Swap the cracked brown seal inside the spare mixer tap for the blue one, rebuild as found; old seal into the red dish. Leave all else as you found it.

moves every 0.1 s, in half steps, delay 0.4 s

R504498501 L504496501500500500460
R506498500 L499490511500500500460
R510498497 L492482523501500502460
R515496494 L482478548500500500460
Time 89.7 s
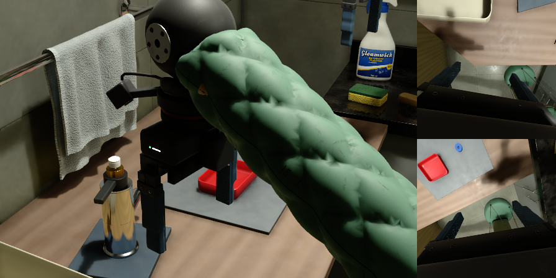C527 R574589539500600500562500579110e667551623 L493598388500600500562500579110e579597312

R520496490 L472482570500500500472
R527498486 L462488589
R535498484e493504496 L459496594e442448560
R540496479e502498499 L460498596500500500500e444436561
R543496476e504496501 L454498604e445418571
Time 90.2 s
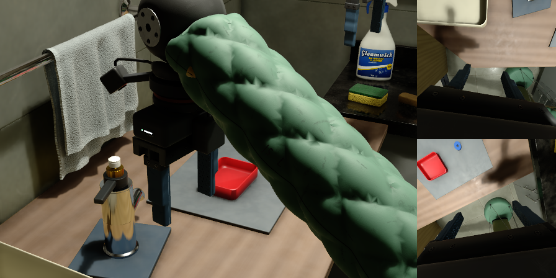C527 R576589538500600500562500579110e667551624 L490595395500600500562500579058e574595315

R545496475e504496501 L451498615e446400581
R548498479 L455500608e454400581
R549498476 L459504594e460418580
R548496472 L459504592
R546496473 L459510592
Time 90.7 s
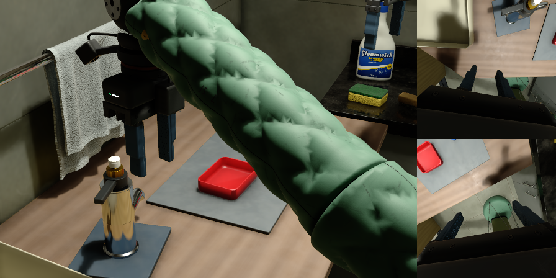C527 R585589533500600500562500579110e670550625 L478596420501600500562500579042e561582329

R545498475 L460520590e461444594
R544498478 L468530579e466456586
R540496481 L476532563
R536496482 L486536539
R530496481 L493534521
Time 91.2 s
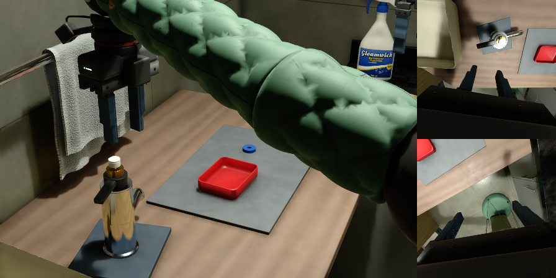C527 R597589526500600500562500579110e673547625 L466598445501600500561500579042e550561349

R523496487 L500526506
R516498491 L502514501
R512498497
hold
L504496501
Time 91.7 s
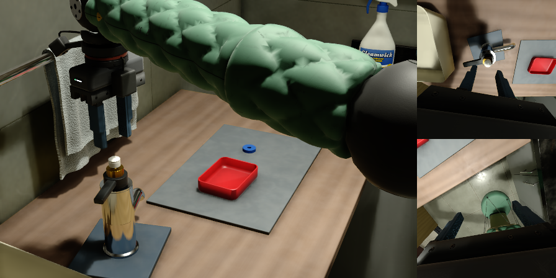C527 R606589521500600500562500579110e675546626 L460608457500600500562500579042e545555362

hold
hold
hold
hold
R506496500 L506492500
hold
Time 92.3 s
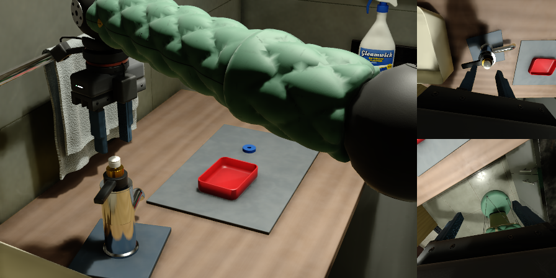C527 R607589521500600500562500579110e675546626 L460609458500600500562500579042e544556362

hold
L504494499
R502496499
L502496499500500500494
L502512501
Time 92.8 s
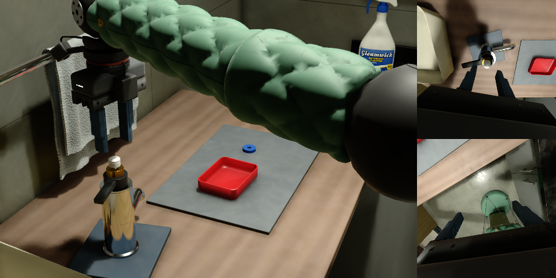C527 R608589521500600500562500579110e675545626 L460609458500600500562500579042e545556362

L501534504
L501540504
L501534502
L502520501
L504506501
L504496501
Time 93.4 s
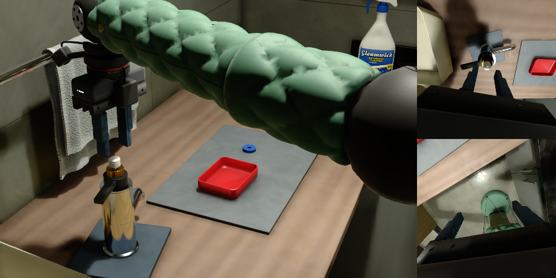C527 R608589521500600500562500579110e675545626 L460612458500600500562500579036e544557362

hold
hold
hold
hold
L502496501
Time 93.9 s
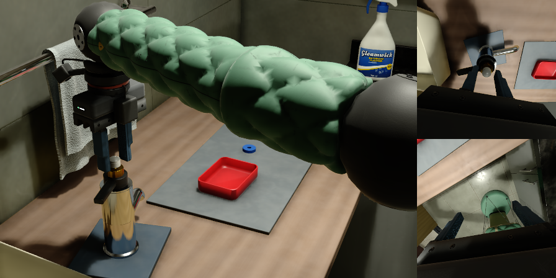C527 R608589521500600500562500579110e675545626 L460618458500600500562500579036e544558362

hold
hold
L504496499498500501471
hold
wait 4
L504490501
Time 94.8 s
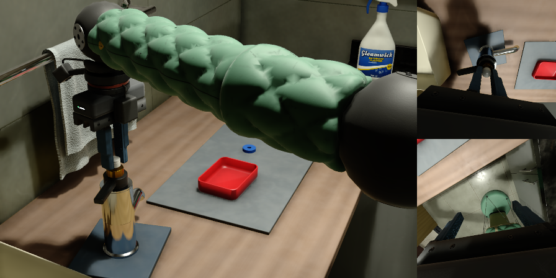C527 R607589521500600500562500579110e675545626 L460618458500600499562500579018e544558363

L504484501
L504478501
L504472501
hold
L502496499
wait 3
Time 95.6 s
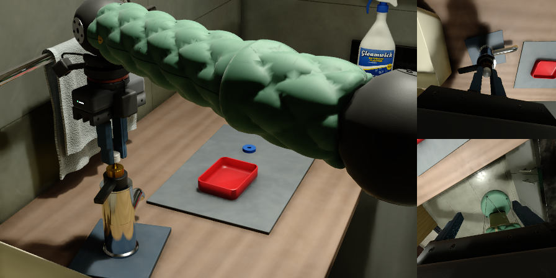C527 R607589521500600500562500579110e676545626 L460615459500600500562500579018e544556363

hold
L506494498
L506494498
hold
hold
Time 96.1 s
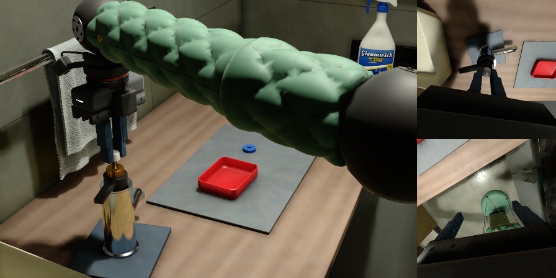C527 R607589521500600500562500579110e675545626 L459615459500600499562500579018e544557363

L502488501
L505478503500502500500
L511468516500512500500
L517468533500522500500
L529486559500534500500
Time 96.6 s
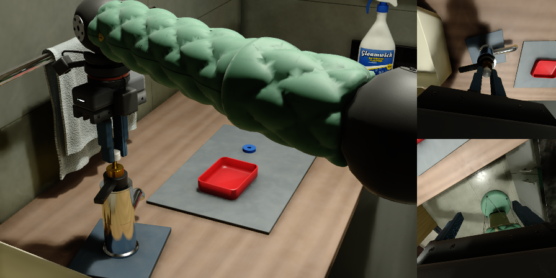C527 R607589521500600500562500579110e675545626 L460615458500600499562500579018e544557363

L536510579500542500500
L541528590500546500500e480480570
L542534592500546500500e483474575
L542536592502548501500
L542540592502548499500
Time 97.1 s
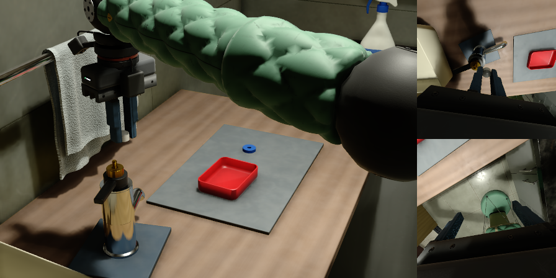C527 R608589521500600500562500579110e675545626 L464610468500600499576500565018e543553367

L541542590500546500500e482486586
L542542592500546500500e484484592
R504498501 L544538594500546500500
L543542590500546500500
L541544588502546499500
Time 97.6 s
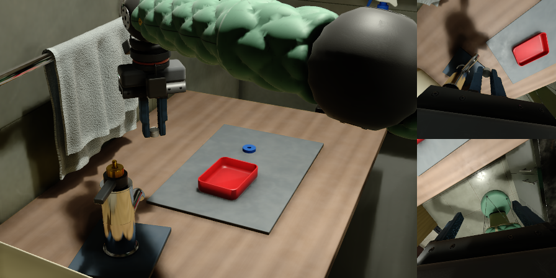C527 R608589521500600500562500579110e675545626 L474621493500600499596500526018e539549383

L538552587502546499500
L537560581502546499500
L534564572501546502500
L525568553501546502500
L519566538500542500500
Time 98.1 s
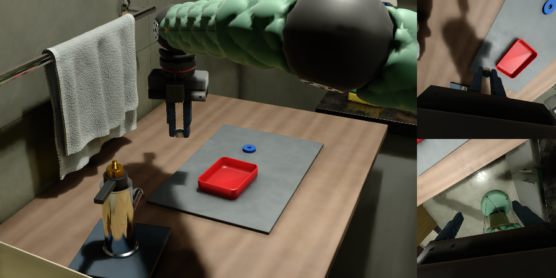C527 R608589521500600500562500579110e675545626 L484634518500600499598500483018e535547403

L512556520502530499500e491532544
L507546509502518499500e496516538
L504530501e498510532
L504522501e498510530
L502512499
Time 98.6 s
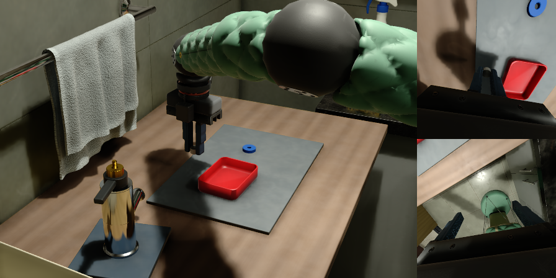C527 R608589521500600500562500579110e675545625 L490653533500600499583499445018e531555419

hold
L502498499
hold
L502498499499500502524
hold
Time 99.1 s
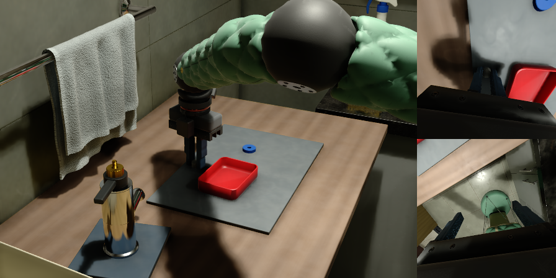C527 R608589521500600500562500579110e675545625 L490660534500600500580500441018e531555423

L502496499500500500500
hold
L504492499
L504476501
L502456499500502500500
L500432492500512500500
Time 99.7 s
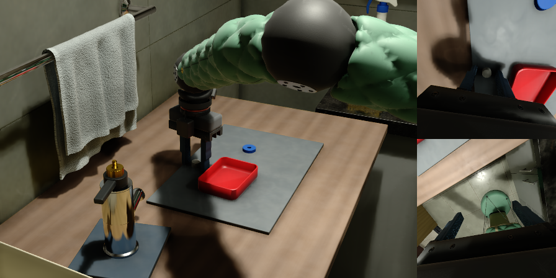C527 R607589521500600500562500579110e675545625 L490660534500600500580500441042e531555423

L494418479500524500500
L487412460500536500500
L478418442500542500500
L470426427500546500500
L467436416498546501500
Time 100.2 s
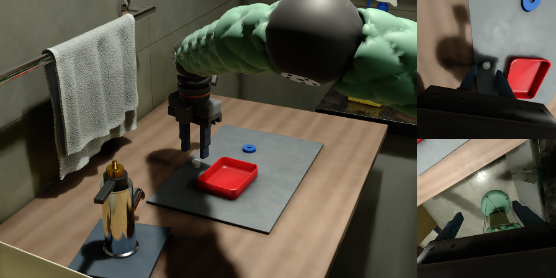C527 R608589521500600500562500579110e675545625 L490650532500600500577500436042e532552421

L466446414498546501500
L465450410500546500500
L464454408500546500500e512496445
L464456408500546500500e514492453
L464452408498548501500e510506452
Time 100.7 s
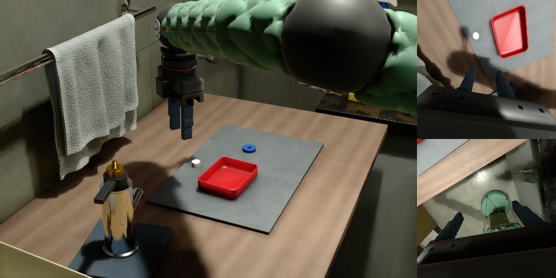C527 R607589520500600500562500579110e675545625 L483631514500600500545500411042e535548403

L464456408498546501500e506516453
L462456409500546500500e506518455
L462458407500546500500
L465462410498546501500
L467470416498546501500
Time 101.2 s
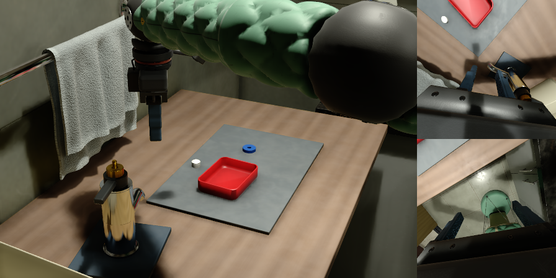C527 R608589521500600500562500579110e675545626 L472619489500600500503500400042e539548383

L472484429498546501500
L480498443500544500500
L489510466500534500500
L496516485500518500500
L501508496498508501500
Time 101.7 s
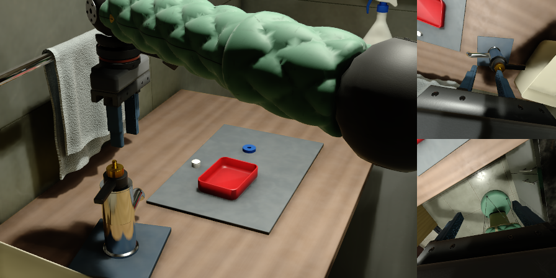C527 R608589521500600500562500579110e675545626 L462611465500600500461500408042e543552368

hold
hold
hold
L502516499
L502536499
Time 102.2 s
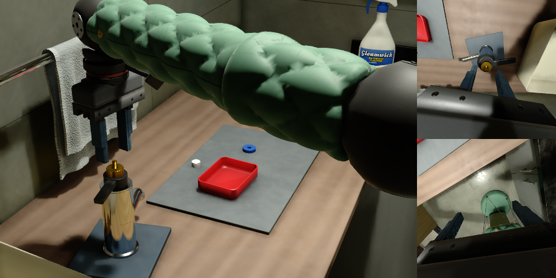C527 R607589521500600500562500579110e675546626 L460614458500600499442500419042e544555363

L502538499
L502526501
L504510501
hold
hold
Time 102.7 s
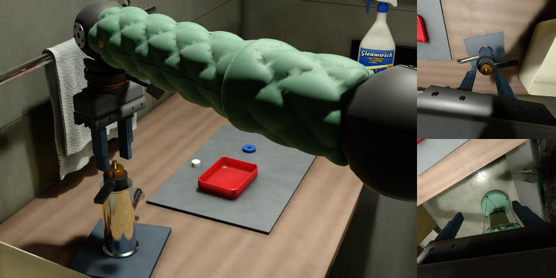C527 R608589521500600500562500579110e675545626 L460619458500600499442499418042e544556363

hold
hold
L502498499
L502498499
L502498499
L502498499
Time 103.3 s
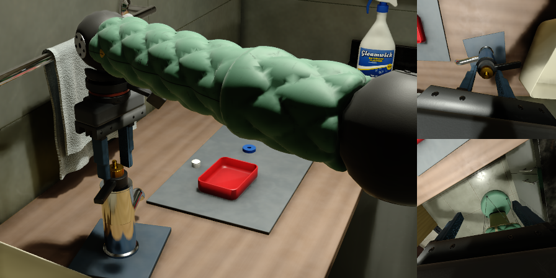C527 R608589521500600500562500579110e675545626 L460621458500600499442499418042e544557363

hold
hold
L502496501501500502472
L502494501
hold
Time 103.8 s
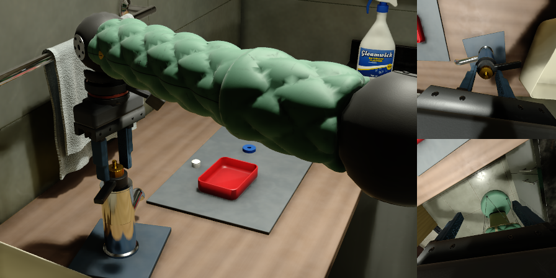C527 R608589521500600500562500579110e675545626 L459622458500600499442499418042e543557363

hold
hold
hold
L504494499500454500500e492504515
L504494499502406499500
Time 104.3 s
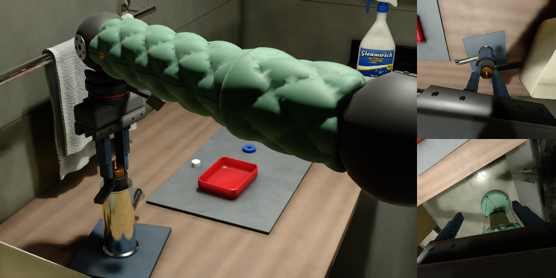C527 R608589521500600500562500579110e675545626 L459622459499600500442499418026e544557363

L504494499500388500500
L504494499500388500500
L504494499500390500500
L504494499500386500500
L504494501500388500500e493494521
L502494501500388500500
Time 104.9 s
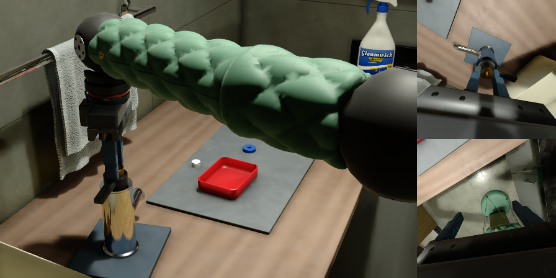C527 R607589521500600500562500579110e675545626 L459622458500600500503500400026e544556363

L502496501500388500500
L502496501501386502500
L502496501501388502500
L502496501500388500500
L502496501500388500500
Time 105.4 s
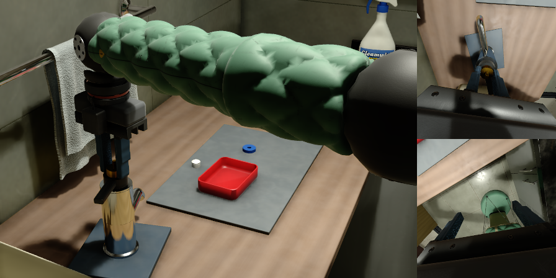C527 R608589520500600500562500579110e675545626 L459622458500600500588500452026e545553364

L502496501501386502500
L500496500501388502500
L500496500500388500500e497484526
L500496500500388500500
L500496500501388502500
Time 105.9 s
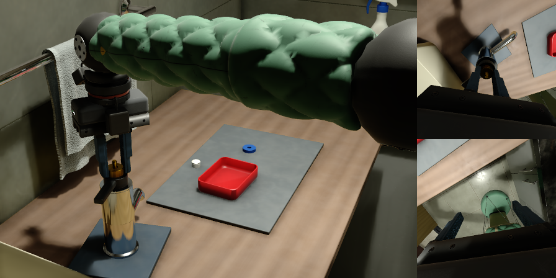C527 R608589521500600500562500579110e675546626 L460622458500600500585500553026e546547366

L500496500499386502500
L500496500499388502500
L500496500499386502500
L500496500499388502500
L500496500499388502500
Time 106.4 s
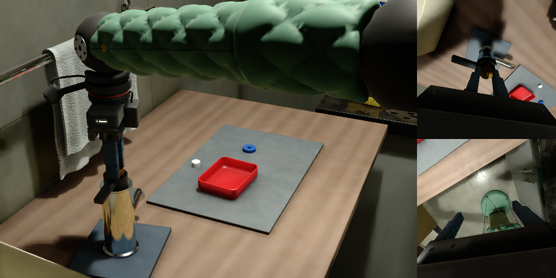C527 R608589521500600500562500579110e675546626 L460622459500600500497500600026e547541369

L499496498498396501500
L501496498500432500500
L501496498499474502500
hold
hold
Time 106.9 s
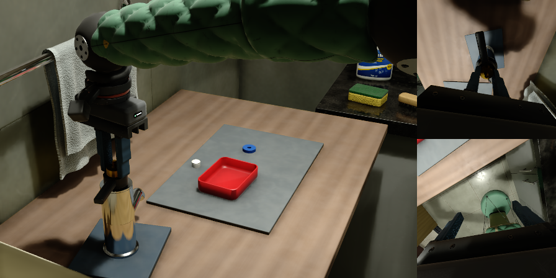C527 R608589521500600500562500579110e675546626 L459622459500600500412500548026e550532375

L504496499500500500500
hold
hold
hold
L504496501500500500500
hold
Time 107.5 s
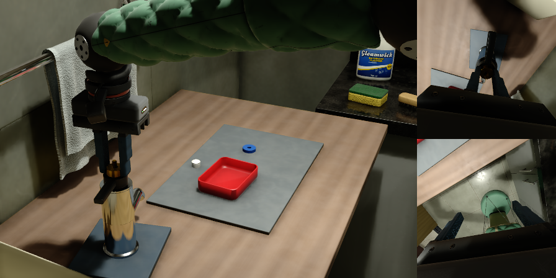C527 R607589521500600500562500579110e675545626 L459622459500600500404500529026e551529377

hold
hold
L504496499500500500510
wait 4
L502496499500530500500e482530501
L502496499500576500500
L501496498500604500500
L502496499500612500500
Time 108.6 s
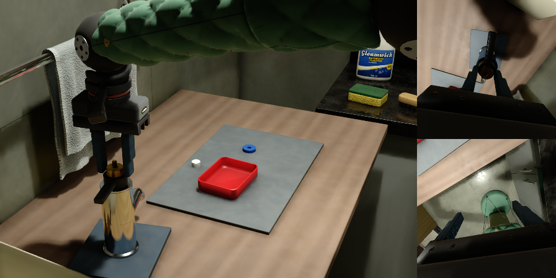C527 R608589521500600500562500579110e675545626 L460622459500600500404500529036e551529377

L502494501500614500500
L504496501500610500500
L504496501500612500500
L504496499500612500500
L502496499500612500500
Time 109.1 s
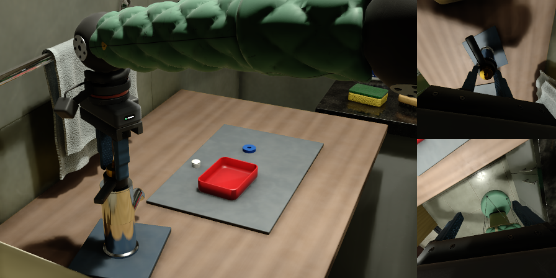C527 R607589520500600500562500579110e675545626 L459622458500600500444500583036e548537371

L502496499500612500500
L504496499500610500500
L504496501500612500500
L504494501500612500500
L504496499500614500500
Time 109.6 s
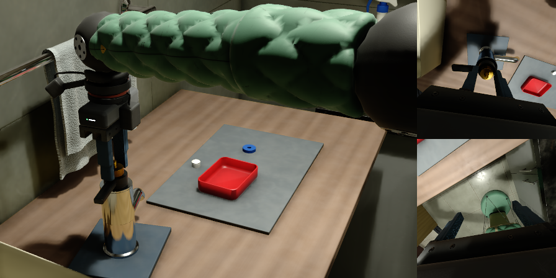C527 R608589521500600500562500579110e675545626 L459622458500600500544500590036e546545367

L504498499500612500500
L502496501500612500500e486526510
L502494501500612500500
L502496499500612500500
L504494499500614500500
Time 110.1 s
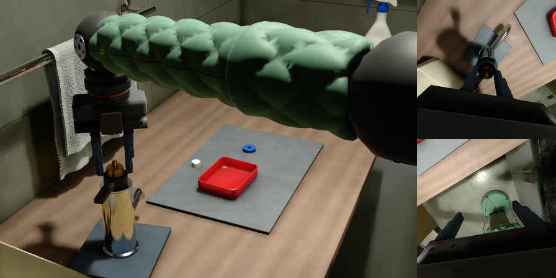C527 R608589521500600500562500579110e675545626 L459622458500600500600500508036e545550365

L504496499500614500500
L504496501501610502500
L502496501501612502500e489520511
L502496501500614500500
L504498499500614500500
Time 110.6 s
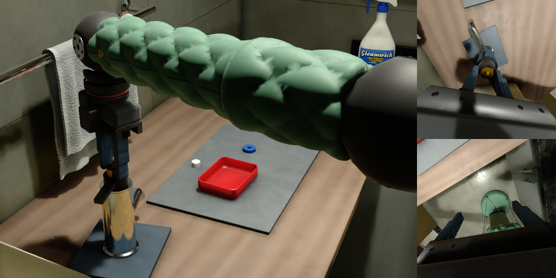C527 R608589521500600500562500579110e675545626 L459622458500600500556500417036e544555364

L504494499500584500500
L504494499500538500500
hold
hold
hold
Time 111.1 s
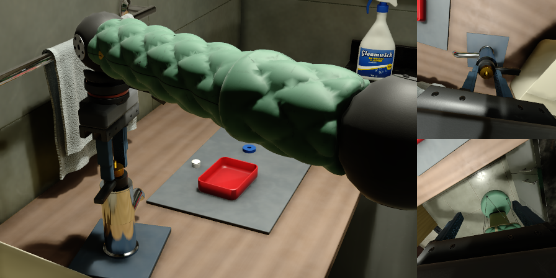C527 R607589521500600500562500579110e675546626 L459622459500600500457500410036e543558363

hold
hold
L504494501
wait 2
L504496501500500500480
hold
L502496499
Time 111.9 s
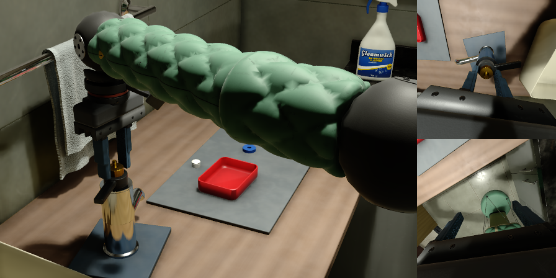C527 R608589521500600500562500579110e675546626 L459621458500600500442500418036e543559363

hold
hold
L502496501500470500500
L502496501500426500500e494496516
L502496501500396500500
L504496499500388500500
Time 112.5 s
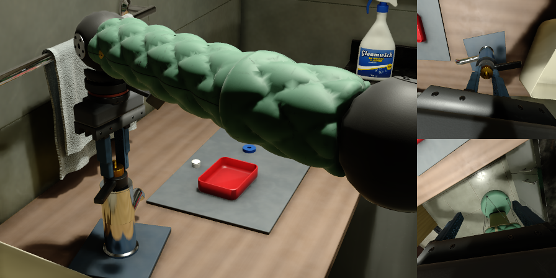C527 R608589521500600500562500579110e675546626 L459621458500600500442500418026e543559363

L504496499500388500500e495490518
L504494501500388500500
L502494501500388500500
L502494501500388500500e494488522
L502494501500388500500
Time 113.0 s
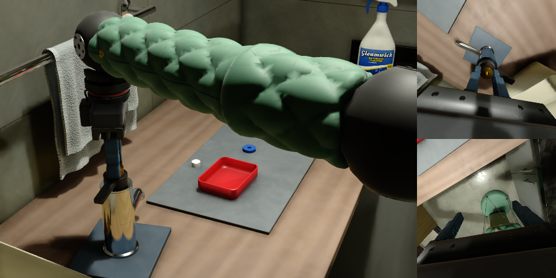C527 R608589521500600500562500579110e675546626 L459621458500600500516500401026e544556363

L502494501500386500500
L502494501500388500500
L502494501498388501500e496488522
L502494501498388501500
L502494501500388500500
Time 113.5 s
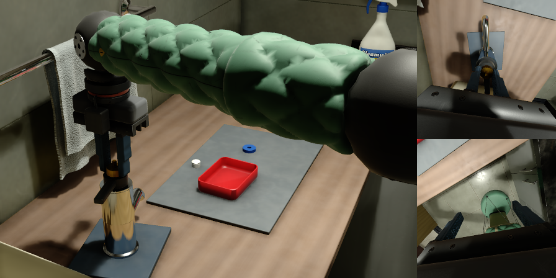C527 R608589521500600500562500579110e675545626 L459621458500600500593500465026e545553364

L502494501501388502500
L502494501501386502500
L502494501501386502500
L502494501501388502500
L502494501501388502500
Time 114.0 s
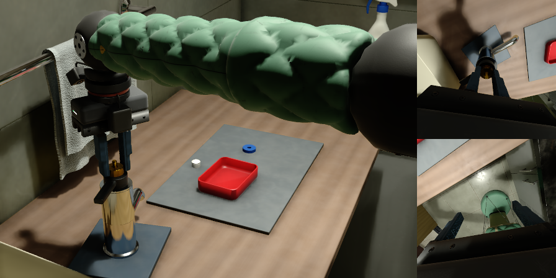C527 R608589521500600500562500579110e675545626 L459621458500600500578500563026e546548366

L502494501501388502500
L502494501501388502500
L502494499501388502500
L502494501500386500500
L502494501498388501500
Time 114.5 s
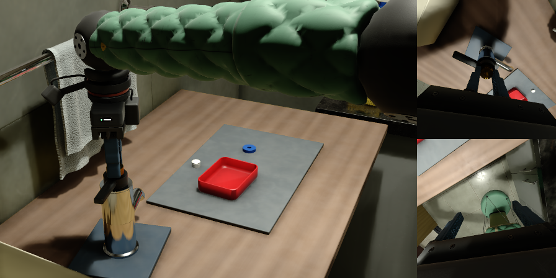C527 R608589521500600500562500579110e675545626 L459621459500600500484500599026e547541369

L502494501498416501500
L502494501500462500500
hold
hold
L504496499500500500500
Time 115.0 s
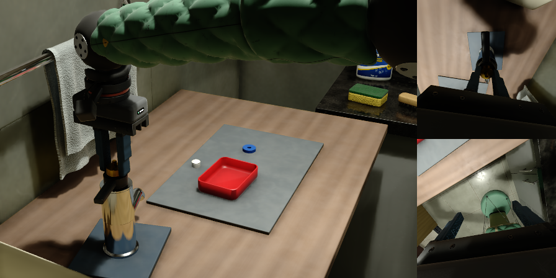C527 R608589521500600500562500579110e675545626 L459621459500600500407500538026e550533374

hold
hold
hold
L504496501500500500510
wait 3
L502496499500506500500
L502494499501544502500
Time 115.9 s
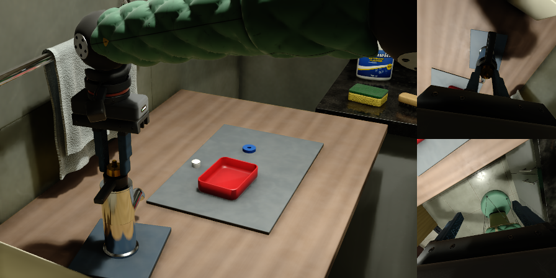C527 R608589521500600500562500579110e675545626 L459621459500600500404500528026e550531375

L502494499501586502500
L504496499500608500500
L504496499499612498500
L502496501500612500500
L502496501500612500500
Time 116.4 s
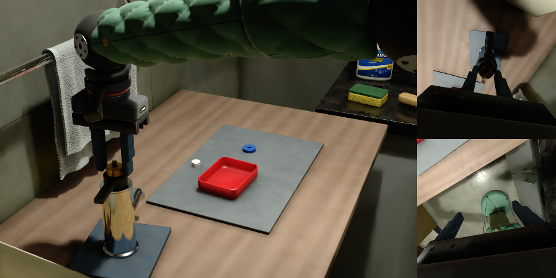C527 R608589521500600500562500579110e675545626 L459621459500600500409500541036e550532374

L504496501498612501500
L504496501500612500500
L504496499500614500500
L504496499500614500500
L502496499500610500500
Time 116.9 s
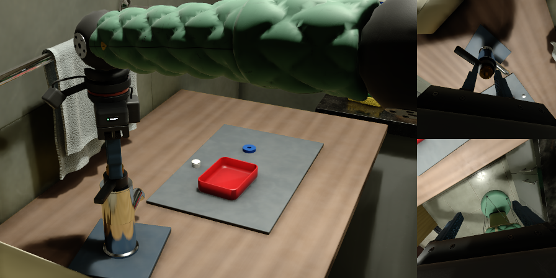C527 R607589521500600500562500579110e675545626 L459621459500600500488500599036e547541369

L502496501500614500500
L504496501500612500500
L504496501500612500500
L504496499500614500500
L502496499500614500500
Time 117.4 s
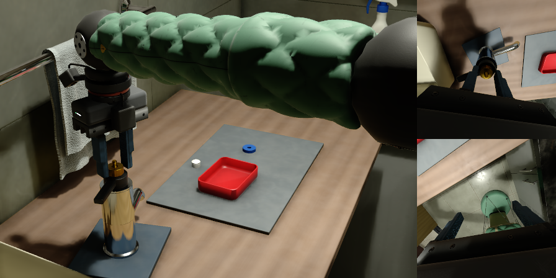C527 R608589521500600500562500579110e675545626 L459621459500600500580500560036e546547366

L502496499500612500500e486524510
L504496501500610500500
L504496499500610500500
L504496499501612502500
L502496501501612502500
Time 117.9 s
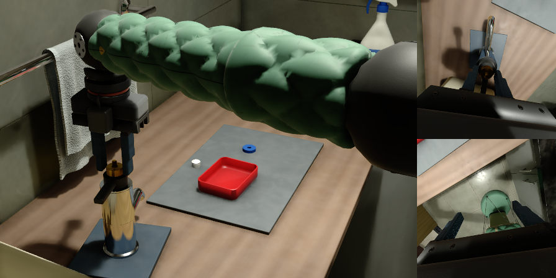C527 R608589521500600500562500579110e675545626 L459621459500600500592500460036e545552365

L502496501500612500500e489518513
L504496501500612500500
L504498499500606500500
L504494499500572500500
hold
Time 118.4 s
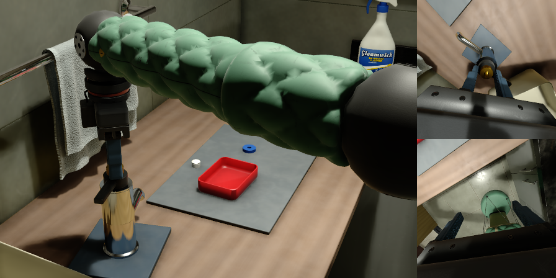C527 R608589521500600500562500579110e675545626 L459621459500600500512500401036e544556363

L502496501500504500500
L502496501
L504496499500500500480
L504496499
hold
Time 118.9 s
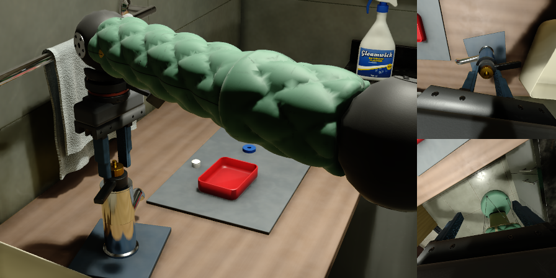C527 R608589521500600500562500579110e675545626 L459621459500600500443500418036e543558363

hold
L502496501500494500500
L502496501501458502500
L502496501501416502500e492498517
L502494501500392500500
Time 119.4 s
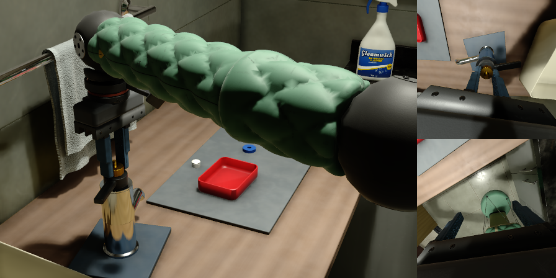C527 R608589521500600500562500579110e675545626 L459621459500600500443500418026e543558363

L502494501500388500500
L502494501500386500500
L502494501500386500500
L502494501500386500500e495490520
L502494501500388500500
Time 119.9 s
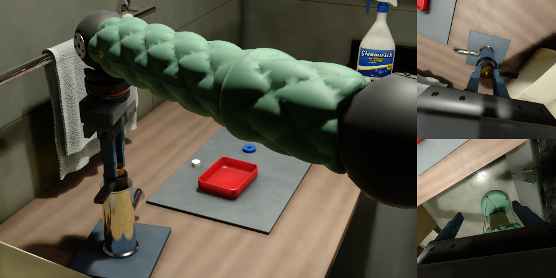C527 R608589521500600500562500579110e675545626 L459621458500600500490500400026e544557363

L502494501500386500500
L502494501500386500500
L502494501498386501500e496488522
L502494501498390501500
L502494501500388500500
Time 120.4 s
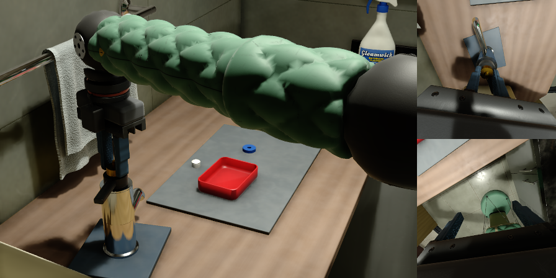C527 R608589521500600500562500579110e675546626 L459621458500600500581500442026e544553364

L502494501501386502500
L502494501501386502500
L502494501501388502500
L502494501501386502500
L502494501501388502500
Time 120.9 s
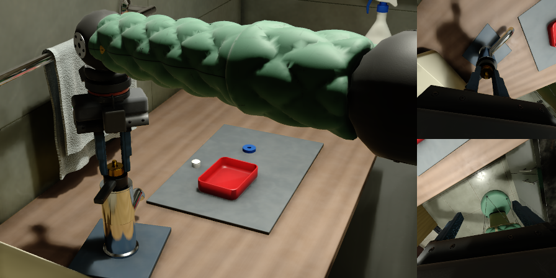C527 R608589521500600500562500579110e675546626 L459621458500600500591500541026e545549366

L502494501501388502500
L502494501501388502500
L502494501500388500500
L502494501500388500500e496480532
L502494501499386502500
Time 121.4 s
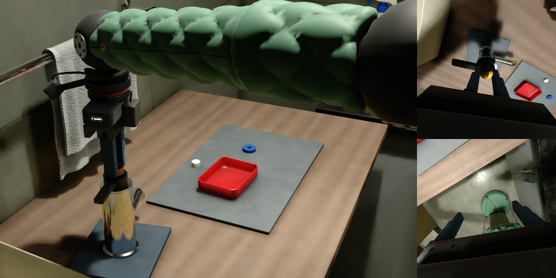C527 R608589521500600500562500579110e675546626 L459621458500600500509500600026e547542369

L502494499498394501500
L502494501500428500500
L502494501500470500500
hold
hold
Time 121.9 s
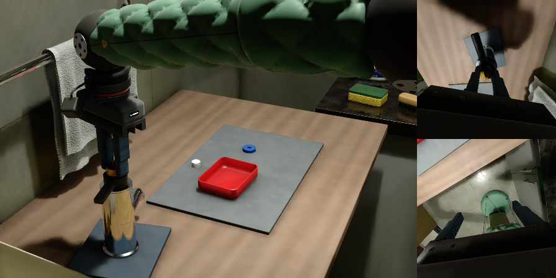C527 R608589521500600500562500579110e675545626 L459621459500600500419500558026e549535373

L502494501500502500510
hold
hold
L504494499
L504494499501506502500
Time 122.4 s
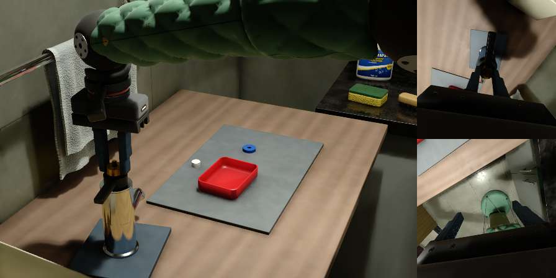C527 R608589521500600500562500579110e675545626 L459621459500600500404500529026e550532375

L504496499501542502500
L504496499500586500500
L504498499498608499500
L502498499500610500500
L502496499500612500500
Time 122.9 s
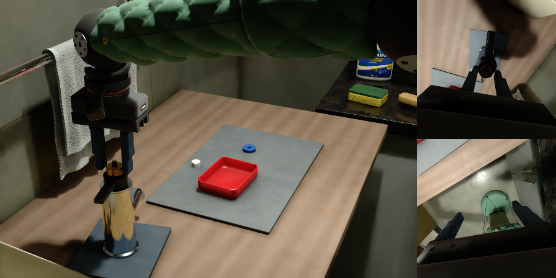C527 R608589521500600500562500579110e675545626 L459620459500600500405500531036e550532374

L504496499500614500500
L504494501500612500500
L504496501500612500500
L504498501500614500500
L504496499500612500500
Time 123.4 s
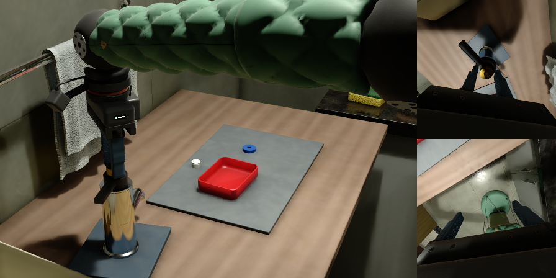C527 R607589521500600500562500579110e675545626 L459621458500600500467500594036e548540370

L502496499500614500500
L502496501500610500500
L504496501500612500500
L504496499500610500500
L504496499500612500500
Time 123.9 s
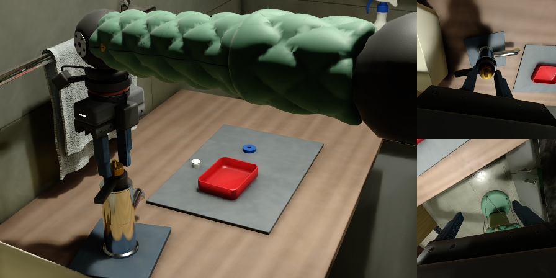C527 R608589521500600500562500579110e675545626 L459621459500600500566500575036e546546366

L502496499501612502500e486524510
L502496501501614502500
L504498499498614501500
L504496499498614501500
L504496501500612500500
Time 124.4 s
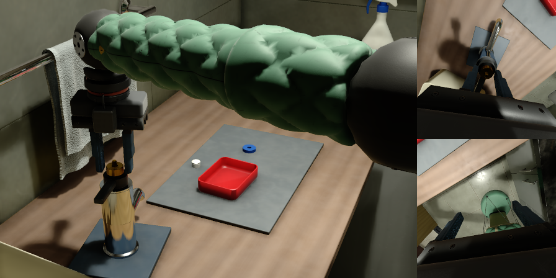C527 R608589521500600500562500579110e675545626 L459621459500600500598500482036e545551365

L504496501500610500500e489518511
L502496501500614500500
L502496499500614500500
L504496499500608500500
L504494499500570500500e489514513
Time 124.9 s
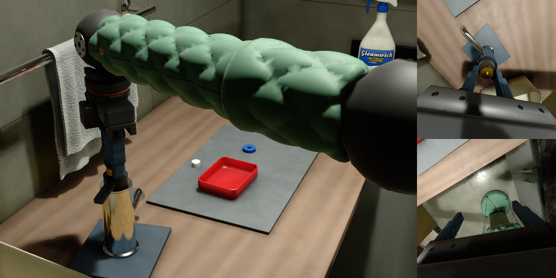C527 R608589521500600500562500579110e675545626 L459621459500600500533500406036e544555364

L504496501500526500500
hold
L502496499
L502496499500500500480
hold
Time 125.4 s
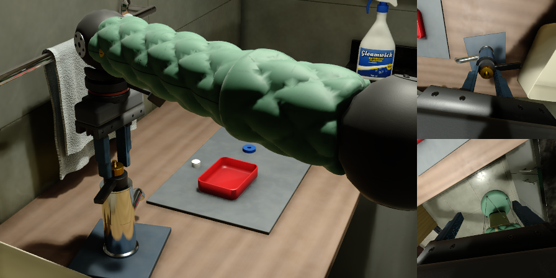C527 R608589521500600500562500579110e675545626 L459621459500600500444500417036e543559363

hold
hold
L504496501500494500500
L504496501500456500500
L504494501500414500500
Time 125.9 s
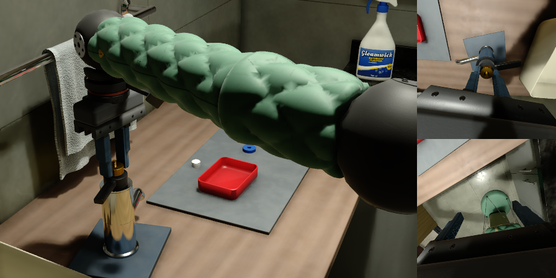C527 R608589521500600500562500579110e675545626 L459621459500600500442500418026e543559363

L504494501500394500500
L504494501500388500500e495492518
L504494501500386500500
L504494501500386500500
L504494501501386502500
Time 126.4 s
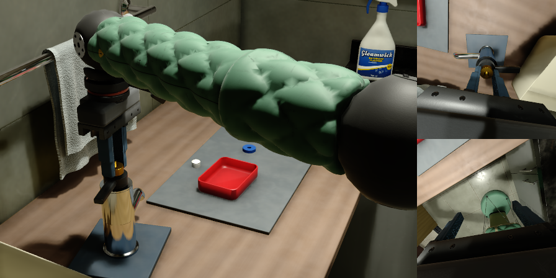C527 R608589521500600500562500579110e675545626 L459621459500600500470500404026e543558363

L504494501501386502500e493490521
L504494501500388500500
L502494501500388500500
L502494501500386500500
L503494503500388500500
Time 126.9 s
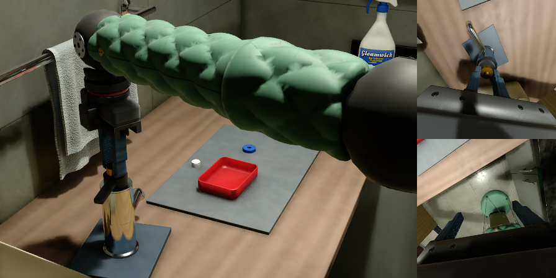C527 R608589521500600500562500579110e675545626 L459621458500600500568500427026e544554364

L502494501500388500500e496488522
L502494501501388502500
L502494501501390502500
L502494501501390502500
L502494501501388502500
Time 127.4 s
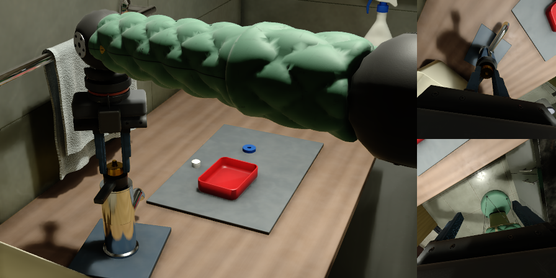C527 R608589521500600500562500579110e675545626 L459621458500600500597500522026e545549366

L501494502501386502500
L501494502501388502500
L501494502501386502500
L502494501501388502500e497482528
L502494499499390502500
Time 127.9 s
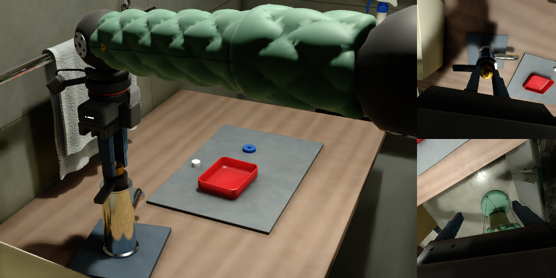C527 R608589521500600500562500579110e675545626 L460621458500600500529500596026e547544368

L502494499500388500500
L502494499500392500500
L502494499498430501500
L502494499499474502500
hold
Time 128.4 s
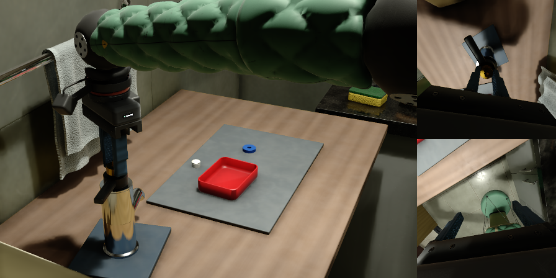C527 R607589521500600500562500579110e675546626 L460621459500600500432500574026e549537371

L502494499500500500500
hold
L504496501
hold
hold
hold
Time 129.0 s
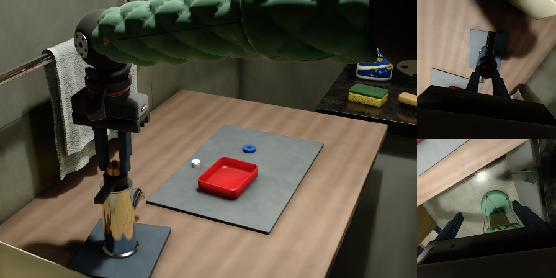C527 R608589521500600500562500579110e675545626 L459621459500600500404500529026e550532374

L504496499500500500510
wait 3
L504496499500502500500
L502494499500534500500
L502494499500578500500
L502496499500604500500
L502496499500610500500
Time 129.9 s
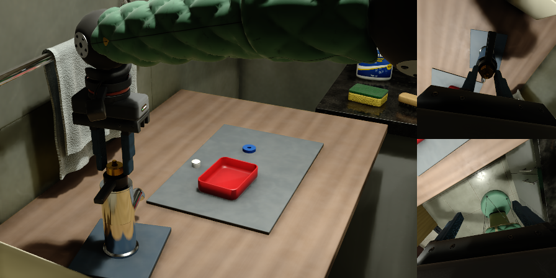C527 R608589521500600500562500579110e675545626 L460621459500600500404500529036e550532374

L502496499500610500500
L504496501500612500500
L504496501500614500500
L504496499500612500500
L504496499500614500500
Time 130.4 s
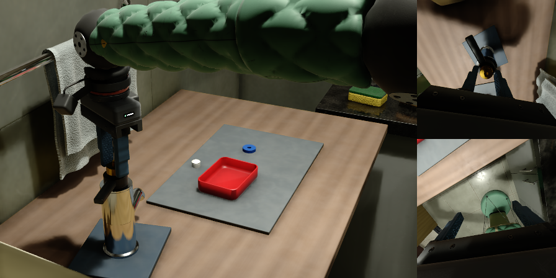C527 R607589521500600500562500579110e675545626 L459620458500600500445500584036e548538370

L502496499500612500500
L502496501500614500500
L504496501500612500500
L504494499500612500500
L504496499500614500500
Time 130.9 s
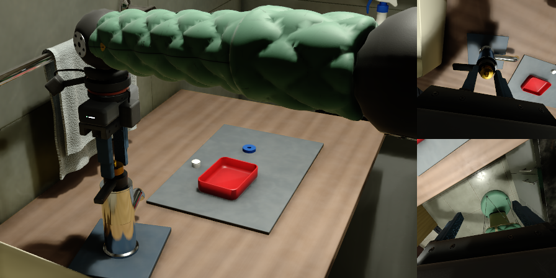C527 R608589521500600500562500579110e675545626 L459620458500600500544500590036e546545367

L504496501500612500500
L502496501500612500500e486524510
L502496501500610500500
L504498499500612500500
L504496499500612500500
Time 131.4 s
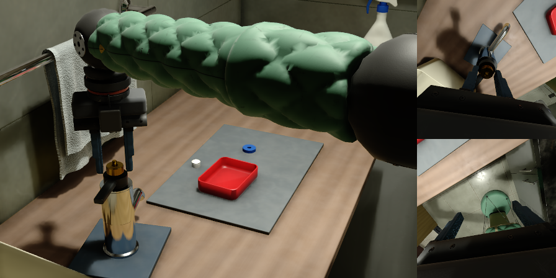C527 R608589521500600500562500579110e675545626 L459620458500600500600500506036e545550365

L504496499500614500500
L502496501500612500500
L502494501500612500500e489520511
L504494501500612500500
L504498499500612500500
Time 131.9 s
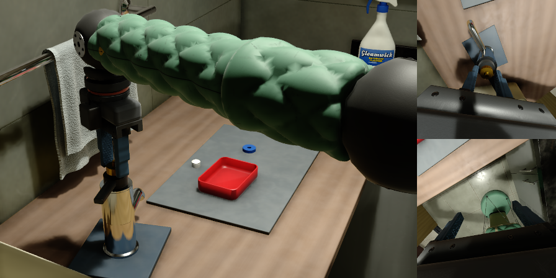C527 R607589521500600500562500579110e675545626 L459621458500600500555500417036e544555364

L502496499500582500500
L504496499500534500500
hold
hold
L502496501500500500480
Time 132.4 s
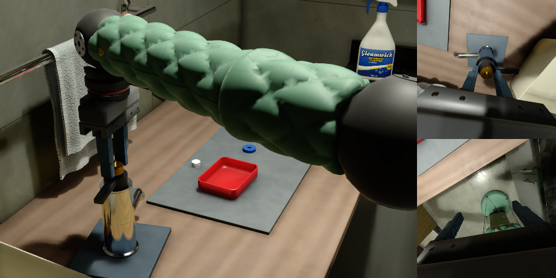C527 R607589521500600500562500579110e675545626 L459621459500600499456499410036e543558363

hold
hold
hold
L504496499501498502500
L504496499501468502500
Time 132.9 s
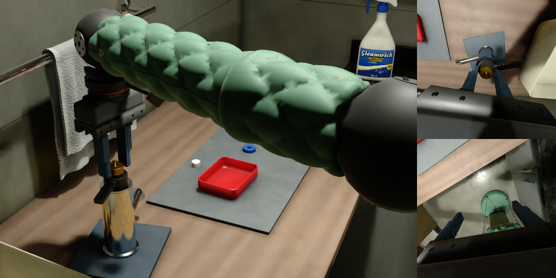C527 R608589521500600500562500579110e675545626 L459621458500600499443500418035e543559363

L504496499500424500500
L504494499500398500500e493492521
L504494501500392500500
L504494501500394500500
L504494501500392500500e495492518
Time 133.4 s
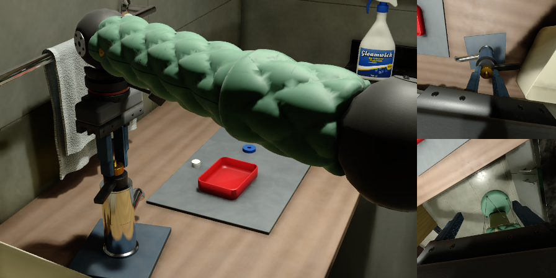C527 R608589521500600500562500579110e675545626 L459621459500600500457500410026e543558363

L504494501500390500500
L504494501501390502500
L504494501501392502500
L504492499500392500500
L502492499500390500500e495490520
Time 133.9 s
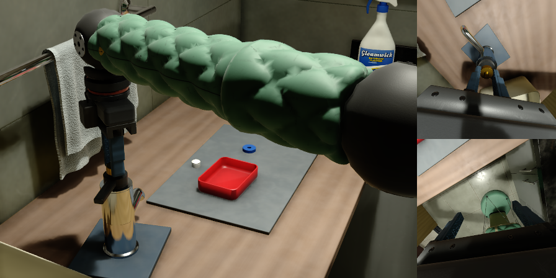C527 R608589521500600500562500579110e675545626 L459621458500600500553500415026e544555363

L502492501500390500500e495492520
L502492501501394502500
L502492501501392502500
L502492501501392502500
L502490501501390502500
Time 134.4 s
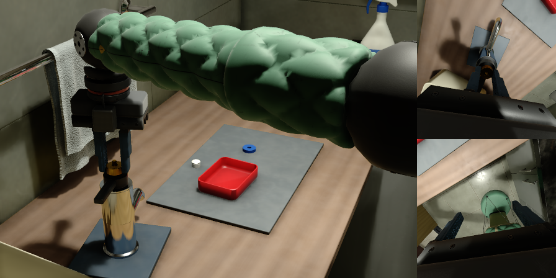C527 R608589521500600500562500579110e675545626 L459620458500600500600500500026e545551365

L502490499501390502500
L502490499501390502500
L502490499501392502500
L502490499501394502500e495484528
L502490499498390501500e496482530
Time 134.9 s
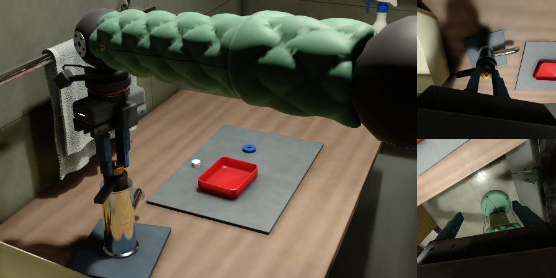C527 R608589521500600500562500579110e675545626 L459620458500600500554500584026e546546366

L502490499498392501500
L502488499499390502500
L502488499499392502500
L502488499498392501500
L502488499500392500500
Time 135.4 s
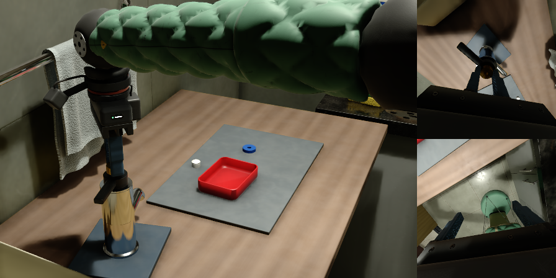C527 R608589521500600500562500579110e675545626 L459620459500600500457500590026e548540369

L502488499499392502500
L502488499498392501500
L504492499500422500500
L504498499500468500500
hold
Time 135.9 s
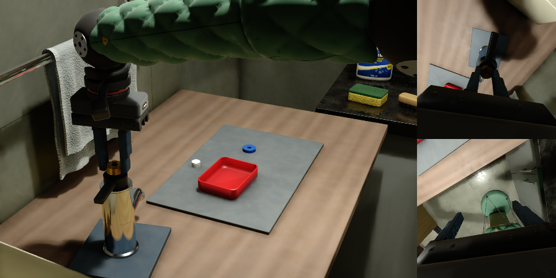C527 R608589521500600500562500579110e675545626 L459620459500600500401500512026e550532374

hold
L504468499
L506444500
L519442507501504502500
L534462518500508500500
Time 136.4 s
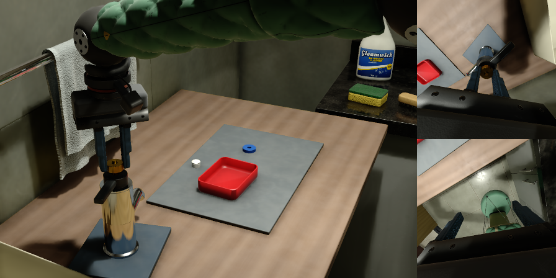C527 R607589521500600500562500579110e675545626 L459619459500600500405500468026e552527378

L558486532500512500500
L578508543500514500500
L588526550500514500500
L591532552500514500500
L590538550500516500500
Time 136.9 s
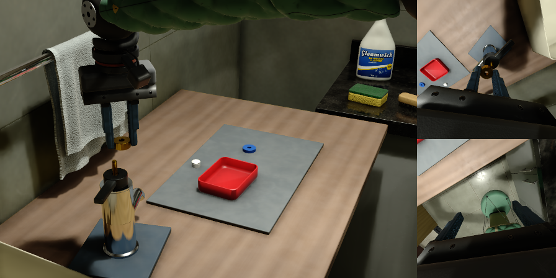C527 R608589521500600500562500579110e675545626 L464610461500600500404500471026e555523377

L592540549499516498500
L590542548499514498500
L590542550500514500500
L590540550502516499500
L590540550502516499500
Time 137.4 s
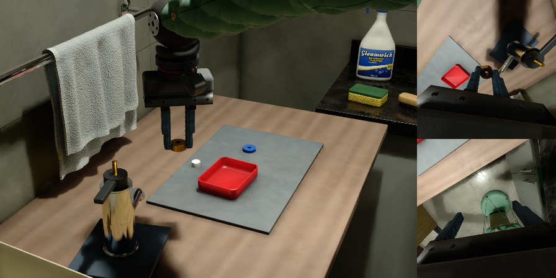C527 R608589521500600500562500579110e675545626 L487619475499600500401499485026e557519377

L590544548500516500500
L585550545500514500500
L578558543502514499500
L569564539502516499500e465532553
L556570530500516500500e453554540
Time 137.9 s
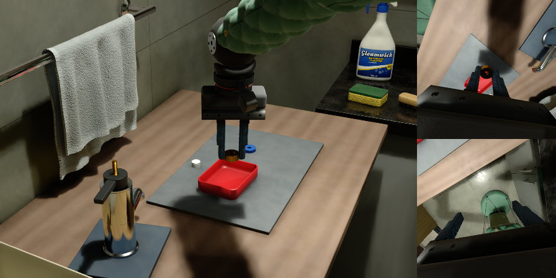C527 R608589521500600500562500579110e675545626 L510631488499600500400499499026e557517384

L539570520499514498500e456552537
L522558511502510499500e469538538
L512544505500506500500e478526533
L509532502500502500500
L504524501
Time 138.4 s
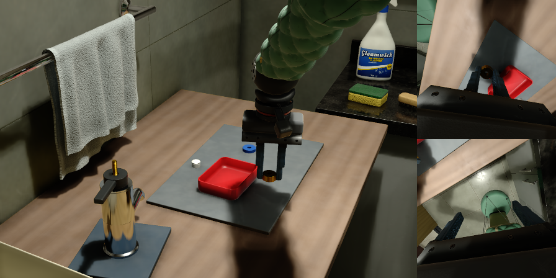C527 R608589521500600500562500579110e675545625 L528649499500600499401500513026e551520396

L502512499
L502502499
hold
hold
L502496499
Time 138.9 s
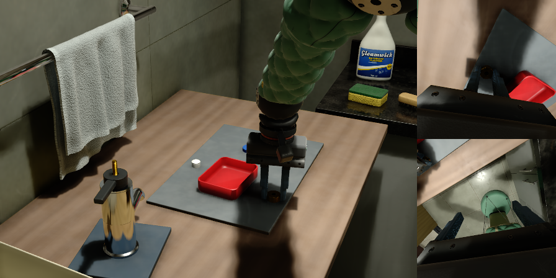C527 R608589521500600500562500579110e675545626 L530660500500600500401500517026e546526401

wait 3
L502498501500500500530
hold
hold
L502496499
L502494499
L504484499
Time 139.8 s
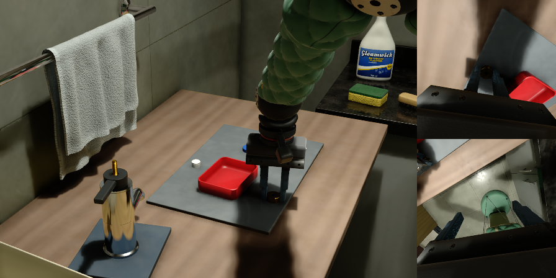C527 R608589521500600500562500579110e675545625 L530660500500600500401500517036e546526401

L504468499
L497442497501502502500
L485420492501506502500
L468412480500508500500
L450414470500510500500
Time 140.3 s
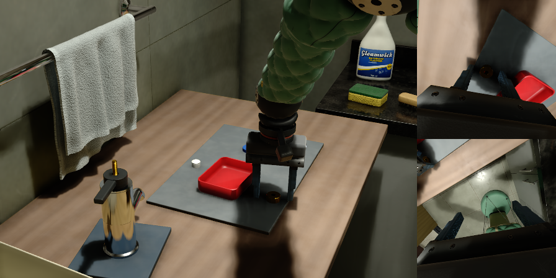C527 R607589521500600500562500579110e675545626 L530658500500600500401500517056e546526401

L434426462500510500500
L424434457498510501500
L418442452498512501500
L418450452500512500500
L416454450500510500500
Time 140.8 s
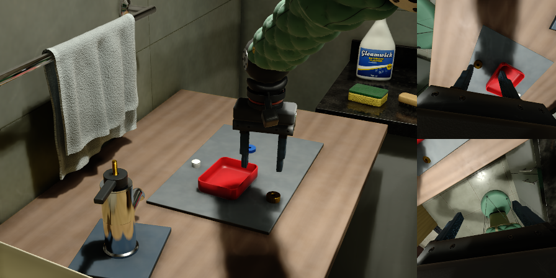C527 R608589520500600500562500579110e675545625 L521638495500600501403499524056e551522389

L415454449498510501500e490528480
L416454450498512501500
L416456452499512502500
L414454451501510502500
L416456450500510500500
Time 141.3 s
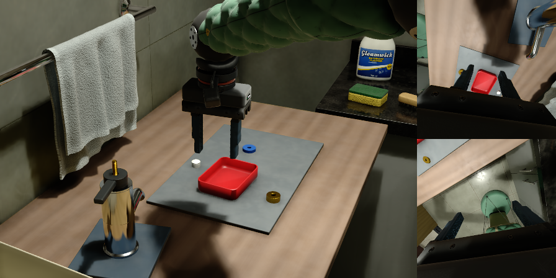C527 R608589521500600500562500579110e675545626 L498625481500600500406500534056e553526375

L418460450498510501500
L419466454499512502500
L429480459501512502500
L443496466501510502500
L467508478498508501500
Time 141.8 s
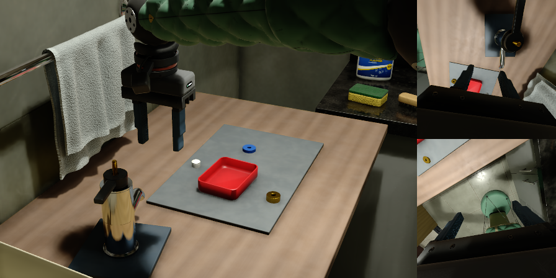C527 R608589521500600500562500579110e675545626 L475614468501600500410501543056e553531370

L487514489
L497508497501502502500
L502502499
hold
hold
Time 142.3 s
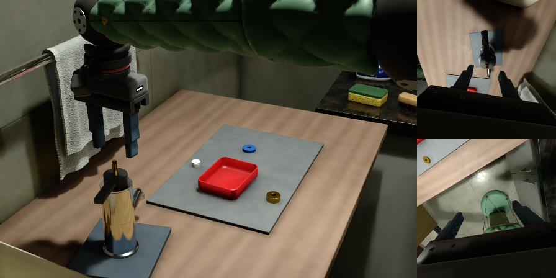C527 R607589521500600500562500579110e675545626 L460612459501600500414501551056e550535371

L502514499
L502532499
L504544499
L504542501
L504534501
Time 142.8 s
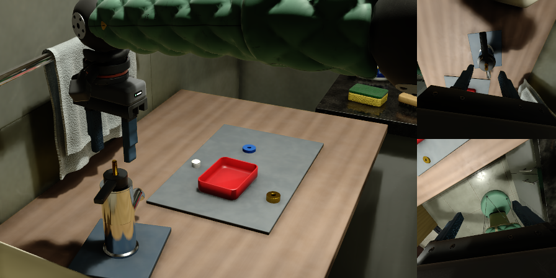C527 R608589521500600500562500579110e675545626 L459614459500600500414500552056e550536370

L504520501
L504506501
hold
hold
L502496499500500500470
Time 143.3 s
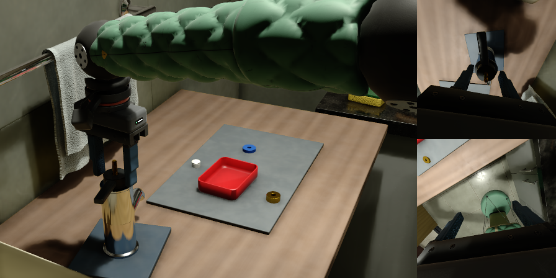C527 R607589521500600500562500579110e675545626 L459625458500600500414500551056e548539371

hold
hold
hold
hold
hold
L504472501
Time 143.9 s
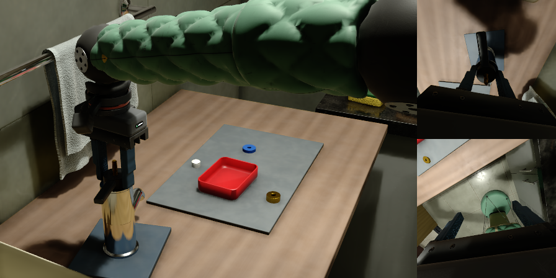C527 R608589521500600500562500579110e675545626 L459626458500600500414500551039e547540371

L504448501
L504426501
L506416500498502501500
L514422506498514501500
L527440513500528500500
L548482522500542500500
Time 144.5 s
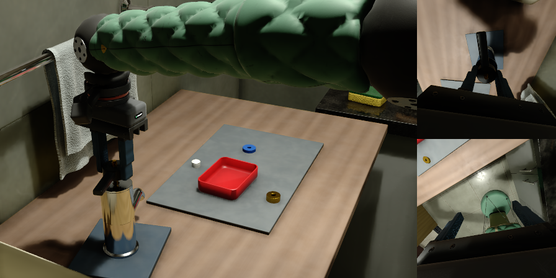C527 R607589521500600500562500579110e675546626 L459621458500600500414500551039e548538370

L567512531500552500500
L579534538500556500500
L584544543500556500500
L587550545499556498500e483526507
L584552543499556498500
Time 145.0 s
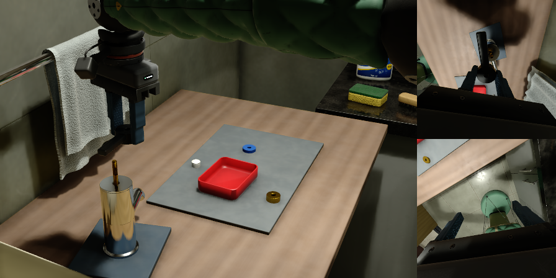C527 R608589521500600500562500579110e675545626 L467608462499600500429500571039e551534369

L582556542502556499500
L582556542502556499500
L581560540499556498500
L577564539500556500500
L570570535500556500500
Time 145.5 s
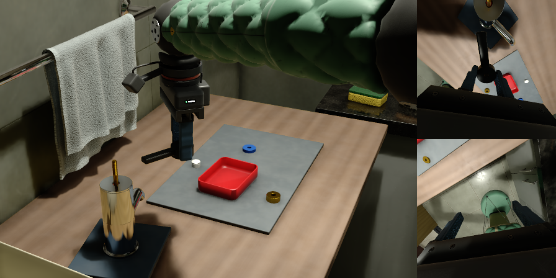C527 R608589521500600500562500579110e675546626 L488622474500600499475500597039e550538366

L560574531500556500500
L548576524500558500500
L533570516502554499500e473536530
L519556507502538499500e476536525
L511546503500520500500
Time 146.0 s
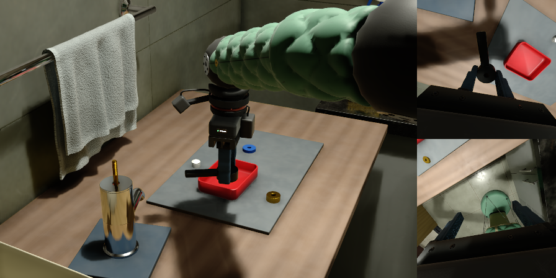C527 R608589521500600500562500579110e675546626 L508640485500600499528501596039e546542370

L506534500500508500500
L502524501
L502510499
hold
hold
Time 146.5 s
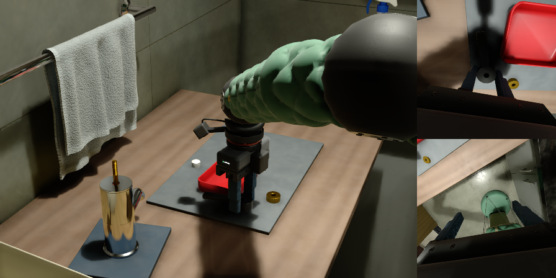C527 R607589520500600500562500579110e675545626 L514658488500600500559500580039e541549376

hold
L502498501500500500531
hold
L502496501
hold
hold
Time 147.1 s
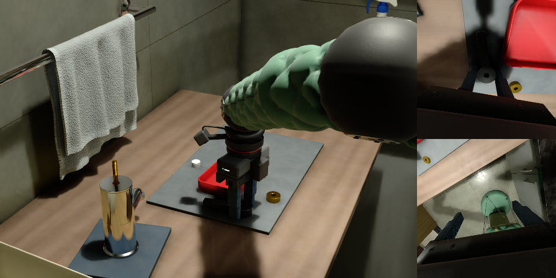C527 R608589521500600500562500579110e675545626 L514660488500600500560500580039e541550377

hold
L502486499
L502466499
L499442498
L492422494
L480414487500498500500e510488485
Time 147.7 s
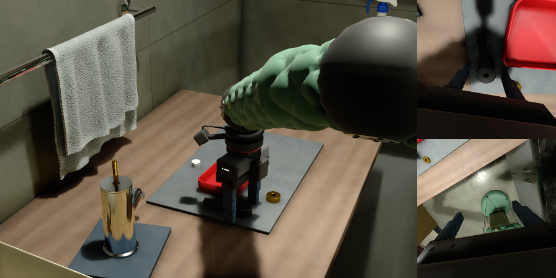C527 R608589521500600500562500579110e675545626 L514660488500600500560500580070e541550377

L463410479e511492480
L450418470500498500500e510494485
L437424467498498501500e507496488
L430430463498496501500
L427440462
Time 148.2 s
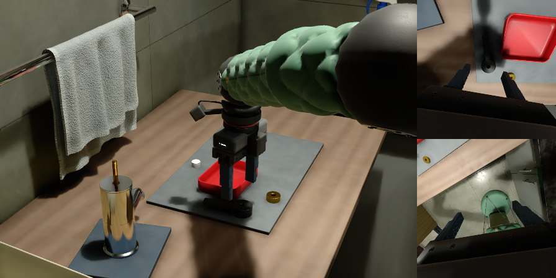C527 R608589521500600500562500579110e675545626 L511645487500600500559500581070e544546372

L424442459500498500500
L424444457501498502500
L424446457
L422448457498496501500
L424454459498496501500
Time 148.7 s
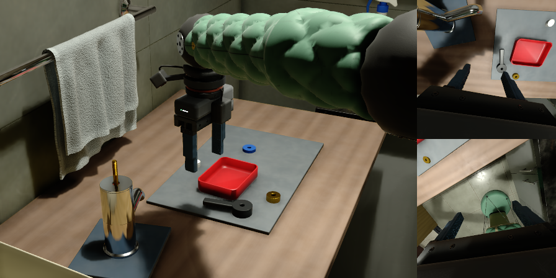C527 R607589521500600500562500579110e675545626 L494626477500600500557500582070e548544365

L425460460
L437476466501498502500e484510523
L449496473
L465512478498498501500
L485516490498498501500
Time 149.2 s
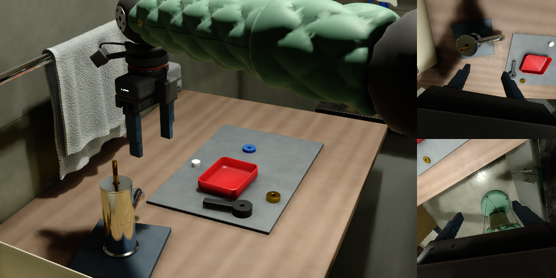C527 R608589521500600500562500579110e675545626 L472613465500600500555500583070e549543364

L498512499
hold
hold
L504496499
hold
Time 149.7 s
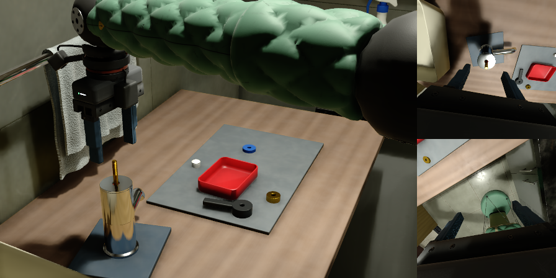C527 R607589521500600500562500579110e675545626 L459613459500600500554500584070e547545366

L502510499
L502536501
L504558501
L504572499
L504566499
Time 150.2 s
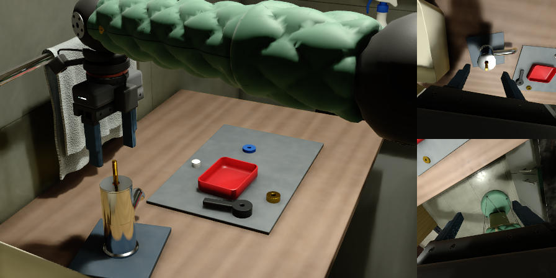C527 R608589521500600500562500579110e675545626 L459614458500600500554500584070e547546366

L504546499
L504522499
hold
hold
hold
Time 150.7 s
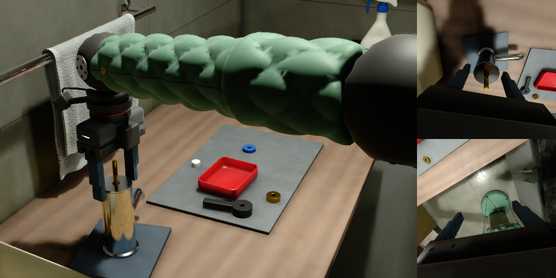C527 R607589521500600500562500579110e675545626 L459631459500600499554500584070e544550366

hold
L502496501500500500470
hold
hold
hold
hold
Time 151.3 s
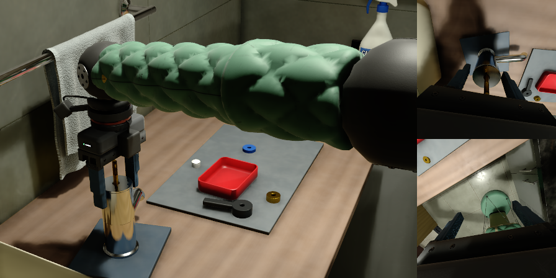C527 R608589521500600500562500579110e675545626 L459633458500600500554500584070e544551366

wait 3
L502476499
L502458499
L504442501
L506440498
L504434499
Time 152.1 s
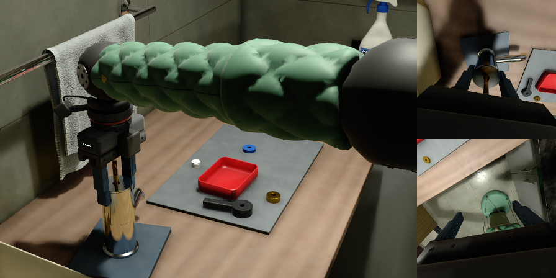C527 R608589521500600500562500579110e675545626 L459633459500600500554500584053e544551367

L502438499
L502438501e497492518
L504438501
L504438501
L505440503
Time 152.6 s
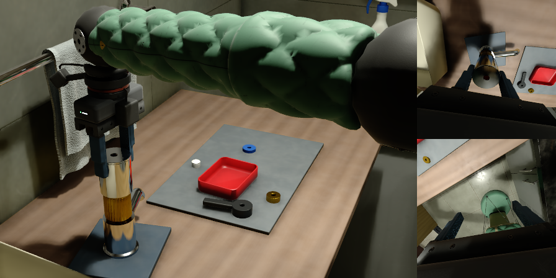C527 R608589521500600500562500579110e675545626 L459618458500600500554500584053e546547366

L518454514500504500500
L533468528500508500500
L550486546501514502500
L566502561500516500500
L575514569500518500500
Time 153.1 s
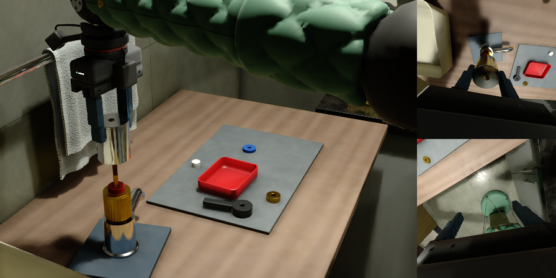C527 R608589521500600500562500579110e675545626 L460603459500600500554500584053e548543366

L577522570500518500500
L577524570502518499500
L577526570502518499500e484498542
L575526571500518500500e482500547
L575526571499518498500
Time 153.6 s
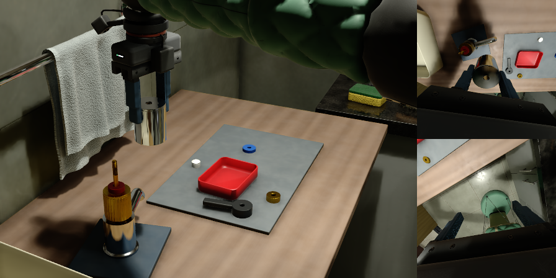C527 R608589521500600500562500579110e675545626 L475603474499600499565501576053e548539369

L577526570499518498500
L577524570502518499500
L577526570502518499500
L575526569500516500500
L578526572500518500500e484498571
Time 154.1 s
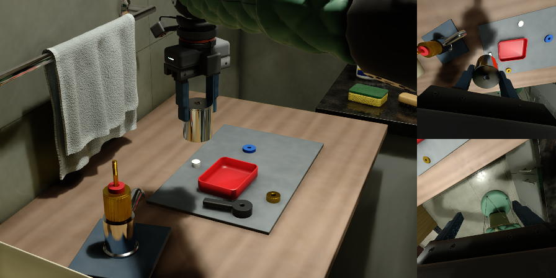C527 R607589521500600500562500579110e675545626 L494611493500600499577500564053e546537377

L575526571500518500500e484502571
L573526569500518500500e485502575
L575526571502518499500
L577530570502518499500
L574536567500518500500
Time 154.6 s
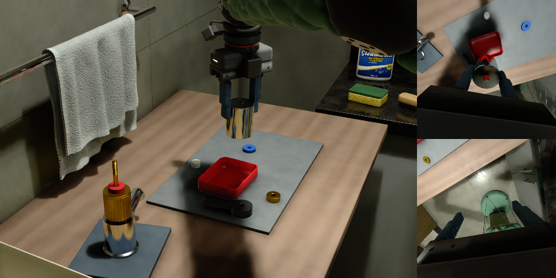C527 R608589521500600500562500579110e675545626 L515620513500600500587500550053e544533392

L567544563500516500500
L561554556500516500500
L550562544502518499500e482536569
L533562528502518499500
L518554514502512499500
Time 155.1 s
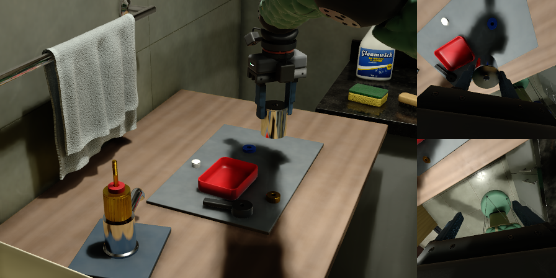C527 R608589521500600500562500579110e675545625 L533629532500600499594501535053e542531410

L510542508500506500500
L507532502
L502522501
L502512499
hold
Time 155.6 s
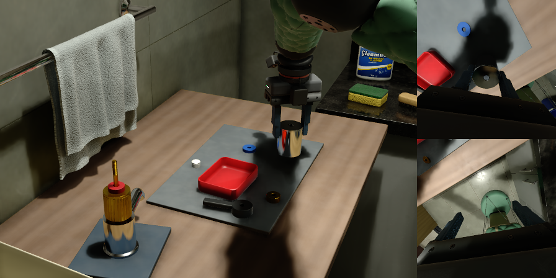C527 R607589521500600500562500579110e675545625 L542646541500600500598500522053e539537425

hold
hold
hold
L502498499
L501500498
hold
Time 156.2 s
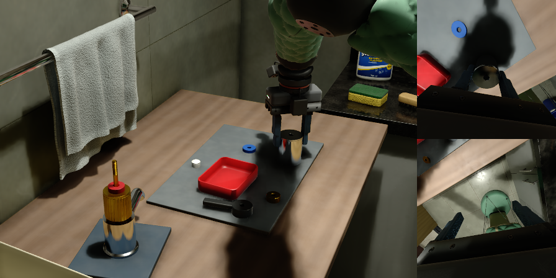C527 R608589521500600500562500579110e675545625 L543650541500600500598500521053e538539427

hold
L502496499
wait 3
L504498501500500500517
L502498499
L502498499501502502500
hold
L504486499500500500500
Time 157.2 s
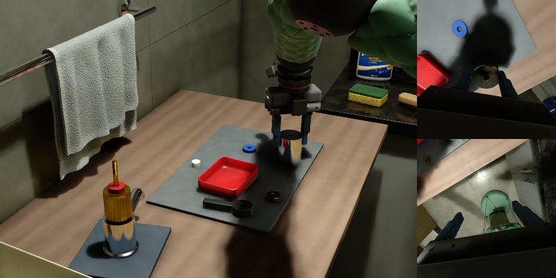C527 R608589521500600500562500579110e675545625 L543650541500600500598500521053e538539427

L502458499
L499432498500502500500
L491416490500506500500
L479412475500510500500
L457420456500516500500
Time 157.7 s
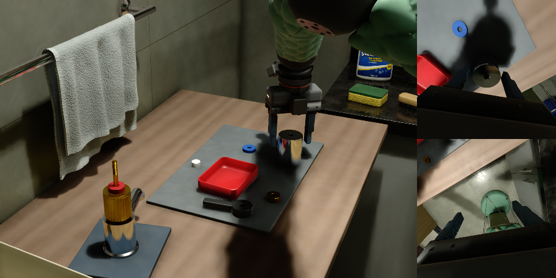C527 R607589521500600500562500579110e675545625 L543649540500600500598500521070e538538427

L440436440500520500500e494514433
L429452430500520500500e491526430
L426468427500518500500e492528434
L424476426498518501500e494528441
L425480425499520502500e496530441
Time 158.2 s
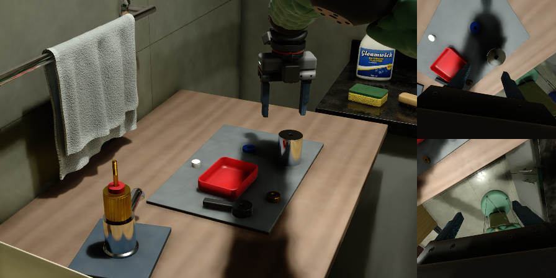C527 R608589521500600500562500579110e675545625 L535628533500600500599500511070e541532415

L425482425501520502500
L423480422500520500500
L420480420498520501500
L423480424499518502500
L424480426499518502500e498532461
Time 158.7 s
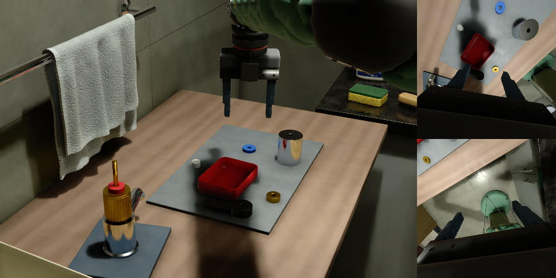C527 R608589521500600500562500579110e675545626 L515621513500600500600500493070e541538393

L425482425500520500500
L421482422500520500500
L423480424498518501500
L424480426498518501500
L425482425499520502500
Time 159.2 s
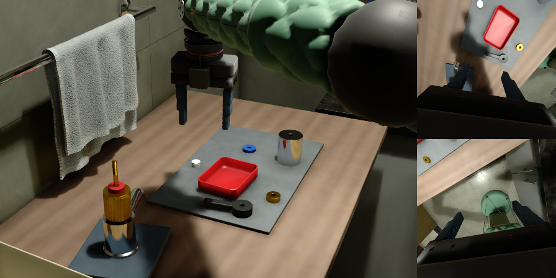C527 R608589521500600500562500579110e675545626 L493617492500600500597500475070e542545377

L426484427501520502500e497524488
L434488433500518500500e493524496
L445494444498518501500
L459500457499518502500
L474506474501512502500
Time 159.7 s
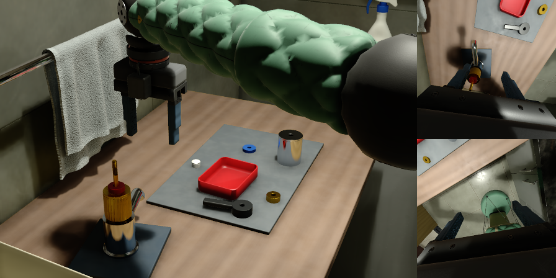C527 R608589521500600500562500579110e675545626 L472613471500600500590500457070e544551367

L488506487501506502500
hold
L501496498
hold
L504496499
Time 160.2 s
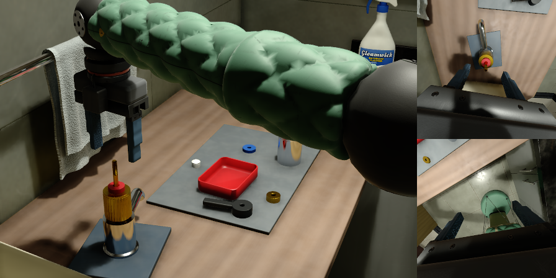C527 R608589521500600500562500579110e675545626 L460614459500600500583500445070e544555363

hold
hold
L505494503
hold
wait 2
L502524499500500500469
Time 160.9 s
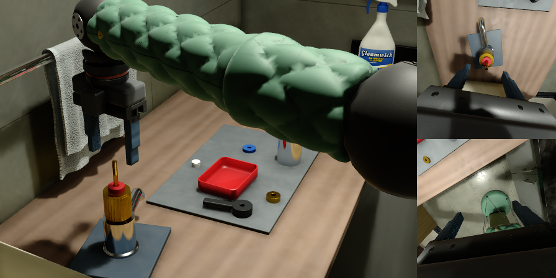C527 R608589521500600500562500579110e675545626 L459614458500600500583501444070e544555363

L502552499
L502564499
L504560499e489502522
L504542501500500500500e492494523
L504522501
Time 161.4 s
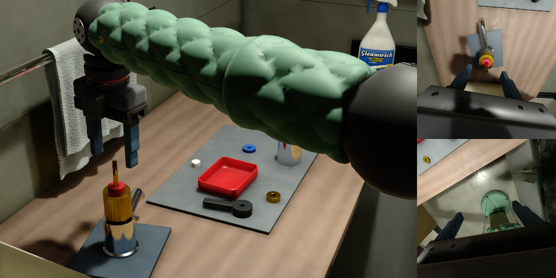C527 R608589521500600500562500579110e675545626 L459618459500600500583500444053e544556363

L504508501
hold
hold
L502496499500500500475
L502494499
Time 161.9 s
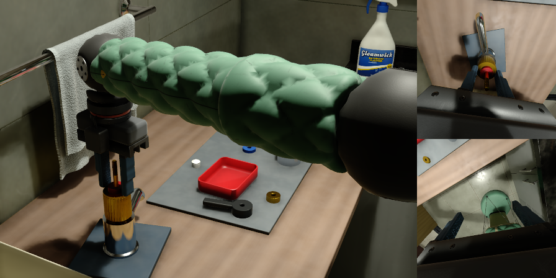C527 R608589521500600500562500579110e675545626 L459630459500600500583500444039e543557364

hold
hold
hold
hold
hold
hold
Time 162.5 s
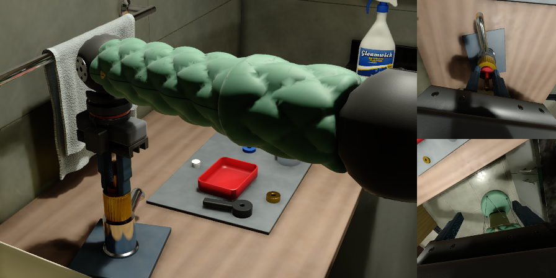C527 R607589521500600500562500579110e675545626 L459630459500600500583500444027e543557364

hold
L504492499
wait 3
L502476501
L502458501
L504444499
L504436499
L504436501
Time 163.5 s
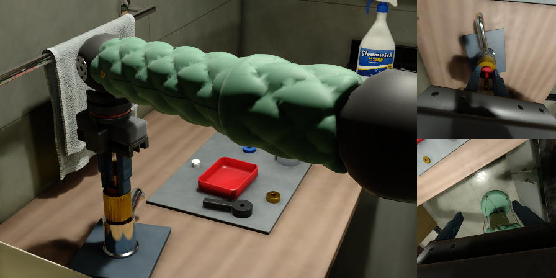C527 R608589521500600500562500579110e675545626 L459630458500600500583500444027e543557364

L505436503
L515442510500506500500
L531458521500512500500
L552488540500516500500
L573508555500520500500
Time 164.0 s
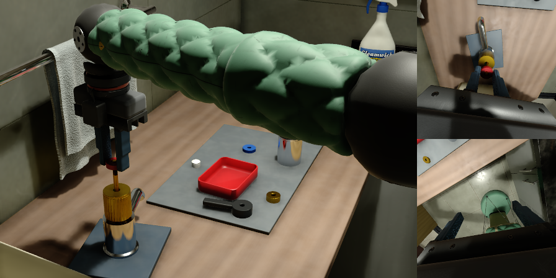C527 R608589521500600500562500579110e676545626 L459617458500600500583500444027e545553364

L581522561500520500500e489504522
L581528563500520500500e487506527
L583534562499522498500e486502531
L583534562500522500500e485498535
L584536564500522500500e484498540
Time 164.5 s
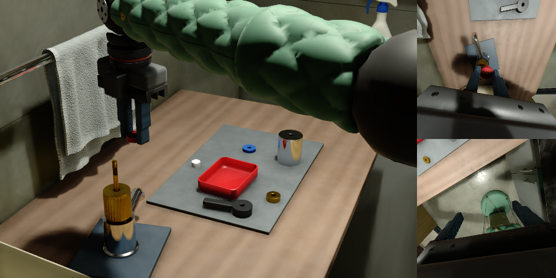C527 R608589521500600500562500579110e675545626 L470610467499600500576500435027e546549365

L581536563502522499500e483500544
L584536564501522498500e482498548
L584536564500522500500e481498553
L583536562500522500500
L583536562500522500500
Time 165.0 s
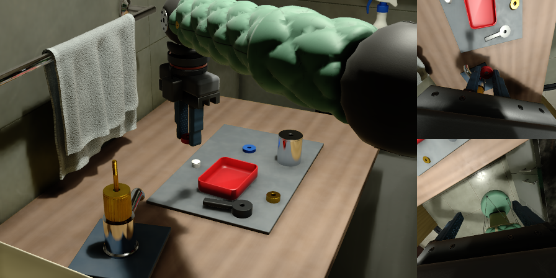C527 R608589521500600500562500579110e675545626 L491620484499600500562500421027e544548369

L581540563502520499500
L579544559502520499500
L574554557500522500500e478510572
L568562552500522500500e476520573
L552566540499522498500
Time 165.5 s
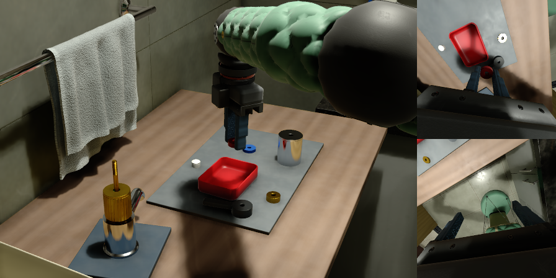C527 R608589521500600500562500579110e675545626 L512631501499600499544500410027e540546381

L536566525502520499500
L521558515502514499500
L512546505500508500500
L507532502
L504524501e494506524
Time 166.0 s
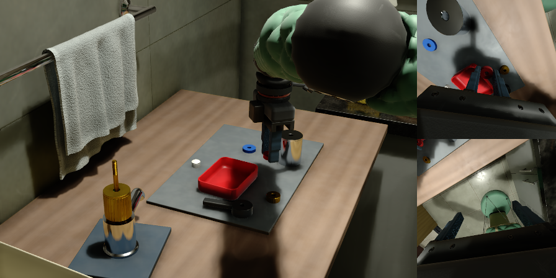C527 R608589521500600500562500579110e675545625 L530647516500600499525499403027e536548397

L502512499e498500521
hold
hold
hold
L502498499
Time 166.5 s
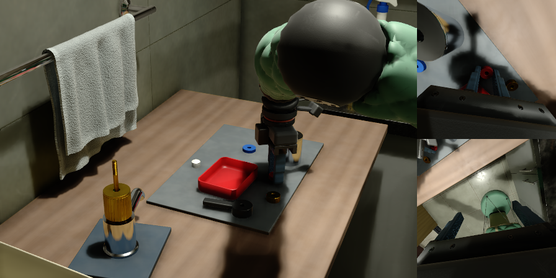C527 R608589521500600500562500579110e675545625 L533660518500600500518500402027e534551403

hold
L502498499
L502500499
hold
hold
hold
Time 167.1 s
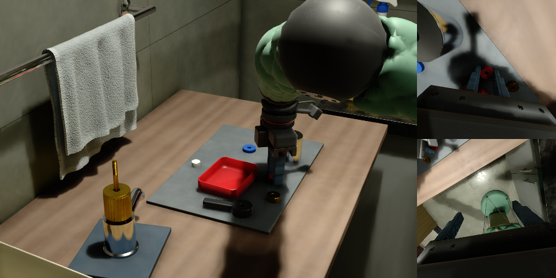C527 R608589521500600500562500579110e675545625 L533660518500600500518500402027e534550403

L502496499500500500534
hold
hold
L502498501
L502490501
L502476499
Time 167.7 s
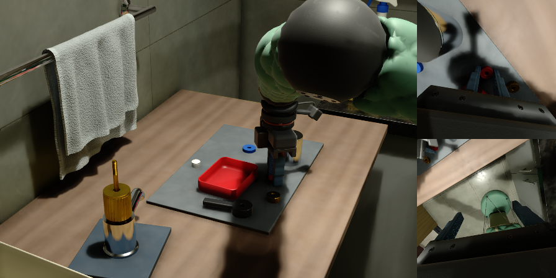C527 R608589521500600500562500579110e675545625 L532661518500600500518500402035e534551403

L499452496500504500500
L492428492500508500500
L476412482501514502500
L459412466500518500500
L444424453500520500500
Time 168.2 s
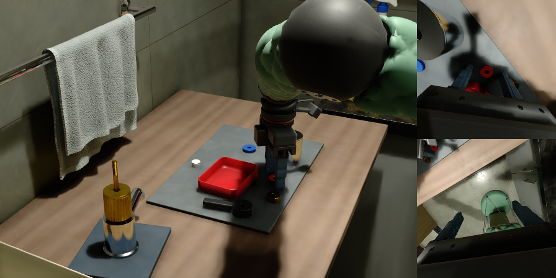C527 R607589521500600500562500579110e675545625 L532659518500600500518500402061e534550403

L435436445500522500500e506514446
L427446439500522500500e506518446
L423452438500522500500e506520453
L425458440498522501500e504520462
L423458438498522501500
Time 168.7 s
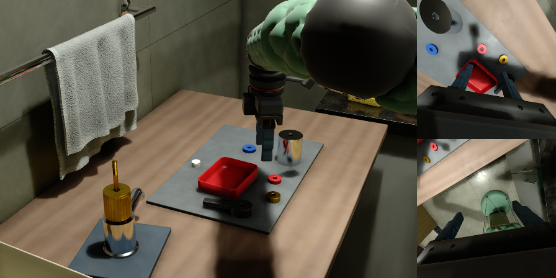C527 R608589520500600500562500579110e675545625 L524639511500600500505500400061e538545390

L423458438501520502500
L422458436501520502500
L424460436498522501500
L422458436498522501500e501514487
L420458437499522502500e499514490
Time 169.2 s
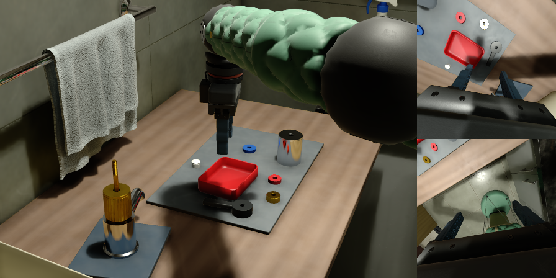C527 R608589521500600500562500579110e675545626 L503627494501600500484500401061e541549375

L420460437501520502500e498512494
L423462438500520500500e496508501
L427470439498522501500e493510506
L435480445499522502500
L447496457501522502500
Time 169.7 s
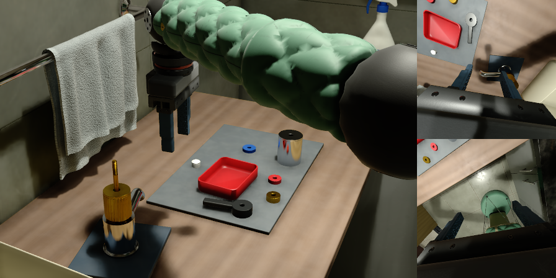C527 R608589521500600500562500579110e675546626 L481616476500600500465500406061e544553366

L462506469500518500500
L483514484498510501500
L496512495499504502500
hold
hold
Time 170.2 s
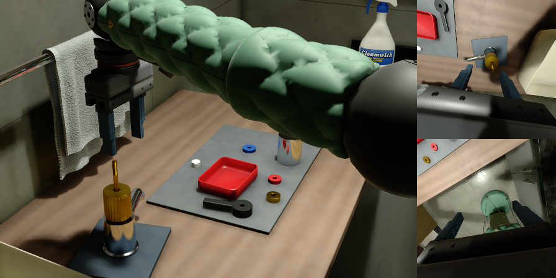C527 R608589521500600500562500579110e675545626 L462611461500600500447501416061e544555363

L502496499500500500500
hold
hold
L504496501
hold
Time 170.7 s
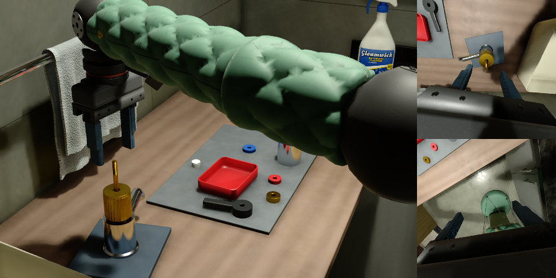C527 R608589521500600500562500579110e675545626 L459614458500600500442500418061e544556363

L506494500
hold
L504494501
hold
hold
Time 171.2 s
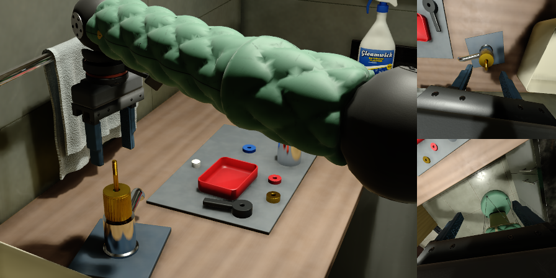C527 R608589521500600500562500579110e675545626 L459614458500600500442500418061e544556363

L504516499
L504538499
L502558499
L502568501
L504566501
L504556499e489502522
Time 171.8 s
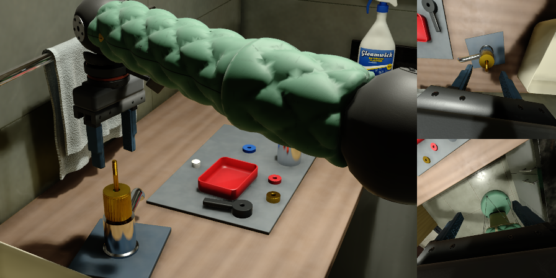C527 R608589521500600500562500579110e675545626 L460616459500600500442500418061e544557363

L504536499e492494523
L504520501
L504508501
L502500499
hold
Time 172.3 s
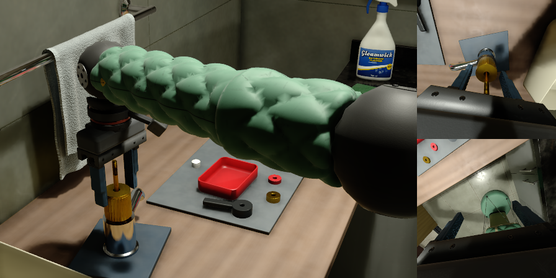C527 R607589521500600500562500579110e675545626 L459634458500600500442500418061e543560363

hold
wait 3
L502496499
hold
hold
hold
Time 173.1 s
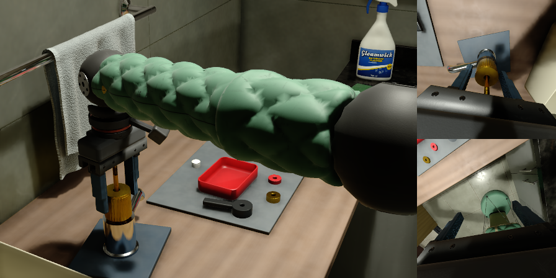C527 R608589521500600500562500579110e675545626 L459636459500600500442500418061e542560364

L504494499500500500470
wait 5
L502496501500454500500e495474528
L502496499500408500500
L502496499500388500500
L502496499500384500500
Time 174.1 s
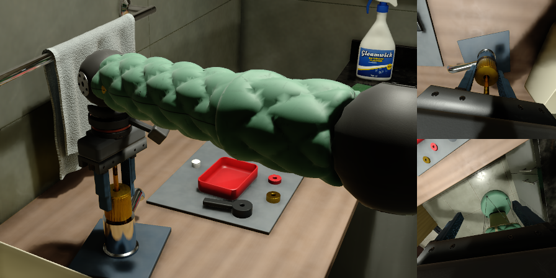C527 R608589521500600500562500579110e675545626 L459636458500600500442500418045e542560364

L502496499500386500500
L502496499500386500500
L502494499500388500500
L502494499500388500500
L502494499500388500500
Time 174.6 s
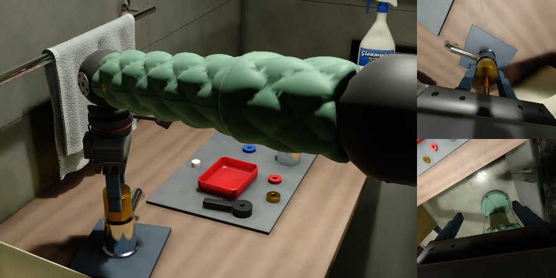C527 R608589521500600500562500579110e675545626 L459636458500600500513500401045e543554366

L502494499500386500500e497472536
L502494499500386500500
L502494499500388500500
L502494499500394500500
L502494499500400500500
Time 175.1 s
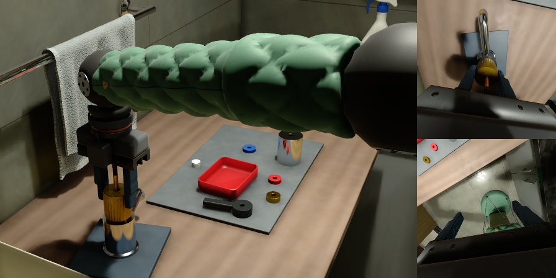C527 R608589521500600500562500579110e675545626 L459636459500600500592500462045e544548369

L502494499500398500500e494488531
L502494499500392500500
L502494499500390500500
L502494499500390500500
L502494499500386500500
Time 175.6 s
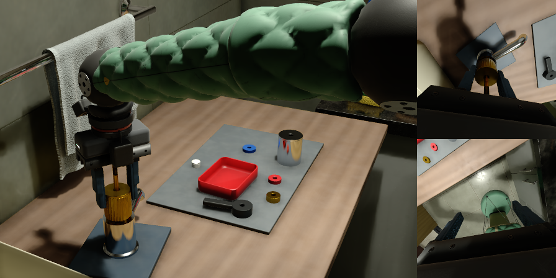C527 R608589521500600500562500579110e675545626 L459636459500600500581500558045e546540373

L502494499500386500500e500468552
L502492499500390500500
L502492499500390500500
L502492499500420500500e499480550
L502492499500466500500e495494535
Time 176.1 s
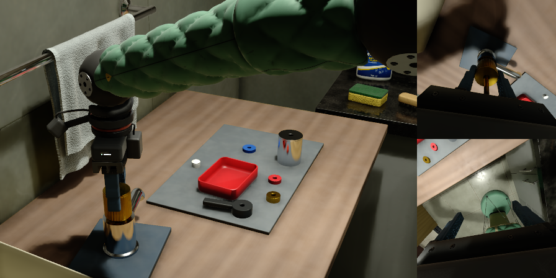C527 R608589521500600500562500579110e675545626 L459635459500600500492500600045e548532379

Le491506521
hold
L504496499500500500500
hold
hold
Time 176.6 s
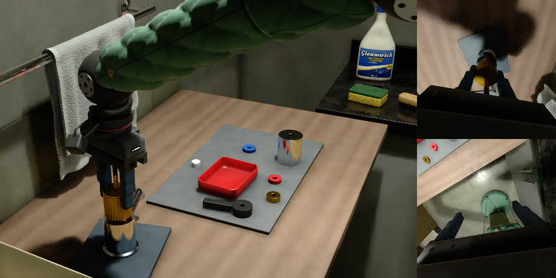C527 R608589521500600500562500579110e675545626 L459635459500600500425500566045e550524388

hold
hold
L504496499500500500500
hold
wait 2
L504496499500502500510
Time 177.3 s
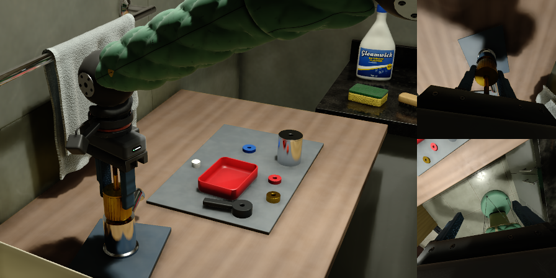C527 R608589521500600500562500579110e675545626 L459635459500600500424500565045e551523388

L504496499500502500508
hold
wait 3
L502496501500518500500
L502494501500556500500
L502494501500590500500
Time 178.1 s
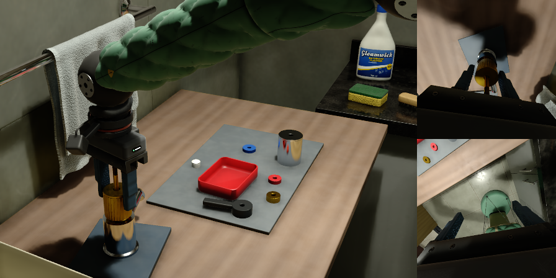C527 R608589521500600500562500579110e675545626 L459635458500600500424500565053e551523388

L502496499500602500500e478546481
L502496499501602502500
L504494501501604502500
L504496501500602500500
L504496501500604500500e480540495
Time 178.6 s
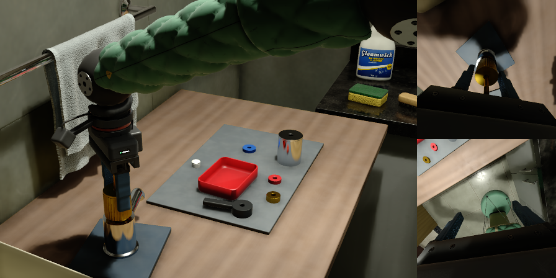C527 R608589521500600500562500579110e675545626 L459635459500600500462500593053e549528383

L502496501500604500500
L502496499500602500500
L504498499500602500500
L504496499500602500500
L504496499499602502500
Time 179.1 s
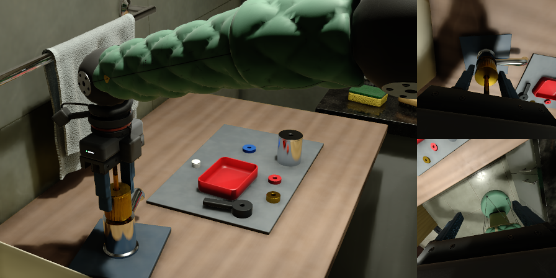C527 R608589521500600500562500579110e675545626 L459635459500600500554500584053e547537375

L504496499501604502500
L502496501500604500500
L502496501500602500500
L502496501500604500500
L504496499500602500500
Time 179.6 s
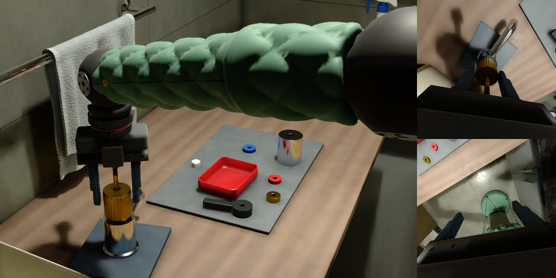C527 R608589521500600500562500579110e675545626 L459635458500600500600500503053e545545370

L504496499500602500500
L504496499500602500500
L504496499501602502500
L502496501501602502500
L502496501500602500500
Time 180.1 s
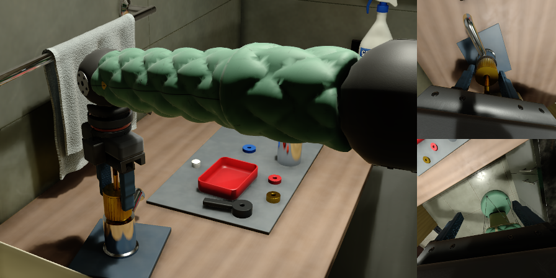C527 R608589521500600500562500579110e675545626 L459635458500600500560500420053e544552367

L502496501500604500500
L504498499500588500500
L504496499500546500500
L504494499500514500500
hold
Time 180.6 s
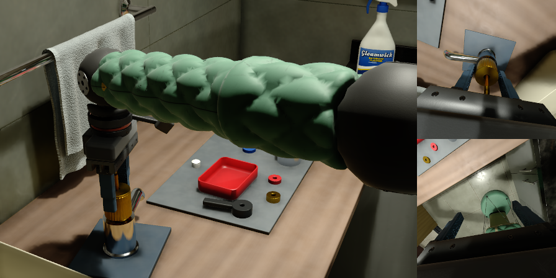C527 R608589521500600500562500579110e675545626 L459635459500600500469500405053e543556365

hold
L502496501500498500480
hold
hold
hold
L504496499501484502500
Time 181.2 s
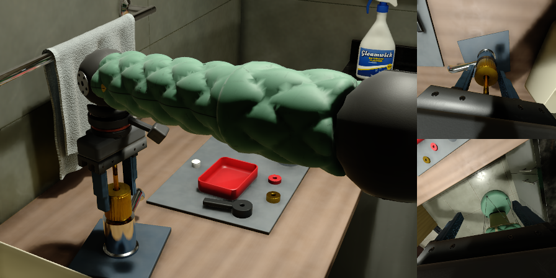C527 R608589521500600500562500579110e675545626 L459635458500600500442500419053e543557364

L504496499501440502500
L504496499500404500500
L504496499500390500500
L504496499500386500500
L504496499500388500500
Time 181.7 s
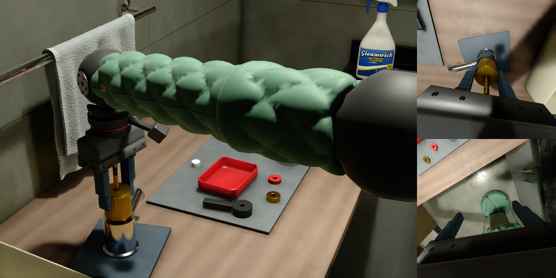C527 R608589521500600500562500579110e675545626 L459635459500600500446500416045e543557364

L504494501500386500500
L504494501500388500500
L504494501500386500500e493488527
L504494501500388500500
L504494501500386500500
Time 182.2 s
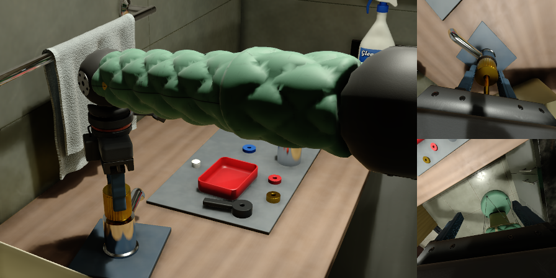C527 R608589521500600500562500579110e675545626 L459635458500600500539500408045e544552366

L504494501500388500500
L502494501500386500500
L502494501500388500500
L502494501500386500500
L502494501500388500500
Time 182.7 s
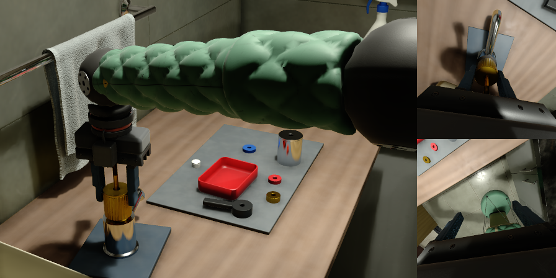C527 R607589521500600500562500579110e675545626 L459635458500600500599500488045e545547369

L502494499500388500500e499472542
L502494499500388500500
L502494501500386500500
L502494499500388500500e499470550
L502494499500388500500
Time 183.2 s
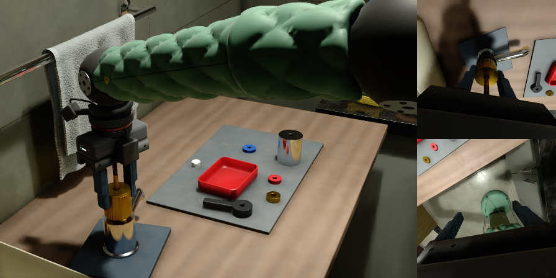C527 R608589521500600500562500579110e675545626 L459635458500600500560500580045e546539374

L502494499501388502500
L502494499501406502500e500474552
L502494499500448500500
L502494499500484500500
hold
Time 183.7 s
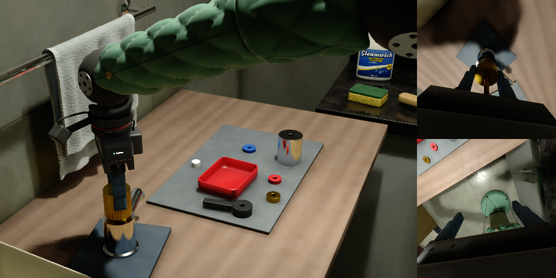C527 R608589521500600500562500579110e675545626 L460635459500600500461500592045e549529382

hold
L502494499500500500510
L502494499500500500508
hold
hold
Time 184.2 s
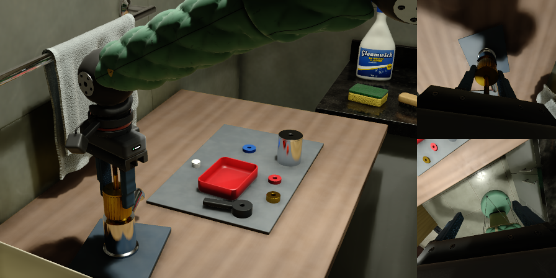C527 R607589521500600500562500579110e675545626 L459635459500600500425500566045e550524387

L504496499500520500500
L504496499501562502500
L502496499501596502500
L502496499498610501500e476550482
L502496499498612501500
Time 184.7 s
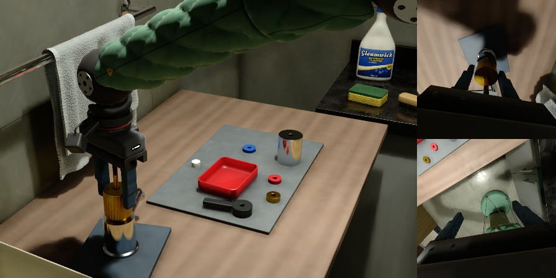C527 R608589521500600500562500579110e675545626 L459635459500600500426500567053e550524387

L504496501500612500500
L504496501500612500500e481544491
L504496501500614500500
L504496501500612500500
L504498499500612500500
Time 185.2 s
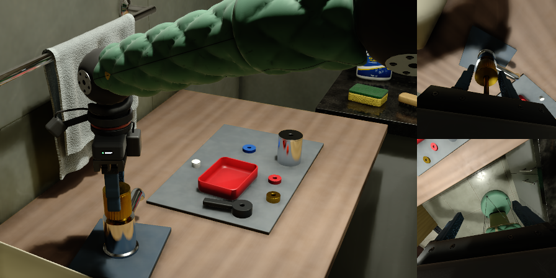C527 R607589521500600500562500579110e675545626 L459635458500600500507500600053e548533378

L502496499500610500500
L502496499500612500500
L502496499500614500500
L504496501500612500500
L504496501500612500500
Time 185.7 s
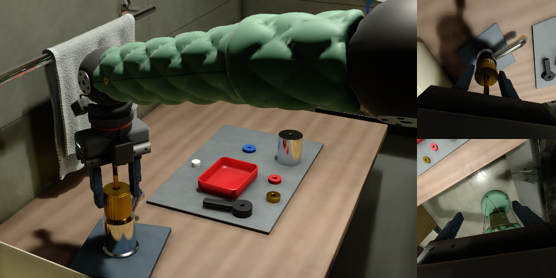C527 R608589521500600500562500579110e675545626 L459635459500600500590500544053e546543371

L504496501500612500500
L502496499501610502500
L502496499501612502500
L504496499500614500500
L504496501500612500500
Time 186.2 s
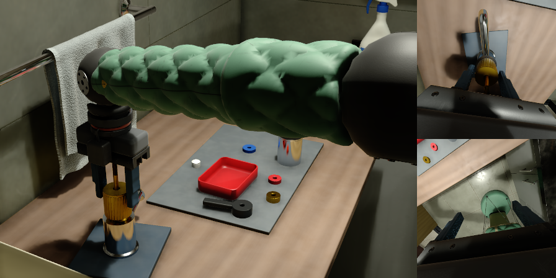C527 R608589521500600500562500579110e675545626 L459635459500600500582500443053e544550367

L502496501500612500500
L502496499500612500500
L504496499500596500500
L504496499500552500500
hold
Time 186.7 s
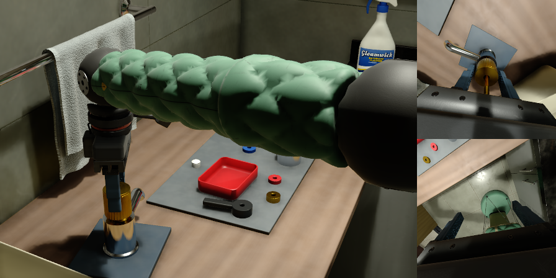C527 R608589521500600500562500579110e675545626 L459635459500600500493500400053e543555365

L502496501501502502500
hold
hold
L504494499500498500480
hold
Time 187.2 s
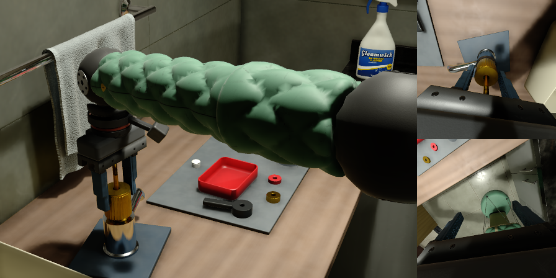C527 R608589521500600500562500579110e675545626 L459635458500600500442500419053e543558364

L504496499500500500500
hold
hold
hold
L502496501500482500500
L502496501500440500500
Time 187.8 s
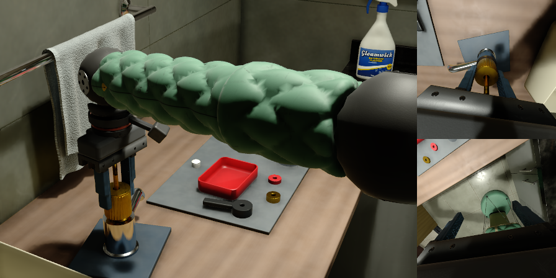C527 R608589521500600500562500579110e675545626 L459635459500600500442500419045e543558364

L502496499500404500500
L502496499500390500500
L504496499500388500500
L502496499500386500500
L502496501500386500500
L502496501500386500500e494490522
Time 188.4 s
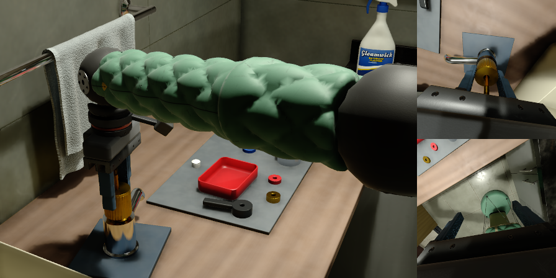C527 R608589520500600500562500579110e675545626 L459635458500600500478500403045e543556365

L502496501500388500500
L502496499500386500500
L502496499500390500500
L502494499500388500500
L502494501500388500500
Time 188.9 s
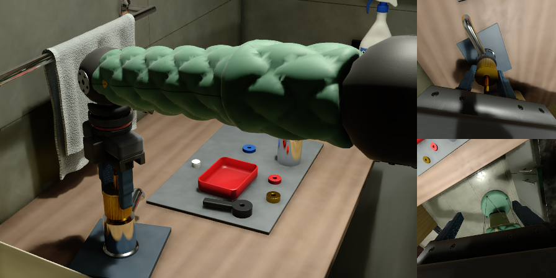C527 R608589521500600500562500579110e675545626 L459635458500600500573500432045e544551367

L502494501500386500500
L502494501500388500500
L502494499500386500500
L502494499500388500500e501470541
L502494499500388500500
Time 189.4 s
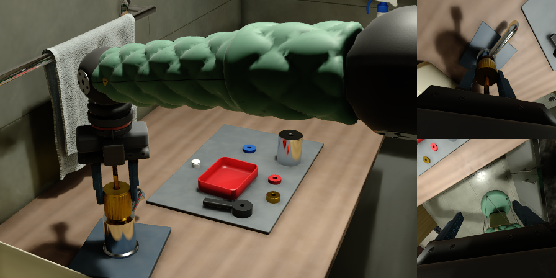C527 R608589521500600500562500579110e675545626 L459635458500600500596500529045e545545370

L502494501500388500500
L502494501500386500500
L502494499500388500500
L502494499500388500500e501466556
L502494499500406500500
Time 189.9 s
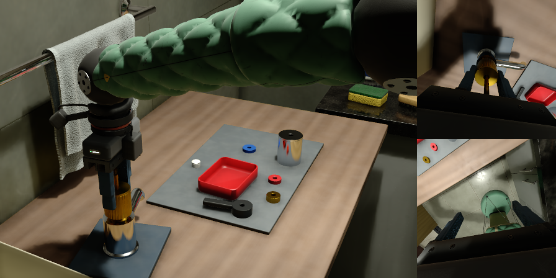C527 R608589521500600500562500579110e675546626 L459635459500600500523500597045e547536376

L502494499500448500500
hold
hold
hold
L504496499500500500500
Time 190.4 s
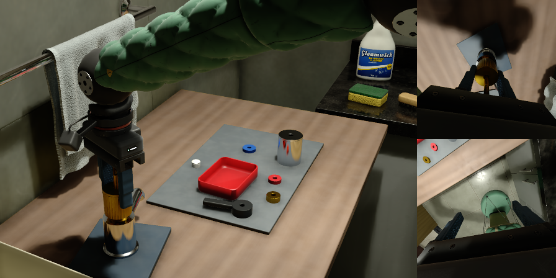C527 R608589521500600500562500579110e675545626 L459635459500600500430500571045e550526385

hold
hold
hold
L504496499500500500500
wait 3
L504496499500500500510
L504496499500500500509
hold
hold
L502496501500506500500
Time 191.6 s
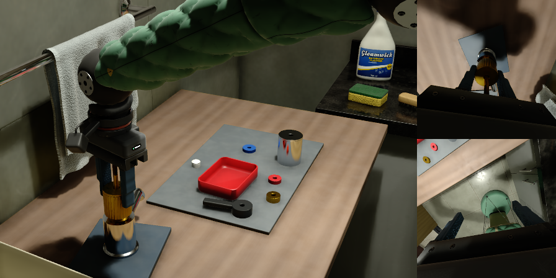C527 R608589521500600500562500579110e675545626 L459635459500600500424500565045e550525386

L502496501498544501500
L502494501498588501500
L502496499500608500500e478548479
L501496498500610500500
L504496499500612500500
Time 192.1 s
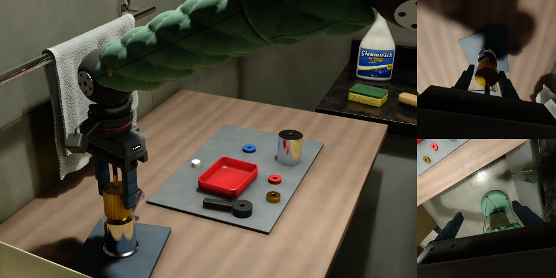C527 R608589521500600500562500579110e675545626 L459635458500600500425500567054e550525385

L504496501500612500500
L504496501500612500500
L502494501500612500500e484538496
L502496499500612500500
L502496499500612500500
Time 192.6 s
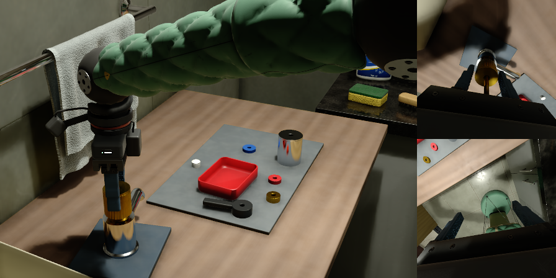C527 R607589520500600500562500579110e675545626 L459635458500600500510500600054e547535377

L504496499500612500500
L504496499500612500500
L504496501500614500500
L504498501500612500500
L504496501500612500500
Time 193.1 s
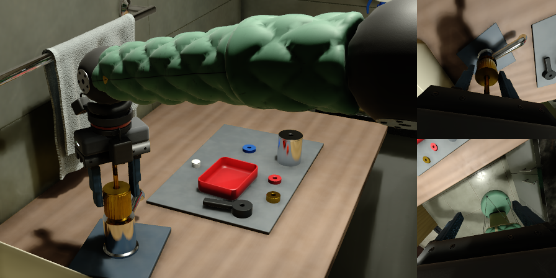C527 R608589521500600500562500579110e675545626 L459635459500600500591500541054e545544371

L502494499500614500500
L502496499500612500500
L504496499500610500500
L504496501500614500500
L502496501500612500500
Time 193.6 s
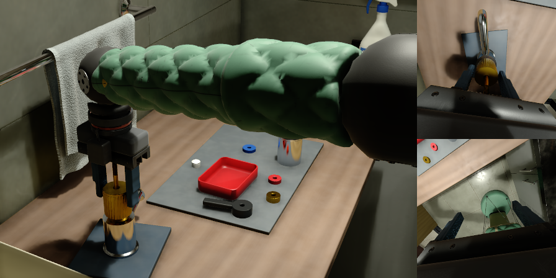C527 R608589521500600500562500579110e675545626 L459635459500600500581500442054e544551367

L502496501500614500500
L504498499500606500500
L504496499502570499500
L502494499502526499500
hold
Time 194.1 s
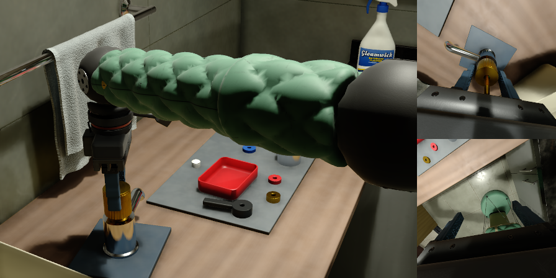C527 R608589521500600500562500579110e675545626 L459635459500600500490500400054e543556365

hold
L504496501501498502480
hold
L504496499500500500500
hold
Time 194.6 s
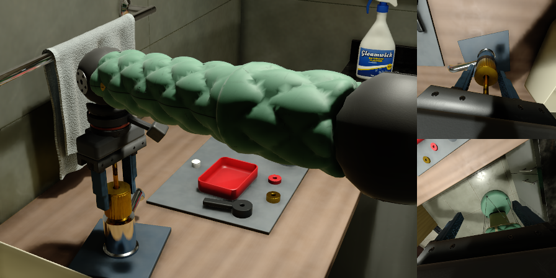C527 R608589521500600500562500579110e675545626 L459635458500600500442500419054e543558364

L504496499500496500500
L504496499500460500500
L504494499500418500500
L504494499500396500500
L504494501500392500500
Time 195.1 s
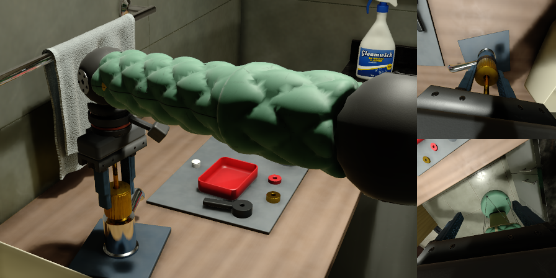C527 R608589521500600500562500579110e675545626 L459635459500600500442500418045e543558364

L504494501500392500500
L504494501500392500500e492490525
L504494499500392500500
L504492499500394500500
L504492499500390500500
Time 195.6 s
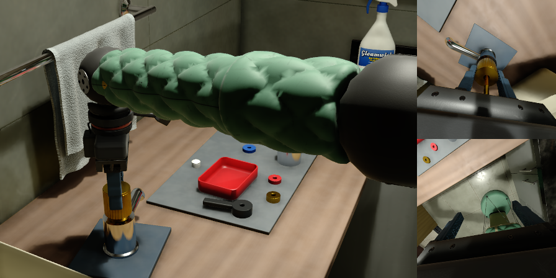C527 R608589521500600500562500579110e675545626 L459635458500600500519500402045e544554365

L504492501500392500500
L504492501500390500500
L502492501500392500500
L502492501500392500500
L502490501500392500500
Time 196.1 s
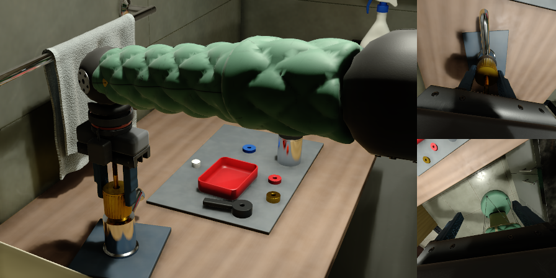C527 R608589521500600500562500579110e675545626 L459635458500600500593500463045e544550367

L502490501500392500500
L502490499500394500500
L502490499500392500500
L502490501501390502500
L502490501501392502500
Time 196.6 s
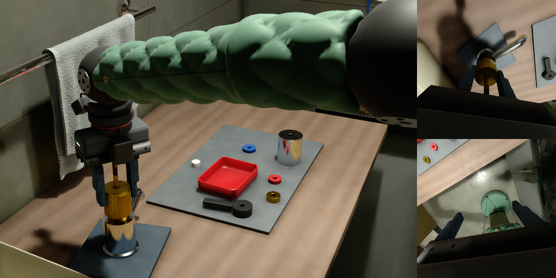C527 R608589521500600500562500579110e675545626 L459635458500600500580500560045e546543371

L502488501501392502500e500468546
L502488499501392502500e501466549
L502488499501392502500e502468551
L502488499500390500500e502470553
L502488499500392500500e501470558
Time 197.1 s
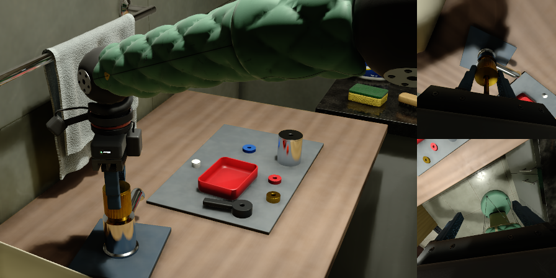C527 R607589521500600500562500579110e675545626 L459634459500600500493500600045e547535376

L502488499498392501500
L502486499498390501500
L502486499498394501500
L504490499498398501500e503476572
L504496499500432500500e499488556
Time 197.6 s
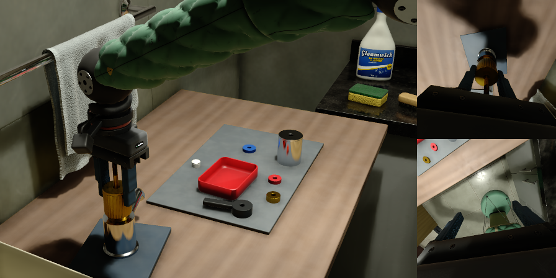C527 R608589521500600500562500579110e675545626 L459634459500600501411500546045e550524387

hold
L503496497500496500500
hold
L502492501
L502476501e489516497
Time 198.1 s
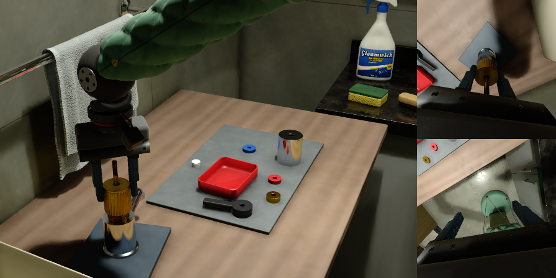C527 R608589521500600500562500579110e675545626 L459633459500600500405500468045e554514400

L504454501e491518475
L504438499e491524461
L504432499e488530456
L504430499e486534456
L504432501e486534464
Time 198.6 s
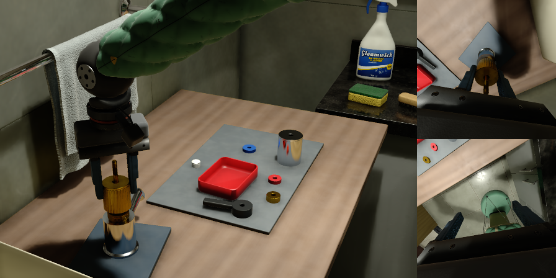C527 R607589521500600500562500579110e675545626 L459631459500600500405500468045e554514399

L502432501e491520484
L503432503e497502505
L511440516498504501500e497496518
L519458532498506501500e488508518
L527482555500510500500e477520523
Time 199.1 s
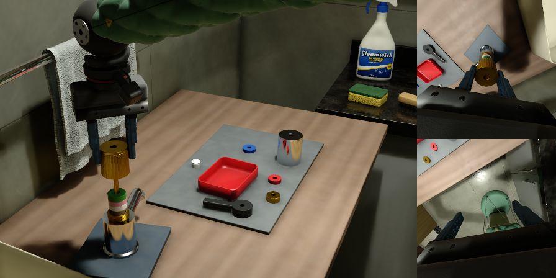C527 R608589520500600500562500579110e675545626 L460614458500600500405500468045e555518384

L537504575500512500500e476516540
L545520589500514500500e476510556
L547526595500514500500e469526552
L549530596502514499500e465532553
L546534593502512499500e469524562
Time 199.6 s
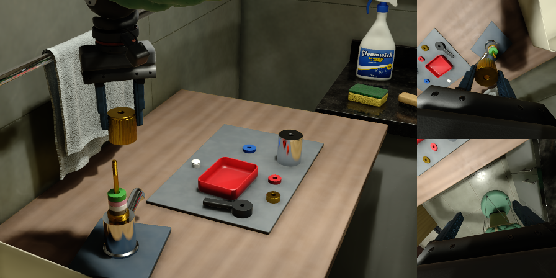C527 R608589521500600500562500579110e675545626 L463604467500600500404500474045e556518383

L546534593501514502500e469526567
L548534593500514500500e463540562
L546534591502512499500e467536569
L546534591502512499500
L546534591500514500500
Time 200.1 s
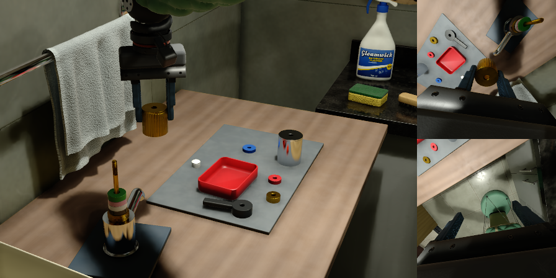C527 R607589521500600500562500579110e675545626 L474613492500600500401500486045e551521394

L548534593500514500500
L545536589501514502500e471548574
L543542588501514502500e467558569
L539554581502512499500e466566572
L538560577502512499500e464578564
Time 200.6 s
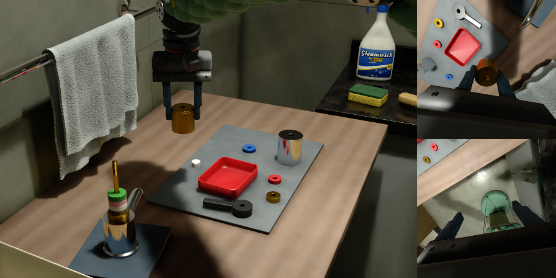C527 R608589521500600500562500579110e675545626 L486624518500600499400500499045e545525411

L530566558500514500500e462590550
L521564538500514500500e469582538
L514556521502510499500e477566529
L508544508e484548525
L505532503e487538522
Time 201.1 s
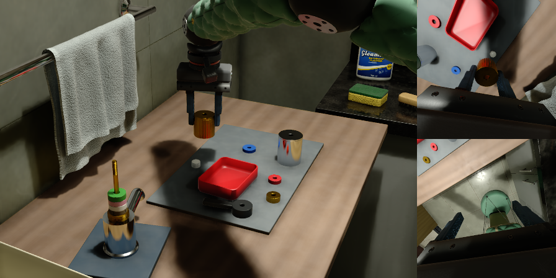C527 R608589521500600500562500579110e675545625 L496639540500600500401500511045e538537427

L504526501e491532521
L502512499e495522518
L502502499e497516518
Le496514516
hold
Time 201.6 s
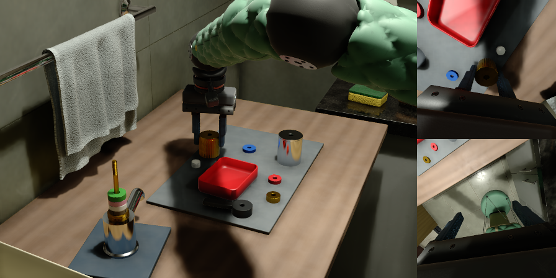C527 R608589520500600500562500579110e675545625 L498653544500600500401500517045e533550430

L502496499500502500516
hold
hold
hold
L504494499
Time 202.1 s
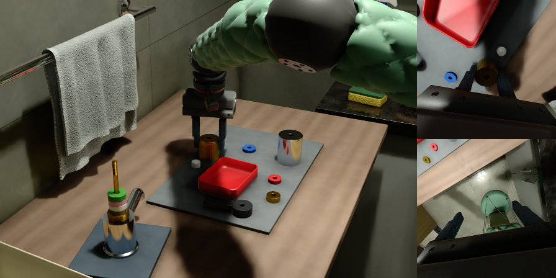C527 R608589521500600500562500579110e675545625 L498654544500600500401500517045e533551431

L504470499
L502444499
L498422492
L495414481498504501500
L485416461500508500500e504486470
L475424440500508500500e501494452
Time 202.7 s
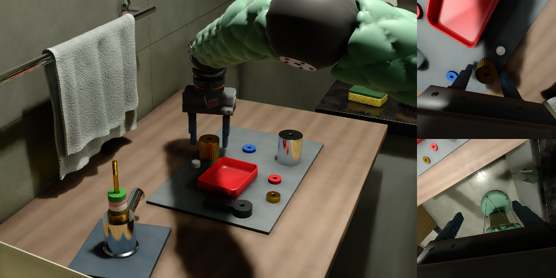C527 R607589521500600500562500579110e675545625 L498651544500600500402500518061e533551430

L466438422500508500500e499500442
L465450416500510500500e501500442
L462460413498510501500e501508442
L461466411498508501500e499514442
L460468407500508500500e500516440
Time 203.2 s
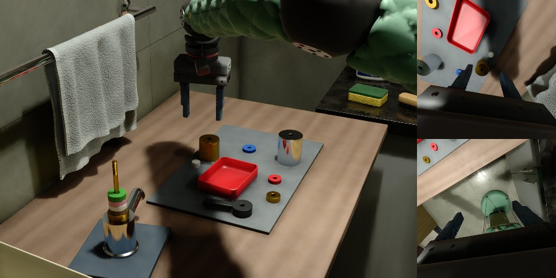C527 R608589521500600500562500579110e675545625 L493630534500600500403500523061e536543420

L462472409500510500500e501516444
L460472407498510501500e504518445
L460472407498508501500
L461472409500508500500
L460470407500510500500
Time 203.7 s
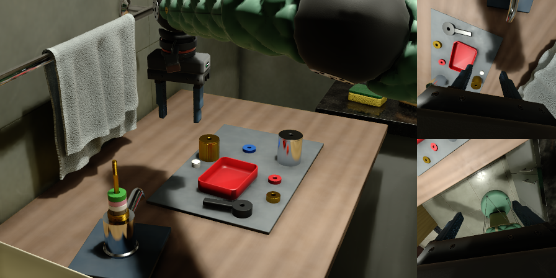C527 R608589521500600500562500579110e675545626 L482621510500600501405500531061e537543398

L460472407498510501500
L461472409498508501500e504522462
L462478415500508500500
L465484418500510500500
L470490427499510502500
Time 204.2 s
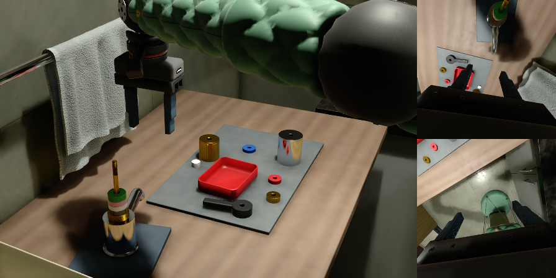C527 R608589521500600500562500579110e675545626 L471614484500600500408500540061e541546380

L476498444499508502500
L486506464500506500500
L495512483
L500508492
L501500498
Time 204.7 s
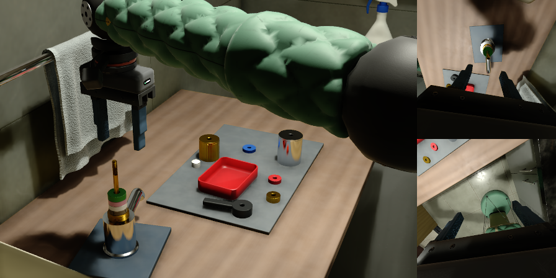C527 R608589521500600500562500579110e675545626 L461611462500600500412500547061e544551366

hold
hold
L504516501498500501484
L504538501e487520514
L502562499
L502574499
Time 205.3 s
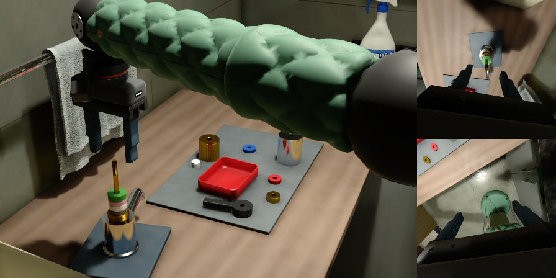C527 R608589521500600500562500579110e675545626 L459614458500600500413500549061e545553363

L502570501
L504558501e490500524
L504538499e492494523
L504522501e491498521
L504510499
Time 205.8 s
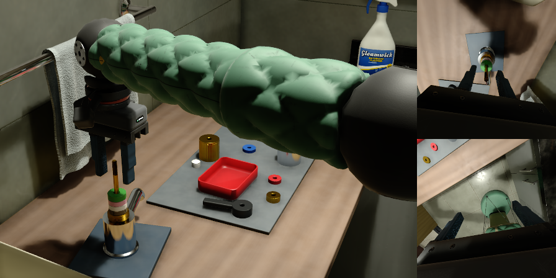C527 R607589521500600500562500579110e675545626 L459626458500600499413500549045e543557364

hold
hold
hold
L504494501500500500472
hold
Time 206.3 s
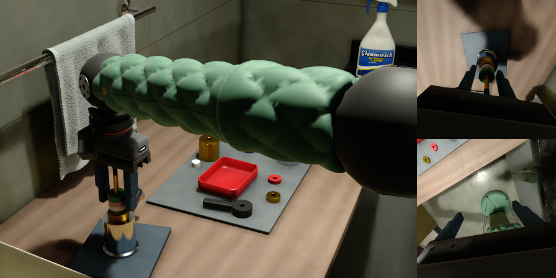C527 R608589521500600500562500579110e675545626 L460637459500600499413500549045e543557365

hold
L502496499
hold
hold
hold
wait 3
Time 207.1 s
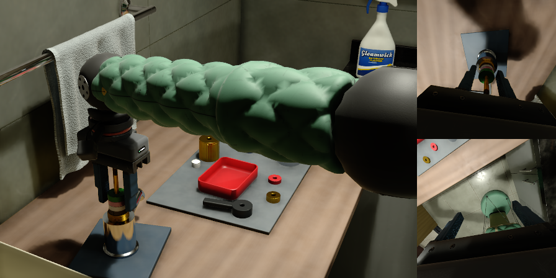C527 R608589521500600500562500579110e675545626 L459637459500600500413500549043e543557365

L504474499
L504452499
L504436501
L504434501
L502430501
L502432499
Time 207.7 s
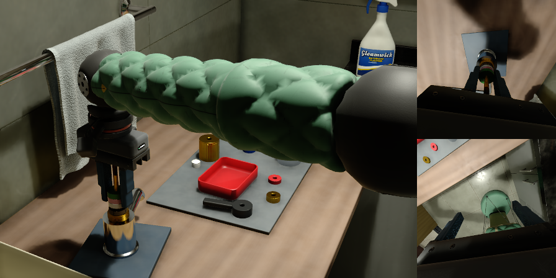C527 R607589521500600500562500579110e675545626 L459634458500600500413500549030e543556365

L502432499
L505436503e498488517
L509440510
L516452520500498500500
L528482542500496500500
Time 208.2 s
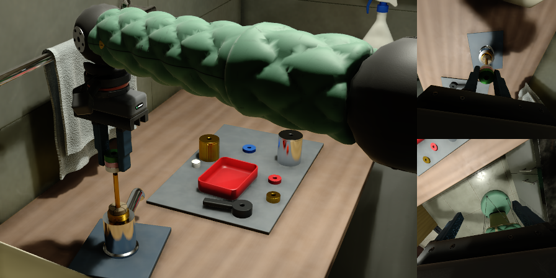C527 R608589521500600500562500579110e675545626 L459617458500600500413500549030e545551365

L539516560500494500500
L547542572501494502500
L548558576501494502500
L547566574502494499500e474512555
L547568574502494499500e473514559
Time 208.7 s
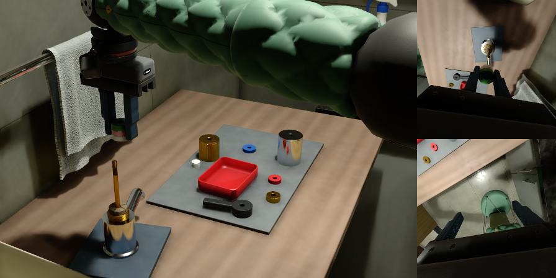C527 R608589521500600500562500579110e675545626 L463608465500600500412500547030e546546367

L546570568500494500500e475514561
L546574568500494500500
L540578562502494499500
L535582553502494499500
L528584540500494500500
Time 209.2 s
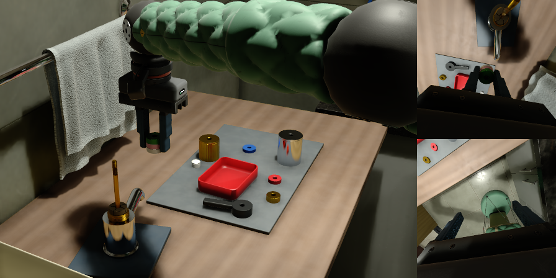C527 R607589521500600500562500579110e675545626 L475625485500600500409500542030e542546377

L521576530501494502500e478532548
L512560515
L508548506500498500500
L505534503500498500500
L502524501
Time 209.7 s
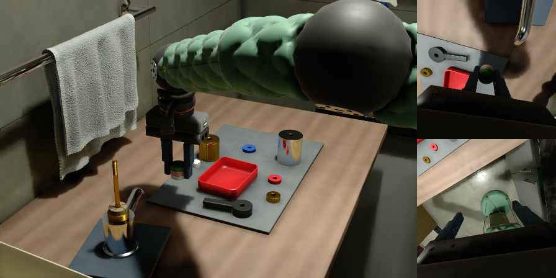C527 R608589521500600500562500579110e675545626 L483648500500600499407500537030e537549391

L502512499
hold
hold
hold
hold
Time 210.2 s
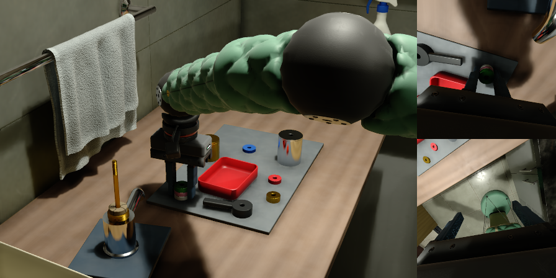C527 R608589521500600500562500579110e675545626 L484660501500600500406500535030e534553395

L501498498
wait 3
L502498499500500500515
hold
hold
L502496499
hold
hold
L504480501
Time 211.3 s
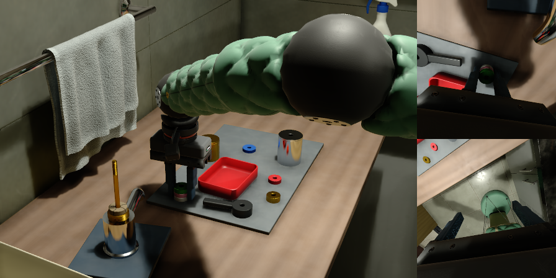C527 R608589521500600500562500579110e675545626 L484660501500600500406500535039e534554395

L504452499
L501426496502500499500
L497410490508498498500e508490477
L490408480512496497500e508500462
L482404465517494493500
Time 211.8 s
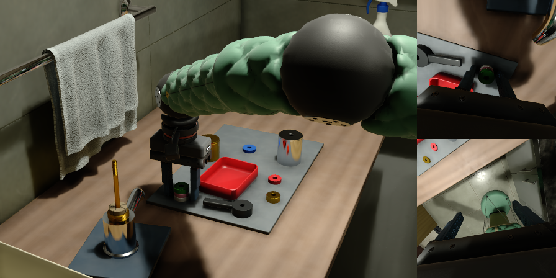C527 R608589521500600500562500579110e675545626 L484659501500600500406500535045e534553395

L474408451519494493500
L468414443519494493500
L462420436519494493500
L461428432519494495500
L460434428519494495500e510532447
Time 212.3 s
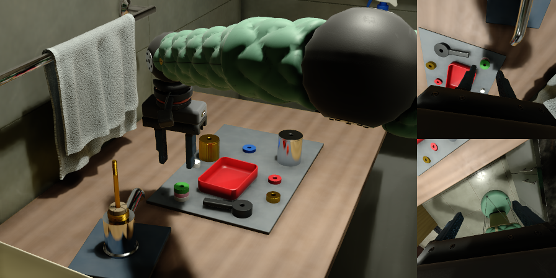C527 R608589521500600500562500579110e675545626 L482637497502600508405500533045e538550383

L460436428519494495500e510532454
L460444428519494495500e508530462
L460452430519494495500e507528467
L467472441519494495500e503530474
L475496453519494495500
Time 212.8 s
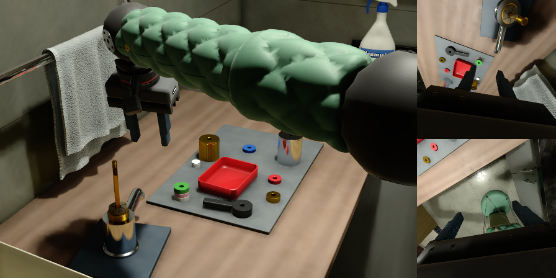C527 R608589521500600500562500579110e675545626 L471617479507596527404500527045e544555363

L483514469516494498500
L492520488510496499500
L501514498
L504506501
L504498501500500500500
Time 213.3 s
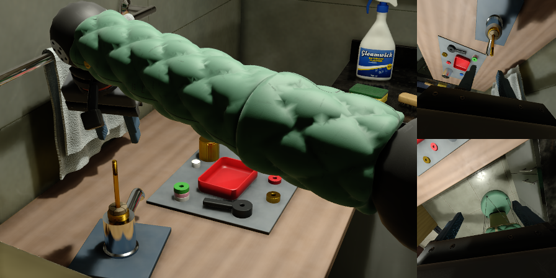C527 R608589521500600500562500579110e675545626 L461608462510589545402500522045e549563350

hold
hold
L502518499
L502544501
L504570501e490504515
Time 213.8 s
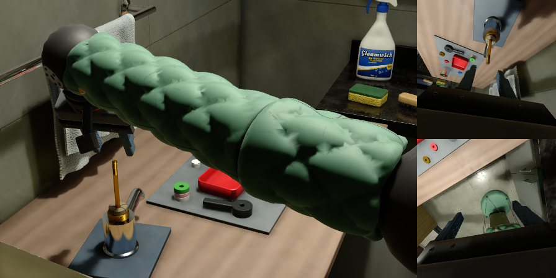C527 R608589521500600500562500579110e676545626 L460612460510587549402500520045e549566348

L504582501e488504518
L504578499
L504566499e487504520
L504548499e487496522
L504526501e487494522
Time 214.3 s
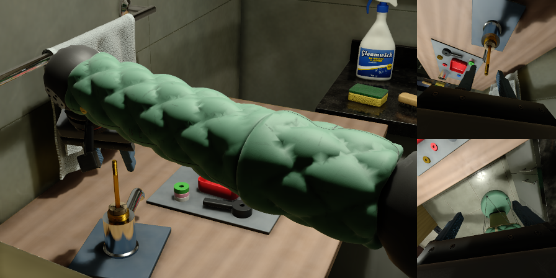C527 R608589521500600500562500579110e675545626 L460622460510587549402500520045e549567348

L504512499e489496520
hold
hold
hold
L502496501500500500471
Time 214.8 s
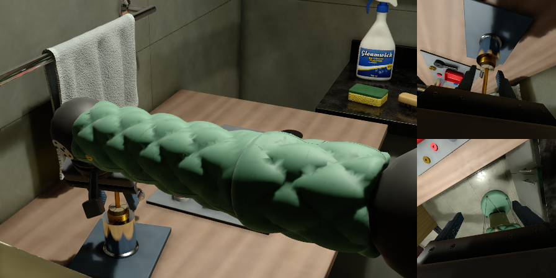C527 R608589521500600500562500579110e676545626 L460638460510587549402500520045e548568349

hold
hold
L504494499
hold
hold
hold
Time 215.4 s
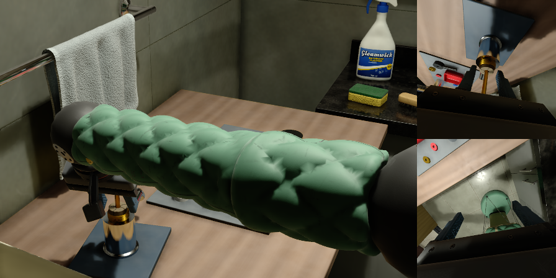C527 R608589521500600500562500579110e675545626 L460639460510587549402500520035e548568350

hold
L504478499
L504458499
L504438499
L504430501
L504424499
L504426499
L502432499
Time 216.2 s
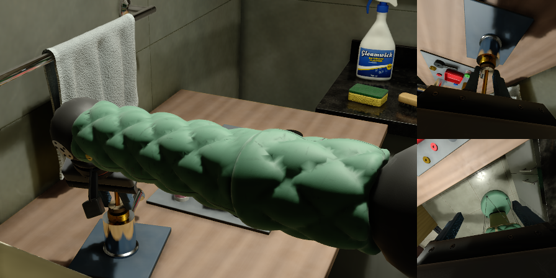C527 R607589521500600500562500579110e675545626 L460637460510587549402500520029e548567349

L502436499
L504436499
L506438500502502499500
L515446510502512499500
L527466522500524500500e481492536
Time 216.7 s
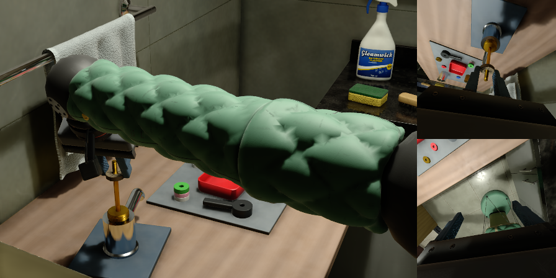C527 R608589521500600500562500579110e676545626 L460621460510587549402500520029e550562349

L544496546498536501500
L562514566498544501500
L570522574500546500500
L574526573500548500500
L573530571500548500500
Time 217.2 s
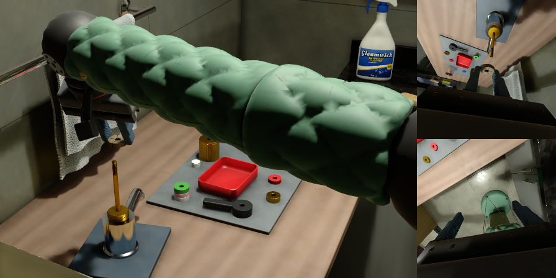C527 R608589521500600500562500579110e676545626 L462607462514586548404500528029e550558351

L572532574500548500500e467500575
L569534570499546498500e467504577
L569536570499546498500e467504584
L570536572500548500500
L569538570500548500500
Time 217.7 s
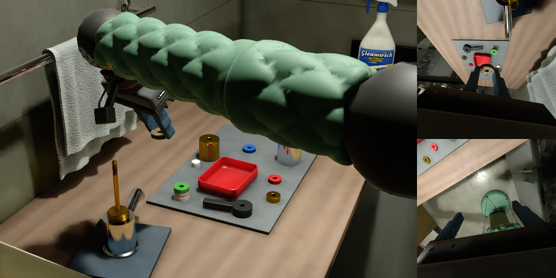C527 R608589521500600500562500579110e675545626 L479614481532587537425500566029e544555364

L566542567500546500500
L561550562500546500500
L551560550500546500500
L542564540502546499500
L530562525502546499500e478536579
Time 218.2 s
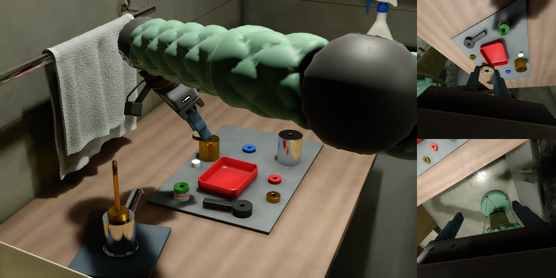C527 R607589521500600500562500579110e675545626 L497625501546587519461500592029e537554383

L516552512500544500500
L509538504500532500500
L506524500501518502500e493510543
L501508498501506502500e497502528
hold
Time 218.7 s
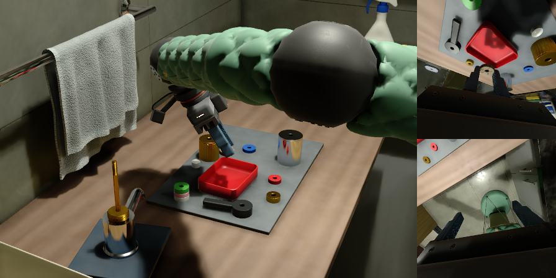C527 R607589521500600500562500579110e675545625 L509642514550586498504500600029e531558403

hold
hold
hold
L504496501
hold
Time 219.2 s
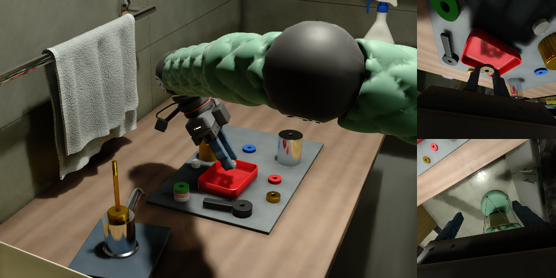C527 R608589521500600500562500579110e675545625 L510648514549587490520500598029e530559408

L505496503
L504496501
hold
hold
hold
L502514501
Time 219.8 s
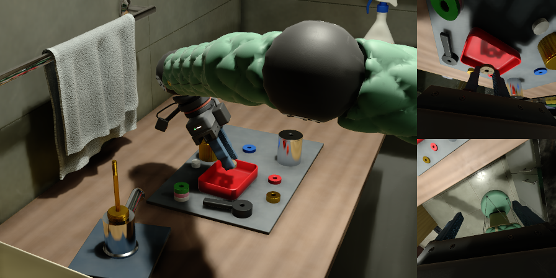C527 R608589521500600500562500579110e675545626 L510648514549587490520500598029e530559409

L502530501e496508532
L502536499e497504536
L502530499e497504534
L504524499e496508530
L504516499e495510528
L502506499
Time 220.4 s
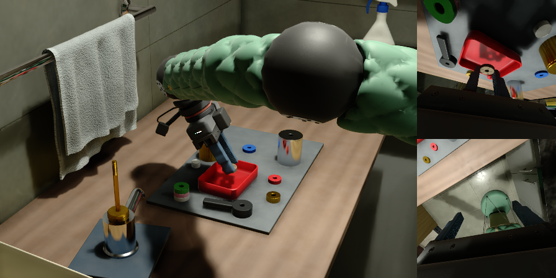C527 R608589521500600500562500579110e675545626 L510652514549587490520500598029e530559410

hold
hold
hold
hold
L504496501500500500510
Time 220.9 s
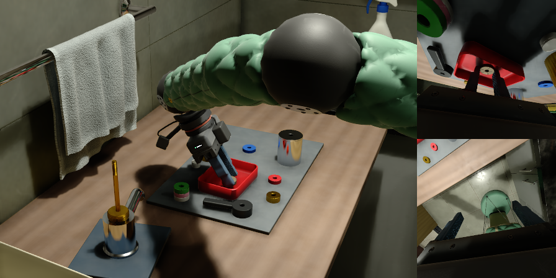C527 R608589521500600500562500579110e675545625 L510658514549587490520500598029e530558413

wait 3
L502494499
L502482499
L502468499
L504454499
L505448503498498501500
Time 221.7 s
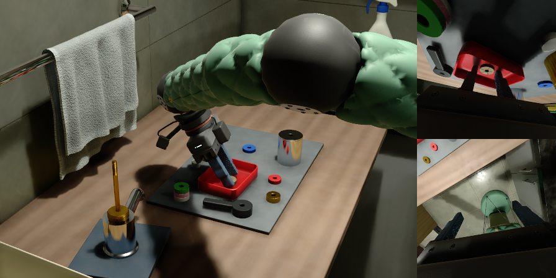C527 R608589521500600500562500579110e675545626 L510658514549587490520500598039e530558413

L509452516500480500500
L515458533500456500500
L523470552500436500500
L528478571500420500500
L533488582500414500500
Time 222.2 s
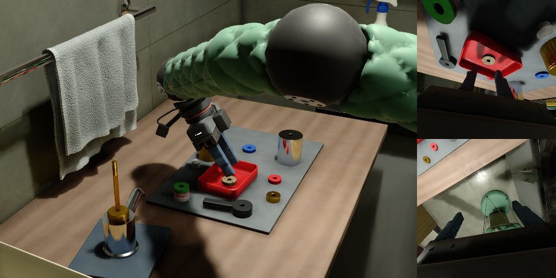C527 R608589521500600500562500579110e675545626 L510650514549587490519500598039e532554412

L532494587501412502500e504484515
L530502587501412502500e500496516
L526510580502412499500e506482529
L521518569502414499500e519452555
L518522559501416502500e530430579
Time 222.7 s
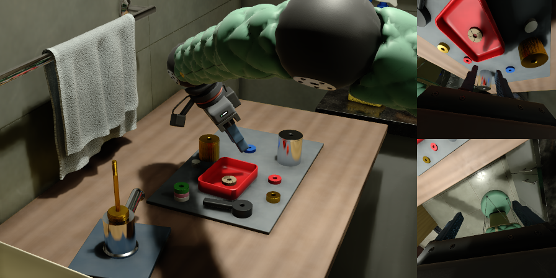C527 R608589521500600500562500579110e675545626 L515644530546587519461500592039e534548409

L514528542501438502500e522456571
L508530523501466502500e503498547
L502530508e488526524
L503520503e485532512
Le486528510
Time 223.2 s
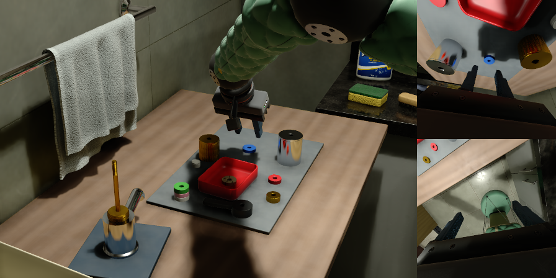C527 R607589521500600500562500579110e675545626 L521648550518587546406501535039e539535418

L504500499
hold
hold
L502496501500498500500
hold
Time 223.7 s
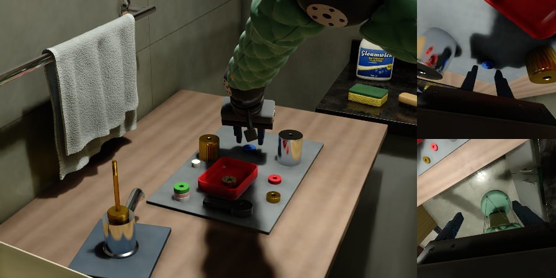C527 R607589521500600500562500579110e675545625 L522654553510587549402500520039e540535423

L503502503500500500505
L505514509e480544510
L505520511e476552511
L502520506
L501510502
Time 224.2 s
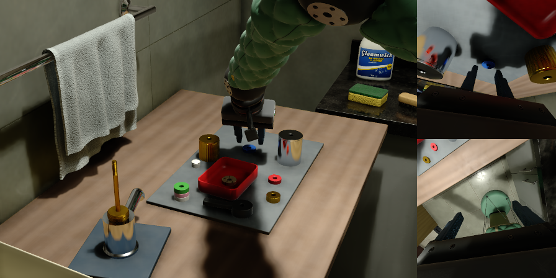C527 R608589521500600500562500579110e675545625 L522654553510587549402500520039e540534423

hold
L504498499
hold
hold
hold
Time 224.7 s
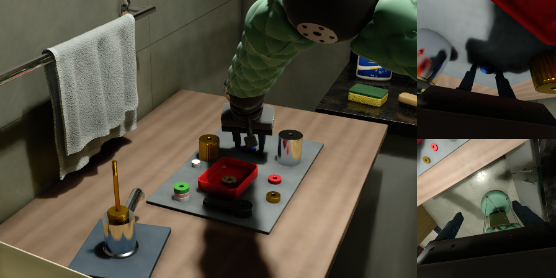C527 R607589521500600500562500579110e675545625 L522659555510587549402500520044e537540424

hold
hold
L502496499
hold
hold
hold
L502498501500500500473
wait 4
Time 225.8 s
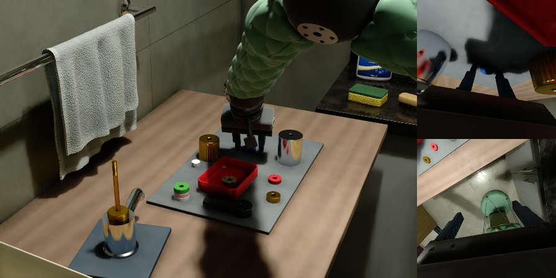C527 R608589521500600500562500579110e675545625 L522659555510587549402500520044e537540424

hold
hold
hold
L502482499
L501466498
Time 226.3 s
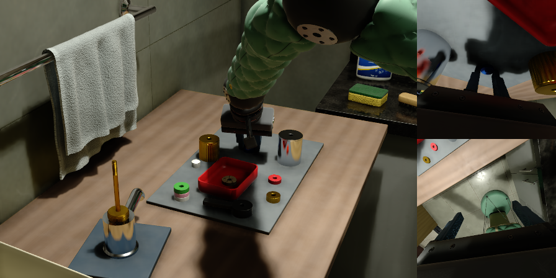C527 R608589521500600500562500579110e675545625 L522659555510587549402500520026e537540424

L498442492
L493422483
L480414464
L467422447
L457432433
L450446424
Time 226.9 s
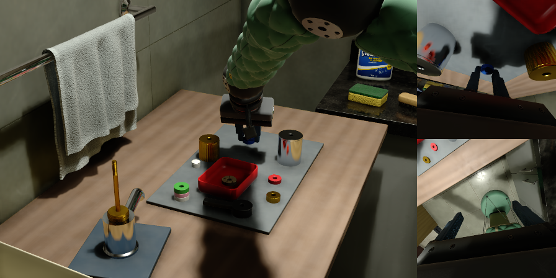C527 R607589521500600500562500579110e675545625 L521651553510587549402500520026e538537421

L449456421
L447460419
L449464419
L449466419
L449466419
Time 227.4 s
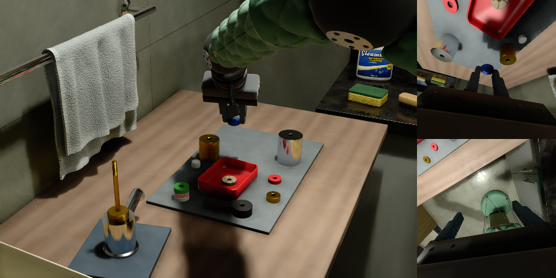C527 R607589520500600500562500579110e675545625 L510634537510587549402500520026e541535401

L447466419
L446466417
L446466417
L446464417
L449466419
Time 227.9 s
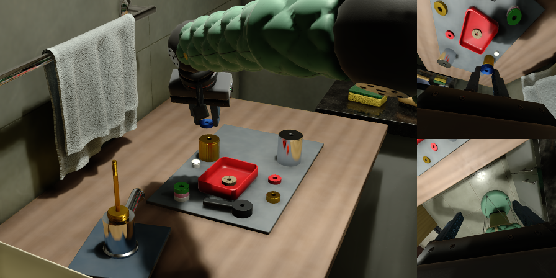C527 R608589521500600500562500579110e675545626 L495625514510587549402500520026e544539380

L446464417
L448466417
L446468415
L449470419e500526479
L450474423
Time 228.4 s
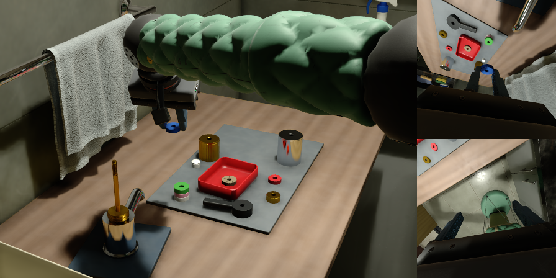C527 R608589521500600500562500579110e675545626 L480616492510587549402500520026e548545364

L453482426
L463494440
L473506454
L484514471
L494516487
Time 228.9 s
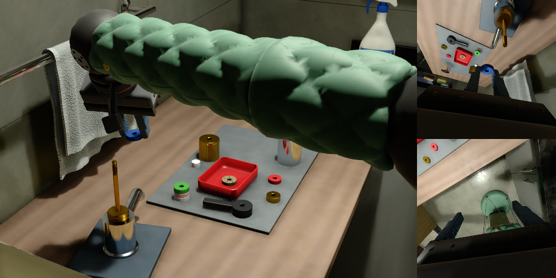C527 R608589520500600500562500579110e675545626 L465609469510587549402500520026e551551354

L501510498
hold
hold
hold
hold
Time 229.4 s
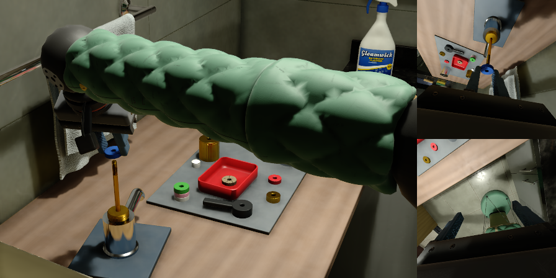C527 R608589521500600500562500579110e676545626 L460613460510587549402500520026e551554351

hold
L504494499
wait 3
L504504501
L504510501
L504512499
L504510499
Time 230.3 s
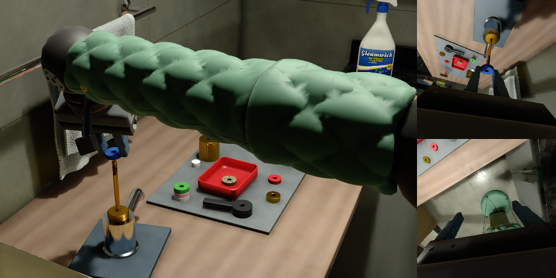C527 R608589521500600500562500579110e675545626 L460613460510587549402500520026e551555351

L504508499
L504510501
L504508501500500500500
hold
L504504499
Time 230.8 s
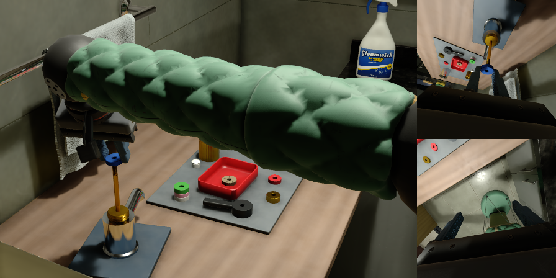C527 R608589521500600500562500579110e675545626 L460616460510587549402500520026e551555351

hold
L504506499
L504520499
L504538499
L502554499
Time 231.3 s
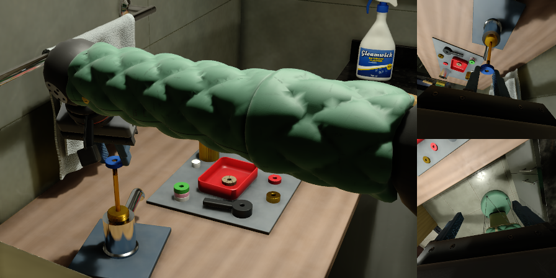C527 R608589521500600500562500579110e675545626 L460617460510586549402500520028e551556350

L502562501
L504564501
L504560499
L504552499
L504542499
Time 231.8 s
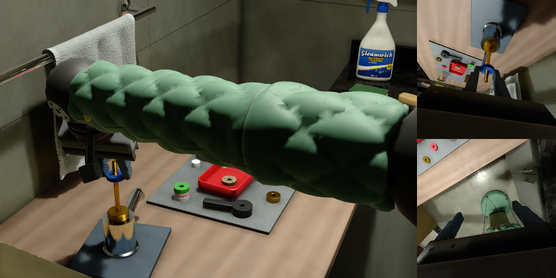C527 R608589521500600500562500579110e675545626 L460625460510586549402500520029e550558351

L504530501
L504522501
hold
L504506499
hold
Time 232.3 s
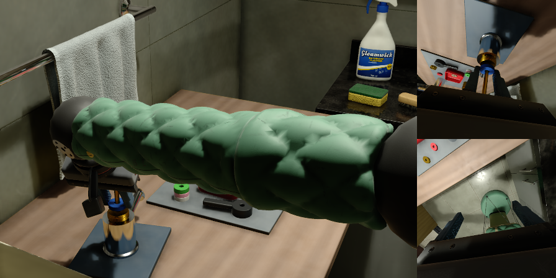C527 R608589521500600500562500579110e675545626 L460638460510586549402500520030e548562351

hold
L504502499498500501516
L504496499
hold
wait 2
L504492501
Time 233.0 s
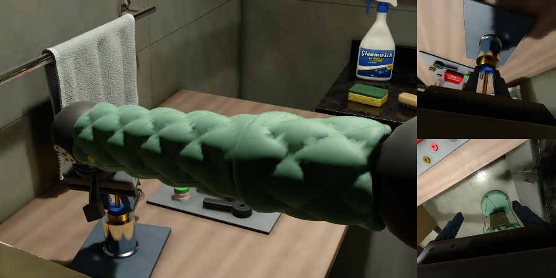C527 R608589521500600500562500579110e675545626 L460639460510587549402500520038e548562352

hold
hold
hold
L504476499
L504450501
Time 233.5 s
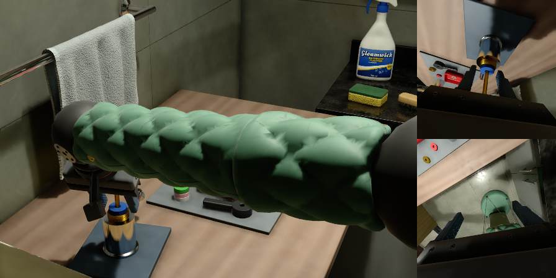C527 R608589521500600500562500579110e676545626 L460639460510587549402500520046e548562351

L504422501
L504404501e501482510
L504398499e499480513
L504406499
L507422509496502501500
L514444521490504503500
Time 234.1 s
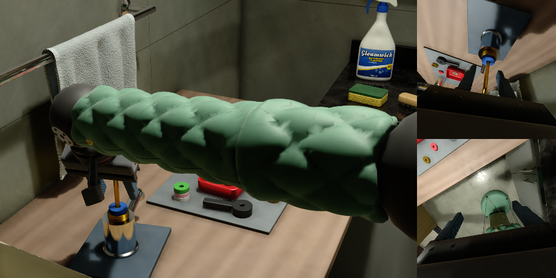C527 R607589521500600500562500579110e676545626 L460630460510587549402500520046e550559351

L528476540485504504500
L539500558481504505500
L546524568481506505500
L546538570481506505500
L548548570481506505500
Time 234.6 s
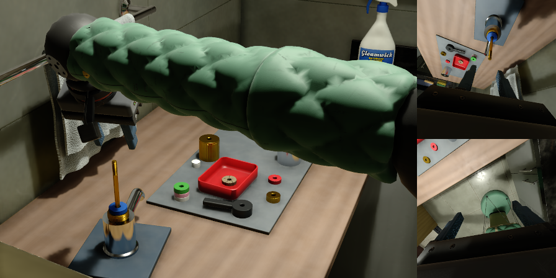C527 R608589521500600500562500579110e676545626 L461609462510588546402500522046e551552353

L546550568481506505500
L546554568481506505500
L541556566481506507500
L539566560481506507500
L535570553481506507500
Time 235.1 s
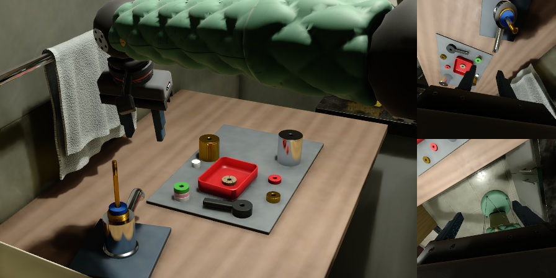C527 R608589521500600500562500579110e675545626 L472616480507596529404500526046e548540368

L528572540481506507500
L520570528483506507500
L512560515487504506500
L508548506
L507532502498502501500
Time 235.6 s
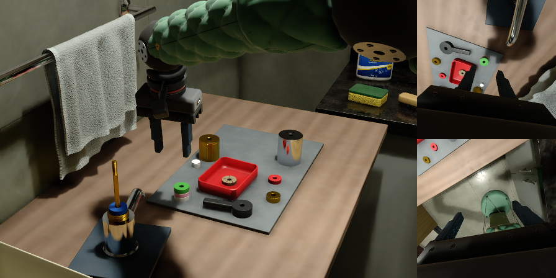C527 R608589521500600500562500579110e675545626 L481634497503599510405500532046e544533390

L504518499
L502506499
hold
hold
hold
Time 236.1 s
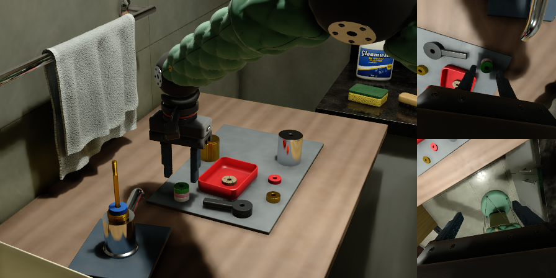C527 R607589521500600500562500579110e675545625 L484650501500600500406500535046e541534403

L502516499
L502536499
L502540499
L502526501
L504512499
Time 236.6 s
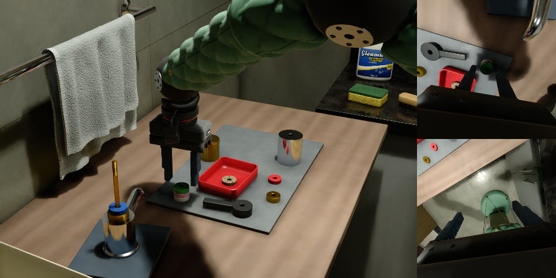C527 R608589521500600500562500579110e675545626 L484651501500600500407500535046e541535404

hold
hold
hold
L502496501500500500471
hold
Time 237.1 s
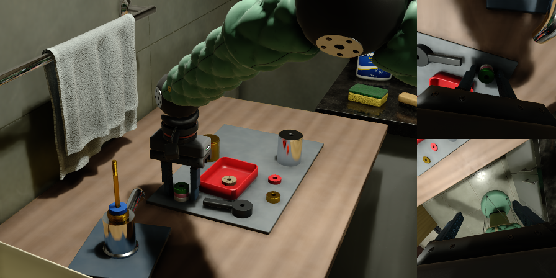C527 R607589521500600500562500579110e675545626 L484660501500600500407500535046e539538406

hold
hold
hold
hold
hold
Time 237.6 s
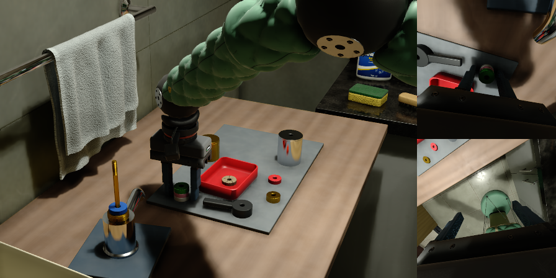C527 R608589521500600500562500579110e675545626 L484660501500600500407500535042e539538406

hold
L502482499
L502466499
L500438494
L496416486498502501500
L486402473498504501500
L479400460500506500500
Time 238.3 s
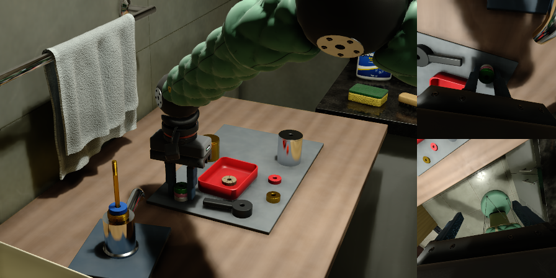C527 R608589521500600500562500579110e675545626 L484659501500600500407500535030e539538406

L472408450500506500500
L465412441500506500500e507502459
L464418435500506500500
L463424431498506501500
L463424431498506501500
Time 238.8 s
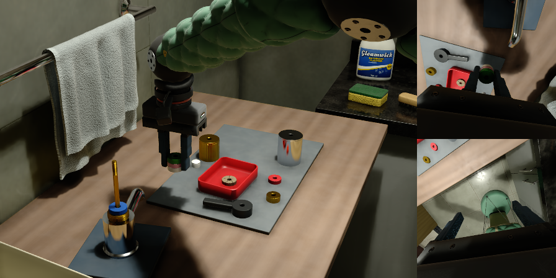C527 R608589521500600500562500579110e675545626 L481638496500600500407500538030e544531396

L463426431498506501500
L462434430500506500500
L463446431500506500500
L466470437500506500500
L472492450499506502500
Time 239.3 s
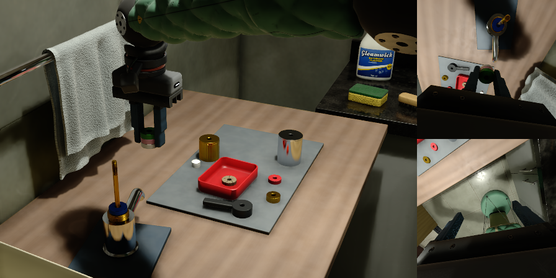C527 R607589521500600500562500579110e675545626 L471617478500600500410500543030e549529382

L483518467498504501500
L494530485
L501526496
L504512499501502502500
hold
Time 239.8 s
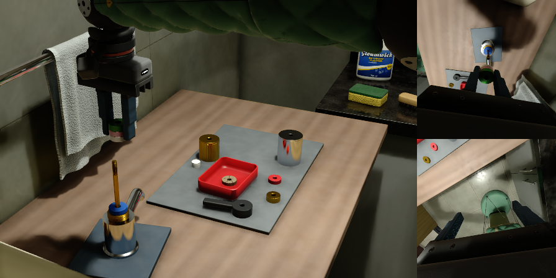C527 R608589520500600500562500579110e675545626 L461607461500600500412500548030e551531372

hold
hold
hold
L502504501
L502510501
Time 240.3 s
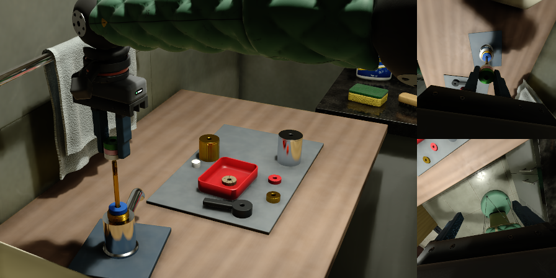C527 R608589521500600500562500579110e675545626 L460613459500600500413500550030e550534371

L502510499
L502508499
L504508499
L504508499
hold
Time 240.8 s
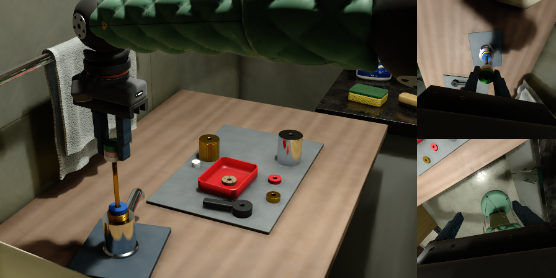C527 R608589521500600500562500579110e675545626 L459614459500600500413500550030e550534371

hold
hold
hold
hold
L504510499
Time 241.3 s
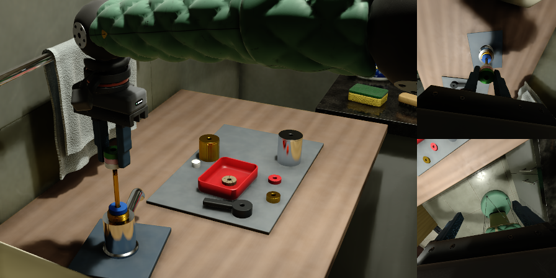C527 R607589521500600500562500579110e675545626 L459617459500600500413500550030e549535371

L502524499
L502532499
L504536501
L504546501
L504554499
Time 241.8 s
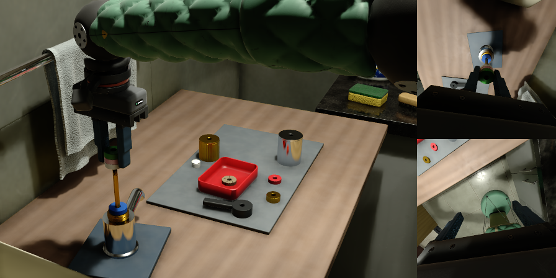C527 R608589521500600500562500579110e675545626 L459618459500600500413500550030e549536371

L502546499
L502536501
L504524501
L504514499
hold
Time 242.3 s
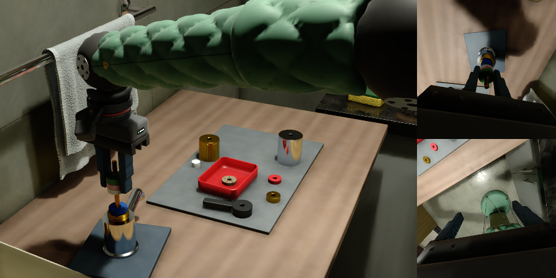C527 R607589521500600500562500579110e675545626 L459631459500600500413500550031e547540372

hold
hold
L502496499
hold
hold
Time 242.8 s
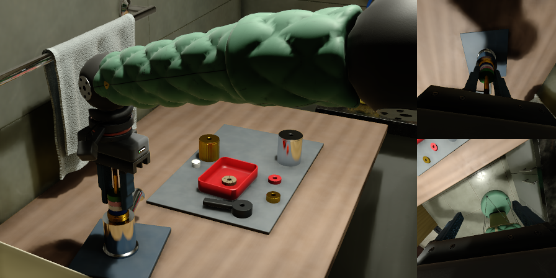C527 R608589521500600500562500579110e675545626 L459637459500600500413499550030e546542372

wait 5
L504496501500500500531
hold
L504498501
hold
hold
L502484499
L502464499
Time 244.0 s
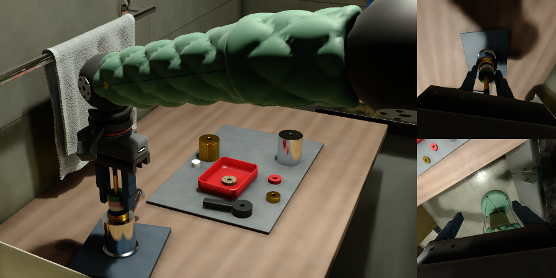C527 R607589521500600500562500579110e675545626 L459637459500600500413500550049e545542373

L504438499
L504414501
L504406501
L504414501
L509436510498498501500
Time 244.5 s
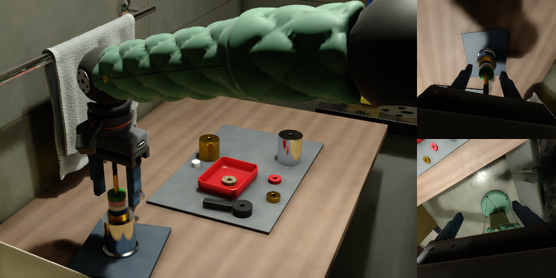C527 R607589521500600500562500579110e675545626 L459633459500600500413500550061e546541372

L516456529498496501500
L528476557500492500500
L539490581500490500500
L546504593500490500500
L550514598500490500500
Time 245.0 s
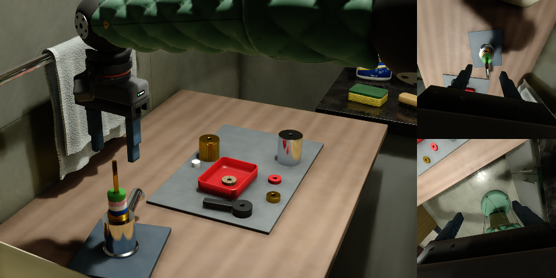C527 R608589521500600500562500579110e675545626 L460613460500600500413500549061e550534372

L550518598500490500500
L550518600500490500500e479500582
L550518598502490499500e472522570
L547520597502490499500e473524574
L547520597500490500500e477518583
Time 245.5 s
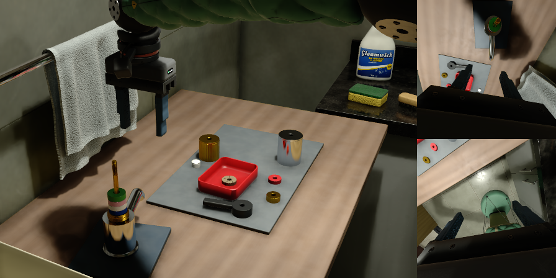C527 R608589521500600500562500579110e675545626 L470614483500600499409500541061e549527385

L550518600501490502500e474528580
L550520600501490502500e477528583
L550522598502490499500
L549528596502490499500
L543538590500490500500e483536590
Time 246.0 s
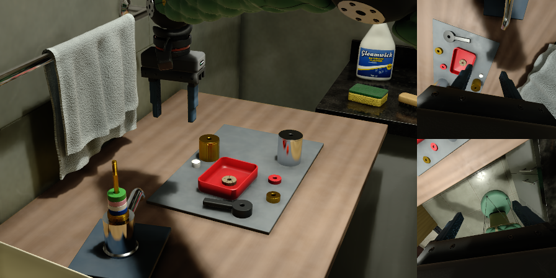C527 R607589521500600500562500579110e675545626 L482620510500600499405500532061e544528403

L541552580500490500500e468568573
L533566566500490500500e461588554
L520564542502492501500e467580538
L512558522502494501500e475564532
L508542508e484546523
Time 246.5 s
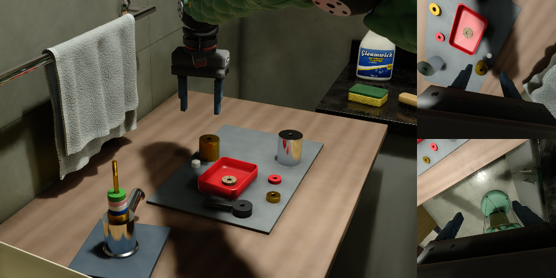C527 R608589521500600500562500579110e675545625 L494629537500600499403500523061e541531423

L506524500500500500500
L504510499
hold
hold
L502498501
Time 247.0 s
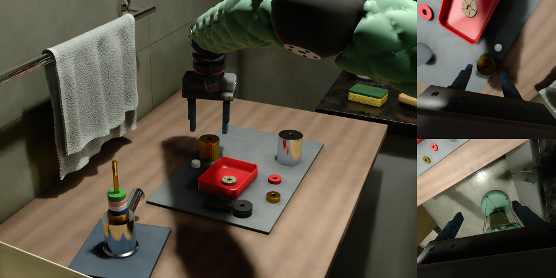C527 R607589521500600500562500579110e675545625 L498645545500600500401500517061e535546430

hold
L502502499
L502518499
L504534499
L504536499e489538520
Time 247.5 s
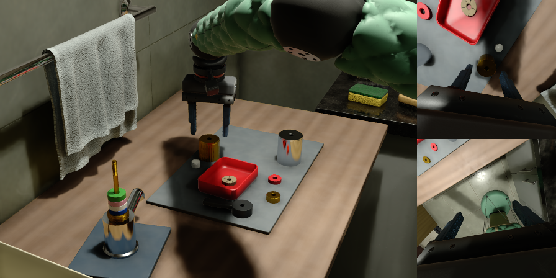C527 R608589521500600500562500579110e675545625 L498646545500600500402500517061e534547430

L502526499
L502512499
hold
L504496499
hold
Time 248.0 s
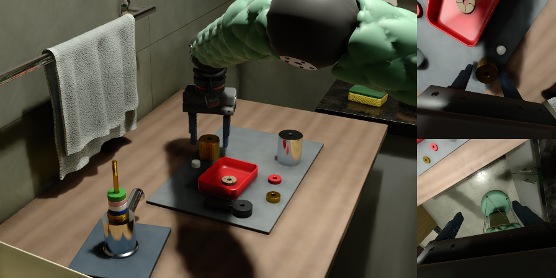C527 R608589521500600500562500579110e675545625 L498653545500600500402500517061e533551431

hold
hold
hold
L502498499
hold
L502496499
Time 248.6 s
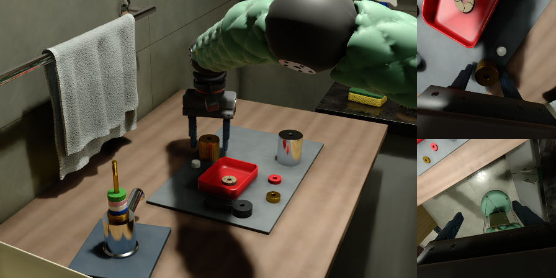C527 R608589521500600500562500579110e675545625 L498655544500600500402500517061e533552431

hold
L502496501500500500470
hold
hold
L502496499
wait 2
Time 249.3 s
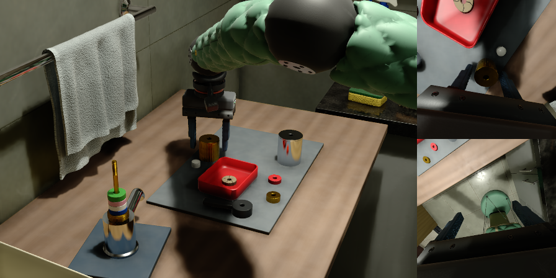C527 R608589521500600500562500579110e675545625 L498655545500600500402500517060e533552431

L502482499
L501464498
L500438492501496502500
L495418481500492500500
L484406459500488500500
L475414440500486500500e504484453
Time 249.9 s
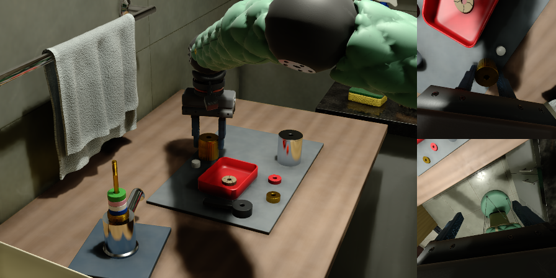C527 R607589521500600500562500579110e675545625 L498653545500600500402500517045e533552431

L467428426500484500500e502492446
L463440417498484501500e503494443
L461448411498484501500
L460454407500484500500
L460456407500484500500
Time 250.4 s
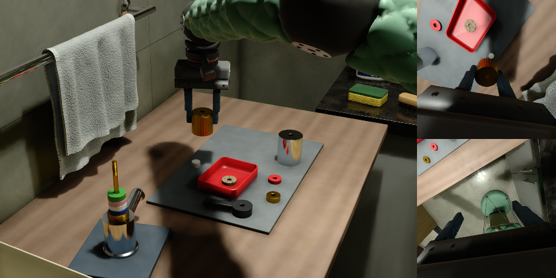C527 R608589521500600500562500579110e675545625 L493633534500600500400500508045e536543420

L460456407498484501500
L460456407498484501500e504512447
L461458409500484500500
L461458409500484500500
L458456408500484500500
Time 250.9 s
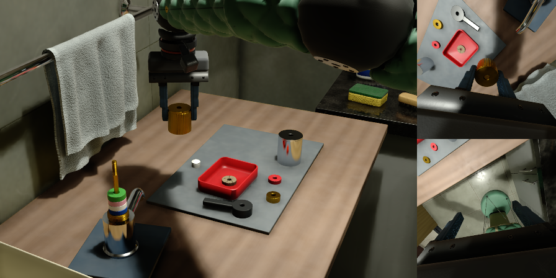C527 R608589521500600500562500579110e675545626 L482621510500600500400500493045e539540400

L460456407498484501500
L461460409498484501500e506514463
L461466411498484501500
L462474415500484500500
L470486429500484500500
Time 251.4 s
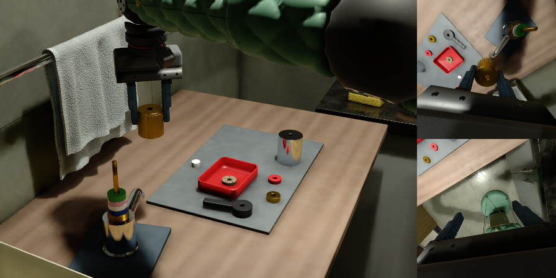C527 R607589521500600500562500579110e675545626 L471611484500600501402500478045e543541381

L478498442498486501500
L489510466498490501500
L496514486501494502500
L501508496
hold
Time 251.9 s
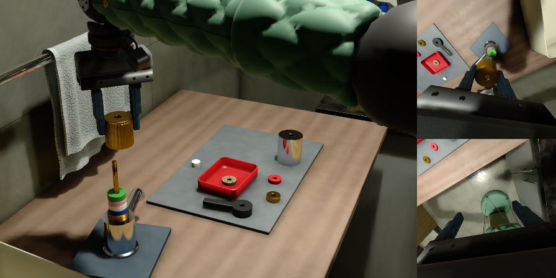C527 R607589520500600500562500579110e675545626 L461605462500600500407500463045e546544368

hold
hold
hold
hold
L504494501
hold
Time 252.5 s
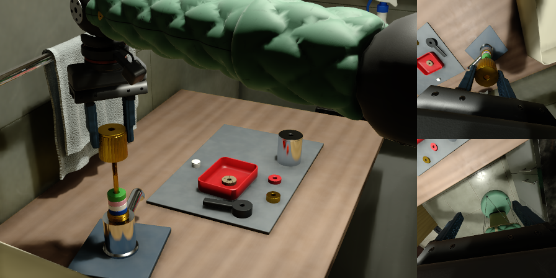C527 R608589521500600500562500579110e675545626 L459608459500600500408500460045e547545366

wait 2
L502512501
L502532501
L504544499
L504542499e483522515
L504532499e483522515
L504520499
L504514499
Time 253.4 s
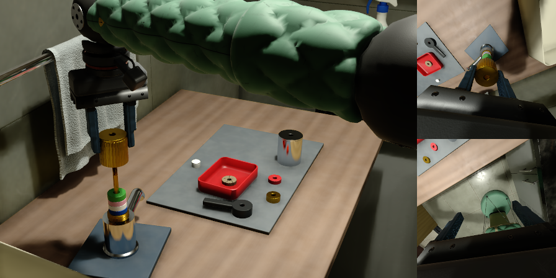C527 R608589521500600500562500579110e675545626 L459612459500600500408500460045e546546366

L504508501
L502506501
L502506501
hold
hold
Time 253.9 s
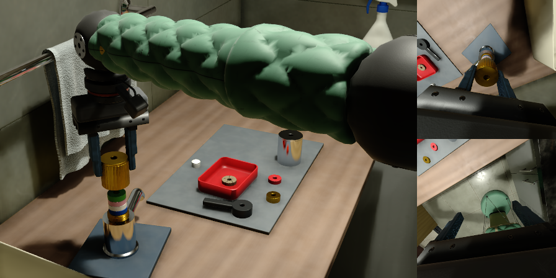C527 R608589521500600500562500579110e675545626 L459621459500600500408500460045e545550365

hold
L504516499
L504536499
L502542499
L502536501e487504527
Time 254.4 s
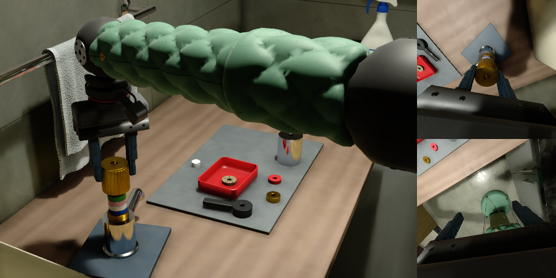C527 R607589521500600500562500579110e675545626 L459624459500600500408500460045e545551365

L504524501e491494527
L504514499e491492527
hold
hold
hold
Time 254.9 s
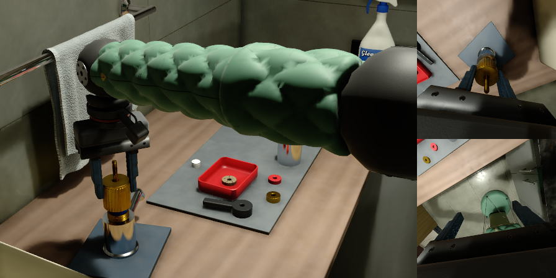C527 R607589521500600500562500579110e675545626 L459633459500600500408500460045e544552366

L504500501500546500500
L504500501500592500500
L502500501500612500500
L502500499498612501500
L502500499498614501500e486526510
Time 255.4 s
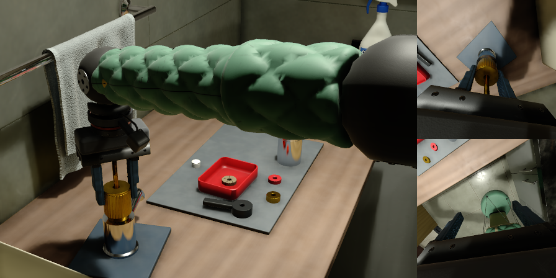C527 R608589521500600500562500579110e675545626 L459635459500600500408500460045e544551367

L502500499500612500500
L500500500500612500500
L501500502500612500500
L501500502500612500500
L501500502500616500500e489520511
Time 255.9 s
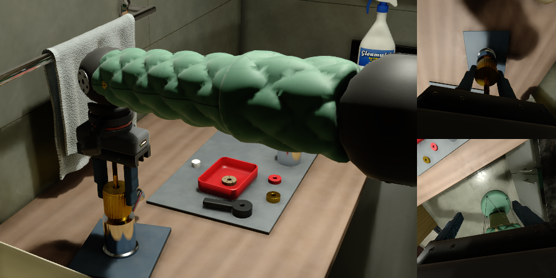C527 R608589521500600500562500579110e675545626 L460635459500600500414500552045e543555365

L501500502500616500500
L501500502500614500500
L501500502500614500500e489520511
L501500502500614500500
L501500504500614500500
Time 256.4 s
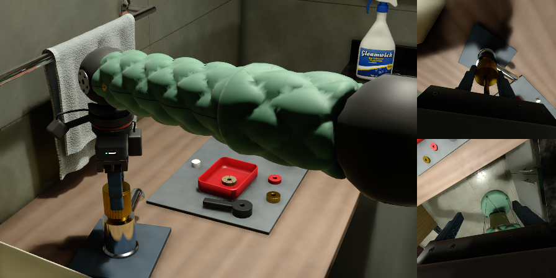C527 R608589521500600500562500579110e675546626 L460635458500600500502500600045e543559364

L501500504500612500500
L501500504500612500500e491520511
L501498504500616500500
L503498503500612500500
L504498505500612500500
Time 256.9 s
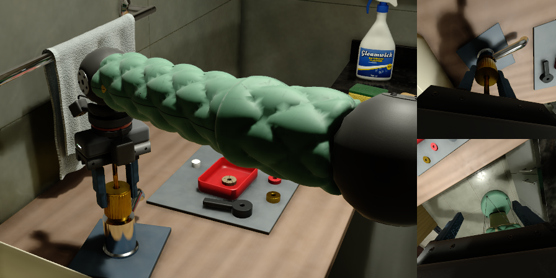C527 R608589520500600500562500579110e675545626 L460635458500600500588500548045e542562363

L504498505500612500500e491514513
L504498505500606500500
L505498503500568500500
L505498503500524500500
L505498503500506500500
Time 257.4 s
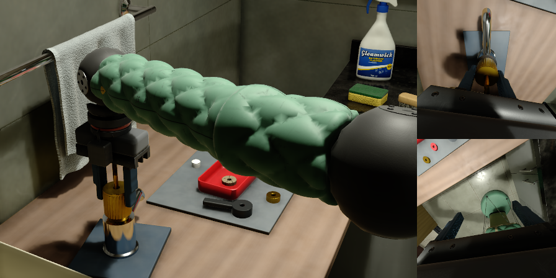C527 R607589521500600500562500579110e675546626 L459635458500600500586500449045e542565362

hold
hold
L504494499
hold
hold
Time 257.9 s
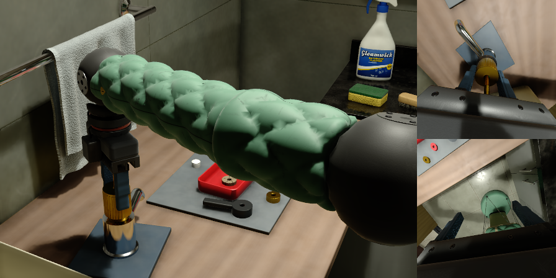C527 R608589521500600500562500579110e676546626 L459635458500600500550500413045e541566362

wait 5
L504494499500500500510
L504496499500500500508
hold
L502498501500472500500e495474526
L504500505500430500500e500436539
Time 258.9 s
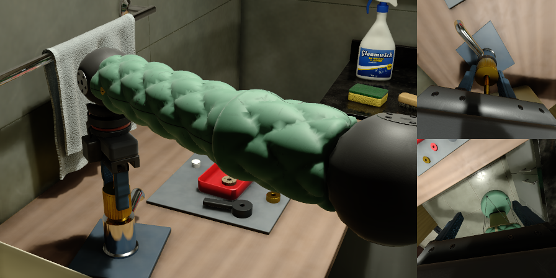C527 R608589521500600500562500579110e676545626 L459635458500600500549500413045e542567361

L505496503500402500500e502426545
L504494501500392500500
L504494499500390500500
L501496498500390500500
L502496499500390500500
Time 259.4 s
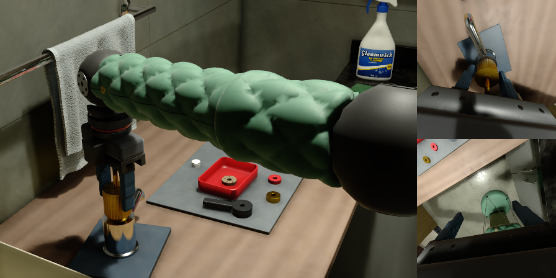C527 R607589521500600500562500579110e675545626 L459636459500600500575500434053e542560364

L502496501500390500500
L504494501500390500500
L504494501500388500500
L504494499500390500500
L503496497500388500500
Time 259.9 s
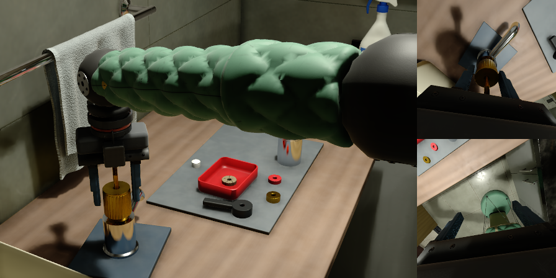C527 R607589520500600500562500579110e675545626 L459635458500600500595500531053e544550367

L502494499500390500500
L502496499500388500500
L504496501500392500500e494486533
L504494501500396500500e493492527
L504494499500400500500
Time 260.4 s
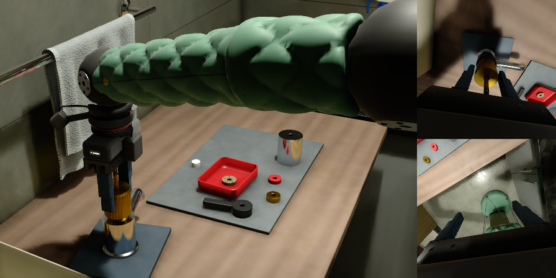C527 R608589521500600500562500579110e675545626 L459635458500600500522500598053e545544371

L502494499500398500500
L504496501500392500500
L504494501500388500500
L502494499498388501500
L502494499498390501500
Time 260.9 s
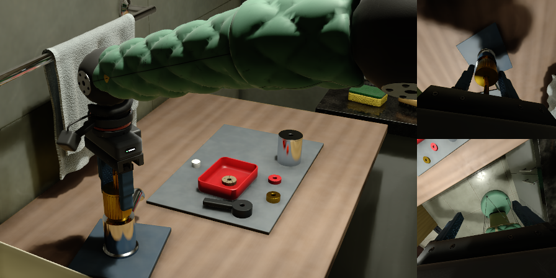C527 R607589521500600500562500579110e675545626 L459635458500600500432500573053e547537375

L502494499501404502500e500474552
L504494499501444502500
L504496499500482500500
hold
hold
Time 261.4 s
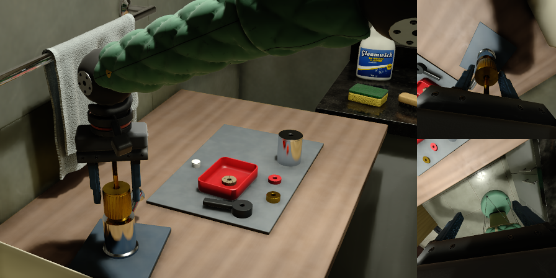C527 R608589521500600500562500579110e675545626 L459635459500600500402500480053e549528383

L502496499500502500480
hold
L504494501
hold
L502494501501514502500
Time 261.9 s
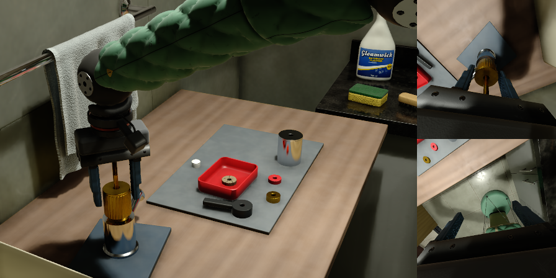C527 R607589520500600500562500579110e675545626 L459635458500600500407500464053e550525386

L502494501501556502500
L502494499500594500500
L502494499500610500500
L502494501500612500500
L502496501500614500500e480546487
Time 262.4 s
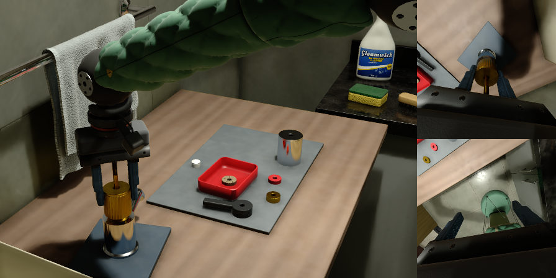C527 R608589521500600500562500579110e675545626 L459635458500600500404500473045e550525386

L502496501502614499500
L502496501502612499500
L502496501500614500500
L502496501500614500500
L502496501500614500500
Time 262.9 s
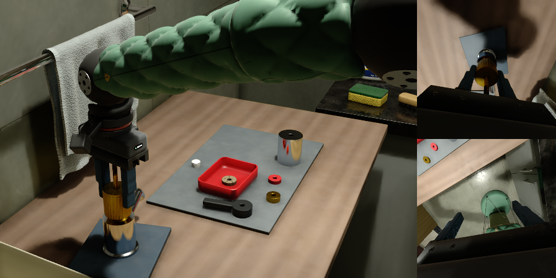C527 R608589521500600500562500579110e675545626 L459635458500600499426500567045e547535376

L502496501500612500500
L502496501500612500500
L502496501500612500500
L502496501500614500500
L502496501500612500500
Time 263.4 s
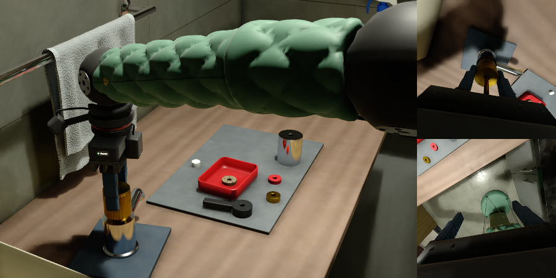C527 R608589521500600500562500579110e675545626 L459635458500600500522500598045e545544370

L502496501500614500500
L502496501500612500500
L502496501500612500500
L502496501500614500500
L502496501500612500500
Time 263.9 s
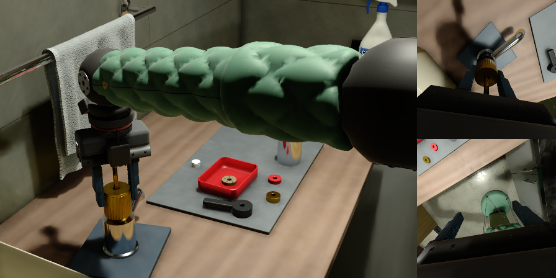C527 R608589521500600500562500579110e675545626 L459635458500600500596500529045e544551367

L502496501498614501500
L502496501498598501500
L502496501500558500500
hold
hold
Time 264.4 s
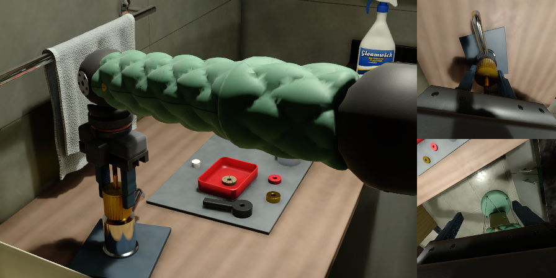C527 R608589521500600500562500579110e675545626 L459635458500600500574500432045e543556365

L502496499500500500500
hold
hold
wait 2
L502496501500498500510
L502496501500498500508
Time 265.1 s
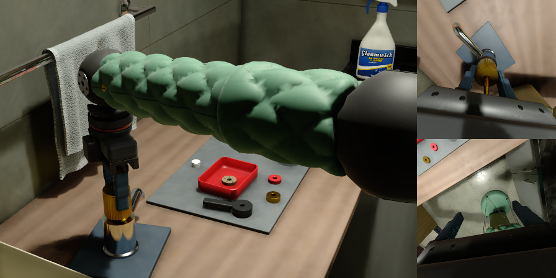C527 R608589521500600500562500579110e675545626 L459635458500600500544500410045e543557364

hold
L504496501500500500500
L504496501500474500500e495480526
L504494501500430500500e499462534
L502492501498398501500
L504494501498390501500
L502496499500386500500
L501496498500386500500
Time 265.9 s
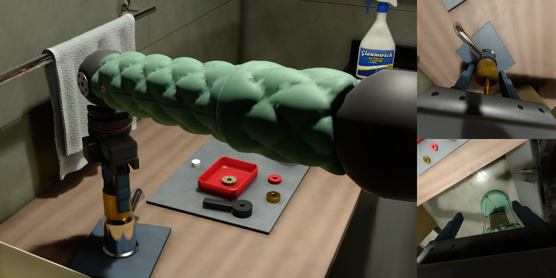C527 R607589521500600500562500579110e675545626 L459636458500600500551500414053e543556365

L504496499500388500500
L504494501501388502500
L504496501500388500500
L502494501500386500500
L502496499500392500500
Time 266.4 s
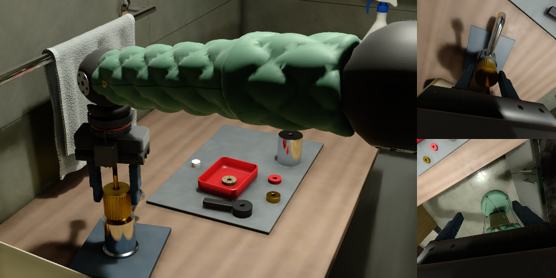C527 R607589521500600500562500579110e675545626 L459635459500600500600500496053e544548369

L504496499500396500500e493488529
L504494499500402500500
L504496499500396500500
L502496501500390500500
L504496501500388500500
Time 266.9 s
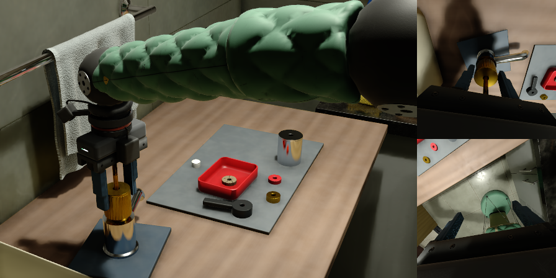C527 R608589521500600500562500579110e675545626 L459635459500600500553500585053e546540373

L504494499500386500500
L502494499500390500500
L502496499498386501500e501470558
L504496499498386501500
L504494501501388502500e503468563
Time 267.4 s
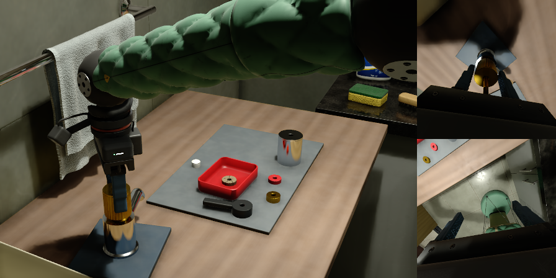C527 R608589521500600500562500579110e675545626 L459636459500600500458500591053e547533378

L504494501501390502500
L502494499500402500500
L502496499500444500500
hold
hold
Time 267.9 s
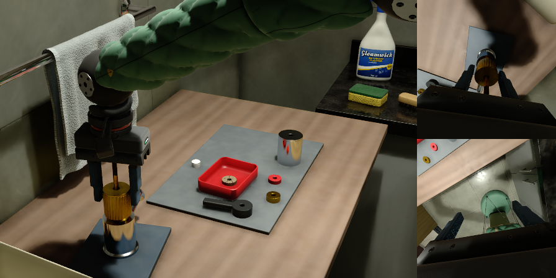C527 R607589521500600500562500579110e675545626 L459635459500600500400500509053e551522389

hold
L504494501500500500480
hold
hold
hold
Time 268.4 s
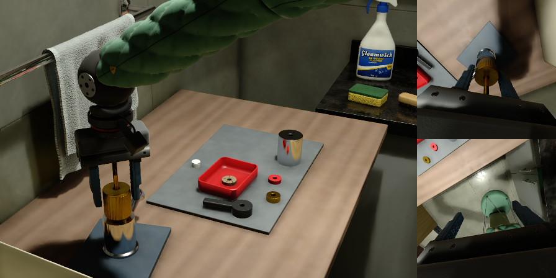C527 R607589521500600500562500579110e675545626 L459635459500600500407500465053e552518395

L502496501500514500500
L502496501500556500500e481532491
L502496501500594500500
L502496501500610500500
L502496501500614500500e474554466
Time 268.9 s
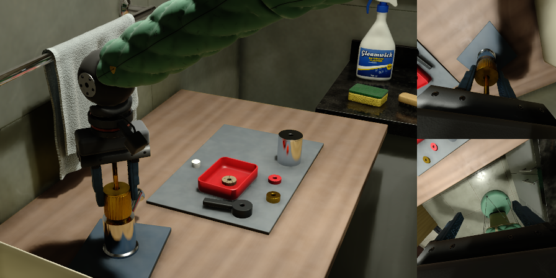C527 R608589521500600500562500579110e675545626 L459635459500600500407500464045e552518395

L502496501502614499500
L502496501502612499500
L502496501500614500500e478552479
L502496501500612500500
L502496501500612500500
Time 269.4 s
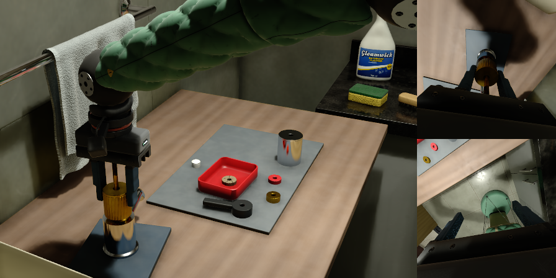C527 R607589520500600500562500579110e675545626 L459635459500600499409500542045e550526385

L502496501499616498500
L502496501499616498500
L502496501500612500500
L502496501500612500500
L502496501500614500500
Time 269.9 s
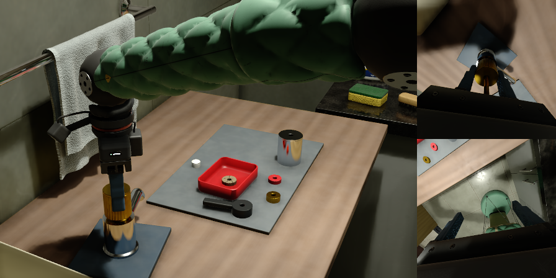C527 R608589521500600500562500579110e675545626 L459635458499600500490500599045e547537375

L502498501500614500500
L502498501500614500500
L502498501500616500500
L503498503500614500500
L503498503500612500500
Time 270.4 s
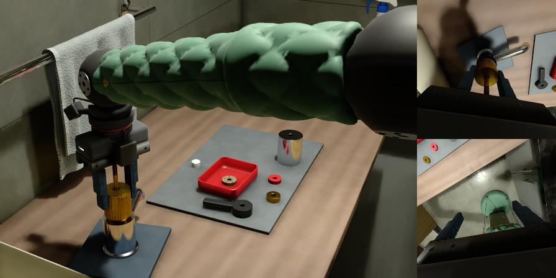C527 R608589521500600500562500579110e675545626 L459636458500600500581500558045e545546369

L502498501500614500500
L502498501500616500500
L504498501500600500500
L504498501500556500500
hold
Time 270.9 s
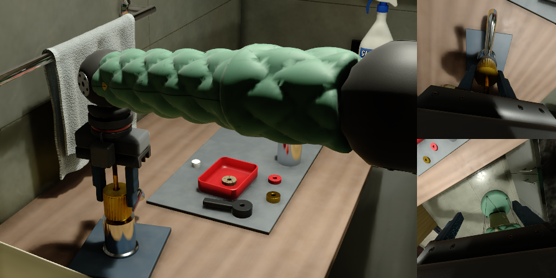C527 R608589520500600500562500579110e675545626 L459636458500600500591500459045e544552366

hold
L504496501
hold
hold
hold
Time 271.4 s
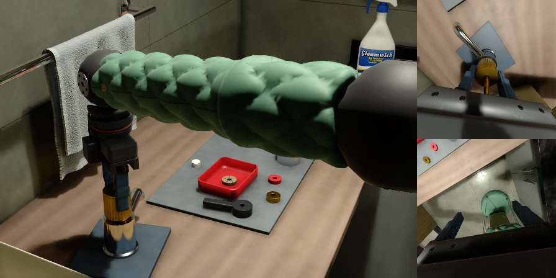C527 R607589521500600500562500579110e675545626 L459636458500600500545500411045e543555365

hold
L504496501500500500510
L504496501500500500508
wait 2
L502496499500476500500
L502498499500432500500
L502496501500400500500
L504494501498390501500
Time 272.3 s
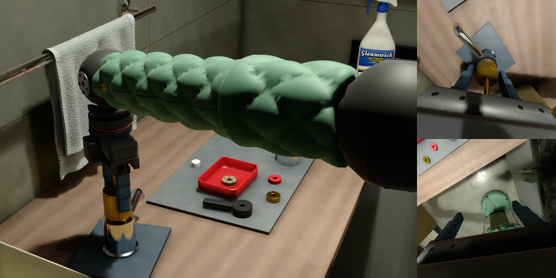C527 R608589521500600500562500579110e675545626 L459636459500600500545500411053e543555365

L504494499498386501500
L504496499500390500500
L502496499500386500500
L502496499500386500500
L502494501501386502500
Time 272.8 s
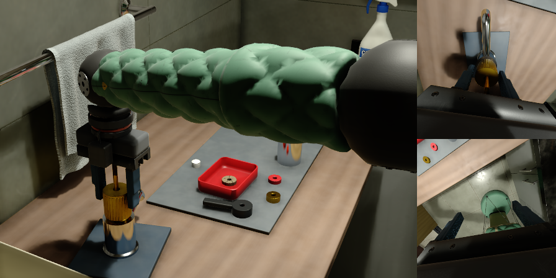C527 R608589521500600500562500579110e675545626 L459636459500600500594500465053e544552367

L504494499500386500500
L504494501500388500500
L504496499500388500500
L504496499500388500500
L502494499500388500500
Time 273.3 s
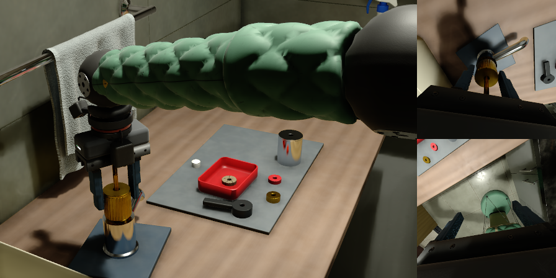C527 R607589521500600500562500579110e675545626 L459636459500600500577500564053e545545370

L502494499500388500500
L504496501500390500500
L504496501500390500500
L502494501498388501500
L502496499498388501500e501468558
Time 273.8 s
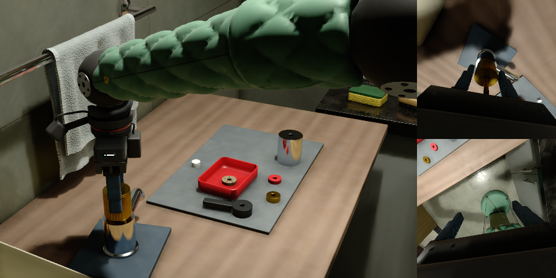C527 R608589521500600500562500579110e675545626 L459636459500600500482500598053e547537375

L504496499501388502500
L504494499501390502500
L504494499500388500500e502472566
L502496499500412500500
L502494501500456500500
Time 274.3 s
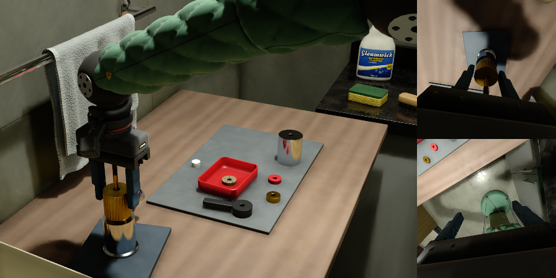C527 R608589521500600500562500579110e675545626 L459636459500600500406500534053e549527384

L504496499500488500500
hold
L502496499
L502494501500502500480
hold
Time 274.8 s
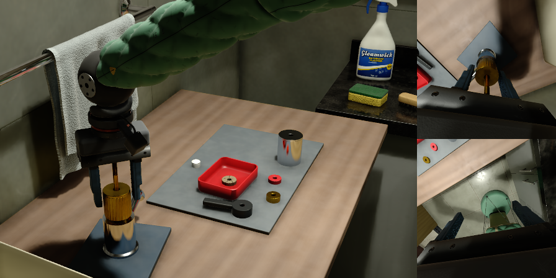C527 R608589521500600500562500579110e675545626 L459635459500600500407500464053e552519394

hold
hold
hold
hold
L504496499501524502500
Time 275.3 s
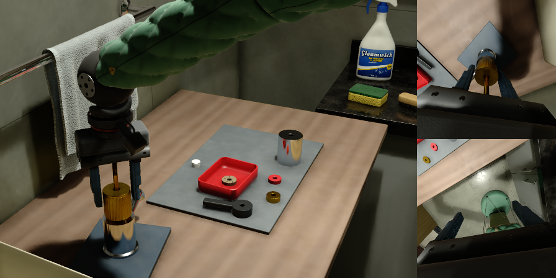C527 R608589521500600500562500579110e675545626 L459635459500600500406500465045e552519394

L504496499501568502500
L504496499500600500500e475548470
L504498499500612500500
L502498501501616502500
L502498501500612500500
L502498501502612499500e478550481
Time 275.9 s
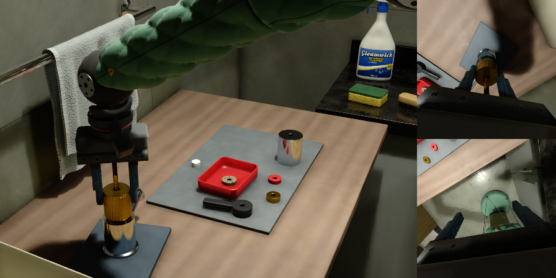C527 R607589521500600500562500579110e675545626 L459636459500600500400500496045e551521390

L502498501502614499500
L502498501500614500500
L502498501500614500500
L502498501500612500500
L502498501500612500500
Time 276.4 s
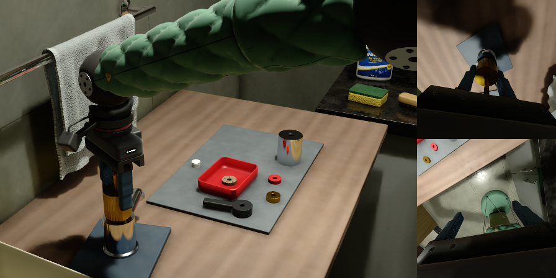C527 R608589520500600500562500579110e675545626 L459636459500600500447500585045e548532379

L502498501500612500500
L502498501499612498500
L502498501499614498500
L502498501500612500500
L502498501500614500500
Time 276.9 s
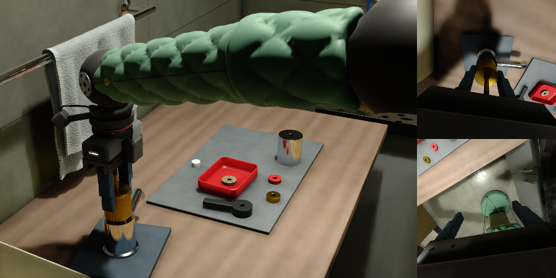C527 R608589521500600500562500579110e675545626 L459636458499600500547500588045e546542372

L502498501500614500500
L503498503500612500500
L503498503500614500500
L505498503500614500500
L504498501500612500500
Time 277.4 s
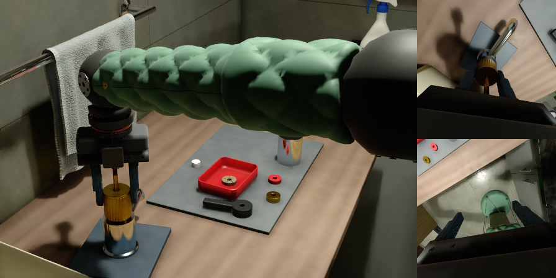C527 R608589521500600500562500579110e675545626 L459636458500600500600500503045e544550367

L504498501500596500500
L504498501500562500500
L504498501500540500500
L504498501500532500500
L504498501500532500500
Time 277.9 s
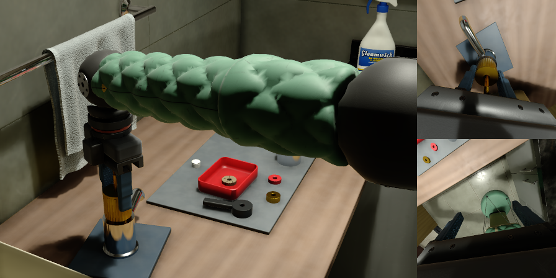C527 R607589521500600500562500579110e675545626 L459636458500600500554500416045e543555365

L504498501498532501500
L504498501498532501500
L504498501500532500500
L504498501500528500500
L504498501498520501500
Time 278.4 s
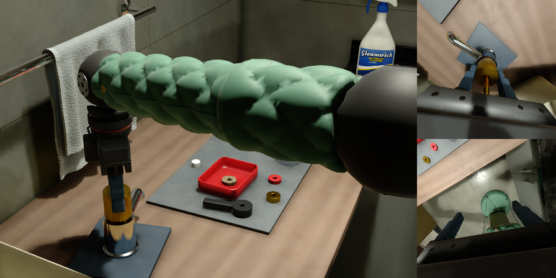C527 R608589521500600500562500579110e675545626 L459636458500600500520500402045e543556365

L504498501500514500500
L504498501500514500500
L502496499500496500500
hold
hold
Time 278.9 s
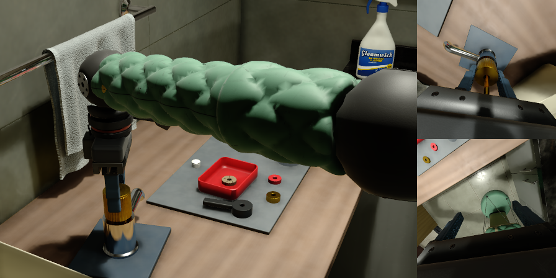C527 R608589521500600500562500579110e675545626 L459636458500600500499500400045e543557365

hold
hold
L502496499500500500500
hold
hold
hold
L502496499500500500516
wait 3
L504488501
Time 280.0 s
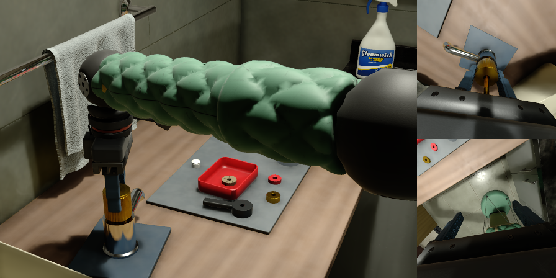C527 R608589521500600500562500579110e675545626 L459636458500600500499500400045e543557365

L504470501
L504448501
L502428501
L502418499
L502420499
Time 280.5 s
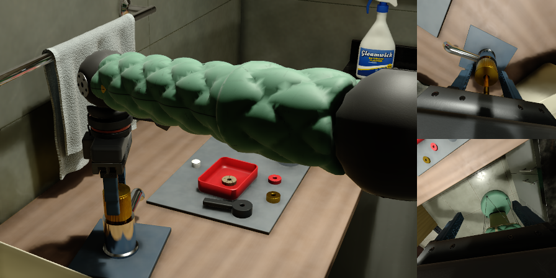C527 R607589521500600500562500579110e675545626 L459636458500600500499500400061e543557364

L509430504
L520446513500498500500
L536464525500496500500
L558486544500496500500
L574504557500496500500
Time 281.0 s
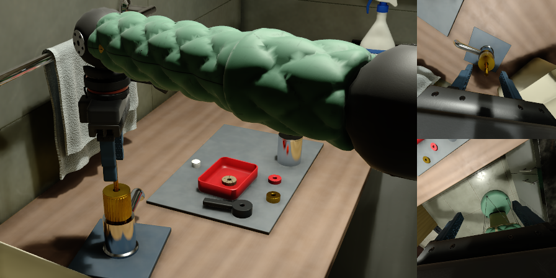C527 R608589521500600500562500579110e675545626 L459618458500600500499500400061e545551364

L581516563500494500500
L581522561500494500500e489498528
L583528562500494500500e486502531
L581530563500494500500e485496537
L581530561
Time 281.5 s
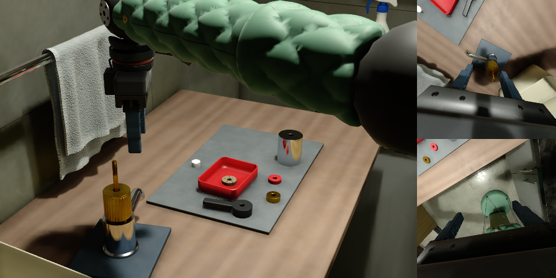C527 R608589521500600500562500579110e675545626 L470612468500600500502500400061e546547365

L581530561502496499500
L581530561502494499500
L581528561500494500500
L581530563499494498500
L579530561
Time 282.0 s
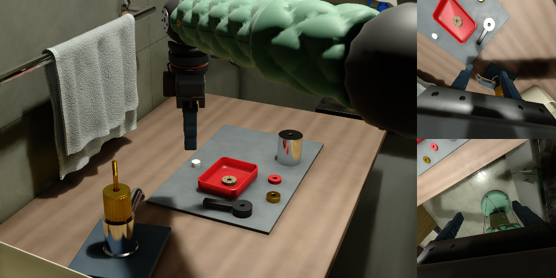C527 R607589521500600500562500579110e675545626 L491620485499600500507500400061e545544371

L581534561500496500500
L579540559500494500500
L574548557502494499500e482504571
L563556549502494499500e479516568
L552564538
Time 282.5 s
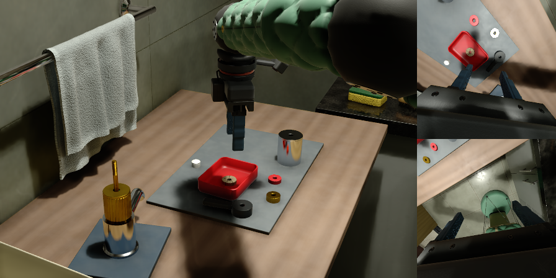C527 R608589521500600500562500579110e675545626 L512629501500600500512500401061e543540383

L538566527500496500500
L523558515
L510544508
L504530501
L502516499
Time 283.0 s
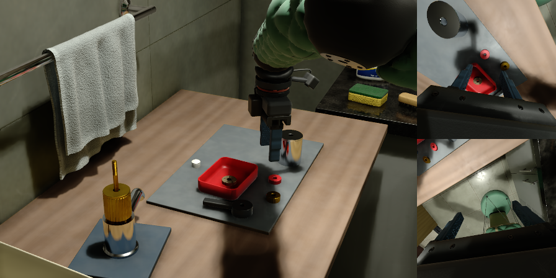C527 R608589521500600500562500579110e675545626 L530644516500600500517500401061e539539399

L502504499
hold
hold
L504514499500498500481
L504530499
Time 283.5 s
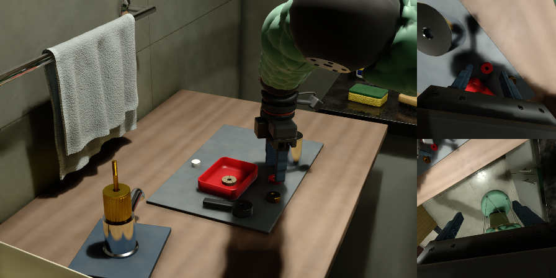C527 R608589521500600500562500579110e675545625 L532656518500600500518500402061e537542405

L504524501
hold
hold
hold
L502496499
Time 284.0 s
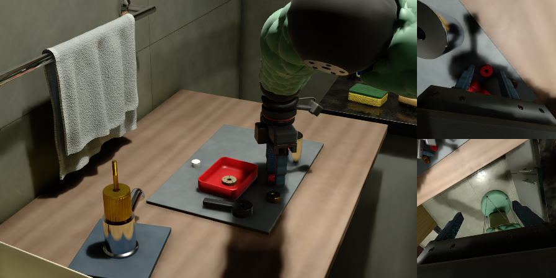C527 R608589521500600500562500579110e675545626 L533659518500600500519500402043e536544406

hold
hold
hold
L502496499500500500472
hold
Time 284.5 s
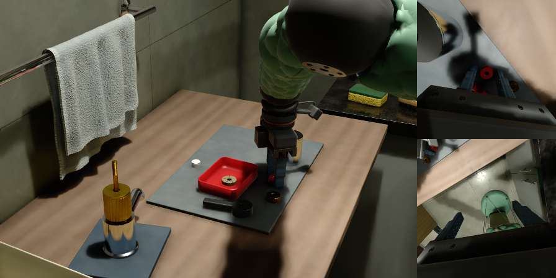C527 R608589521500600500562500579110e675545626 L533660518500600500519500402042e536544407

hold
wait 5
L504482501
L502466499
L496442495500496500500
L488424487500490500500
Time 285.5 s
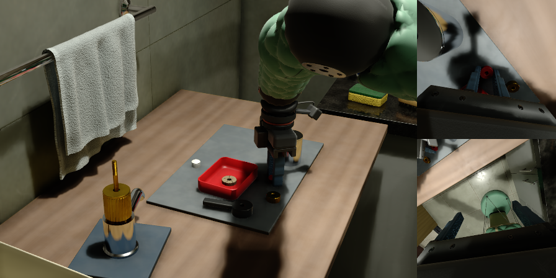C527 R608589521500600500562500579110e675545626 L532660518500600500519500402027e536544406

L470416475500484500500
L455418463500480500500
L441430452500478500500e509500450
L433438446498478501500e507506450
L428448441498478501500
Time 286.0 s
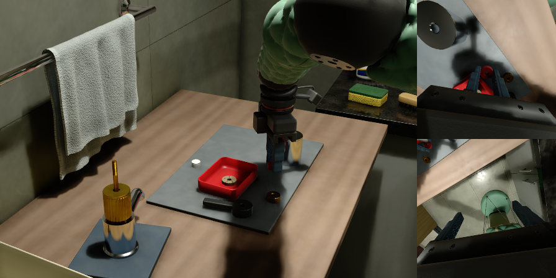C527 R608589521500600500562500579110e675545626 L531650516500600500522500402027e538540402

L428454441498478501500
L428458441501478502500
L428460441501478502500
L427460439498478501500
L425458440498480501500
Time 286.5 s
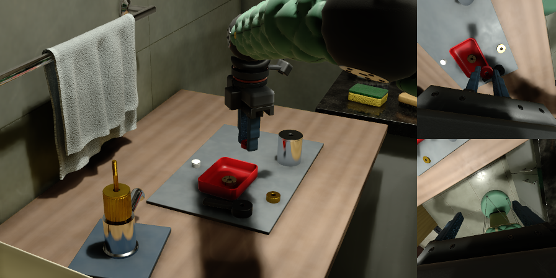C527 R607589521500600500562500579110e675545626 L515632503501600500541500409027e542538385

L425458440500478500500
L427460439501478502500
L425458440499478502500
L425458440498480501500
L425462440498478501500
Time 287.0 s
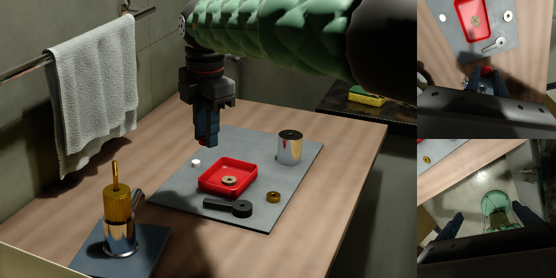C527 R608589521500600500562500579110e675545626 L494622487500600500558500419027e546540373

L427466439498478501500e493514504
L433476446501478502500e491514507
L441490452501480502500
L459506466499486502500
L478518479498492501500
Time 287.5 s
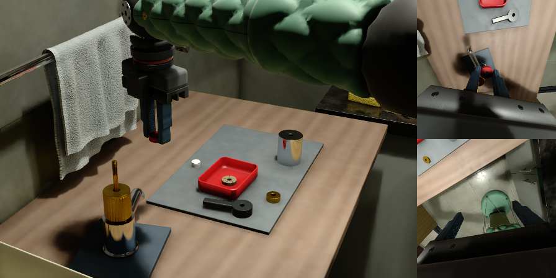C527 R608589521500600500562500579110e675545626 L474612470501600500573500432027e548541367

L492518492
L499510498
L504502499501500502500
hold
hold
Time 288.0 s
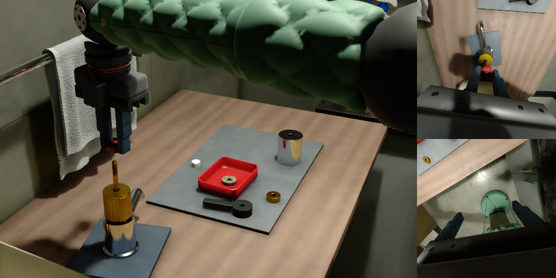C527 R608589521500600500562500579110e675545626 L460612459500600500583500444027e547543366

hold
L502502501
L502510501
L504512501
L504508501
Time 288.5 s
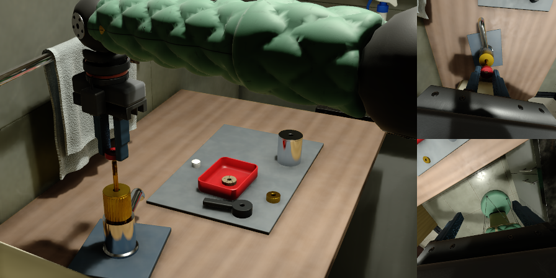C527 R608589521500600500562500579110e675545626 L459614458500600500583500444027e547544366

L504506501
L504506501
L502506501
hold
hold
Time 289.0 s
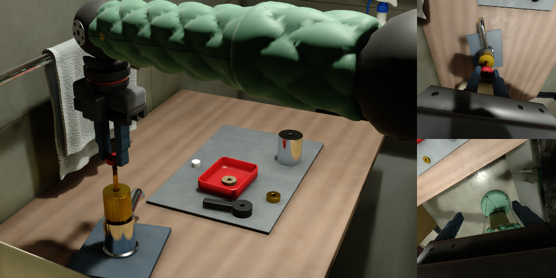C527 R607589521500600500562500579110e675545626 L459616458500600500583500444027e547545366

hold
L504520499
L504542499
L504552499
L502546501
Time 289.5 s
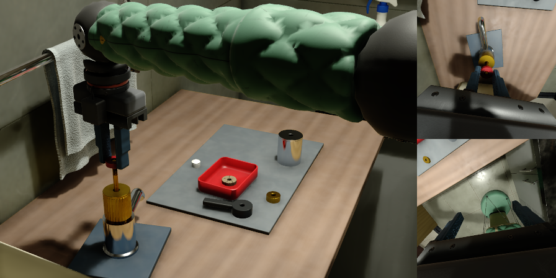C527 R608589521500600500562500579110e675545626 L459618458500600500583500444027e546545366

L504536501
L504524501
hold
hold
hold
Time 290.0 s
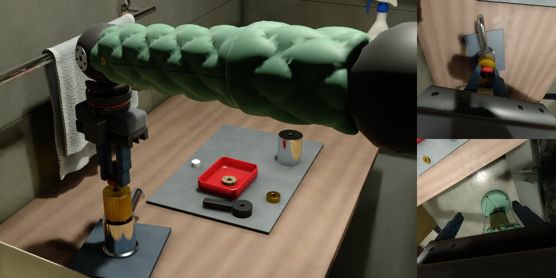C527 R607589521500600500562500579110e675545626 L459627458500600500583500444027e545548367

L502496501
hold
hold
hold
hold
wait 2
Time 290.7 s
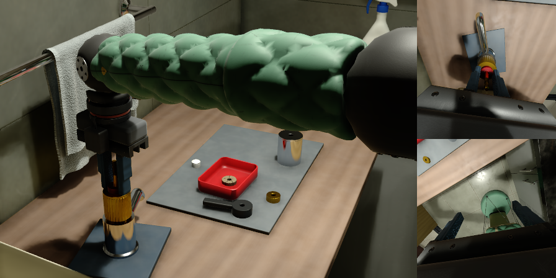C527 R608589521500600500562500579110e675545626 L459630458500600500583500444027e545549367

L504496501
L504496501500500500540
L504498501500500500540
L504500501500500500540
L504500501500500500540
L502500499500500500520
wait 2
L504476499
L504450499
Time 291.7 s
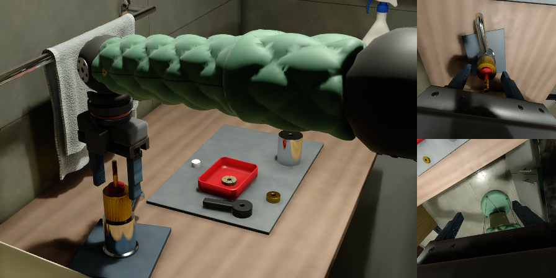C527 R608589521500600500562500579110e675545626 L460630459500600500583500444070e545549367

L502428501
L504418501
L513428511500498500500
L530454527500492500500
L550478544500486500500
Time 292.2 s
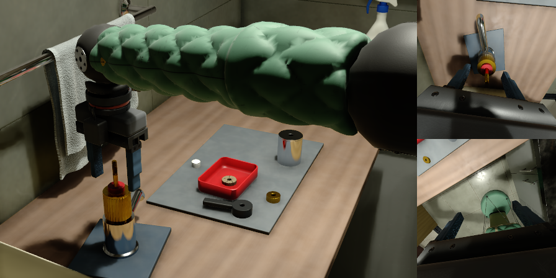C527 R607589521500600500562500579110e675545626 L459624458500600500583500444070e545548366

L566494561500484500500
L575502571500482500500
L581506575500480500500
L580508573500480500500
L583508575502480499500
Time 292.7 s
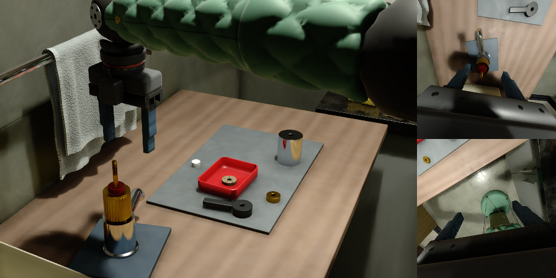C527 R608589521500600500562500579110e675545626 L467612466500600500587500451070e548541368

L580508573502480499500
L581508575500480500500
L580510573499482498500
L580510573499482498500
L578510572502482499500
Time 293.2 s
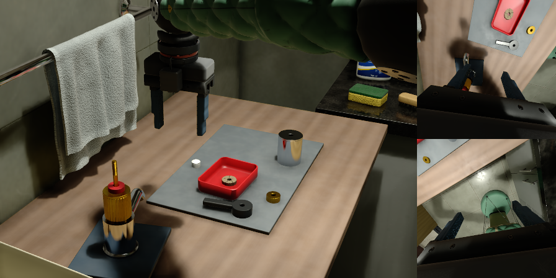C527 R608589521500600500562500579110e675545626 L487615486500600500595500467070e548534375

L581508575502480499500
L583510575500480500500e484502569
L581510575500480500500e479514568
L576512572502480499500e484512569
L581512575502480499500e480520572
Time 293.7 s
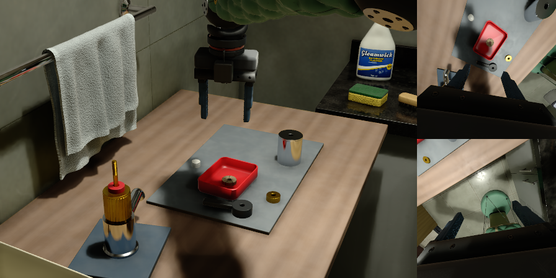C527 R608589521500600500562500579110e675545626 L507619506500600500599500485070e548526390

L580518571500482500500e482518578
L577528570500482500500e486514585
L569540564500480500500e478532579
L556554553502480499500e476540571
L536558534502486499500e483532559
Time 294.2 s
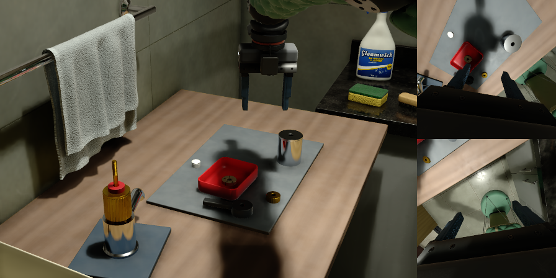C527 R608589521500600500562500579110e675545625 L528622527500600500600500504070e545526406

L521554517500490500500e487526545
L512540505
L506526500
L504512499
hold
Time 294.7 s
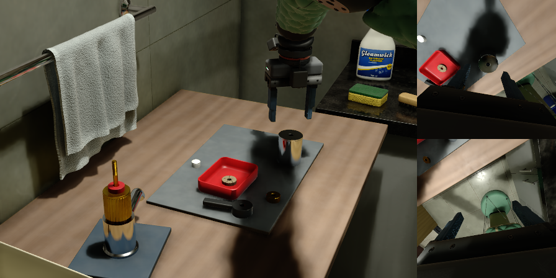C527 R607589521500600500562500579110e675545625 L542636541500600500598500519070e542530423

hold
L501500502
L501518502
L502534499e484534517
L502536499e481540515
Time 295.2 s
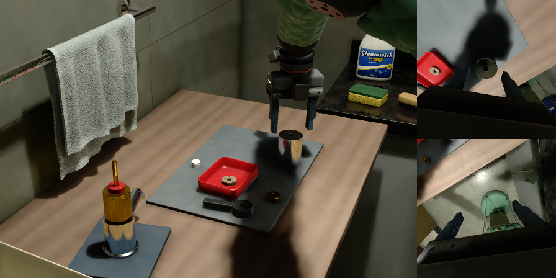C527 R608589521500600500562500579110e675545625 L543642541500600500598500521070e541533426

L502528499
L502514499
hold
L504496501
hold
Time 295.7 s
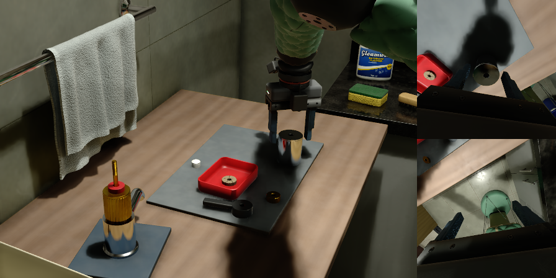C527 R607589521500600500562500579110e675545625 L543649541500600500598500520070e539537427

L502496499500500500469
hold
hold
hold
hold
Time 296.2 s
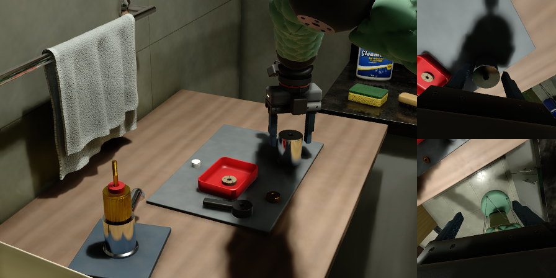C527 R608589521500600500562500579110e675545625 L543650541500600500598500521070e538538428

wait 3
L504484501
L502466499
L496440493500496500500
L486420485500490500500
L471414469500486500500
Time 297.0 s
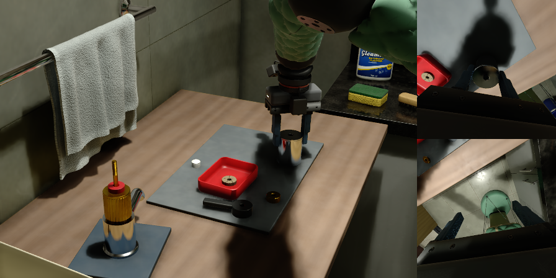C527 R608589521500600500562500579110e675545625 L543650541500600500598500521053e538538427

L454420453500484500500
L440434440500482500500
L435448437500482500500e500508440
L430456434500482500500e498514440
L429462430498482501500e499514442
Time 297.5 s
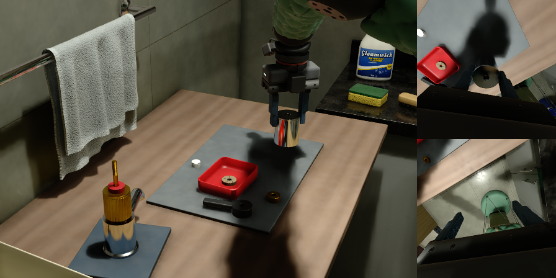C527 R608589521500600500562500579110e675545625 L539634537500600500596500527053e541531419

L431466430499482502500
L428466426499482502500
L428464428500482500500
L428464428500482500500
L429466430498482501500
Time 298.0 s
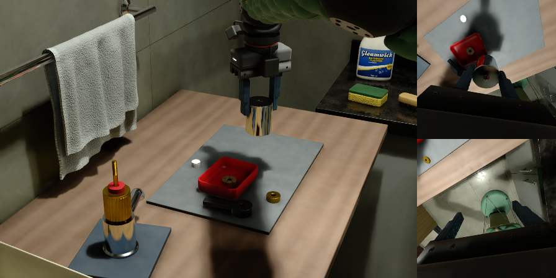C527 R607589521500600500562500579110e675545625 L521621520501600500591499542053e543531399

L429466430498482501500e501518466
L428464428501482502500e500520469
L428466428501482502500e499516475
L426464427498482501500e499514482
L431466430498482501500
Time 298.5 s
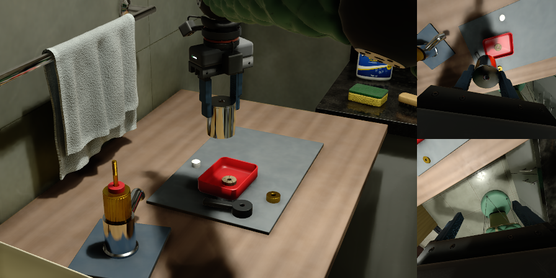C527 R608589520500600500562500579110e675545626 L501613500501600500582499557053e546533383

L431468432498482501500
L429468430501482502500
L431472430501482502500
L436480435498484501500
L445494444498482501500
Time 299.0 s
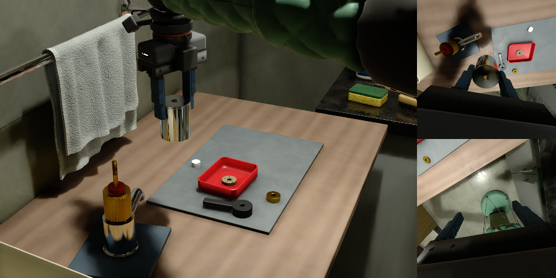C527 R608589521500600500562500579110e675545626 L481605480501600500571499570053e548537372

L458506460499482502500
L477514477501488502500
L493514489500494500500
L501508496
hold
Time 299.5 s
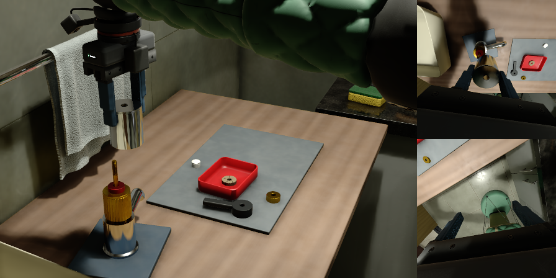C527 R608589520500600500562500579110e675545626 L463600462501600500559499581053e549539368

hold
hold
L502516501
L502540501
L504554499
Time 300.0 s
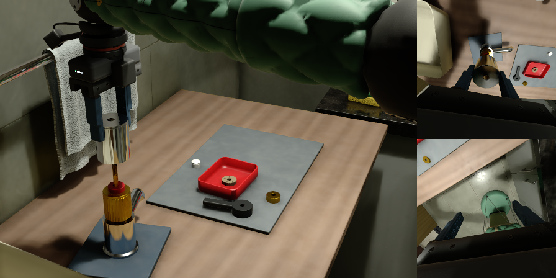C527 R608589521500600500562500579110e675545626 L459604459500600500554500584053e548541367

L504556499
L504548499
L504536499e483522515
L504522501e485518514
L504514501
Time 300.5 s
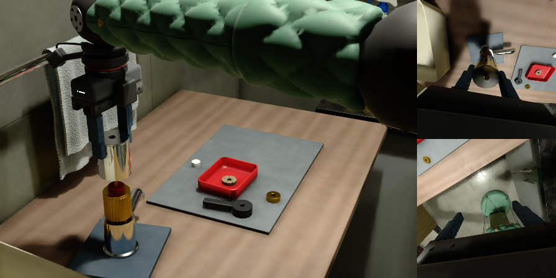C527 R607589521500600500562500579110e675545626 L459613459500600500554500584053e547543367

L504508501
L504508499
hold
hold
hold
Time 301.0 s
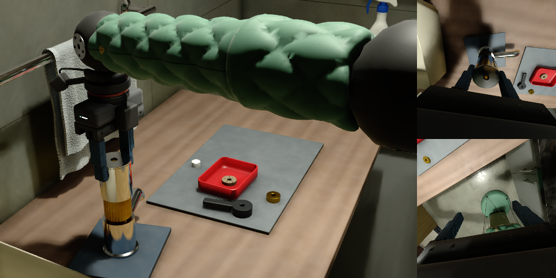C527 R608589521500600500562500579110e675545626 L459622459500600500554500584053e546547366

L502514501
L502532501
L502538499
L504528499
L504520499
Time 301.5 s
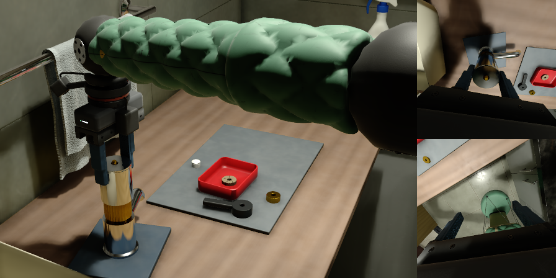C527 R608589521500600500562500579110e675545626 L459623459500600500554500584053e545548366

L504514499
hold
hold
hold
L502496499500500500500
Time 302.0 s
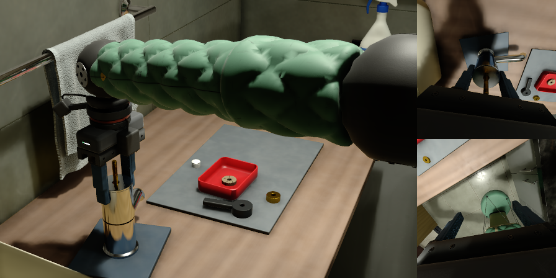C527 R607589521500600500562500579110e675545626 L459632459500600500554500584053e544550367

hold
hold
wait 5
L504496501500500500517
hold
L504498501
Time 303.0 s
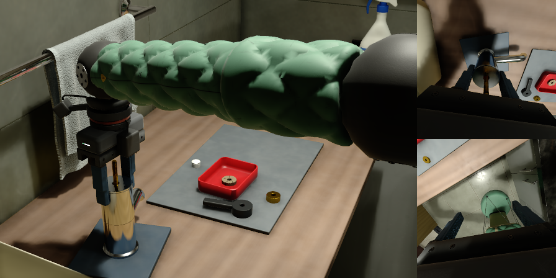C527 R608589521500600500562500579110e675545626 L459632459500600500554500584053e544550367

hold
hold
L502478499
L502452499
L504422499
L504400501
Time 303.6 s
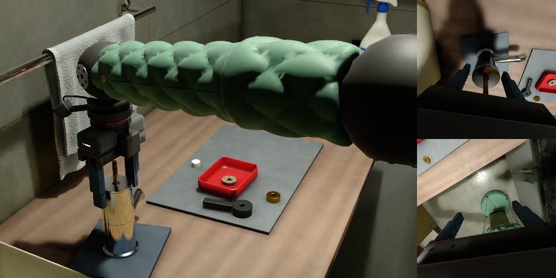C527 R608589521500600500562500579110e675545626 L459633459500600500554500584070e544550367

L514408505
L526434512
L546468523500502500500
L570498537
L586522543500502500500
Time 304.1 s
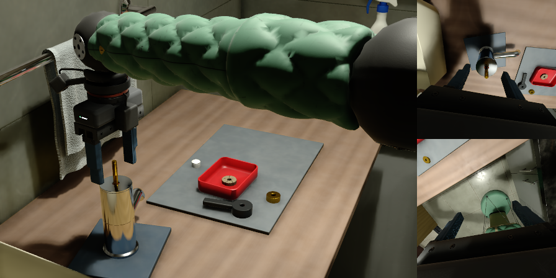C527 R608589521500600500562500579110e675545626 L459619459500600500554500584070e546546366

L591534545500504500500
L594542547e491508511
L594544547500502500500
L591548545500502500500
L589550544499504498500
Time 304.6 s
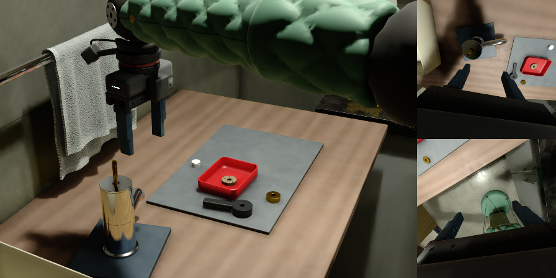C527 R607589521500600500562500579110e675545626 L473613466500600500555500584070e549542364

L584556543
L582564542502502499500
L570572535502504499500e477516537
L555578526e474524540
L536570517
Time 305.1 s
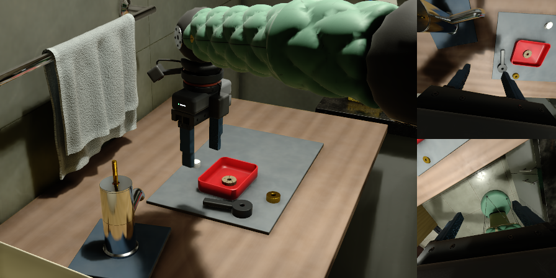C527 R608589521500600500562500579110e675545626 L497626479500600499557501582070e548541366

L523562508500502500500
L511544503
L505528503
L502510501
L502500499
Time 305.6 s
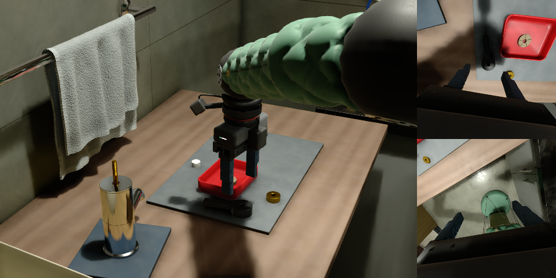C527 R607589521500600500562500579110e675545626 L513646487500600500559500581070e544544373

hold
hold
L502498499500500500486
L502512501
L502526501
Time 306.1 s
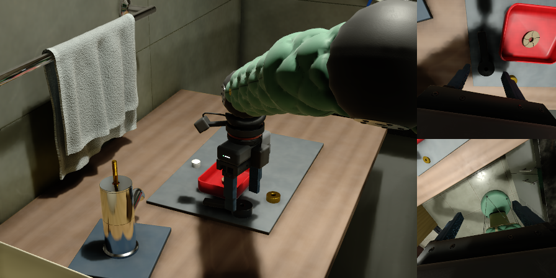C527 R608589521500600500562500579110e675545626 L514654488500600500560500580070e542546376

L502528499
L502518499
L504506499
L504500499
hold
hold
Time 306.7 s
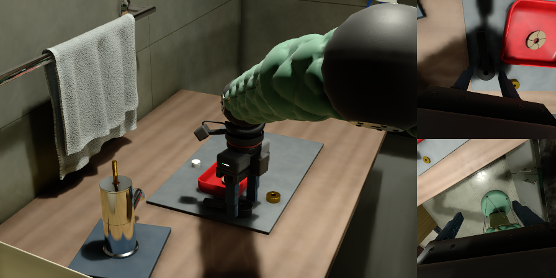C527 R608589521500600500562500579110e675545626 L514658488500600500560500580056e541547377

L502496499500500500469
hold
hold
hold
hold
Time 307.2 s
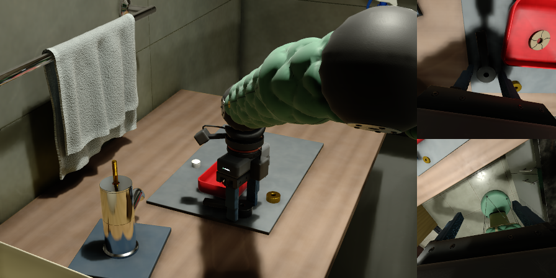C527 R608589521500600500562500579110e675545626 L514660488500600500560500580056e541548378

hold
L502482501
L502466499500498500500
L497442497500486500500
L490424492500470500500
L473414487501458502500e513480488
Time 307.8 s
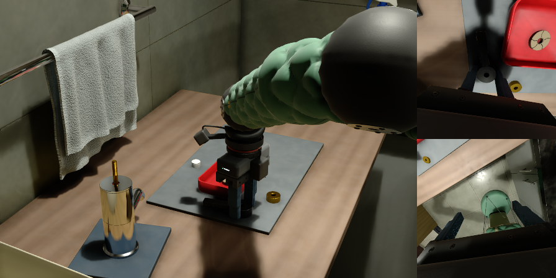C527 R608589521500600500562500579110e675545626 L514660488500600500560500580039e541548378

L461414478500450500500e513484486
L448418471500444500500e513484488
L439428467500444500500e511484493
L432434465498444501500e508486498
L429438461498444501500
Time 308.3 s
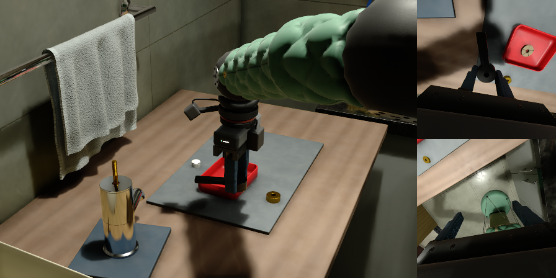C527 R608589521500600500562500579110e675545626 L509642486500600500538500592039e545543373

L427440460498442501500
L427442462501444502500
L425442460501444502500
L426444458500444500500
L427448460498444501500
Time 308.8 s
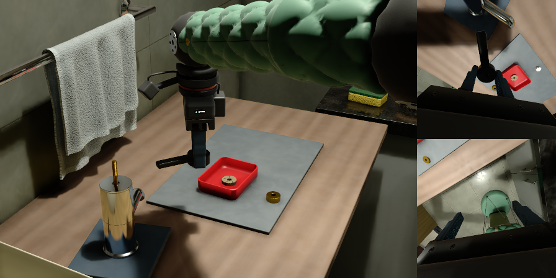C527 R607589521500600500562500579110e675545626 L491625476501600500486500599039e549538367

L429456461499444502500
L437470466499444502500
L446484469498446501500
L465506478500462500500
L480522489501478502500
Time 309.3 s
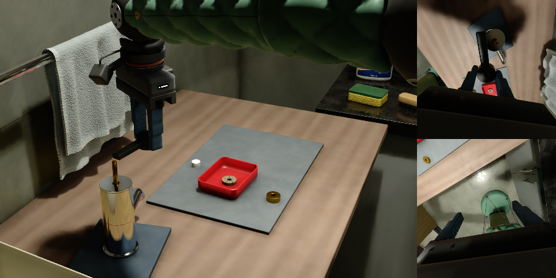C527 R608589521500600500562500579110e675545626 L471611465501600500438500578039e552534368

L495522495
L502510499
L504500501500500500500
hold
hold
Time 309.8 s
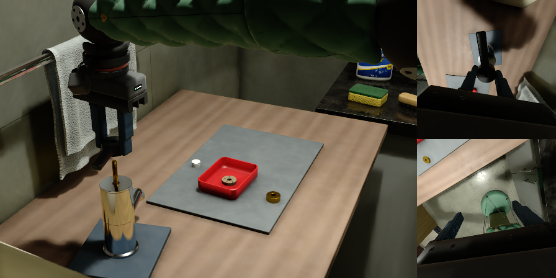C527 R607589521500600500562500579110e675545626 L459612459500600500414500552039e551533371

hold
L502504499
L502510499
L504510499
L504508499
L504508499
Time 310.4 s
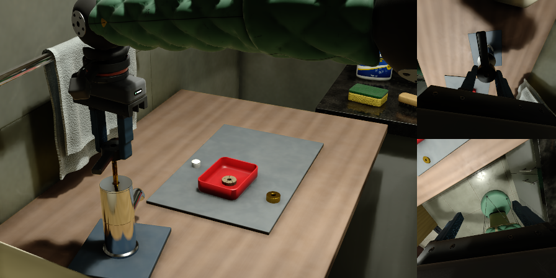C527 R608589521500600500562500579110e675545626 L459613459500600500414500552039e550533372

L504508499
hold
hold
hold
L502518499
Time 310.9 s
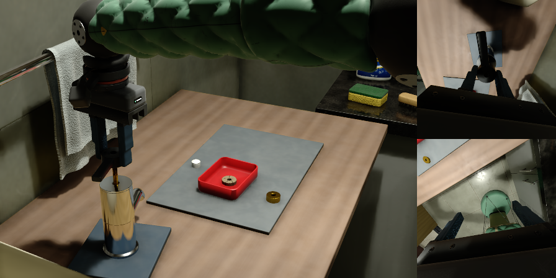C527 R608589521500600500562500579110e675545626 L459616458500600500414500552039e550534372

L502536499
L504542499
L504534499
L502526499
L504520499
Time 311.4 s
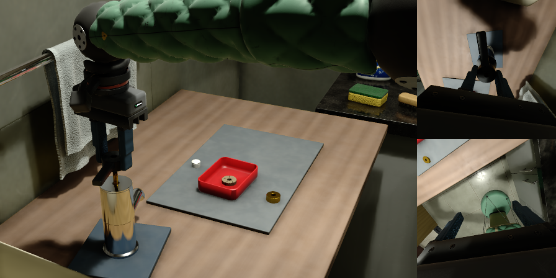C527 R608589521500600500562500579110e675545626 L459619458500600500414500552039e549535372

hold
hold
L502496499
hold
hold
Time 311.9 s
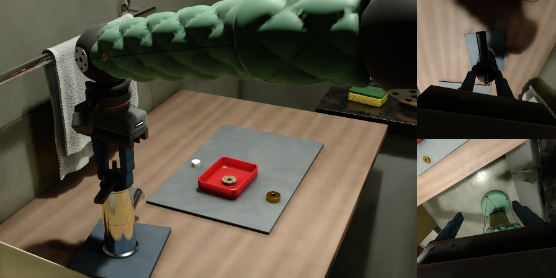C527 R608589521500600500562500579110e675545626 L459626458500600500414500552039e548537372

hold
L504496501
hold
hold
hold
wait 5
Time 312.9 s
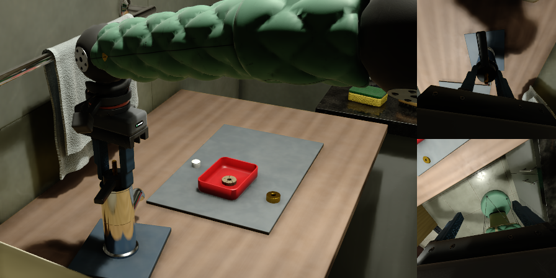C527 R608589521500600500562500579110e675545626 L459626458500600500414500552039e548537372

L504498501500500500517
L504500501
L502504499
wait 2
L504494501
L504486501
L504468499
L504448499
L504434499
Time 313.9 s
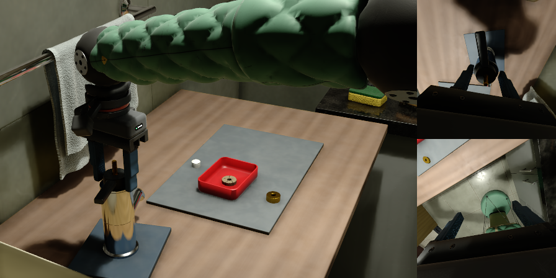C527 R607589521500600500562500579110e675545626 L459627459500600500414500552056e547538372

L509434504500498500500
L522446511500496500500
L541468522500494500500
L564490536498490501500
L581508544498488501500
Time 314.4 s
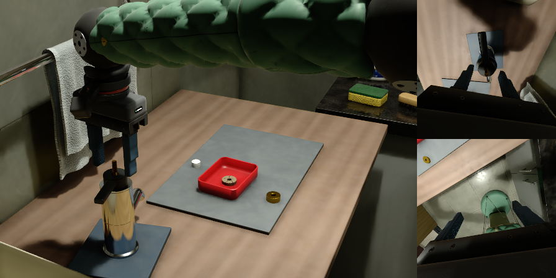C527 R608589521500600500562500579110e675545626 L459618458500600500414500552056e549535371

L588520548500490500500
L590528548502490499500
L588532548502488499500
L587532547500488500500
L590534548500490500500
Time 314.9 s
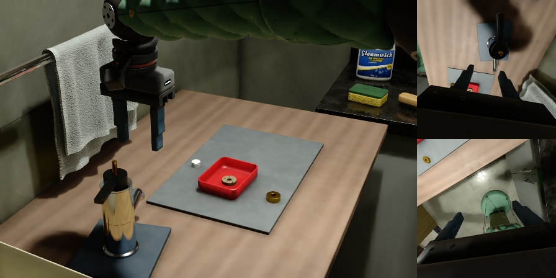C527 R608589521500600500562500579110e675545626 L472612466500600500411500545056e553529371

L590532550500490500500
L588532550500490500500
L586534549502490499500
L587538547501488498500
L583544546499488498500
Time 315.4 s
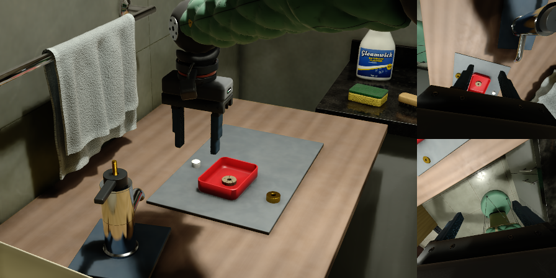C527 R607589521500600500562500579110e675545626 L495622479499600500407499536056e555523375

L579552545500490500500
L570562537500490500500e472518557
L554566529502488499500e459546538
L536566519502490499500e460546536
L522558511e471532539
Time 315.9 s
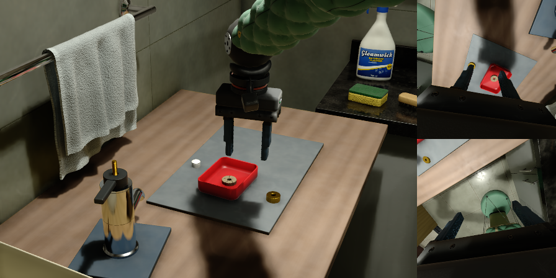C527 R608589521500600500562500579110e675545626 L517633493500600500403500526056e555518387

L514544505500498500500e478524535
L507528502
L502514499
hold
hold
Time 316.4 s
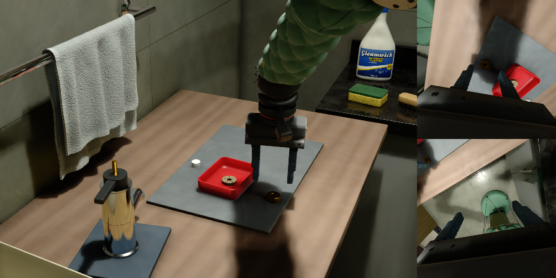C527 R607589520500600500562500579110e675545626 L529651500500600500402500518056e548523397

hold
hold
L504516501500500500486
L504530501
L502524499
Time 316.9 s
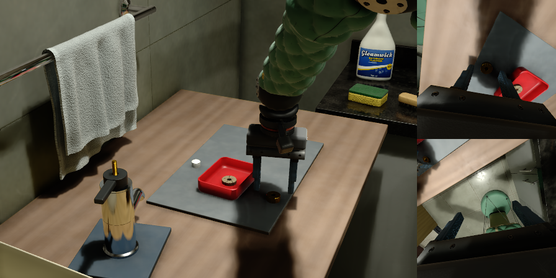C527 R608589521500600500562500579110e675545626 L530655500500600500402500518056e547525399

hold
hold
hold
hold
hold
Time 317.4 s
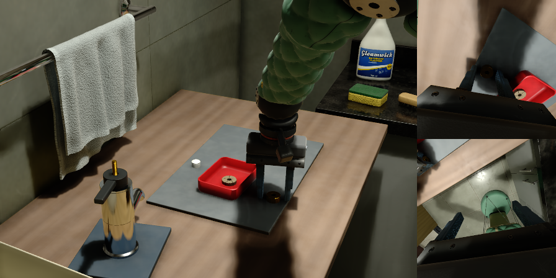C527 R607589521500600500562500579110e675545626 L530660500500600500402500517042e545526401

hold
hold
L504496499500500500472
hold
hold
hold
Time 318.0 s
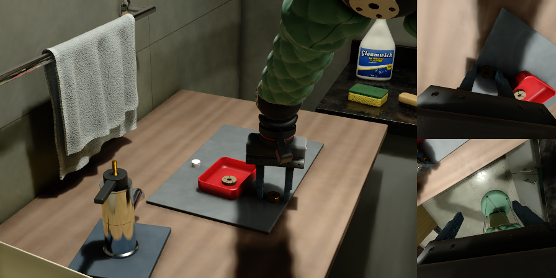C527 R608589521500600500562500579110e675545626 L530660500500600500402500518042e545526401

hold
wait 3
L502484501
L500466500
L495438495501496502500
L484418488500490500500
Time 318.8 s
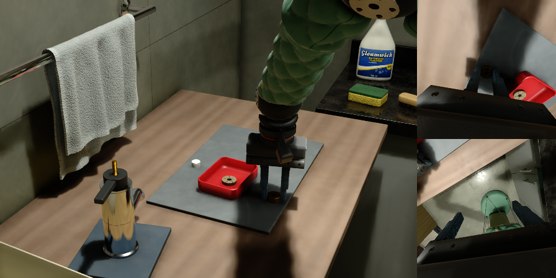C527 R608589521500600500562500579110e675545626 L530660500500600500402500518026e545526401

L467408478500486500500
L448412469498484501500
L431422461498482501500
L424436457500482500500
L416442452500482500500
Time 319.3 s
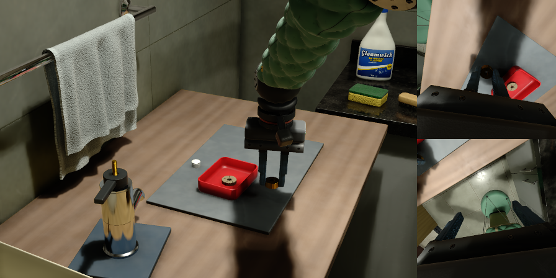C527 R608589521500600500562500579110e675545626 L528649499500600501401500514026e549522395

L416446450498482501500e499516473
L416448450499482502500
L416450450499482502500
L416450450498482501500
L416452450500482500500
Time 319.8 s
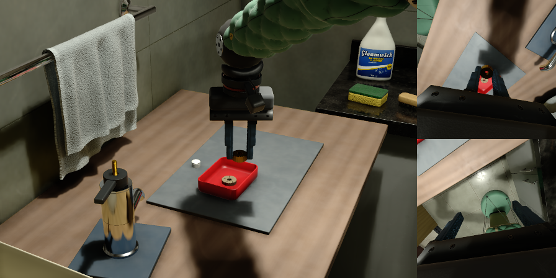C527 R607589521500600500562500579110e675545626 L509630488501600501400501498026e554521381

L416452450501482502500
L416454450499482502500
L416458450498482501500
L421470453500484500500
L431488461501482502500
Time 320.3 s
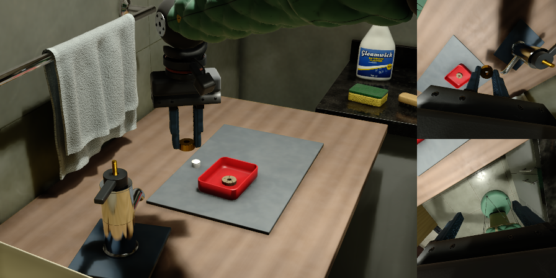C527 R608589521500600500562500579110e675545626 L486617474501600500402501481026e555523374

L450508470499484502500
L472516483499488502500
L492518492
L501508498500498500500
L502500499500498500500
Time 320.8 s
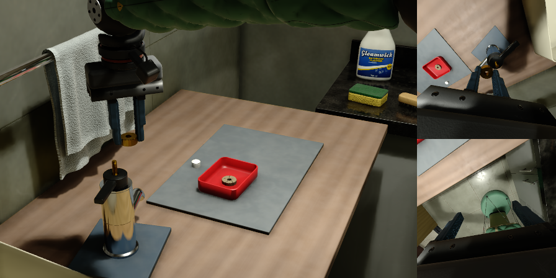C527 R608589521500600500562500579110e675545626 L464609461501600501406501465026e554526374

hold
hold
L504502501
L504508501
L504510501
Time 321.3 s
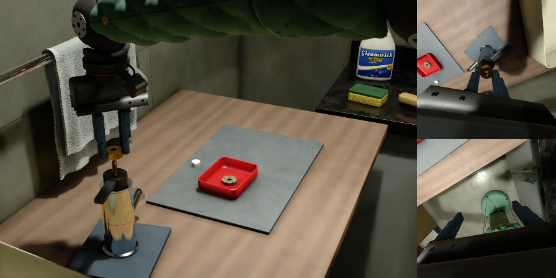C527 R608589521500600500562500579110e675545626 L459613458500600500409500459026e552527375

L504508499
L504508499
L504506499
L504502501
hold
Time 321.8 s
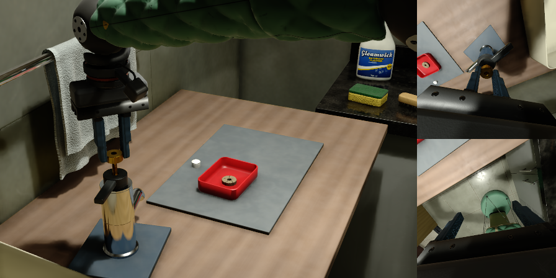C527 R608589521500600500562500579110e675545626 L459615459500600500409500459026e552528376

hold
hold
L504502499
L504510499
L504514499
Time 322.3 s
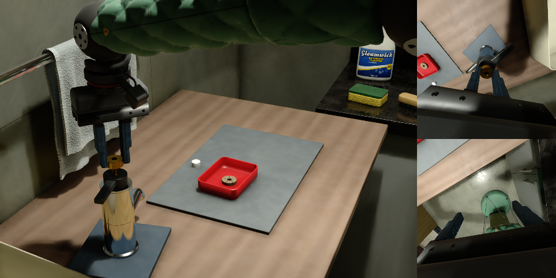C527 R608589521500600500562500579110e675545626 L459617459500600500409500459026e551528376

L504510501
L504504501
hold
hold
hold
L504500499500546500500
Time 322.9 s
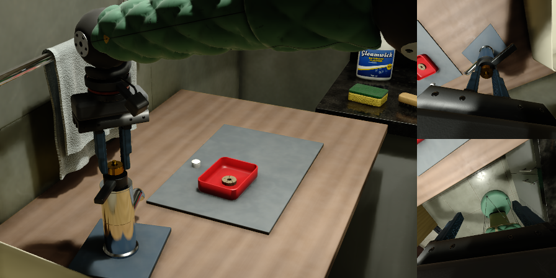C527 R608589521500600500562500579110e675545626 L459620459500600500409500459026e551529376

L504500499500594500500
L504500499500612500500
L504500499500612500500
L504500501500612500500
L504500501500614500500
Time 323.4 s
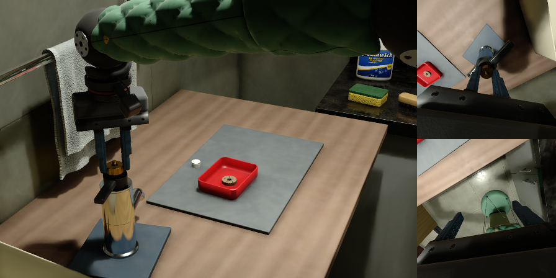C527 R608589521500600500562500579110e675545626 L459620459499600500402500481026e550531375

L504500501500614500500
L504500499500612500500
L504500499500614500500
L502500501500614500500
L502500501500616500500
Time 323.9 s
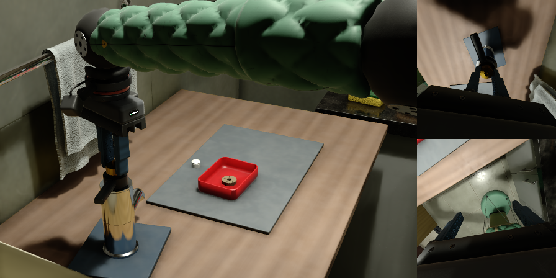C527 R608589521500600500562500579110e675545626 L459620459500600500434500575026e548540369

L502500501500614500500
L502500501500612500500
L502500501500612500500
L502500501500616500500e487528506
L502500501501616502500
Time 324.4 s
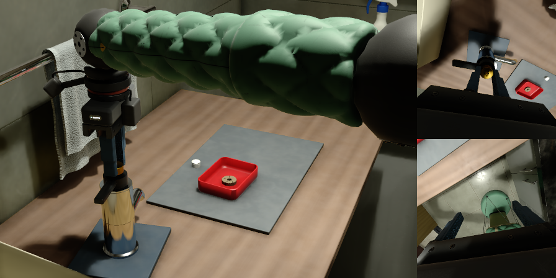C527 R608589520500600500562500579110e675545626 L459620458500600500533500595026e546546366

L504500501500614500500
L504500501500612500500
L504500501500614500500
L504500501500616500500e488522509
L504500501500614500500
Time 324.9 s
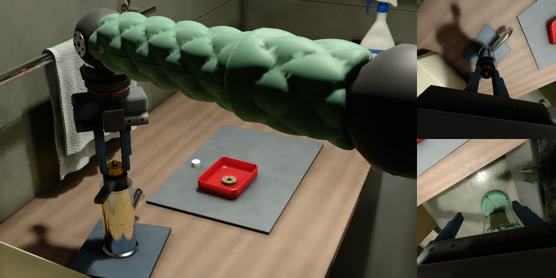C527 R607589521500600500562500579110e675545626 L459620458500600500598500520026e545552364

L504500501500614500500
L505500503500614500500
L505500503500608500500
L504500501502568499500e489516511
L504500501500524500500
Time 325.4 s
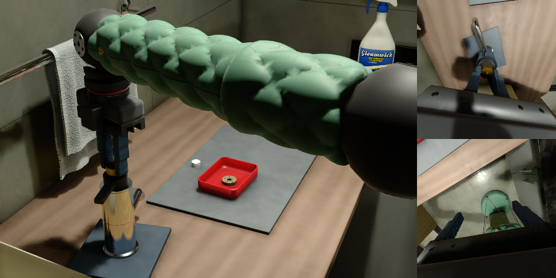C527 R608589521500600500562500579110e675545626 L459620458500600500566500425026e544556363

hold
hold
L504496499
hold
hold
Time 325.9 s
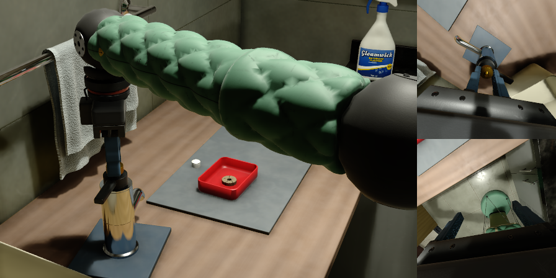C527 R608589521500600500562500579110e675545626 L459620458500600500511500401026e543558363

hold
L504496501500500500510
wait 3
L502496501500484500500e495486520
L504498501500444500500e499470525
L504498499500412500500
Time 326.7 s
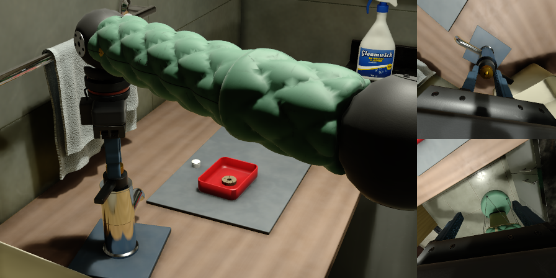C527 R608589521500600500562500579110e675545626 L459621458500600500511500401036e543558363

L504496499500400500500
L502496499500396500500
L502496499500394500500
L504496501500394500500
L504494501500396500500
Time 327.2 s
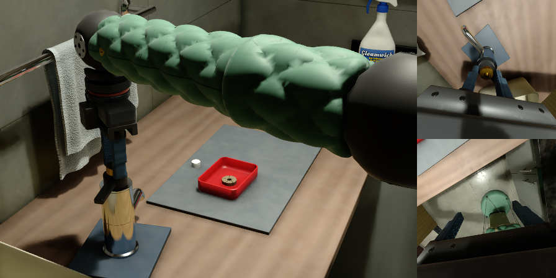C527 R608589521500600500562500579110e675545626 L459621458500600500554500416036e544553364

L504494501500394500500
L504494499500394500500e494488522
L504496499498396501500
L502496499500396500500
L502496501500396500500
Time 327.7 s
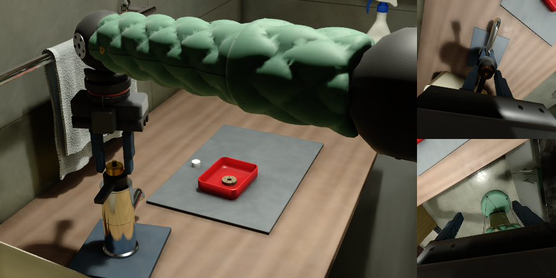C527 R607589521500600500562500579110e675545626 L459621459500600501600500497036e546548365

L504496499500396500500
L504494499500396500500
L504494501500396500500
L502494501500398500500e495488528
L502496499500398500500e494496522
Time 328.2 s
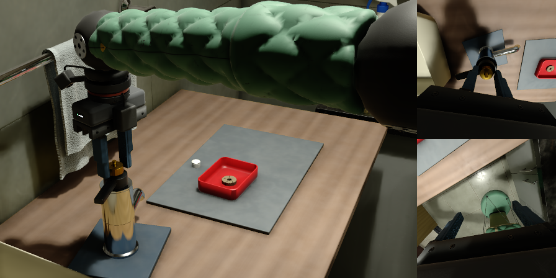C527 R608589521500600500562500579110e675545626 L459621459500600500558500581036e547543368

L504496499500400500500
L504496499500400500500
L504494501500398500500
L504494501500396500500
L502494501498396501500
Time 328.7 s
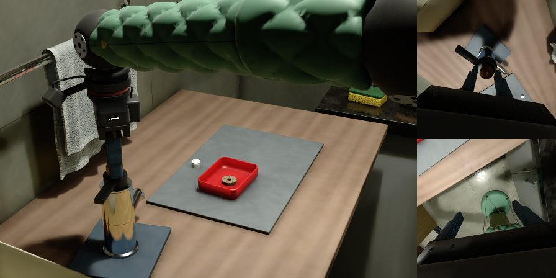C527 R608589521500600500562500579110e675545626 L459621458500600500466500594036e548538370

L502496499498396501500
L502496499500394500500
L504496499500398500500
L504494499501410502500
L504494499501448502500
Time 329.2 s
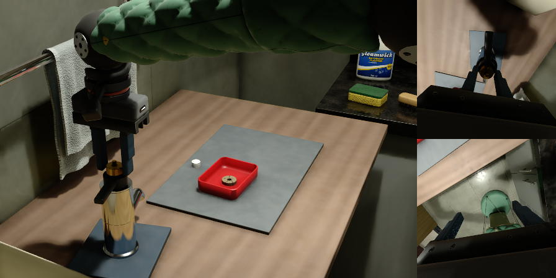C527 R608589521500600500562500579110e675545626 L459621459500600500403500526036e550530375

L504494499500484500500
hold
hold
L504496501500500500480
L504496501
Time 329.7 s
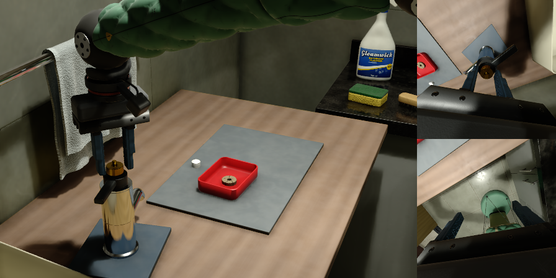C527 R608589521500600500562500579110e675545626 L460620458500600500410500456036e553522382

hold
hold
L504496501500514500500
L504496501500556500500
L504496501500594500500
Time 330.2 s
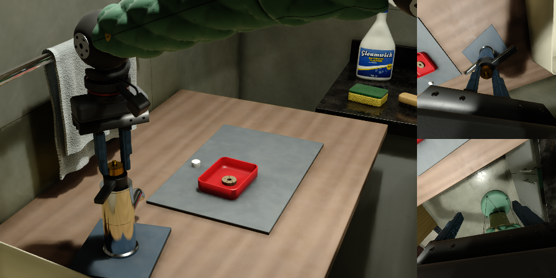C527 R608589521500600500562500579110e675545626 L459621458500600500410500456026e553522382

L504496501500612500500
L504496501501612502500
L504496501500614500500
L504496501500614500500
L504496501502614499500
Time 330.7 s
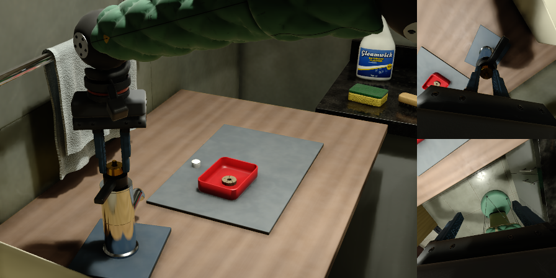C527 R607589521500600500562500579110e675545626 L459621458500600500400500501026e552526378

L504496501502612499500
L504496501502614499500
L504496501500612500500
L504496501500612500500
L504496501500612500500
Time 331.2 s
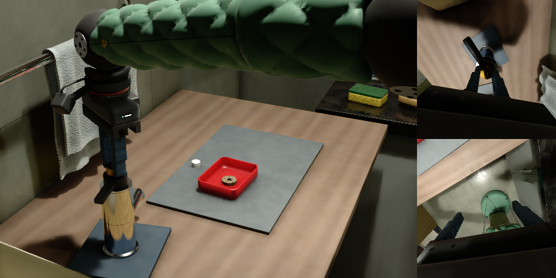C527 R608589521500600500562500579110e675545626 L459621458500600500452500588026e549536371

L504496501500614500500
L504496499500614500500
L504496501500614500500
L504496499500612500500
L504496501500614500500
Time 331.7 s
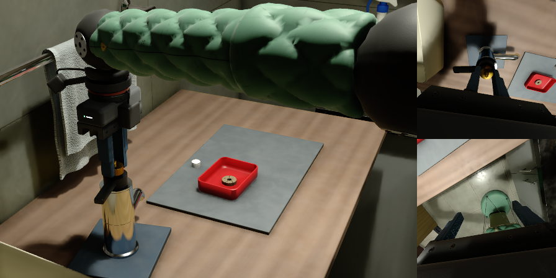C527 R608589521500600500562500579110e675545626 L459621458499600500552500586026e547544367

L504496499500612500500
L504496501500614500500
L504496499498612501500
L504496501500612500500
L504496499500614500500e487522512
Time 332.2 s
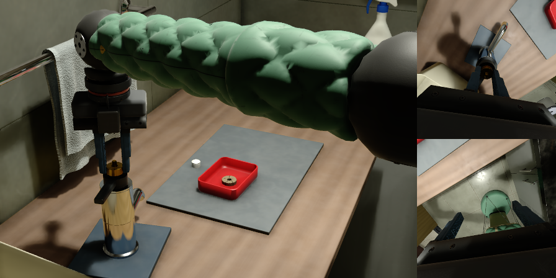C527 R608589521500600500562500579110e675545626 L459621458500600500600500497026e545549365

L504496499500612500500
L504496499500596500500
L502496501500556500500
L502496501500520500500
hold
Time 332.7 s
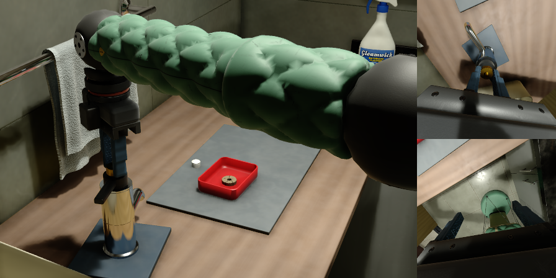C527 R608589521500600500562500579110e675545626 L459621458500600500547500412026e544554363

hold
L504496499500500500510
hold
hold
hold
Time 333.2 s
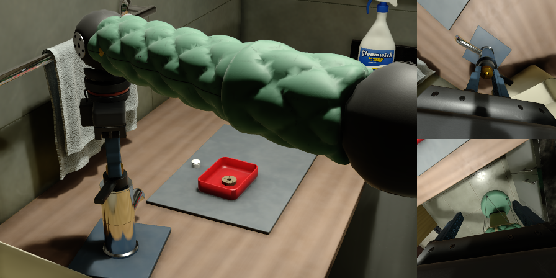C527 R608589521500600500562500579110e675545626 L459621458500600500514500401026e544555363

L502494501500486500500
L502496501500444500500
L504496501498406501500e493496519
L504496499498390501500
L504496499500386500500
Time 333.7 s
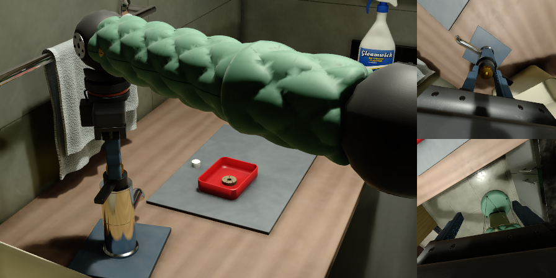C527 R608589521500600500562500579110e675545626 L459621458500600500515500401036e544555363

L502494499500390500500
L502496499500386500500
L504496501500386500500
L504496499500390500500
L502494499500390500500e494490522
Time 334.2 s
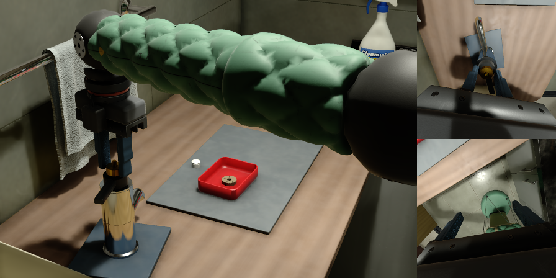C527 R608589521500600500562500579110e675545626 L459621458500600500586500449036e544553364

L502494499500386500500
L504498499498388501500
L504496501498386501500
L504494501500388500500
L504494499500388500500
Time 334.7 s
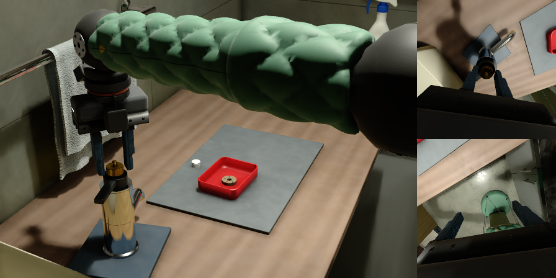C527 R608589521500600500562500579110e675545626 L459621459500600501587500549036e546548366

L504496499500386500500
L502496501500386500500
L502496501500388500500
L504494499501390502500
L504494499501390502500
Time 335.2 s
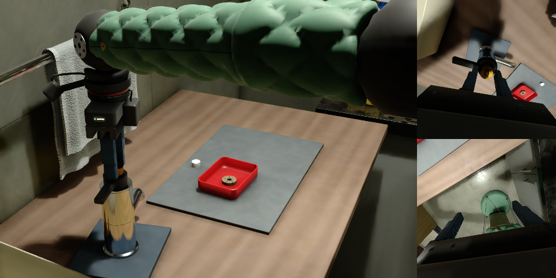C527 R608589521500600500562500579110e675545626 L459621458500600500501500600036e547541368

L504494499500388500500
L504496501500388500500
L502496501500388500500
L502494501500386500500
L504496499500400500500
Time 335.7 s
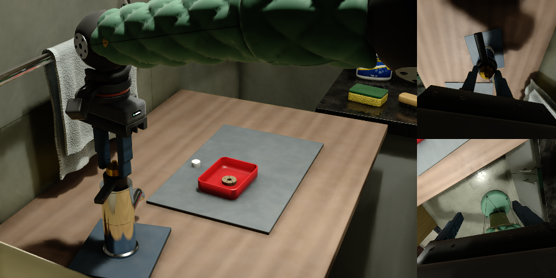C527 R608589521500600500562500579110e675545626 L459621458500600500414500550036e550533373

L504496499500444500500
hold
hold
L504496499500500500480
hold
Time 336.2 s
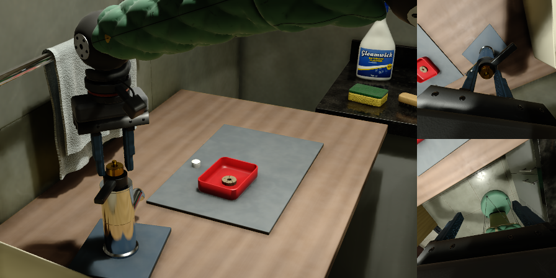C527 R608589521500600500562500579110e675545626 L459621458500600500409500459036e552524380

hold
hold
L504496499500502500500
L504496499500534500500
L504496501498578501500
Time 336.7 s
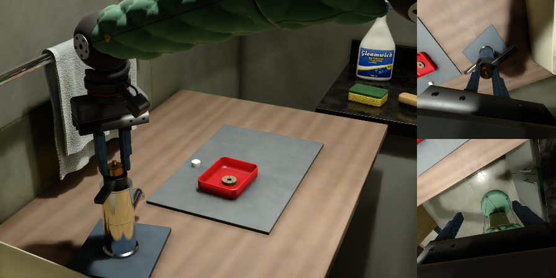C527 R607589521500600500562500579110e675545626 L459621458500600500410500456026e553523381

L504496501500604500500
L504496501500612500500
L504496501500614500500
L504496501502614499500
L504496501502614499500
L504496501500612500500
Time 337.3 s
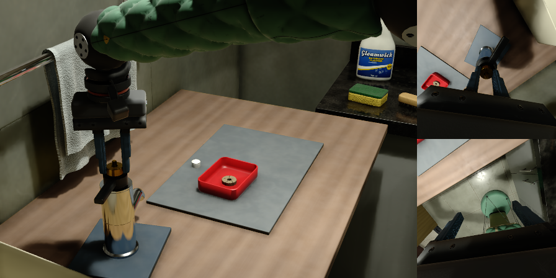C527 R607589521500600500562500579110e675545626 L459621458500600500400500502026e551528377

L504496501500612500500
L504496501500612500500
L504496501500614500500
L504496501500614500500
L504496501500612500500
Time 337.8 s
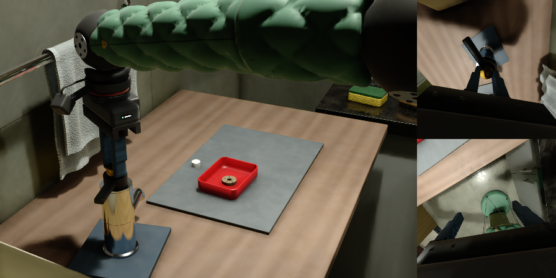C527 R608589521500600500562500579110e675545626 L459621458500600500453500588026e548538370

L504496499500610500500
L504496501500612500500
L504496501500612500500
L504496501500614500500
L504496501500614500500
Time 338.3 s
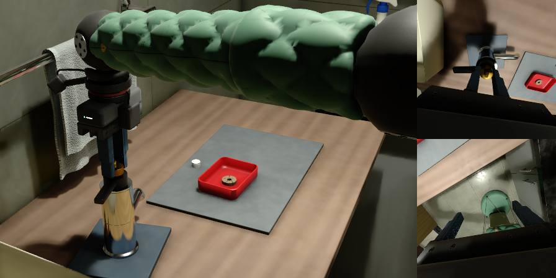C527 R608589521500600500562500579110e675545626 L459621458500600500552500585026e546545367

L504496501500612500500
L504496501500612500500
L504496501500614500500e487522512
L504496499500612500500
L504496499500610500500
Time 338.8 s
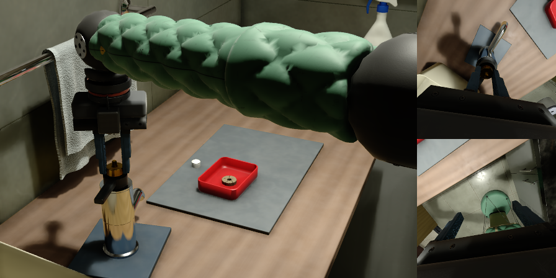C527 R608589521500600500562500579110e675545626 L459621458500600500600500497026e545550365

L504496501500610500500
L504496501500580500500
L504496501500534500500
hold
hold
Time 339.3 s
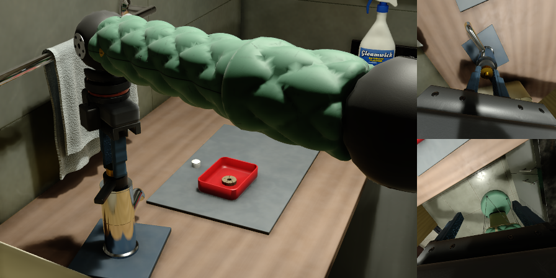C527 R608589521500600500562500579110e675545626 L459621458500600500548500412026e544554363

L504496501500500500510
hold
hold
hold
L502496499500486500500e492506515
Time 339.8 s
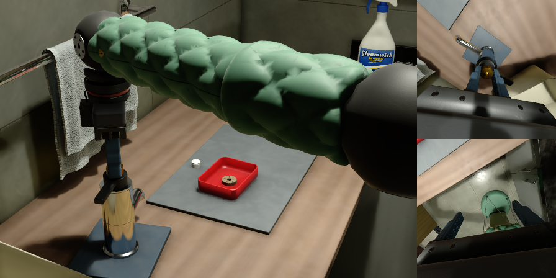C527 R608589521500600500562500579110e675545626 L459621458500600500514500401026e544555363

L502496499500444500500
L502496499500406500500
L504494501500390500500
L504494499498390501500e493492521
L504496499498388501500
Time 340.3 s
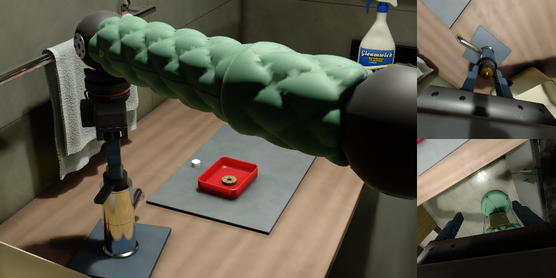C527 R608589521500600500562500579110e675545626 L459621458500600500523500403036e544556363

L502498499500388500500
L502496499500388500500
L504494499500386500500
L504494501500388500500
L504494501500388500500
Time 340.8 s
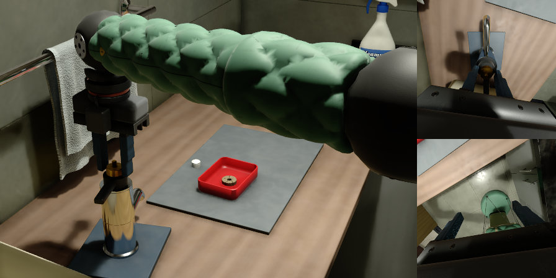C527 R608589521500600500562500579110e675545626 L459621458500600500595500468036e544552364

L504496499500388500500
L502496499500386500500e496486524
L502496501500386500500
L504496499500388500500
L504494499500388500500
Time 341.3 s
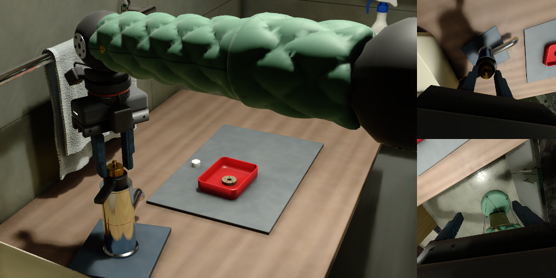C527 R608589521500600500562500579110e675545626 L459621458500600500575500566036e546547366

L504494501500388500500
L504496501500390500500
L502496499500386500500
L502496499500386500500
L504494499498388501500
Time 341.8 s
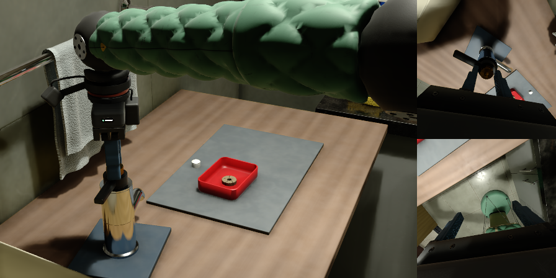C527 R608589521500600500562500579110e675545626 L459621458500600500480500598036e547541369

L504494501498390501500
L504496501500388500500
L502496499500386500500
L502496499500400500500
L504494499501444502500
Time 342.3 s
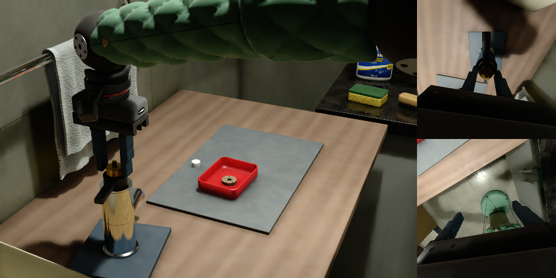C527 R607589521500600500562500579110e675545626 L459621458500600500405500532036e550532374

L504496499501482502500
hold
hold
L504494501498502501480
L504494501
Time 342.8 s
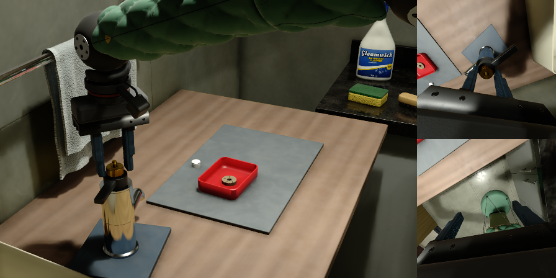C527 R608589521500600500562500579110e675545626 L459621458500600500410500456036e552524380

L504494501500500500500
L502496499
hold
hold
L504496499500514500500
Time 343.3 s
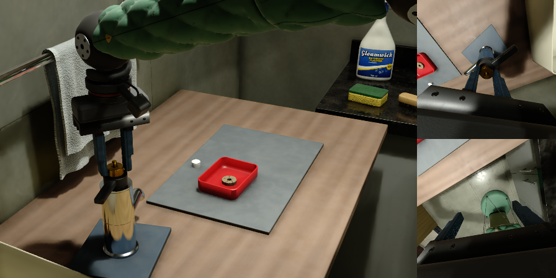C527 R608589521500600500562500579110e675545626 L459621458500600500410500456026e552523381

L504496501500556500500
L504496501500594500500
L504496501500608500500
L504496499500612500500
L504496501500614500500
L504496501500614500500
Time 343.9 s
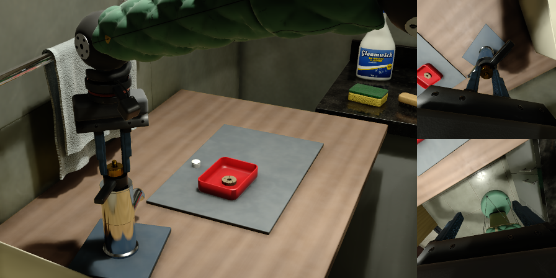C527 R607589521500600500562500579110e675545626 L459621458500600500402500483026e552525379

L504496501499614498500
L504496501499614498500
L504498501499610498500
L504498501499610498500
L504498499500612500500
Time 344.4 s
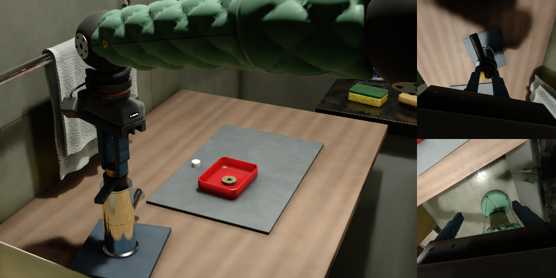C527 R608589521500600500562500579110e675545626 L459621458499600500435500576026e549536371

L504498501500612500500
L504498499500614500500
L504498501500614500500
L504498501500614500500
L504498501500614500500
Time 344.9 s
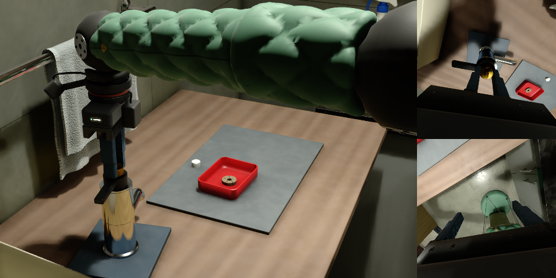C527 R608589521500600500562500579110e675545626 L459621458500600500532500595026e547543367

L504498501500612500500
L504498501500612500500
L504498501500612500500
L504498501500612500500e485524512
L504498501500612500500
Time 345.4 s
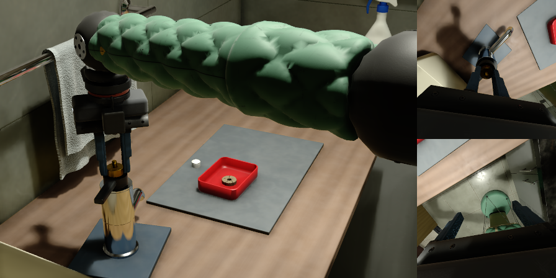C527 R608589521500600500562500579110e675545626 L459621458500600500598500518026e545549365

L504498501500612500500
L504498501500610500500
L504498501500600500500
L504498501500558500500
hold
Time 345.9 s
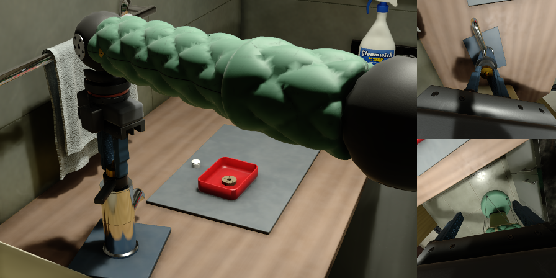C527 R607589521500600500562500579110e675545626 L459621458500600500565500424026e544554364

hold
L504498501500500500510
hold
hold
hold
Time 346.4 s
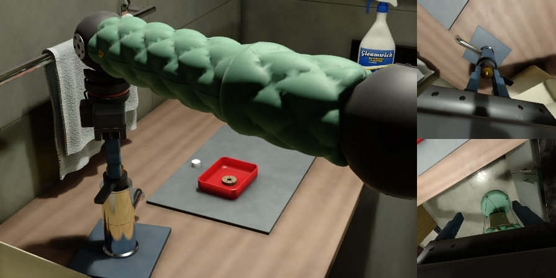C527 R608589521500600500562500579110e675545626 L459621458500600500514500401026e544556363

L502496499501498502500
L502496499501466502500e492504515
L504494499500422500500
L504496499500396500500
L502494501500390500500
L504494501500388500500e494490522
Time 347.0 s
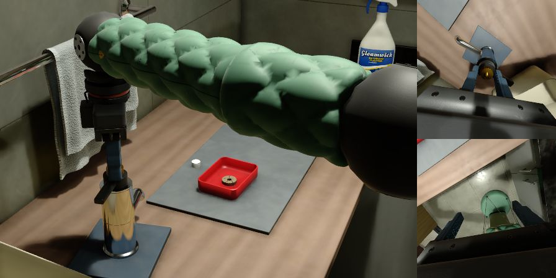C527 R608589521500600500562500579110e675545626 L459622459500600500514500401036e544556363

L504494501500388500500
L502496499500388500500
L502494499500388500500
L504496499500388500500
L504496499500388500500e494488522
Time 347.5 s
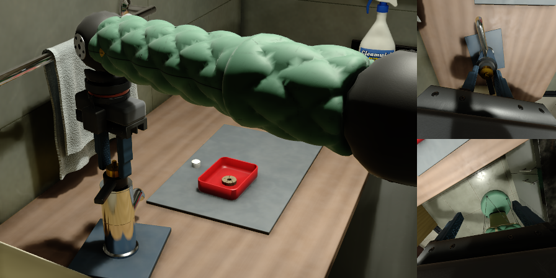C527 R608589521500600500562500579110e675545626 L459621459500600500586500449036e544553364

L504494501500388500500
L504496499500390500500
L502496499500390500500
L502496501500386500500
L504496501500388500500
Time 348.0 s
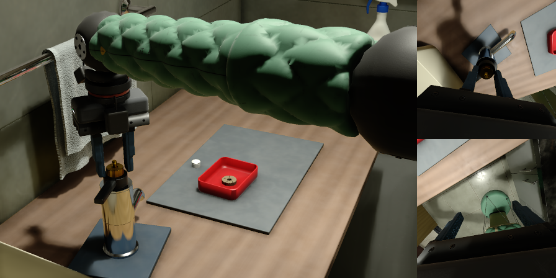C527 R608589521500600500562500579110e675545626 L459621459500600500587500550036e546548365

L504494499500386500500
L504494499500388500500
L504494499500390500500
L502494499500388500500
L502496501500388500500
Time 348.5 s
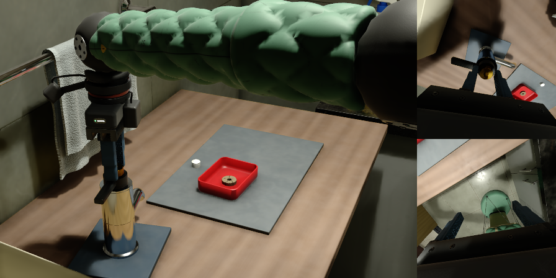C527 R608589521500600500562500579110e675545626 L459622459500600500501500600036e547542368

L504496501500388500500
L504494501500390500500
L504496499500390500500
L502494499498388501500
L502494499498420501500
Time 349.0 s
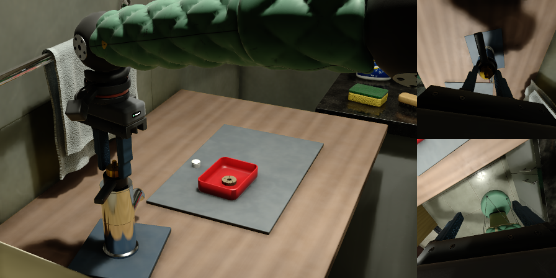C527 R608589521500600500562500579110e675545626 L459622458500600500413500550036e549533373

L504496501500466500500
L504498499
L502496499501500502500
hold
L504494501500500500480
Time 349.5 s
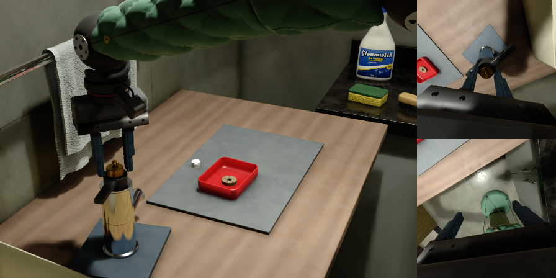C527 R608589521500600500562500579110e675545626 L459621459500600500409500459036e552524380

hold
hold
hold
L504496499500502500500
L504496499500534500500
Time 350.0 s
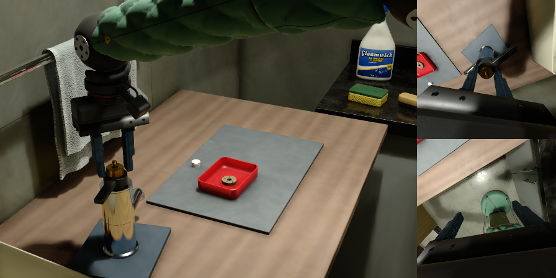C527 R608589521500600500562500579110e675545626 L459621459500600500410500456036e552524380

L504496499500578500500
L504498499500604500500
L504498499500610500500
L504498501500612500500
L504498501500614500500
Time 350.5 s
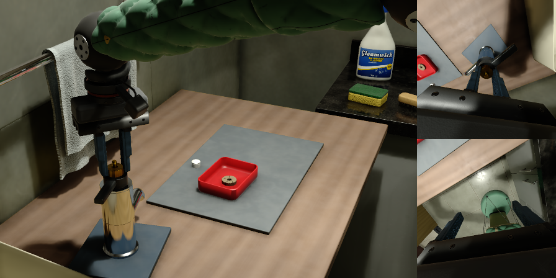C527 R608589521500600500562500579110e675545626 L459621459500600500406500465026e552525379

L504498501500612500500
L504498499500614500500
L504498499502612499500
L502498499502612499500
L502498501500614500500
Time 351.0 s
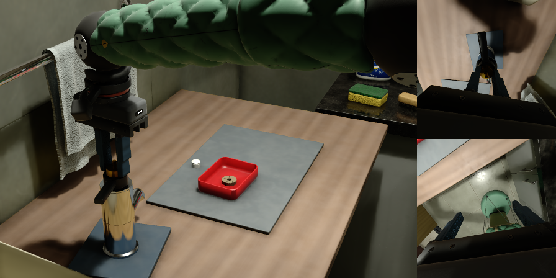C527 R608589521500600500562500579110e675545626 L459621458500600500420500560026e549535372

L502498501500612500500
L502498501500612500500
L504498499500612500500
L504498499500612500500
L504498501500612500500
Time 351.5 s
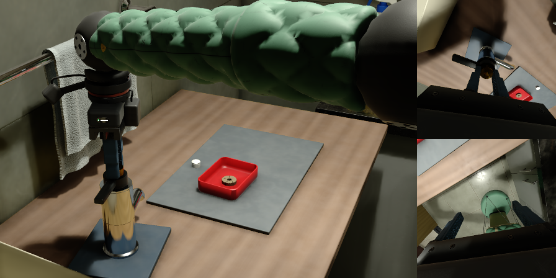C527 R608589521500600500562500579110e675545626 L459621458500600500513500599026e547543368

L504498501500610500500
L504498501500610500500
L504498501500612500500e486526510
L504498501500612500500
L504498501500614500500
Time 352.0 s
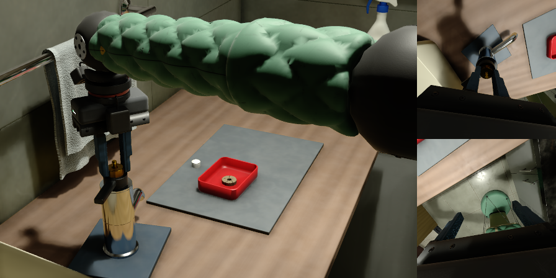C527 R607589521500600500562500579110e675545626 L459621458500600500593500538026e545549365

L504498501500610500500
L504498501500590500500
L504498501500556500500
L504498501500536500500
L504498501500532500500
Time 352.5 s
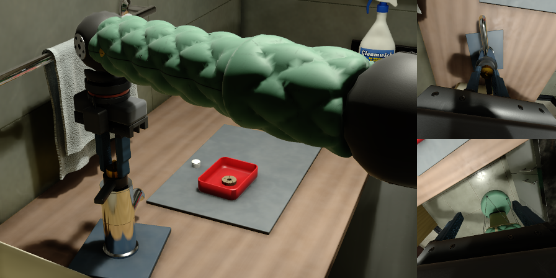C527 R607589521500600500562500579110e675545626 L459621458500600500580500440026e544554364

L504498501500532500500
L504498501500530500500e489512513
L504498501500530500500
L504498501500532500500
L504498501500526500500
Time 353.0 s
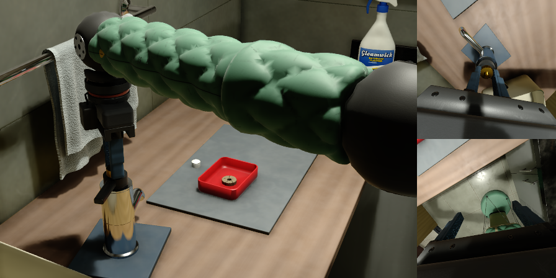C527 R608589521500600500562500579110e675545626 L459621458500600500536500407026e544555363

L504498501500518500500
L504498501500512500500
L504496499500498500500
hold
hold
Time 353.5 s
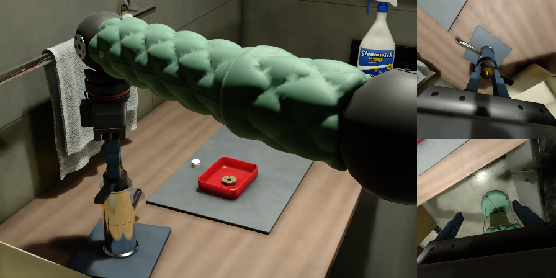C527 R608589521500600500562500579110e675545626 L459621458500600500509500400026e544557363

hold
hold
L502496501500498500516
hold
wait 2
L504492499
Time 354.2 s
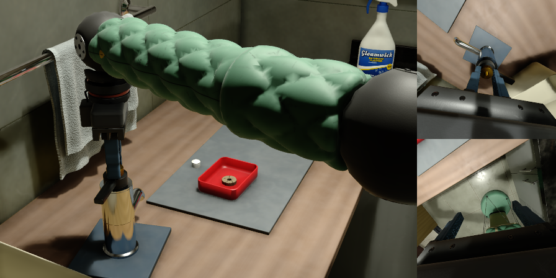C527 R608589521500600500562500579110e675545626 L459621458500600500507500400026e544557363

L504470499
L504444501
L510442514500496500500
L516456529500490500500
L525478553500482500500
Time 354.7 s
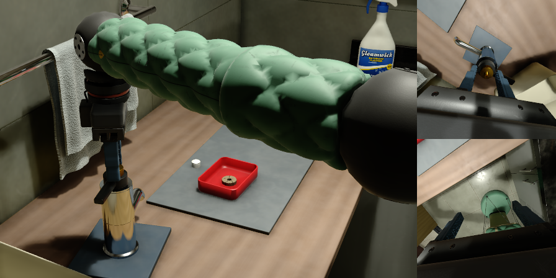C527 R607589521500600500562500579110e675545626 L459621458500600500508500400042e544557363

L535500573500476500500
L541516588500474500500e477488568
L542524592500474500500e476494571
L542530592500474500500
L543532590500474500500
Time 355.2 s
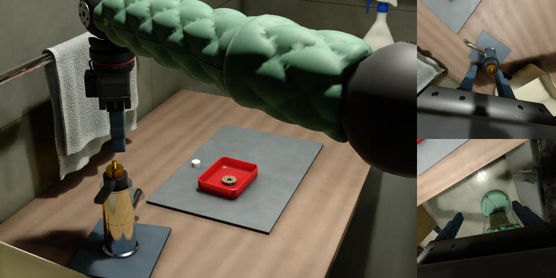C527 R608589521500600500562500579110e675545626 L462611465500600500515500401042e544551367

L543532588500474500500
L543532590500474500500
L541532590501474502500
L542532592502474501500
L541534588502474499500
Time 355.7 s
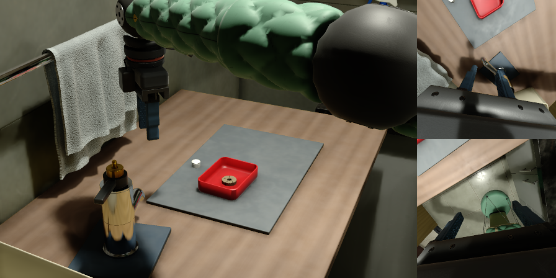C527 R607589521500600500562500579110e675545626 L472618489500600500539500408042e540547382

L541538588500474500500
L537548583500474500500
L536556577500474500500
L530564562502474499500e486532577
L523566547502476501500e486536564
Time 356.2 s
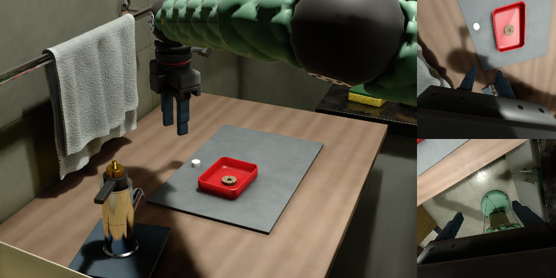C527 R608589521500600500562500579110e675545626 L482628514500600500560500420042e536544402

L515562525501482502500e487538549
L510554514500490500500
L503536503
L504520499
L504506499
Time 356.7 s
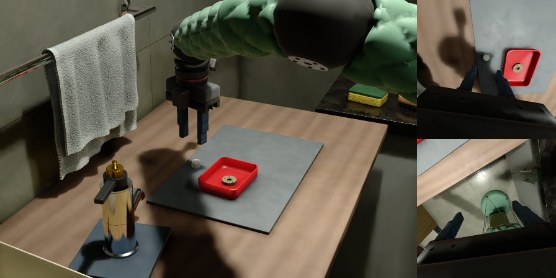C527 R608589521500600500562500579110e675545625 L489645532500600500577500437042e534547420

hold
hold
L502512499500498500494
L502526499
L502526499
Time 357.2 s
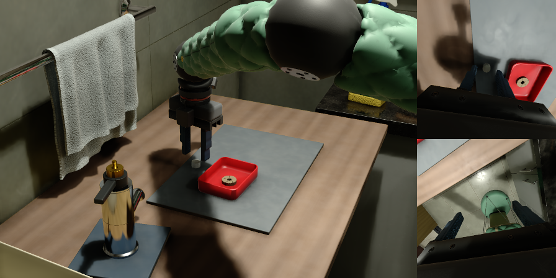C527 R608589521500600500562500579110e675545625 L491654534500600500580500440042e532551423

L502518501
hold
hold
hold
hold
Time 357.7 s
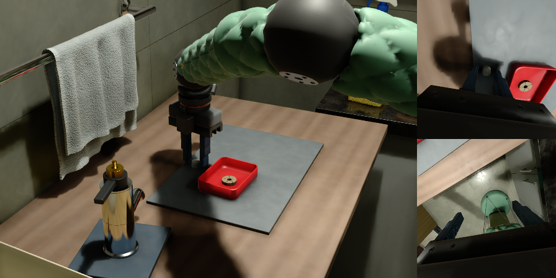C527 R607589521500600500562500579110e675545626 L490659534500600500581500441036e532553424

L502498499501500502472
hold
hold
hold
hold
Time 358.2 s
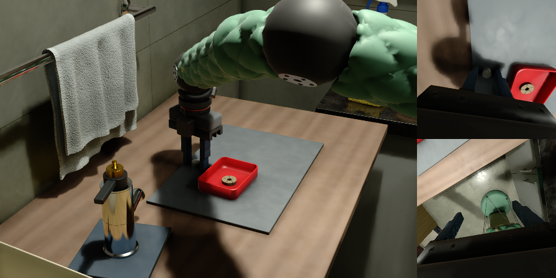C527 R608589521500600500562500579110e675545626 L490660534500600500581500441036e531554424

hold
L504482499
L502464499
L500440492500490500500
L497424482500476500500
L488414464500464500500
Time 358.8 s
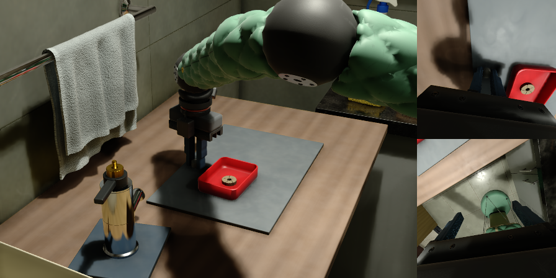C527 R608589521500600500562500579110e675545626 L490660534500600500581500441018e531554424

L479416446500458500500
L473424431499454498500
L469434424499454498500
L468446420498456501500
L467450416498454501500
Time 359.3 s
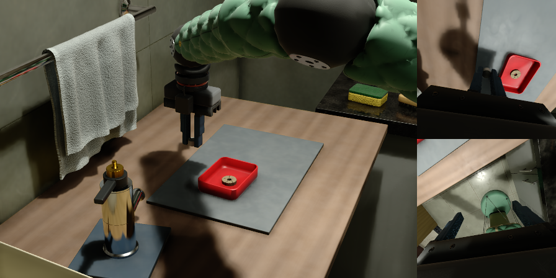C527 R608589521500600500562500579110e675545625 L488643528499600500591501458018e534546418

L465452412498452501500
L465452410500452500500
L468454413500456500500
L465454412498454501500
L466454414498454501500
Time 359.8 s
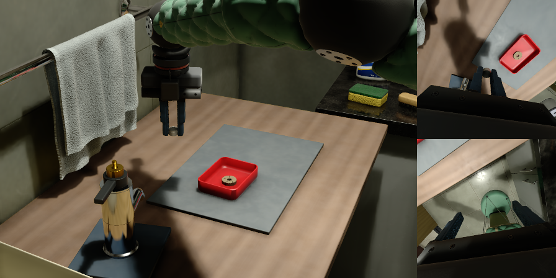C527 R607589521500600500562500579110e675545626 L479627507500600500600500500018e539539401

L464454413500454500500
L465458412500456500500
L468462413498454501500
L470472421498454501500
L473484431498456501500
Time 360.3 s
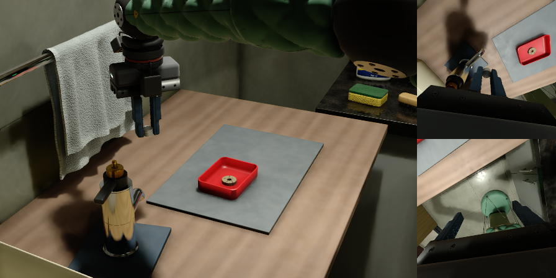C527 R608589521500600500562500579110e675545626 L469616482500600500590500543018e544536383

L482504451500470500500
L490518470500482500500
L496518486
L501508496499498502500
L504502499
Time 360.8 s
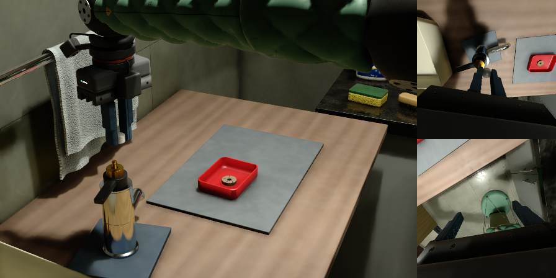C527 R608589521500600500562500579110e675545626 L461610461500600500566500575018e549535371

hold
hold
hold
L502504501
L502512501
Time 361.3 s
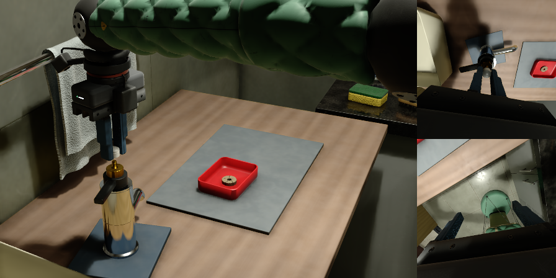C527 R608589521500600500562500579110e675545626 L459614458499600500562501579018e549537369

L502516499
L504512499
L504506499
L504500501502500499500
hold
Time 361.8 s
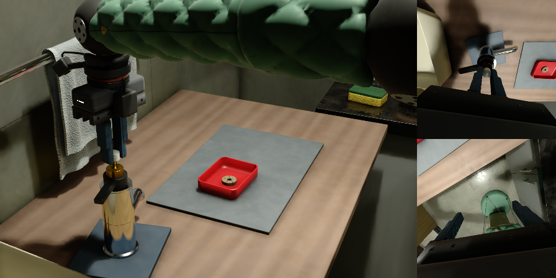C527 R608589521500600500562500579110e675545626 L459616458499600500562501579018e549537369

L504496499500500500500
hold
hold
L502500501
L502506501
L504510499
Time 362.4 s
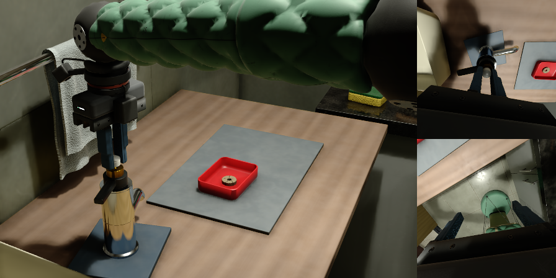C527 R608589521500600500562500579110e675545626 L459618458500600500562500579018e548538369

L504514499
L504520499
L502522499
hold
L504524499
hold
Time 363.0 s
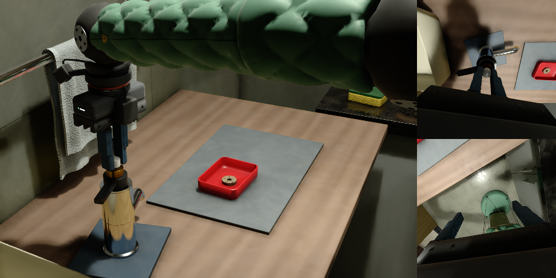C527 R608589521500600500562500579110e675545626 L459618458499600500562500579018e548539369

hold
L504514499
L504506499
L504498499
L504492501
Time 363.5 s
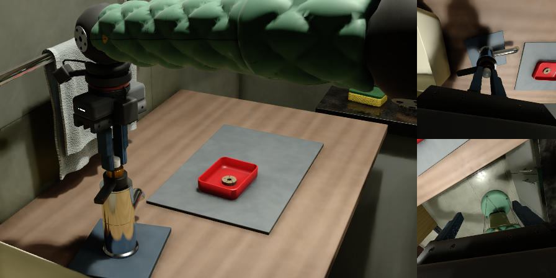C527 R608589521500600500562500579110e675545626 L459619458499600500562500579018e548539370

hold
hold
L506494500
hold
hold
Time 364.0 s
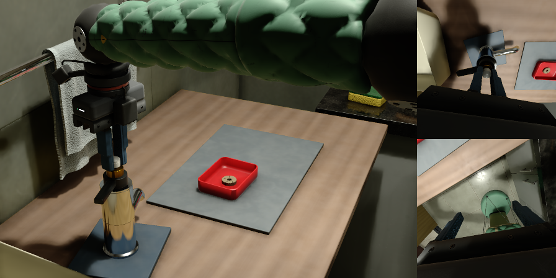C527 R607589521500600500562500579110e675545626 L459619458500600500562500579018e548539370

hold
L504494501500500500540
L504494499500500500540
L504492499499500498540
L502494499499500498528
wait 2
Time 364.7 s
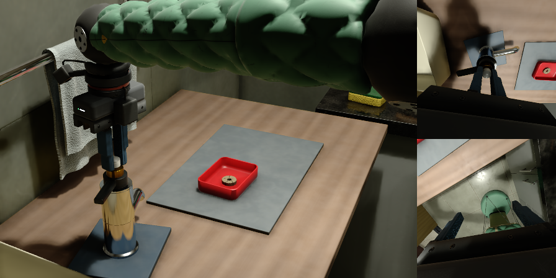C527 R608589521500600500562500579110e675545626 L459619458499600500562500579018e548539369

L504488499
L504468499
L508448500
L520434497
L538432494
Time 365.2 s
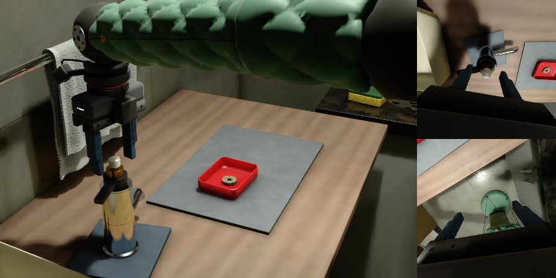C527 R607589521500600500562500579110e675545626 L459618458500600500562500579061e548539370

L563440487
L578454483
L580468482
L577480485
L565490488
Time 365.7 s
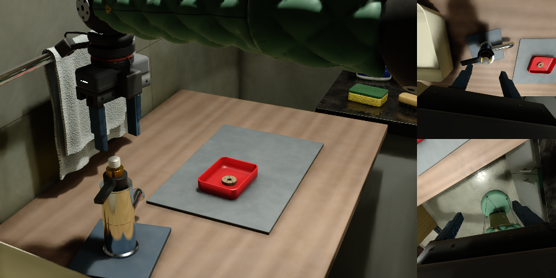C527 R608589521500600500562500579110e675545626 L463606458500600500562500579061e552534366

L549498491
L532506495
L518508499
L508504500
hold
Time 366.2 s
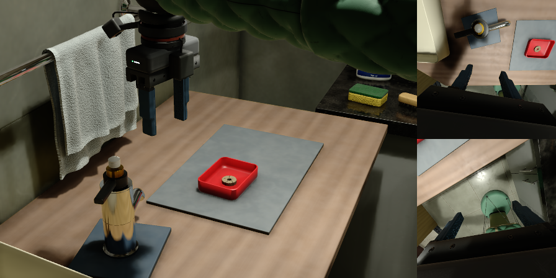C527 R608589521500600500562500579110e675545626 L482599454500600500562500579061e560534353

hold
hold
hold
hold
hold
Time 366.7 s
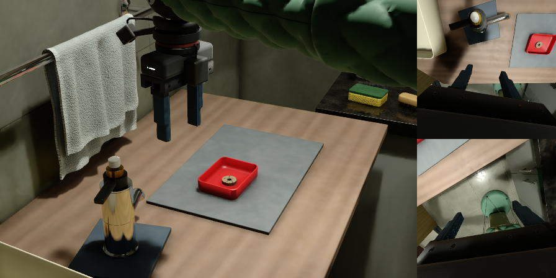C527 R607589521500600500562500579110e675545626 L486601453500600500562500579061e561536350

hold
hold
hold
hold
hold
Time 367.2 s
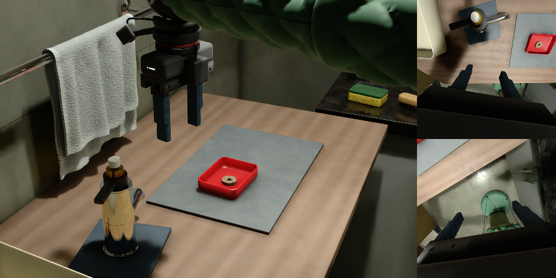C527 R608589521500600500562500579110e675545626 L486600453500600500562500579061e561536350

hold
hold
hold
hold
hold
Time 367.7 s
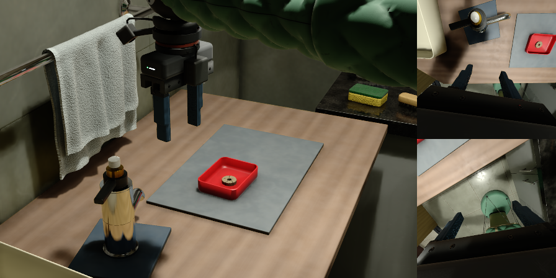C527 R608589521500600500562500579110e675545626 L486600453500600500562500579061e561536350

done
